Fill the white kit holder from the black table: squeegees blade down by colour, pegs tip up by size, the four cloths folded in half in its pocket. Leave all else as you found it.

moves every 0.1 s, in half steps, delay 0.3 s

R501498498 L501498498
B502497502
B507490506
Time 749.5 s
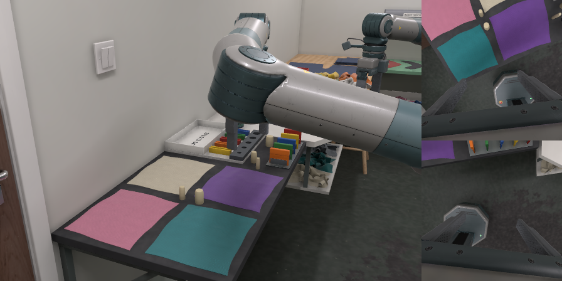C521 R623592557500600500563500578128e697537596 L522587479500600500563500578128e514531396

B514480513
B522471519
B528462525
B534455530
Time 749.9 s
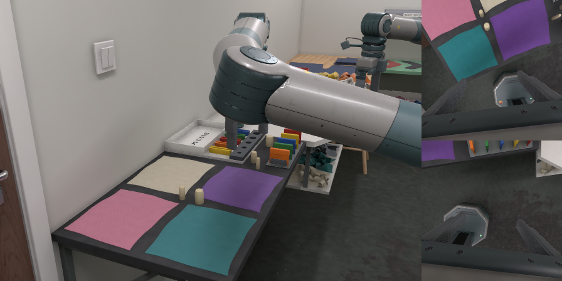C521 R622591559500600500562500578128e697537598 L522587480500600500562500578128e514531396

B538449534
B541446536
B541444536
B541445536
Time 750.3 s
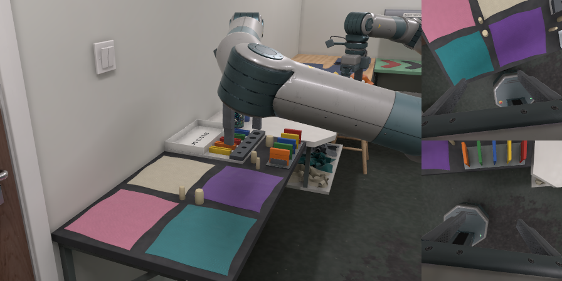C521 R613591576500600500556500583128e686537618 L520587490500600500556500583128e518531404

B539448535
B536452532
B531458528
B526465523
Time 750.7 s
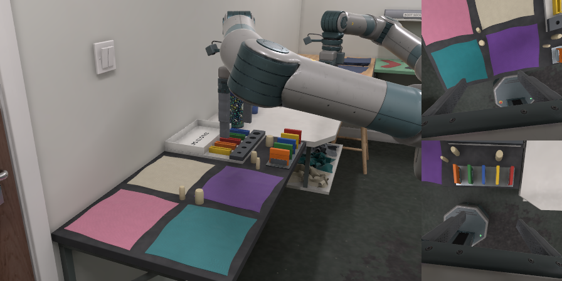C521 R602592595500600500548500588128e668537647 L516587501500600500548500588128e522531417

B519474517
B511484510
hold
hold
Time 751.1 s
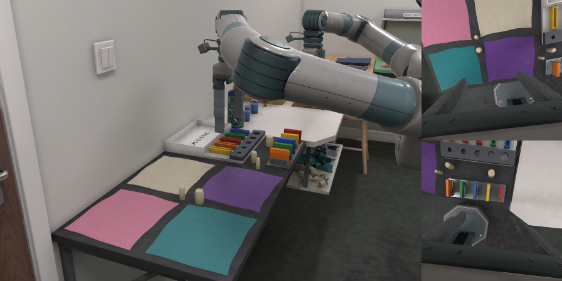C521 R588592613500600500540500591128e651537668 L511587511500600500540500591128e525531427

hold
hold
hold
hold
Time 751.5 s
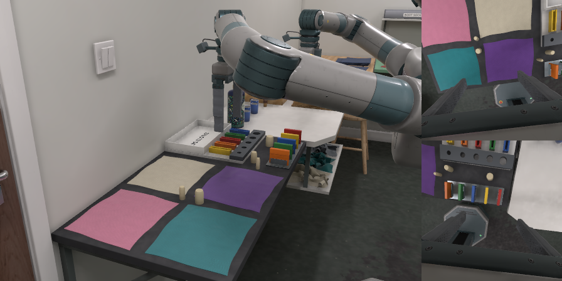C521 R587591615500600500539500592128e647536673 L511587512500600500539500592128e526531429

hold
hold
hold
hold
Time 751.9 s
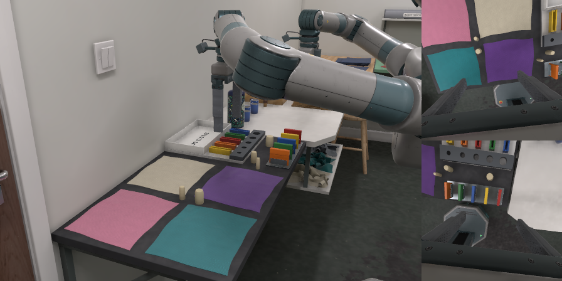C521 R587592615500600500539500592128e647537672 L511587512500600500539500592128e525531429

hold
R499514504500500500460
R497530508500500500460
R492556516500500500460
R486578522500498500460
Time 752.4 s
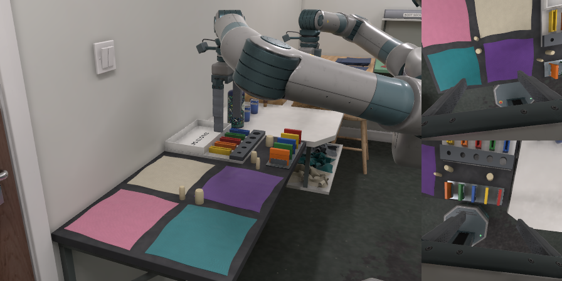C521 R587591615500600500539500592128e647537672 L511587512500600500539500592128e525531429

R484592525500498500462
R484598528e503548509
R484598528
R484598528
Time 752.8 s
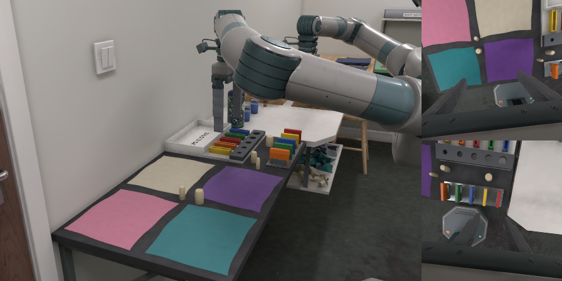C521 R585598617501600500539500592047e647541673 L511587512500600500539500592128e525531429

R485590526
R488580523
R491562518501498503500
R494546513
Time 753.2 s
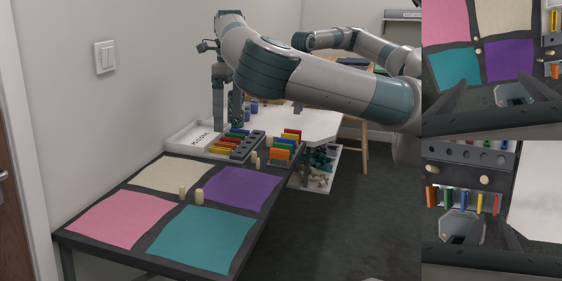C521 R583613621501600500539500592036e648548675 L511587512500600500539500592128e525531429

R496528507
R498514503502500501500
hold
hold
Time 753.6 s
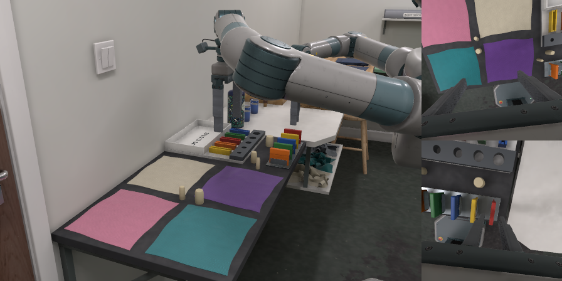C521 R581624624500600500538500593036e648554675 L511587512500600500539500592128e525531429

hold
hold
hold
hold
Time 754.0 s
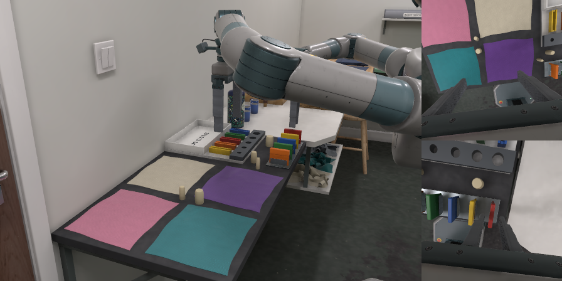C521 R580626625500600500538500593036e648555676 L511587512500600500539500592128e525531429

R502496497
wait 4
R503504499
R503514499
R503528499
R501536498
R501540498
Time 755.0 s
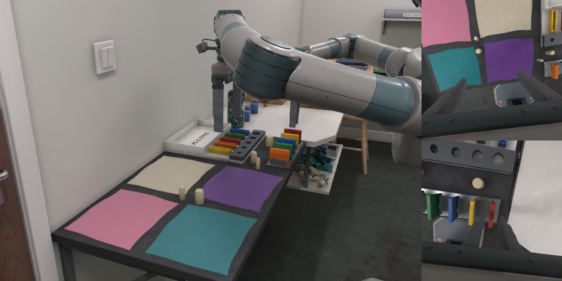C521 R580626625500600500538500593036e648555676 L511587512500600500539500592128e525531429

R501536498
R501530498e499508502
R501522498
hold
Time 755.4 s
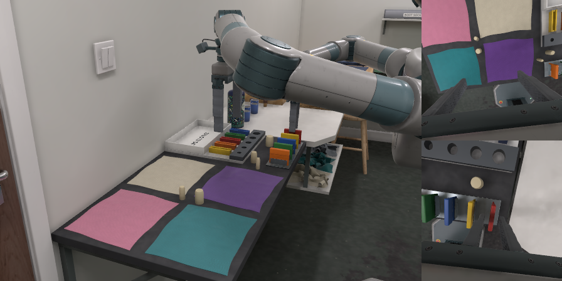C521 R580632625500600500538500593036e648557676 L511587512500600500539500592128e525531429

hold
hold
hold
R503500499499500502494
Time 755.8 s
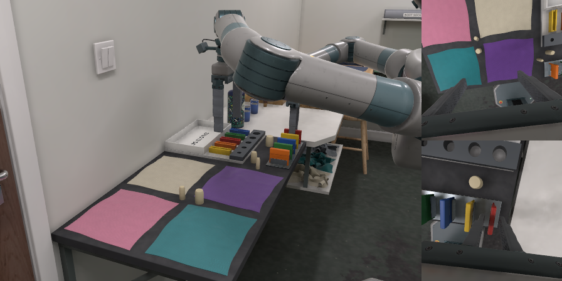C521 R580635625500600500538500593036e648558676 L511587512500600500539500592128e526532429

hold
R503500499500500500494
R501498498500500500500
R501498498500500500494
hold
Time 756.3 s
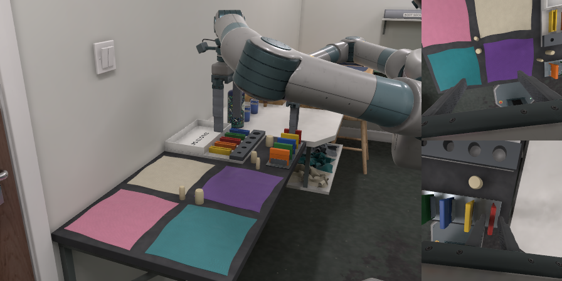C521 R580636625500600500538500593030e648558676 L511587512500600500539500592128e526532429

R501498498500500500494
hold
R501498498500500500496
hold
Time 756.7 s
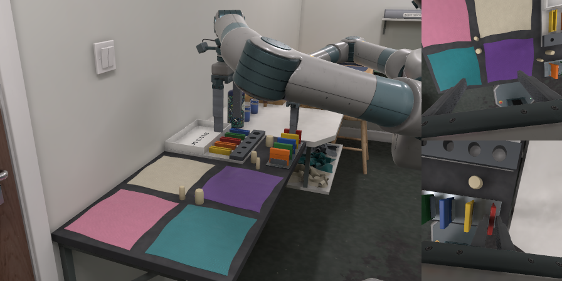C521 R581636625500600500538500592018e648558676 L511587512500600500539500592128e526532429

R501498498500500500496
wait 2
R501480498
R501460498
R500428500
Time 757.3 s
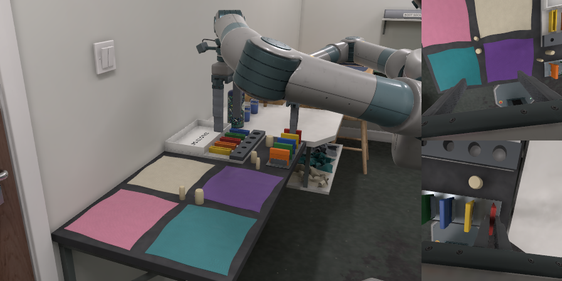C521 R581636625500600500538500593011e648559676 L511587512500600500539500592128e526532429

R497408501
R476402501
R451408502
R423430500501500498500e429462478
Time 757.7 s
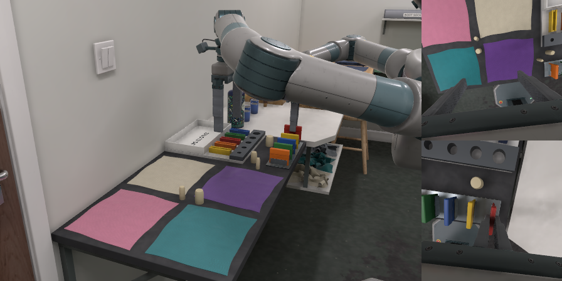C521 R580630625500600500538500592011e648557676 L511587512500600500539500592128e526532429

R403450499e413470472
R392474494e406476468
R385490490
R383502489
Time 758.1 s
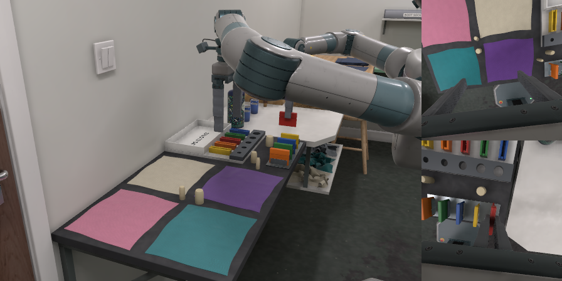C521 R573617625500600500538500592011e644551674 L511587512500600500539500592128e526532429

R383506486
R383510486
R383510486
R383510486
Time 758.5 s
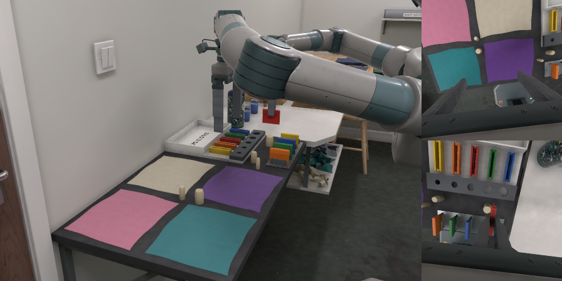C521 R556615624501600500538500592011e630548669 L511587512500600500539500592128e525531429

R383510486
R384512484
R387516486
R408528488
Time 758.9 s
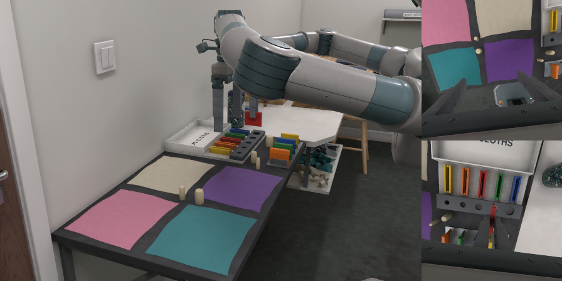C521 R538617622501600500538500592011e615549662 L511587512500600500539500592128e525531429

R432542491
R460548495
R482544498e479524484
R496532499e493512493
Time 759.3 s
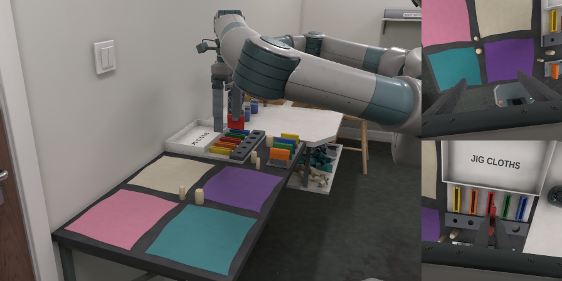C521 R521620620501600500538500592011e601551652 L511587512500600500539500592128e525531429

Re493508496
hold
hold
hold
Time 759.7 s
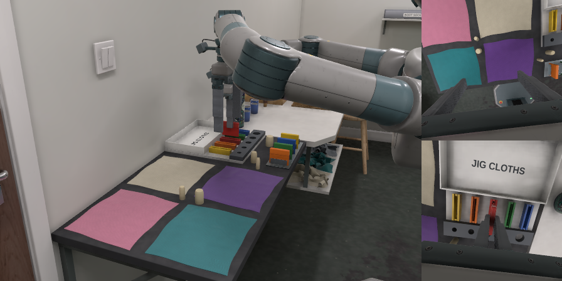C521 R517626620500600500538499592011e597554649 L511587512500600500539500592128e525531429

hold
hold
hold
hold
hold
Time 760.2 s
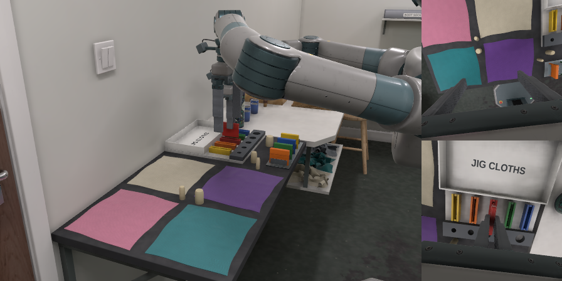C521 R517627620500600500538500592011e597555649 L511587512500600500539500592128e525531429

hold
R502500501
R502504501
R503508502499500502500
R502512501
R502514501
R502514501
R503516499
R503516499
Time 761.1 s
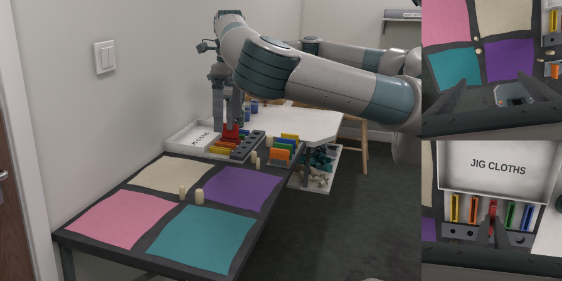C521 R517628620500600500538500592011e598555649 L511587512500600500539500592128e525531429

R503514499
R503514499
R503514499
R503514499
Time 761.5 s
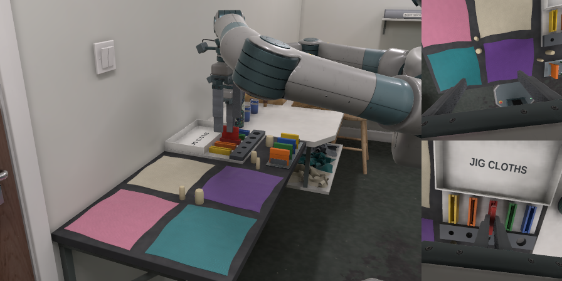C521 R517631621500600500538500592011e598557649 L511587512500600500539500592128e525531429

R503514499
R502514501
R502514501
R503498499
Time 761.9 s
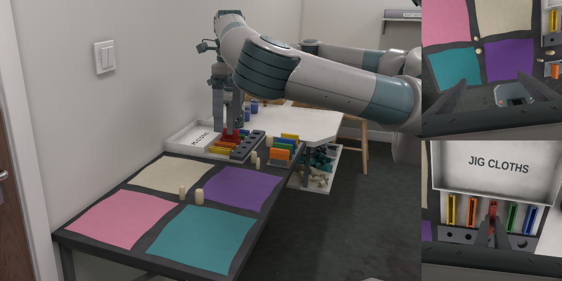C521 R517633620500600500538500592011e598558650 L511587512500600500539500592128e525531429

hold
hold
hold
hold
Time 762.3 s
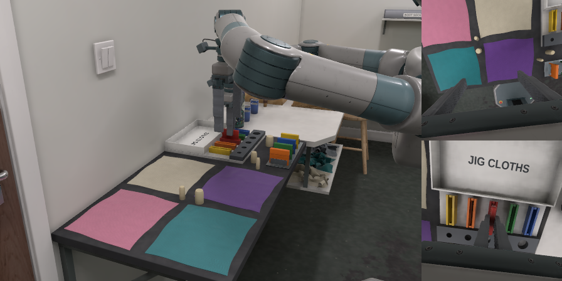C521 R517634620500600500538500592011e598559649 L511587512500600500539500592128e525531429

hold
R502498501500500500525
hold
hold
hold
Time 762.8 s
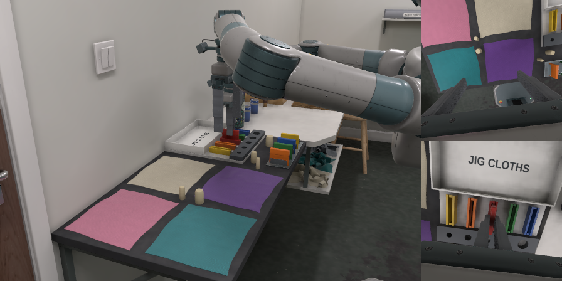C521 R517634620500600500538500592011e598559650 L511587512500600500539500592128e525531429

hold
hold
R501482498
R504462498
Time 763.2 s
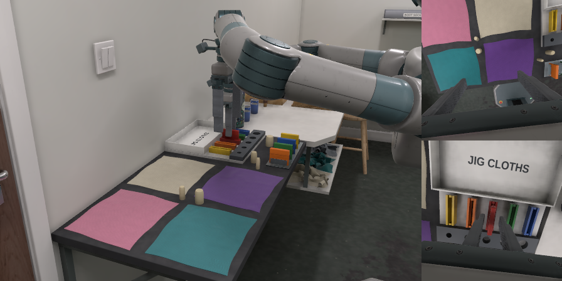C521 R517634621500600500538500592036e598559650 L511587512500600500539500592128e525531429

R509436497
R522420495
R550430492
R579452489
R599476488
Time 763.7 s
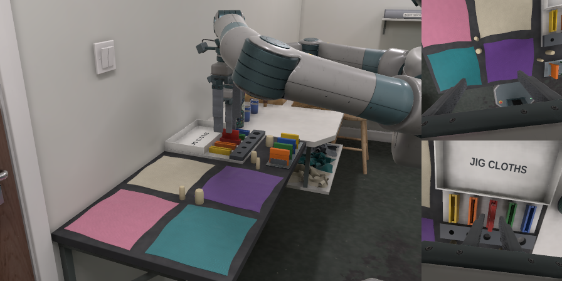C521 R518629620500600500538500592036e598557650 L511587512500600500539500592128e525531429

R610490485
R612494485
R614496483e569492545
R615498484
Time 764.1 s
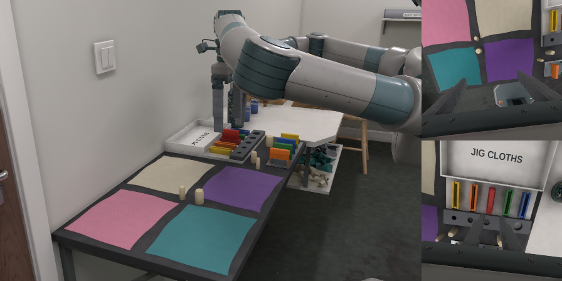C521 R528621619499600500538500592036e604552655 L511587512500600500539500592128e525531429

R616498483
R616500483
R616498483
R615500484
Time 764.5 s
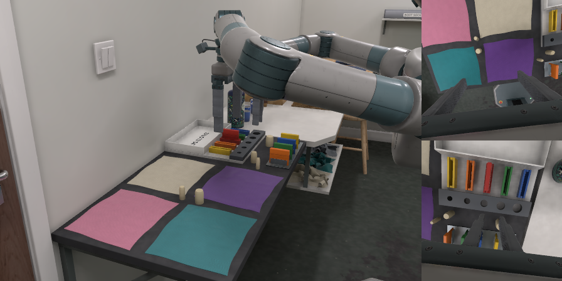C521 R545621616499600500538500592036e616551662 L511587512500600500539500592128e525531429

R614502483
R600522486
R583544487e542522520
R553562492e523532512
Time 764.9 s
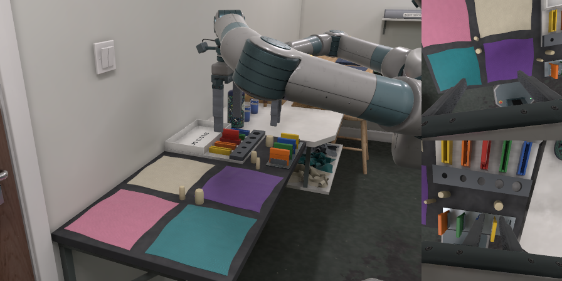C521 R562621614499600500538500592036e626551668 L511587512500600500539500592128e526531429

R530570494e507530504
R514564497e501532503
R507550497
R504530498
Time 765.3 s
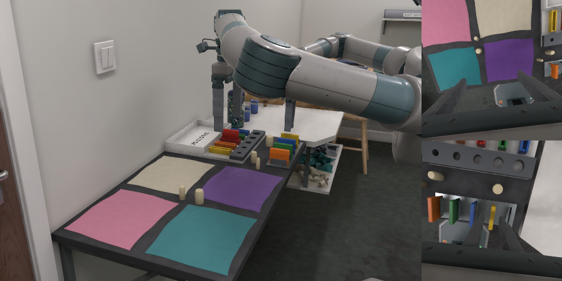C521 R574627612499600500538500592036e634554671 L511587512500600500539500592128e525531429

hold
hold
hold
hold
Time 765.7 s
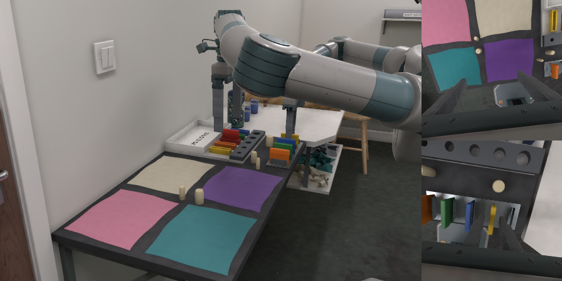C521 R575635612500600500538500592036e634558672 L511587512500600500539500592128e525530429

hold
hold
hold
R499498497
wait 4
R502500501500500500494
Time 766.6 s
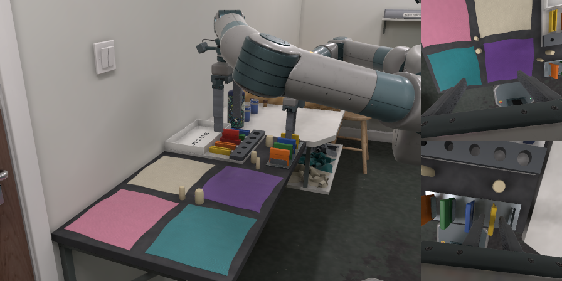C521 R575636612500600500538500592036e634558672 L511587512500600500539500592128e525530429

hold
R502498501500500500494
hold
R501498498500500500494
hold
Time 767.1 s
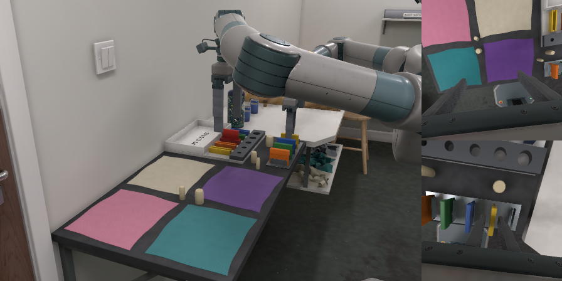C521 R575636612500600500538500592030e634558672 L511587512500600500539500592128e525530429

R501498498500500500494
hold
R503498499500500500496
hold
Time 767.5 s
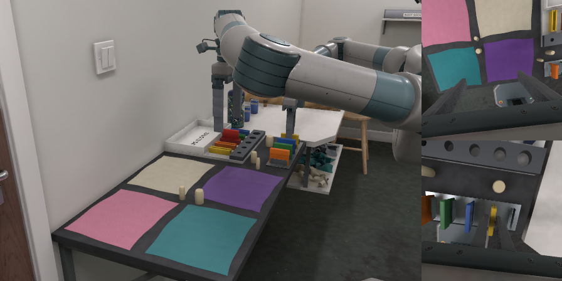C521 R575636612500600500538500592018e634558672 L511587512500600500539500592128e525530429

R501498498500500500496
hold
hold
hold
R501482498
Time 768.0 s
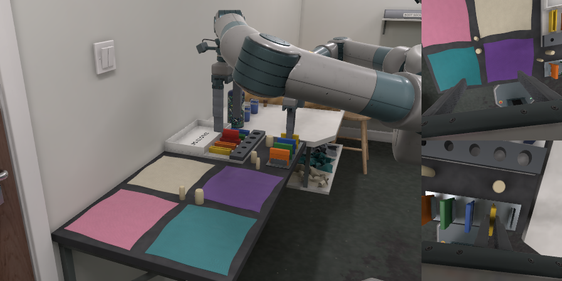C521 R575636612500600500538500592011e634558672 L511587512500600500539500592128e525530429

R501462498
R503432499
R501408498
R493394496502500501500
R481396492e480442487
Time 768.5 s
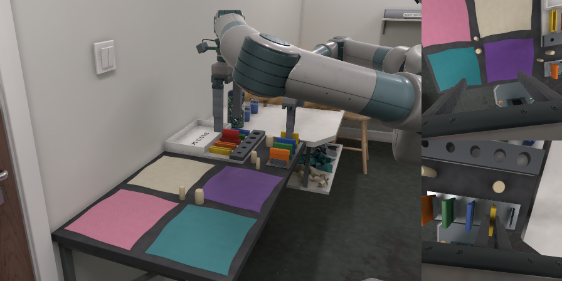C521 R575634612500600500538500593011e634558672 L511587512500600500539500592128e525530429

R454420487
R427448481
R405474474
R394488472
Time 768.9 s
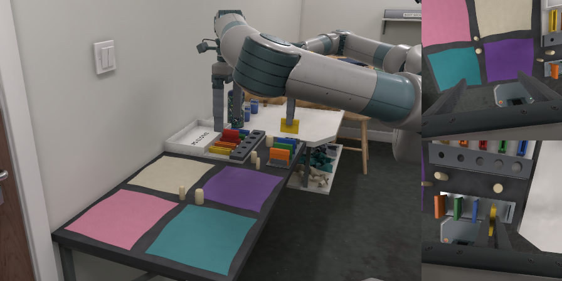C521 R573618611499600500538500592011e634551671 L511587512500600500539500592128e525530429

R391496470
R389498469
R389498469
R389498469e416502443
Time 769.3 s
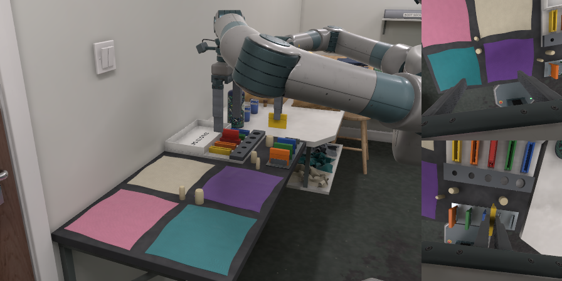C521 R559614608501600500538499593011e623547666 L511587512500600500539500592128e525530429

R388498470e418500439
R388500470e418502435
R390500471e420504432
R390500471e419502423
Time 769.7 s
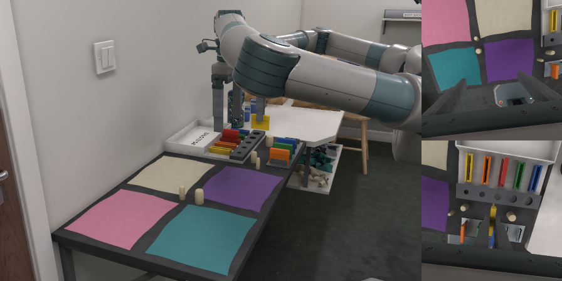C521 R544614604501600500538499592011e609547658 L511587512500600500539500592128e525530429

R390498471
R391502470
R399514472
R411532476
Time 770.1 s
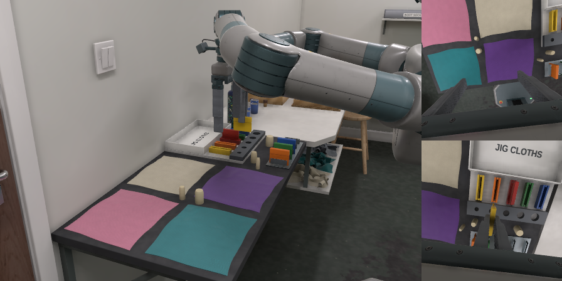C521 R525614599501600500538499593011e597547648 L511587512500600500539500592128e525530429

R437552483
R462562492
R485560497
R497550501499500502500
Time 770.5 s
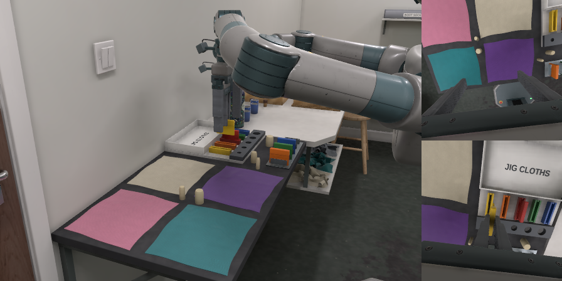C521 R510616595501600500538499592011e586548636 L511587512500600500539500592128e525530429

R502532501
hold
hold
hold
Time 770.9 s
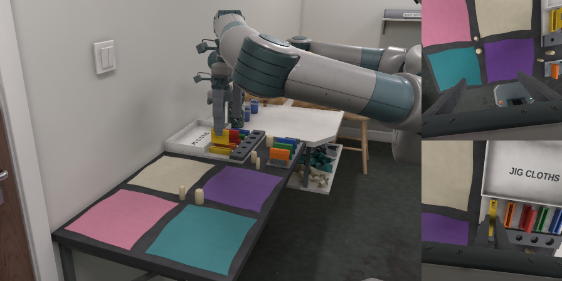C521 R506625594500600501538500593011e583553632 L511587512500600500539500592128e525530429

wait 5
R503498502
hold
hold
R504500501
R504504501
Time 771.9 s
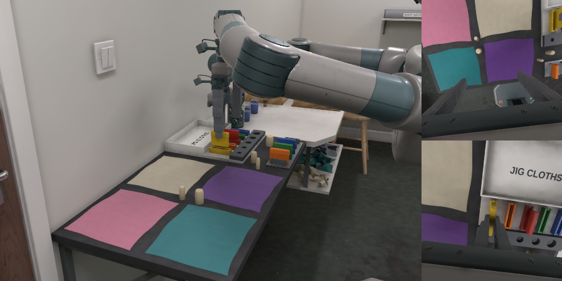C521 R506627595500600500538500593011e583555632 L511587512500600500539500592128e525530429

R504508501
R504512501
R504514501
R504514501
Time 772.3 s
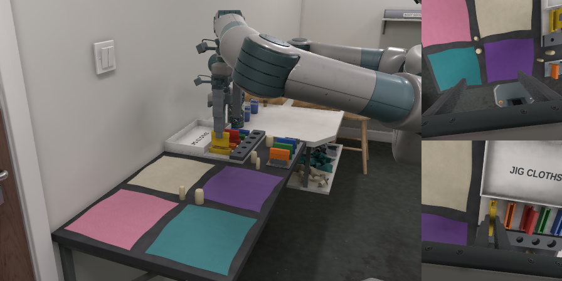C521 R506627595500600500538500593011e583555633 L511587512500600500539500592128e525530429

R503514499
R502514501
R502514501
R502514501
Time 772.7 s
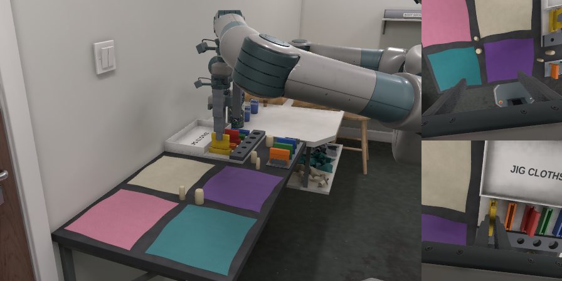C521 R507629595500600500538500593011e583556633 L511587512500600500539500592128e525530429

R503514499
R503514499
R503514499
R503514499
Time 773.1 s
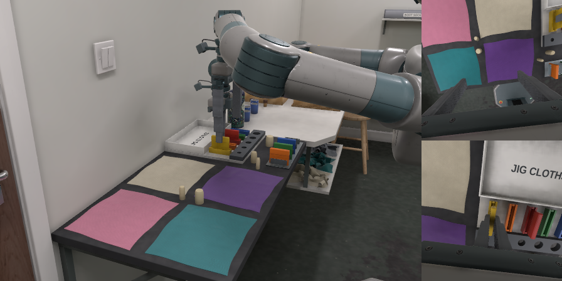C521 R506632595500600500538500593011e583558633 L511587512500600500539500592128e525530429

R502512501
hold
R502498501
hold
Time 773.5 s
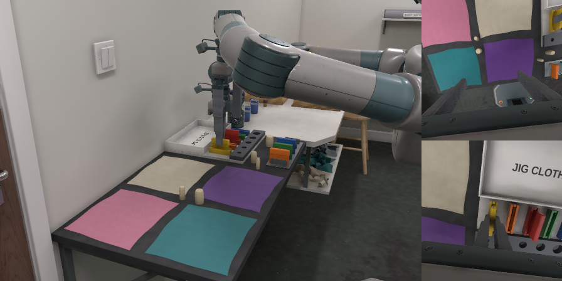C521 R506634595500600500538500593011e583559633 L511587512500600500539500592128e525530429

hold
hold
hold
hold
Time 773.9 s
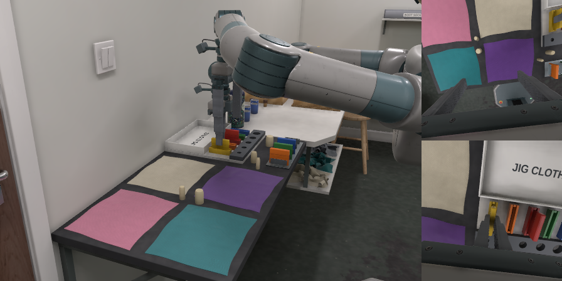C521 R506634595500600500538500593011e583559632 L511587512500600500539500592128e525530429

R504498501500500500525
hold
hold
hold
hold
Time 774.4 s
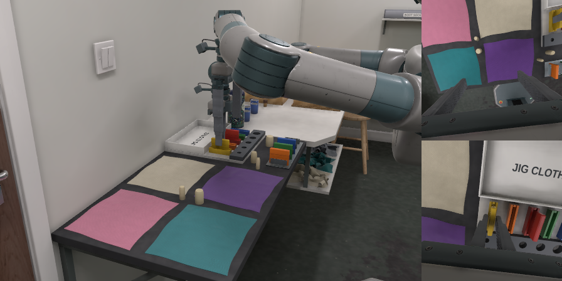C521 R506634595500600500538500593034e583559633 L511587512500600500539500592128e525530429

R502498501
hold
hold
R503482499
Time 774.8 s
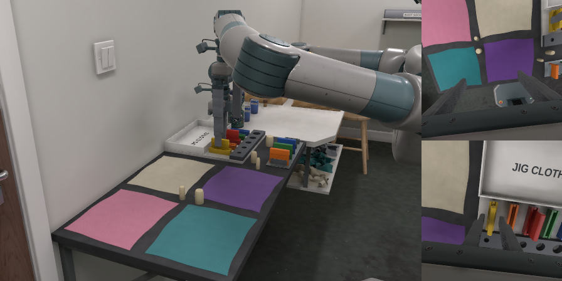C521 R507634595500600500538500593036e583559633 L511587512500600500539500592128e525530429

R503462499
R510434499
R521418497
R549430494
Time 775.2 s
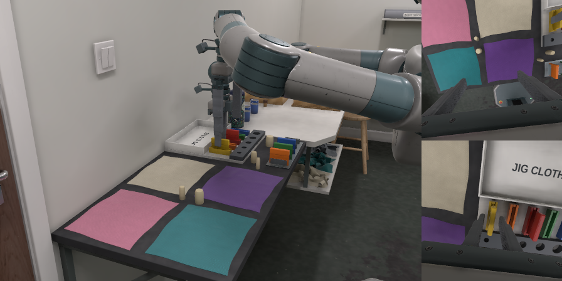C521 R507633595500600500538500593036e583559633 L511587512500600500539500592128e525530429

R576452490
R599476488
R611490486
R614494486
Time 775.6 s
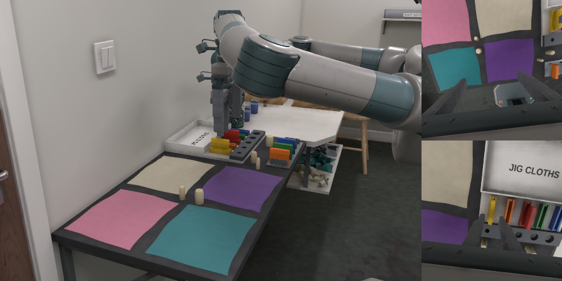C521 R510623594500600500538500593036e584553634 L511587512500600500539500592128e525530429

R617498485
R617498485
R617500485e549494546
R617500485
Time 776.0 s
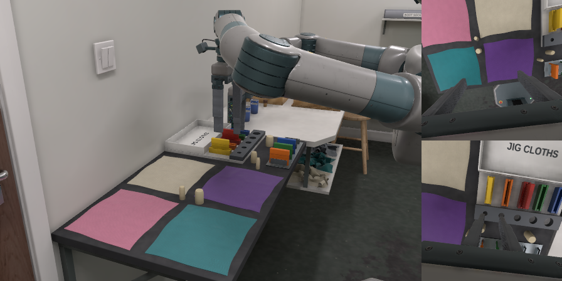C521 R526621592499600500538500593036e592551643 L511587512500600500539500592128e525530429

R618500484
R616500483
R614502483
R600522486
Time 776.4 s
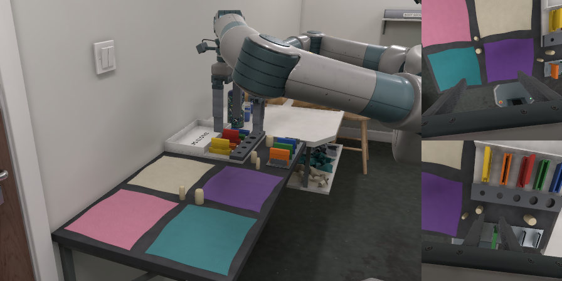C521 R543621589499600500538500593036e600550651 L511587512500600500539500592128e525530429

R583544487
R556562491
R532570495e506540509
R516562498
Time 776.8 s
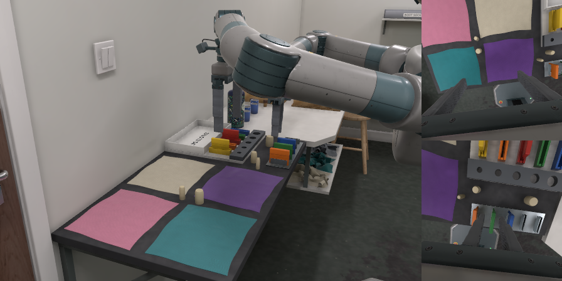C521 R559622587499600500538500593036e607550656 L511587512500600500539500592128e525530429

R506550499
R503532499
hold
hold
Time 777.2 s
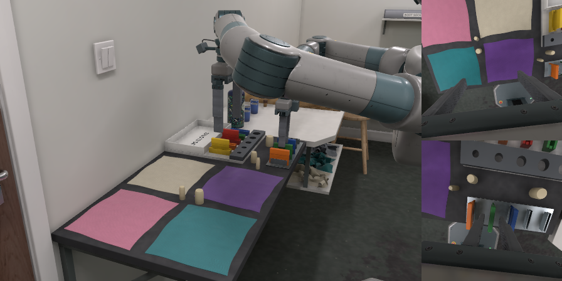C521 R564633586500600500538500593036e608556658 L511587512500600500539500592128e525531429

hold
hold
R503498499
R503498499500500500494
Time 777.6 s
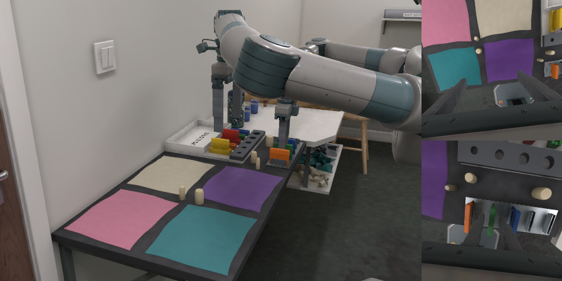C521 R564636586500600500538500593036e608558658 L511587512500600500539500592128e525531429

hold
R503498499500500500494
hold
R503498499499500502494
hold
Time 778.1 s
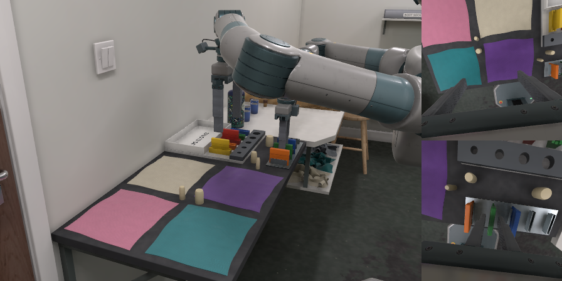C521 R564636586500600500538500593030e608558658 L511587512500600500539500592128e525531429

R502498501500500500494
hold
R500500500500500500496
hold
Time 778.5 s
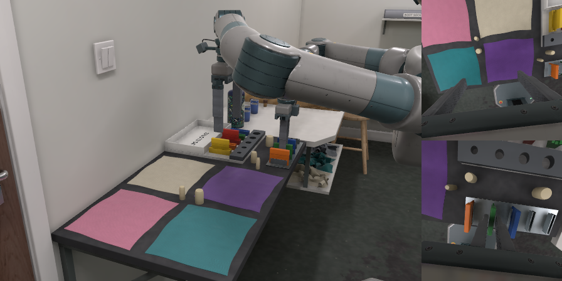C521 R564636586500600500538500593018e608558658 L511587512500600500539500592128e525531429

R501500498500500500496
hold
hold
R503482499
R503462499
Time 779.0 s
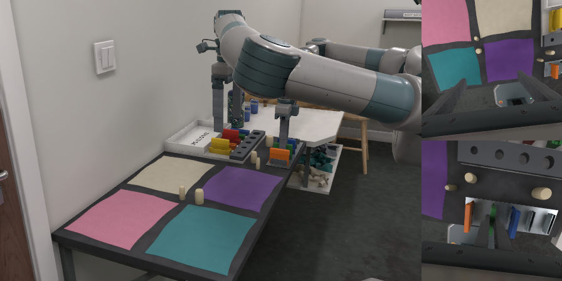C521 R564636586500600500538500593011e608558658 L511587512500600500539500592128e525531429

R502430501
R501408503
R495394508
R486396517e510436499
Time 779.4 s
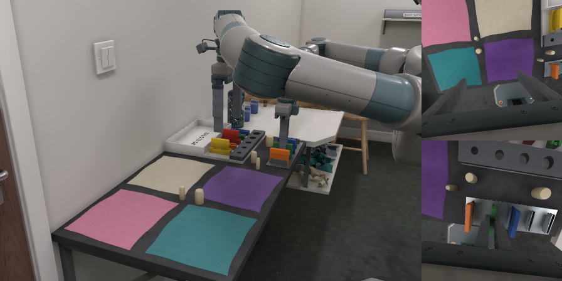C521 R564634586500600500538500593011e608557658 L511587512500600500539500592128e525531429

R468420539
R449450560
R434476576
R426490585
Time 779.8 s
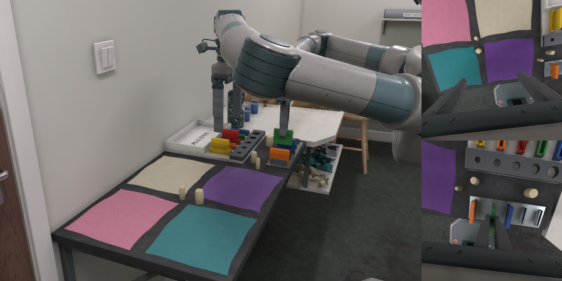C521 R564622587500600500538500593011e610549658 L511587512500600500539500592128e525530429

R423496589
R423498589
R424500587
R424500587
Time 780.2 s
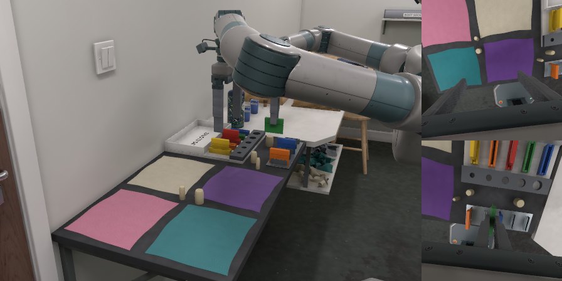C521 R555614597501600499538500593011e612546660 L511587512500600500539500592128e525530429

R424500587e485502490
R423498589
R423498589
R424500587
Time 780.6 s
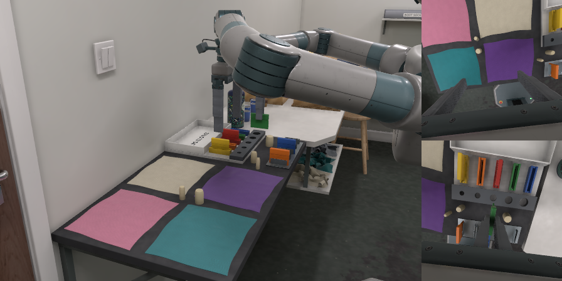C521 R543614610501600499538500593011e612548660 L511587512500600500539500592128e525530429

R429514580
R436530573
R455550552
R475562531
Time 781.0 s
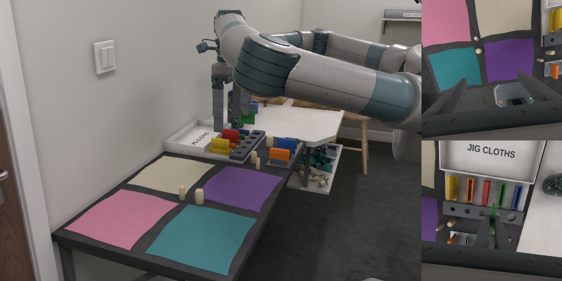C521 R531614624501600499538501593011e609548658 L511587512500600500539500592128e525530429

R490560512
R499550504
R502532501
hold
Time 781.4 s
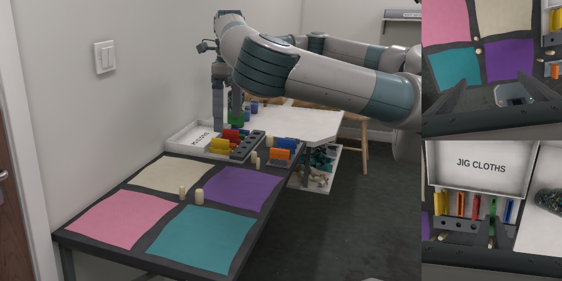C521 R523618632501600499538500593011e605552655 L511587512500600500539500592128e525530429

hold
hold
hold
hold
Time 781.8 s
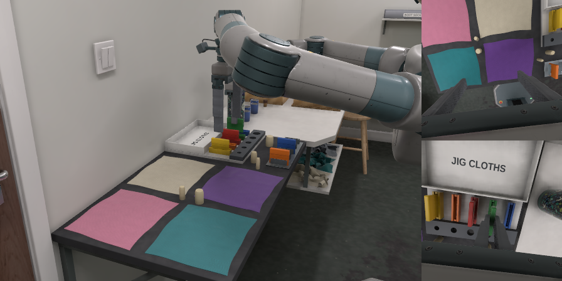C521 R522626634500600500538500593011e605556656 L511587512500600500539500592128e525530429

R501502498
R501506498
R501512498
R503514499
R503514499
R503514499
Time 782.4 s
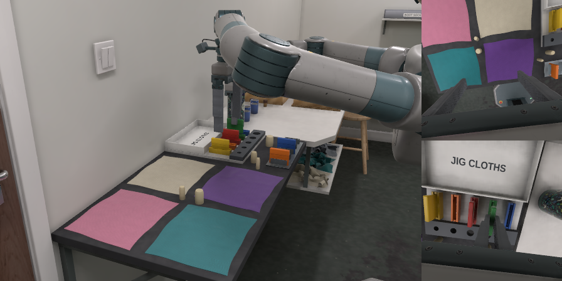C521 R522627633500600500538500593011e605556656 L511587512500600500539500592128e525530429

R503514499
R503514499
R501514498
R501514498
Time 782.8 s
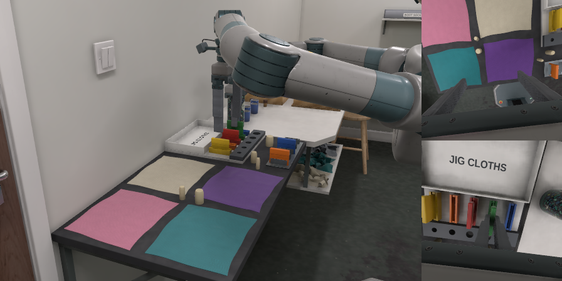C521 R522629633500600500538500593011e605557656 L511587512500600500539500592128e525530429

R501514498
R503512499
R503512499
R503512499
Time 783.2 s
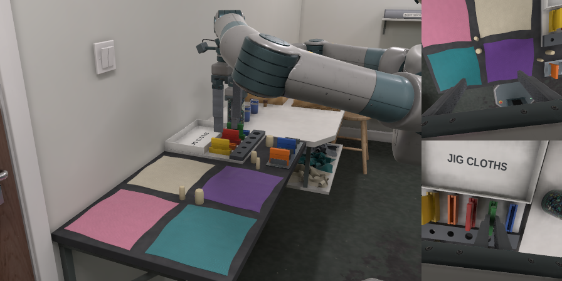C521 R522632633500600500538500593011e605559655 L511587512500600500539500592128e525530429

R503510499
R503498499
hold
hold
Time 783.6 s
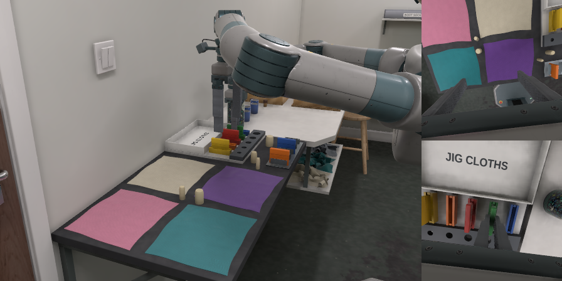C521 R522634633500600500538500593011e605560655 L511587512500600500539500592128e525530429

hold
hold
hold
R503498499500500500525
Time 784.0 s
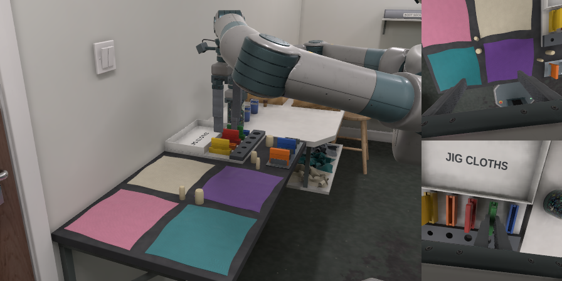C521 R522634633500600500538500593011e605560655 L511587512500600500539500592128e525530429

hold
hold
hold
hold
hold
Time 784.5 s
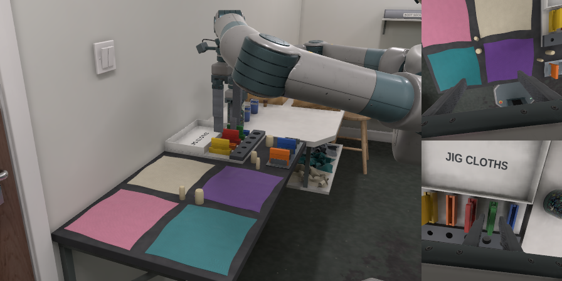C521 R522634633500600500538500593036e605560656 L511587512500600500539500592128e525530429

R501480498
R502460497
R507434490
R514420478
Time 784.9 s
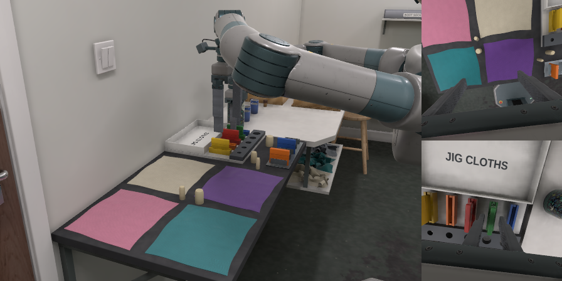C521 R522634633500600500538500593036e605560656 L511587512500600500539500592128e525530429

R529432455
R545454431
R555478412
R560490403500500500500
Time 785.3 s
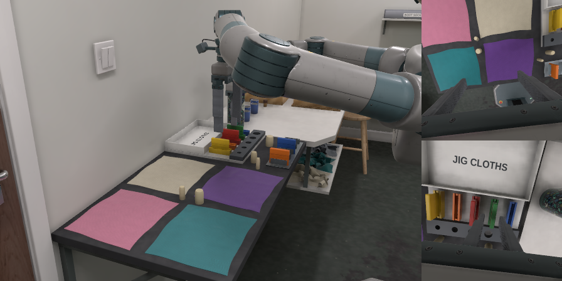C521 R523625632500600500538500593036e605556656 L511587512500600500539500592128e525530429

R563496400
R565496399
R565498399e493492493
R565498399
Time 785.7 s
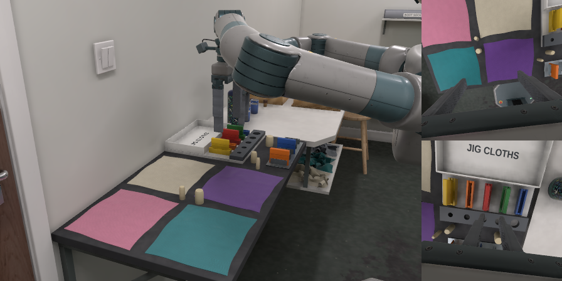C521 R531621619499600500538500593036e607553657 L511587512500600500539500592128e525530429

R564498398
R565498397
R565498397
R565498397
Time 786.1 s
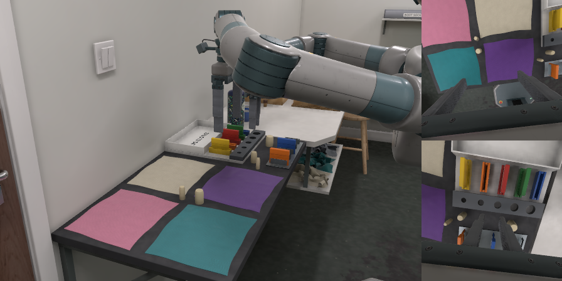C521 R540621604499600501538500592036e607552657 L511587512500600500539500592128e525531429

R565498399
R564502401
R557520413
R548542426
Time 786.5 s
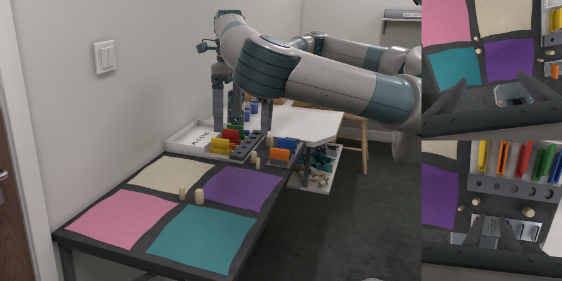C521 R549621588499600501538500592036e604551654 L511587512500600500539500592128e525531429

R533560450
R520570473
R509564489e492538495
R507552497
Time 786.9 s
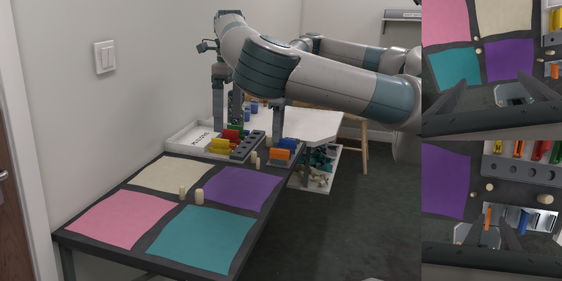C521 R557625575499600501538499592036e599552650 L511587512500600500539500592128e525531429

R504532498
hold
hold
hold
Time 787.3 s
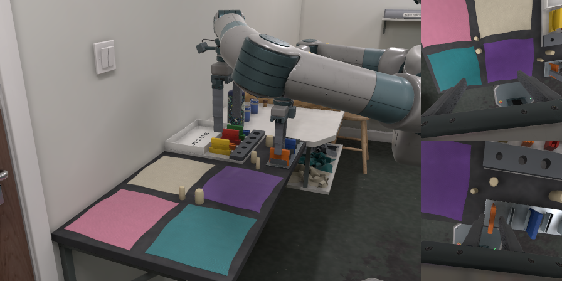C521 R559634573500600500538500592036e596558648 L511587512500600500539500592128e525530429

hold
R502498501500500500494
hold
hold
R502498501500500500494
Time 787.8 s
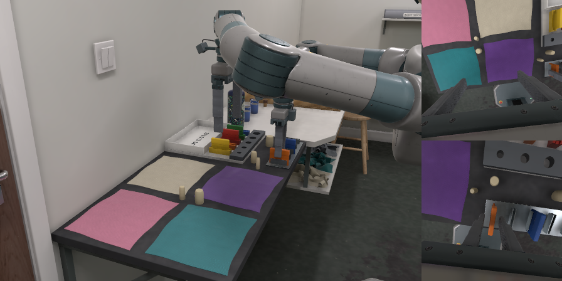C521 R559636573500600500538500592036e596559648 L511587512500600500539500592128e525530429

hold
R502498501500500500494
hold
R503498499500500500494
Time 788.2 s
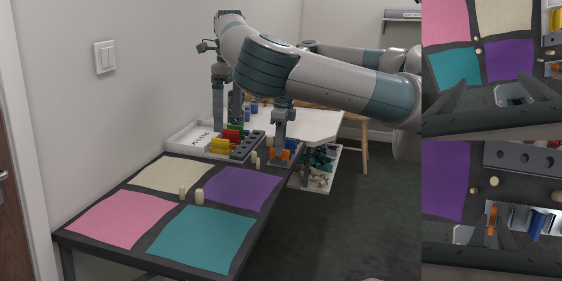C521 R559636573500600500538500592024e596559648 L511587512500600500539500592128e525530429

hold
R503498499500500500496
hold
R502500501499500502496
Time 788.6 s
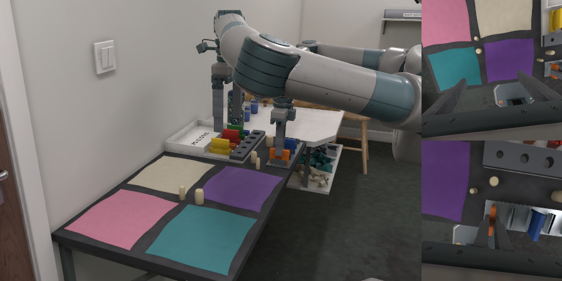C521 R559636573500600500538500592012e596559648 L511587512500600500539500592128e525530429

hold
hold
hold
R502480501502500501500
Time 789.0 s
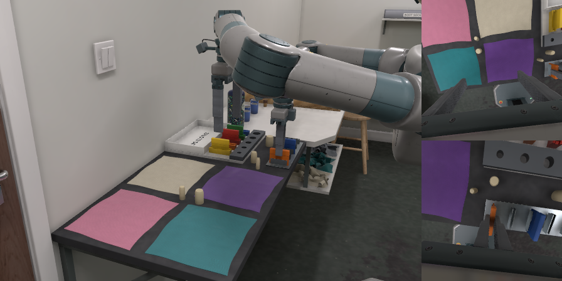C521 R559636573500600500538500593011e596559648 L511587512500600500539500592128e525530429

R502460501
R503428499
R500404500
R490394508
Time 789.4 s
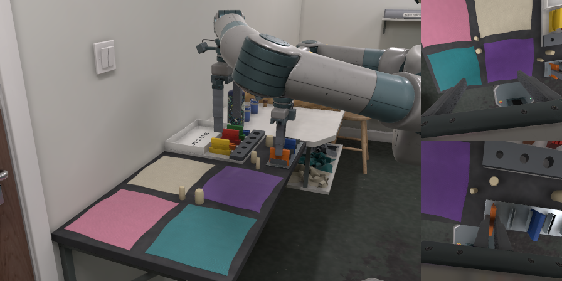C521 R559635573500600500538500592011e597559649 L511587512500600500539500592128e525530429

R475396520
R453424536
R430454552e506476502
R415478564
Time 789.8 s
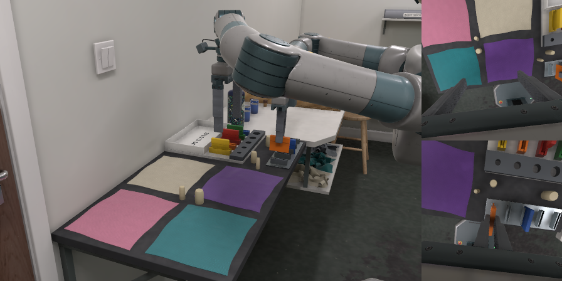C521 R558621573499600500538500593011e597552648 L511587512500600500539500592128e525530429

R405492572
R403496573
R402498574
R403498573
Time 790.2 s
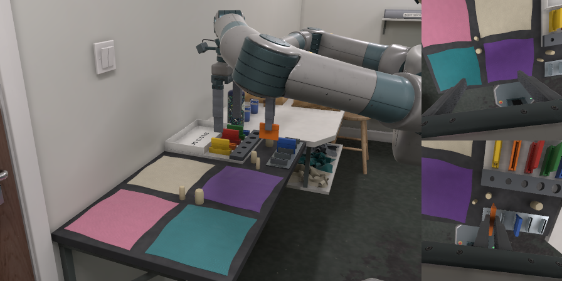C521 R548614581500600500538500593011e598547649 L511587512500600500539500592128e525530429

R403500573
R403500573
R403502573
R407512570
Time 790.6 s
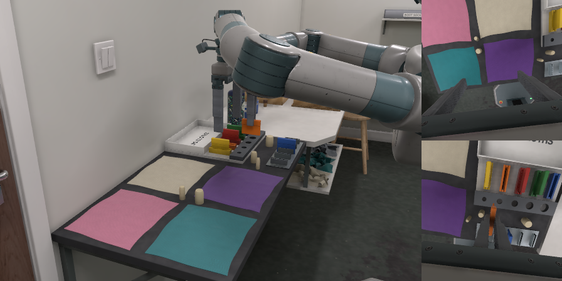C521 R533614592500600500538500592011e597548648 L511587512500600500539500592128e525530429

R415528564
R440548545
R465562528
R485562512
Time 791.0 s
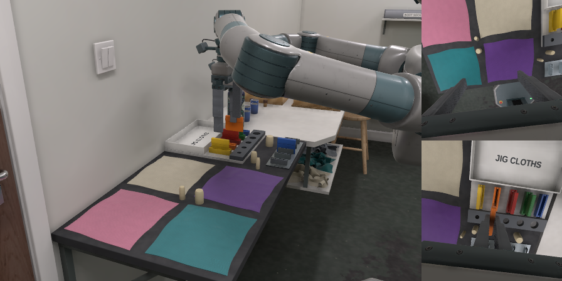C521 R518614603500600500538500592011e593549645 L511587512500600500539500592128e525530429

R495554504502500501500
R502536501
hold
hold
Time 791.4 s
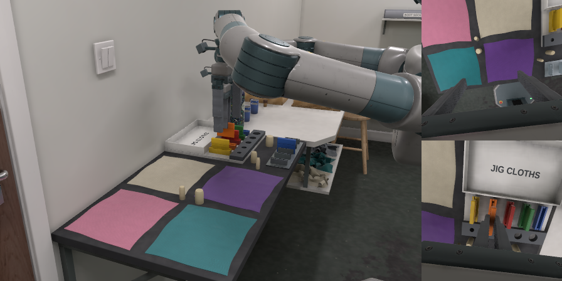C521 R512623608500600500538500592011e590554642 L511587512500600500539500592128e525530429

hold
hold
hold
R503500499
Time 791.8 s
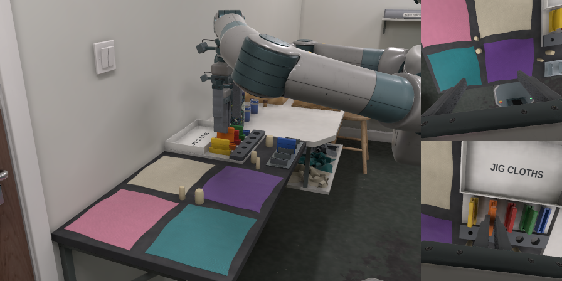C521 R512627608500600501538499592011e590557642 L511587512500600500539500592128e525530429

R501504498
R501510498
R503512499e496502495
R503514499
R503512499
R503514499
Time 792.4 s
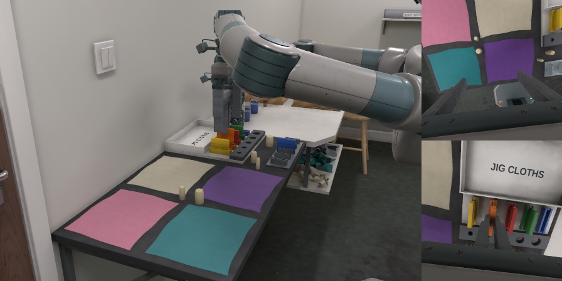C521 R512628607500600501538500592011e590557642 L511587512500600500539500592128e525530429

R503514499
R503514499
R502514501
R502514501
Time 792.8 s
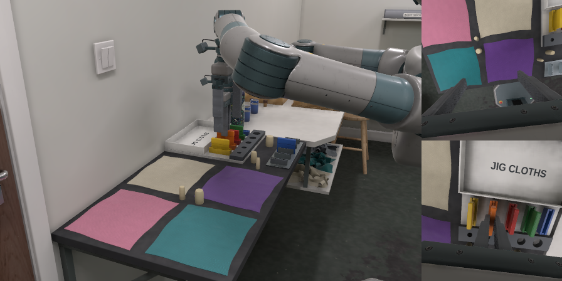C521 R512630607500600501538499592011e590557641 L511587512500600500539500592128e525531429

R502514501
R503514499
R503514499
R503510499
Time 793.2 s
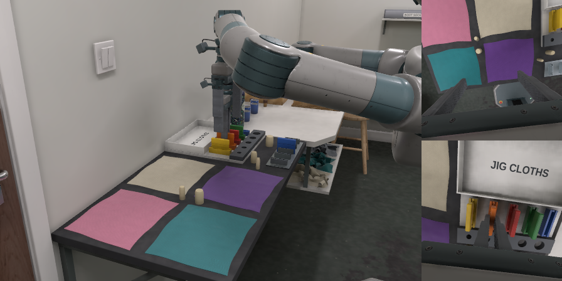C521 R512633607500600501538499592011e590559641 L511587512500600500539500592128e525531429

R503498499
hold
hold
hold
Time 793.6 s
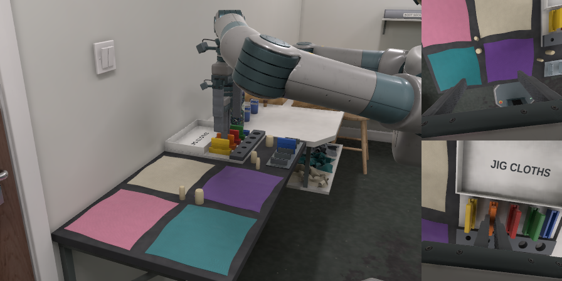C521 R512634607500600501538499592011e590560641 L511587512500600500539500592128e525531429

hold
hold
R503498499500500500525
hold
hold
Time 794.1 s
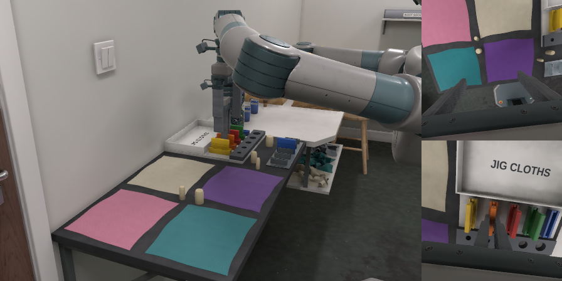C521 R512634607500600501538499592011e590560641 L511587512500600500539500592128e525531429

hold
hold
R502498501
hold
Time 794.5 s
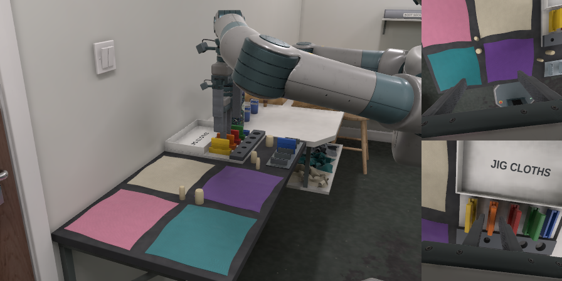C521 R512634607500600501538499592036e590560641 L511587512500600500539500592128e525531429

hold
R503482499
R504462501
R510434499
R523420498
R549432494
R578454491
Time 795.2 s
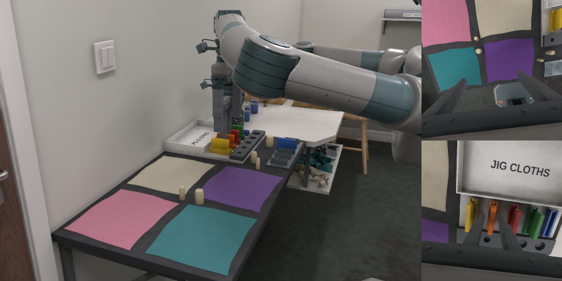C521 R512632607500600501538499592036e590559641 L511587512500600500539500592128e525531429

R601478487
R611490486
R615494484
R615496484
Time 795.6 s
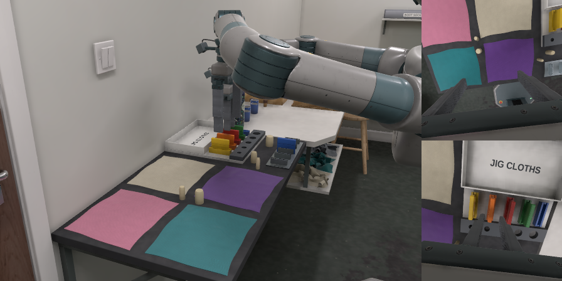C521 R517622607500600501538499592036e593553645 L511587512500600500539500592128e525531429

R615498484498500499500e561498549
R615498484e560498546
R616500483e560496544
R616500483
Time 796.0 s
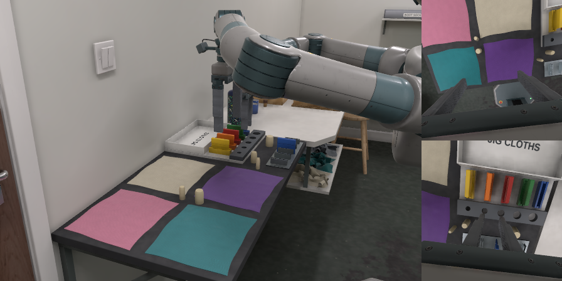C521 R531621605499600501538499592036e603552654 L511587512500600500539500592128e525531429

R616500483
R614504483
R600522486
R583544487
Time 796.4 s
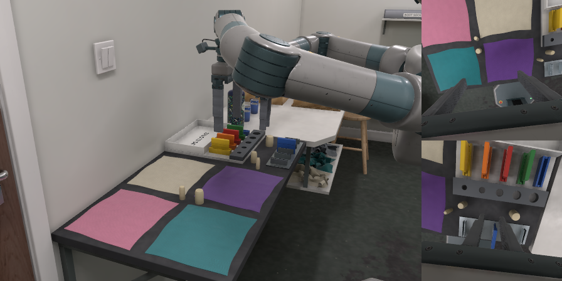C521 R550621602499600501538500592036e612552660 L511587512500600500539500592128e525530429

R556562491
R532568495
R514562497e504534505
R506550499e499528502
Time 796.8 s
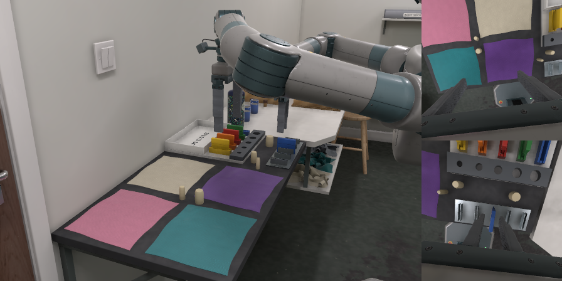C521 R566624600499600501538500592036e620553665 L511587512500600500539500592128e525530429

R503532499e502516501
hold
hold
hold
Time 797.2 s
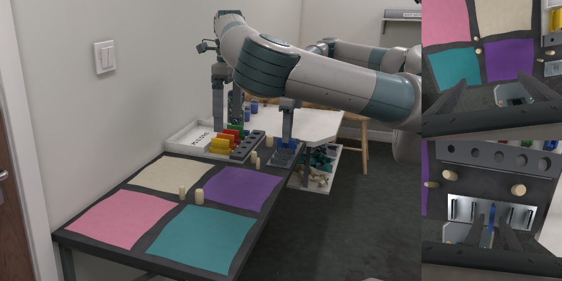C521 R569633599500600500538500592036e621559666 L511587512500600500539500592128e525530429

hold
hold
hold
hold
hold
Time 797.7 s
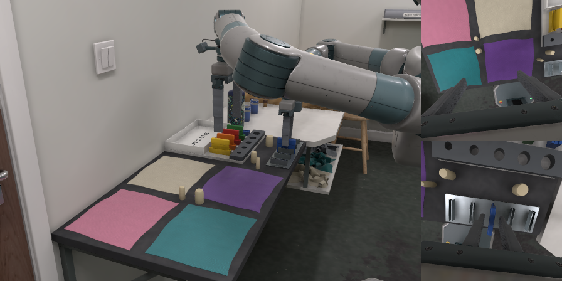C521 R570636599500600500538500592036e621560666 L511587512500600500539500592128e525531429

R501500498
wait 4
R501498498499500502494
hold
R500498500500500500494
hold
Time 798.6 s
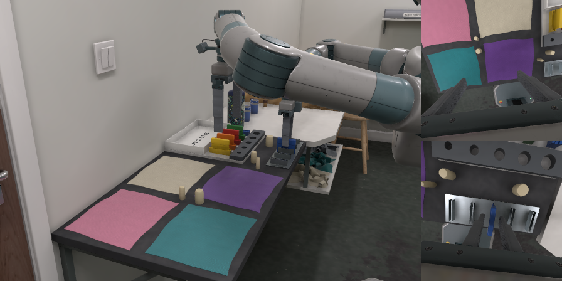C521 R570636599500600500538500592036e621560666 L511587512500600500539500592128e525531429

R502498501500500500494
hold
R503498499500500500494
hold
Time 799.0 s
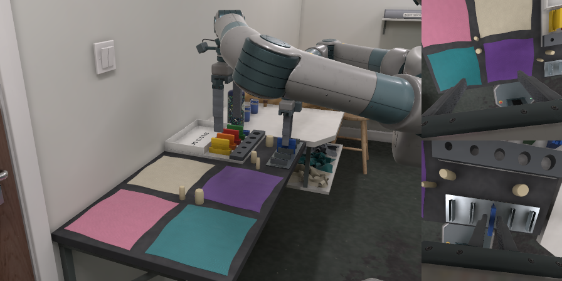C521 R569636599500600500538500592018e621560666 L511587512500600500539500592128e525531429

R501498498500500500496
hold
R501498498500500500496
hold
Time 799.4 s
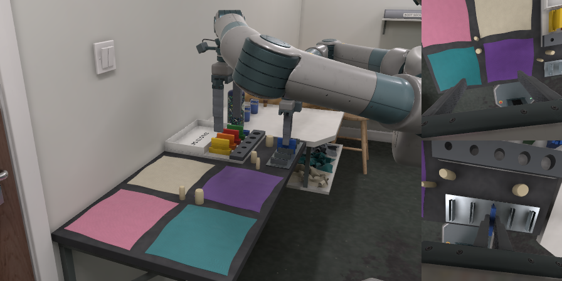C521 R570636599500600500538500592012e621560666 L511587512500600500539500592128e525531429

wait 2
R503480499
R503460499
R502430501
R502408501
R496396507
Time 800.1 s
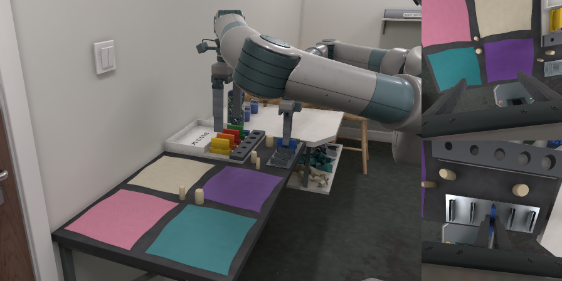C521 R569635599500600500538500592011e621560666 L511587512500600500539500592128e525531429

R486396517e505438496
R468420539e509458501
R447448559e506472499
R434476576
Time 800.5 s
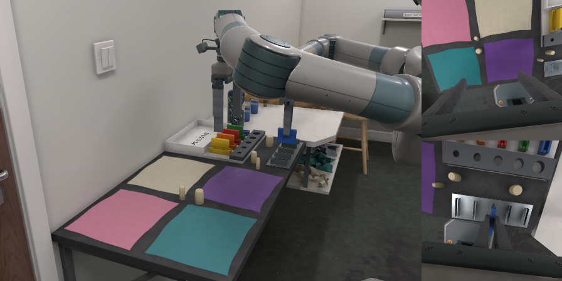C521 R569624599500600500538500593011e622554666 L511587512500600500539500592128e525531429

R426490585
R423496589
R423498589
R425500590
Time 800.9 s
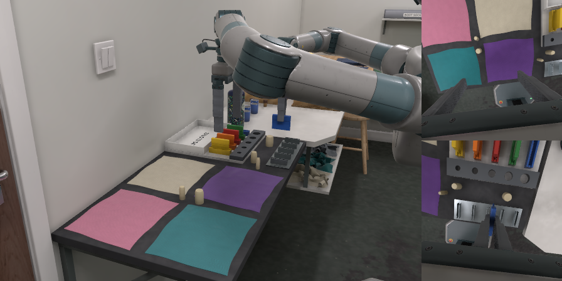C521 R563614606500600499538500593011e623548666 L511587512500600500539500592128e525531429

R423500589
R423500589
R423498589
R424498587e465498480
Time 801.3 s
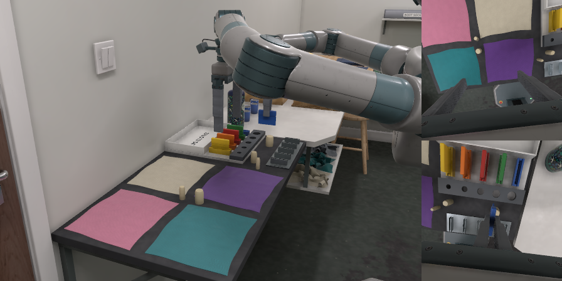C521 R552614618501600499538501592011e622549666 L511587512500600500539500592128e525531429

R424502587
R428514582
R436532573
R455550552
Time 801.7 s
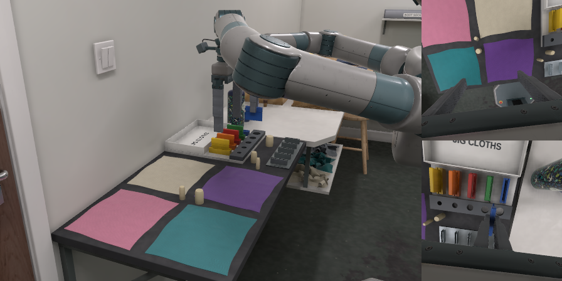C521 R541614632501600499538501592011e619550664 L511587512500600500539500592128e525531429

R474564529
R490560512
R498552503
R500532500
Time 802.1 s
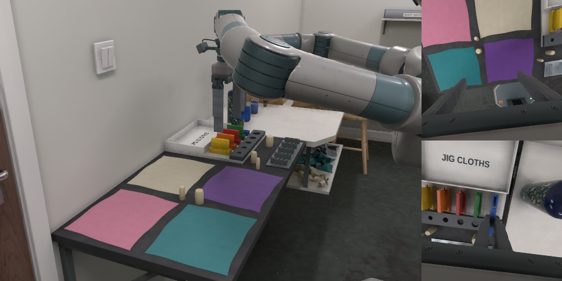C521 R529617645501600499538501592011e613552661 L511587512500600500539500592128e525531429

hold
hold
hold
hold
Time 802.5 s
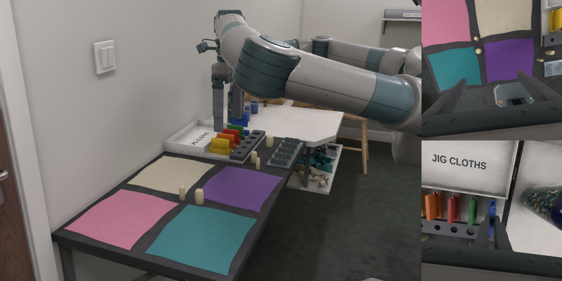C521 R528626647500600500538500592011e612556661 L511587512500600500539500592128e525531429

R503498499
R503502499
R501508498
R501512498
R501514498
R501514498
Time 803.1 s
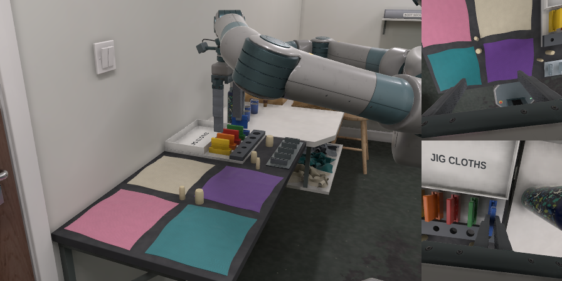C521 R528627647500600500538500592011e612557661 L511587512500600500539500592128e525531429

R503514499
R503514499
R503514499
R501514498
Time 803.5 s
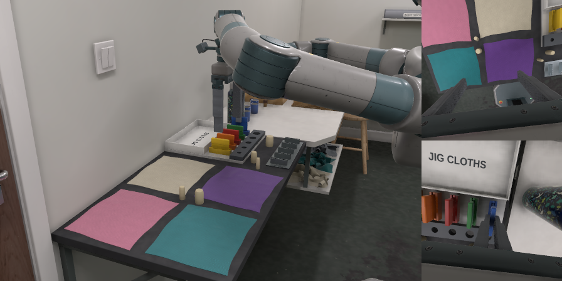C521 R528629646500600500538500592011e612558661 L511587512500600500539500592128e525531429

R501514498
R501512498
R501512498
R503512499
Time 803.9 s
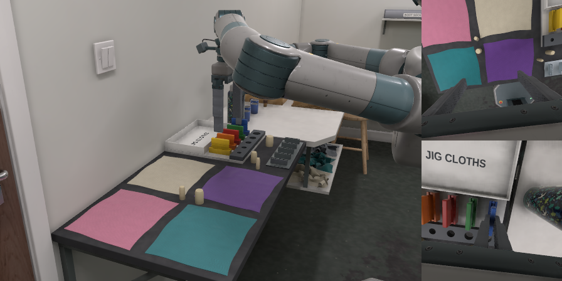C521 R528632647500600500538500592011e612559661 L511587512500600500539500592128e525531429

R503512499
R503510499
R503498499
hold
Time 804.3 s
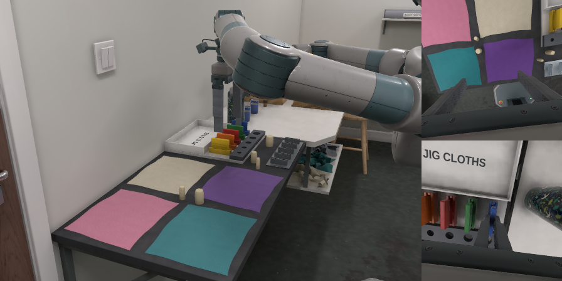C521 R527634646500600500538500592011e612560661 L511587512500600500539500592128e525531429

hold
hold
hold
hold
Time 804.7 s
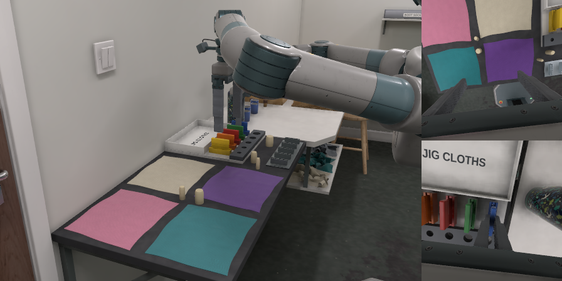C521 R527634646500600500538500592011e612561661 L511587512500600500539500592128e525531429

R503498499500500500535
hold
hold
hold
hold
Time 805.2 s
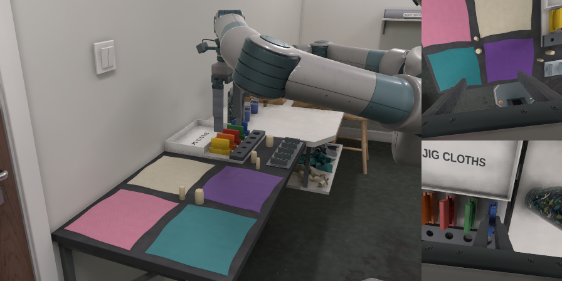C521 R528634646500600500538500592028e612561661 L511587512500600500539500592128e525531429

hold
R501480498
R502462497
R508438491
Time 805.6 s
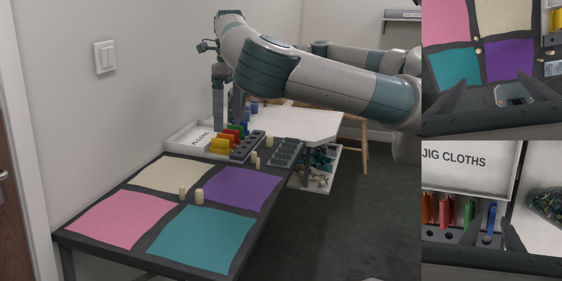C521 R528634646500600500538500592046e612561661 L511587512500600500539500592128e525531429

R519424481
R540438464
R560462448
R576486435
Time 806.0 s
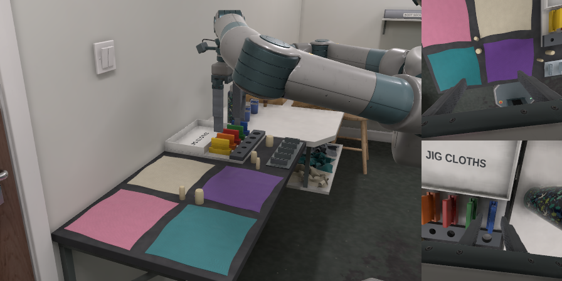C521 R528630646500600500538500592046e612559661 L511587512500600500539500592128e525531429

R583500427
R586504427
R587506425e537496520
R587508425e532498516
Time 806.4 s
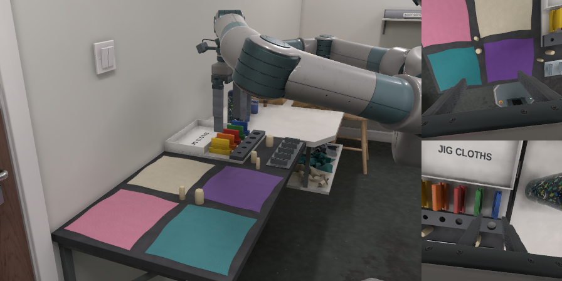C521 R535623640499600500538500593046e617555664 L511587512500600500539500592128e525531429

R585514429
R570538440
R550562456
R531578475
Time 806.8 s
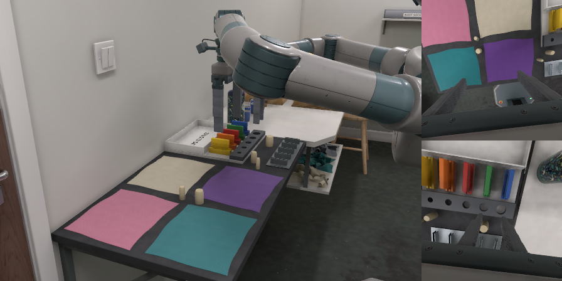C521 R547624629499600501538500592046e624555667 L511587512500600500539500592128e525531429

R514578485
R507566493
R505552496500500500500
R504532498
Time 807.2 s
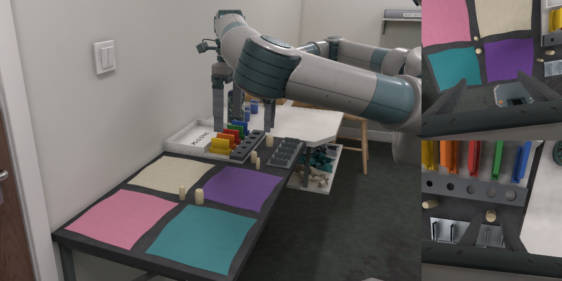C521 R556631621500600500538500592046e626558669 L511587512500600500539500592128e525531429

hold
hold
hold
hold
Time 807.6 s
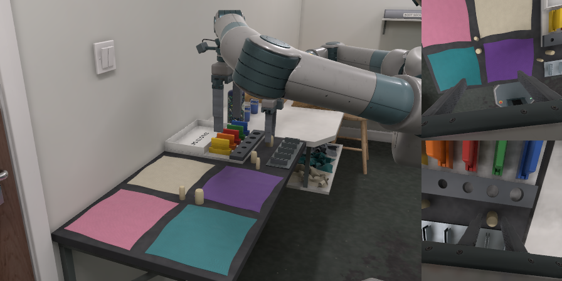C521 R557641620500600500538500592046e626563668 L511587512500600500539500592128e525531429

R501498498500500500494
hold
R501498498500500500494
hold
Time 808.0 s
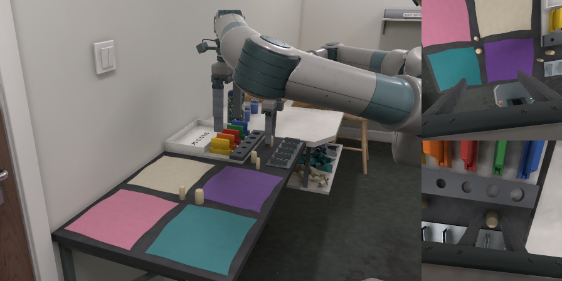C521 R557641620500600500538500592046e626564668 L511587512500600500539500592128e525531429

R500498500500500500494
hold
R500498500500500500494
R503498499
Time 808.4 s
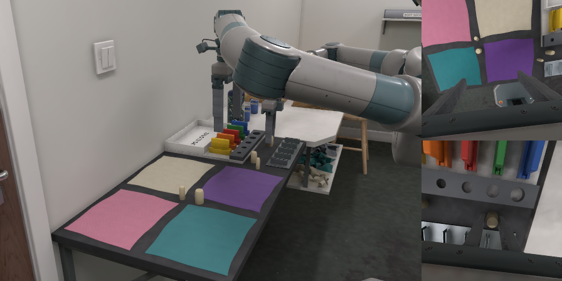C521 R557641620500600500538500592028e626564668 L511587512500600500539500592128e525531429

R503498499500500500494
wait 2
R501484498
R500466500
R499442502
R496426509
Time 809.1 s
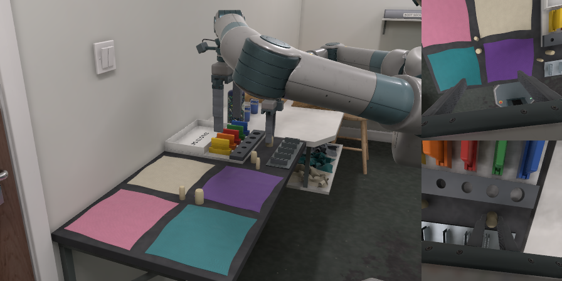C521 R557641620500600500538500592027e626564668 L511587512500600500539500592128e525531429

R484436528
R470454550e497476498
R458476568e495484497
R453490577
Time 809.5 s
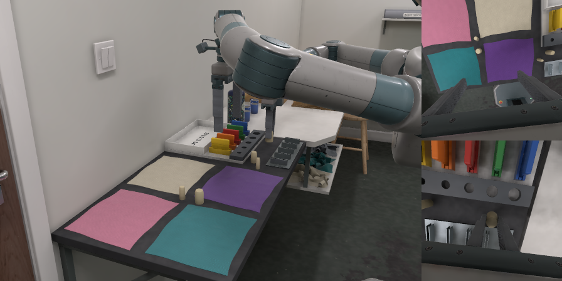C521 R556635621500600500538500592027e626561669 L511587512500600500539500592128e525531429

R453498572502500501500
R460504562
R473514545
R485520526
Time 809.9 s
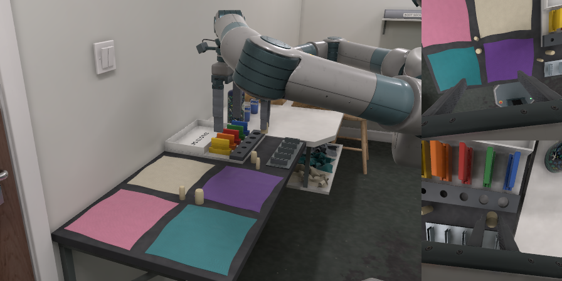C521 R551630629501600499538500592027e626558668 L511587512500600500539500592128e525531429

R494518513
hold
hold
hold
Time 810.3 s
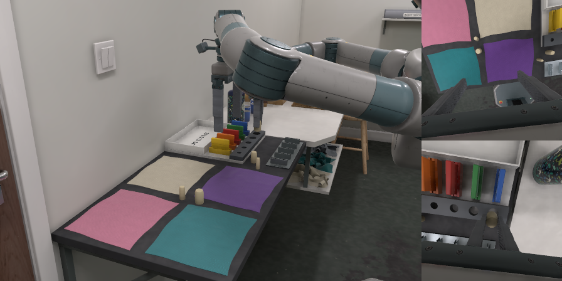C521 R546631637500600500538500592027e625559668 L511587512500600500539500592128e526532429

hold
R501500498
R501504498
R502508497
R502510497
R504510498
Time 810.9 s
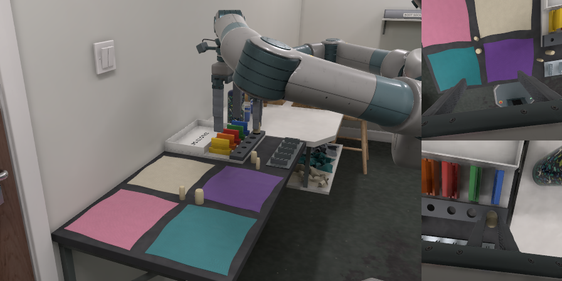C521 R545633638500600500538500592027e625559668 L511587512500600500539500592128e526532429

R503510499
R503512499
R501512498
R501512498
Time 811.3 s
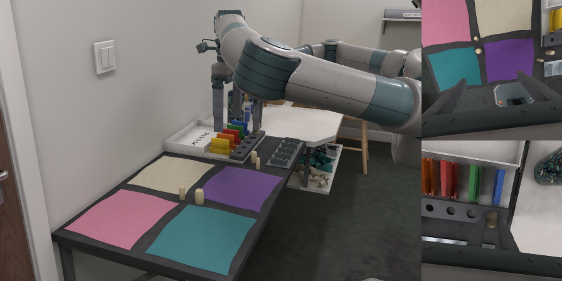C521 R545634638500600500538500592027e625560668 L511587512500600500539500592128e526532429

R501510498
R501510498
R501510498
R503512499
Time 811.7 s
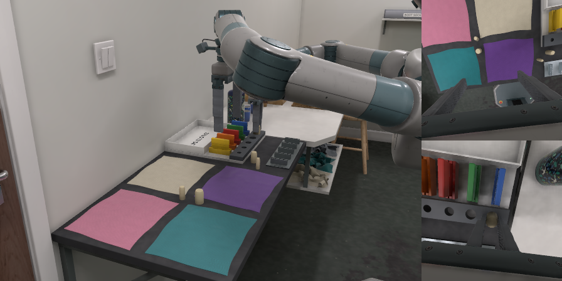C521 R545637638500600500538500592027e625561668 L511587512500600500539500592128e526532429

R503512499
R501498498
hold
hold
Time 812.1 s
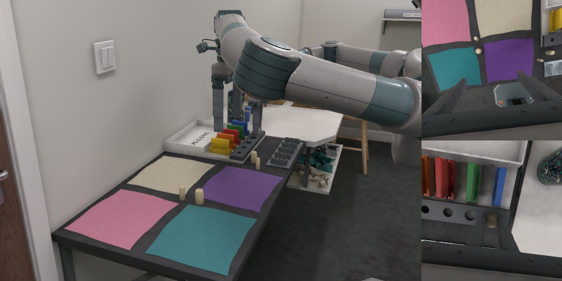C521 R545638638500600500538500592027e625562668 L511587512500600500539500592128e526532429

R503498499
R503498499
hold
R503498499500500500513
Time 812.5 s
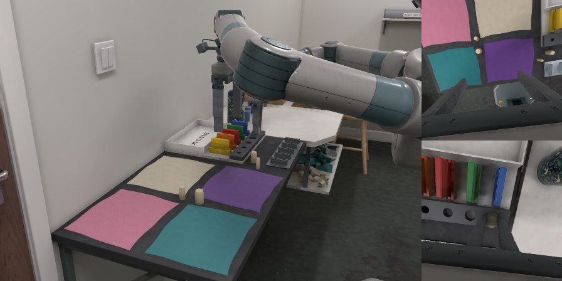C521 R545638638500600500538500592027e625562668 L511587512500600500539500592128e526532429

hold
hold
hold
hold
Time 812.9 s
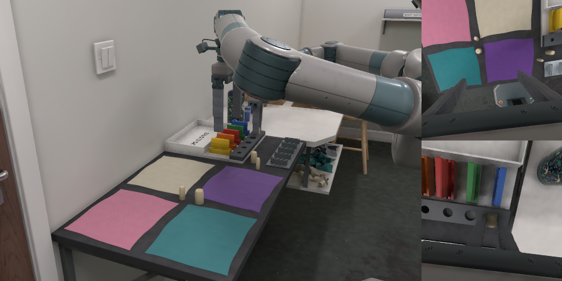C521 R545638638500600500538500592027e625562668 L511587512500600500539500592128e526532429

hold
R500482500
R501464498
R498438489
R497426475
R494438446
R490460420
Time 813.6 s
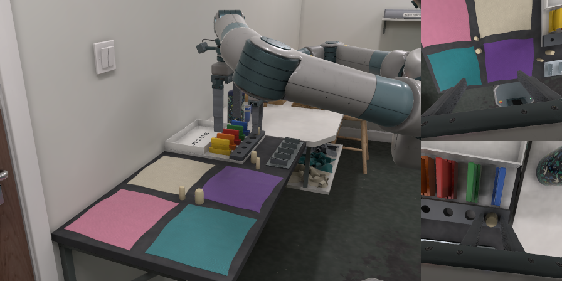C521 R545637638500600500538500592040e625562668 L511587512500600500539500592128e526532429

R489482400
R487494391
R486498389e437492461
R486500389
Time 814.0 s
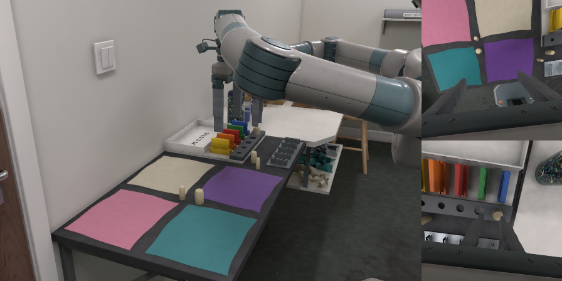C521 R545628634500600500538500592040e622557667 L511587512500600500539500592128e526532429

R486500389
R486500389
R488500387
R488502387
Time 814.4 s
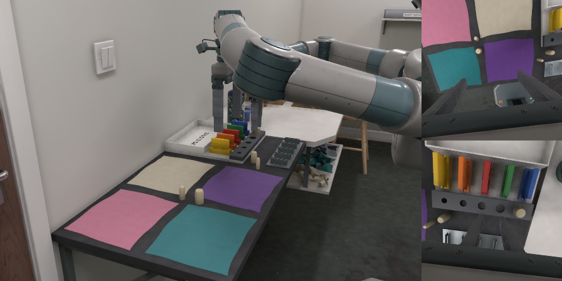C521 R542627616500600501538499592040e613556661 L511587512500600500539500592128e526532429

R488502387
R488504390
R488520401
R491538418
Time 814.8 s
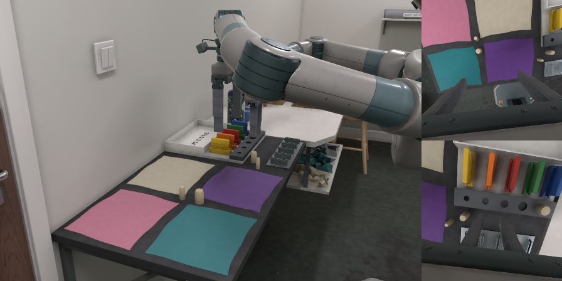C521 R540627599500600501538499592040e604556654 L511587512500600500539500592128e526532429

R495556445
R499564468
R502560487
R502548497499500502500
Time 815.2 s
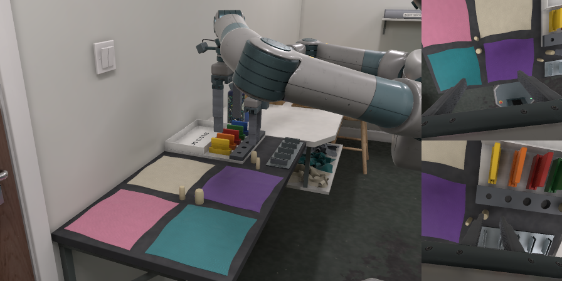C521 R537630583500600501538499592040e594557646 L511587512500600500539500592128e526532429

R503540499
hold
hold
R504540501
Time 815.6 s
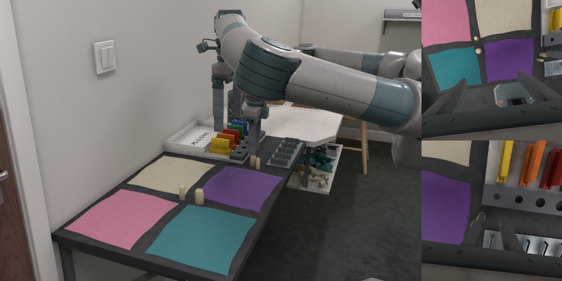C521 R537636580499600500538500592039e592562644 L511587512500600500539500592128e526532430

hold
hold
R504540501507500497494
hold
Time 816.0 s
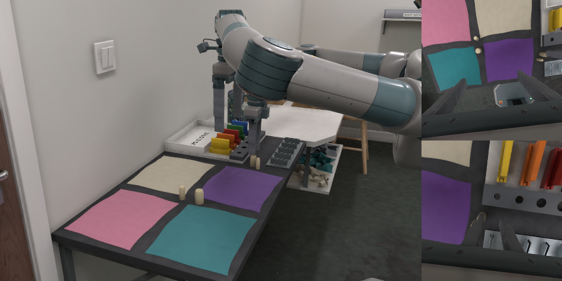C521 R537636580499600498538502592038e593563645 L511587512500600500539500592128e525532430

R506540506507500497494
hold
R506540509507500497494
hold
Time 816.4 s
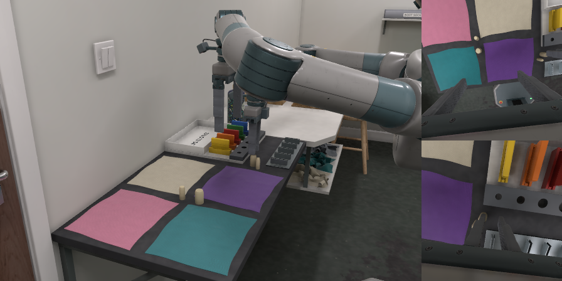C521 R536636579498600497538503592032e593563645 L511587512500600500539500592128e525532430

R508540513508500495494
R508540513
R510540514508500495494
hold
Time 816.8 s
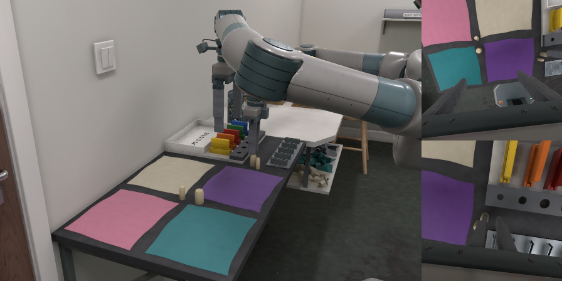C521 R536636578498600497538504592022e592563644 L511587512500600500539500592128e525532430

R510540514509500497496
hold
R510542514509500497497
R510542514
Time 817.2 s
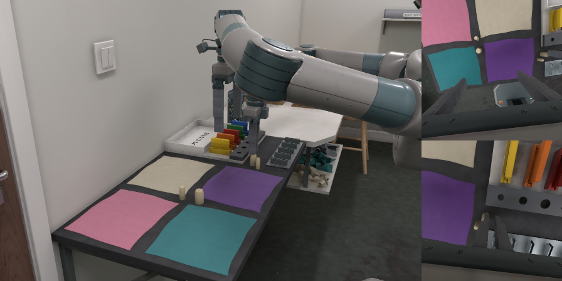C521 R536636578498600496538504592013e592563644 L511587512500600500539500592128e525532430

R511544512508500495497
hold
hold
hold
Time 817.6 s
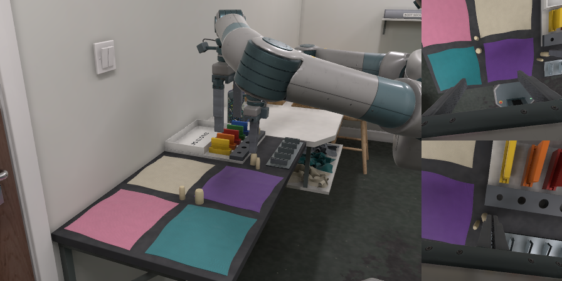C521 R536636578498600497538504592003e593563645 L511587512500600500539500592128e525532430

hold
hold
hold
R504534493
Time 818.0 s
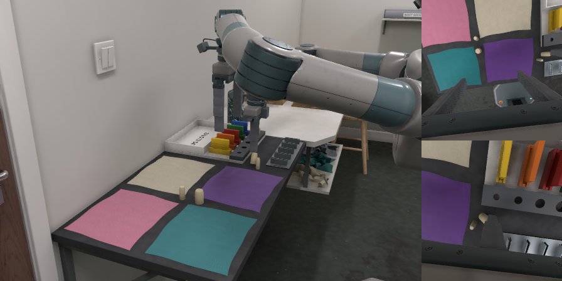C521 R537636580499600499538502593000e593562645 L511587512500600500539500592128e525532430

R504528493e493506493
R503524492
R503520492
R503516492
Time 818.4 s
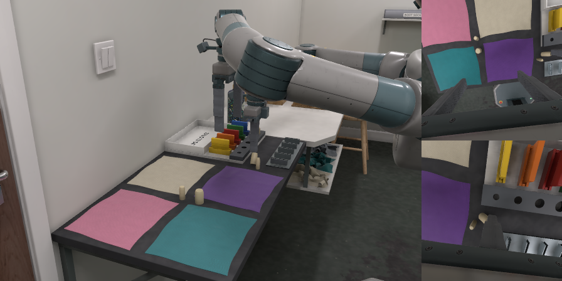C521 R537636580499600499538501593000e592562644 L511587512500600500539500592128e525532430

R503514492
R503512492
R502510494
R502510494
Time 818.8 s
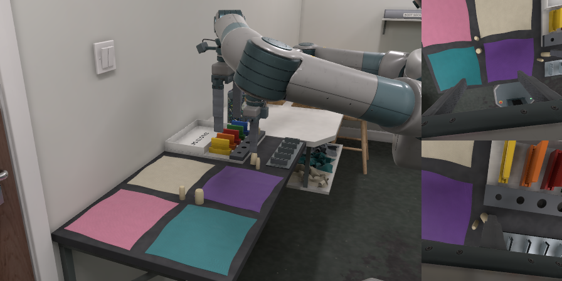C521 R536636579499600499538501593000e591561643 L511587512500600500539500592128e526532429

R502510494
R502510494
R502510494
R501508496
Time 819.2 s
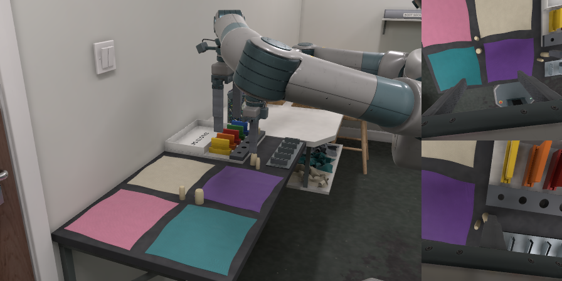C521 R536636577500600499538501593000e591561642 L511587512500600500539500592128e526532429

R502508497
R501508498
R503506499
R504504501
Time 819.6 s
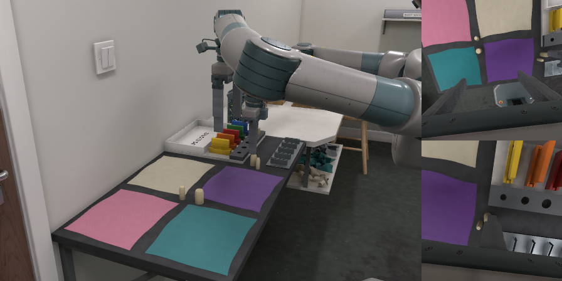C521 R535636576499600500538501593000e590561641 L511587512500600500539500592128e526532429

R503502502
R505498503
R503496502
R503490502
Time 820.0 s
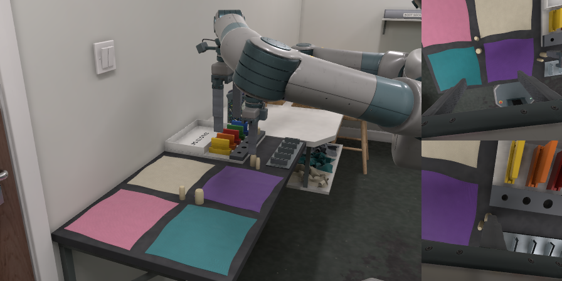C521 R535636575499600500538501593000e589561641 L511587512500600500539500592128e526532429

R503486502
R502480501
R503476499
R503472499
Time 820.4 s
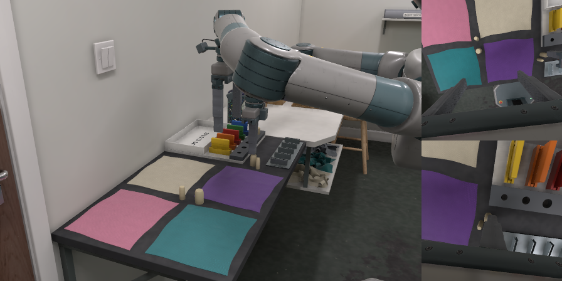C521 R535636575500600500538500592000e589561641 L511587512500600500539500592128e526532429

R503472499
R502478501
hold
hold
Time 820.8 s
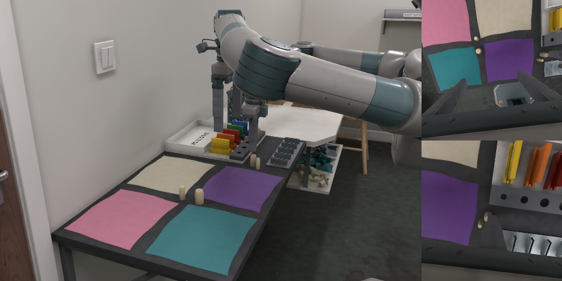C521 R535633575500600500538500592000e589559641 L511587512500600500539500592128e526532429

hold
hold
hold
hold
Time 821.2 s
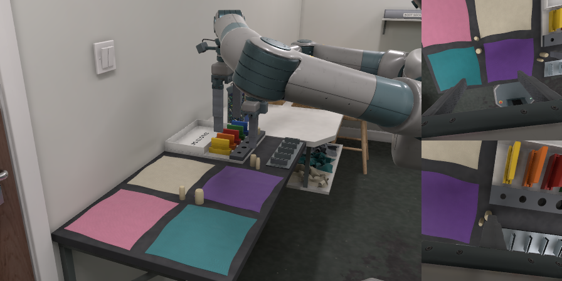C521 R535630575500600500538500593000e589557641 L511587512500600500539500592128e526532429

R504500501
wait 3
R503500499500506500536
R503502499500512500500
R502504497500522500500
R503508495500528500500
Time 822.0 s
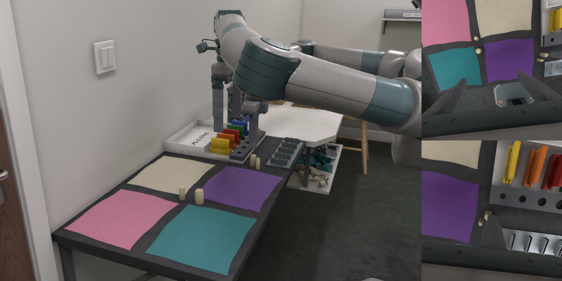C521 R535630575500600500538500592000e589557641 L511587512500600500539500592128e526532429

R503508492500534500500
R505510492500536500500
R505510492500536500500
R505510492499536502500
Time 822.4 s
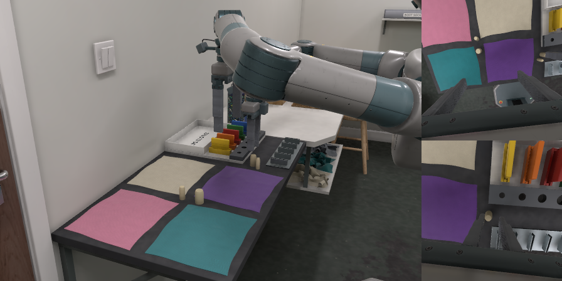C521 R535631575500600500546500589036e589558640 L511587512500600500539500592128e526532429

R504508493499532502500
R503506495500530500500
R503506495500524500500
R502504497500518500500
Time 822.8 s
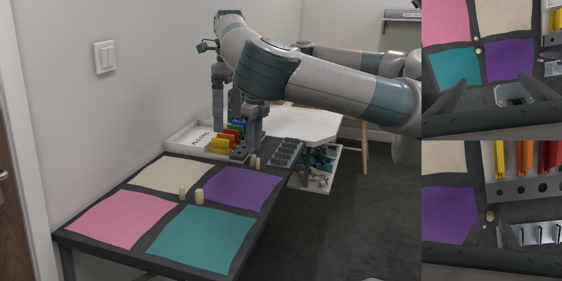C521 R536633574500600500562500579036e589559640 L511587512500600500539500592128e526532429

hold
R503500499
hold
hold
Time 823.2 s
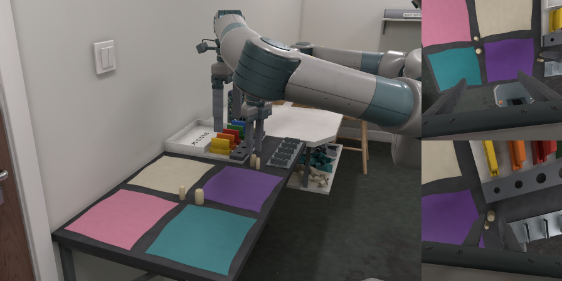C521 R536634573500600500572500569036e588560639 L511587512500600500539500592128e526532429

hold
R503502499
R503506499
R503510499
R502512501
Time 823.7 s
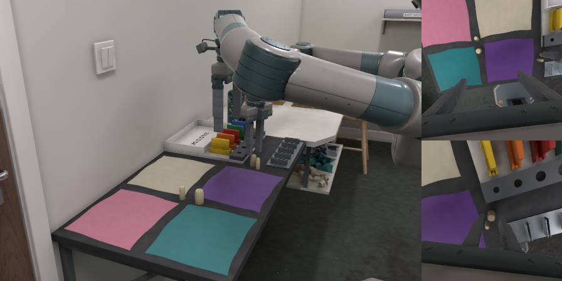C521 R536634573500600500574500568036e588560639 L511587512500600500539500592128e526532429

R502514501
R502514501
R503514499
R501514498
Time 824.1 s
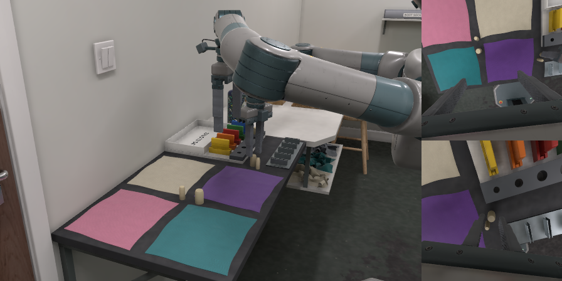C521 R536636573500600500574500568036e588561639 L511587512500600500539500592128e526532429

R501514498
R502516501
R502516501
R502516501
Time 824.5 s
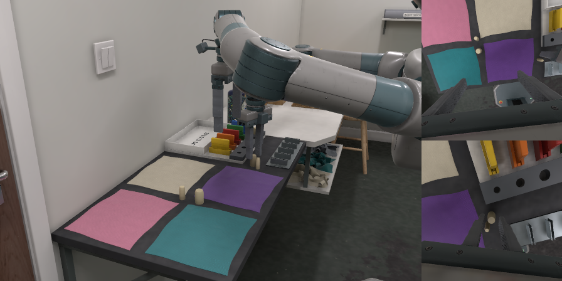C521 R536638573500600500574500568036e588562639 L511587512500600500539500592128e526532429

R503512499
hold
hold
hold
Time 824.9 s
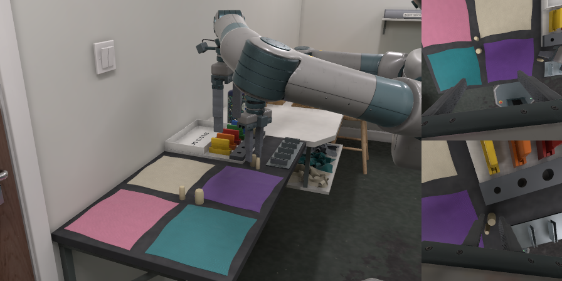C521 R536641573500600500574500568036e588564639 L511587512500600500539500592128e526532429

hold
R502498501500500500494
hold
R502498501500500500494
hold
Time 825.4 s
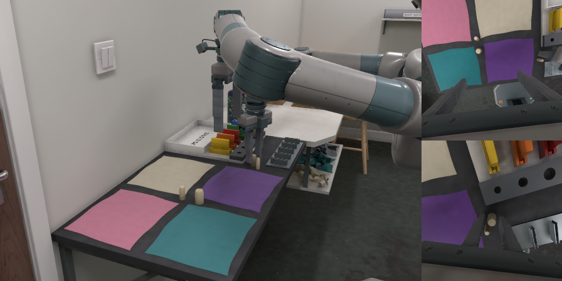C521 R536641572500600500574500568036e588564639 L511587512500600500539500592128e526532429

R502498501500500500494
hold
R502498501500500500494
hold
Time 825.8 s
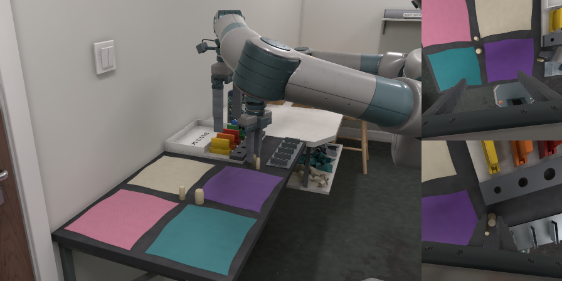C521 R536641572500600500574500568021e588564639 L511587512500600500539500592128e526532429

R503498499500500500494
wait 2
R502484501
R503466502
R503440507
R504424517500496500500e511452512
R501434543500488500500
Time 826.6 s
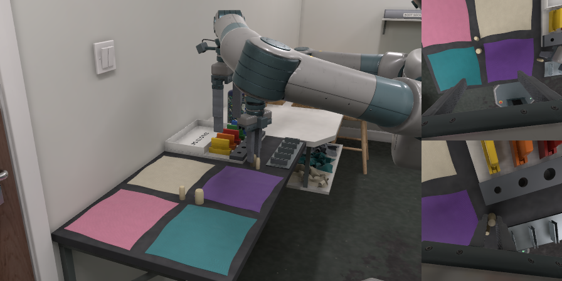C521 R536641572500600500574500568021e588564639 L511587512500600500539500592128e526532429

R500456569500478500500
R501480591500472500500
R497492603500468500500
R498496606500466500500
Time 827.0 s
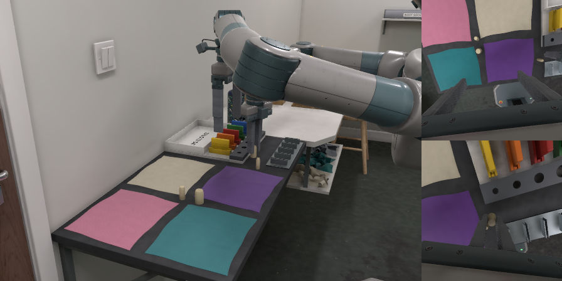C521 R536633574500600500573500568021e589558640 L511587512500600500539500592128e526532429

R498498606500466500500
R500498607500466500500
R500498607500468500500
R499502597500470500500
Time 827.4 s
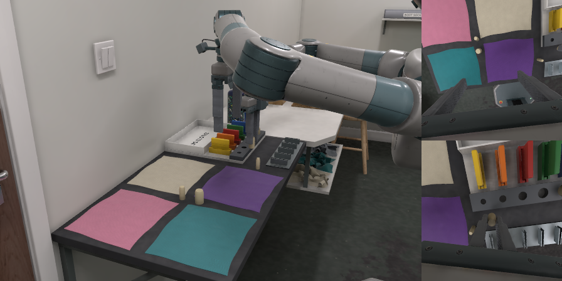C521 R535630589500600500561500579021e596557648 L511587512500600500539500592128e526532429

R500506581502474501500
R501514558502482501500
R500520536
R501518517
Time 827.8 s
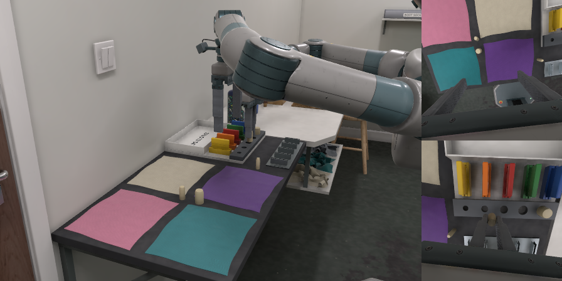C521 R535630605501600499546500589021e604558655 L511587512500600500539500592128e526532429

hold
hold
hold
hold
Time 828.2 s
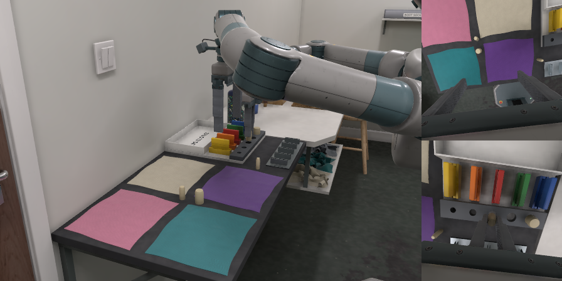C521 R535632612500600500539500592021e607560657 L511587512500600500539500592128e526532429

hold
R503502499499498502500
R503506499
R503510499
R503510499500500500500
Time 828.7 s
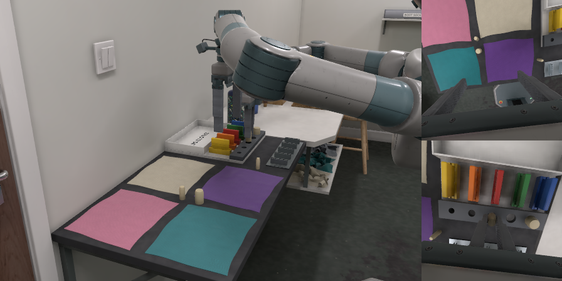C521 R535633612500600500539500592021e607560657 L511587512500600500539500592128e526532429

R503510499
R502510501
R502510501
R502512501
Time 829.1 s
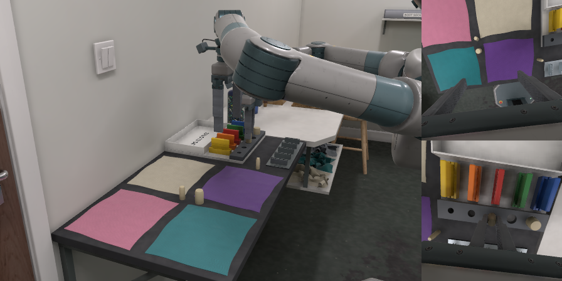C521 R535635612500600499538501592021e607561657 L511587512500600500539500592128e526532429

R503512499
R503512499
R501512498
R501512498
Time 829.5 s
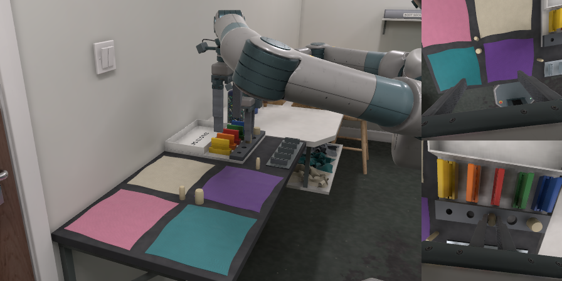C521 R535636612500600500538500592021e607562657 L511587512500600500539500592128e526532429

R501512498
R503510499
R503498499
hold
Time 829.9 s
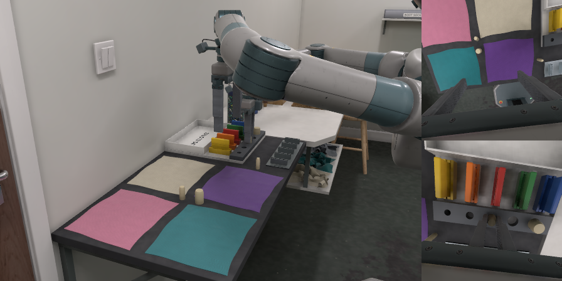C521 R535638612500600500538500592021e607563657 L511587512500600500539500592128e526532429

hold
hold
hold
hold
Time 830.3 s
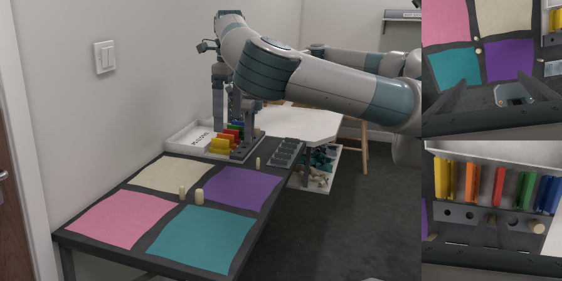C521 R535638612500600500538500592021e607563657 L511587512500600500539500592128e526532429

R503498499500500500513
hold
hold
R500498500
hold
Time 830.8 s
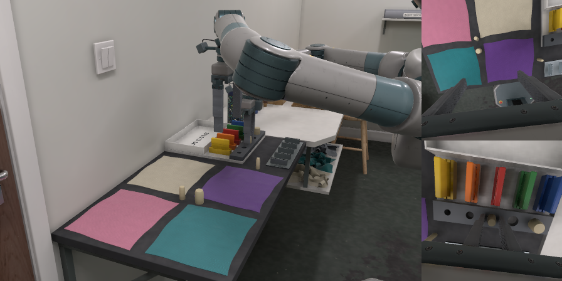C521 R535638612500600500538500592034e607563657 L511587512500600500539500592128e526532429

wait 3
R503480499
R502462497
R504438483
R507428467
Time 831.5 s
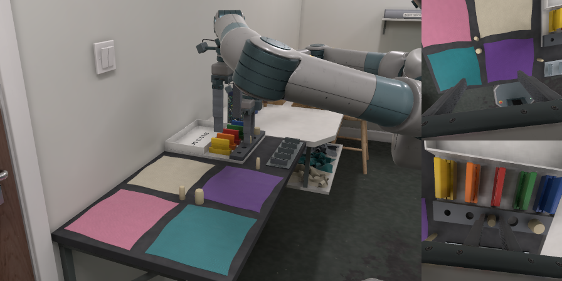C521 R535638612500600500538500592034e607564657 L511587512500600500539500592128e526532429

R510440437
R513464411
R514486390
R513498384
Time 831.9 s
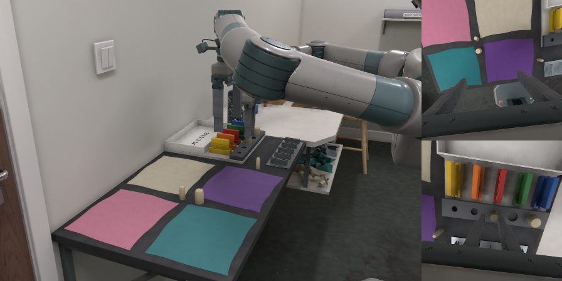C521 R535630610500600500538500592034e607560657 L511587512500600500539500592128e526532429

R514502380
R515502381e444500447
R516502379e441500440
R514504383e444496440
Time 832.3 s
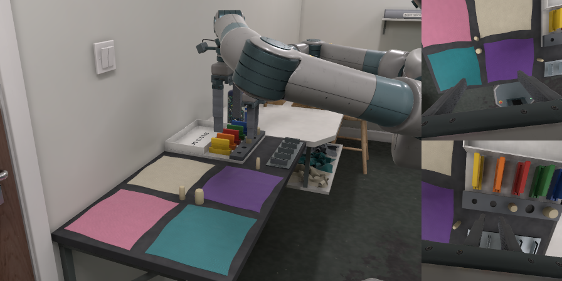C521 R537627594500600500538500592034e601558652 L511587512500600500539500592128e526532429

R514510394e449504443
R512518412
R510524437
R508530462
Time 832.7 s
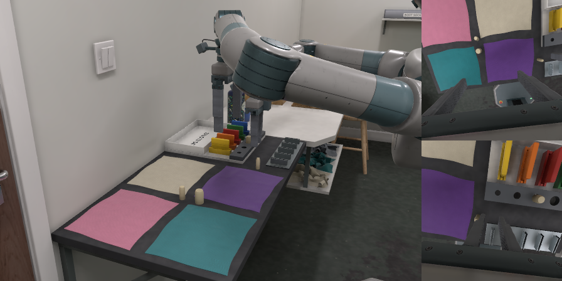C521 R538628576500600500538500592034e592557644 L511587512500600500539500592128e526532429

R505524482
hold
hold
hold
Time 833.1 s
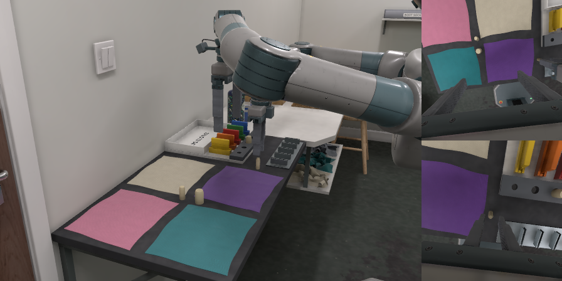C521 R539632566500600500538500592034e586559637 L511587512500600500539500592128e526532429

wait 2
R502502501
R502508501
R502512501
R502514501
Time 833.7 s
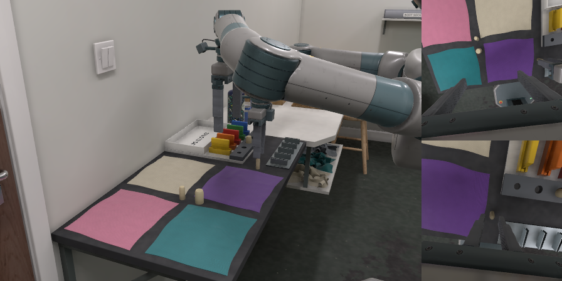C521 R539634566500600500538500592034e586560637 L511587512500600500539500592128e526532429

R503514502
R503514502
R503514502
R502516501
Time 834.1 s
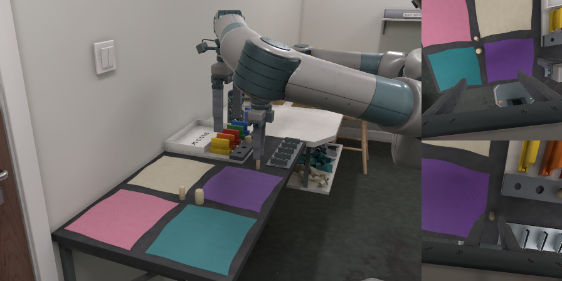C521 R539635566500600500538500592034e586561637 L511587512500600500539500592128e526532429

R502516501
R502516501502498501500
R502514501
R503514499
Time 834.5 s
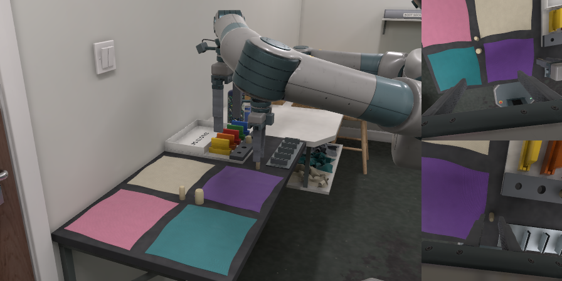C521 R540638566500600500538500592034e586563637 L511587512500600500539500592128e526532429

R503512499
hold
hold
hold
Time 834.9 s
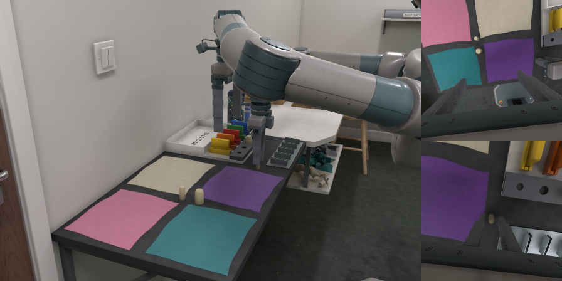C521 R539640566500600501538500593034e586564637 L511587512500600500539500592128e526532429

hold
R502498501500500500494
hold
hold
R502498501500500500494
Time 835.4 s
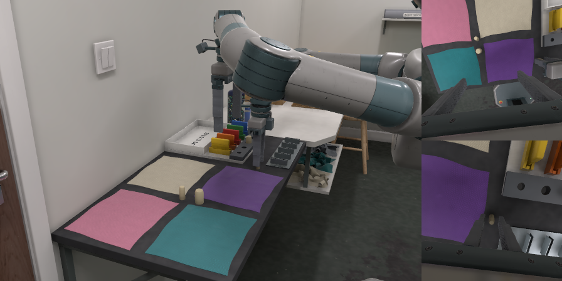C521 R539641566500600501538500593034e586565636 L511587512500600500539500592128e526532429

hold
R502498501500500500494
hold
R503498499500500500494
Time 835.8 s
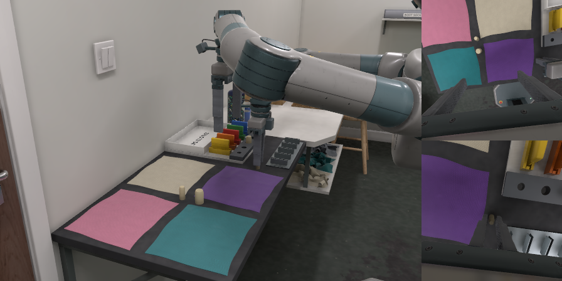C521 R539641566500600501538499593022e586565636 L511587512500600500539500592128e526532429

hold
R503498499499500502495
hold
hold
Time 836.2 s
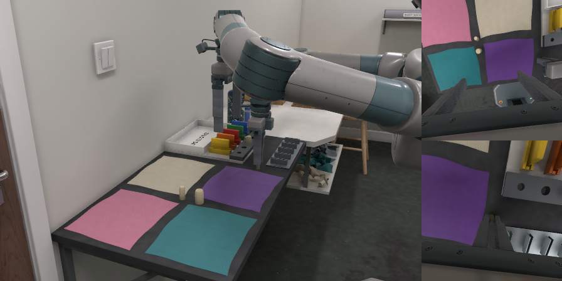C521 R539641566500600501538499593013e586565636 L511587512500600500539500592128e526532429

hold
R502486501
R502470501
R501446503
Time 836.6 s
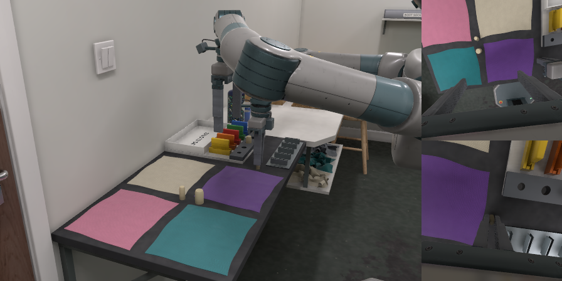C521 R539641566500600500538500593013e586565637 L511587512500600500539500592128e526532429

R498430506
R486436522
R473452542
R459474559499500497500
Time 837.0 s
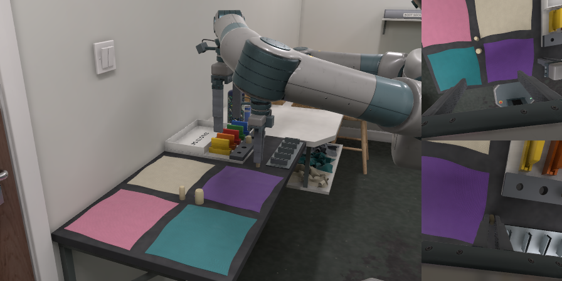C521 R539638566499600500538500593013e586563637 L511587512500600500539500592128e526532429

R451488568
R449494572500502500500
R449498572
R453502565
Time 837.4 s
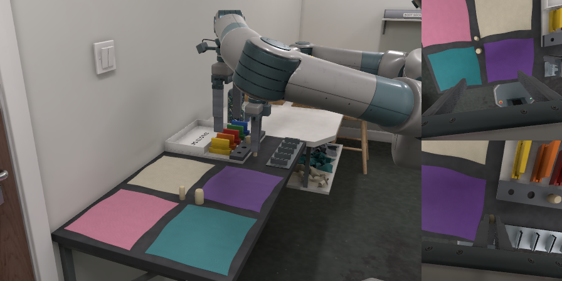C521 R537630569500600500538500593013e587559638 L511587512500600500539500592128e526532429

R461508556
R473514537
R485520523500500500500
R492516512
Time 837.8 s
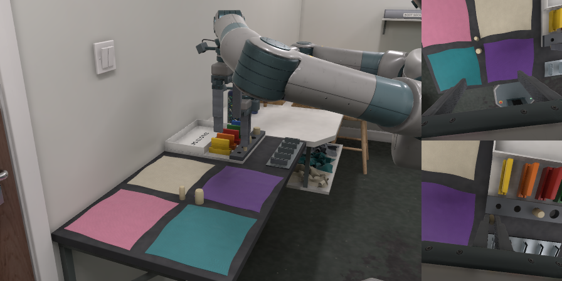C521 R528630581500600500538500592013e589559640 L511587512500600500539500592128e526532429

hold
hold
hold
hold
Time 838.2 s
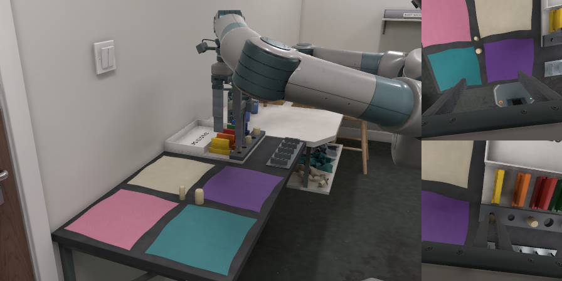C521 R524632586500600500538500592013e589561641 L511587512500600500539500592128e526532429

R503500499
R503504499
R502508501
R502510501
R502512501
R503512499
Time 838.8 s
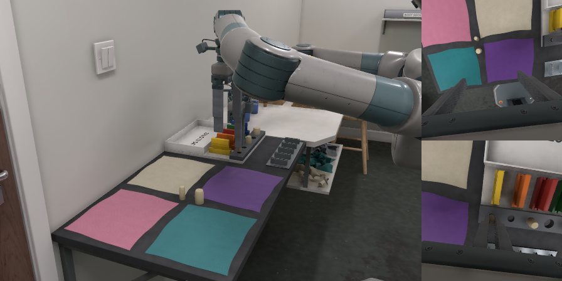C521 R524633586500600500538500592013e589561641 L511587512500600500539500592128e526532429

R503512499
R503512499
R503512499
R502512501
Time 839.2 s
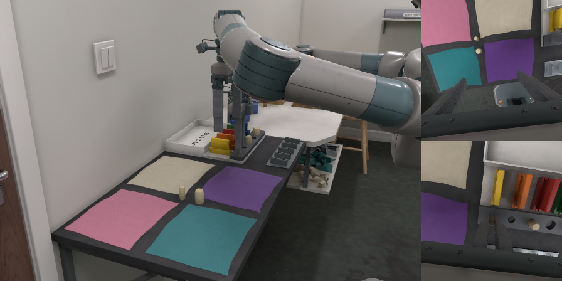C521 R524635587500600500538500592013e589562641 L511587512500600500539500592128e526532429

R502510501
R502510501
R503510499
R503512499
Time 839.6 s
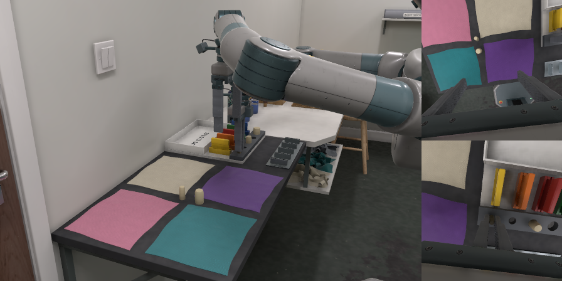C521 R524637586500600500538500592013e589564641 L511587512500600500539500592128e526532429

R502498501
hold
hold
hold
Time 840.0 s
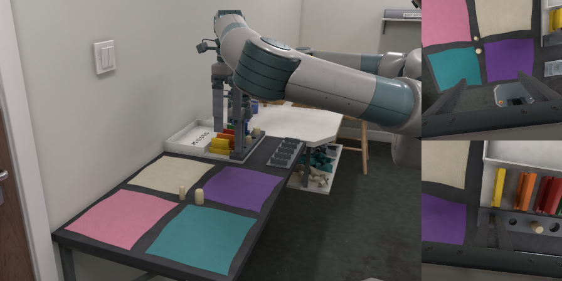C521 R524638586500600500538500592013e589564641 L511587512500600500539500592128e526532429

hold
hold
R503498499500500500517
hold
hold
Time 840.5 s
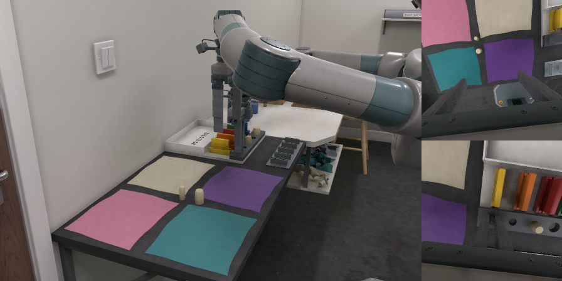C521 R524638587500600500538500592013e589564641 L511587512500600500539500592128e526532429

hold
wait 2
R504478501
R503456502
R508424505500504500500
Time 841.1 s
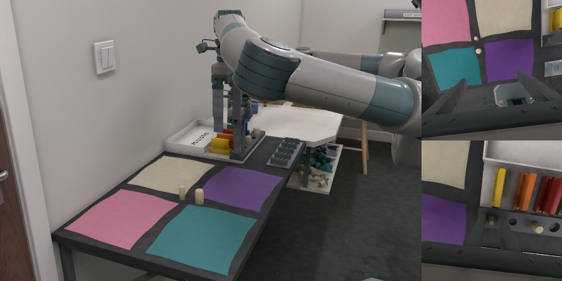C521 R524638586501600500538500592030e589564641 L511587512500600500539500592128e526532429

R517406511500508500500
R538410522500518500500
R560430536500530500500
R578454546500538500500
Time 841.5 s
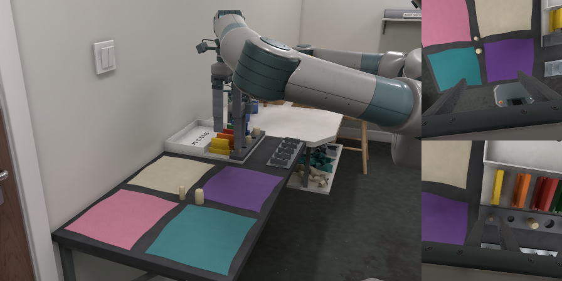C521 R524632587500600500539500592030e589562641 L511587512500600500539500592128e526532429

R586470551500544500500
R589478553500544500500
R589480553501544498500
R589482553501544498500
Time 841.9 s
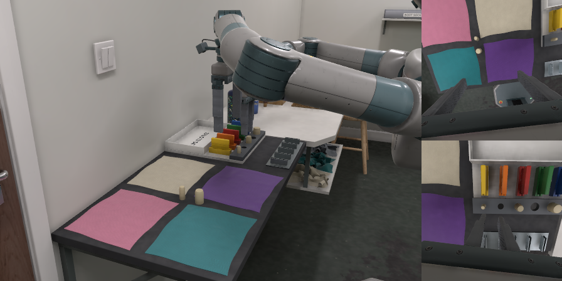C521 R532621592500600500552500585030e595555647 L511587512500600500539500592128e526532429

R589484553501546498500e577488555
R589484553499546497500e579486551
R590484552499546497500
R590484552498544499500
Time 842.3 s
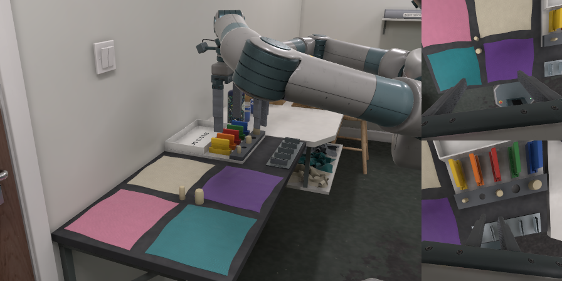C521 R546619600500600500570500571030e606554656 L511587512500600500539500592128e526532429

R590484552500544500500
R589484553500544500500
R589482553501544498500
R588482552501546498500
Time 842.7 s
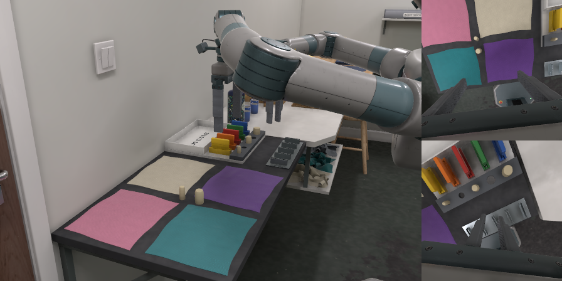C521 R559616608500600500585500552030e619552664 L511587512500600500539500592128e526532429

R589484551501546498500
R589484551501546498500
R590484552501544498500
R590482552500544500500e605498523
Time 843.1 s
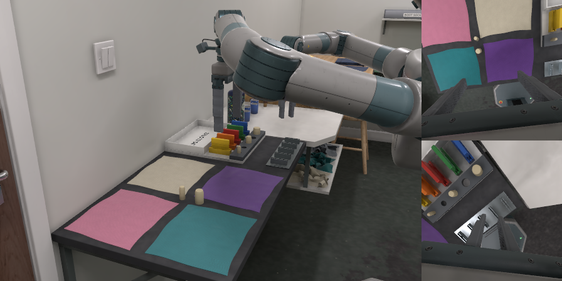C521 R572614616500600500595500531030e634551671 L511587512500600500539500592128e526532429

R590482552500544500500e607500519
R589484551500544500500e609502516
R589484551499544497500e605506511
R588484552499546497500
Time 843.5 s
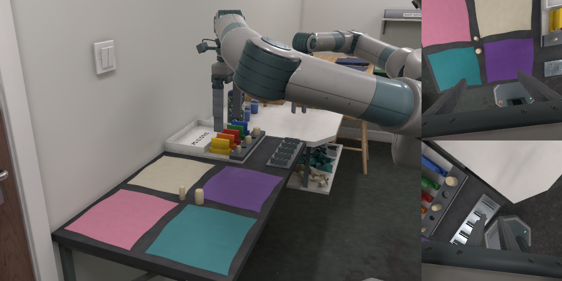C521 R585612623500600500600500507030e650552675 L511587512500600500539500592128e526532429

R586484551499544497500
R579486547500542500500
R572486540500536500500
R559488531501528498500
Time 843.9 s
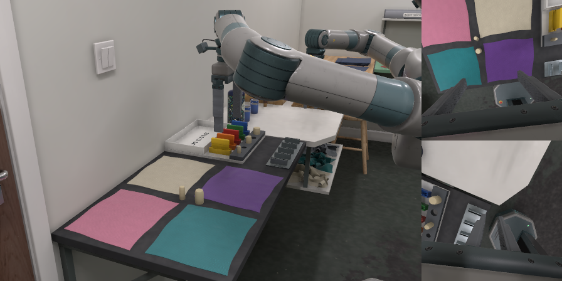C521 R597610630500600500599500487030e667552678 L511587512500600500539500592128e525532429

R544490521501520498500
R527494513501512498500
hold
hold
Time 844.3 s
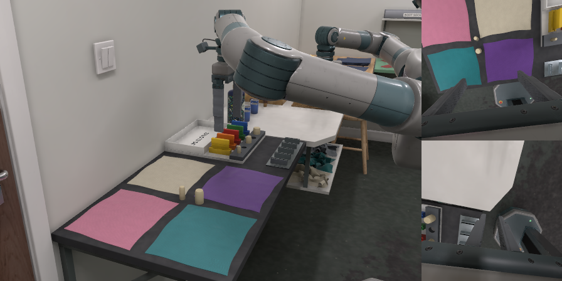C521 R609608638500600500594500466030e682554677 L511587512500600500539500592128e525532429

hold
hold
hold
hold
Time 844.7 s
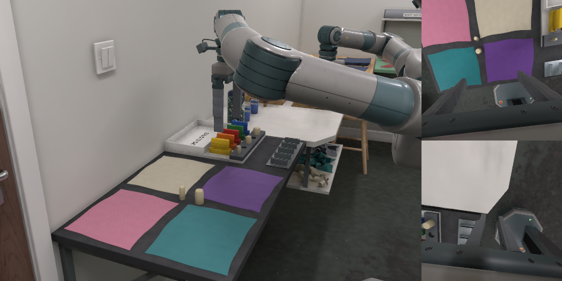C521 R612607639501600500593499462030e686555677 L511587512500600500539500592128e525532430

hold
R499496497
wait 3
B501500500
B508498501
B520494502
B534490503
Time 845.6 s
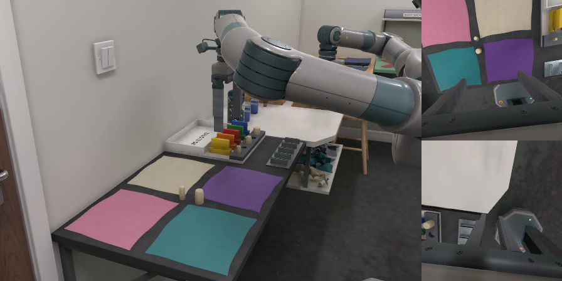C521 R611607639501600500593499462030e685555677 L511587512500600500539500592128e525532430

B544487503
B549486503
B546486503
R506496494 B536489503
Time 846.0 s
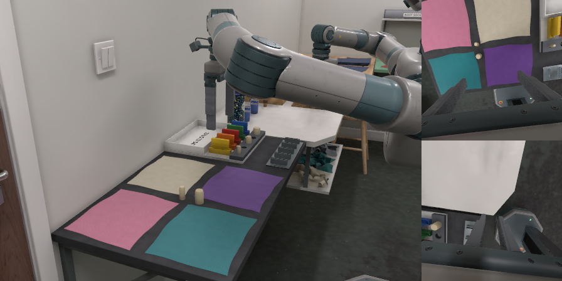C521 R603607644500600500593500463030e678555682 L504587517500600500539500592128e520532434

B522493502
hold
hold
hold
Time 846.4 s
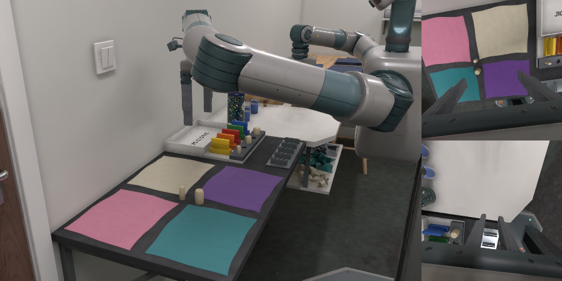C521 R587608656501600500593499464030e663555694 L489587529501600499538500592128e506532444

hold
hold
hold
hold
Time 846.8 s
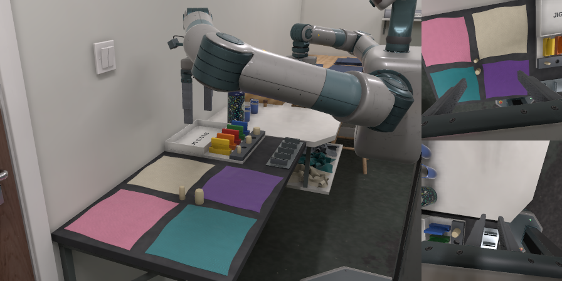C521 R588607655500600500593500464030e661555695 L489586528500600500538500592128e505532445

hold
hold
hold
hold
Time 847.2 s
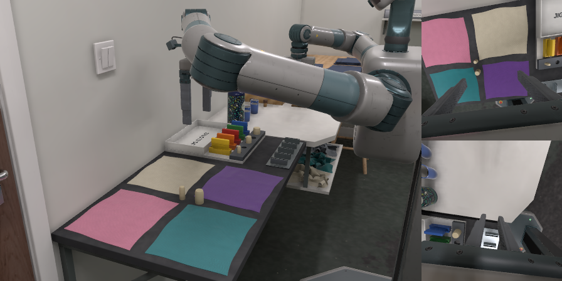C521 R587607656501600500593499464030e661555695 L489587528500600500538500592128e505532446

L502512489500500500460
L503526481500500500460
L503550466500500500460
L503568454500500500460
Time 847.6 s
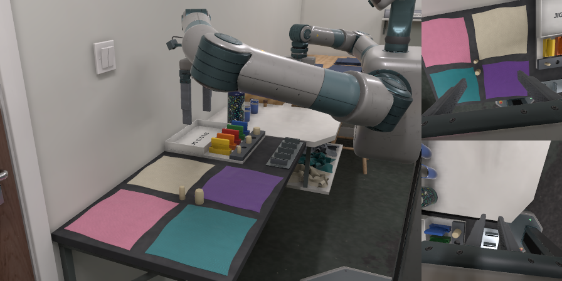C521 R587607656501600500593499464030e661555695 L489587528500600500538500592126e505532446

L503580447500500500465
L505586444
L504588443e513550444
L505588444502500501500e516544446
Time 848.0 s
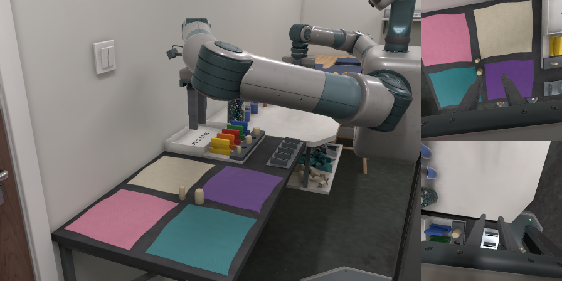C521 R587607656501600500593499464030e661555695 L489594524500600500538500592041e505535442

L504588443
L504590446
L504592450
L504592457
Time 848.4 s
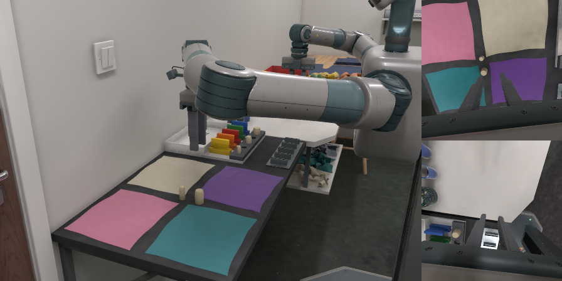C521 R587607656501600500593499464030e661555695 L489606516500600500538500593042e507543433

L504586469
L504578479
L502564489
L502548494
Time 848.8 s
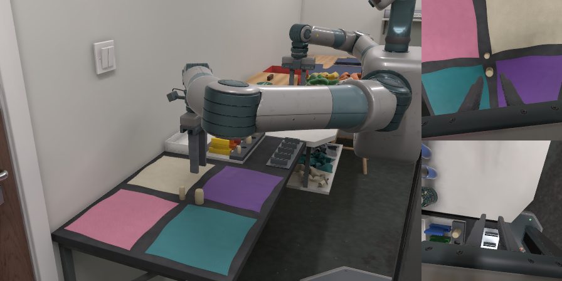C521 R587607656501600500593499464030e661555695 L490622508500600500538500592042e509550426

L501528498
L502514497
hold
L501500498
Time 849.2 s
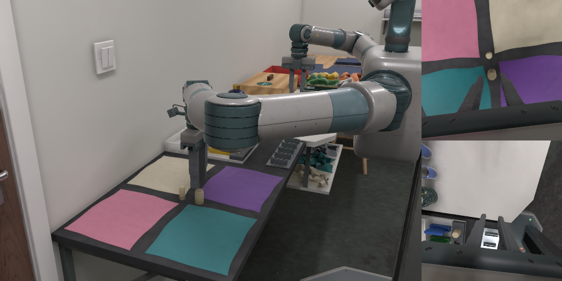C521 R587607656501600500593499464030e661555695 L490632506500600500538500592042e510556424

hold
hold
hold
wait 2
L503496499
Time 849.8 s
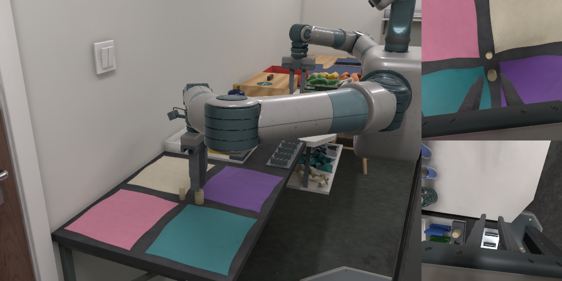C521 R587607656501600500593499464030e661555695 L490633506500600500538500592042e510557424

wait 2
L501500498
L501506498
L501512498
L503514499
L503514499
L503514499e498498503
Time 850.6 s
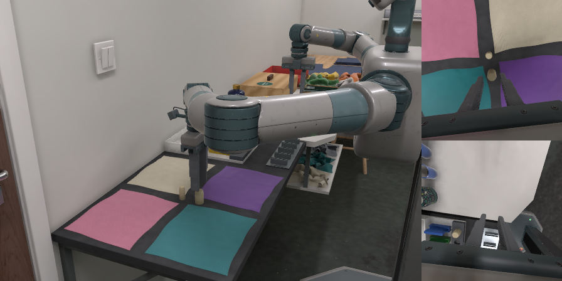C521 R587607656501600500593499464030e661555695 L490633506500600500538500592042e510557424

L503516499e498498503
L501516498e498500503
L501516498e498506503
L501514498e498508503
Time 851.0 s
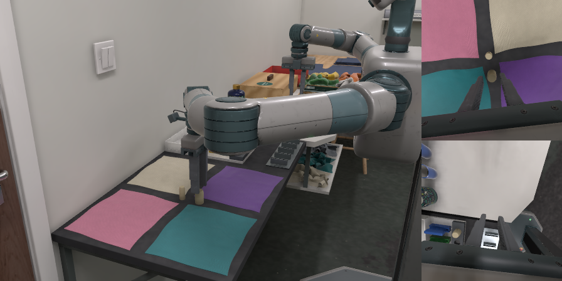C521 R587607656501600500593499464030e661555695 L490635506500600500538500592042e510558424

L503514499
L503514499
L503516499
L502514497
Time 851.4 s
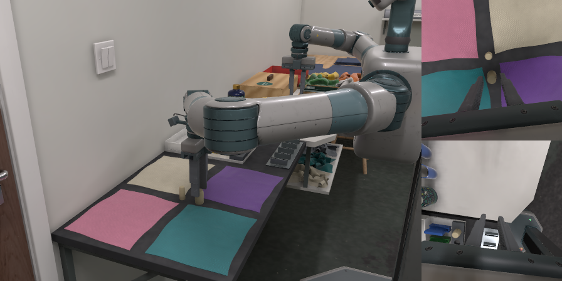C521 R587607656501600500593499464030e661555695 L490638506500600500538500592042e509558424

L502510497
hold
hold
hold
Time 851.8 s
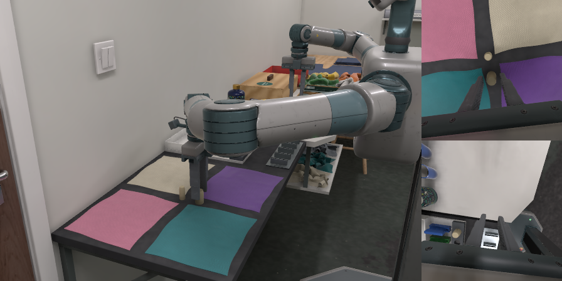C521 R587607656501600500593499464030e661555695 L490640506500600500538500592042e509559425

L502498501500500500494
hold
hold
L501498498500500500494
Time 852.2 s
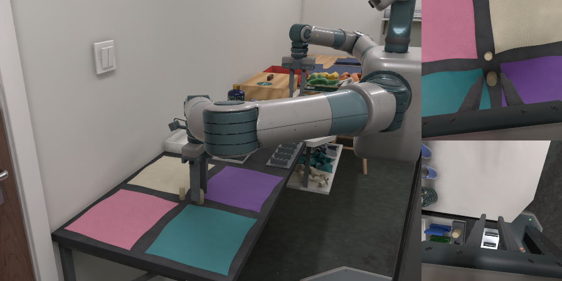C521 R587607656501600500593499464030e661555695 L490641506500600500538500592042e509559424

hold
L501498498500500500494
hold
L501500498500500500494
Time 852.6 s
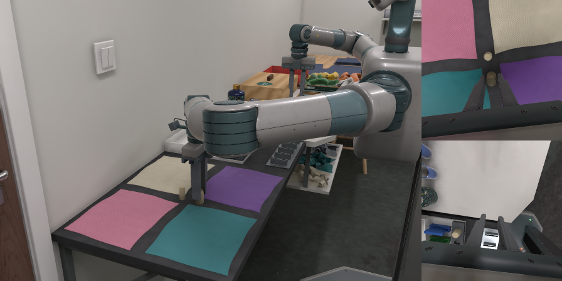C521 R587607656501600500593499464030e661555695 L490641506500600500538500592030e509559425

hold
L501500498500500500494
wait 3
L501496498
L501480498
L503458499
L504426505
L508404513
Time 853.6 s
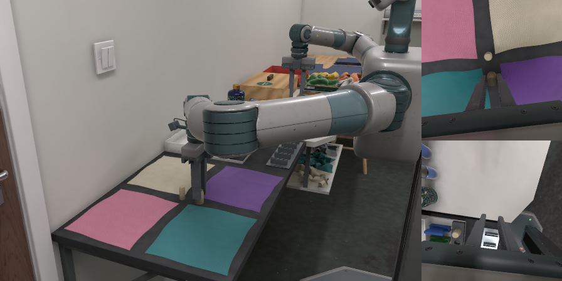C521 R587607656501600500593499464030e661555695 L490641506500600500538500592025e509559425

L519410541
L532432571e471460560
L544458598
L550474611
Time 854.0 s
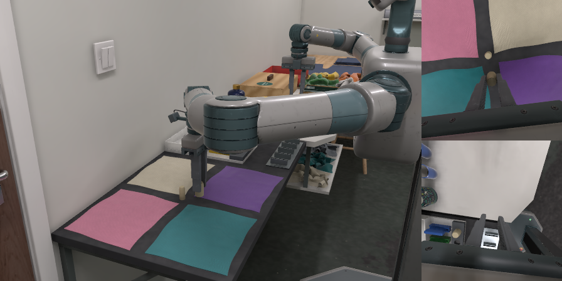C521 R587607656501600500593499464030e661555695 L490633507500600500538500592025e510556424

L552484615
L554486616
L555490617e464484617
L554490619
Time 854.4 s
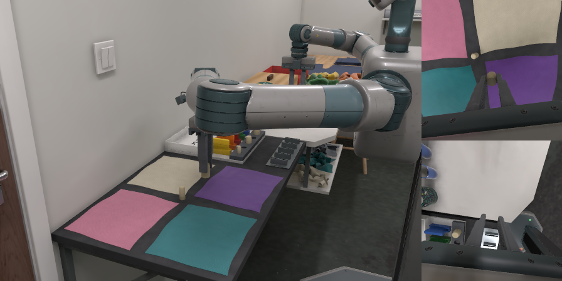C521 R587607656501600500593499464030e661555695 L496624519500600499538501592025e505551435

L553494620
L551496619
L551500619
L550502618e490498629
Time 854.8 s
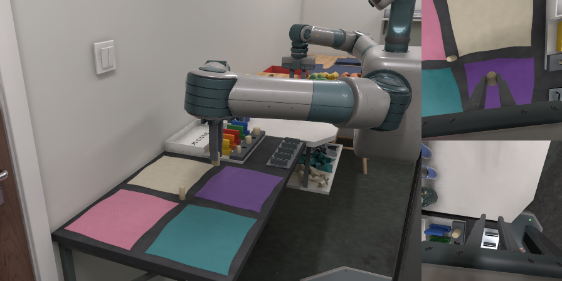C521 R587607656501600500593499464030e661555695 L503623537500600499538501593025e499548453

L552504618e496498631
L550504618e502500630
L552506618e509498630
L550504618e514500629
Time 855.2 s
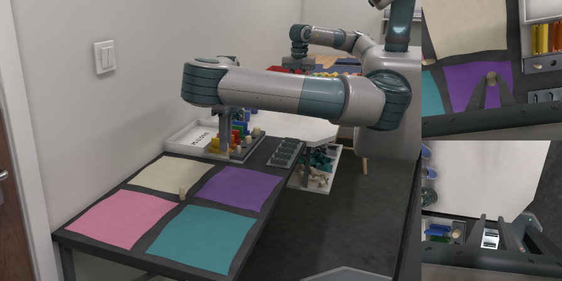C521 R587607656501600500593499464030e661555695 L511622555500600499538501592025e496547472

L550504618e520502627
L550502618
L551504619
L552504618
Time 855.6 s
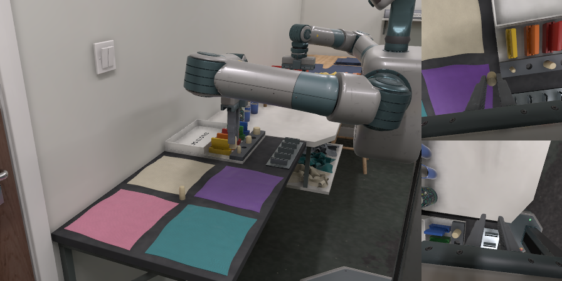C521 R587607656501600500593499464030e661555695 L519624573500600499538501592025e497547492

L551504619
L550504618
L550502618
L549502615
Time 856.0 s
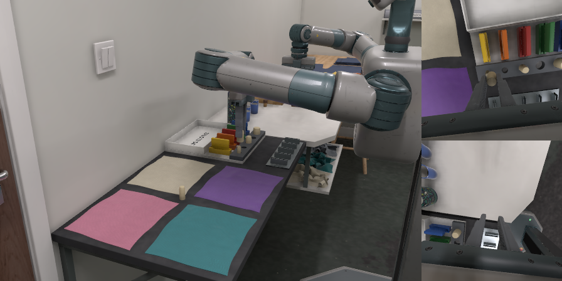C521 R587607656501600500593499464030e660555695 L526624592500600499538501593025e501547511

L546502606
L540502593
L531502573
L524500554
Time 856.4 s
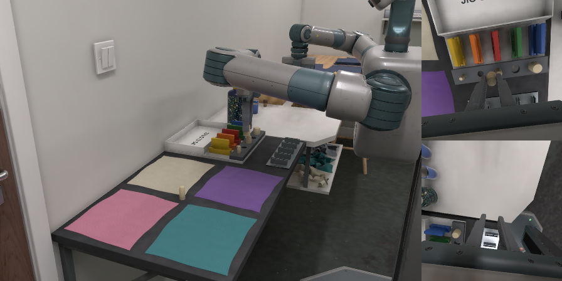C521 R587607656501600500593499464030e660555695 L533625608500600499538501593025e509549529

L517500533
hold
L504498505
hold
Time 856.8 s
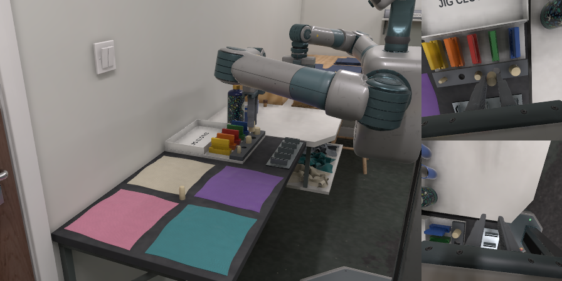C521 R587607656501600500593499464030e660555695 L539626622500600499538501592025e516551541

hold
hold
hold
hold
L501498496
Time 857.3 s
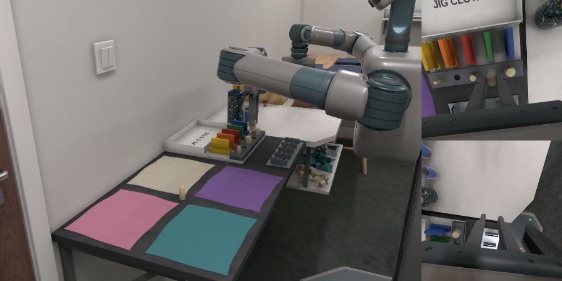C521 R587607656501600500593499464030e660555695 L540626625500600500538500592025e517551543

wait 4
L502500497
L502504497
L501510496
L501512496
L501514496
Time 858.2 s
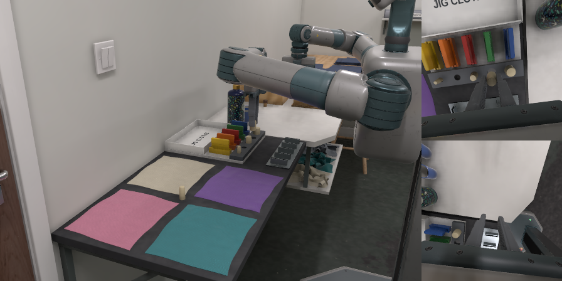C521 R587607656501600500593499464030e660555695 L540626625500600500538500592025e517551543

L502514497
L502514497
L502514497
L501514498
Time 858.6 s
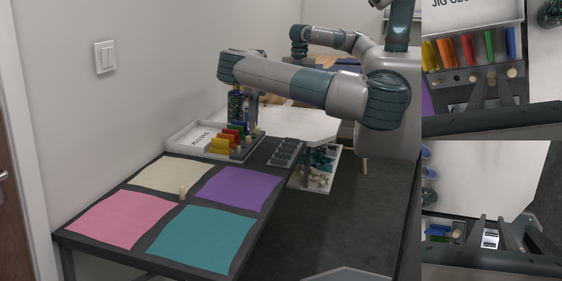C521 R587607656501600500593499464030e660555695 L540628625500600500538500592025e517552543

L501514498
L501514498
L501514498
L501514498
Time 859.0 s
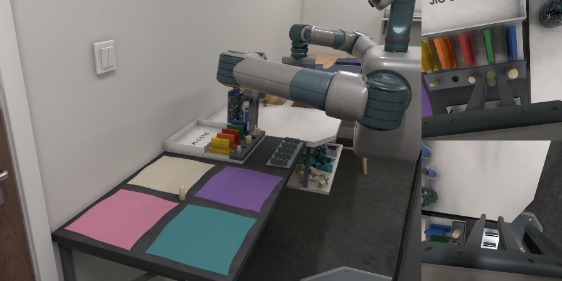C521 R587607656501600500593499464030e660555695 L540631625500600500538500592025e517554543

L501514498
L502514497
L502514497
L502514497
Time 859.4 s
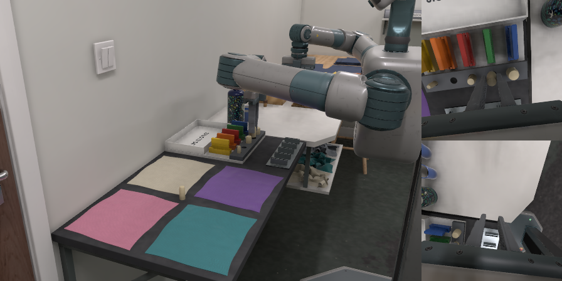C521 R587607656501600500593499464030e660555695 L540633625500600500538500592025e517555543

L499514497
L501514498
L501514498
L501514498
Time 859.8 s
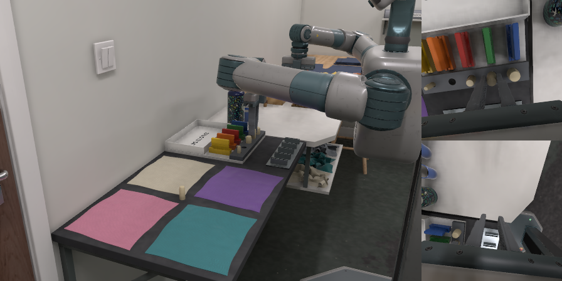C521 R587607656501600500593499464030e660555695 L540635625500600500538500592025e517557543

L501514498
L501512498
L501498498
hold
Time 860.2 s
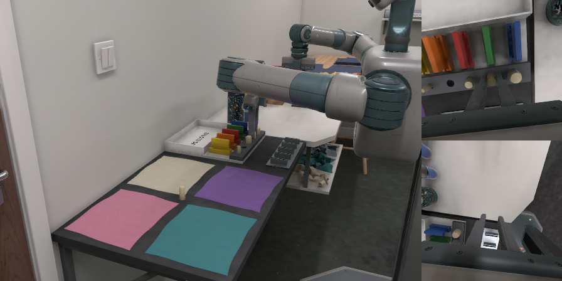C521 R587607656501600500593499464030e660555695 L540638625500600500538500592025e517558544

hold
hold
hold
hold
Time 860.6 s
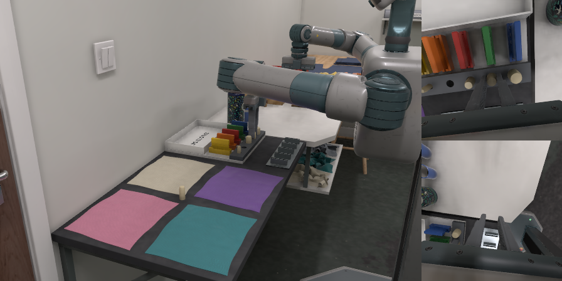C521 R587607656501600500593499464030e660555695 L540638625500600500538500592025e517558544

L501498496500500500511
hold
hold
hold
L501498498
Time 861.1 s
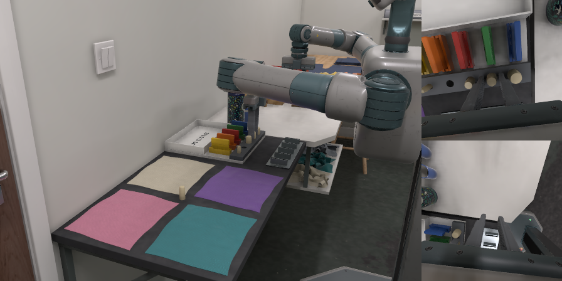C521 R587607656501600500593499464030e660555695 L540638625500600500538500592036e517558544

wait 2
L501478498
L501458498
L501424498
L500404493
L488408471
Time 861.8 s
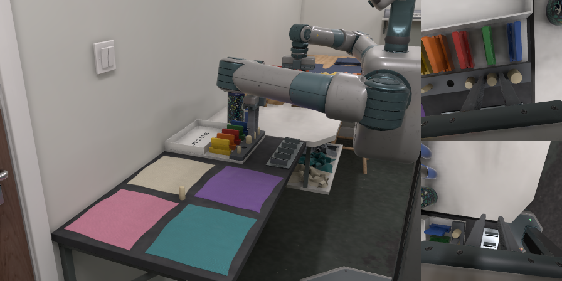C521 R587607656501600500593499464030e660555695 L540637625500600500538500592036e517558544

L471426445
L456456417
L446480400
L442496391
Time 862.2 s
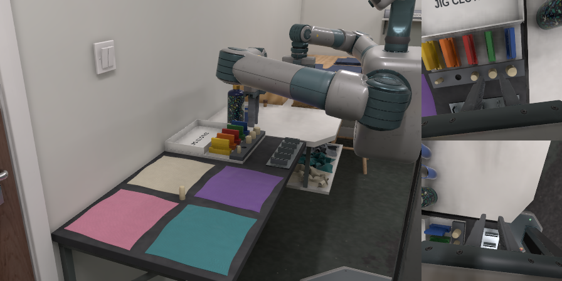C521 R587607656501600500593499464030e660555695 L540626624500600500538500592036e517551542

L442504388500500500500
L442506388
L442506388
L441506385
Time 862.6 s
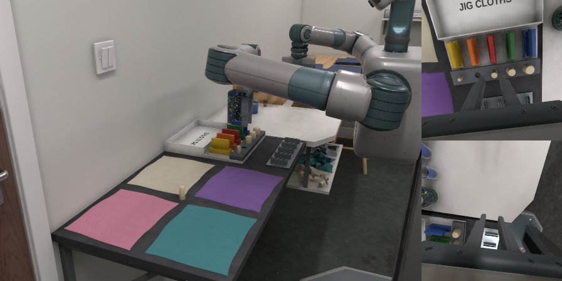C521 R587607656501600500593499464030e660555695 L531621609500600500538500592036e509548529

L441508385e466502387
L441508385
L440508387
L440506387
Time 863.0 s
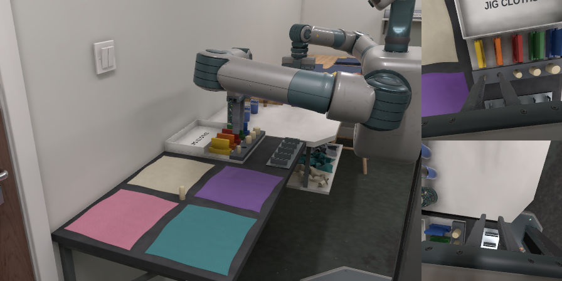C521 R587607656501600500593499464030e661555695 L522622593500600501538500592036e501549512

L440506387
L441506385
L441508385
L441508385e500508383
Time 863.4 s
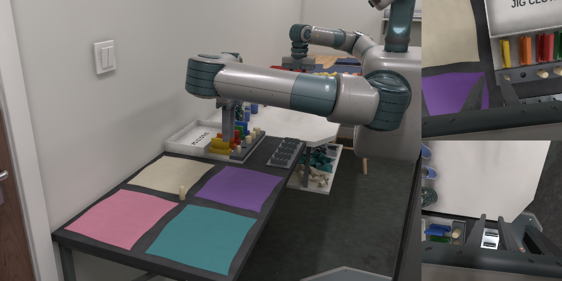C521 R587607656501600500593499464030e661555695 L512624576500600501538500592036e497549494

L440508387e505504386
L440506387
L442506388
L440506387
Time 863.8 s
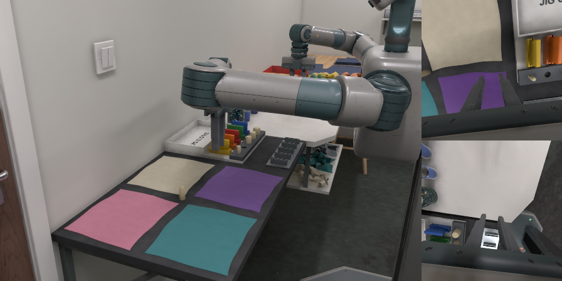C521 R587607656501600500593499464030e661555695 L503625559500600500538500592036e495551476

L440508387
L440508387
L441508385
L441508385e529510407
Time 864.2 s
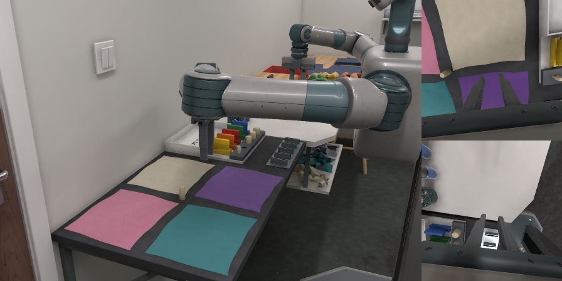C521 R587607656501600500593499464030e661555695 L494626542500600500538500592036e497552459

L442508388e532508411
L448512400e528510428
L456518417e524514441
L469526442e516518460
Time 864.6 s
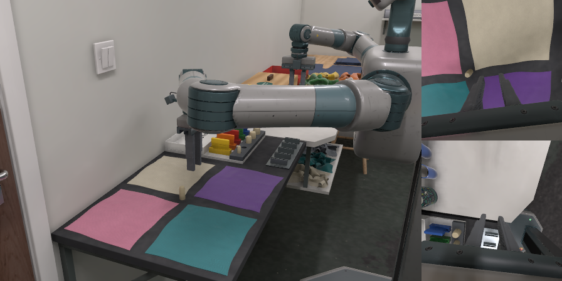C521 R587607656501600500593499464030e661555695 L486627528500600500538500592036e501554444

L481532464e508516481
L491524480
hold
L501506496
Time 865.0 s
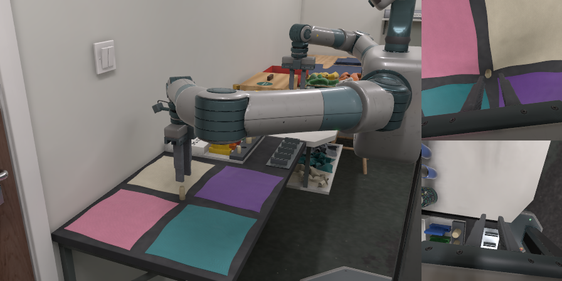C521 R587607656501600500593499464030e661555695 L478631513500600501538499592036e505556433

hold
hold
hold
hold
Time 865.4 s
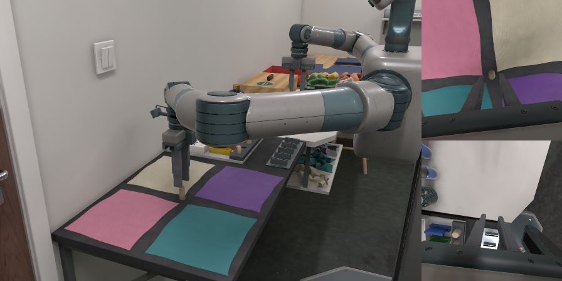C521 R587607656501600500593499464030e661555695 L477633512500600500538500592036e505557432

hold
L502498501
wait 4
L503500499
L503506499
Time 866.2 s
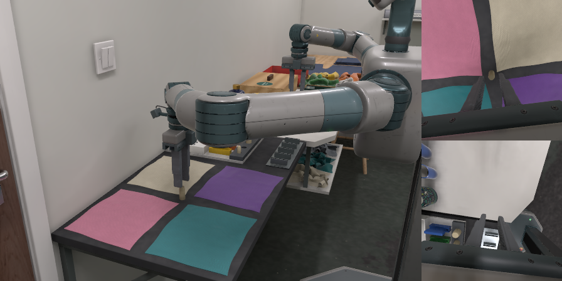C521 R587607656501600500593499464030e661555695 L477633512500600500538500592036e505557432

L503510499
L501514498
L501514498
L501514498
L501514498
L501514498
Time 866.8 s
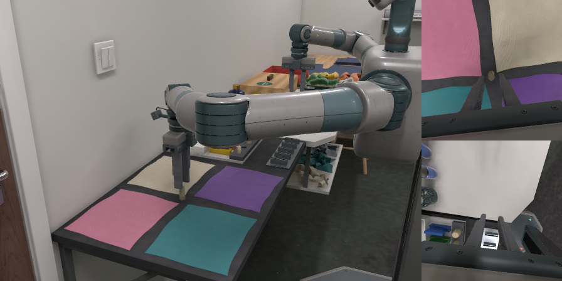C521 R587607656501600500593499464030e661555695 L477635512500600500538500592036e505558432

L501516498
L502516497
L502516497
L502514497
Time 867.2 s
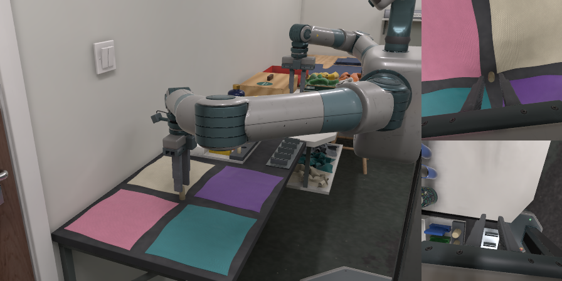C521 R587607656501600500593499464030e661555695 L477637512500600500538500592036e505559432

L501514498
hold
hold
hold
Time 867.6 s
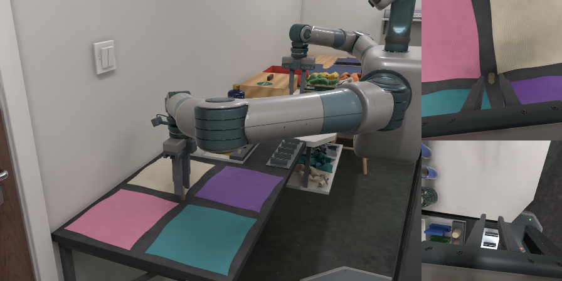C521 R587607656501600500593499464030e661555695 L477640512500600500538500592036e505560432

L501500498
hold
hold
L501498498500500500494
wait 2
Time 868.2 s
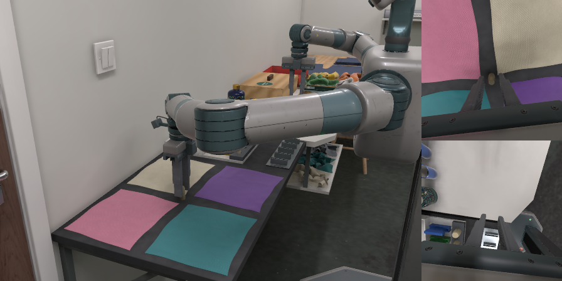C521 R587607656501600500593499464030e661555695 L477641512500600500538500592036e505561432

L503498499502500501494
hold
L501500498500500500494
L501500498500500500500
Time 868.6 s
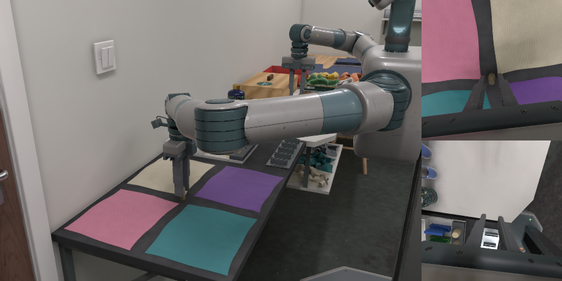C521 R587607656501600500593499464030e661555695 L477641512500600500538500592030e505561432

L501500498500500500494
hold
L501498498500500500494
hold
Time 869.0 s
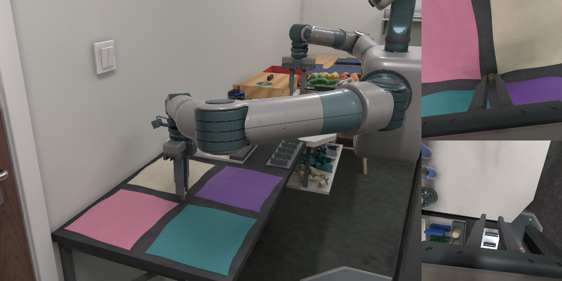C521 R587607656501600500593499464030e661555695 L477641512500600500538500592017e505561432

hold
L501480498
L503460499
L503428502
L509408508
L529412529e494454520
L549428549
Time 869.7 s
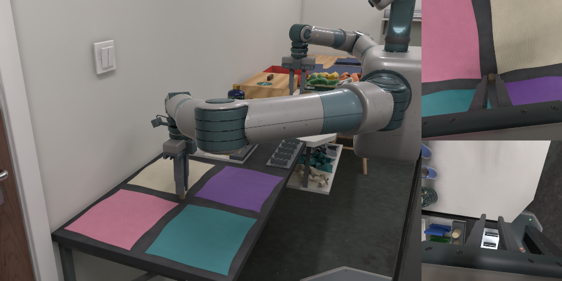C521 R587607656501600500593499464030e661555695 L477639512500600500538500592017e505560432

L569454571
L579472580
L584484588
L585488589
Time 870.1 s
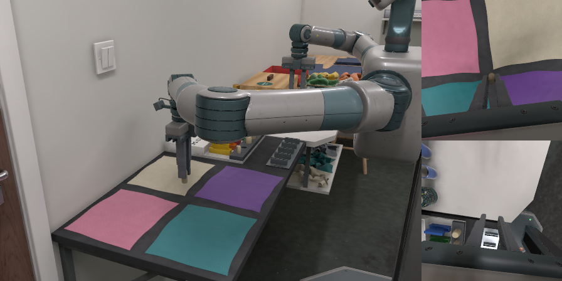C521 R587607656501600500593499464030e661555695 L480627515500600500538500592017e505554434

L587490590e474484584
L585490589
L583492592
L575496597
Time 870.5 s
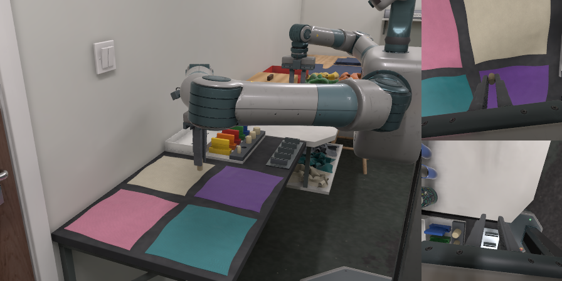C521 R587607656501600500593499464030e661555695 L492623528499600500538500592017e501551443

L567500603
L557502606
L552504610e490494622
L551504612
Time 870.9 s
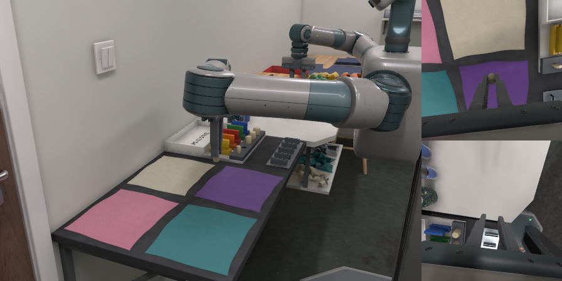C521 R587607656501600500593499464030e661555695 L504622542500600500538500592017e498549457

L548506613
L548506613
L548506613
L548506613
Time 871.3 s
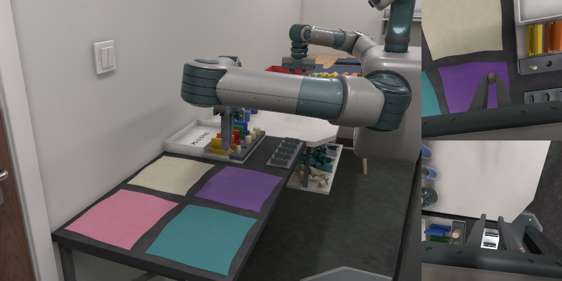C521 R587607656501600500593499464030e661555695 L512623556500600499538501592017e496548476

L548506613
L547506612
L543504602
L538504589
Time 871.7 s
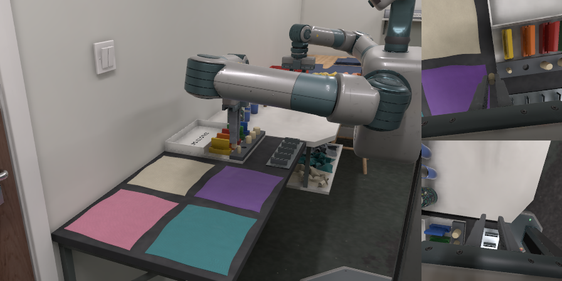C521 R587607656501600500593499464030e661555695 L520624576500600499538501592017e497549495

L531502570e524502573
L524502551
L515500531
hold
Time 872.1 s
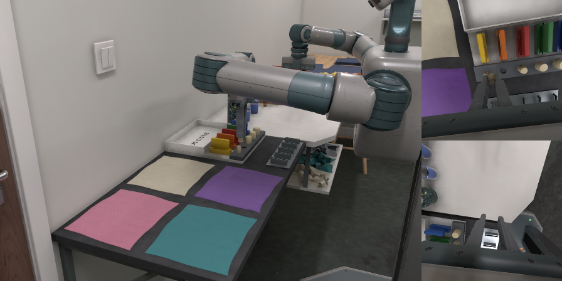C521 R587607656501600500593499464030e660555695 L526625592500600499538501592017e501550512

hold
hold
hold
hold
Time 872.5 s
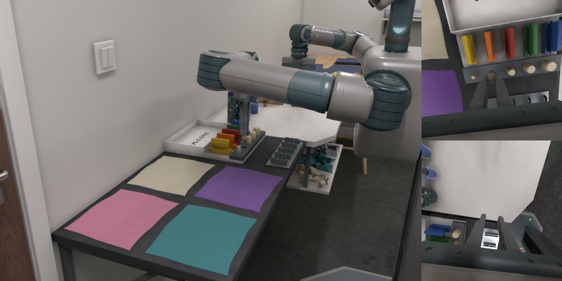C521 R587607656501600500593499464030e660555695 L529626599500600500538500592017e503550518

L501504498
L502508497
L502512497
L502514497
L501514496
L501514498
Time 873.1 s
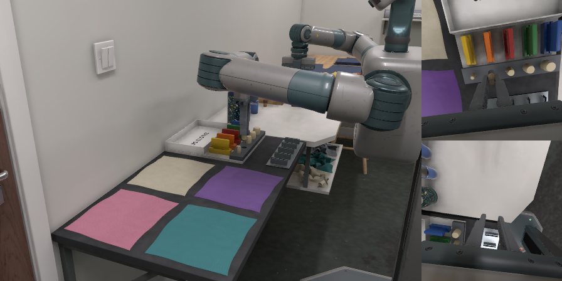C521 R587607656501600500593499464030e660555695 L529626599500600500538500592017e503550519

L501514498
L501514498
L501514498
L501514496
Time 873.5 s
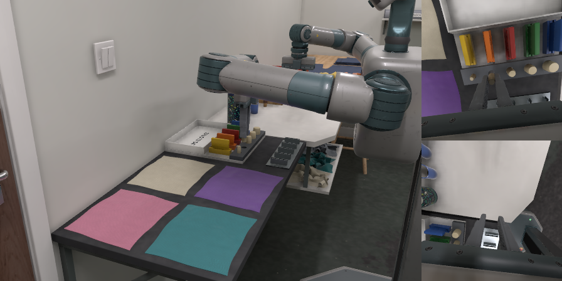C521 R587607656501600500593499464030e660555695 L529628599500600500538500592017e503552518

L501514496
L501516496
L501516498
L501516498
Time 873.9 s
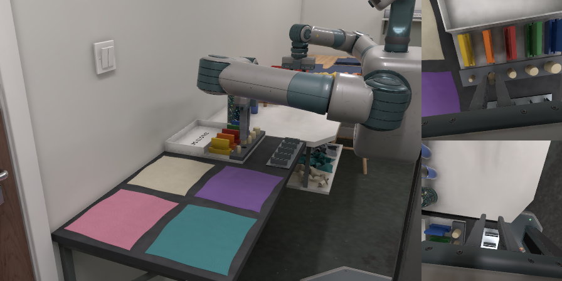C521 R587607656501600500593499464030e660555695 L529631599500600500538500592017e503553519

L501514498
L501514498
L501514498
L501514498
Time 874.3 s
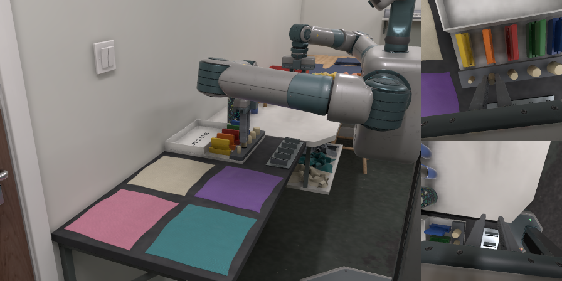C521 R587607656501600500593499464030e660555695 L529633599500600500538500592017e503555519

L501514498
L501514498
L501514498
L502514497
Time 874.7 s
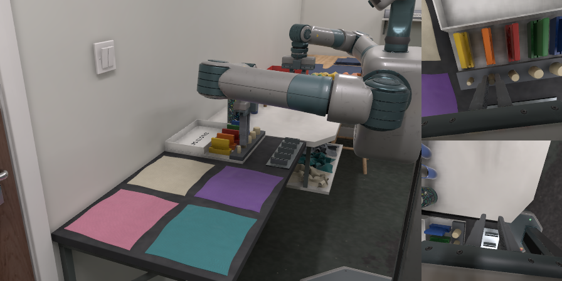C521 R587607656501600500593499464030e660555695 L529636599500600500538500592017e503556519

L502512497
L501498498
hold
hold
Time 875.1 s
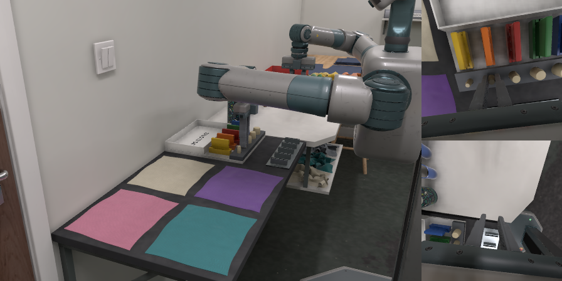C521 R587607656501600500593499464030e660555695 L529638599500600500538500592017e503558519

hold
hold
hold
L501498496500500500519
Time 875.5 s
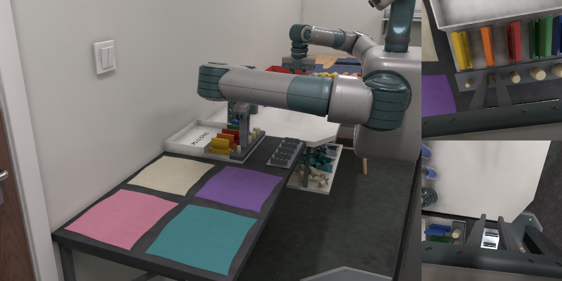C521 R587607656501600500593499464030e660555695 L529638599500600500538500592017e503558519

hold
hold
hold
hold
L501498498
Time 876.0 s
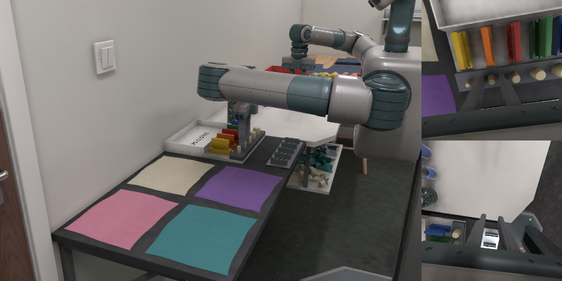C521 R587607656501600500593499464030e660555695 L529638599500600500538500592036e503558519

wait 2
R501498496500500500525 L501480498
R498498492 L502456497
R497498486 L502424497
R494498480 L501402491500498500500
R485500464 L496404466500488500500
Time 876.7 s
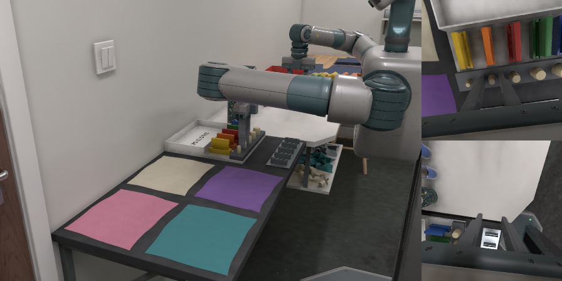C521 R587607656501600500593499464055e660555695 L529637599500600500538500592036e503558519

R474504448 L490422439500476500500
R465508432 L484452411500466500500
R461510424 L479476396500460500500
R460510422 L478488390500456500500
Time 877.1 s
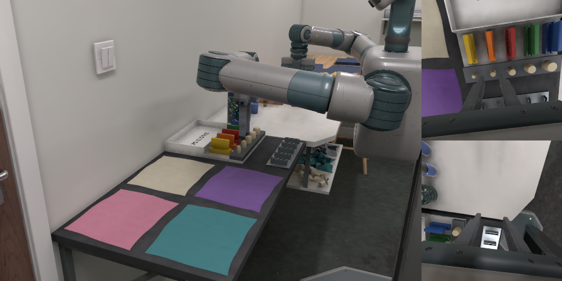C521 R586608653501600500593499464055e658555696 L529624597500600500536500593036e503550517

R459510421e405482493 L480496387500456500500e479488396
R460510422 L480498387498456499500
R460510419 L481498385499456497500
R460510419 L480498387499456497500
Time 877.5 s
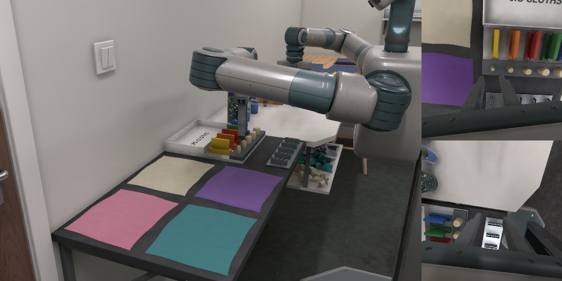C521 R580609642501600500593499464055e646553696 L526620582499600500516500599036e499546504

R460510419 L479498386500454500500
R459510421 L480498387500454500500
R460510422 L480498387500454500500e505496386
R459510421 L481498385498456499500
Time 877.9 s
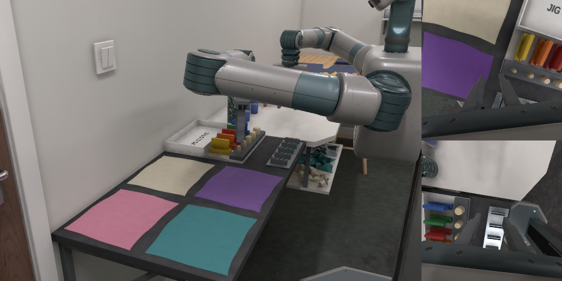C521 R574611631501600500593499464055e631550694 L522620566500600501492499600036e497545487

R460510419e400488463 L481500385498456499500
R458512418 L480500387498456499500
R458512418 L481502390500456500500
R453516410 L481506397500456500500
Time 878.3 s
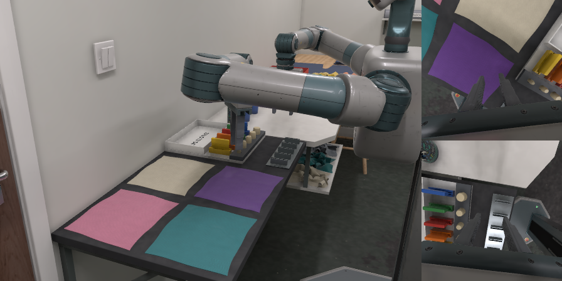C521 R567613619501600500593499464055e615549690 L519620549500600501469499595036e497544469

R451520404499502502500 L483512408500456500500
R447526394499504502500e382506425 L486518419498458499500e523512420
R445530390e383508419 L486522429498460499500
R444532387499506502500e386510414 L488524435498460499500
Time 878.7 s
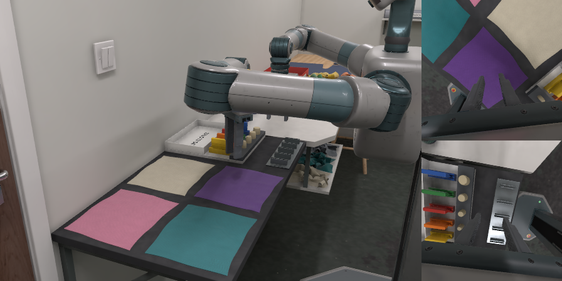C521 R560615607501600500593499464055e599547683 L516620533500600501448499585036e500545451

R444532387e391514408 L490524439500460500500
R444532387499506502500 L490526439500460500500
R444532387 L492526440499460502500
R444532387499506502500 L489526440499462502500
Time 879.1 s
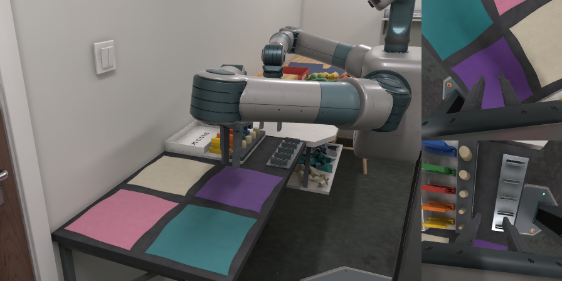C521 R551620591501600500592499461055e581548672 L513624522500600500431500572036e503547439

R445534390 L489528443500462500500
R449546395499504502500 L492536450500466500500
R454560406499504502500 L495548461500472500500
R465572425 L499556476
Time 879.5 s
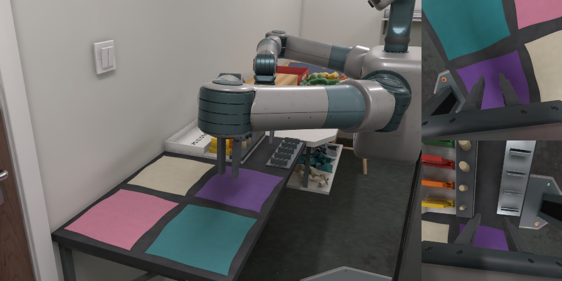C521 R542625574501600501591499459055e565550657 L511628512500600500417500556036e507551429

R477574444 L501560491
R486566462e477544461 L504552501
R492552476e486530474 L504542505
R497532486e493520486 Le496510507
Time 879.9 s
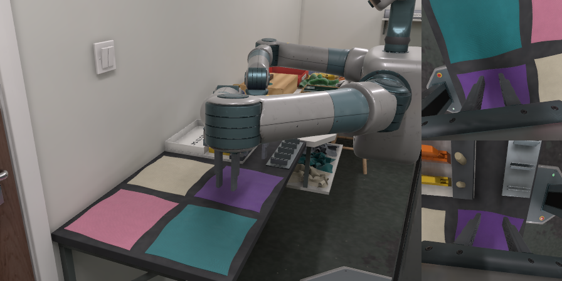C521 R535634560501600501590499457055e555556642 L510636506500600500410500544036e511555423

R500516493 L503514502
hold
hold
hold
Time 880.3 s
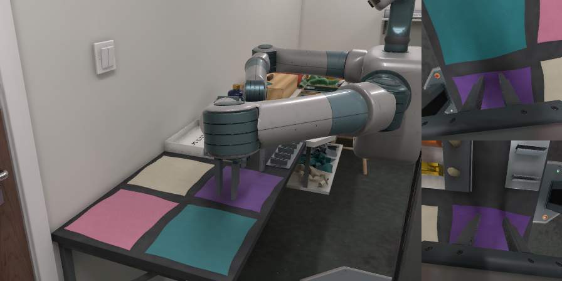C521 R534642556501600500590500457055e552562637 L510642507500600500410500544036e510559423

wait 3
R503500502 L503498502500498500500
hold
hold
R503498502
L502496501
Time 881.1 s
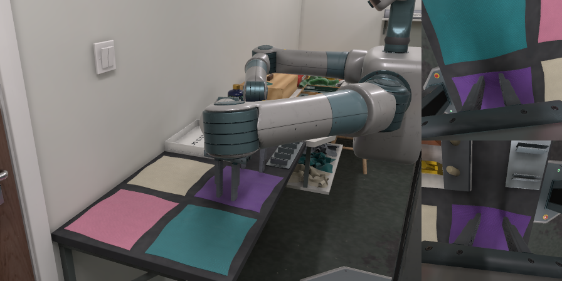C521 R534642556500600500590500457055e552563637 L510643507500600500410500543036e510559423

hold
R502498501
L502498501500500500519
R502502501 L502504501
R502508501 L502508501
R502512501 L502512501
R502514501 L502512501
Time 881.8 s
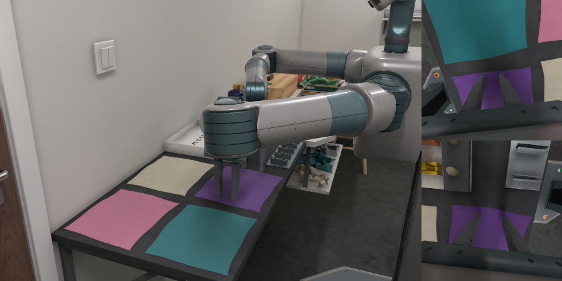C521 R534642556500600500590500457055e552563637 L510642507500600500410500543036e510559424

R502514501 L502514501
R502514501499500502500 L502514501
R502514501 L502514501499500502500
R502514501 L502512501
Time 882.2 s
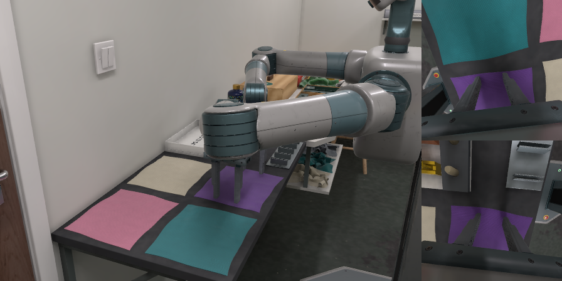C521 R534644556500600500590500457055e552564637 L510644507500600500410500543055e510560424

hold
R502498501 L502498501
hold
hold
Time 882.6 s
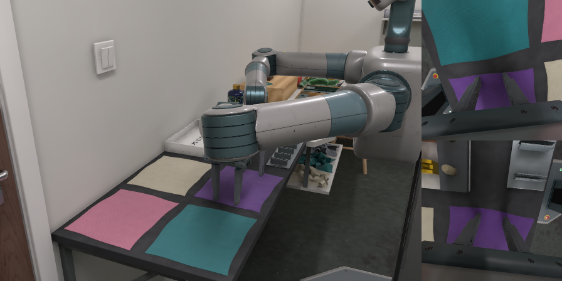C521 R533646556500600500590500457055e552565638 L510646507500600500410500543055e509561424

hold
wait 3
R502500501 L503500499
R502502501 L503502499
R502504501
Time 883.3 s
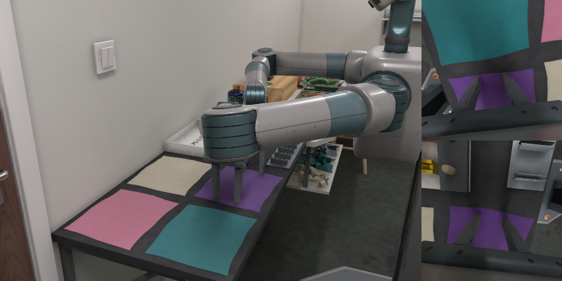C521 R533646556500600500590500457055e552565638 L510646507500600500410500543055e509561424

hold
R502504501 L502504501
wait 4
R502504501500500500497 L502502501500500500497
hold
R502504501500500500497 L502502501500500500497
hold
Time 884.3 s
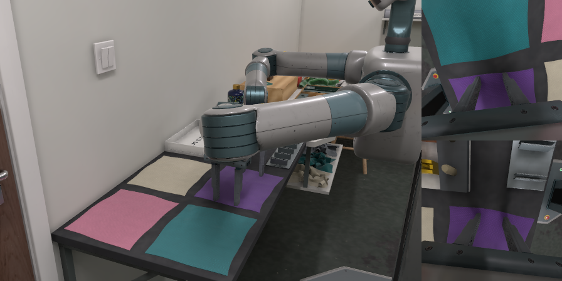C521 R533646556500600500590500457055e552565638 L510646507500600500410500543055e509561424

R502504501500500500497 L502504501500500500497
hold
R503504502500500500497 L503502499500500500497
hold
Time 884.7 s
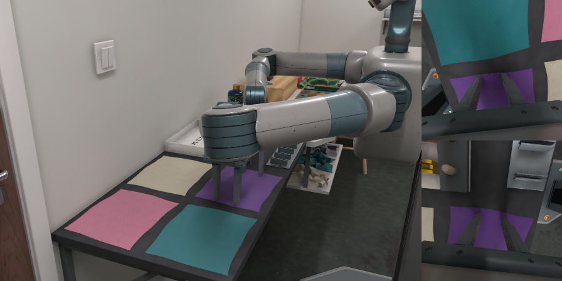C521 R533646556500600500590500457051e552565637 L510646507500600500410500543050e509561424

R503502502500500500497 L503502499500500500497
hold
R502504501500500500497 L502504501500500500497
hold
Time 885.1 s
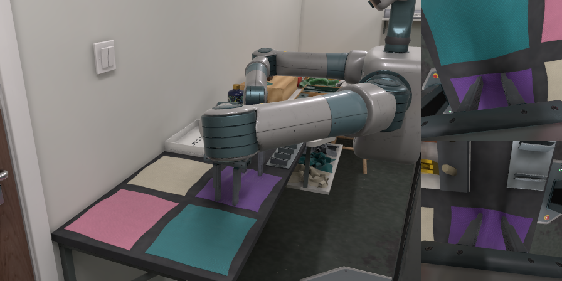C521 R533646556500600500590500457044e552565637 L510646507500600500410500543043e509561424

R502504501500500500497 L502502501500500500497
hold
R502504501499500502497 L503502499500500500497
hold
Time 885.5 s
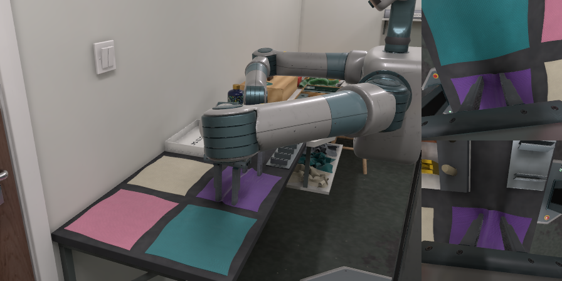C521 R533646556500600500590500457039e552565637 L510646507500600500410500543039e509561424

R503504502499500502497 L503504499500500500497
hold
R502504501500500500497 L503504499498500499497
hold
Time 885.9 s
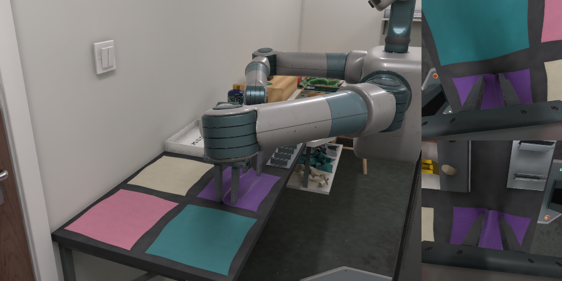C521 R533646556500600500590500457035e552565637 L510646507500600500410500543034e509561424

R502504501500500500497 L504502501498500499497
hold
R502504501500500500497 L504504501500502500497
hold
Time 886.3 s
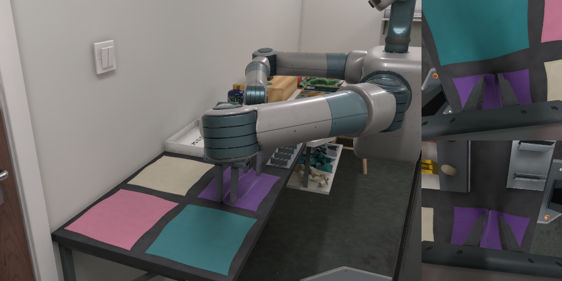C521 R534646556500600500590500457031e552565638 L510646507500600500410500543030e509561424

R502502501500500500497 L503504499500500500497
L503502499498500499500
R502504501500500500497 L503504499498500499497
hold
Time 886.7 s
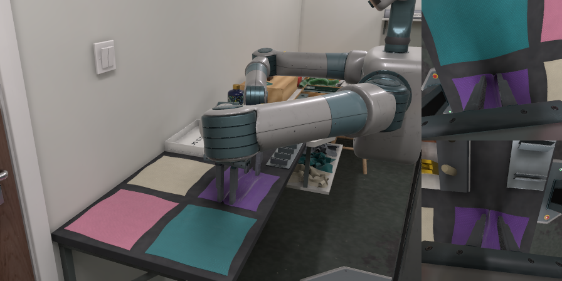C521 R533646556500600500590500457026e552565638 L510646507500600500410499543025e509561424

R503504502500500500497 L503502499500500500497
hold
R503504502500500500497 L504504498500500500497
hold
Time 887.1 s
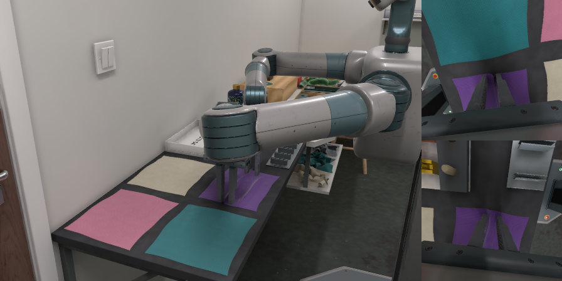C521 R533646556500600500590500457022e552565637 L510646507500600500410500543020e509561424

R503504502500500500497 L506504499498500499497
hold
R503504502500500500497 L504504501498500499497
hold
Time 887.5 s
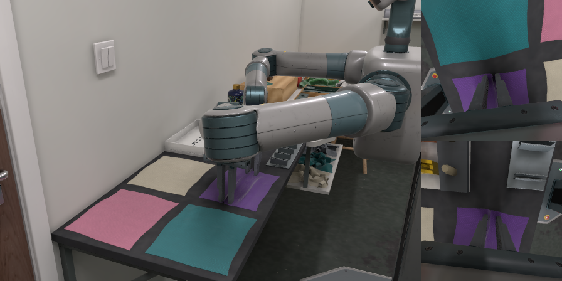C521 R533646556500600500590500457019e552565638 L510646507500600501410499543018e510561424

R504504501500500500497 L503502499498500499497
hold
R504504501500500500497 L503504499498500499497
hold
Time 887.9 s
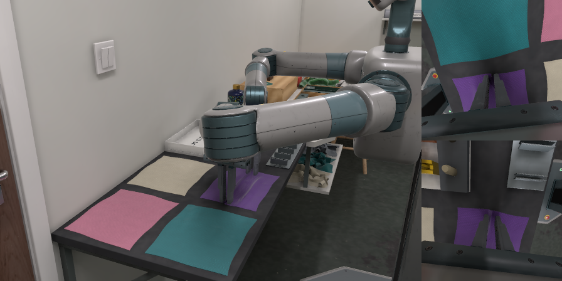C521 R533646556500600500590500457014e552565638 L510646507500600501410500543011e509561424

L504504498500500500497
hold
L506502499
hold
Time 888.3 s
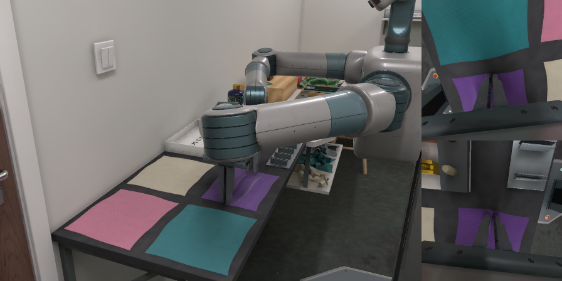C521 R533646556500600500590500457012e552565638 L510646507500600500410500543002e509561424

hold
L504504498497500501508
hold
hold
hold
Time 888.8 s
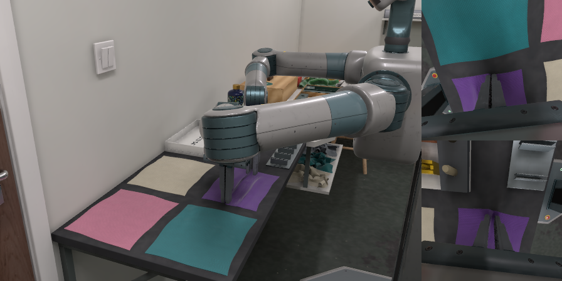C521 R533646556500600500590500457013e552565638 L510646507500600501410499543002e510561424

hold
hold
hold
L506502499
hold
hold
L504504498
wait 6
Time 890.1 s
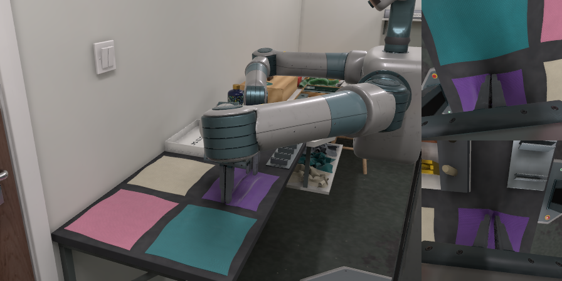C521 R533646556500600500590500457012e552565638 L510646507499600500410499543003e509561424

hold
hold
R504506501500500500495 L504502498498502499492
R504504501
R506504499500500500497
L504502498498500499500
R507504500500498500497
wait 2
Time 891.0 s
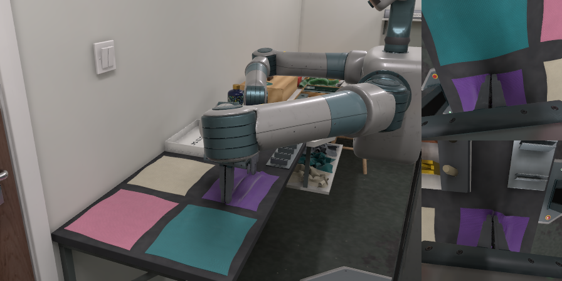C521 R533646556499600500590501457003e552565637 L510646507499600500410499543003e509561424

R506504499499500497500
hold
hold
hold
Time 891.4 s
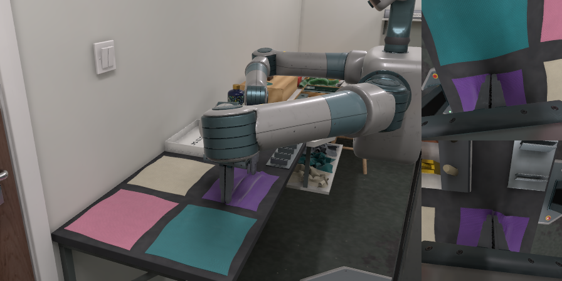C521 R533646556499600500590501457002e552565637 L510646507500600500410500543002e509561424

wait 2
R507494500 L506494499
R507482500497500501500 L506482499500500500500
R504464501 L504464501501500498500
R502446501 L502446501
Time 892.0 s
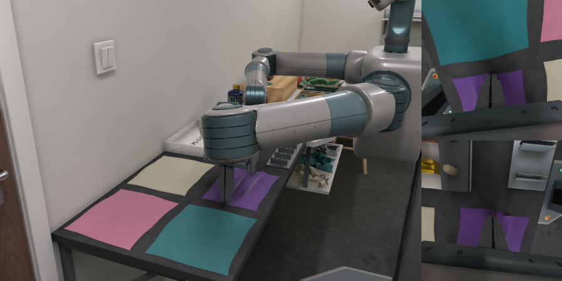C521 R533646556500600500590501457002e552565637 L510646507500600500410500543002e509561424

R502436501497500501500 L502436501503500499500
R502432501497500501500 L502432501503500499500
R502432501497500501500 L503432502
R502432501497500501500 L503430502502500497500
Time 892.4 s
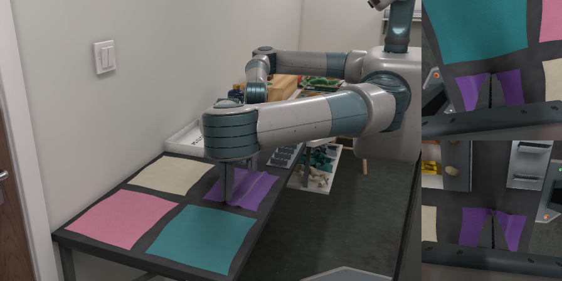C521 R533642556499600499590500457002e552563638 L510642507500600501410500543002e510560423

R503432502496500502500 L503432502502500497500e507466493
R502432501 L502430501
R502432501 L502432501503500499500
R499430502498500503500 L501430503
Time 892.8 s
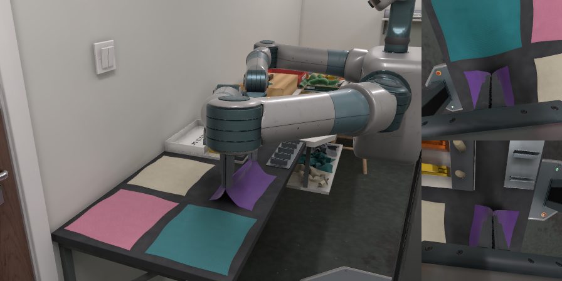C521 R533632556499600498590500457002e553557639 L510632507501600502410500543002e511555422

R495432504499498504500 L498432503503498502500
R490432505500498507500 L492432505504498505500
R485434509502496508500 L488434507507496507500
R479434510502496511500 L486434507506496509500
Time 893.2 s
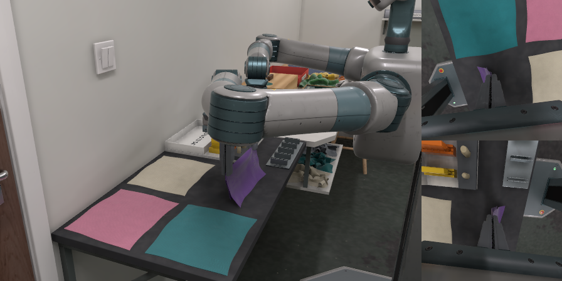C521 R533623556498600496590500457002e554551641 L510623507502600503410500543002e513550420

R476436511504496512500 L486436507507494512500
R476438511503494514500e512454503 L485436509507496512500e509472497
R478442512503496514500 L486442507507496512500
R481450511502496511500 L487448508505496510500
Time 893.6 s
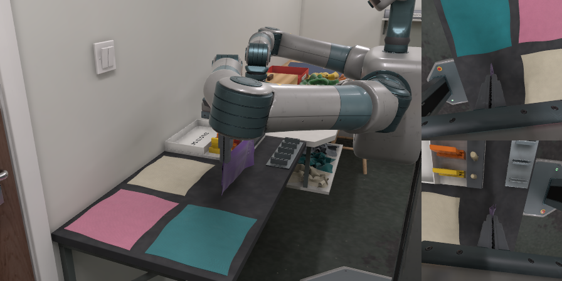C521 R531612557494600496591504459002e556545641 L509612508499600506409496541002e514547419

R485460509503496509500 L491460506505496508500
R488470507 L492470505503498507500
R492480505501498506500 L495480504
hold
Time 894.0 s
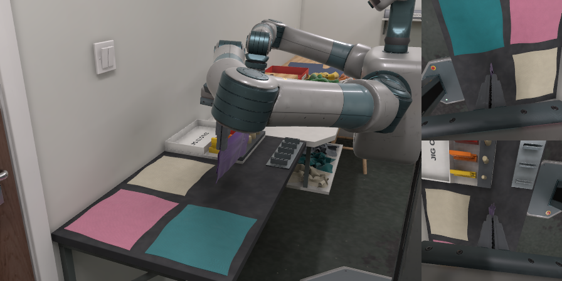C521 R527603558488599498591511461002e558538642 L506603509493599510409490539002e516543418

hold
hold
hold
hold
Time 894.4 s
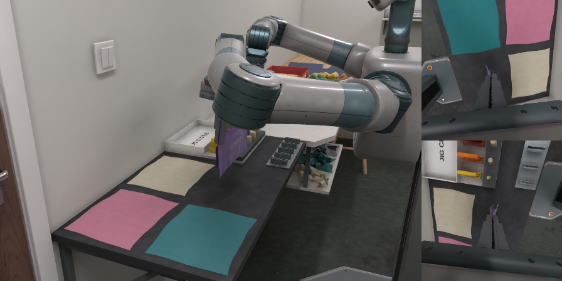C521 R525600559485599499592513462002e558535642 L505600510490599511408487538002e516541418

hold
hold
hold
hold
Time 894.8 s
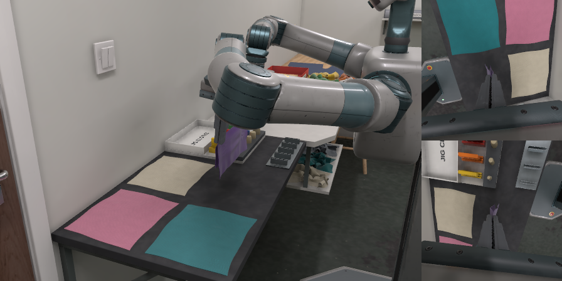C521 R525600559485599499592514462002e558535642 L505600510490599511409487538002e516541418

hold
hold
hold
hold
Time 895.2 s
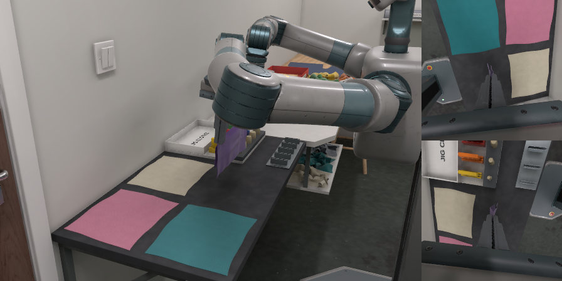C521 R525600559485599499592514462002e558535642 L505600510490599511409487538002e516541418

hold
R498498513 L500498512501498503500
R493498526501500503500 L494498524
R485498545502500504500 L486496543501500506500
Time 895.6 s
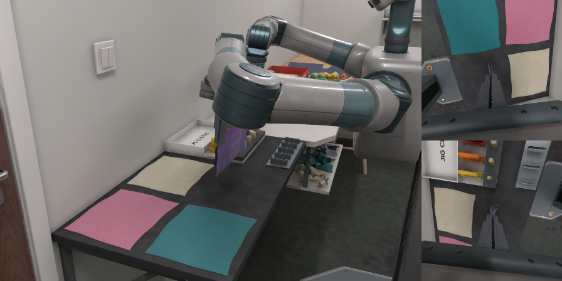C521 R525600559485599499592514462002e558535642 L505600510490599511409487538002e516541418

R480498561503500507500 L480496561501500506500
R476496570 L476496570503500507500
R475496575503500507500 L474496576505500508500
R474496576505502508500 L473496578505500508500e468484567
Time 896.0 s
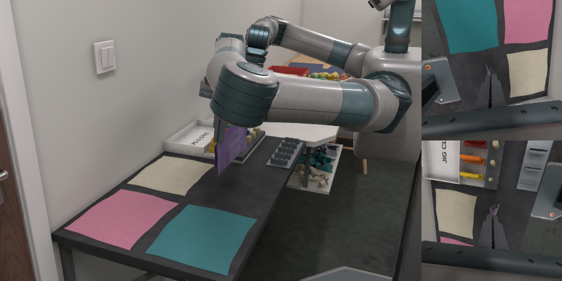C521 R524600562484599499592515462002e560536644 L504600512489599511408486538002e514541421

R474496576505502508500 L474496576503500509500
R473496578505502508500 L474496576503500509500
R473496578505500508500 L474494576503500509500
R473496578505500508500 L473494578503500509500
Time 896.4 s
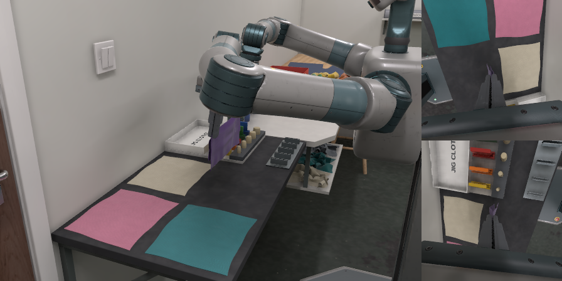C521 R520599572481598500591518463002e564537651 L500599523486598513409482537002e509539430

R472496577505500508500 L473496578
R472496577505500508500 L473496578503500507500
R473496575505500508500 L474496576505500508500
R474496576505500508500 L473494575503500509500
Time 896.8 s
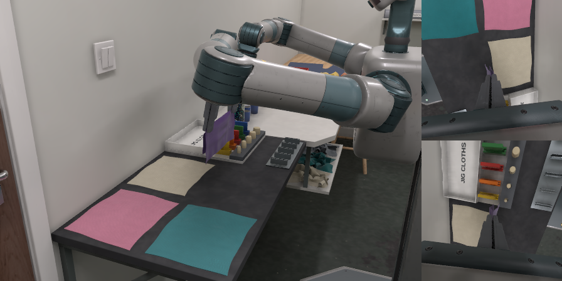C521 R516599582478598502590521462002e569538658 L496599533483598514410479537002e505537440

R474496576505500508500 L473494575503500509500
R474496576503500507500 L474496576503500509500
R472496577503500507500 L474496576503500509500e486496572
R473496575503500507500 L474496576e489494572
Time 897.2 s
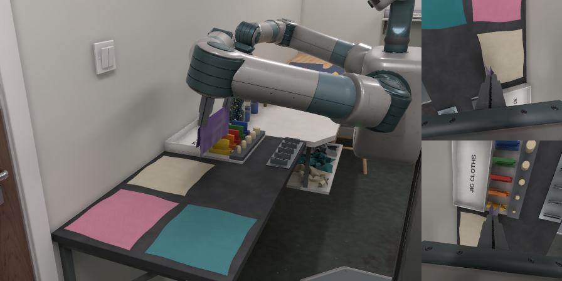C521 R511599595474596504589526463002e574540664 L491599546479597515410475537002e502536451

R472496577505502508500 L473496575505500508500
R474496576505502508500e530506527 L473496575505500508500
R474496576505502508500 L473496575503500509500
R473496575505500508500 L473496575503500509500
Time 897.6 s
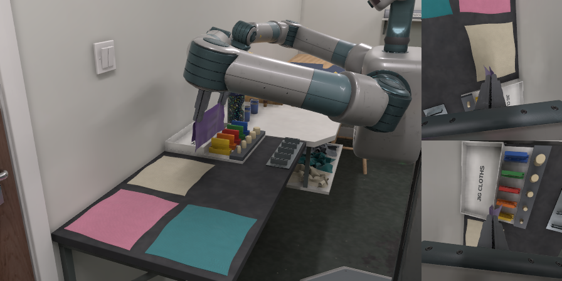C521 R507598607471596505589529464002e580541669 L487598558475595516412471536002e500535462

R473496575505500508500 L473496575503500509500
R473496575505500508500 L473496575503498509500
R473496575505500508500 L473496575
R473498575505500508500 L473498575503500509500
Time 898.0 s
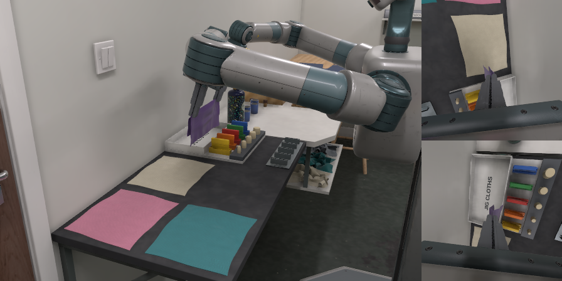C521 R503598619468594508587533464002e584542673 L482598569472594518413467536002e499534472

R473500575503500509500 L475500575
R474502576 L475502575503500509500
R475502575503500509500 L475502575503500509500
R475504575 L474502574503500509500
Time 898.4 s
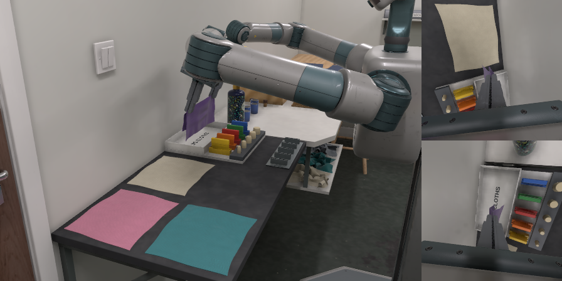C521 R498598630464593509586537465002e588544676 L478598581468593518414463535002e499535483

R475504575505500508500 L474504574505500508500
R474504574505500508500 L474504574505500508500
R474504574503500509500 L474506574505500508500
R475510572503500509500 L474510574503500509500
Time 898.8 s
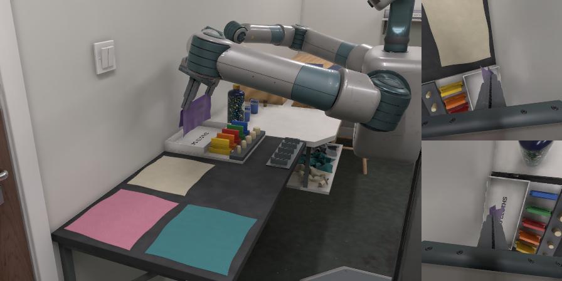C521 R494599642461591510585540465002e592546680 L474599592464591520415460534002e499536494

R474516569 L474516569503500509500
R475532557503500507500 L476530556505500508500
R477546542e499524502 L478546541
R480554523 L480554523e501536527
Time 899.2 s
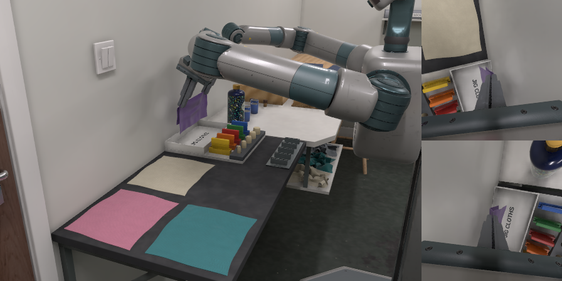C521 R491600652458590512583544466002e595549682 L470600603462590521416457534002e501538505

R485552512 L485554512
R490544505 L488542507
R494534501 L493532503
R497520501 L497522501
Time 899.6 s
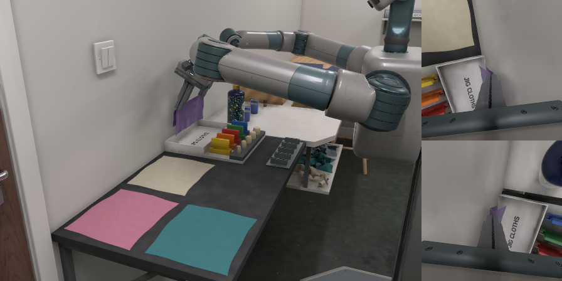C521 R486606661455588512582546466002e596552683 L466606612459588522418453533002e502543512

hold
hold
hold
hold
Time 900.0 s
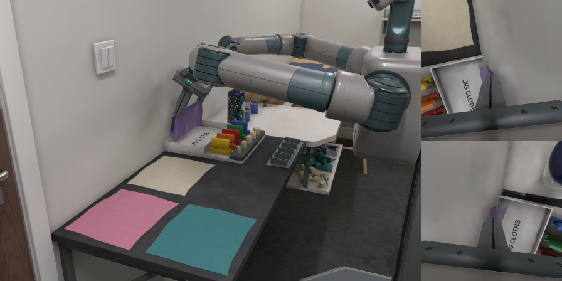C521 R485612662455588513582547466002e596555682 L465612613458588523418453533002e502545513

hold
hold
R499498494 L499498494
hold
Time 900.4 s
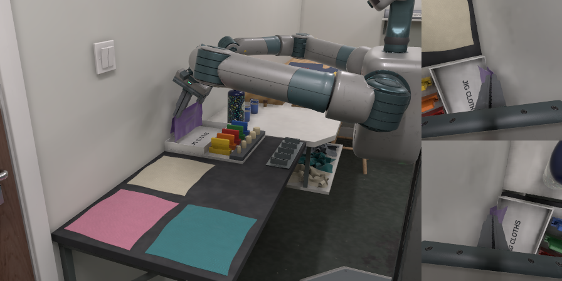C521 R485613662455588513582547466002e596555682 L464613613458588523418453533002e502546513

hold
hold
R502496497 L502496497
hold
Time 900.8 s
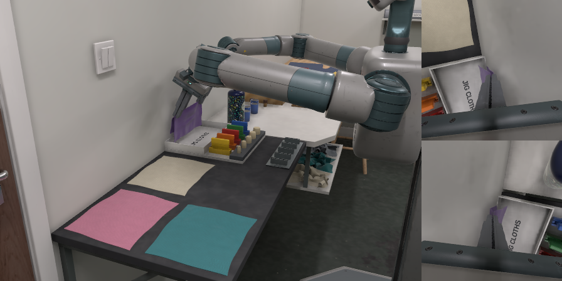C521 R484613662455588513582547466002e595555682 L464613613458588523418453533002e502546513

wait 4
R501504498 L499504497
R499510497 L499510497
R498520499 L498520499
R499526497 L501526498500502500500
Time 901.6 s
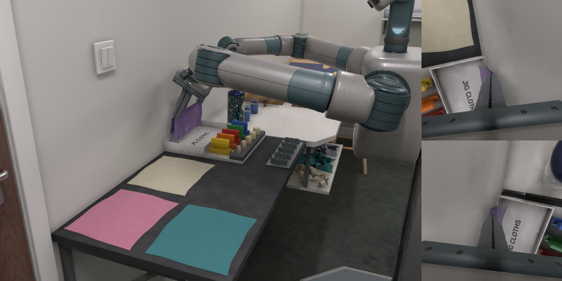C521 R484613662455588513582547466002e595555682 L464613613458588523418453533002e502546513

R508528495 L508528495
R518526490501500498500 L518526490498502499500
R526522489499502497500 L525522488498500496500
R530520486499500494500 L529520485
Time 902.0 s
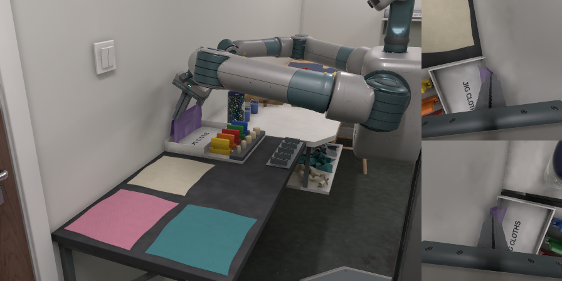C521 R484616662455588513582547466002e595557682 L464616613459588523418453533002e502547513

R531520485497500493500 L531522485497500493500
R531522485498500492500 L531524485497500493500
R531524485498500492500 L530524486495500492500
R530524486498500492500 L530524486495500492500
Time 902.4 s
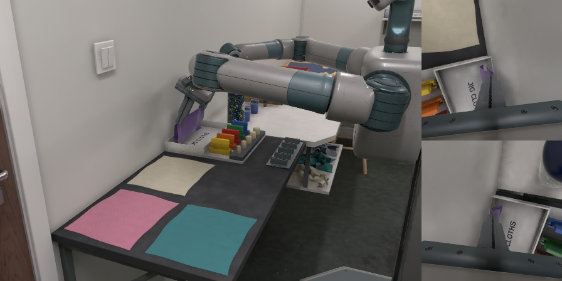C521 R488620661456589513582545466002e596558683 L467620611460589522418455534002e501549512

R530524486498500492500 L530524486495500492500
R530524486497500491500 L531526485495500492500
R529526485497500491500 L529526485497500491500
R529526485497502491500 L529528485497500491500
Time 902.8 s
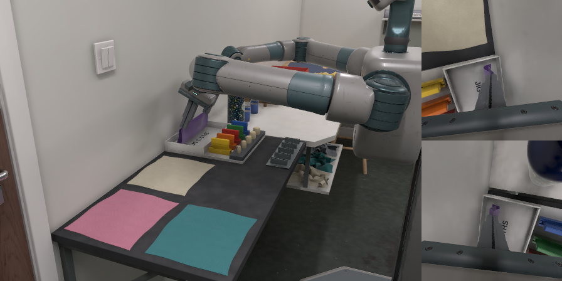C521 R492624659460591512584541465002e597559684 L472623610463591520416459535002e501550511

R528528487498502489500 L528528487495500490500
R528528487498500489500 L528528487495500490500
R528528487496500488500 L528528487495500490500
R528528487496500488500 L528528487495498490500
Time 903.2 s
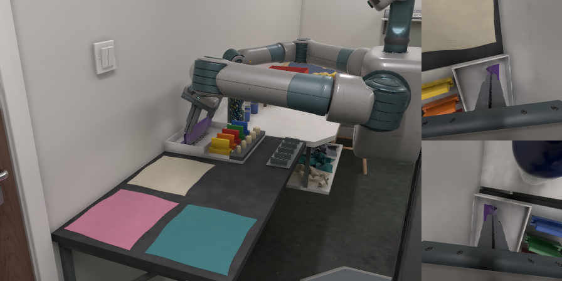C521 R496627657464593510586537465002e598561684 L475627608467593518414463536002e500552511

R528528487496500488500 L528530487493498488500
R528528487496500488500 L528530487493500488500
R525530488496500488500 L525530488496500488500
R524532489496500488500 L524530489498500489500
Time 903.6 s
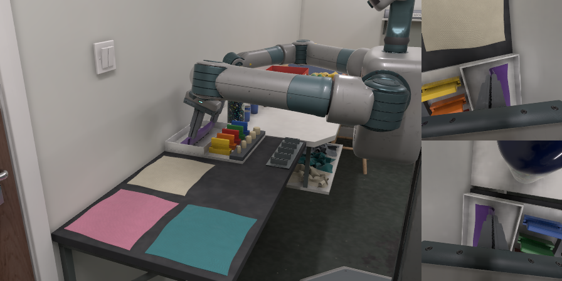C521 R500633655470595508588531464002e598562684 L480632606473595515412469536002e500555511

R520530491497500491500 L518528490497500491500
R517526492498500492500 L517526492497500491500
R512520493 L513520494
R509514494498500496500 L510516495
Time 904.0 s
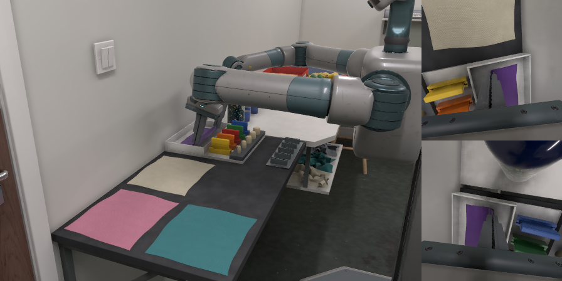C521 R504637654476597506590524463002e598564684 L484637605478597513410475537002e500558512

R506508494
hold
hold
hold
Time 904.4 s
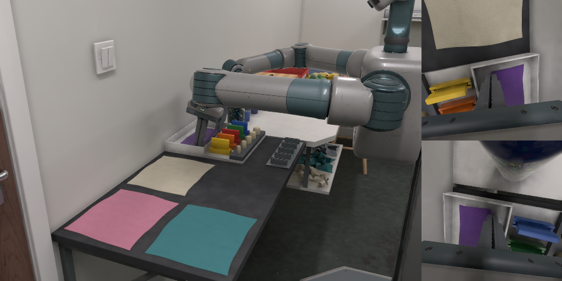C521 R506641653479598505590521463002e597566684 L485641604482598511410479537002e500560512

R501498498500500500514 L502498497500500500514
hold
hold
hold
hold
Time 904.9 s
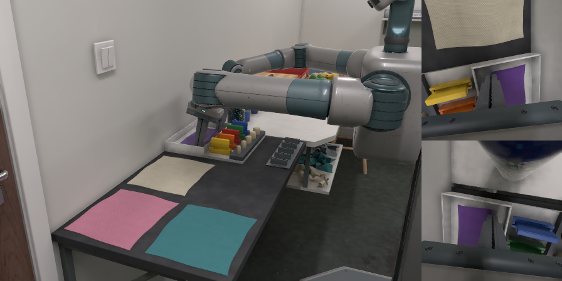C521 R506641653479598505590521463002e597566684 L486641604482598511410479537002e500561512

hold
R502488497501500498500 L502490497499500497500
R505478496 L502480497
R505462496501500496500 L505464496499500494500
R506450494499500494500 L505452496499500494500
R505442496497500493500 L506442494497500493500
R506438494497500491500 L504438493498500492500
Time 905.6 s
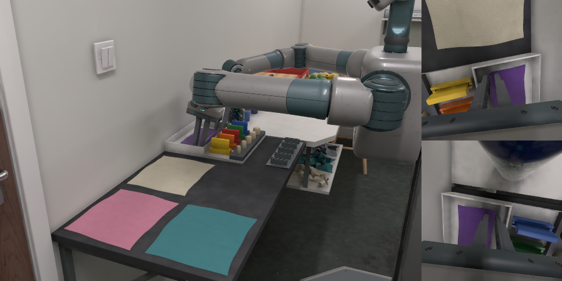C521 R506641653480598505590520463016e597566684 L486641604482598511410480537016e500560512

R505438496497500491500e487466491 L503438492497500491500
R503436495497500491500 L503440492497500491500
R502438494498500492500 L501438491495500492500
R502438494497500493500 L501440491497500493500
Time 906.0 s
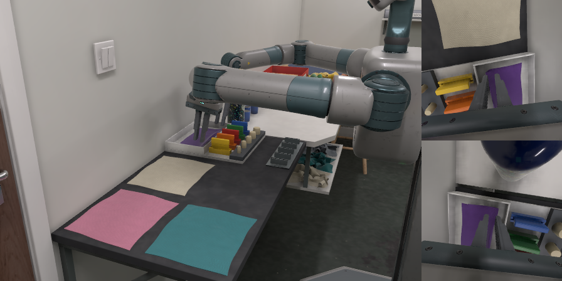C521 R507633653483598504591517462016e597562683 L486633603486598510409483538016e500556512

R503444495497500493500 L501444491497500493500
R502450497497500493500 L500450493499500494500
R503460495 L500460493499500494500
R502470497 L502470494498500496500
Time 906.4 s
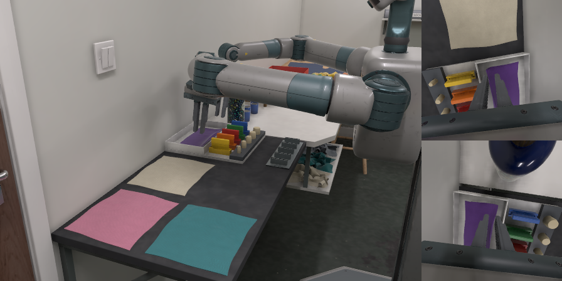C521 R507624652487599502592512462016e595557682 L486624602490599508408488538016e501552512

R502480497499500497500 L501480496
hold
hold
hold
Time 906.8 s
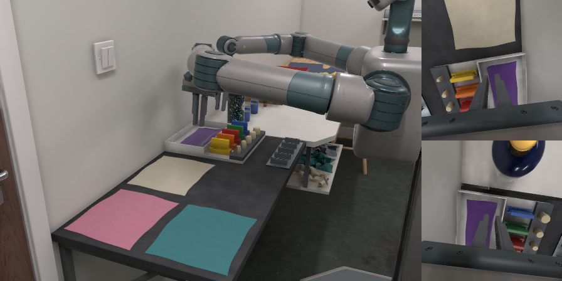C521 R507618652490600501592509462016e594554681 L486618602493599507408491538016e501549512

L502498497
hold
R499496494500500500539 L502498494500500500539
R494498484 L495498482
R487498465 L487498465
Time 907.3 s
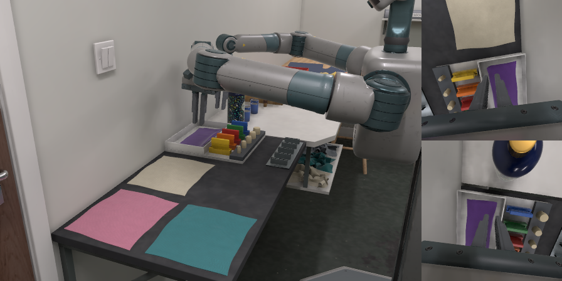C521 R507616652491600500592509462016e593553681 L486616602493600506408492538016e501548512

R476498441501500498500 L475498439501500498500
R469498420499500497500 L467500419499500497500
R461498406 L462500404
R458500399498500496500 L459500397499500494500
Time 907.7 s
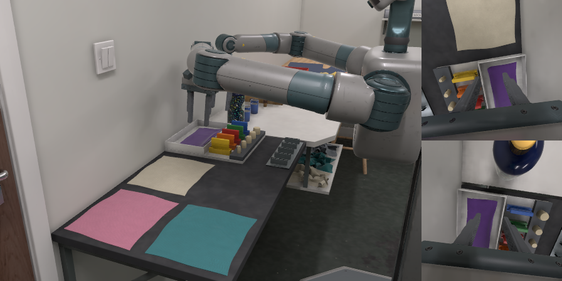C521 R506616650491600500592508462055e592553680 L486616600493600506408492538055e501548511

R459500397 L459500395e485500414
R458500396498500496500 L459500395499498494500e487504417
R458500396 L459500395e491500415
R458500396499500497500 L459500395498500496500e493506419
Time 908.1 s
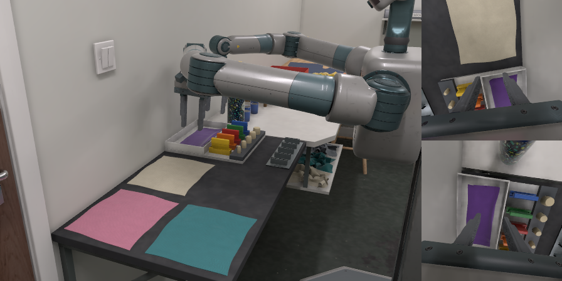C521 R502617640492600500592507462055e583553674 L481617589494600506408492538055e498549499

R459500397499500497500 L458500396498500496500
R459500397 L458500396
R459500397497500498500 L458500396498500496500
R459500397497500498500 L459500395498500496500
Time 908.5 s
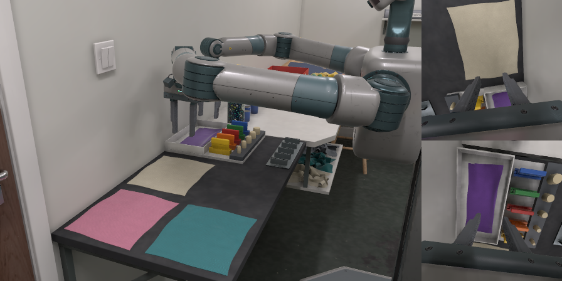C521 R495617625494600499592505462055e572553665 L474617574497600506408495538055e496549485

R459500397e436496411 L459500395498500496500
R458502399498500496500e442502410 L459502397498500496500
R460508400e441504404 L460508400
R461516403499498497500 L461516403497500498500
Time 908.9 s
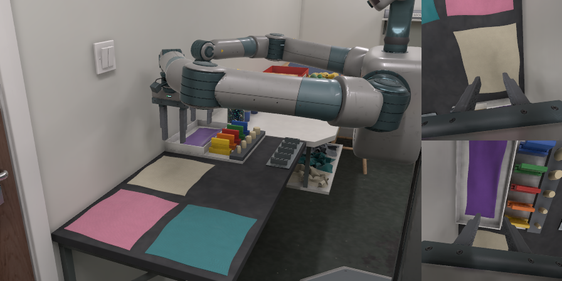C521 R487617608496600498592503462055e563553654 L466617556499600505408497538055e496550472

R466540413 L467540414
R471562427501500498500 L474560430
R479582441503500499500 L482580448496500499500
R484590454 L486590462494500501500
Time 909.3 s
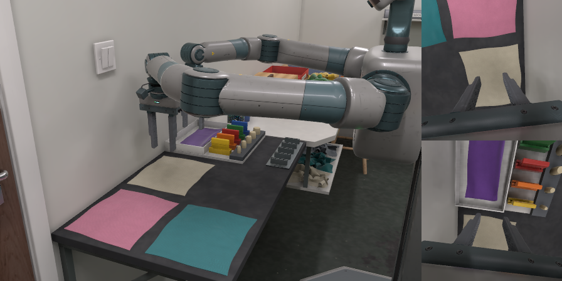C521 R481618592499600497592500462055e554553640 L460618541501600504408499538055e497551461

R492588468503500499500 L494590477
R496580483 L497582486496500502500
R501566491503500499500 L501566496
R501550498 L501550498
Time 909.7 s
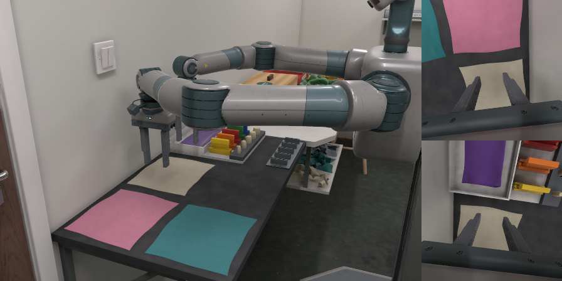C521 R477627583500600498593499462055e548559629 L456627532501600503408500538055e497557456

R501532498 L503530502499500502500
hold
hold
L503500499
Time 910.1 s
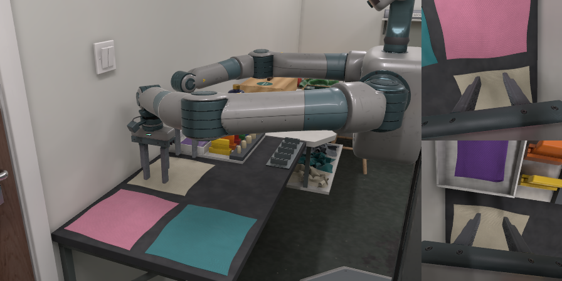C521 R476640580501600500593499462055e547565626 L455641530501600501408500538055e497562456

hold
R503498502
hold
hold
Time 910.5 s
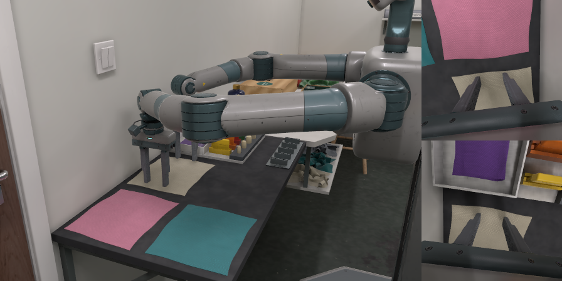C521 R475643580500600500593500462055e547566625 L455643530500600500407500538055e497563456

hold
L503496502
R505498503 L504496505
hold
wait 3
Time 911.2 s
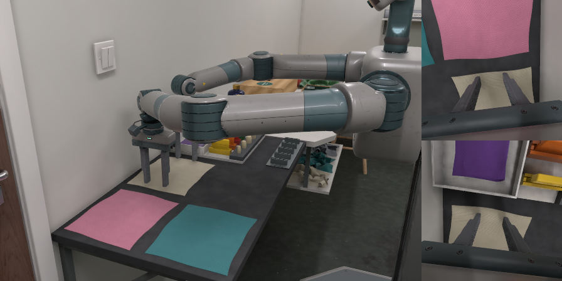C521 R475643580500600500593500462055e547566626 L455643530500600500407500538055e497563456

hold
R503500502 L502502501
R503506502 L502506501
R503510502 L502510501
R502512501 L502512501e496500509
R502512501e497512491 L502512501499500502500e498502511
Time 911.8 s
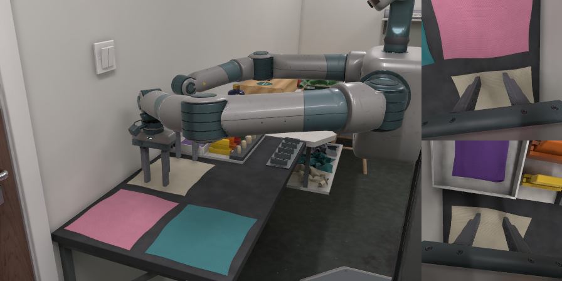C521 R476643580500600500593500462055e547566626 L455643530500600500407500538055e497563456

R503512499501500503500 L502512501
R503512499 L503512499
R503514499 L503512499
R502510501 L503508499
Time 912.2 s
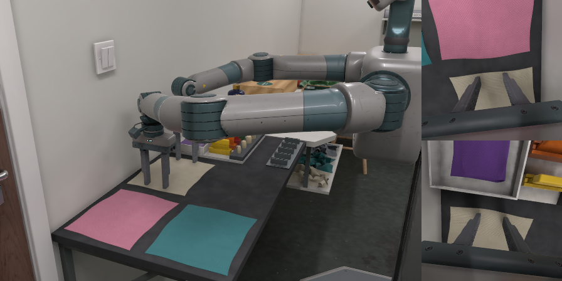C521 R476645580501600500593500462055e547567626 L455645530500600500407500538055e497564457

R502498501 L502498501
hold
hold
hold
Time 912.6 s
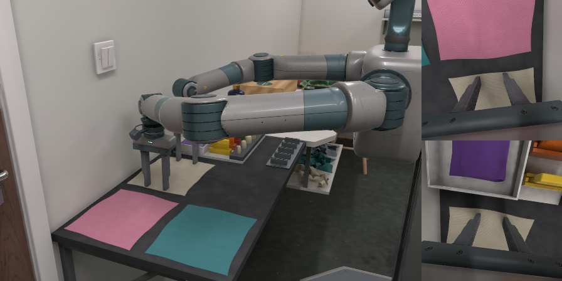C521 R476646580499600500593501462055e547568626 L455646530500600500407500538055e497564457

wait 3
R502500501
R502502501 L503500499
R502504501 L503502499
hold
L502504501
hold
R502506501500500500500
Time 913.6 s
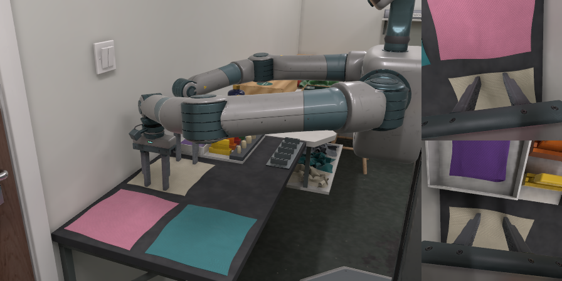C521 R476646580500600500593501462055e547568626 L455646530500600500407500538055e497564457

hold
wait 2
R502504501500500500497 L502504501500500500497
hold
R502506501 L502504501500500500497
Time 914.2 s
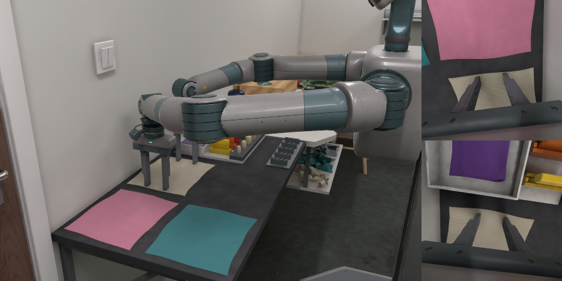C521 R476646580500600500593500462055e547568626 L455646530500600500407500538055e497564457

R502506501499500502497
R502504501 L502504501500500500497
R502504501500500500497
R502504501500500500500 L502504501500500500497
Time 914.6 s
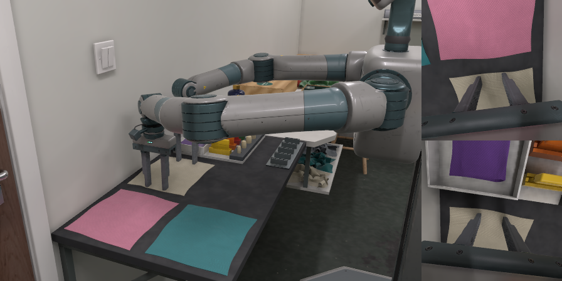C521 R476646580500600501593500462051e547568626 L455646530500600500407500538051e497564457

R502506501500500500497
L503504499500500500497
R503504502500500500497
L503502499500500500497
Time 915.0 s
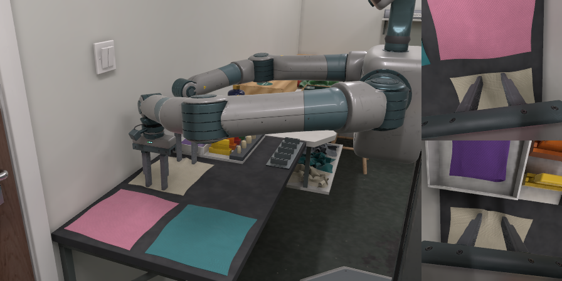C521 R476646580500600500593500462046e547568626 L455646530500600500407500538046e497564457

R502504501500500500497
L502504501500500500497
R502506501500500500497
L502504501499500502497
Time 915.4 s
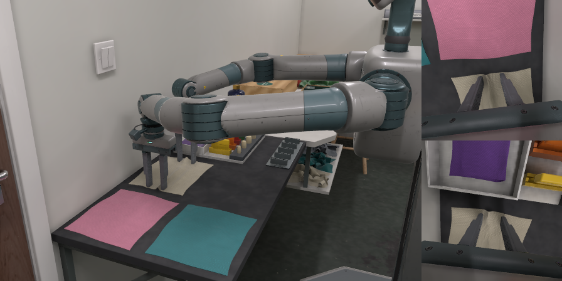C521 R476646580500600500593500462044e547568626 L455646530500600500407500538042e497564457

R504504501500500500497
L503504499500500500497
R504506501499500502497 L502504501500500500500
L502504501500500500497
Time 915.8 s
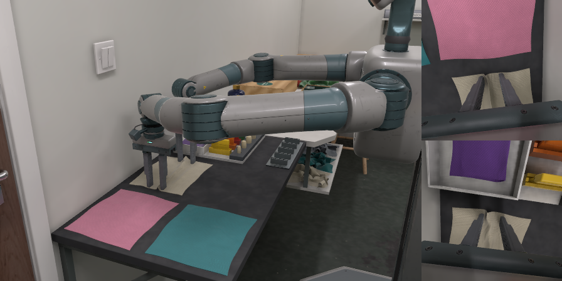C521 R476646580500600501593500462038e547568625 L455646530500600500407500538037e497564457

R502504501500500500497
L502502501500500500497
R502506501500500500497
L502504501500500500497
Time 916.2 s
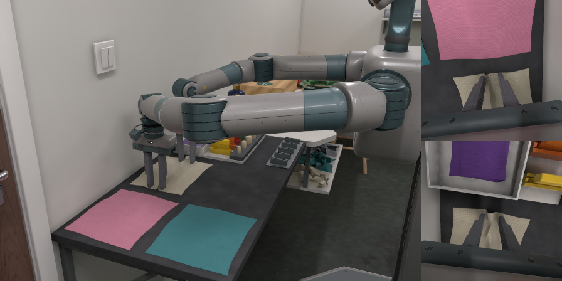C521 R476646580499600500593501462033e547568626 L455646530500600500407500538032e497564457

R502504501499500502497
L503504499500500500497
R502504501500500500497
R502506501 L503502499500500500497
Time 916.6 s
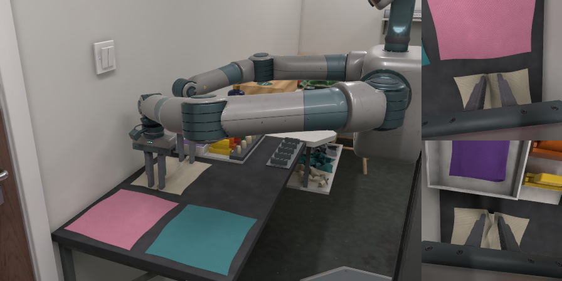C521 R476646580500600501593500462028e547568626 L455646530500600500407500538028e497564457

R502506501500500500497
L502504501500500500497
R502504501500500500497
L502504501500500500497
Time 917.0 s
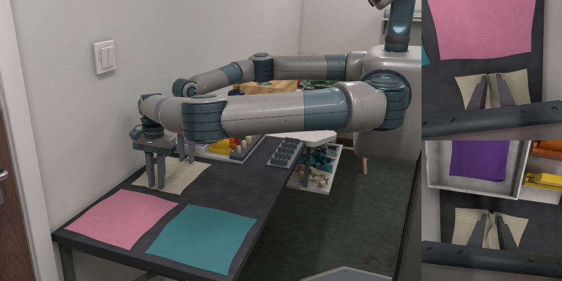C521 R476646580500600500592500462024e547568626 L455646530500600500407500538023e497564457

R502504501500500500497
L502504501500500500497
R503506502500500500497
L502502501499500502497
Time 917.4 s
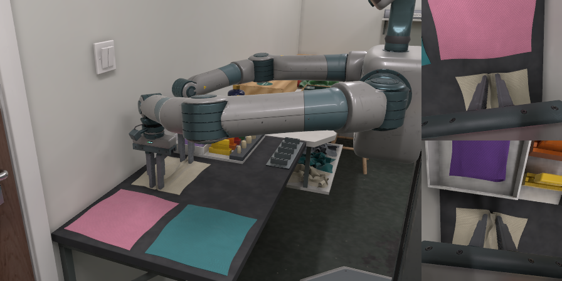C521 R476646580500600501592500462020e547568626 L455646530500600500407500537019e497565457

R503504502500500500497
L502504501499500502497
R503504502500500500497
L500504500500500500497
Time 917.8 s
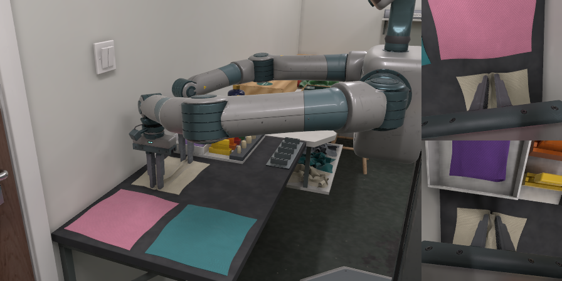C521 R476646580500600501592500462015e547568626 L455646530500600500407500537015e497565457

R503506502500500500497
L500502500500500500497
R503506502500500500497
L500504500500500500497
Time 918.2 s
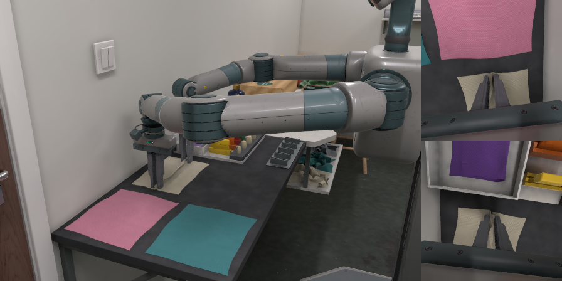C521 R476646580500600501592501462011e547568626 L455646530500600500407500537011e497564457

R503504502
hold
R503506502500500500497
hold
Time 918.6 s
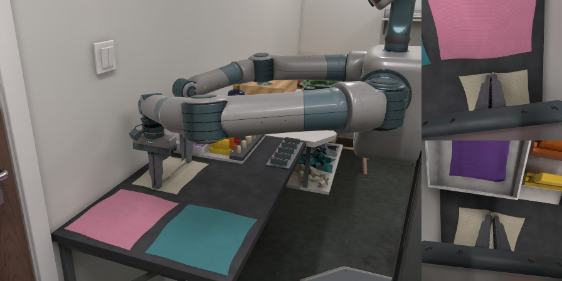C521 R476646580499600500592501462008e547568626 L455646530500600500407500537003e497564457

R503506502
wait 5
R503504502
hold
R503506502
hold
L500502500
hold
L500504500
R503504502
hold
R503506502
hold
hold
R503506502500500500497 L502504501499500502497
R503504502
L500502500
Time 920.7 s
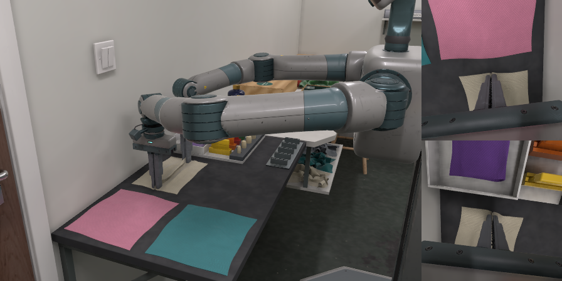C521 R476646580499600500592501462003e547568626 L455646530500600500407500537003e497565457

hold
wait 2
R503494502 L502492501502500501500
R503480502 L502478501
R502460501499500502500 L502458501503500502500
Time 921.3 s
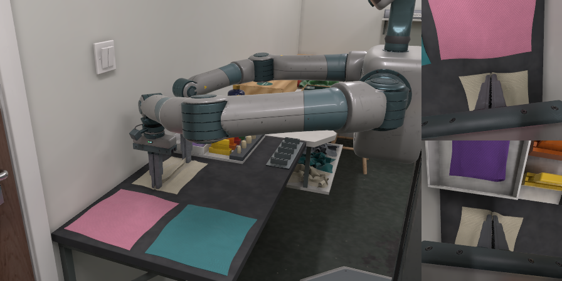C521 R476646580499600500592501462003e547568626 L455646530500600500407500537002e497564457

R502440501497498505500 L502436501506502502500
R504428501 L504424501506502502500
R504424501497498505500 L504420501506502502500
R502422501497500505500 L503420502506500502500
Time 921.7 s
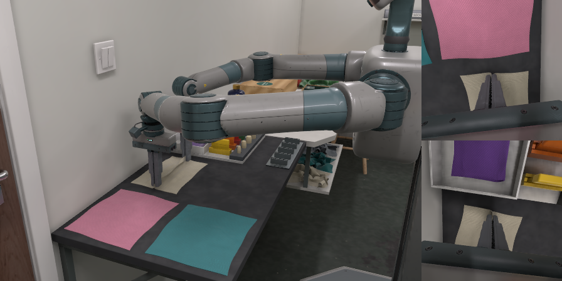C521 R476644580499600500592501462003e547567627 L455644530500600500407499537002e497563456

R502424501497500505500 L503422502505500503500
R502422504498500506500 L504420505507500504500
R503422507499500509500 L505420508507500507500
R505420510502500511500 L505422510506500509500
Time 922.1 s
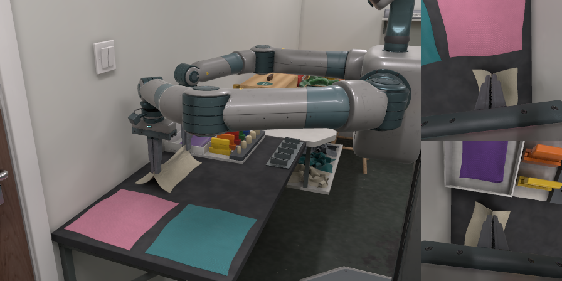C521 R476632580496600499593503463003e548561629 L455632530498600504408497538002e498559453

R505422515503500514500 L505422515506500513500
R507424519505500515500 L506422520506502516500
R507424526506500516500 L505422525508500517500e506464494
R507430533506500516500 L507430533508502517500e503462507
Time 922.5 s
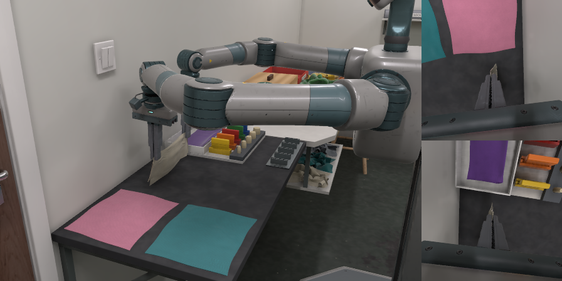C521 R476620581491600498592507462003e550554632 L455620531495600508408492538002e499554451

R509438544506500516500 L508438543508500517500e500468514
R511454557506500516500 L511456557505500515500
R512470565506500513500 L513470568506500513500
R514484574504500512500 L513484575504500512500
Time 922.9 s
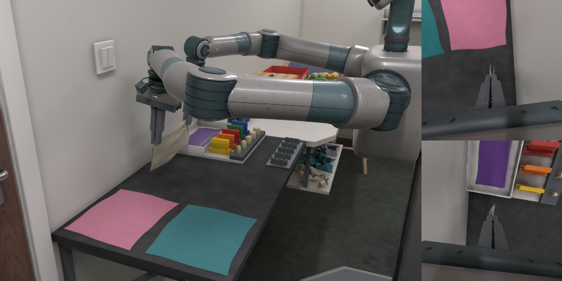C521 R476609585483599502591516463003e553547637 L456609535486598512409483538002e500548449

R514492578503500509500 L514490578505500510500
R514496578503500509500 L514494578503500509500
R514496578503500509500 L515496576503500509500
R515496576503500509500 L515496579503500509500
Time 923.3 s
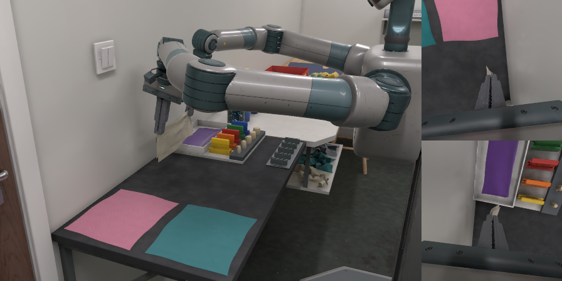C521 R478605594476597504590524463003e558544645 L457605545480597514410476537002e499545454

R515496576503500509500 L514496578505500510500
R516498577505500508500 L515496579506500509500
R515498579505500508500 L514496578505502510500
R514498578505500508500 L515496576
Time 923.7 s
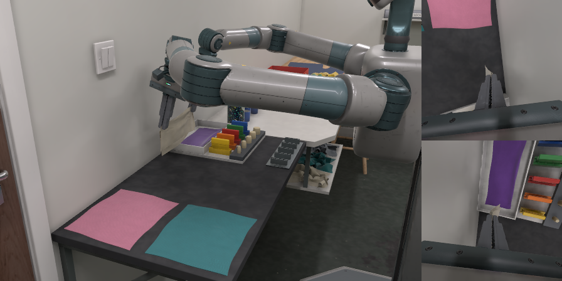C521 R479605604472596506589528464003e564544654 L459604555476596515411472537002e497544462

R514496578503500509500 L515496576503500509500
R514496578503500509500 L515498576503500509500e499496568
R514496578503502509500 L515498576503500509500e500494569
R515496576503502509500 L515496576505500510500
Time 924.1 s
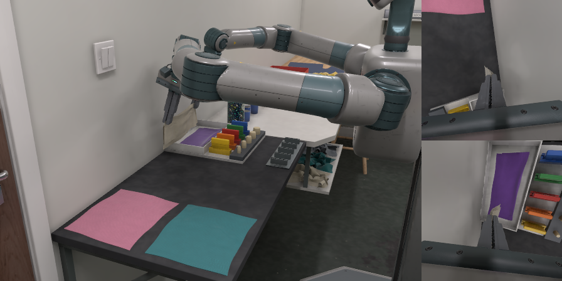C521 R482604618468594508588533465003e571545662 L461604568471594518413466536002e497544471

R515496576505500508500 L515496576503500509500
R515496576505500508500 L515496576503500509500
R515496576505500508500 L513496575503500509500
R515496576503500509500e548504536 L513496575505500508500
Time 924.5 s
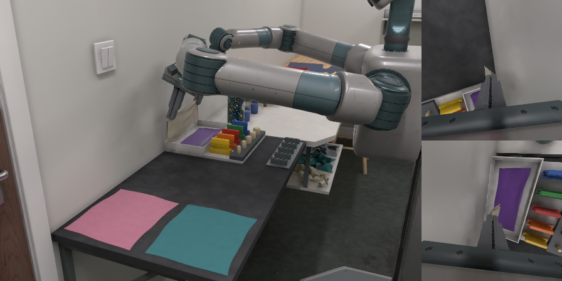C521 R483604629463593509586538465003e578546669 L463604580467592519415462535002e497543481

R513498575503500509500e545508534 L513496575506500509500
R510498576503500509500e544508531 L512498577506500509500
R509500575505500508500 L510500576503500509500
R504506574503500507500 L506508575503500507500
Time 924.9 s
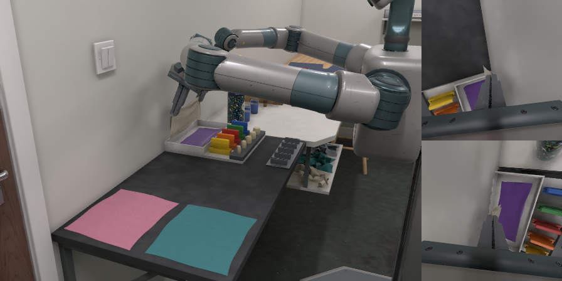C521 R485604641460591511584542466003e586547675 L465604592463591521416458535002e497543491

R501514572 L501516572
R496528564 L496528564502500504500
R493540555 L493540555
R493548536 L492546538
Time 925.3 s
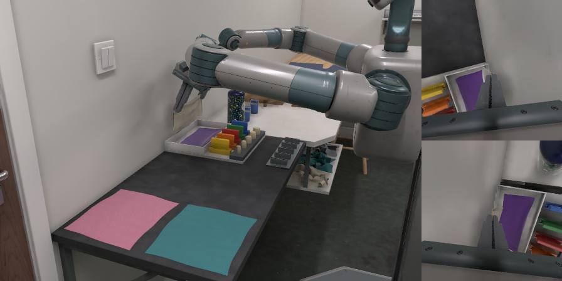C521 R487605653456589512583545467003e593548680 L466604603460589522418454534002e499543502

R495548523 L494548520
R498542511 L497542508
R499532504 L499532502
R500518500 L500520500
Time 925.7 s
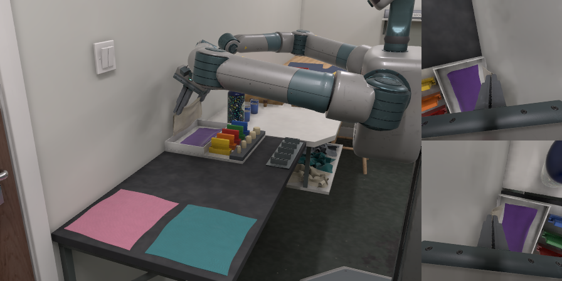C521 R485611661456589512582546466003e595552682 L465610612459588522418453534002e501547511

hold
hold
hold
hold
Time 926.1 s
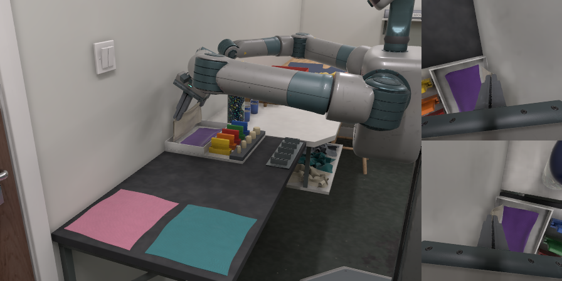C521 R485616662455589513582546467003e596555683 L465616613458588523418453533002e501551512

hold
hold
R501498496 L501498496
R500498493 L500498493
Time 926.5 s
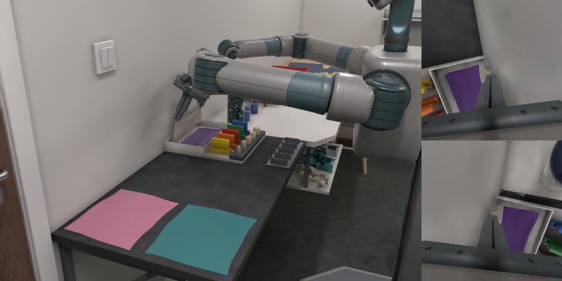C521 R485616662455589513582546467003e595555683 L465616613458588523418453533002e501551512

hold
hold
hold
hold
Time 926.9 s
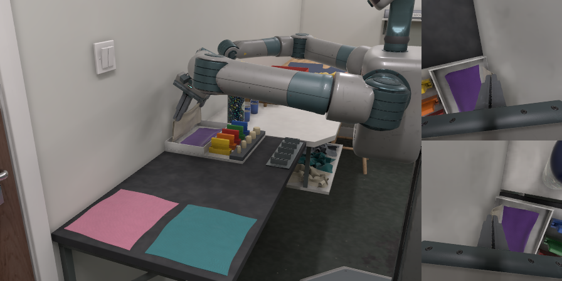C521 R485616662455589513582546467003e595555682 L465616613458588523418453534002e501551512

R501502498 L501502498
R502508497 L504508498
R504516498501500503500 L504518498
R505524496 L507526497
R512526493 L512528493
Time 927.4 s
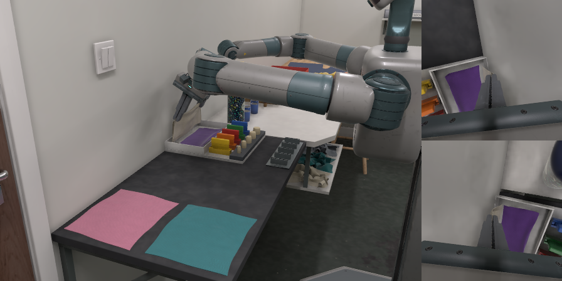C521 R485616662455589513582546467003e595555682 L464616612458588523418453533002e501551512

R518524490 L520526491
R524522489 L524524489498500499500
R528520487 L528522487
R528520487 L528520487
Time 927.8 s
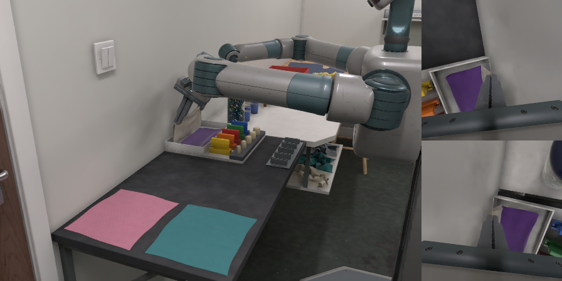C521 R486620662455588513582547467003e596557683 L465620612458588523419453534002e501553512

R528520487 L528520487
R528520487501500498500 L528522487499500497500
R528520487 L528522487
R528522487499502497500 L528522487
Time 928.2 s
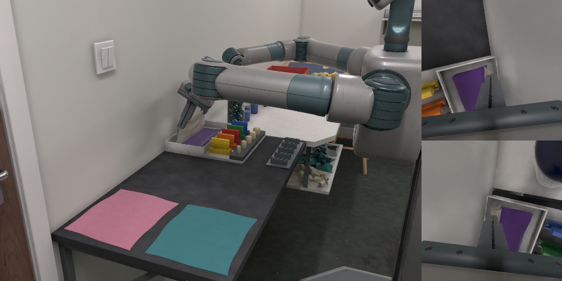C521 R489624660454588513582547467003e598559684 L469624611459588522418453534002e500554511

R526522489499502497500 L528522487498500499500
R526524489e502508501 L528524487498500499500
R526524489501500496500e502506501 L526526489497500498500
R525524488e500508500 L525526488498500496500
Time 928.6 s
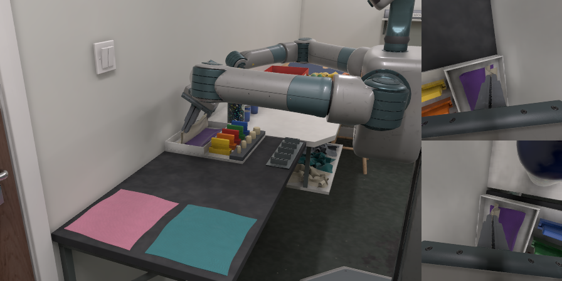C521 R493627658455589513582546466003e600561685 L473627609460589522418454534002e500556510

R526526486501500496500e502510501 L525526488498500496500
R525526488e502510501 L525526488498500496500
R525524488499500497500 L525526488
R524526489498500496500 L524526489498498496500
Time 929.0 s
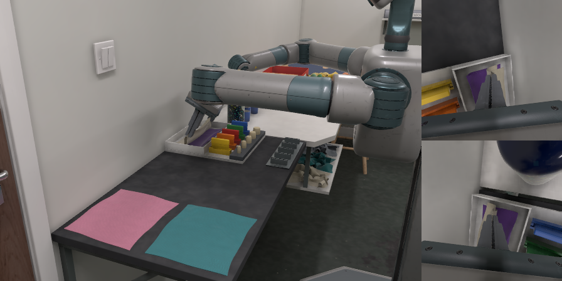C521 R497631657457589513583545466003e602561686 L477631608461590521417456535002e499558509

R522526488 L522526488
R520526491498500496500 L521526490498500496500
R517522492499500497500 L517524492
R514518493499500497500 L512518493499500497500
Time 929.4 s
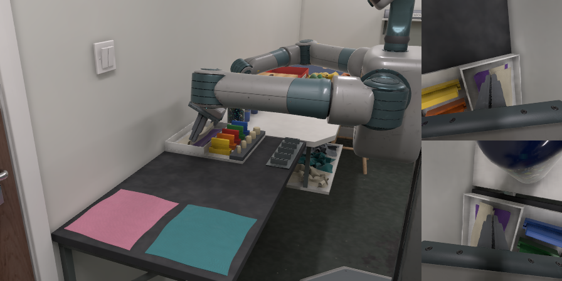C521 R501635655459590513584543466003e603563686 L480635606462591519416458535002e499560509

R509512494 L509512494
R506508494
hold
hold
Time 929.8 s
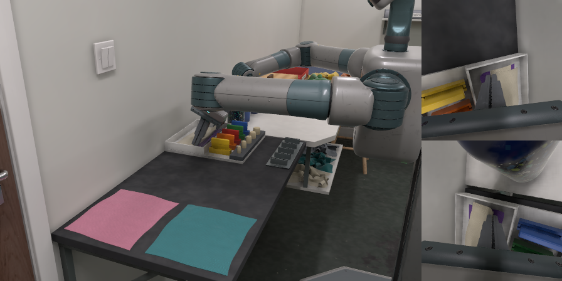C521 R503639654460591512584541465003e603564687 L483639605464591519416459535002e499562509

R501498498
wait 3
R501496498500500500515 L501498498500500500516
hold
hold
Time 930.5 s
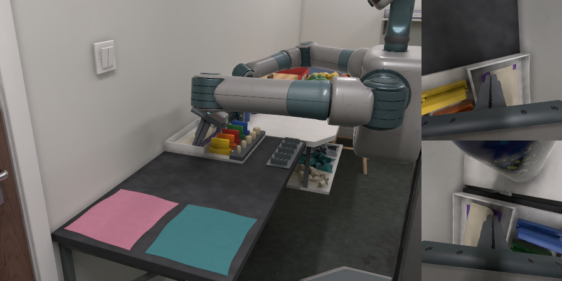C521 R503640654461591512584541465003e604565687 L483640605464591518415460535002e499563509

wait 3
R505488496501500498500 L505488496501500498500
R508476495499500494500 L508478495499500497500
R513458492497500491500 L512460493498500492500
R514444490497500486500 L514446490496500488500
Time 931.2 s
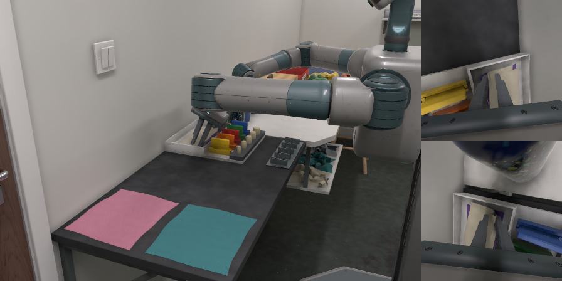C521 R503640654461591512584541465018e604565687 L483640605464591518415460535018e499563509

R513438492495500482500 L512436489494500484500
R512436493493500478500 L510436488491500480500e503462502
R509438494491502477500 L507438490491500477500
R506438494491500477500 L505440492491500477500
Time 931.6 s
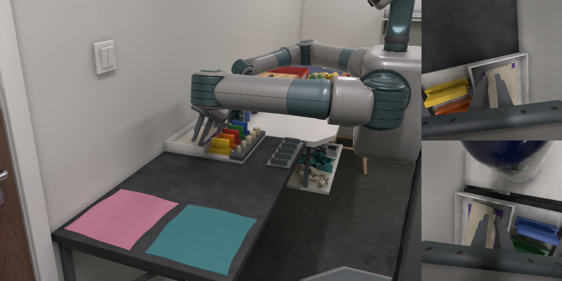C521 R505636654464593511586537465018e603562687 L484636604467593518414463535018e499560508

R504440493491500477500 L504442491491500477500
R504442493491500477500 L502442489491500477500
R504448493493500478500 L502448489493500478500
R503454495493500481500 L501454491493500481500
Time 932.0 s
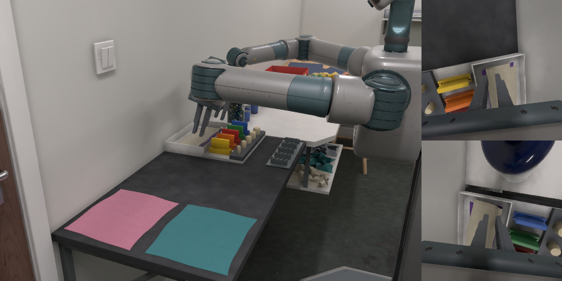C521 R506628653473596508589528463018e600557685 L485628603476596514411472536018e499554509

R502462497495500485500e470476480 L503464492494500487500
R502472497496500488500 L503472495495500490500
R504482498 L502480497
R502488497
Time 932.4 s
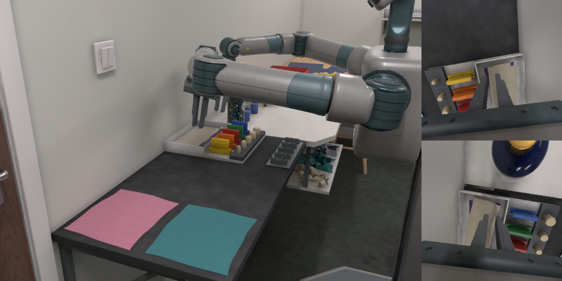C521 R506619653485599503591514462018e596553682 L485619602488599509408486538018e500551510

hold
hold
hold
hold
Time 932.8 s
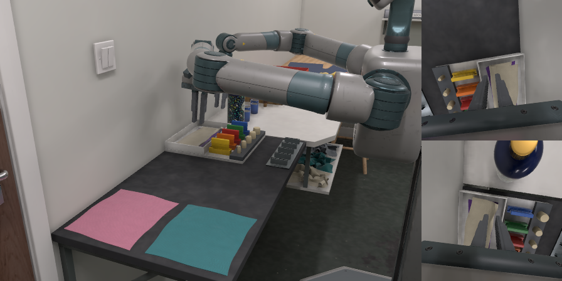C521 R507616653490600501592509462018e593550681 L486615602493599507408491538018e501549512

B500503500
L502498497 B500512500
B500525500
B500538500
B501549500
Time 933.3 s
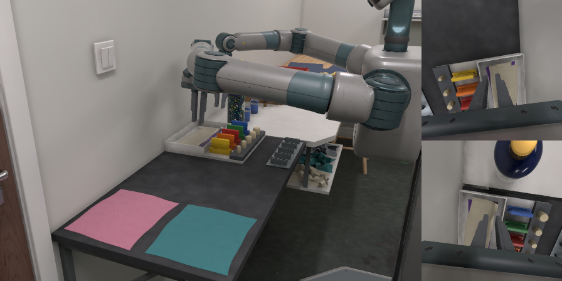C521 R507615652491600501592509462018e593550680 L485615601493600507408491538018e501549512

B501558500
B501564500
B500567500
B500567499
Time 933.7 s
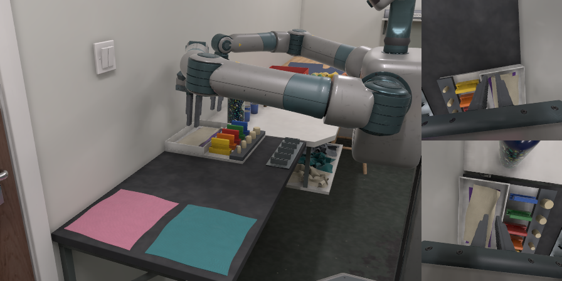C521 R501615639491600500592509462018e587550667 L480615588493600507408491538018e495549498

B500564499
B501559500
B501551501
B500540500
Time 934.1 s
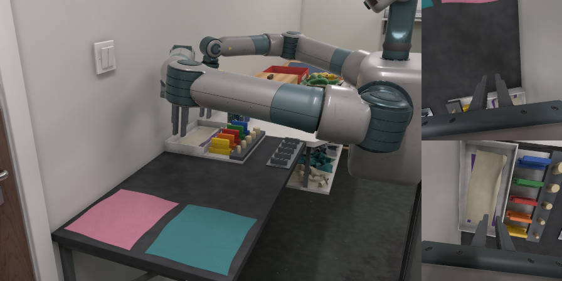C521 R491615615491600501592509462018e578550643 L470615564493600507408491538018e485549474

B500527500
L505498503500500500500 B500514500
hold
hold
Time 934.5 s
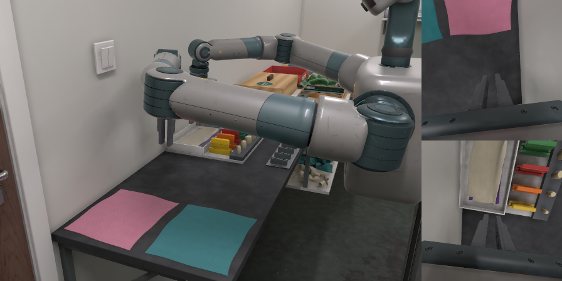C521 R482615595491600501592509462018e569550623 L461615544493600507408491538018e477549455

hold
hold
hold
R496498481500500500537 L496498481500500500537
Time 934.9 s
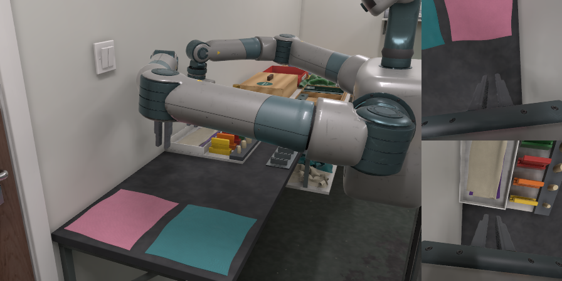C521 R481615592491600501592509462018e568550620 L460615541493600507408491538018e475550452

R489500466 L489500466
R480504442499500497500 L478502443499500497500
R470504421 L469506420499502497500
R466504406499502497500 L463506407
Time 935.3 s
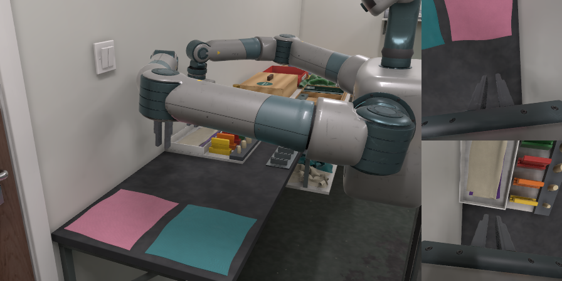C521 R481615592491600501592509462026e568550620 L460615541493600507408491538036e475550451

R463504399499502497500 L462506401499502497500
R464506398 L463506399498502496500
R466506399499502497500 L463506399
R463508399 L461506398498502496500
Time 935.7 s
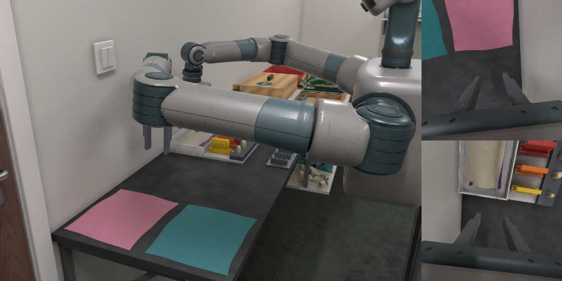C521 R478616584492600500592508462055e561550616 L457616533494600507408492538055e473550442

R463506399498502496500 L461506398
R464506398e435504434 L459506397498500496500
R464506398497500498500e434500429 L461508398498500496500
R464506398497500498500 L460508400498500496500
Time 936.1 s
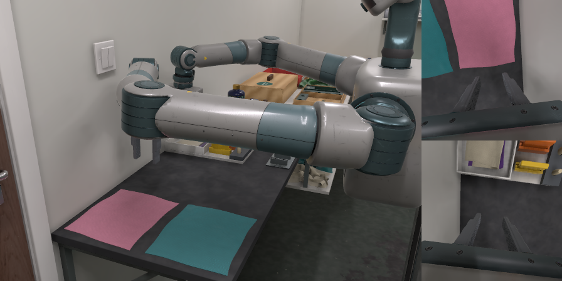C521 R471617567494600500592506460055e551550608 L450617516496600506408494539055e470552429

R463506399 L462508401498502496500
R464506401 L462506401498502496500
R464508401499502497500 L462506401
R464508401 L460506400498502496500
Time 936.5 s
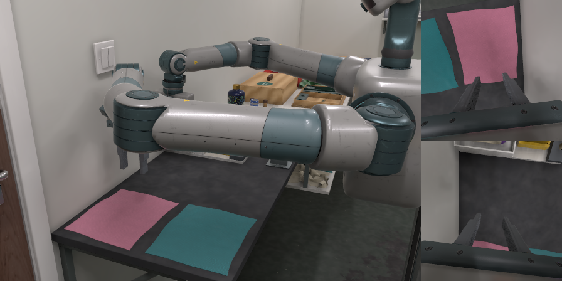C521 R465618552495600499592504460055e541550598 L443619501498600505408496540055e470553416

R464508401498502496500 L460506400e509506434
R464508401 L460508400e510504437
R465514403 L462512404497500498500
R469530408498500499500 L467528412
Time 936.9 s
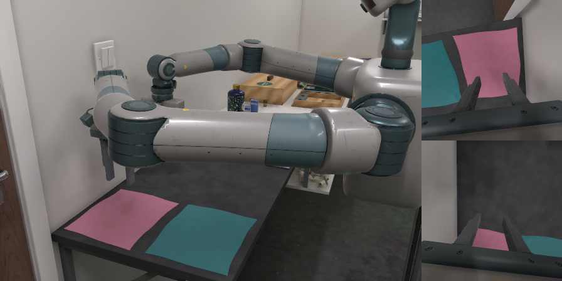C521 R459620537497600498591502459055e532551586 L437620486500600505409498541055e470555404

R471548417501500498500 L471546424
R475568432 L477568440497500501500
R481578445503500499500 L484580454496502502500
R488580464503500499500 L491580470
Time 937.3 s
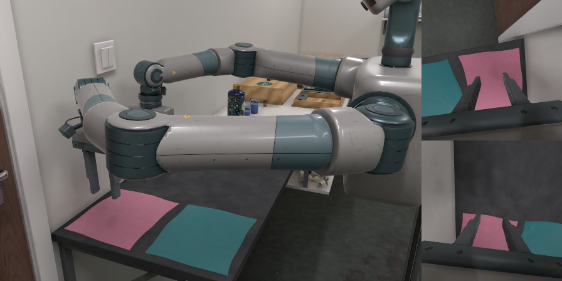C521 R454622522499600497591500459055e525552573 L431622472501600504409499541055e472555395

R494574477504500501500 L496574483496500502500
R498562489 L500560493496500502500
R501548496 L501548498
R503530499 L502530501
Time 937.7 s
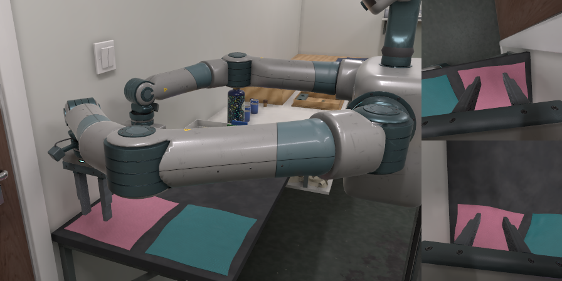C521 R450633513500600499591499459055e520559562 L427633463501600502409500542055e473561390

hold
R502504501500500500500
hold
hold
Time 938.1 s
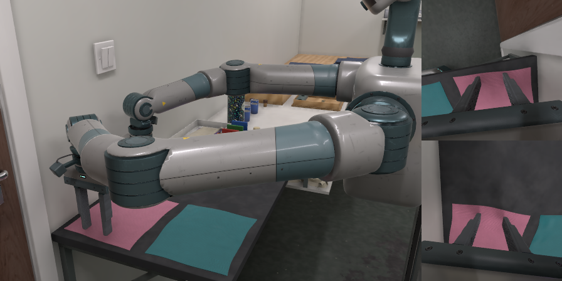C521 R449642511500600500591500459055e519564559 L427642462500600501409500542055e473565391

hold
hold
hold
hold
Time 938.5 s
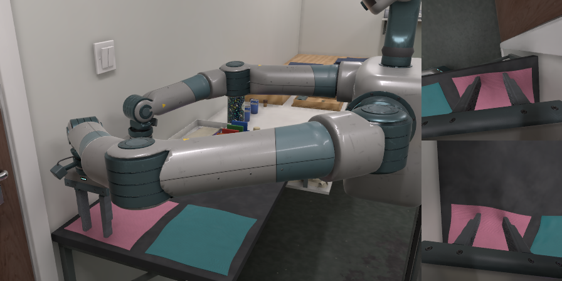C521 R449643511500600500591500459055e519564559 L427643462500600501409500542055e473565391

R505498503 L505496503
R506498506 L504496505
hold
hold
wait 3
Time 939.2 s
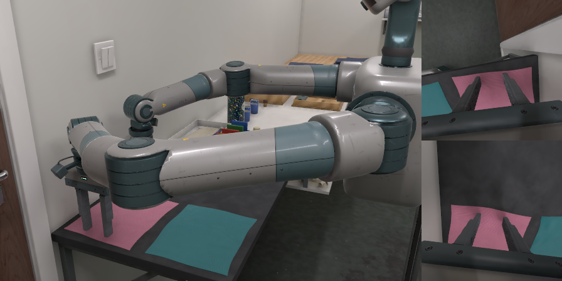C521 R449643512500600500591500459055e519564559 L427643463500600501409500542055e473565391

R502502501 L503502502498498499500
R501506503 L505506503
R501510503 L505510503497498501500
R501512503499498502500 L503512502
R502514501 L503512502
R503514502 L502512501
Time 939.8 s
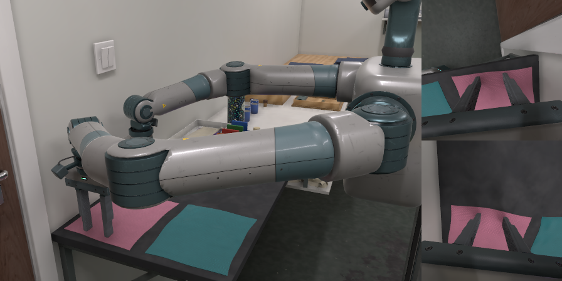C521 R449643512500600500591500459055e519565559 L427643463501600500409500541055e473566391

R503514502 L502512501
R503512502 L502512501
hold
R503498502 L503494502
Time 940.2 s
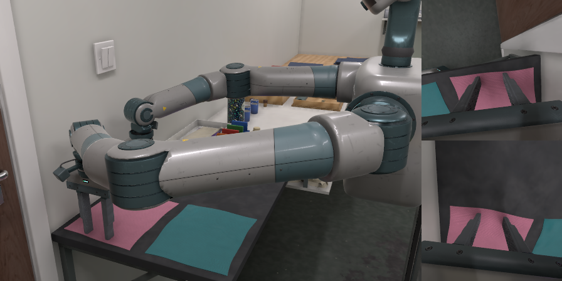C521 R449646512500600500591500460055e520566560 L427646463500600499409500541055e472567392

hold
hold
hold
L503496499
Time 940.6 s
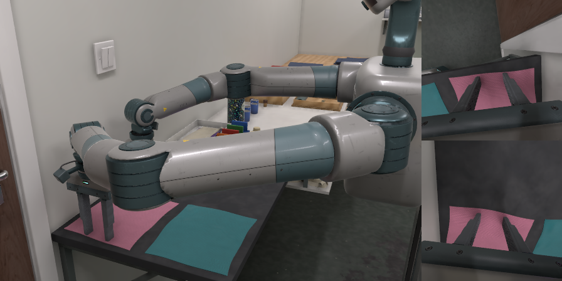C521 R449646512500600500591500460055e520566560 L427646463500600499409500541055e472567392

hold
R502500501 L503498499
R502502501 L502502501
R502504501 L503504502
L502506501
L502508501
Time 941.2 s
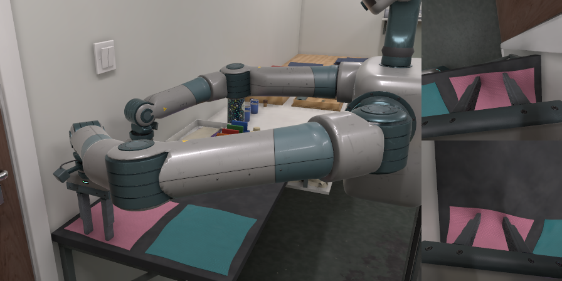C521 R449646513500600500591500460055e520566560 L427646463500600499409500541055e472567392

hold
R503506502
L502506501
hold
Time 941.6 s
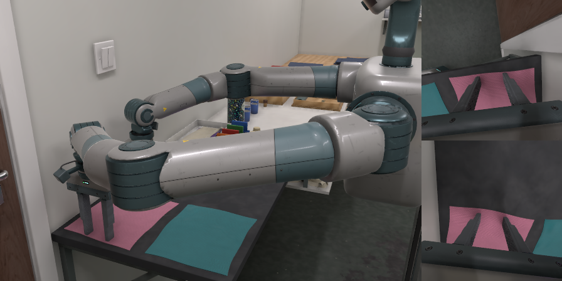C521 R449646512500600500591500460055e520566560 L427646463500600499409500541055e472567392

hold
R502506501500500500497 L502504501500500500497
hold
R502504501500500500497 L502504501500500500497
hold
R503504502500500500497 L504504501500500500497
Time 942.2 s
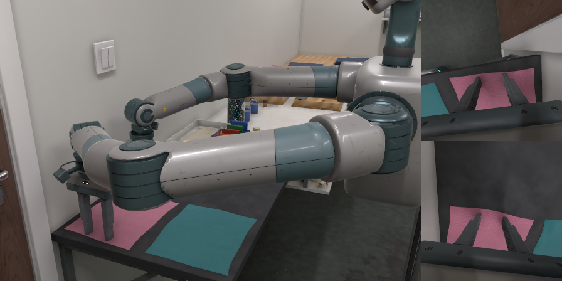C521 R449646512499600500591500460052e520567560 L427646463500600499409500541053e472567392

hold
R503504502500500500497 L504504501500500500497
hold
R502504501500500500497 L502504501500500500497
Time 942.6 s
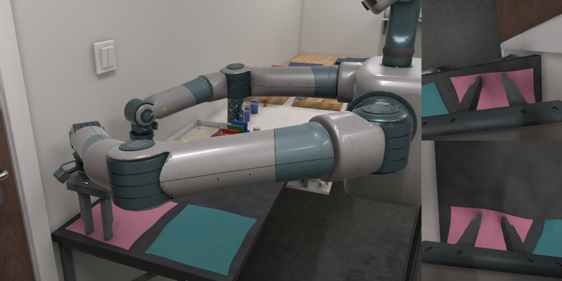C521 R449646513500600500591500460048e520566559 L427646463500600499409500541049e472567393

hold
R502504501500500500497 L502506501500500500497
hold
R502506501500500500497 L503504499500500500497
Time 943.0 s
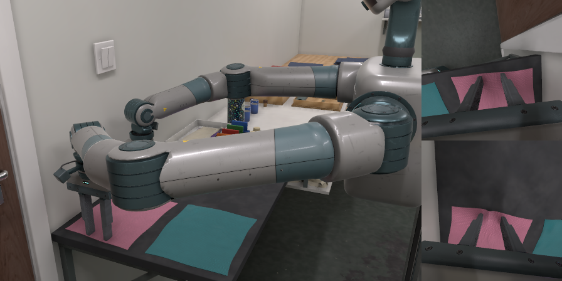C521 R449646513500600500591500460044e520566560 L427646463500600499409500541044e472567392

hold
R502504501500500500497 L503506499500500500497
hold
R502506501500500500497 L503506499500500500497
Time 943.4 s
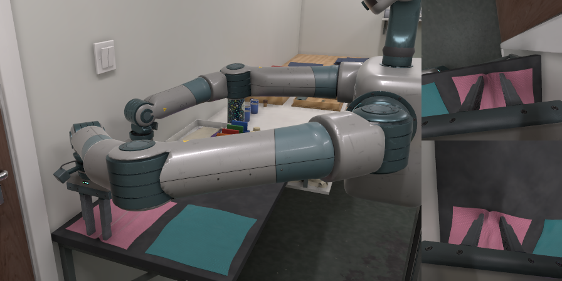C521 R449646513500600500591500460039e520566559 L427646463500600500409500541040e472567392

hold
R502504501500500500497 L502504501500500500497
hold
R503504499500500500497 L502506501500500500497
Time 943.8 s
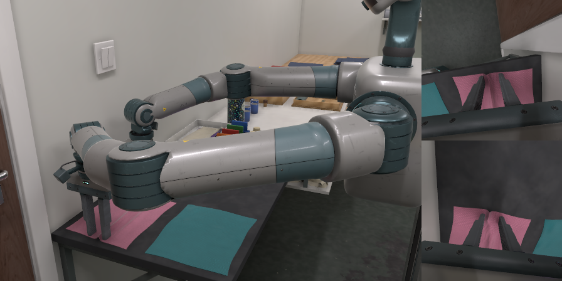C521 R449646513500600500591500460035e520566559 L427646463500600500409500540035e472567392

hold
R504506501500500500497 L503504499500500500497
hold
R502504501498500499497 L503504499500500500497
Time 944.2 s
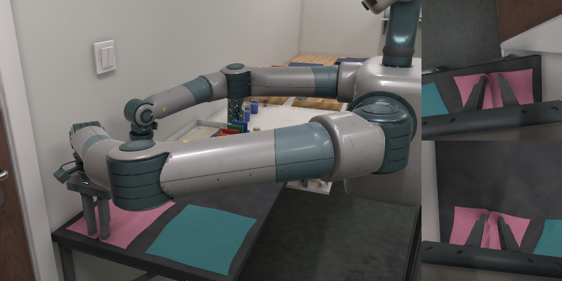C521 R449646513500600500591500459030e519566559 L427646463500600500409500540031e472567392

hold
R502504501500500500497 L503506499500500500497
hold
R504506501500500500497 L503504499500500500497
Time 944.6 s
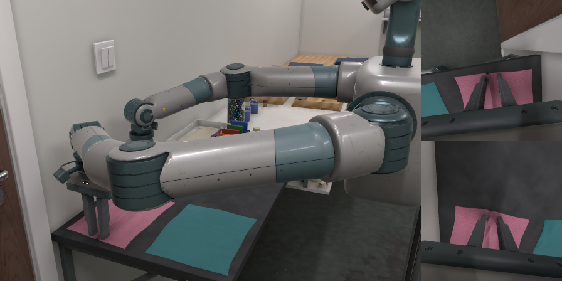C521 R449646513500600500591500459026e519566559 L427646463500600500409500540027e472567392

hold
R503504499498500499497 L502504501500500500497
hold
R503506499500500500497 L502506501500500500497
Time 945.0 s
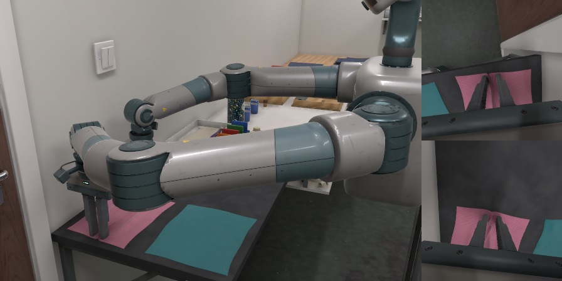C521 R449646513500600501591500459021e519566559 L427646463500600500409500540022e472567392

hold
R504504501500500500497 L503504499500500500497
hold
R503506499498500499497 L503504499500500500497
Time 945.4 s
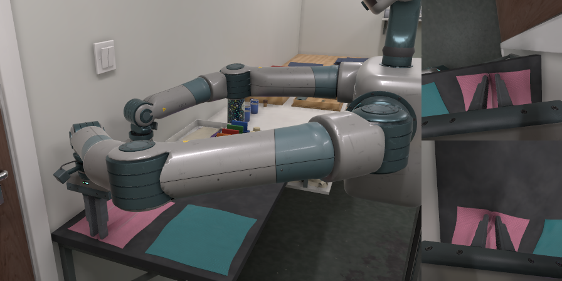C521 R449646513500600500591500459017e519566559 L427646463500600500409500540018e472567392

hold
R504504501500500500497 L503506499500500500497
hold
R504506501500500500497 L502504501500500500497
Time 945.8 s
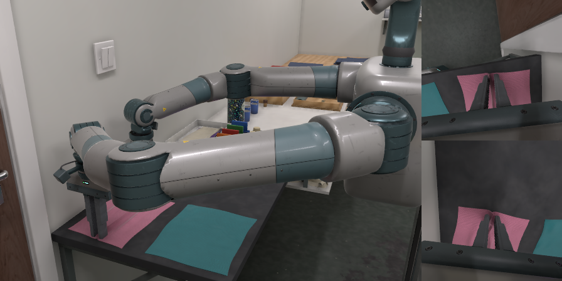C521 R449646513500600500591500459013e519566559 L427646463500600500409500540013e472567392

hold
R502504501498500499497
L500504500
L500506500500500500497
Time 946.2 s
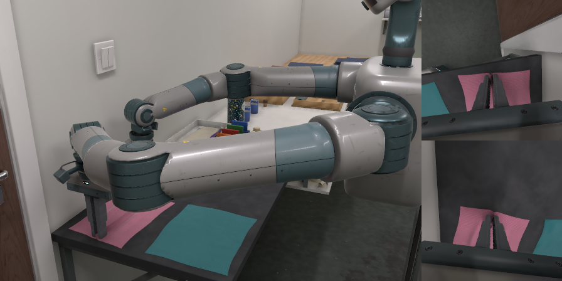C521 R449646513500600501591501459007e519566559 L427646463500600500409500540009e473567392

R504506501
L500504500
hold
R503506502500500500500
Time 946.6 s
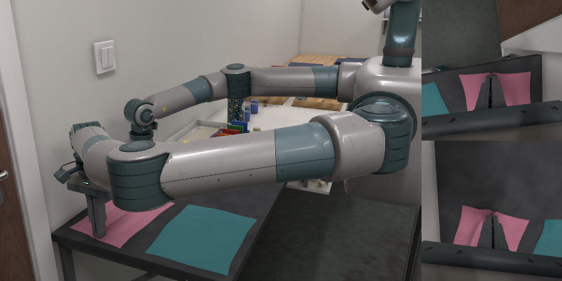C521 R449646513500600500591500459003e519567559 L427646463500600500409500540003e472567392

L500504500499500502500
hold
R503504502
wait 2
R503506502
hold
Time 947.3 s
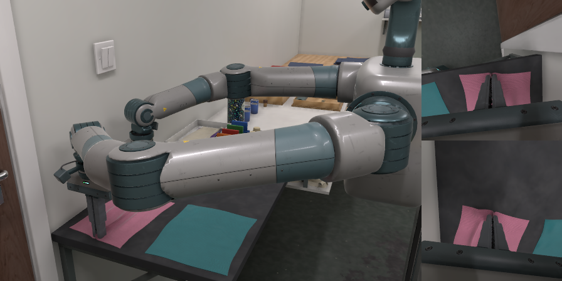C521 R449646513499600500591500460003e520566559 L427646463500600500409500540003e472567392

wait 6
R503504502500500500497 L500506500500500500497
L500504500
hold
hold
hold
hold
L500502500499500502540
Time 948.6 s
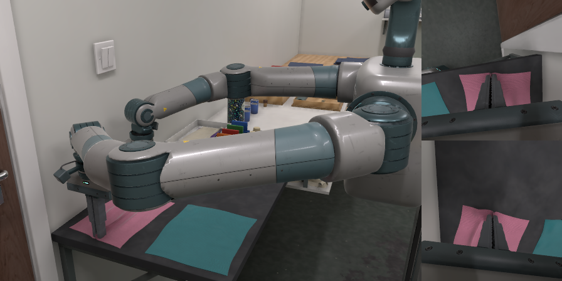C521 R449646513499600500591501460002e520566560 L427646463500600500409500540002e472567392

L500502500499500502540
L500502500500500500535
L502502501500500500500
hold
L503504499
hold
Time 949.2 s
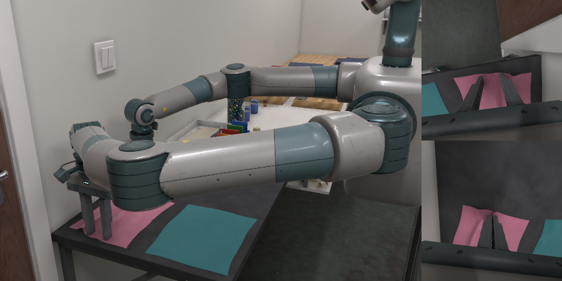C521 R449646513499600500591500460002e520566560 L427646463500600500409500540044e472567392

hold
L500496500
L499490502
L490488505
L482488510
L477492514
L475496512
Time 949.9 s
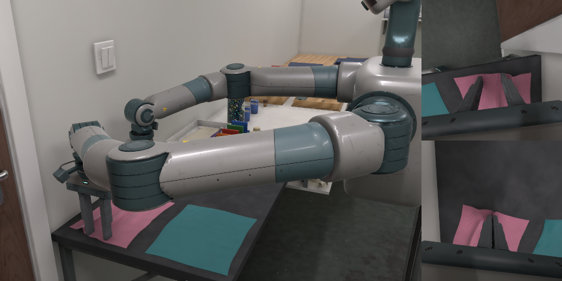C521 R449646513500600500591500460002e520566560 L427646463500600500409500540045e472567392

L482498510
hold
hold
hold
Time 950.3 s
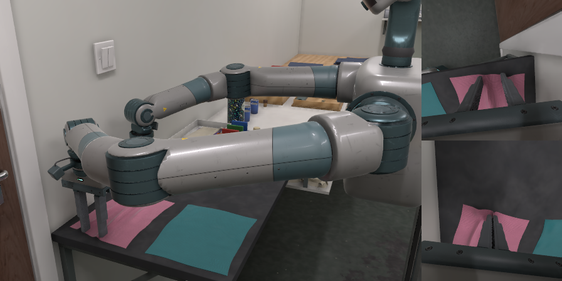C521 R449646513500600500591500460002e520566560 L424645465500600500409500540045e472567395

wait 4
L502502501
L502504501
L502506501
L502506504
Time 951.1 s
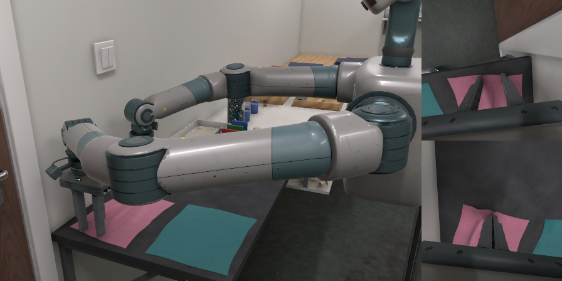C521 R449646513500600500591500460002e520566560 L422645465500600500409500540045e471567397

L502508504
L503508502
R502498501 L503498499
hold
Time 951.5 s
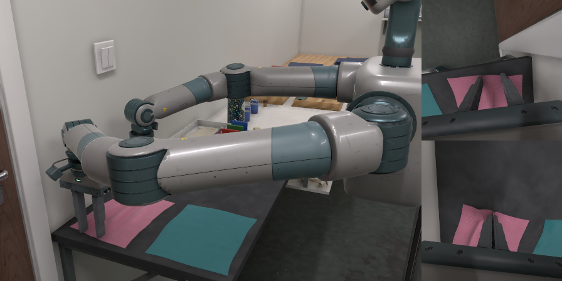C521 R449646513499600500591501460002e520566560 L422646465500600500408500540045e471567397

hold
hold
hold
hold
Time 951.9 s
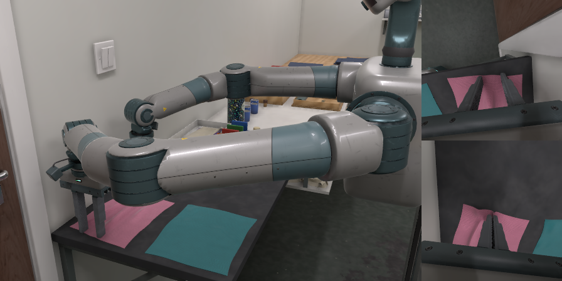C521 R449646513500600500591500460002e520566560 L422646465500600500409500540045e471567397

L502498501500500500497
L503500502
L503502502
L503502502
L502504501
L502504501
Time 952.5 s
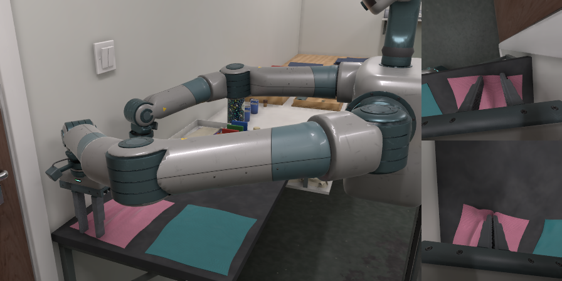C521 R449646513500600500591500460002e520566560 L422646465500600500409500540042e471567397

hold
L502504501500500500503
hold
hold
hold
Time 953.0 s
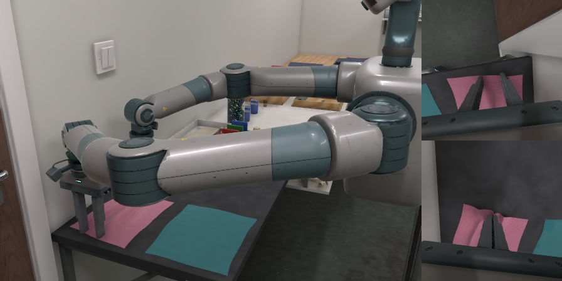C521 R449646513500600500591500460002e520566560 L422646466500600500408500540042e471568397

hold
L503504499500500500497
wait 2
L503504499500500500497
hold
L502504501500500500497
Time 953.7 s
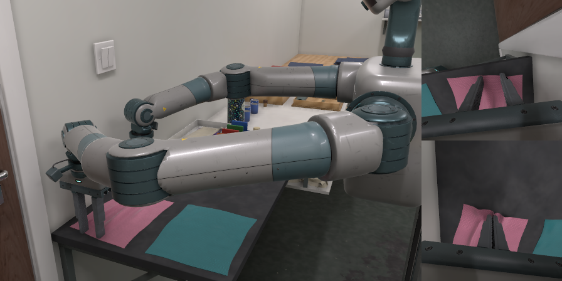C521 R449646513500600500591500460002e520566559 L422646466500600500409500540042e471568397

hold
L502504501499500502497
hold
L503502499499500502497
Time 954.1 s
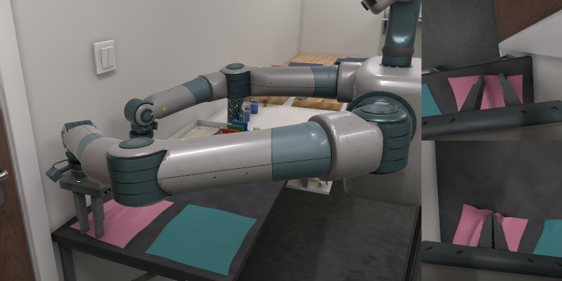C521 R449646513500600500591500460002e520566559 L422646466500600500408500540037e471568397

hold
L503504499500500500497
hold
L502504501500500500497
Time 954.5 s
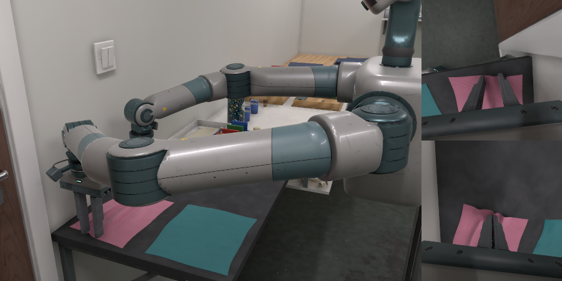C521 R449646513500600500591500460002e520566559 L422646466500600500408500540033e471568397

hold
L502504501500500500497
hold
L503504499500500500497
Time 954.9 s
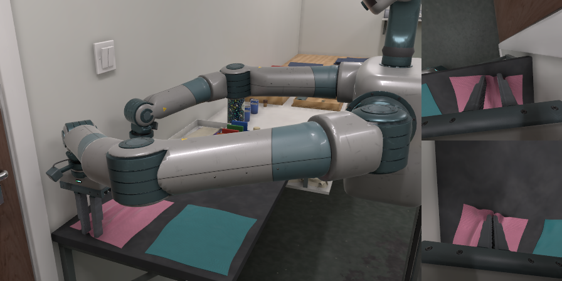C521 R449646513500600500591500460002e520566559 L422646466500600500408500540028e471568397

hold
L503504499500500500497
hold
L503504499500500500497
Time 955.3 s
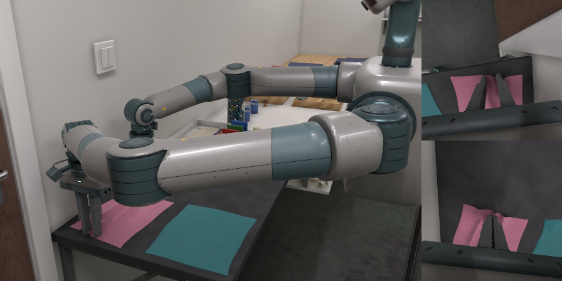C521 R449646513500600500591500460002e520566559 L422646466500600500408500540023e471568397

hold
L503504499499500502497
hold
L503504499499500502497
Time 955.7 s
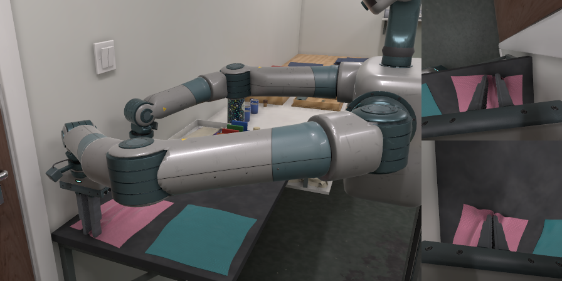C521 R449646513500600500591500460002e520566559 L422646466500600500408500540019e471568397

hold
L502504501500500500497
hold
L502504501500500500497
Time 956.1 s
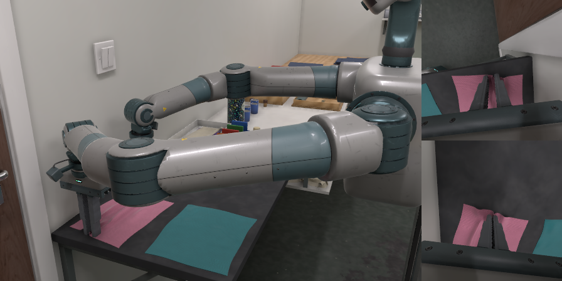C521 R449646513500600500591500460002e520566559 L422646466500600500408500540014e471568397

hold
L503504499500500500497
hold
hold
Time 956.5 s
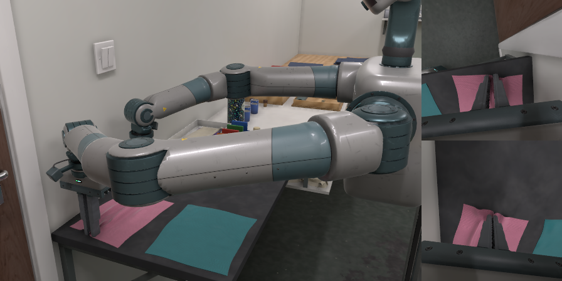C521 R449646513500600500591500460002e520566559 L422646466500600500408500540010e471568397

hold
hold
hold
hold
L504502498
hold
hold
L503504499
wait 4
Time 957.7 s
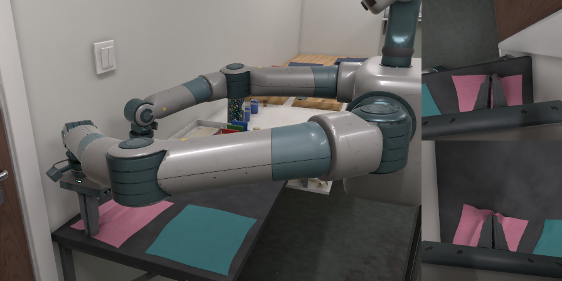C521 R449646513500600500591500460002e520566559 L422646466500600500408500540005e471568396

L504502498
hold
L504504498
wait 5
L504502498498500499497
hold
hold
hold
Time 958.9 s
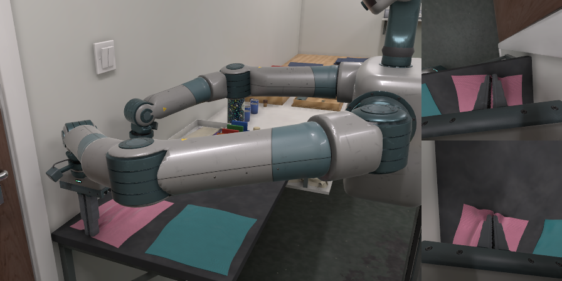C521 R449646513500600500591500460002e520566559 L422646466500600500408500540005e471568397

L506504499500500500497
hold
hold
hold
R502488501499500502500 L506492499500502500500
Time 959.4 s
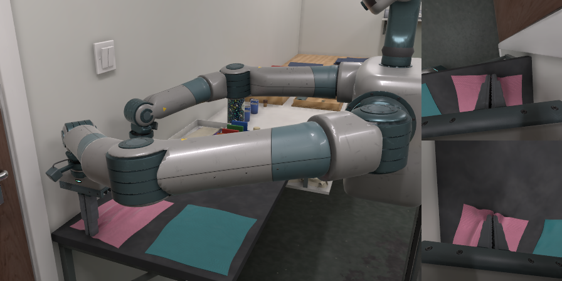C521 R449646513500600500591500460002e520566559 L422646466500600500408500540002e471568397

R502476501499502502500 L506480499
R502456501499504504500 L506458499502504501500
R502440501498504506500 L506438499503504502500
R501430503498506506500 L506426499506506502500
R501424503497506505500 L506422499506506502500
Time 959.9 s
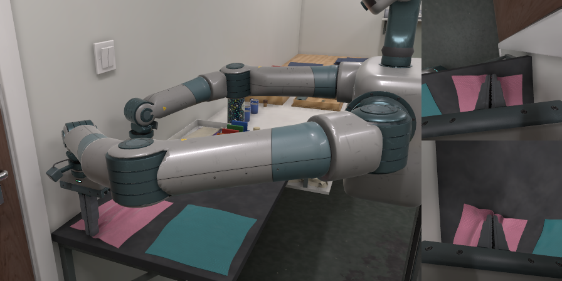C521 R449645513499600500591501459002e520566560 L422646466500600500409500541002e472568396

R499424502497506505500 L504422501506506502500
R498422503498504506500 L506422502506506502500
R500424507498504506500 L507422504505504503500
R502424511500502507500 L510422507504502505500
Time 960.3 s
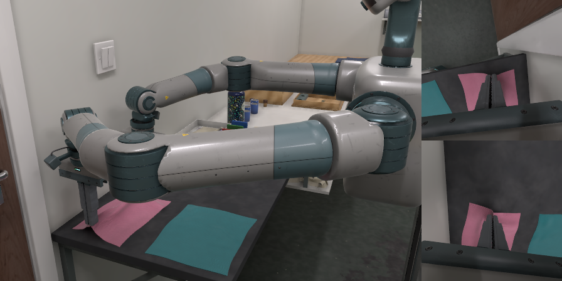C521 R449636513496600499590503457002e520560563 L423636465499600503410498543002e472563393

R502426518501500510500 L513424513505500508500
R503426525504496512500 L516426520506496509500
R503428533506494513500 L519428526507494512500
R505430537506492513500 L518428531507492514500
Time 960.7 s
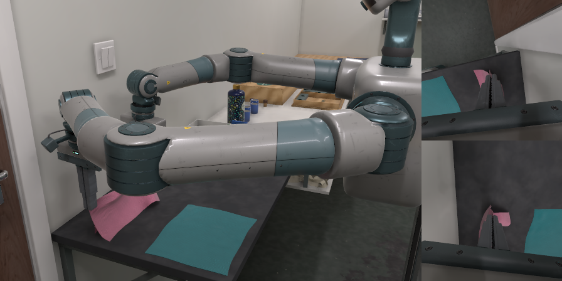C521 R448624513493600498589505455002e522554565 L423625466498600506411495545002e473559391

R505432539506492513500 L519432534507492514500
R507434545507492514500 L519434536507492514500
R508442550506492513500 L522444543506494513500
R512454558506494513500 L523454553506494513500e496474524
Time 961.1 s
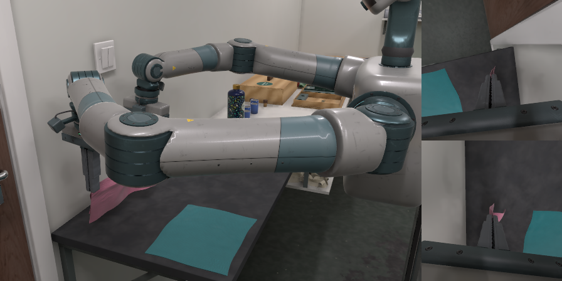C521 R448614517487599500590512458002e524547570 L425614469492599509410489543002e473554389

R515468565505496510500 L523466563505496510500
R521482571503498509500 L524480570503498509500
R521490574505500508500 L524488573505500508500
R523494575503500507500 L524494573505500508500
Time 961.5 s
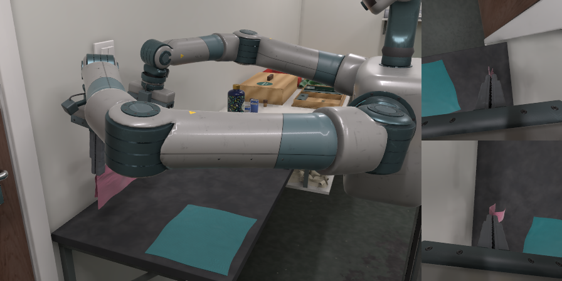C521 R449605524480598503590520462002e529541577 L428606475484598512410481539002e474550390

R523494575503500507500 L524496573505500508500
R523496575503500507500 L524496573505500508500
R523496575503500507500 L523496575503500507500
R523498575503500507500 L523496575503500507500
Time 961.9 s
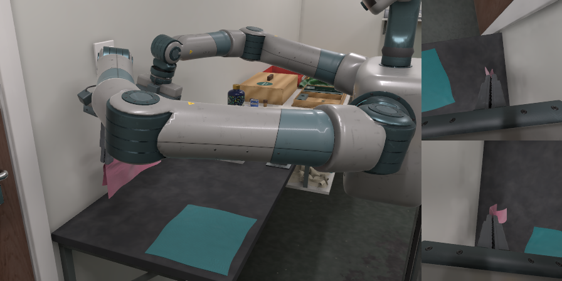C521 R451603534476597504590524463002e534540586 L431603484480597513410477538002e472548396

R523496575503500507500 L523496575502500508500
R523496575503500507500 L523496575503500509500
R524496573503500507500e547504552 L523496575503500509500
R524496573503500507500e547504549 L521496574505500508500
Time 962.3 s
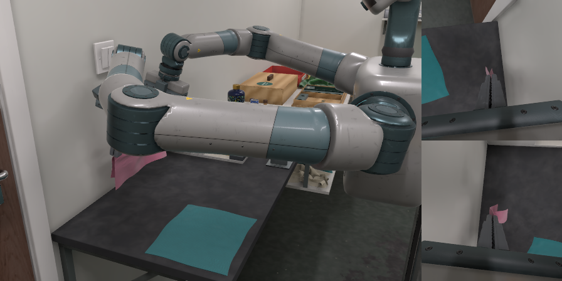C521 R455602546472596506589528463002e541541595 L434603496477596515411473537002e471547404

R522496572505500508500e548504548 L524496573503500507500
R521498574505500508500e547506545 L522496572503500507500
R522498572505500508500e548504543 L524496573503500507500
R522496572503500507500e548510543 L524496573505500508500
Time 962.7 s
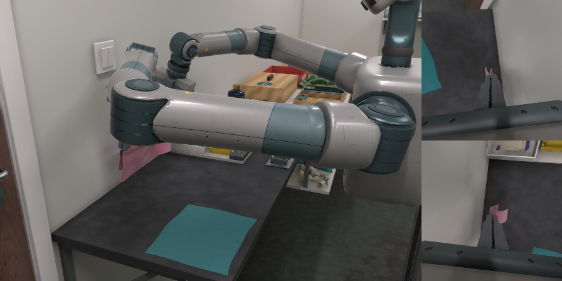C521 R458602557469595507588532464002e548541603 L438603508473595517412468537002e470547413

R524496573503500507500e549508542 L522496572505500508500
R522496572503500507500 L521496571505500508500
R520496565503500507500 L520496565503500507500
R518496557 L518496557503500507500
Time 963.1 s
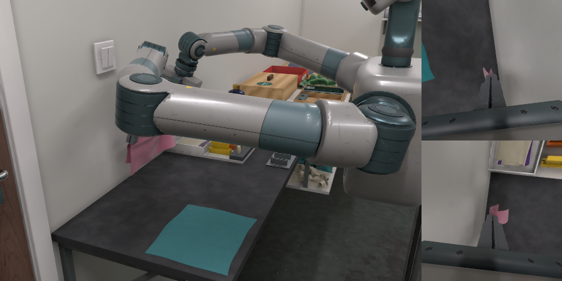C521 R461602568465593509586536465002e556541610 L441603519470594518413465536002e470546422

R514496545502500504500 L514496545
R511496534502500504500 L511496534502500504500
R507498519 L509498520
hold
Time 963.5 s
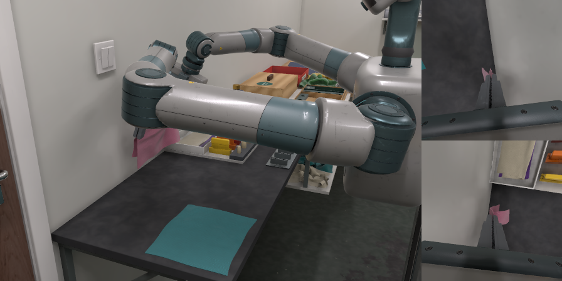C521 R464602579462592510585539465002e563542616 L444602529466592519415462535002e471546431

R503498502 L503498502
hold
hold
hold
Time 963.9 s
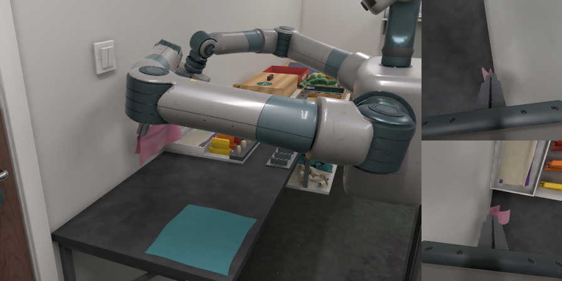C521 R465602583460591511585541465002e566543618 L445602534465592520415460535002e472546435

hold
R499498494 L500498493
hold
hold
hold
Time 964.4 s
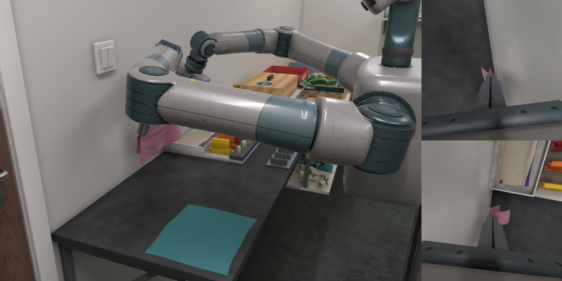C521 R466602584460591511585541465002e566543618 L445602534465592520415460535002e472546436

R502496497
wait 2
B500498500
B500489500
B500476500
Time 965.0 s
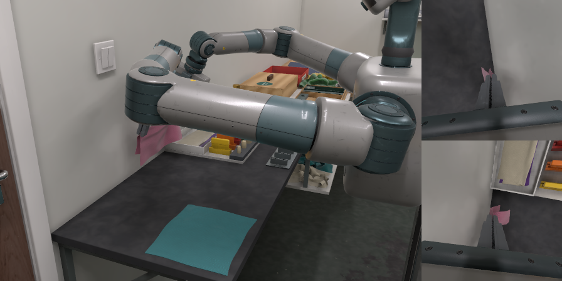C521 R465602583460591511585541465002e566543618 L445602533465592520415460535002e472546435

B500463501
B500452501
B500442501
R502498501499500502500 B500436501
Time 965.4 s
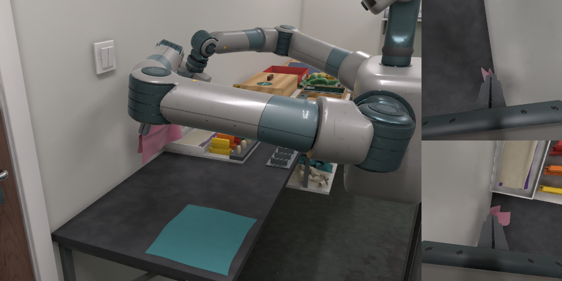C521 R467601587461591511585541466002e567543622 L447602538465591520415460535002e473546439

B500433501
R501498498 B500433500
B499435500
B499441501
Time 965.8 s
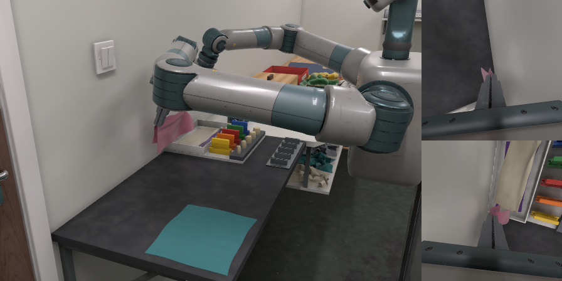C521 R476602610460591511585541466002e576543642 L456602560465592520415460535002e482546459

B500450501
B500461500
B500474500
B500487500
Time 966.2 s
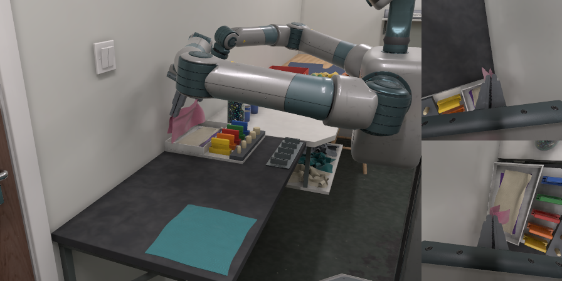C521 R486602634460591510584541466002e586543667 L466602584465592519415460535002e492546483

R502496494
hold
hold
hold
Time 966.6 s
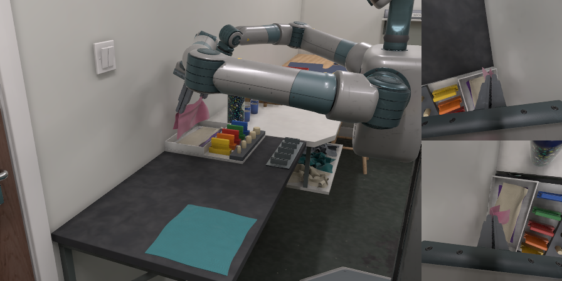C521 R489602643460591510584541466002e590543677 L470602593465592519415460535002e497546493

hold
hold
hold
hold
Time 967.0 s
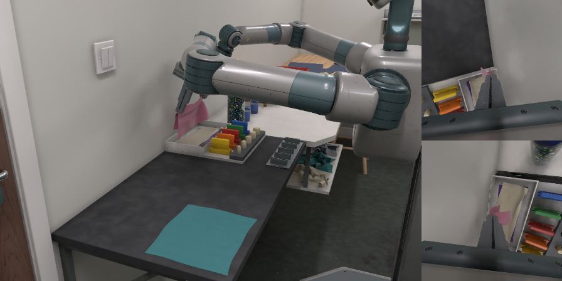C521 R489602642460591510584541466002e590543678 L469602592465592520415460535002e497546494

hold
hold
hold
hold
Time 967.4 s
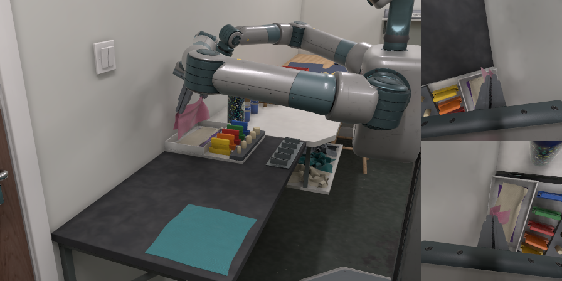C521 R489602642460591510584541466002e590543678 L469602592465592520415460535002e497546494

hold
R503498499503500499500
R503498499504502498500 L501498496
R502498501506502499500
R502498501506502499500
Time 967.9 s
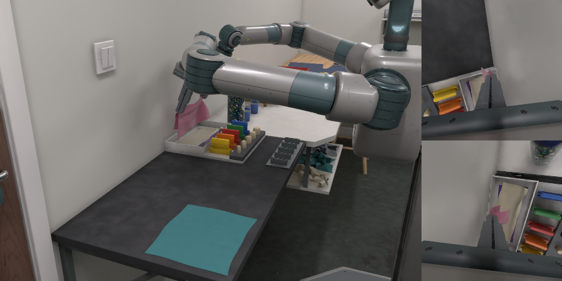C521 R489602642460591510584541466002e590543678 L469602592465592520415460535002e497546494

R502498501506502499500 L501498496
L501496496
R504498501504502498500
R503498499504502498500 L501496496
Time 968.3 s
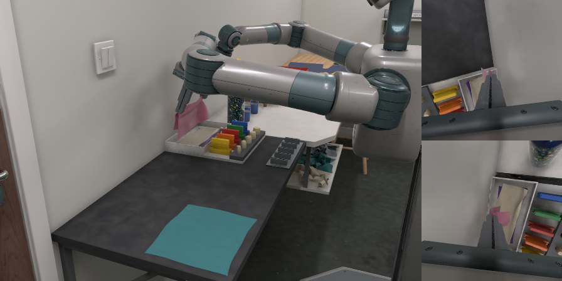C521 R489602642461591513585541466002e589543677 L469602592465592520415460535002e497546494

R503498499506502499500
R502498501506502499500 L501498496
R502498501506502499500 L502498494502498501500
R503498502506502499500
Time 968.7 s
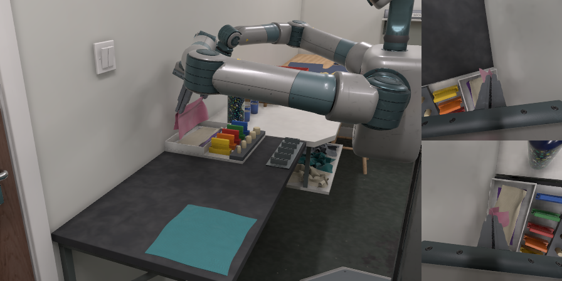C521 R490602643462591515585541466002e589542676 L469602592465592520415460535002e497546493

R503498502506502499500 L500498493
R503498502507502497500
hold
R501498498500500500500 L501498498
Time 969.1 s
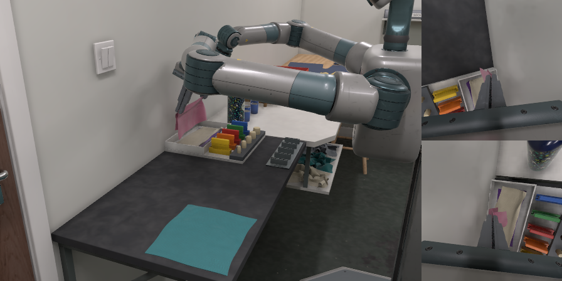C521 R490602643463591517585541466002e588542676 L469602591465591520415460534002e497546493

hold
hold
hold
R503496499
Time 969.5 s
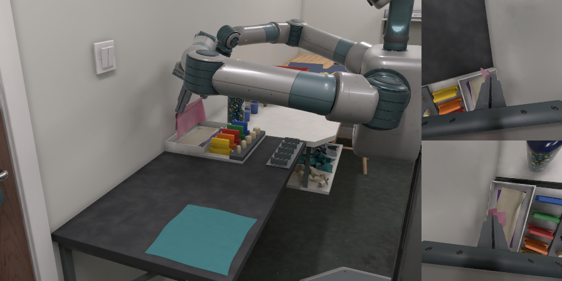C521 R490602643464591519585541467002e587541675 L469602591465591520415459534002e496546492

hold
hold
hold
hold
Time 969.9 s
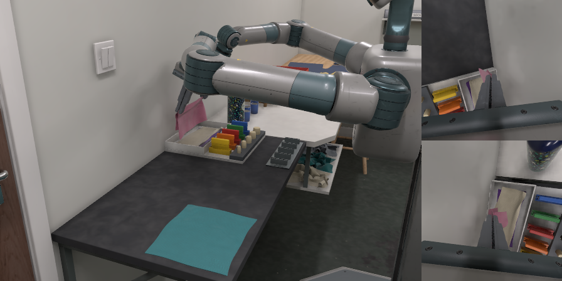C521 R490602643463591518585541466002e587541675 L469602591464591520415460534002e497546493

hold
hold
hold
hold
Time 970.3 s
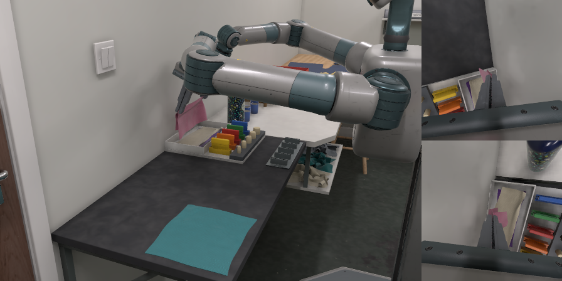C521 R490602643463591518585541466002e587541675 L469602591464591520415460534002e497546493

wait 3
R502498508503502499500 L498498506501502503500
R500500519504502501500 L499500516
R498502532506504502500 L496502531502502504500
R495504544508504503500 L493504543504502505500
R493506551508504505500 L492504552506502506500
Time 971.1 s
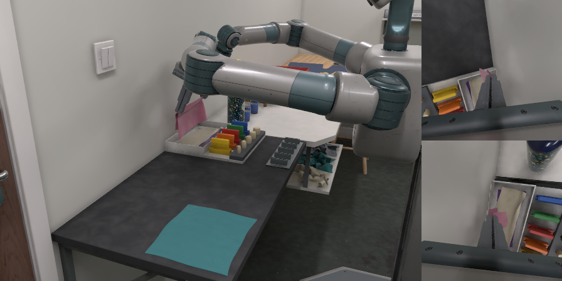C521 R490602644463591518585541466002e587541675 L469602592464591520415459534002e497546493

R493506555508504505500 L490506556506502506500
R493508555508506505500 L490508556506502506500
R491512554509506504500 L490512553506502506500
R488520547508504503500 L487520549506502506500
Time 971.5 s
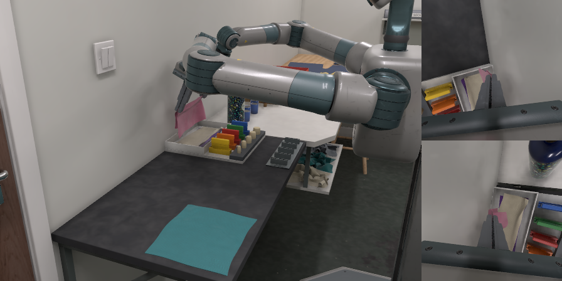C521 R489603650462590522584543466002e589542676 L468603599463590522416457534002e497547497

R484528542508502503500 L484528542
R484532532506502502500 L484532532
R485532526 L484532525
R489526517 L487528516
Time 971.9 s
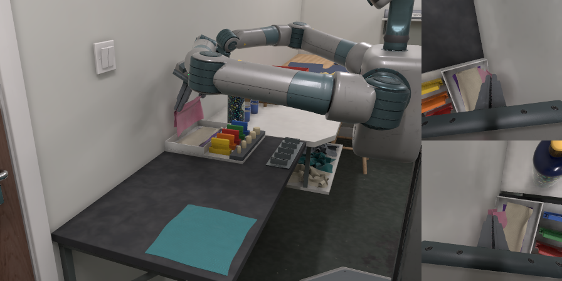C521 R487605658461588526582546466002e590544678 L466605607461589525418454534002e498549504

R491518511 L489522510
R494510506
hold
R500500500
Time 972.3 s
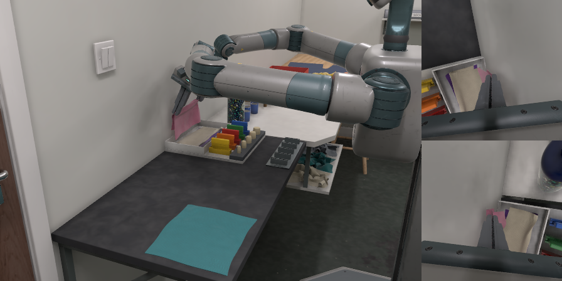C521 R485610662461588528582547466002e589547678 L464610611460588526418453534002e499552509

hold
hold
hold
hold
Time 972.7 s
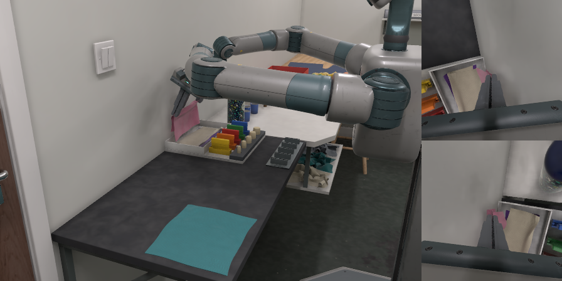C521 R484611663461588528582547466002e589548678 L463611612460588526418453534002e499553509

hold
hold
hold
hold
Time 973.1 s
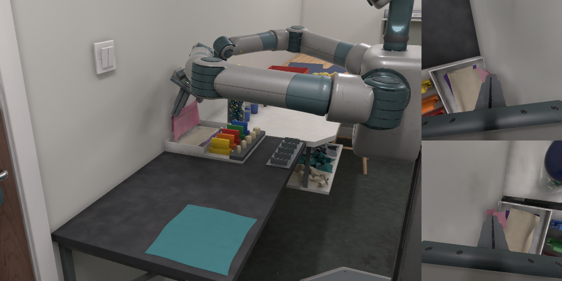C521 R484611663461588528582547466002e589548678 L463611612460588526418453534002e499553509

hold
hold
hold
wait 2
R504502498 L502504497
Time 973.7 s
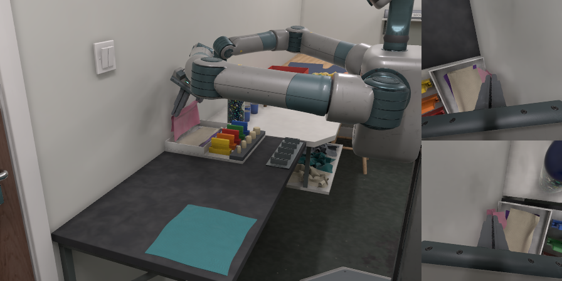C521 R484611663461588528582547466002e589548678 L463611612460588526418453534002e499553509

R504508498500500500500 L504508498
R505518496497498501500 L507518497
R509524494494498501500 L509522497
R515524491 L514524493
R519522489496498502500 L521522490
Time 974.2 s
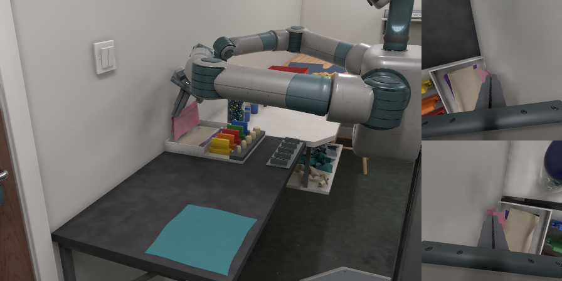C521 R484612663461588528582547466002e589548678 L463612612460588526418453534002e499553509

R525520488 L525520488
R528518487 L529520485
R529518485498500499500 L529520485
R528518487499500497500 L529520485498500499500
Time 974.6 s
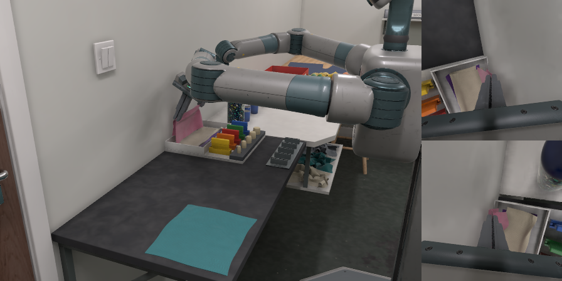C521 R486616662460588525582547466002e591550679 L465616611460588526419453534002e499555509

R528520487 L528520487499500497500
R528520487499500497500e505504503 L528520487498500496500
R528522487499500497500 L528520487
R528520487499500497500 L528520487498500496500
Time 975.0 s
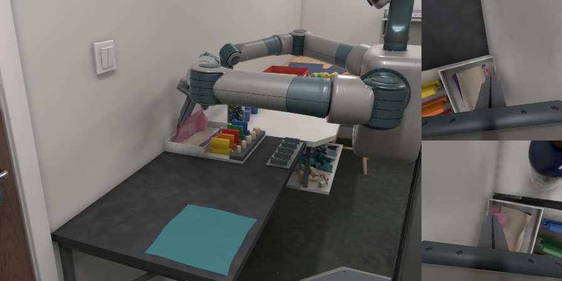C521 R490619660460588524582546466002e593552681 L469619610460588526418453534002e498557507

R528520487498500496500 L528522487
R528522487 L528522487498500496500
R526524489499500494500 L525524488
R526524489499500494500 L525524488499500494500
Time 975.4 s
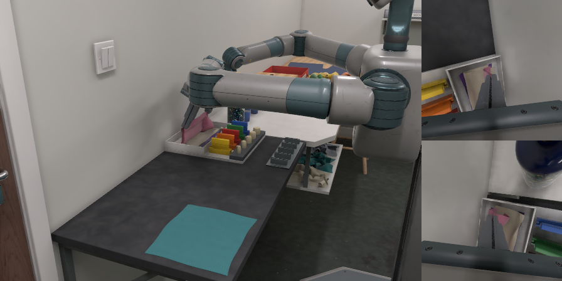C521 R494623659461589524582545466002e595552682 L473623608462589525418455534002e498558506

R526524489499500494500 L525524488499500494500
R525524488499500494500 L525524488499500494500
R525524488499500494500 L525524488499500494500
R524524489499500494500 L525526488499500494500
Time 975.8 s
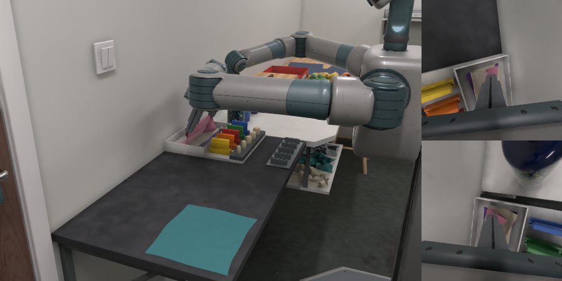C521 R498626657464590523584543465002e596554683 L477627606463590524417457535002e498560505

R524526489497500493500 L523526486497500493500
R524526489 L522528488497500493500
R521528490497500493500 L521528490497500493500
R520528491497500493500 L520528491497500493500
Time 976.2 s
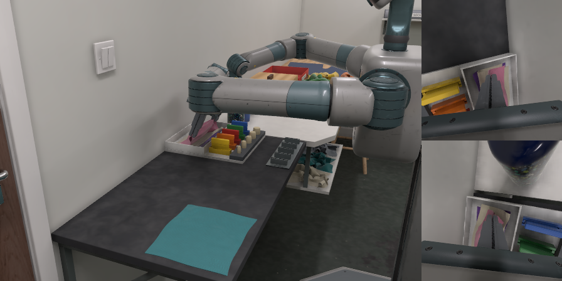C521 R502630656466591522585540465002e597555683 L481631605466591523415460535002e498563504

R517526492497500491500 L517528492497500493500
R514524493 L514524493497500493500
R512518493497500493500 L512520493497500493500
R509514494 L509514494
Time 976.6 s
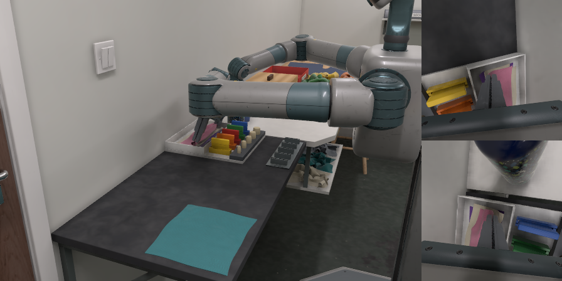C521 R505635654469593521586536464002e597557684 L484635604470593522414463536002e498565504

hold
hold
hold
hold
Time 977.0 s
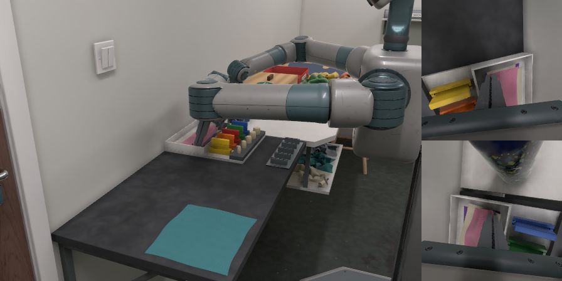C521 R506638654472594519587533464002e597559683 L485638603472594520413467536002e498567505

R497488501 L497488498
R492476502501500503500 L492476502
R483458504499500504500 L483456504501500503500
R477444506500498507500 L478442507501498506500
R473434509499498509500e503470499 L475432510502498508500
R472428510499498509500 L475428510502498508500
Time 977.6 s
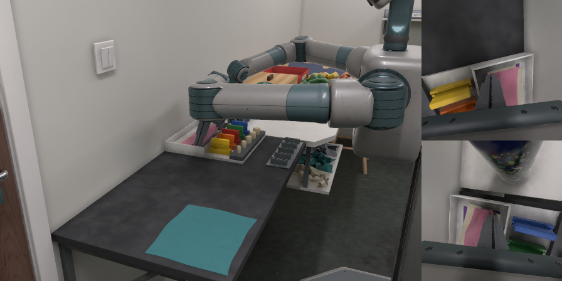C521 R506638654472594519587533464002e597559683 L485638603473594520413467536002e498567505

R472426510499498509500 L472426510500498507500
R471426508497498508500 L473426509500498507500
R471426508497498508500 L471426508500500507500
R472426506497498508500 L472426506500500507500
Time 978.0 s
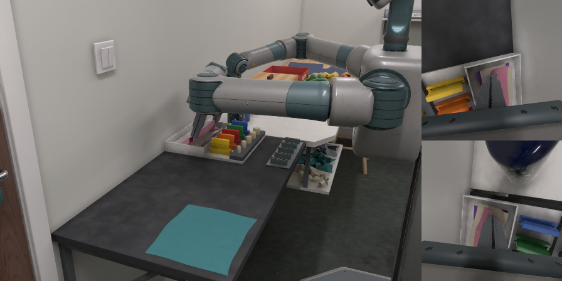C521 R502629655469593518586536464002e597555683 L481629605470593521414464535002e498562506

R475426498497498505500 L474426500499500504500
R478426490496498502500 L478426490499498502500
R481428478494496501500 L481430478496498499500
R480432468494498498500 L481434466
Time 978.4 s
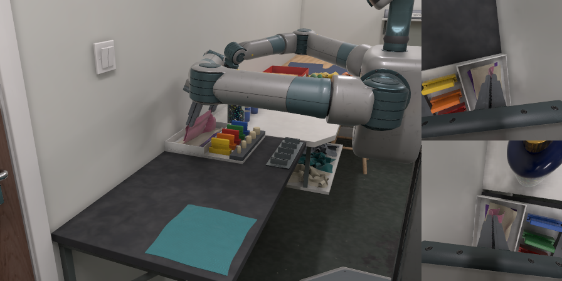C521 R498618657465592516585539465002e598550683 L477618606466592520415461535002e499556507

R480446454494498498500 L480446454495498497500
R478460443 L478460443
R476474434 L476476434
R475486429498498499500e451484466 L475486429499500497500
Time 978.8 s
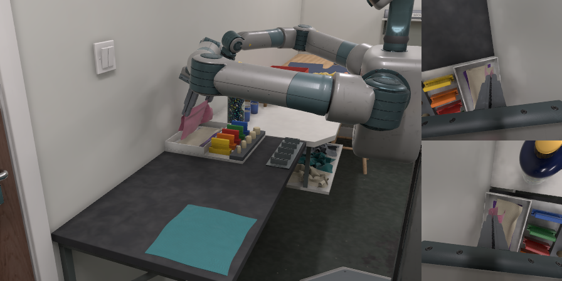C521 R494608655464592513585539465002e596546682 L473608604466592519415461535002e499550506

R473494428 L473492428
R471496427 L473496428
R473498428 L474498426498500499500
R473498428 L474498426498500499500
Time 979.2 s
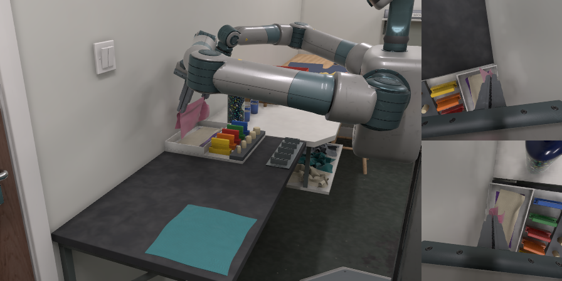C521 R491603646464593512586537465002e590544678 L470603596467593517414463535002e498547499

R474498426498500499500 L474498426
R474498426 L471498427
R474498426 L471498427498500499500e497502438
R472498425 L471498427e499500440
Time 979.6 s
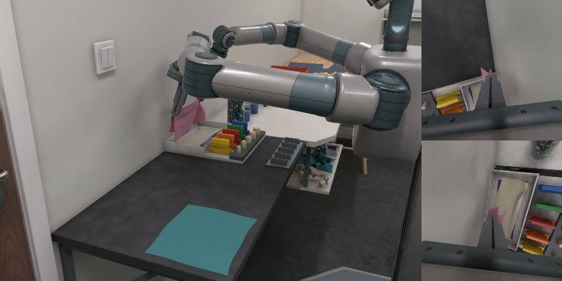C521 R486603636465593511586537465002e583542672 L465603585468593517414464536002e496547489

R473498428501500498500 L473498428
R473498428 L475498429
R473498428 L473498428499500497500
R473498428 L473498428
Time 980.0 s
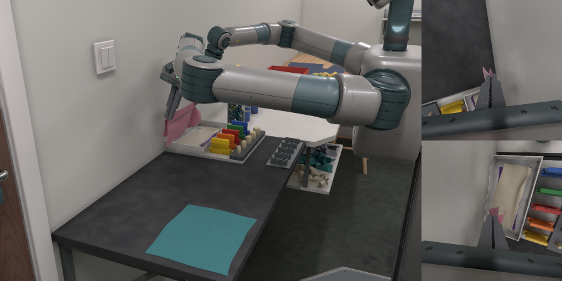C521 R482603625465593510586536465002e575541666 L461603574468593517414464536002e495547479

R473498428 L473498428
R475498429 L473498428
R475498429498500499500 L475498429
R475498429 L475498429
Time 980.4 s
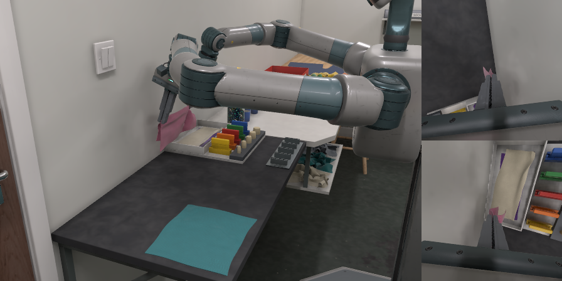C521 R477603614466594511587535465002e568540658 L456603563469594517413465536002e495548469

R473498428 L475500429
R474502430 L474502430
R474510433 L474512433498500499500
R478524438 L478524438
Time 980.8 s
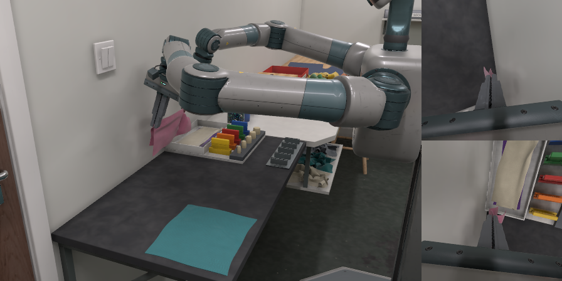C521 R473603603467594510587534464002e561540650 L452603553469594517413465536002e496549460

R482538448 L482540448
R485552457 L485550457
R490554467 L489552466
R492550476 L492550476
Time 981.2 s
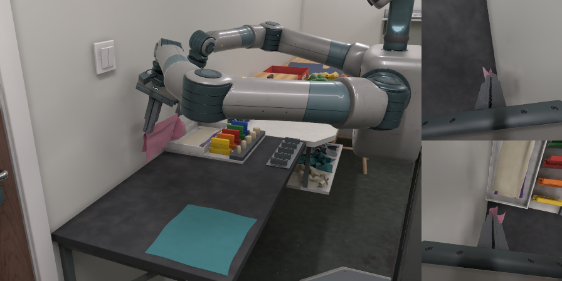C521 R469604594467594510587534464002e556541641 L448604543470594517413466536002e498551452

R495540482 L495540482
R499532487 L497530486
R501518491 L500518493
R501508496
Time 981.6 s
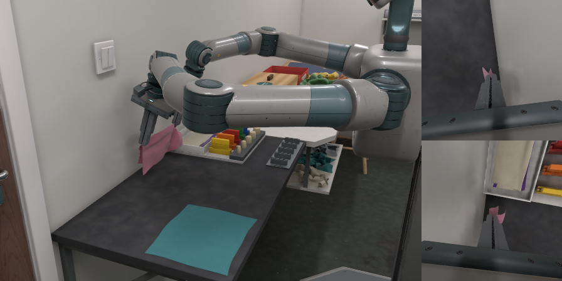C521 R466611587467594510587534464002e552546636 L445611537470594516413466536002e499555447

hold
hold
hold
hold
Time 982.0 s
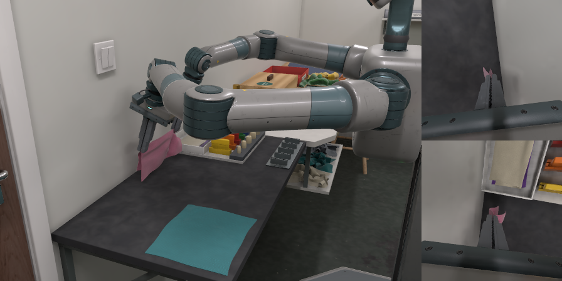C521 R465616585467594510587534464002e551548635 L444616535470594516413466536002e499557446

hold
R503498502
R504498505 L503498502
hold
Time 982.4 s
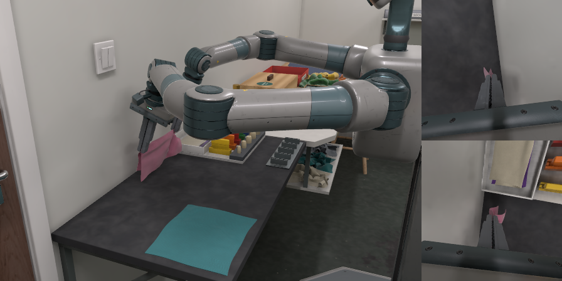C521 R465617585467594510587534464002e551548635 L445617535470594516413466536002e499557446

hold
L503496502
L503496502
hold
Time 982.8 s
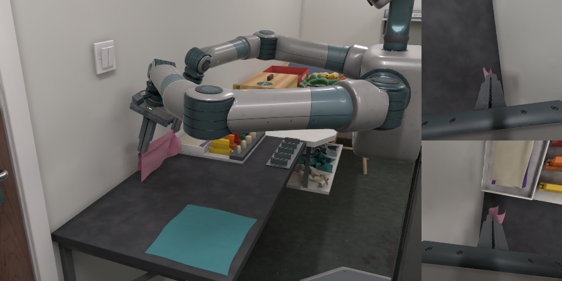C521 R465617585467594510587534464002e551548635 L445617535470594516413466536002e499557446

hold
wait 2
R506504499 L506504499
R511510498 L510512499
R518522495498500499500 L517522496e502510494
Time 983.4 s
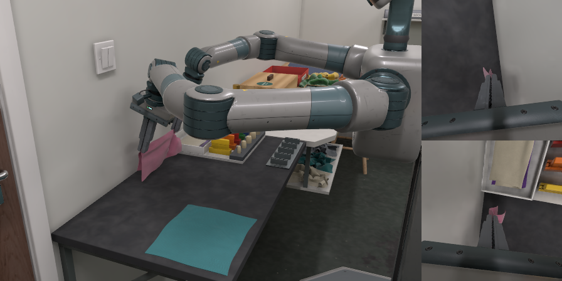C521 R465617585467594510587534464002e551548635 L445616535470594516413466536002e499557446

R524528492 L523530494e504514486
R531532489 L530532491e505510484
R535532487e503512507 L534532489e503516481
R540528486 L538528486e507516478
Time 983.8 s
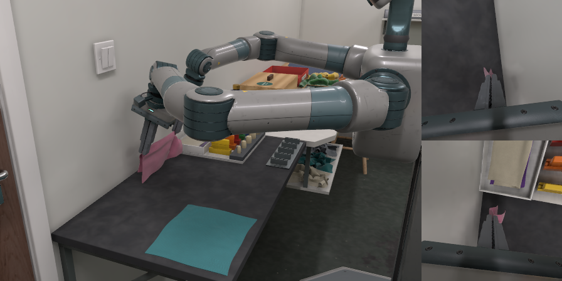C521 R467619585467594510587534464002e551549636 L446619534470594516413466536002e499558445

R543522485 L543522485e508512477
R546520484 L546520484
R546518484 L547518483
R546516484 L546514484501500498500
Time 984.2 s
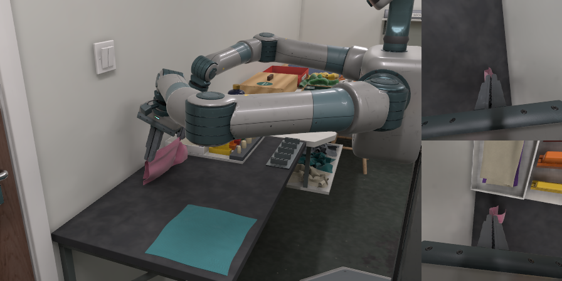C521 R471624583467594510587534464002e552551637 L450624533470594516413466536002e500560442

R547514483 L547514483
R547514483 L547514483
R547514483 L547514483
R547514483499500497500 L547514483
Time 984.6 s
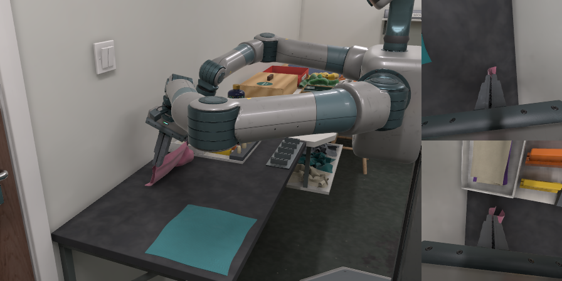C521 R477626581467594510587534464002e553551639 L456626530470594516413466536002e502561438

R547514483 L547514483
R547514483 L547514483498500499500
R547516483499500497500 L547516483
R547516483499500497500 L547516483498500496500
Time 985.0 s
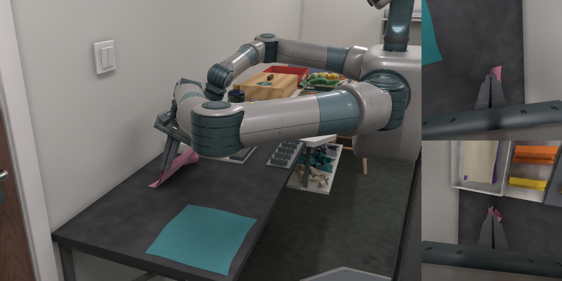C521 R484629578467594510587534464002e553552641 L463629528470594517413466536002e503562434

R547516483499500494500 L547516483496500495500
R547516483 L549516484
R547516483499502494500 L548516481496500495500
R550516482499502494500 L548516481
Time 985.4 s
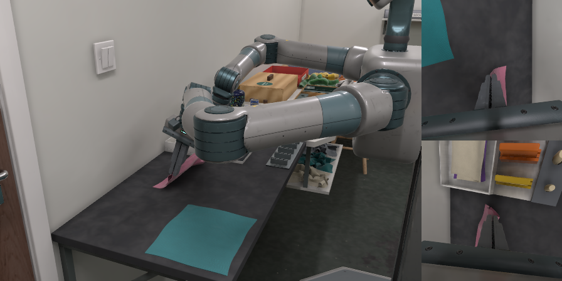C521 R491632575469595509588532464002e554553641 L470632524471594516413467536002e505564430

R550516482499502494500 L548516481496498495500
R548518481499500494500 L547518483496498495500e505502489
R547518483499500494500 L549518484496500495500
R546520484498500492500 L546520484496500495500
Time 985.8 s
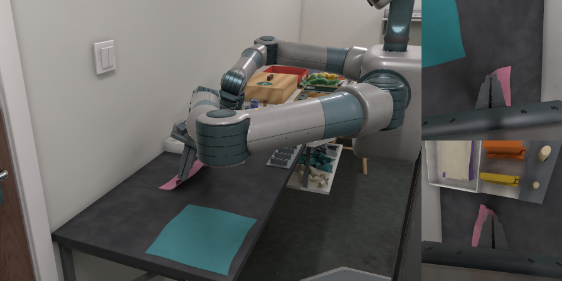C521 R498634572472595509588530463002e553554641 L477634522473595514412470536002e506565428

R546522484498500492500 L546520484497500493500
R544524483498500492500 L544524483495500492500
R544526483498500492500 L544526483495500492500
R540524486498500492500 L540524486495500492500
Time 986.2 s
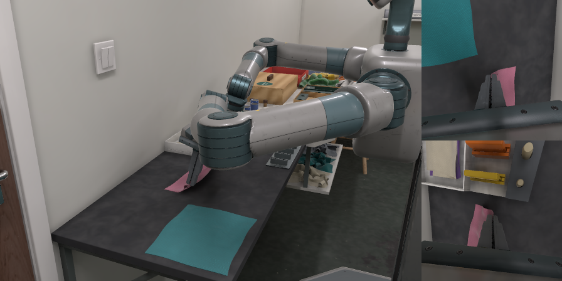C521 R505637569475596509589527463002e553556641 L484638519475596513411472537002e507565426

R535522487498500492500 L535522487495500492500
R528518490 L527516491
R522514493498500496500 L522512493496500495500
hold
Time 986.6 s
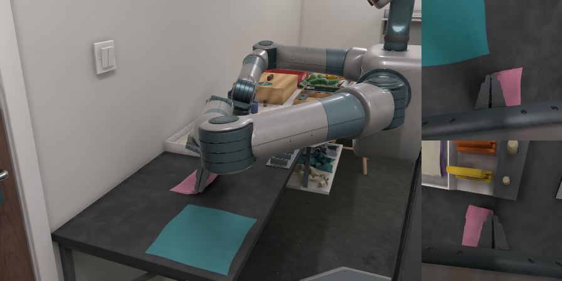C521 R511641567479597508590523463002e553559640 L490642516479597511410476537002e508567425

hold
hold
R504498501
hold
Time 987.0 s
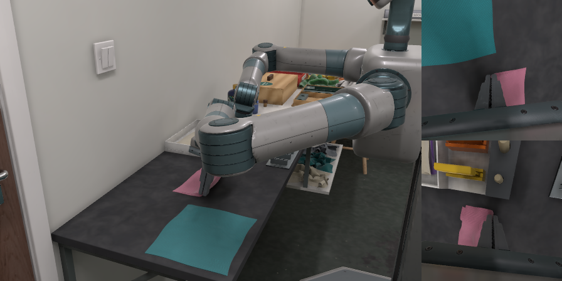C521 R514644565481598507590520463002e552561640 L493644515481598509410479537002e508568425

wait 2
R498488503502500501500 L501488503501500503500
R494476506502500504500e499478497 L495478504502500504500
R486460507503500507500 L488460507505500508500
R483448508503500509500 L482446510505500510500
R477438509504500512500 L478438512507500512500e501472498
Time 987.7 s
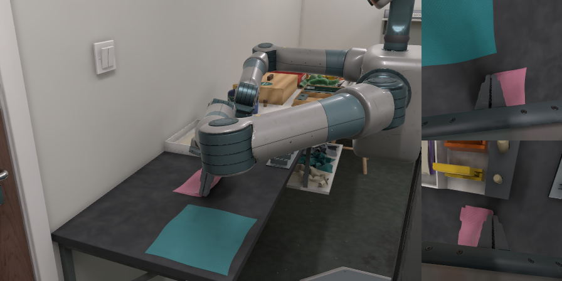C521 R514644565481598507591520463002e552561640 L493644515481598509410479537002e508568425

R476434511504500512500 L475434512507500512500e500468500
R472434513504500512500 L472434513505500510500
R470436514504500512500 L470436514505500510500
R466438516502500511500 L466438516505500510500
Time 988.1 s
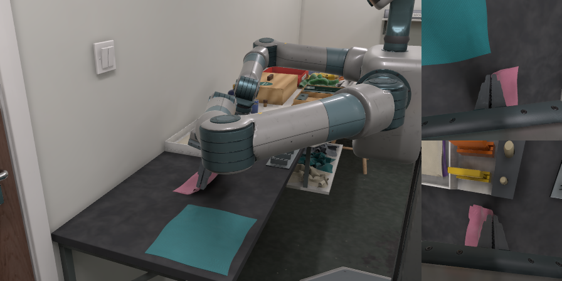C521 R512638566478597508590524463002e553555640 L491638516478597511410475537002e508566424

R462440518503500509500 L465440518503500509500
R459442519503500509500 L462442518503500509500
R458442520503500509500 L459442519503500509500
R459442519503500509500 L459442519503500509500
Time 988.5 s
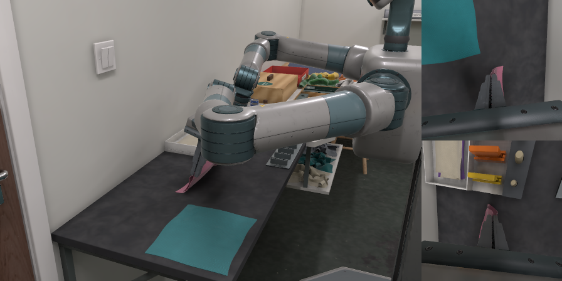C521 R507628568471595510588531464002e554549640 L486628518472595514412469536002e508561424

R459444519503500509500 L459442519503500509500
R458444520503500509500 L458444520502500508500
R458448525503500509500 L458446525502498508500
R459454533 L459452533502500508500
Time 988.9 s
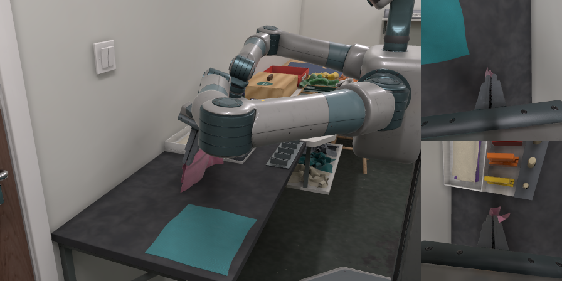C521 R500619571467594512586535464002e555544641 L480619521468593516414464535002e508558426

R461460542503500507500 L461458542503500507500e482480538
R465468551501500506500 L465468551503500507500e480484542
R466474556501500506500 L466474556503500507500
R468480560501500506500 L468480560503500507500
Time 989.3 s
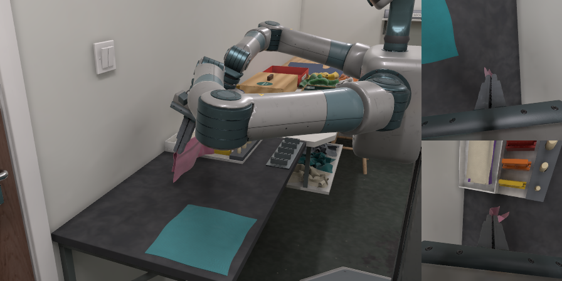C521 R494611574463592514585540465002e556540641 L473611524464592517415460535002e506555429

R469482563501500506500 L470482561
R471484562501500506500 L470484561504500505500
R471484562501500506500 L471484562
R471484562501500506500 L471484562503500507500
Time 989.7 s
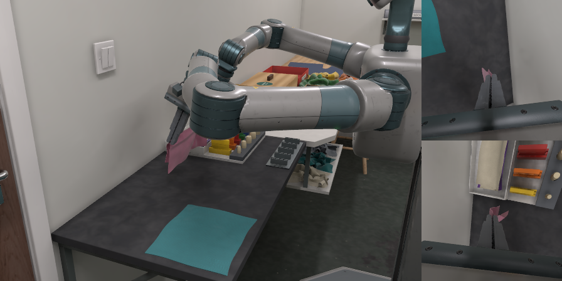C521 R488607582461591514584542465002e559539645 L467607532462591518416458534002e503553436

R471486562501500506500 L471484562
R472486565501500506500 L473484564501500506500
R475488565501500506500e518498524 L475484565502500504500
R481488566e524498530 L481488566502500504500
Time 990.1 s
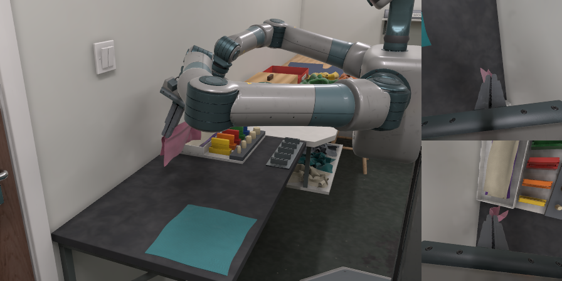C521 R483605591459590515583544466002e562539650 L463605541460590519417456534002e500552444

R490490567502500504500 L490490567504500505500
R499492568502500504500 L499494568
R506496571502500504500 L507496569501500506500
R512498570502500504500 L512496570
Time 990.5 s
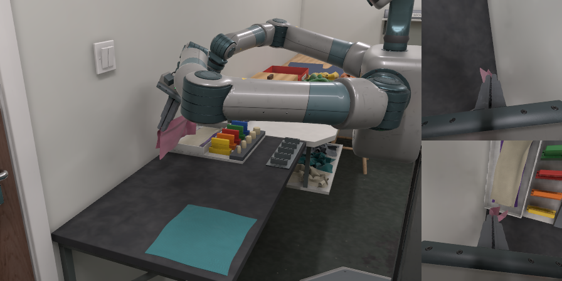C521 R479604601456589515582546466002e565539654 L458604551458589520418454533002e497551454

R515498569 L516498570
R516500570 L516498570502500504500
R516500567501500503500 L516500567e495496566
R516500567 L516500567
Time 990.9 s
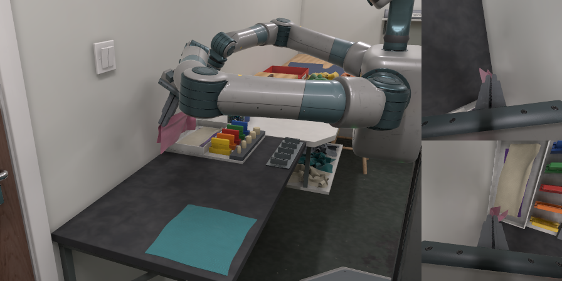C521 R479603611455588516581548467002e570539660 L458603561457588521419452533002e496551463

R516500567501500503500 L516498567502502504500
R517498569 L516498567
R517500569502500504500 L516498567
R517498569 L516500567501500503500
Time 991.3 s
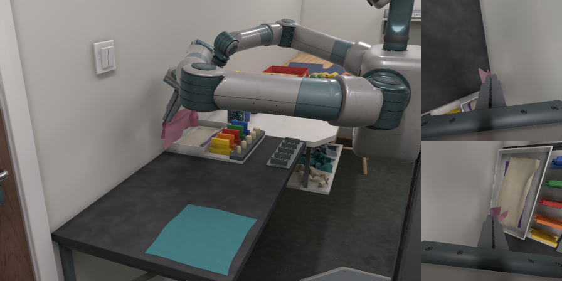C521 R481603622454587516581549467002e576540667 L460603572455587521419451532002e495550473

R516500567 L517500569502500504500
R516500567 L516500567
R516500567501500503500 L516498567
R516498567e539508528 L516498567
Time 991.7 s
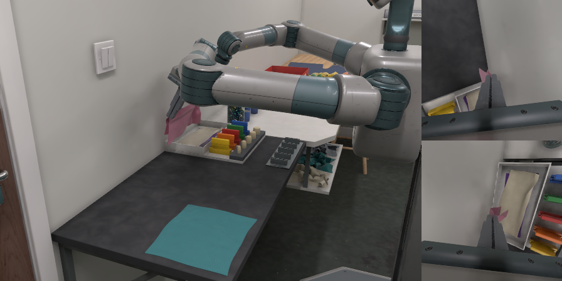C521 R483603632453587517580550467002e583542672 L463603582455586522420450533002e495550482

R516498567502500504500e539504525 L517498569502500504500
R516500567 L517500566
R514502566 L515502565
R510508566502500504500 L511508564502500504500
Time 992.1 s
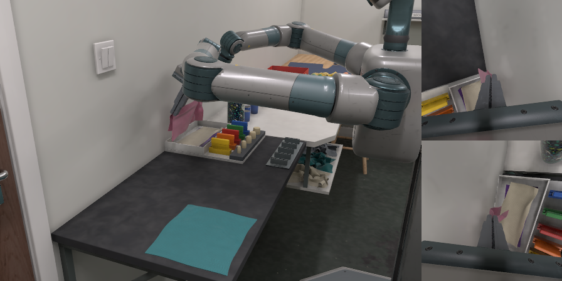C521 R485604643452586517580551467002e590544677 L465604593454586522421449532002e496550493

R506516561 L506516561
R500524552502502504500 L500524552502500504500
R495528540 L495528540502500504500
R493526526502500504500 L493526526
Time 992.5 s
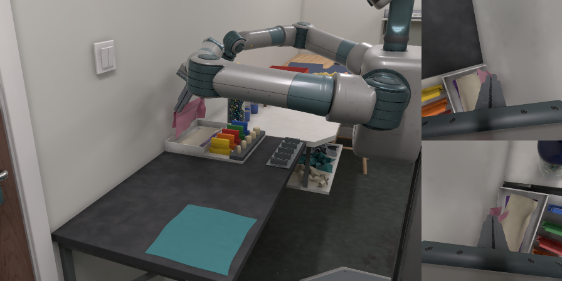C521 R487604653451585517579552468002e596544681 L467604603452585523421447532002e498550503

R494520517 L492522516502500504500
R495512508
hold
R500500500 L500500500
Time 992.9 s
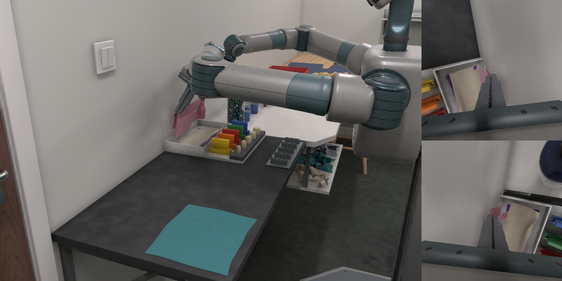C521 R487608661450584518578553467002e599548683 L466608610451584523422446531002e499553509

hold
L499498497500500500500
hold
hold
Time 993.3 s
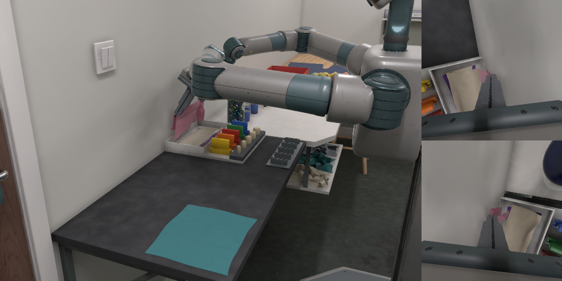C521 R486610662449584518578554468002e599549684 L466610612450583524423445531002e500554511

hold
hold
hold
R500496493 L501498496
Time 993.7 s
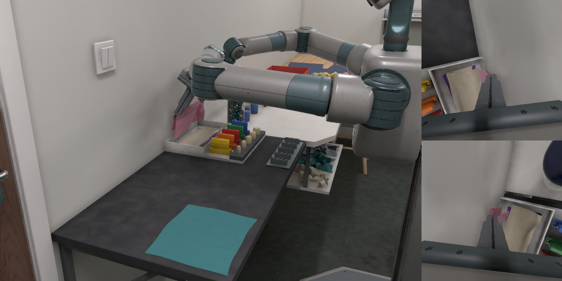C521 R486610662449584518578554468002e599549684 L466610612450584524423445531002e500554511

L500498493
hold
hold
hold
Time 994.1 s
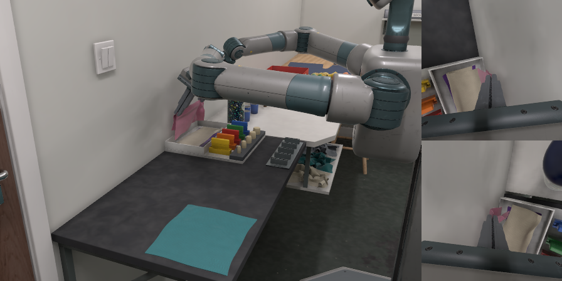C521 R486610662449584518578554468002e599549684 L466610612450584523422445531002e500554511

hold
hold
hold
hold
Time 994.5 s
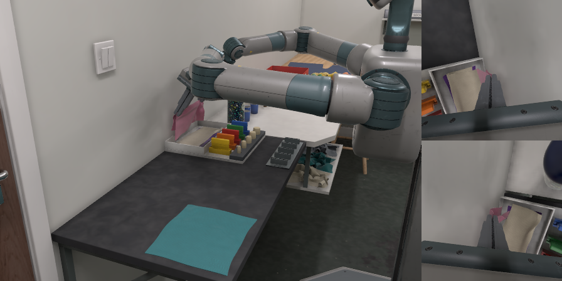C521 R486610661449584518578554468002e599549683 L465610611450584524423445531002e500554510

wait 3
R498500499 L497500501
R494504501 L493504503
R488510504 L488510504
R482516505 L482516505
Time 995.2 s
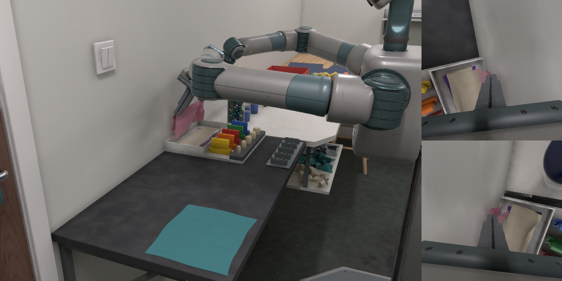C521 R486610662449584518578554468002e599549683 L465610611450584523422445531002e500554510

R482522505 L482520505500500500500
R485524505 L486524503
R492528502 L492528502
R500528500 L501530498
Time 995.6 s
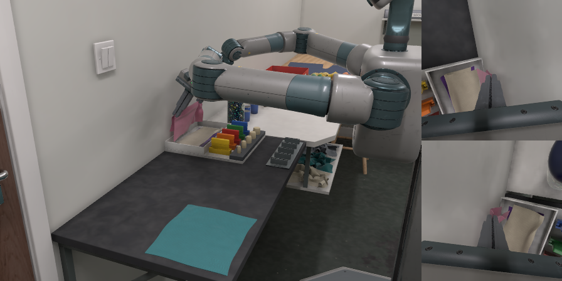C521 R484612662449584518578554468002e597550683 L463612612450584523422445532002e500555511

R510526495500500500500 L509526494498500499500
R518522490498500499500 L518522490
R526516486498500496500 L526516486498500496500
R530512486 L531514485
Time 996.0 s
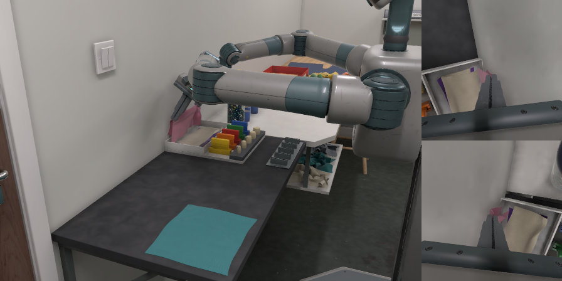C521 R483617663449584518578554468002e596552682 L462617613451584523422445532002e500558512

R533510486499500494500 L531512485499500494500
R533510486499500494500e505500503 L531512485499500494500
R533512483497500493500e503500502 L533512486497500493500
R531514485497500493500e502500501 L533514486497500493500
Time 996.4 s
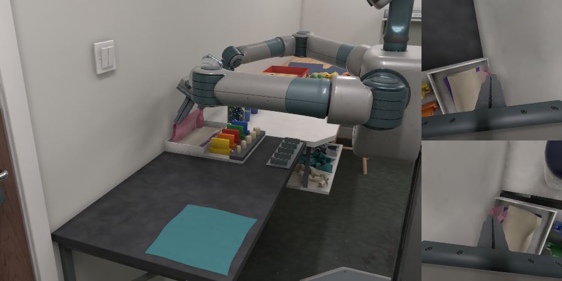C521 R486620662450585517578553468002e597554683 L466620611452585522422447532002e500559511

R531516485497500493500e502504501 L533516486495500492500
R533516486497500491500e502504501 L531516485497500491500
R533516486497500491500e500502500 L531516485497500491500
R533516486497500491500 L531516485497500491500
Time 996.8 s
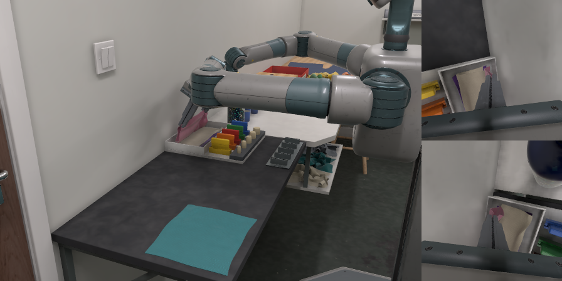C521 R491622660453587516580550467002e599553684 L470622610455587521420450533002e499560510

R531518485497500491500 L531518485497500491500
R530518486497500491500 L530518486497500491500
R528520487495500490500 L528520487497500491500
R525520488495500490500 L528522487495500490500
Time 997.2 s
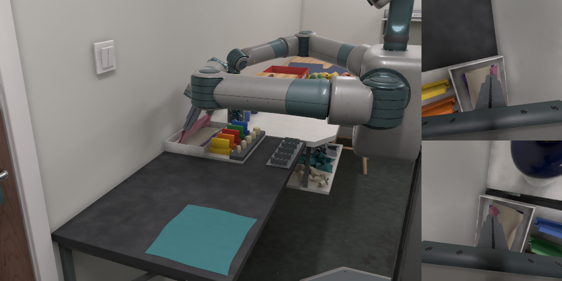C521 R495624658456589515582546466002e600553685 L474624608458589520418454534002e499561509

R525520488496500488500 L526522489496500488500
R525520488496500488500 L525520488496500488500
R525520488496500488500 L524520489496500488500
R525520488496500488500 L524520489496500488500
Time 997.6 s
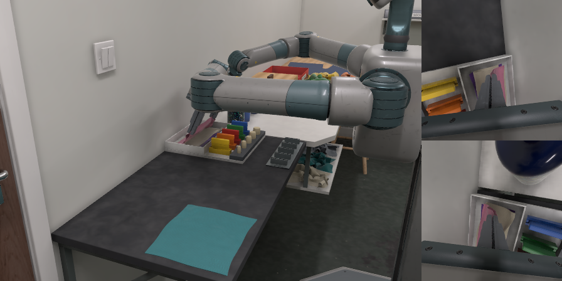C521 R500628656462591513584540465002e601554685 L479628606463591518415459535002e499563509

R522522488496500488500 L524522489495500490500
R521522490495500490500 L523524491495500490500
R520524491495500490500 L519524489495500490500
R520524491495500490500 L518524490496500488500
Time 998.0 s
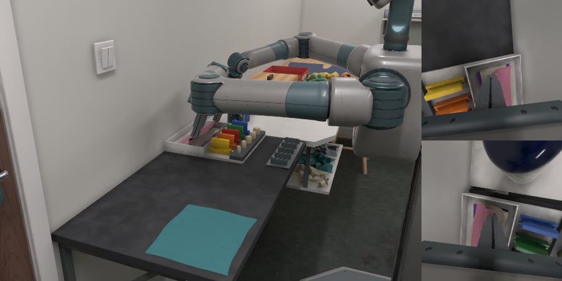C521 R503631655467594511587534464002e601555685 L482631605469594516413466536002e499564509

R517522492497500491500 L515522491498500489500
R514520493497500491500 L514520493497500491500
R512514493498500492500 L512516493497500493500
R509510494 L509512494
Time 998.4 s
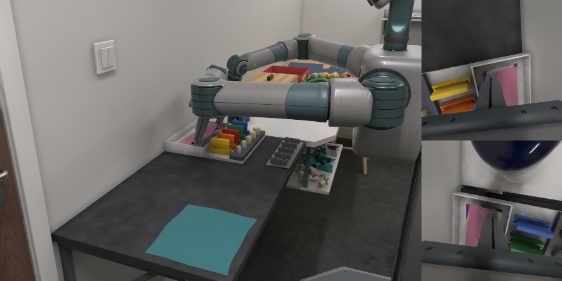C521 R506635654473596508589528463002e600556685 L485635603475596513411472536002e499567509

R505506496 L505506496498500496500
hold
hold
hold
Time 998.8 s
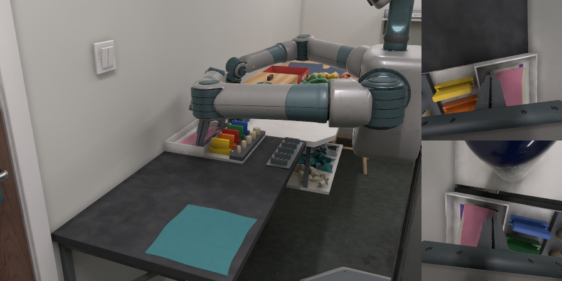C521 R507638653476597507590524463002e599557685 L487638603478597512410475537002e499568510

hold
R502498497500500500514 L502498497502500501514
hold
hold
hold
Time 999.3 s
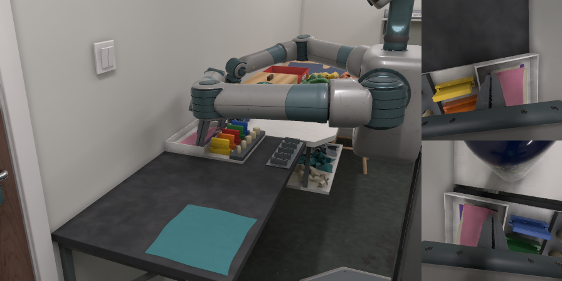C521 R507638653477597507590524463002e599558684 L487638603479597511410476537002e499569510

L501498498
hold
hold
hold
R501496498
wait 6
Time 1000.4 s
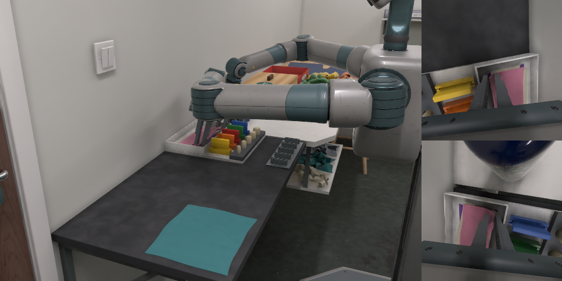C521 R508638653477597507590524463016e599558684 L487638603478597512410476537016e499569510

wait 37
R504492498499500497500 L505490496499500497500
R506484494497500493500 L508482495497500493500
R509470494495500490500 L510470495495500490500
R513460492495500485500 L513460494494502484500
R512450493495500482500 L512452493492500483500
R509444494493500481500 L510446492493500481500
R504440493494500484500 L504440493495500485500
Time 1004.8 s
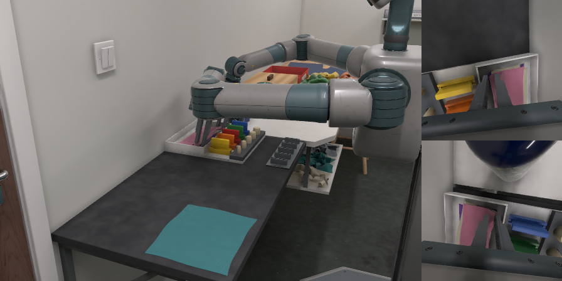C521 R508637653479598506590521462016e599557684 L488637602481598511410478537016e499568510

R502440497494500487500e483466486 L500440493496500488500
R501440496e483466486 L498440492497500491500
R499440497497500493500e484470487 L497440491498500492500
R498444496496500495500 L497444491
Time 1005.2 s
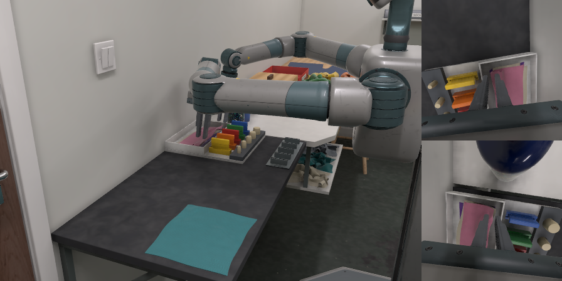C521 R509629652488599502592512462016e596553683 L489629602490599507408488538016e500564512

R497450498496500495500 L495452492499500494500
R497460498498500496500 L497460493
R498470499 L497470493
R499480497 L498480496
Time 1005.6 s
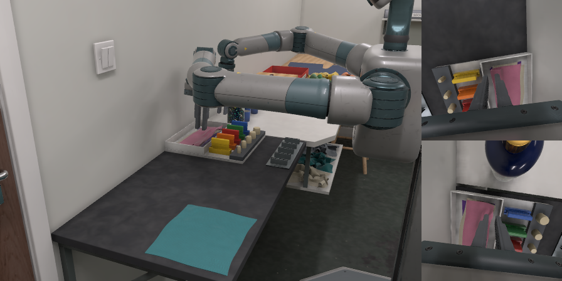C521 R509621652492600500592507462016e594548681 L488621601494600506408493538016e500559512

hold
hold
hold
hold
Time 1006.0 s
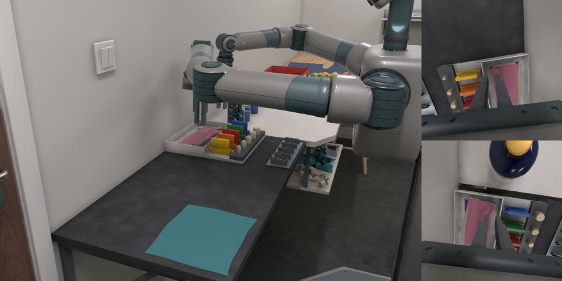C521 R509616652494600499592505462016e594546680 L488616600496600505408494538016e500556512

L502498497 B500504500
B500516500
L502498494501500498500 B500533499
B500547499
B501555499
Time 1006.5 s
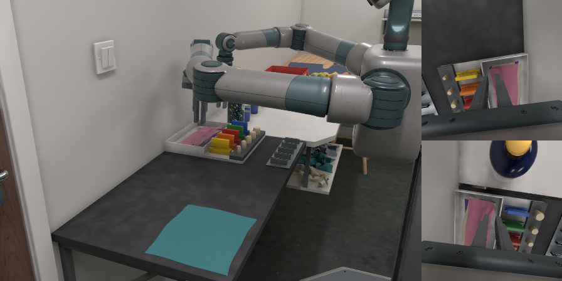C521 R509615652494600499592505462016e593546680 L487615600496600505408494538016e500556512

B501555499
B501547499
B500533499
B500516499
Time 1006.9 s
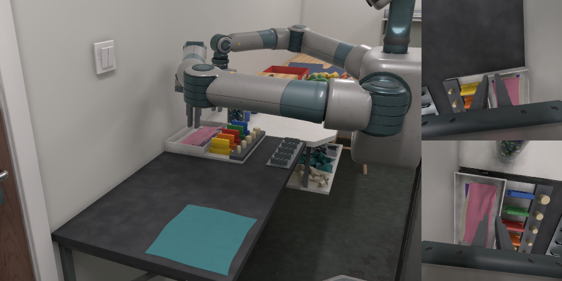C521 R502615636494600499592505462016e587546664 L481615584497600505408495538016e493556496

hold
hold
hold
hold
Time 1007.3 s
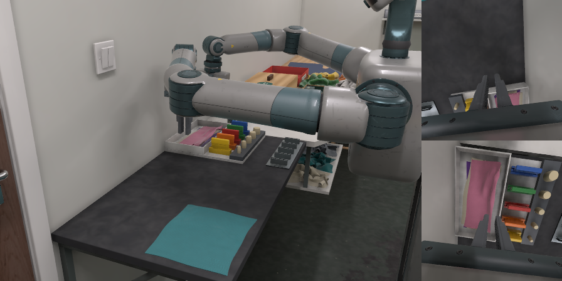C521 R497615622494600500592505461016e582546651 L475615571497600506408495538016e488556484

hold
hold
hold
hold
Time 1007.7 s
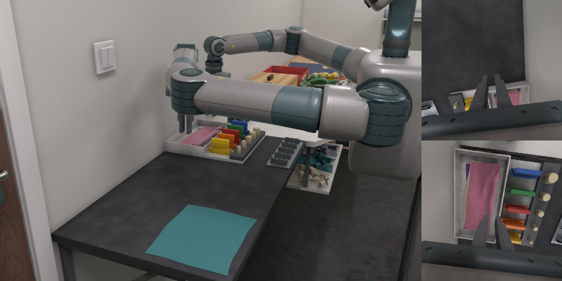C521 R497615624494600499592505461016e582546652 L476615572497600505408495539016e488556484

R502498482500500500529 L502498482500500500529
R502498463 L502498461
R503496433 L503498433
R505496412 L503498411
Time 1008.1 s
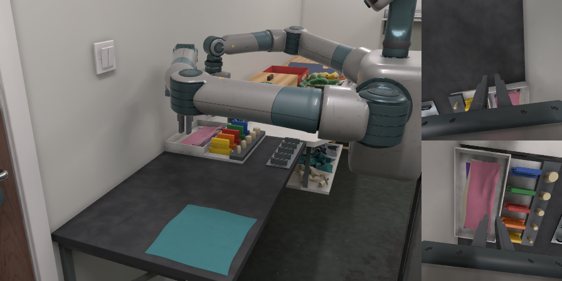C521 R497615623494600499592505461016e582546651 L476615572497600505408495539016e488556484

R504496398 L504498398
R505498393 L504498391
R504498391 L505498389
R506498392498500499500 L505498389
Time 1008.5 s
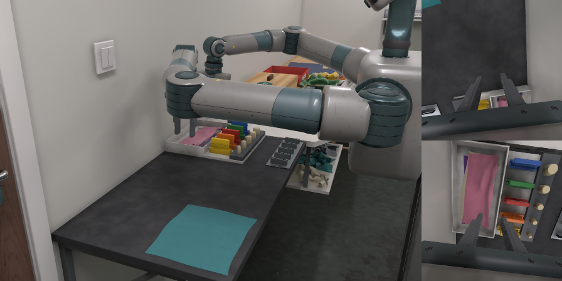C521 R497615616494600499592505461045e580545650 L476615565497600505408495539045e486557476

R505498389e450488460 L505498389
R505498389 L505498389499500497500
R505498389498498499500 L505498389
R505498389 L506498387
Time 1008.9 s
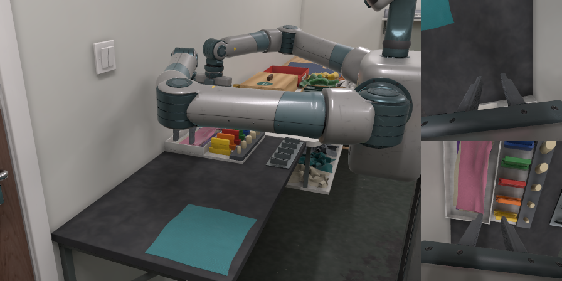C521 R498615602494600499592506461045e574544646 L476615551496600506408494538045e482557460

R507498390 L505500389
R507498390 L507498390
R507498390 L507498390498500499500
R506498392498500499500 L507498390
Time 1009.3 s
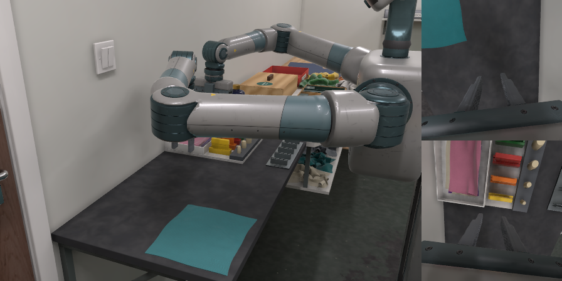C521 R498615584494600499592505462045e567542640 L477615532497600506408495538045e482558444

R506498392 L505500389
R508500393e445494434 L507502390498498499500
R509504391e446492429 L509506391
R510510392499498497500 L510510392497498498500
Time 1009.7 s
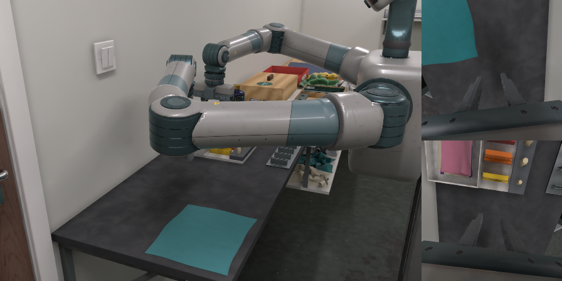C521 R499615567495600499592504462045e558541632 L477615515497600506408495539045e484559428

R510516392 L512514393
R509520394 L512518393
R511522395 L513520396497500498500e543508409
R511522395 L513522396e549504410
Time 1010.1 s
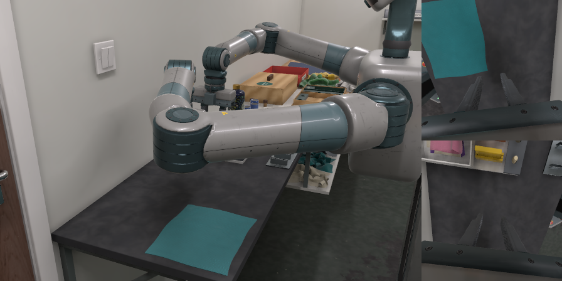C521 R499616551495600499592504462045e550540622 L478616499498600505408496538045e488560412

R513522396499498497500 L514522397
R511522395 L515522396498498499500
R511522395 L515522396498498499500
R512524393 L515524396497498498500
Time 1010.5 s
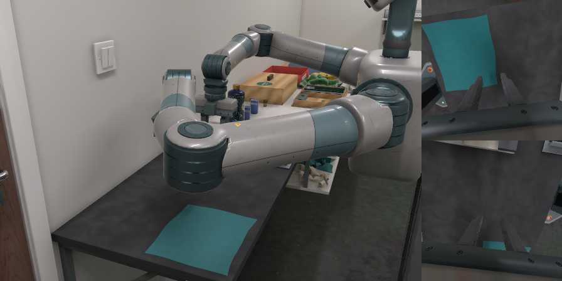C521 R500619535497600498593503462045e543541610 L479619483498600504407497538045e495562397

R512524393 L514522397
R511524395500498500500 L514522397
R511524395 L513522396498498499500
R512526398499498497500 L513528399498498499500
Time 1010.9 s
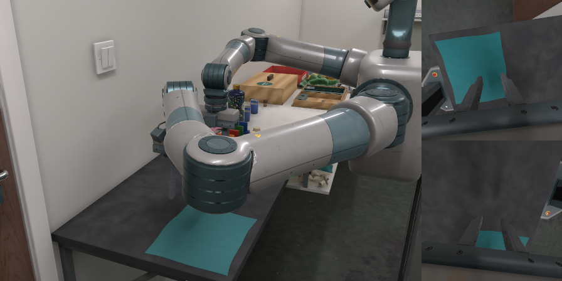C521 R501623519498600499593501463045e536543597 L481623467499600504407498537045e504563383

R509540406 L511540409
R506554421501500498500 L509554424497500498500
R501566443 L505564448496500499500
R499566461 L502566468
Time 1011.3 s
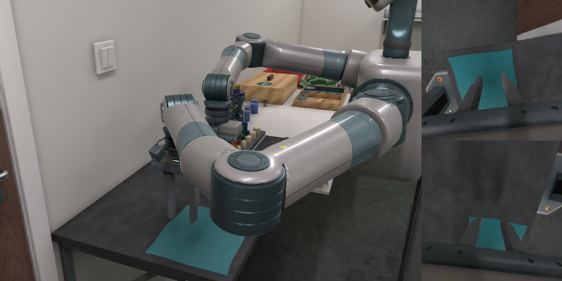C521 R502627503499600499593501464045e531546583 L482627451500600503407499536045e515564371

R498560477500500500500 L501558484
R499546487500500500500 L501546491
R500528493 L501528496
L501514498499500502500
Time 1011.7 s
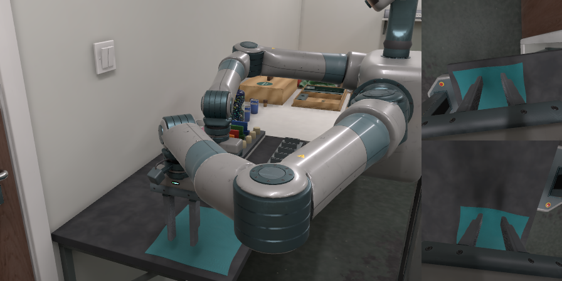C521 R503636492500600500593500464045e529552572 L483636441501600501407500536045e522566365

R501504498
hold
hold
hold
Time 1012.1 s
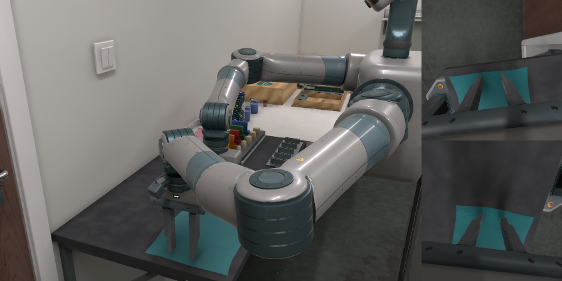C521 R502642491500600500593500464045e528556569 L483642440500600501407500536045e522567365

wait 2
R503498502 L503498502
R504500505 L502498504
hold
L502498504
R503498502
hold
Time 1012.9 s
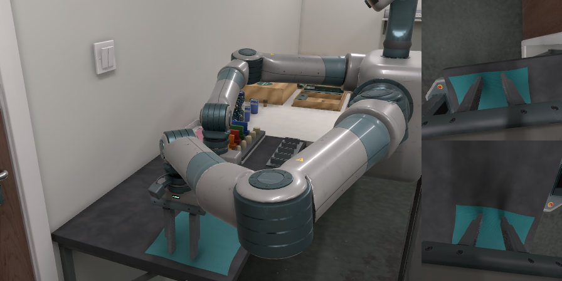C521 R502642490500600500593500464045e528556569 L483642440500600500407500536045e522568365

hold
R502500501 L503500499
R502504501 L503504499
R502508501 L504508498498498499500
R503512499500498500500 L503512499
R503512499 L504514501
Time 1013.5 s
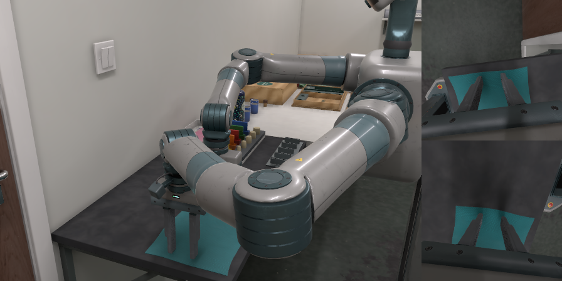C521 R502642491500600500593500464045e528556570 L483642440500600500407500536045e522568365

R503514499 L503514502
R503514502 L503514502
R503514502 L502512501
R503512502 L502510501
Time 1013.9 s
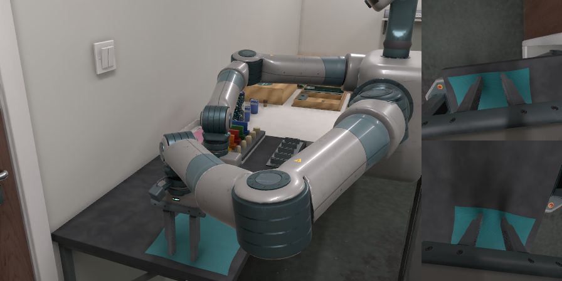C521 R502644491500600500593500464045e528558570 L483644440500600500406500535045e522568365

L503506499
R502498501 L502498501
hold
hold
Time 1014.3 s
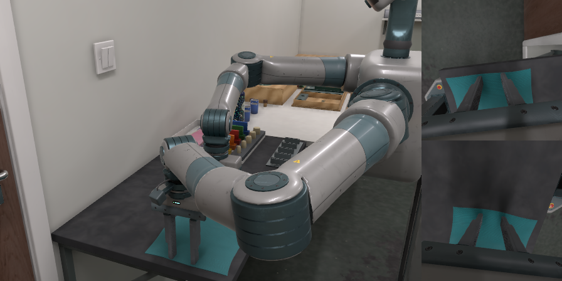C521 R502646491500600500594500465045e528559569 L483646440500600500406500535045e521569365

L503498499
hold
hold
hold
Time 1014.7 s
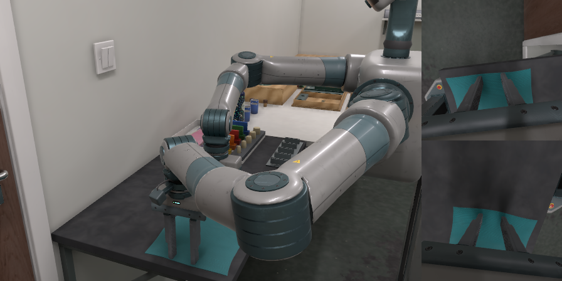C521 R502646491500600500594500465045e528559569 L483646440500600500406500535045e521569366

R502502501 L503500499
hold
L503502499
R502504501
hold
hold
L503504499
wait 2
R502504501500500500497 L503504499500500500497
L503502499
R503504499500500500497 L503502499500500500497
hold
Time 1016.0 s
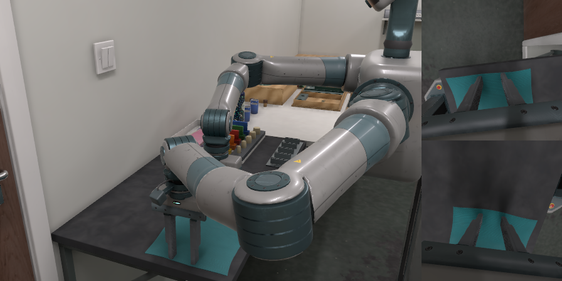C521 R502646491500600500594500465045e528559569 L483646440500600500406500535045e522569365

R503504499500500500497 L502504501500500500497
hold
R502504501500500500497 L502502501500500500497
hold
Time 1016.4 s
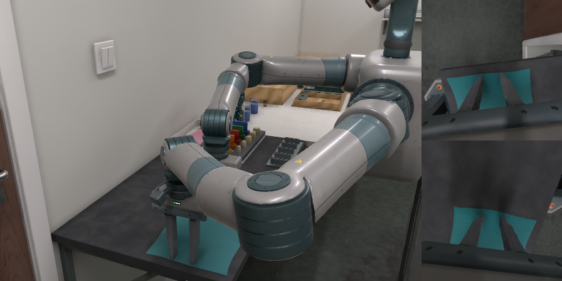C521 R502646491500600500594500465041e528559569 L483646440500600500406500535041e522569365

R502504501500500500497 L502502501500500500497
L502504501
R502504501500500500497 L502504501500500500497
hold
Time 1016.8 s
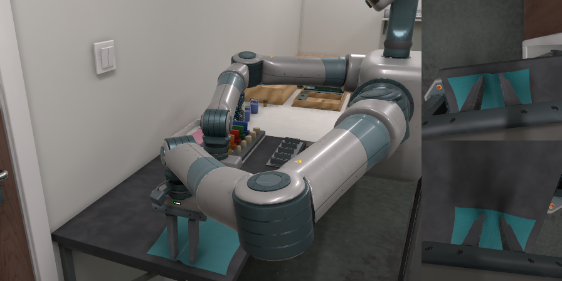C521 R502646491500600501594500465037e528559569 L483646440500600500406500535036e522569365

R502504501498500499497 L502502501500500500497
hold
R502504501500500500497 L502502501500500500497
L502504501
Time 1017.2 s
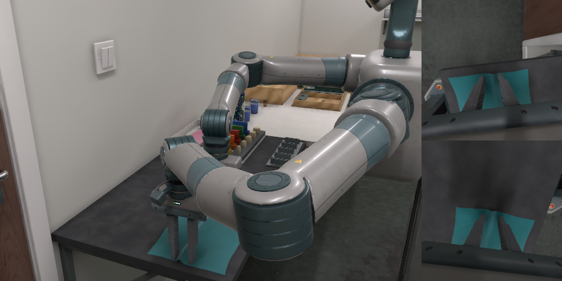C521 R502646491500600501594500465032e528559569 L483646440500600500406500535032e522569365

R504504501500500500497 L502504501500500500497
hold
R504504501497500501497 L502502501500500500497
hold
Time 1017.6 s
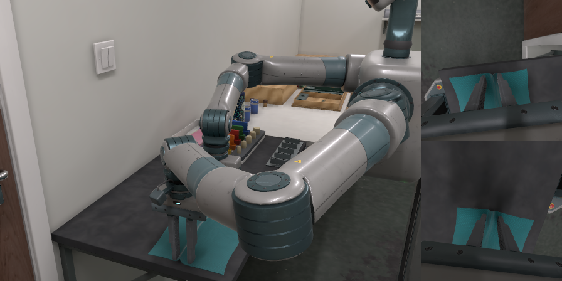C521 R502646491500600501594500465028e528559569 L483646440500600500406500535027e522569365

R502504501500500500497 L503502499500500500497
L503504499
R502504501500500500497 L503504499500500500497
hold
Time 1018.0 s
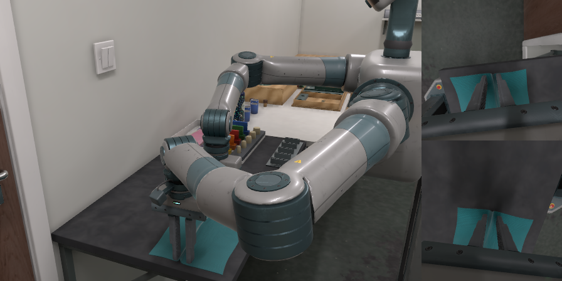C521 R502646491500600500594500465023e528559569 L483646440500600500406500535023e522569365

R503504502500500500497 L502502501500502500497
hold
R502504501500500500497 L502504501500500500497
hold
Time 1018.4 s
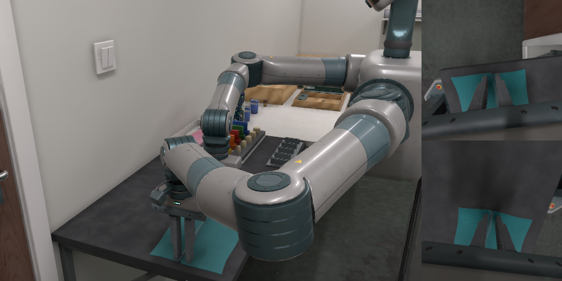C521 R502646491500600500594500465019e528559569 L483646440500600500406500535018e522569365

R502504501500500500497 L502504501500500500497
hold
R502506501500500500497 L502502501500500500497
hold
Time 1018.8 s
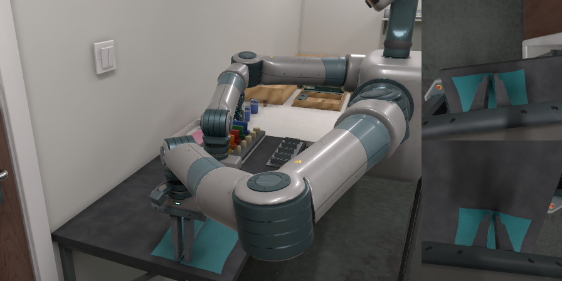C521 R502646491500600500594500465014e528559569 L483646440500600500407500535014e522569365

R503504502500500500497 L503504499500500500497
hold
R504504501 L504504501498500499497
hold
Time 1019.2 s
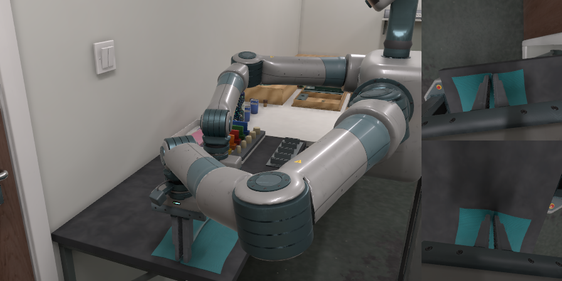C521 R502646491500600500594500465009e528559569 L483646440500600500406500535009e522569365

hold
hold
L504502501500500500500
L504502501500500500508
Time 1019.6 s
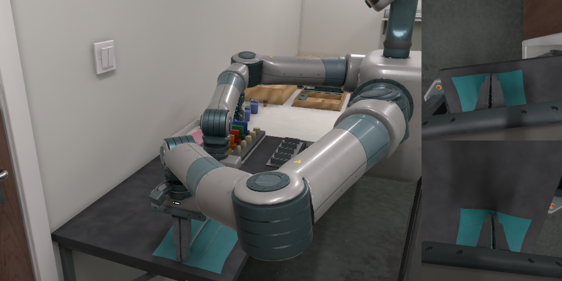C521 R502646491500600501594500465004e528559569 L483646440500600500406500535002e522569365

hold
L504504501
hold
hold
hold
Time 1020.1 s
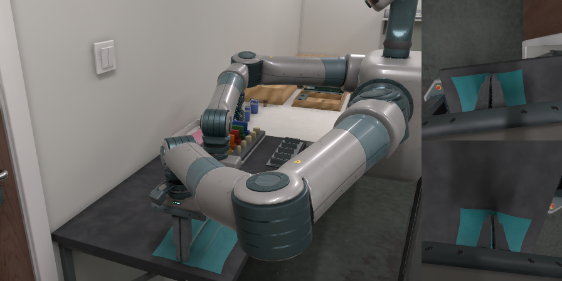C521 R502646491500600501594500465004e528559569 L483646440500600500406500535003e522569365

hold
hold
hold
hold
L504502501
hold
hold
L504504501
hold
hold
hold
R504504501498500499497 L504504501500500500492
L504502501
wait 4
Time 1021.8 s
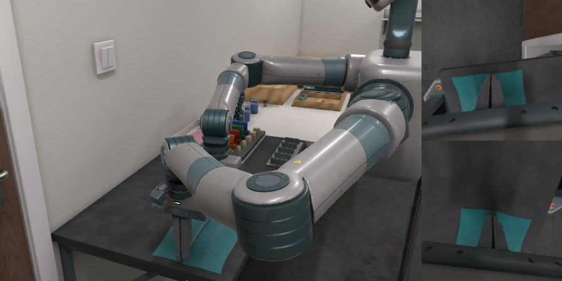C521 R502646491500600500594500465002e528559569 L483646440499600500406500535002e522569365

R504490501 L504488501
R504474501499500502500 L504472501501500498500
R504448501499500504500 L503446499503500499500
R504422501498500506500 L503424499503500502500
R503408499498500506500 L503408502505500503500
R503402502498500506500 L503402502505502503500
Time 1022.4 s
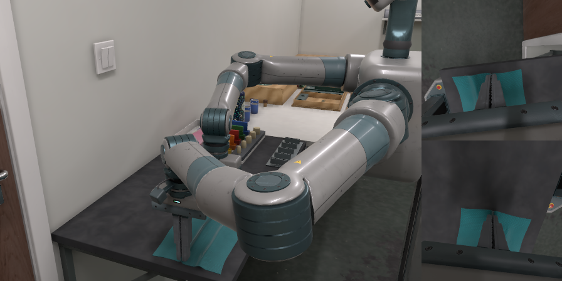C521 R502645491500600500594500465002e528558569 L483645440500600500406500535002e522569365

R499402504498502506500 L501402506505502503500
R498404511500502507500 L498404511505502503500
R494410524500502507500 L491410525506502506500
R487420542502502508500 L484418542505502508500
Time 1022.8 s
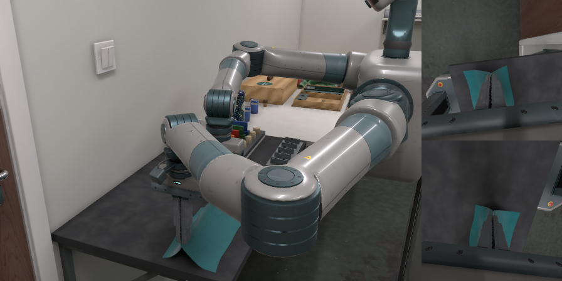C521 R502633490497600499594503465002e529551571 L483633440499600502406498535002e524566363

R479430558502502511500 L476428559505502510500
R474438569502502511500 L471436570505502510500
R474442574504502512500e512472536 L469442577505502510500e444484549
R473446575504502512500e522462555 L468446579505502510500
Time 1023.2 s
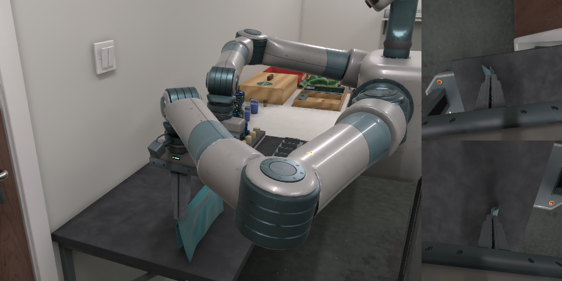C521 R501618494492600499593507464002e531542575 L482618444496600506407494536002e523563364

R475450579504502512500 L469450580505502510500
R474456584504502512500 L470454583507502512500
R476466589505502510500 L474464588505502510500
R476476592503502509500 L475476593505502510500
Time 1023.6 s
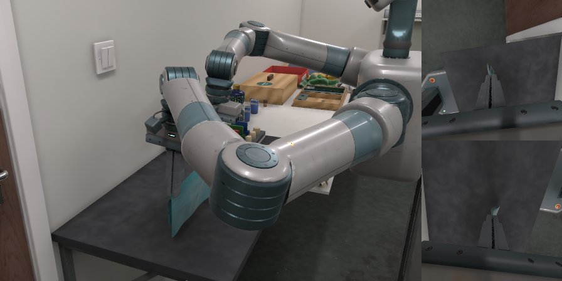C521 R497610505486599501592513463002e533536583 L476610455491599508408488537002e514561371

R478486596505502508500 L478486596503502509500
R480490597505500508500 L479490598503500509500
R482492598505500508500 L482492598503500509500
R482492598503500509500 L482492598503500509500
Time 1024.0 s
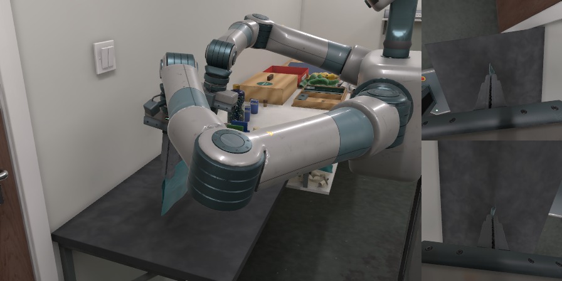C521 R493605518481598503591519462002e538531593 L472605468486598511409483538002e506559381

R483494596 L482492598503500509500
R483494596503500507500 L482494598503500509500e456496579
R480496597503500507500 L480494597503500509500e459492581
R480494597505500508500 L480494597505500508500
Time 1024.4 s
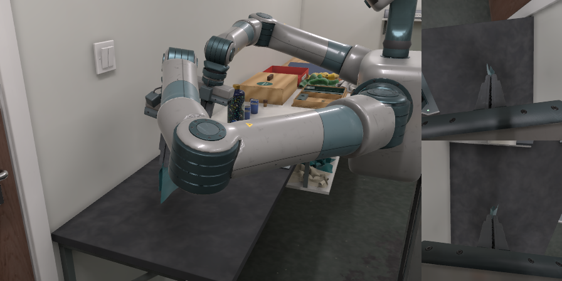C521 R489604533477597505590523463002e542531604 L469604483482598512410478537002e498559392

R482494598503500509500 L481492595505500508500
R482494598503500509500 L483492596505500508500
R482494598503500509500 L483494596503500509500
R482494598505500508500e537506553 L482494598503500509500
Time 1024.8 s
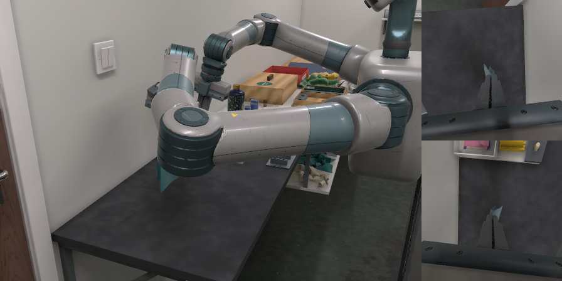C521 R486603547474596506589526463002e548532614 L466603497478597514411474537002e491558405

R482494598505502508500e540504552 L482494598503500509500
R482494598505502508500 L480494597503500509500
R480494597505500508500 L480494597503500509500
R480494597502500508500 L480494597503500509500
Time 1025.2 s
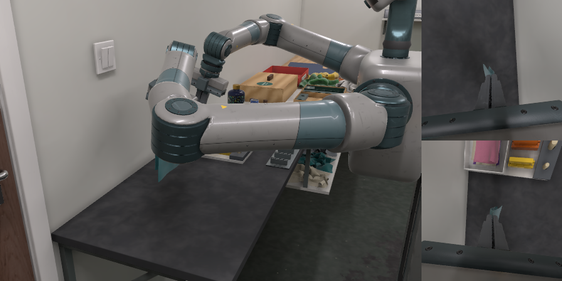C521 R483603562470595508588531464002e554533623 L462603512474595515412470536002e486557417

R480494597502500508500 L483492596
R482494598502500508500 L483492596505500508500
R483494596505500508500 L483492596505500508500
R483494596505500508500 L483492596503500509500
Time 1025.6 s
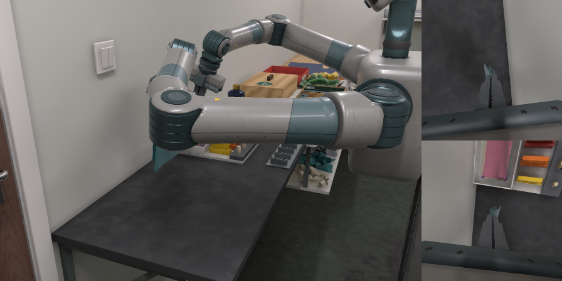C521 R480602576466594509587535464002e560534631 L459602527470594517413466536002e483556431

R487494597505500508500 L487494597503500509500
R493496598505500508500e543512540 L492494597503500509500
R503496598503500507500e548510540 L502496597
R511498598503500507500 L510498595503500507500
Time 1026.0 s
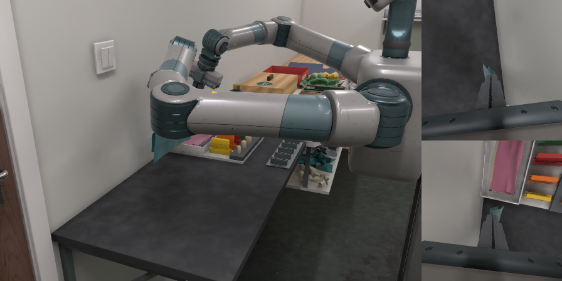C521 R477601591463592511585539465002e566536638 L456601541467593518414463535002e482556444

R516498596 L517500595503500507500
R520500594501500506500 L520500594
R520500594502502504500 L522498595503500507500
R523500593502502504500 L523498593
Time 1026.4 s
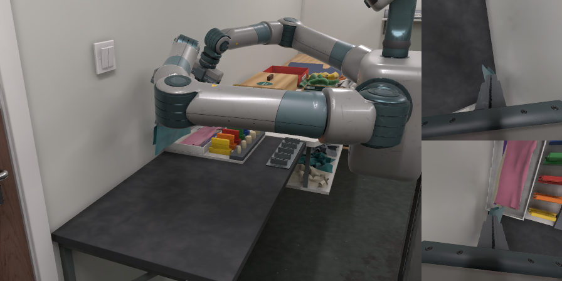C521 R477601606460591512584542465002e574537644 L456601556464591519415460535002e482555458

R523498593502500504500 L523498593504500505500
R523498593502500504500 L521500592504500505500
R523498593504500505500e552514529 L521500592504500505500
R521500592504500505500e552510527 L521500592503502507500
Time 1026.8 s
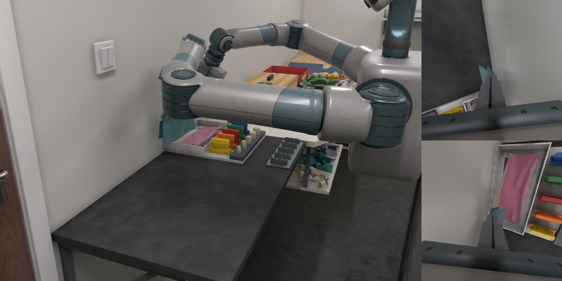C521 R480602620458590513583544465002e583540651 L459601571462590520416457535002e484554472

R520500594504500505500 L521500592
R520498594501500506500 L521500592503502507500
R523498593501500506500 L523500593
R521500592501502506500 L521500592503500507500
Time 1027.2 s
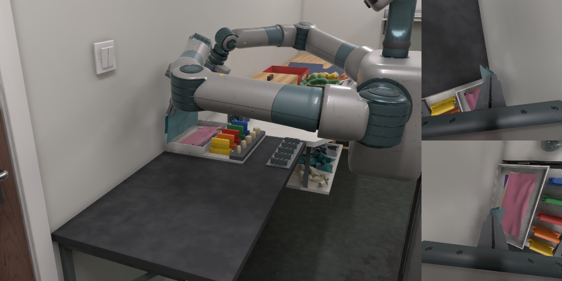C521 R483602635456589514582546466002e592542655 L462602585460589521417455534002e488554485

R519504591 L519504591
R514512588502502504500 L515512586503500507500
R505526570502500504500 L506526568
R496538550 L497538548
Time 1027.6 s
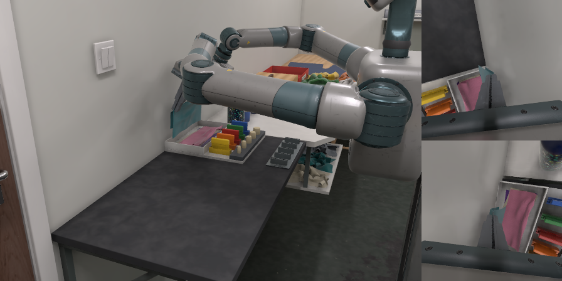C521 R486602649454588514581548466002e600544659 L466602600458588522419453534002e494553498

R491540528 L490540527
R489534514 L489534514
R492522505 L492522505
L497510501
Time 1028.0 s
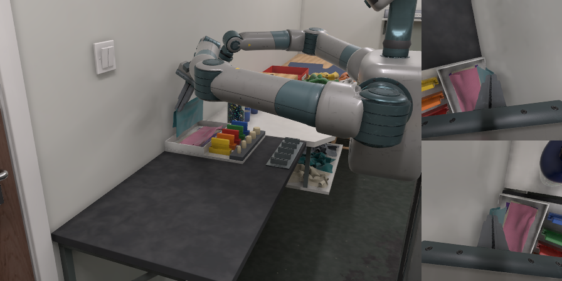C521 R487605660452587514580549466002e604548661 L467605610457587522419451534002e501555510

hold
hold
hold
hold
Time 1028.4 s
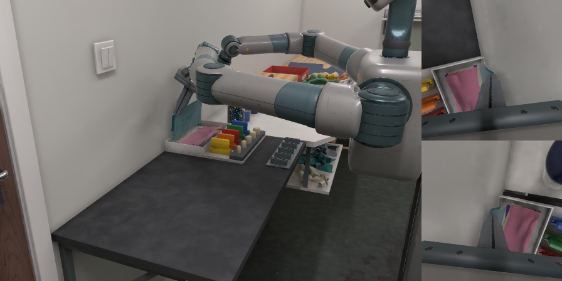C521 R486610662452587515580550467002e603550661 L465610612456587523420451534002e502557511

hold
L501498496
R501496496 L502498494
hold
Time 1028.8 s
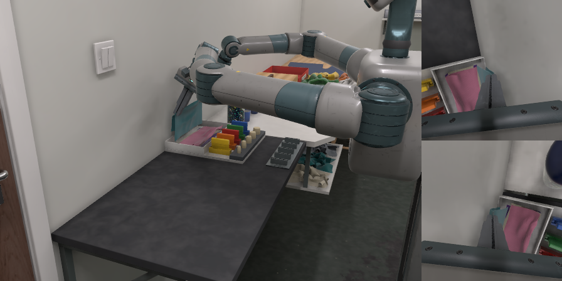C521 R486610662452587515580550467002e603550661 L465610612456587523420451534002e502557512

hold
R501496496
hold
hold
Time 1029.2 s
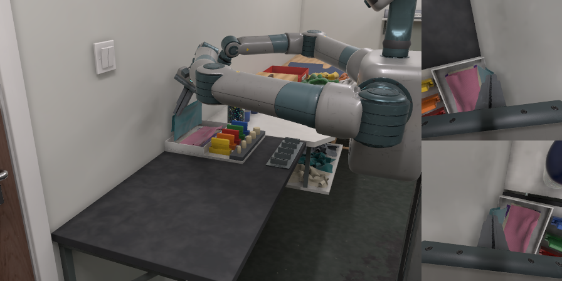C521 R485610662452587515580550467002e603550661 L465610612456587523420451534002e502558511

hold
hold
hold
hold
hold
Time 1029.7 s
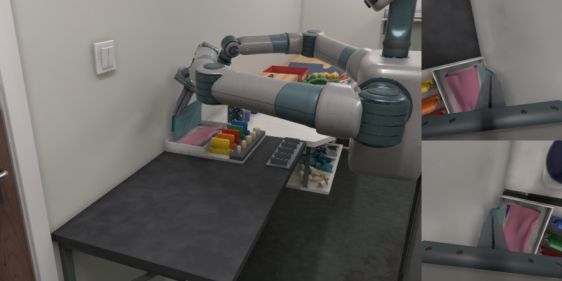C521 R485610661452587515580550467002e603550661 L465610612456587523420451534002e502558511

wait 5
R497500501502500501500 L497500498502500501500
R494504501 L494504501501498503500
R491514503503500502500 L491514503502498504500
R490520505 L490522505501498506500
R496526502 L496526502
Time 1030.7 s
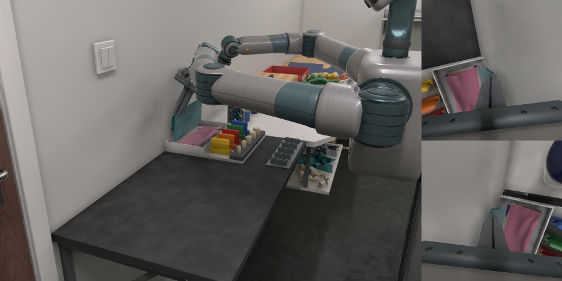C521 R485610661452586515580550467002e602550661 L465610612456587523420451534002e502558511

R504526498 L504528498
R517524492e503504502 L514524493500500500500
R525520488501500498500e509506504 L522520488
R530518486499500497500e509502504 L529518485499500497500
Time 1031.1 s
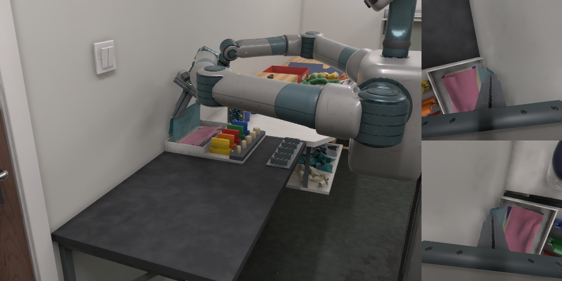C521 R484614662451586516580551467002e601552661 L463614613454586523420449533002e503559512

R531516485 L533516483499500497500
R533518486498500496500 L534518484499500494500
R533518486499500494500 L531518485
R533518486499500494500 L531518485497500493500
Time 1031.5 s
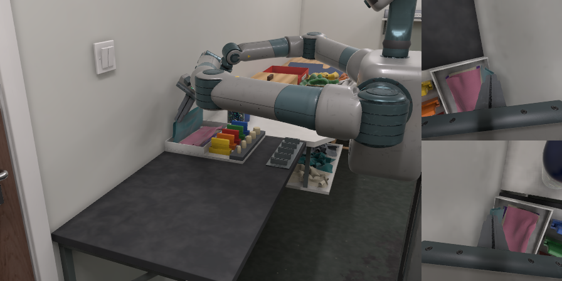C521 R486617661452586516580551467002e603552661 L466617612454586523420449533002e502561511

R531518485499500494500 L531518485
R531518485499500494500 L531520485497500493500
R531520485499500494500 L531520485
R530520486497500493500 L531522485497500493500
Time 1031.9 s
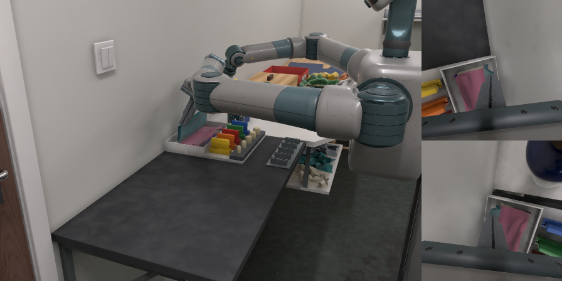C521 R492620659454587515581548467002e606553662 L471620610457587522419452533002e500563509

R530522486497500493500 L531522485497500493500
R529522485495500492500 L530524486497500493500
R529524485495500492500 L530524486498500492500
R528524487497500491500 L528524487497500491500
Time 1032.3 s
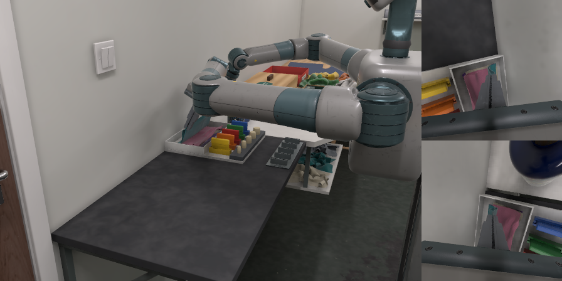C521 R496624657457589514582546466002e609554663 L476624608459589521418454534002e500565508

R529524488497500491500 L528524487497500491500
R528526487497500491500 L528526487497500491500
R528526487497500491500 L528528487497500491500
R525528488497500491500 L525530488495500490500
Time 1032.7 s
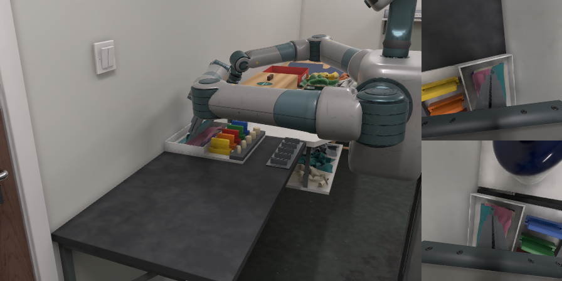C521 R500628656460591512584541465002e610555663 L480628606463591519416459535002e499567508

R522530488497500491500 L522530488495500490500
R520528491497500491500 L518528490497500491500
R517524492497500491500 L515524491497500491500
R514518493 L514520493
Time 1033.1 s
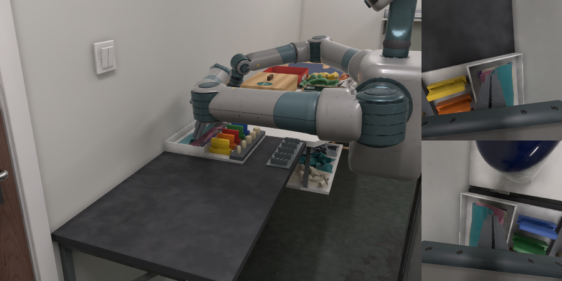C521 R504632654465593511586537465002e610556664 L484632604468593517414464535002e499570507

R512514493499500494500 L512514493
L508508495499500497500
R505504496499500497500
hold
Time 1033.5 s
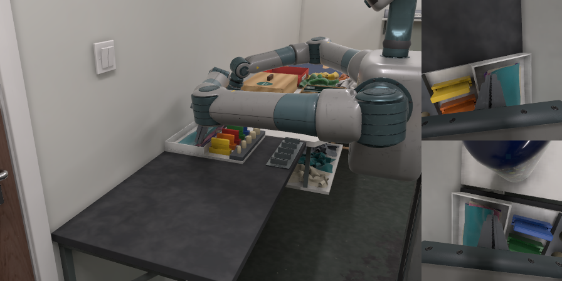C521 R506636653469595509588532464002e610557664 L486636603472595516412468536002e500572508

hold
hold
R499496497500500500514 L502496497500500500514
hold
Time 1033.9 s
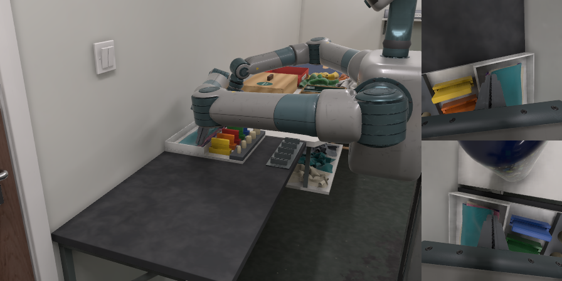C521 R507637653470595509588531464002e610558664 L487637603473595515412469536002e500573508

hold
hold
R501498498
hold
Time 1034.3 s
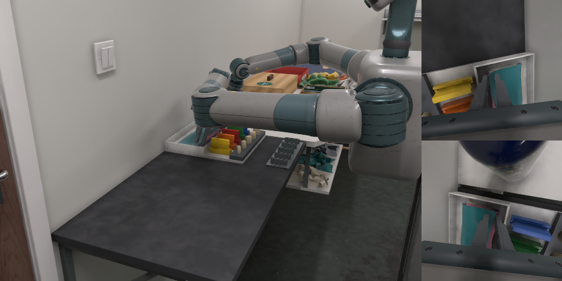C521 R507637653470595509588531464016e609558663 L487637603473595515412469536016e500573508

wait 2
R504492498499500497500 L502494497499500497500
R508488495499500494500 L505490496499500494500
R510480495497500491500 L510482495495500490500
R514474493494500487500 L514476493494500487500
R514464493494500484500e477474492 L514464493494500484500
R513454492492500483500e475470491 L514456493494500484500
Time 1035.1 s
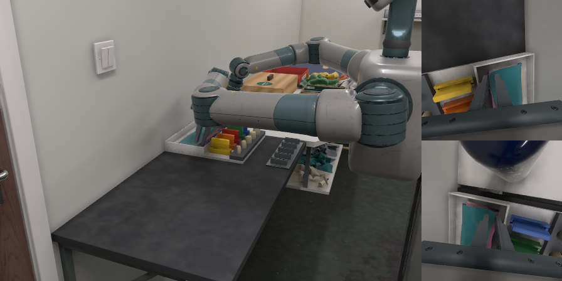C521 R507637653472596508589529464016e609558663 L487637603474596515412471536016e500573508

R510446492494500484500e473468490 L512448493494500484500
R510442495494500487500e481476492 L510444492494500487500
R509442497497500491500 L507442493
R508440498497500493500 L504440493497500493500
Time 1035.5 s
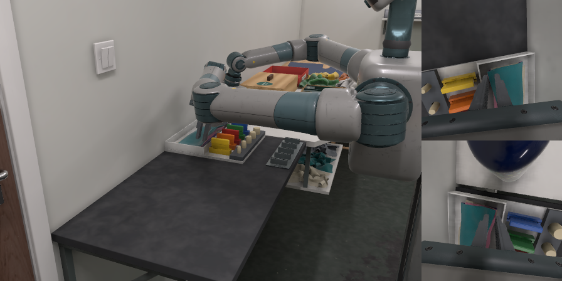C521 R509632652479598505590521463016e607554663 L489632602482598511410479537016e501570509

R506440499 L503440492
R506440499 L503440492
R504444501 L503446492
R506452499499500497500 L504454493
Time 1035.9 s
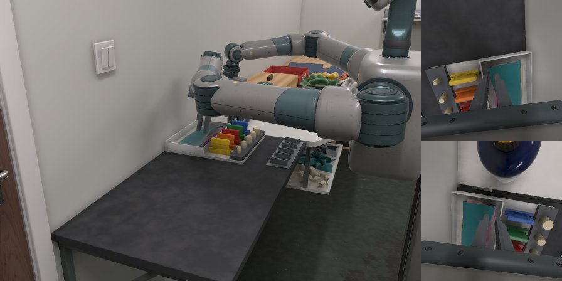C521 R511623652484599502591516462016e605551662 L490623602487599509409485538016e501565510

R506462499 L503462495498500499500
R503470499 L501470496
R501480498 L501480496
hold
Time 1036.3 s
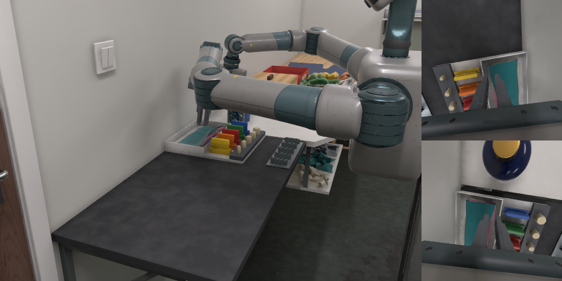C521 R511616652485599502591514462016e606548662 L490616601488599509409485538016e501560510

hold
hold
hold
L502498487500506500534
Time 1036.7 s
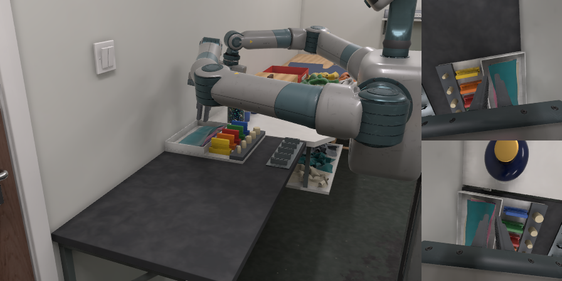C521 R511613652486599502592514462016e605546661 L490613601488599508408486538016e502558511

L500496474498512499500
L499496457496522499500
L499494442494530498500
L499494432494536498500
L497494427494540498500e467510448
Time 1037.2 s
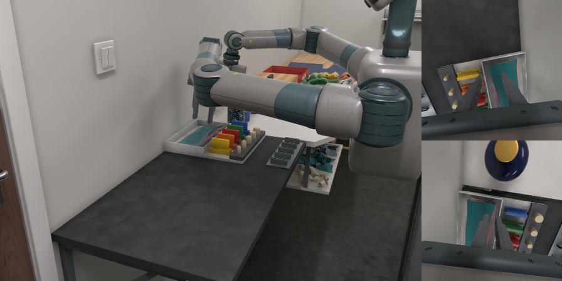C521 R511613652486599502592514462016e605546661 L490613600488599508409486540050e501558510

L499494425493540500500
L499494425491540499500
L500494423491540499500
L500494426491540499500
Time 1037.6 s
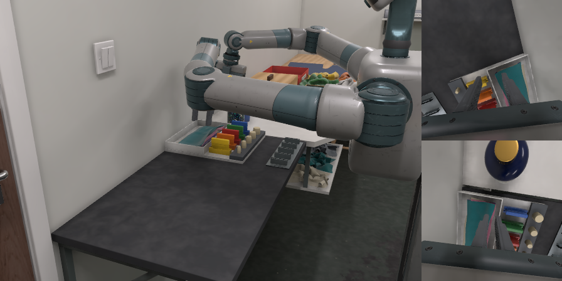C521 R511613652486599502592514462016e605546661 L489612590490599507419488557050e496558502

L501496432493540500500
L504496436493542500500
L504498443493540503500
L506498447493540503500
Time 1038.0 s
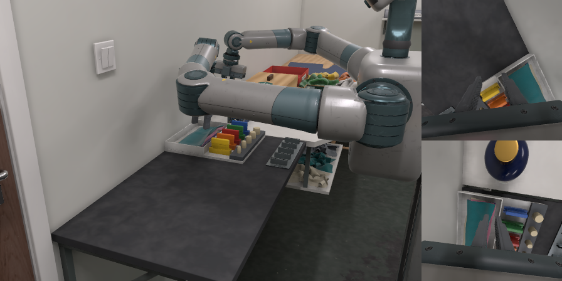C521 R511613652486599502592514462016e605546661 L489611579491600505433491573050e491559493

L507500452495540504500
L507500452495540504500
L509500453497542505500
L509500453497540505500
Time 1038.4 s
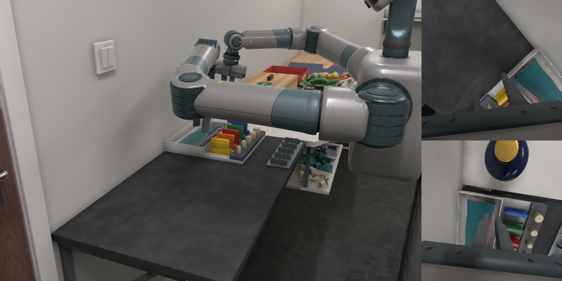C521 R511613652486599502592514462016e605546661 L489611571491600504448492585050e488559485

L509498453497540505500
L509498453495540504500
L508498455495540504500
L508500455495540504500
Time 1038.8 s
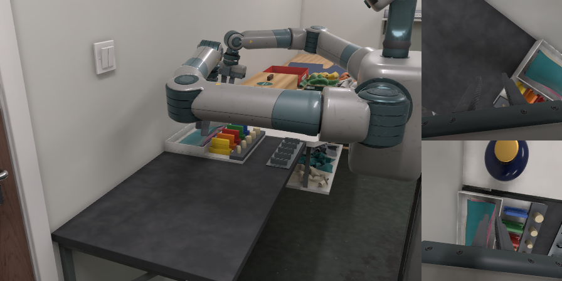C521 R511613652486599502592514462016e605546661 L490612564489599504470493595050e486559479

L508500455495542504500
L509500453495540504500
L509500453495542504500
L509500453497540505500
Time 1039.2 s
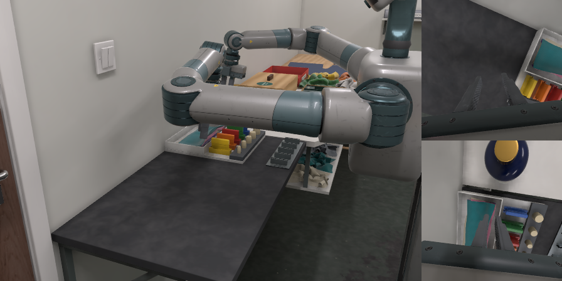C521 R511613652486599502592514462016e605546661 L491612557487599504491494599050e484559473

L509500453497540505500
L508500455497540505500
L508500458495536504500
L507500464495532504500
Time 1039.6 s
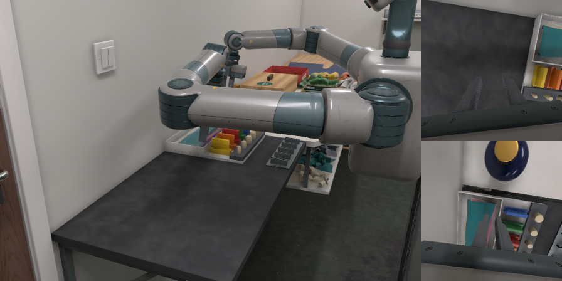C521 R511613652486599502592514462016e605546661 L492612551486599505513496599050e483559466

L507498471496526502500
L505498477497520501500
L503498485499512502500
hold
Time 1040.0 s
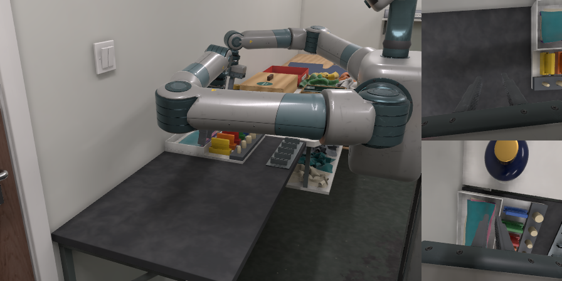C521 R511613652486599502592514462016e605546661 L493612545485599506531499595050e482559460

hold
hold
hold
R501498496502494501534
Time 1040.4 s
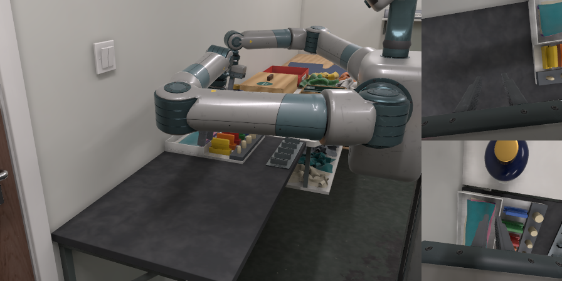C521 R511613652486599502592514462016e605546661 L494612543484599506538500593050e482559457

R498498492503488499500
R494500487504478498500
R492500483504470498500
R490502479504464498500
R490502479504460498500e477496492
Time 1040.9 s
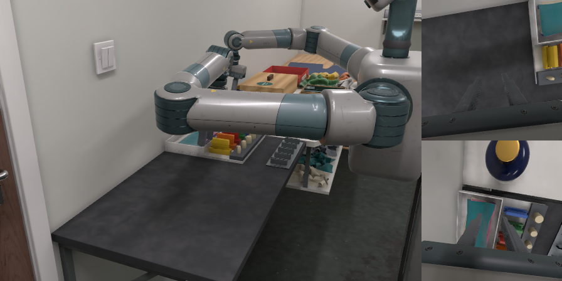C521 R511613652486599502592514464050e605546661 L494612543484599506538500593050e482559457

R490504479507458497500 L502498497
R490502479507458497500
R490502479507460497500
R490502479504460498500
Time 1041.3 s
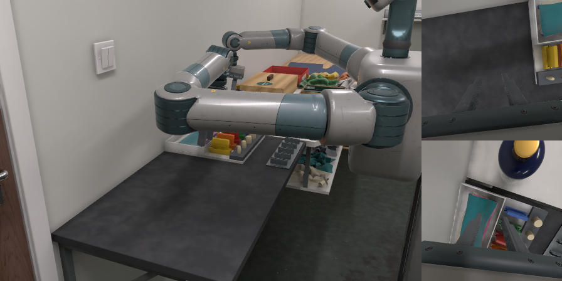C521 R510613650487599502597513478050e603547661 L494612543484599506538500593050e482559457

R490504479504460498500
R490504479504460498500
R490502479507460497500
R489502481507460497500
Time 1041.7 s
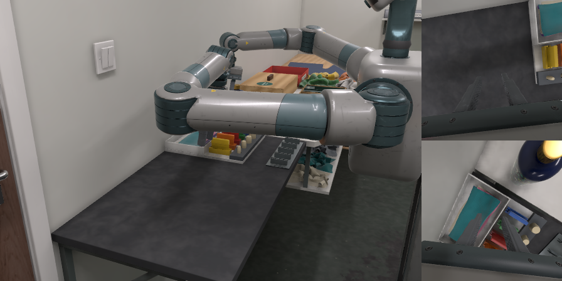C521 R508614647488599502599512502050e600546660 L494612543484599506538500593050e482559457

R487502480507458497500
R488502478504458498500
R490504479504458498500
R490504479504460498500
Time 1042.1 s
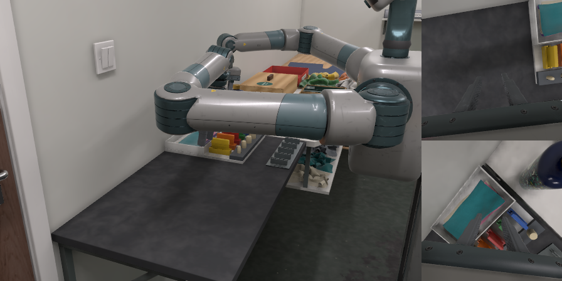C521 R506615644489599502597510523050e597546659 L494612543484599506538500593050e482559457

R490504479507460497500
R490502479507460497500
R490502479507460497500e474496488
R489504481504460498500
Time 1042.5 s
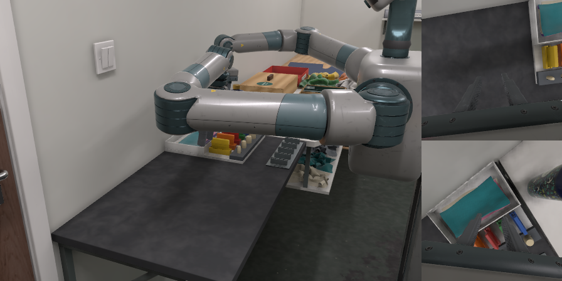C521 R504616642490599502589508544050e594547658 L494612543484599506538500593050e482559457

R489506481504460498500
R489512481504460498500
R490524482504458498500
R489534483504458498500
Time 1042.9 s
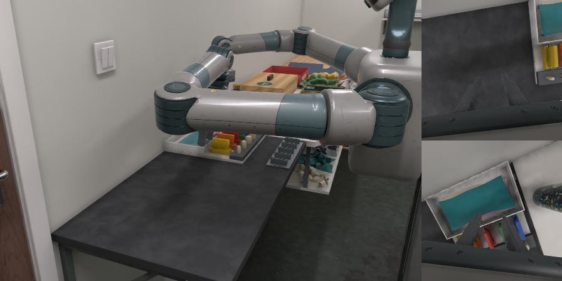C521 R502617639491600503578505562050e591547656 L494612543484599506538500593050e482559457

R491542485504458498500
R493546486502460497500
R493544486502464497500
R494540487501468498500
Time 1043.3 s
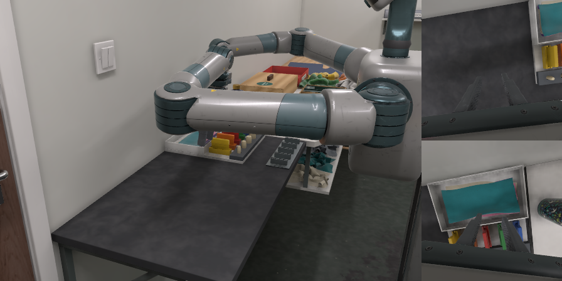C521 R500620636492600503563503578050e589548655 L494612542484599506538500593050e482559457

R495532490503474499500
R495522492503480499500
R499512494
R501506496
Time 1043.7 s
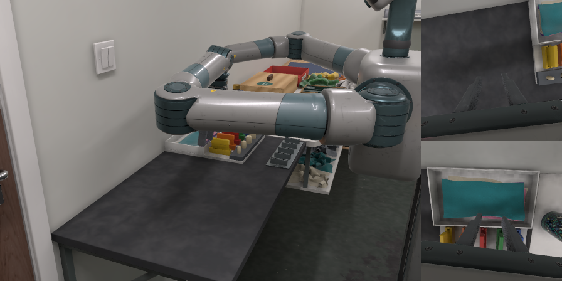C521 R499627635493600502546501589050e586552654 L494612543484599506538500593050e482559457

R502502497500498500500
hold
R501498498
hold
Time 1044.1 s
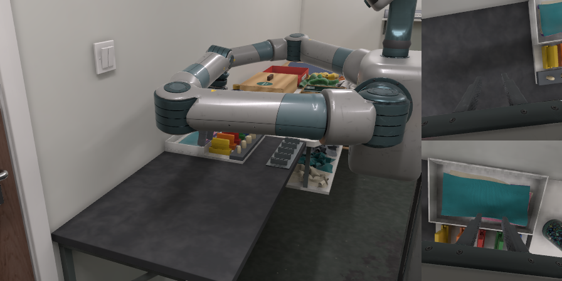C521 R498630634493600503538500592050e585553654 L494612543484599506538500593050e482559457

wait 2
R502500497
R502504497
R502508497
R502512497
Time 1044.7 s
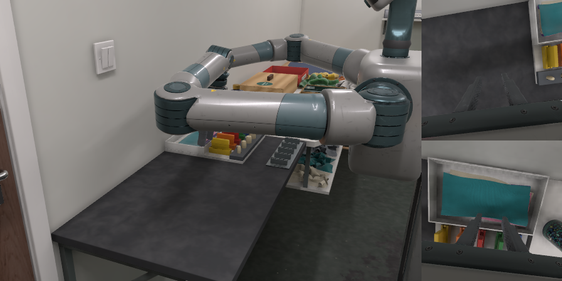C521 R498630634493600502538500592050e585553654 L494612543484599506538500593050e482559457

R502514497
R504514498
R504514498
R504514498
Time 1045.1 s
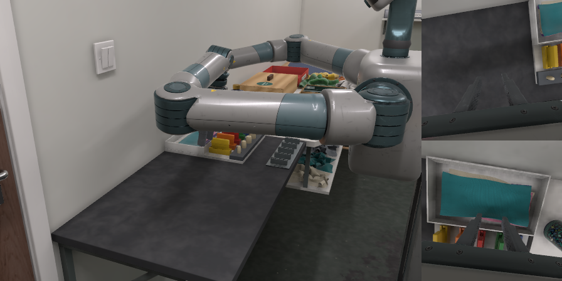C521 R499632634493600502538500592050e585554654 L494612543484599506538500593050e482559457

R504514498
R504514498
R504514498
R502514497
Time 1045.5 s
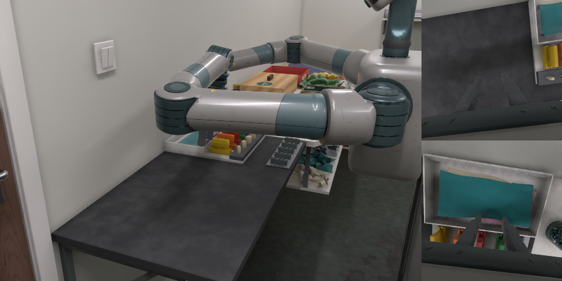C521 R499634634493600502538500592050e585555654 L494612543484599506538500593050e482559457

R502514497
R502514497
R503514495
R505514496
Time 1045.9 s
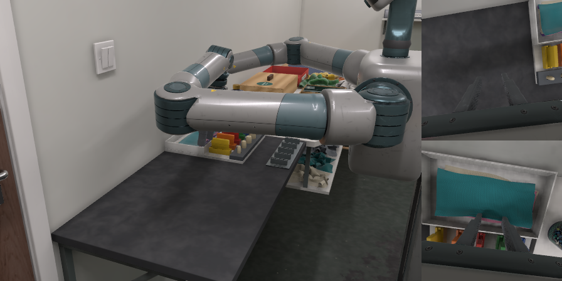C521 R499637634493600502538500592050e585557654 L494612543484599506538500593050e482559457

R505514496e495502497
R504510498
hold
hold
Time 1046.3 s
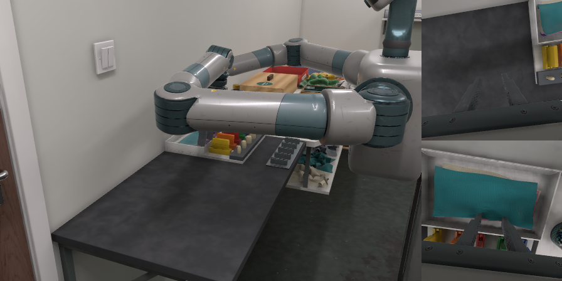C521 R499639633493600502538500592050e585558654 L494612543484599506538500593050e482559457

R501500498
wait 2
R501486498
R501468498
R501442498
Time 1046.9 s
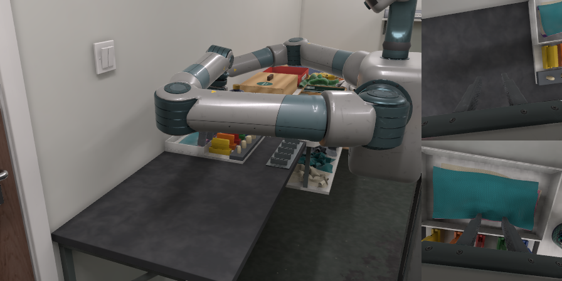C521 R500640633493600502538500592050e585557654 L494612543484599506538500593050e482559457

R501420498
R502404497
R502398497
R513402494
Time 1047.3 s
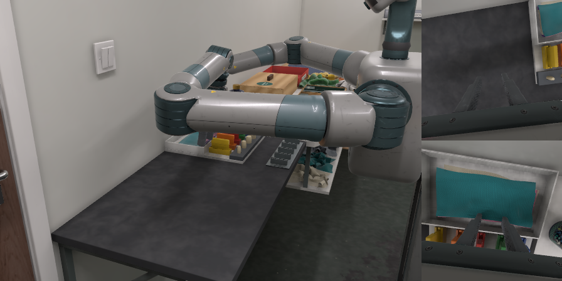C521 R500636633493600502538500592050e585556654 L494612543484599506538500593050e482559457

R525408490
R548426486502500501500
R568446480502500504500e555470522
R585464476e566480526
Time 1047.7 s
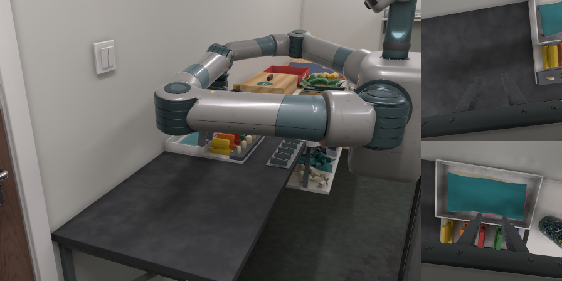C521 R500622633493600502538500592050e587550654 L494612542484599506538500593050e482559457

R591474473502500504500
R594478473502500504500
R594480473502500504500
R594480473502500504500
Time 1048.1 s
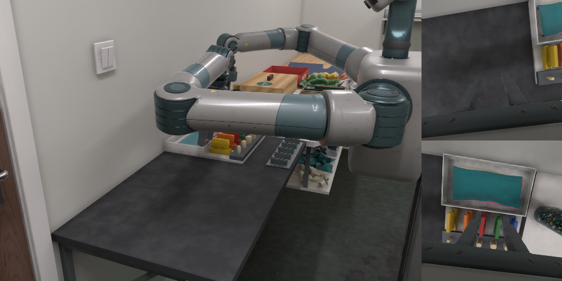C521 R510613630491600504538500592050e594545657 L494612543484599506538500593050e482559457

R597480472
R597480472501500503500
R595478471501500503500e571496515
R595478471502500504500
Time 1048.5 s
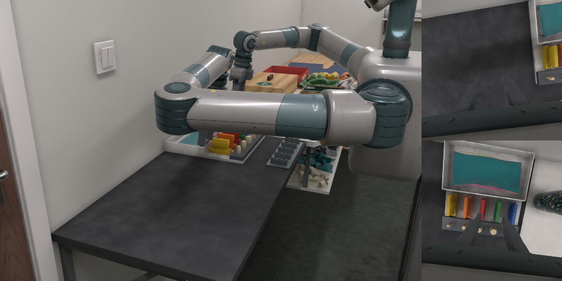C521 R524611627488599505538500592050e606544661 L494612543484599506538500593050e482559457

R592480472502500504500
R586482475
R576484478501500503500
R561488483
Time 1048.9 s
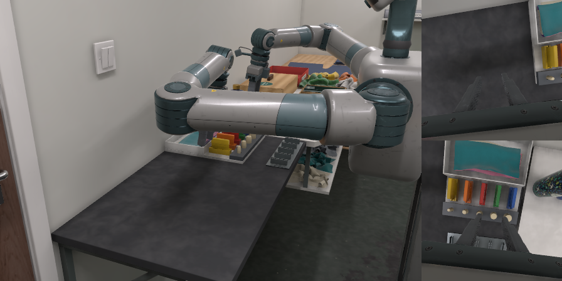C521 R536608623486599506538500592050e618544664 L494612543484599506538500593050e482559457

R546490484
R528492490
hold
hold
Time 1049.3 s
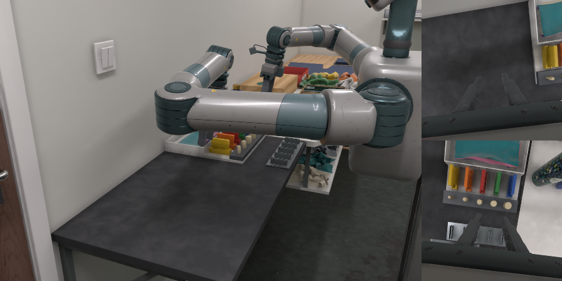C521 R549606620484599507538500592050e627545665 L494612543484599506538500593050e482559457

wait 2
R502498497
hold
R502500497
hold
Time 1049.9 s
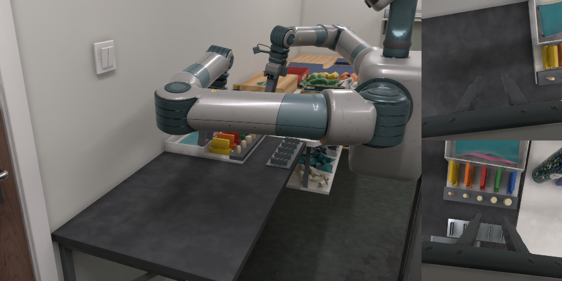C521 R552605619484599507538500592050e630545665 L494612543484599506538500593050e482559457

hold
R502498497
hold
hold
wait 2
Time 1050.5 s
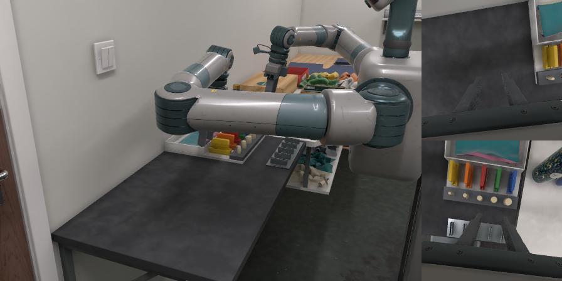C521 R552605619485599507538500592050e630545665 L494612543484599506538500593050e482559457

hold
hold
hold
hold
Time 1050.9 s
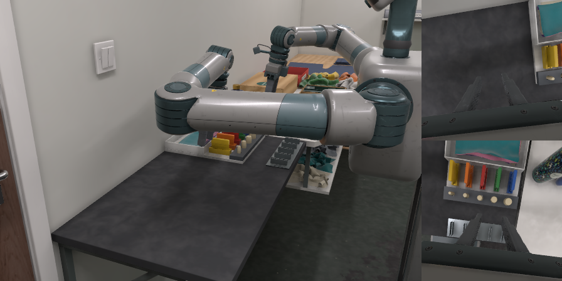C521 R552605619485599507538500592050e630545665 L494612543484599506538500593050e482559457

hold
hold
hold
hold
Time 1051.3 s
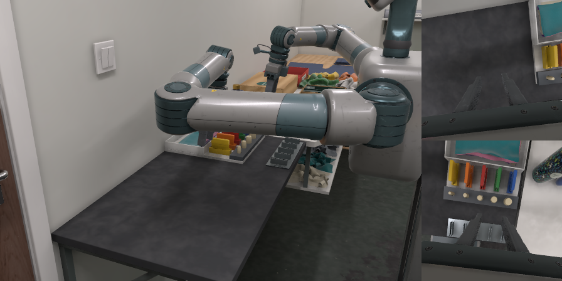C521 R552605619485599507538500592050e630545665 L494612543484599506538500593050e482559457

done
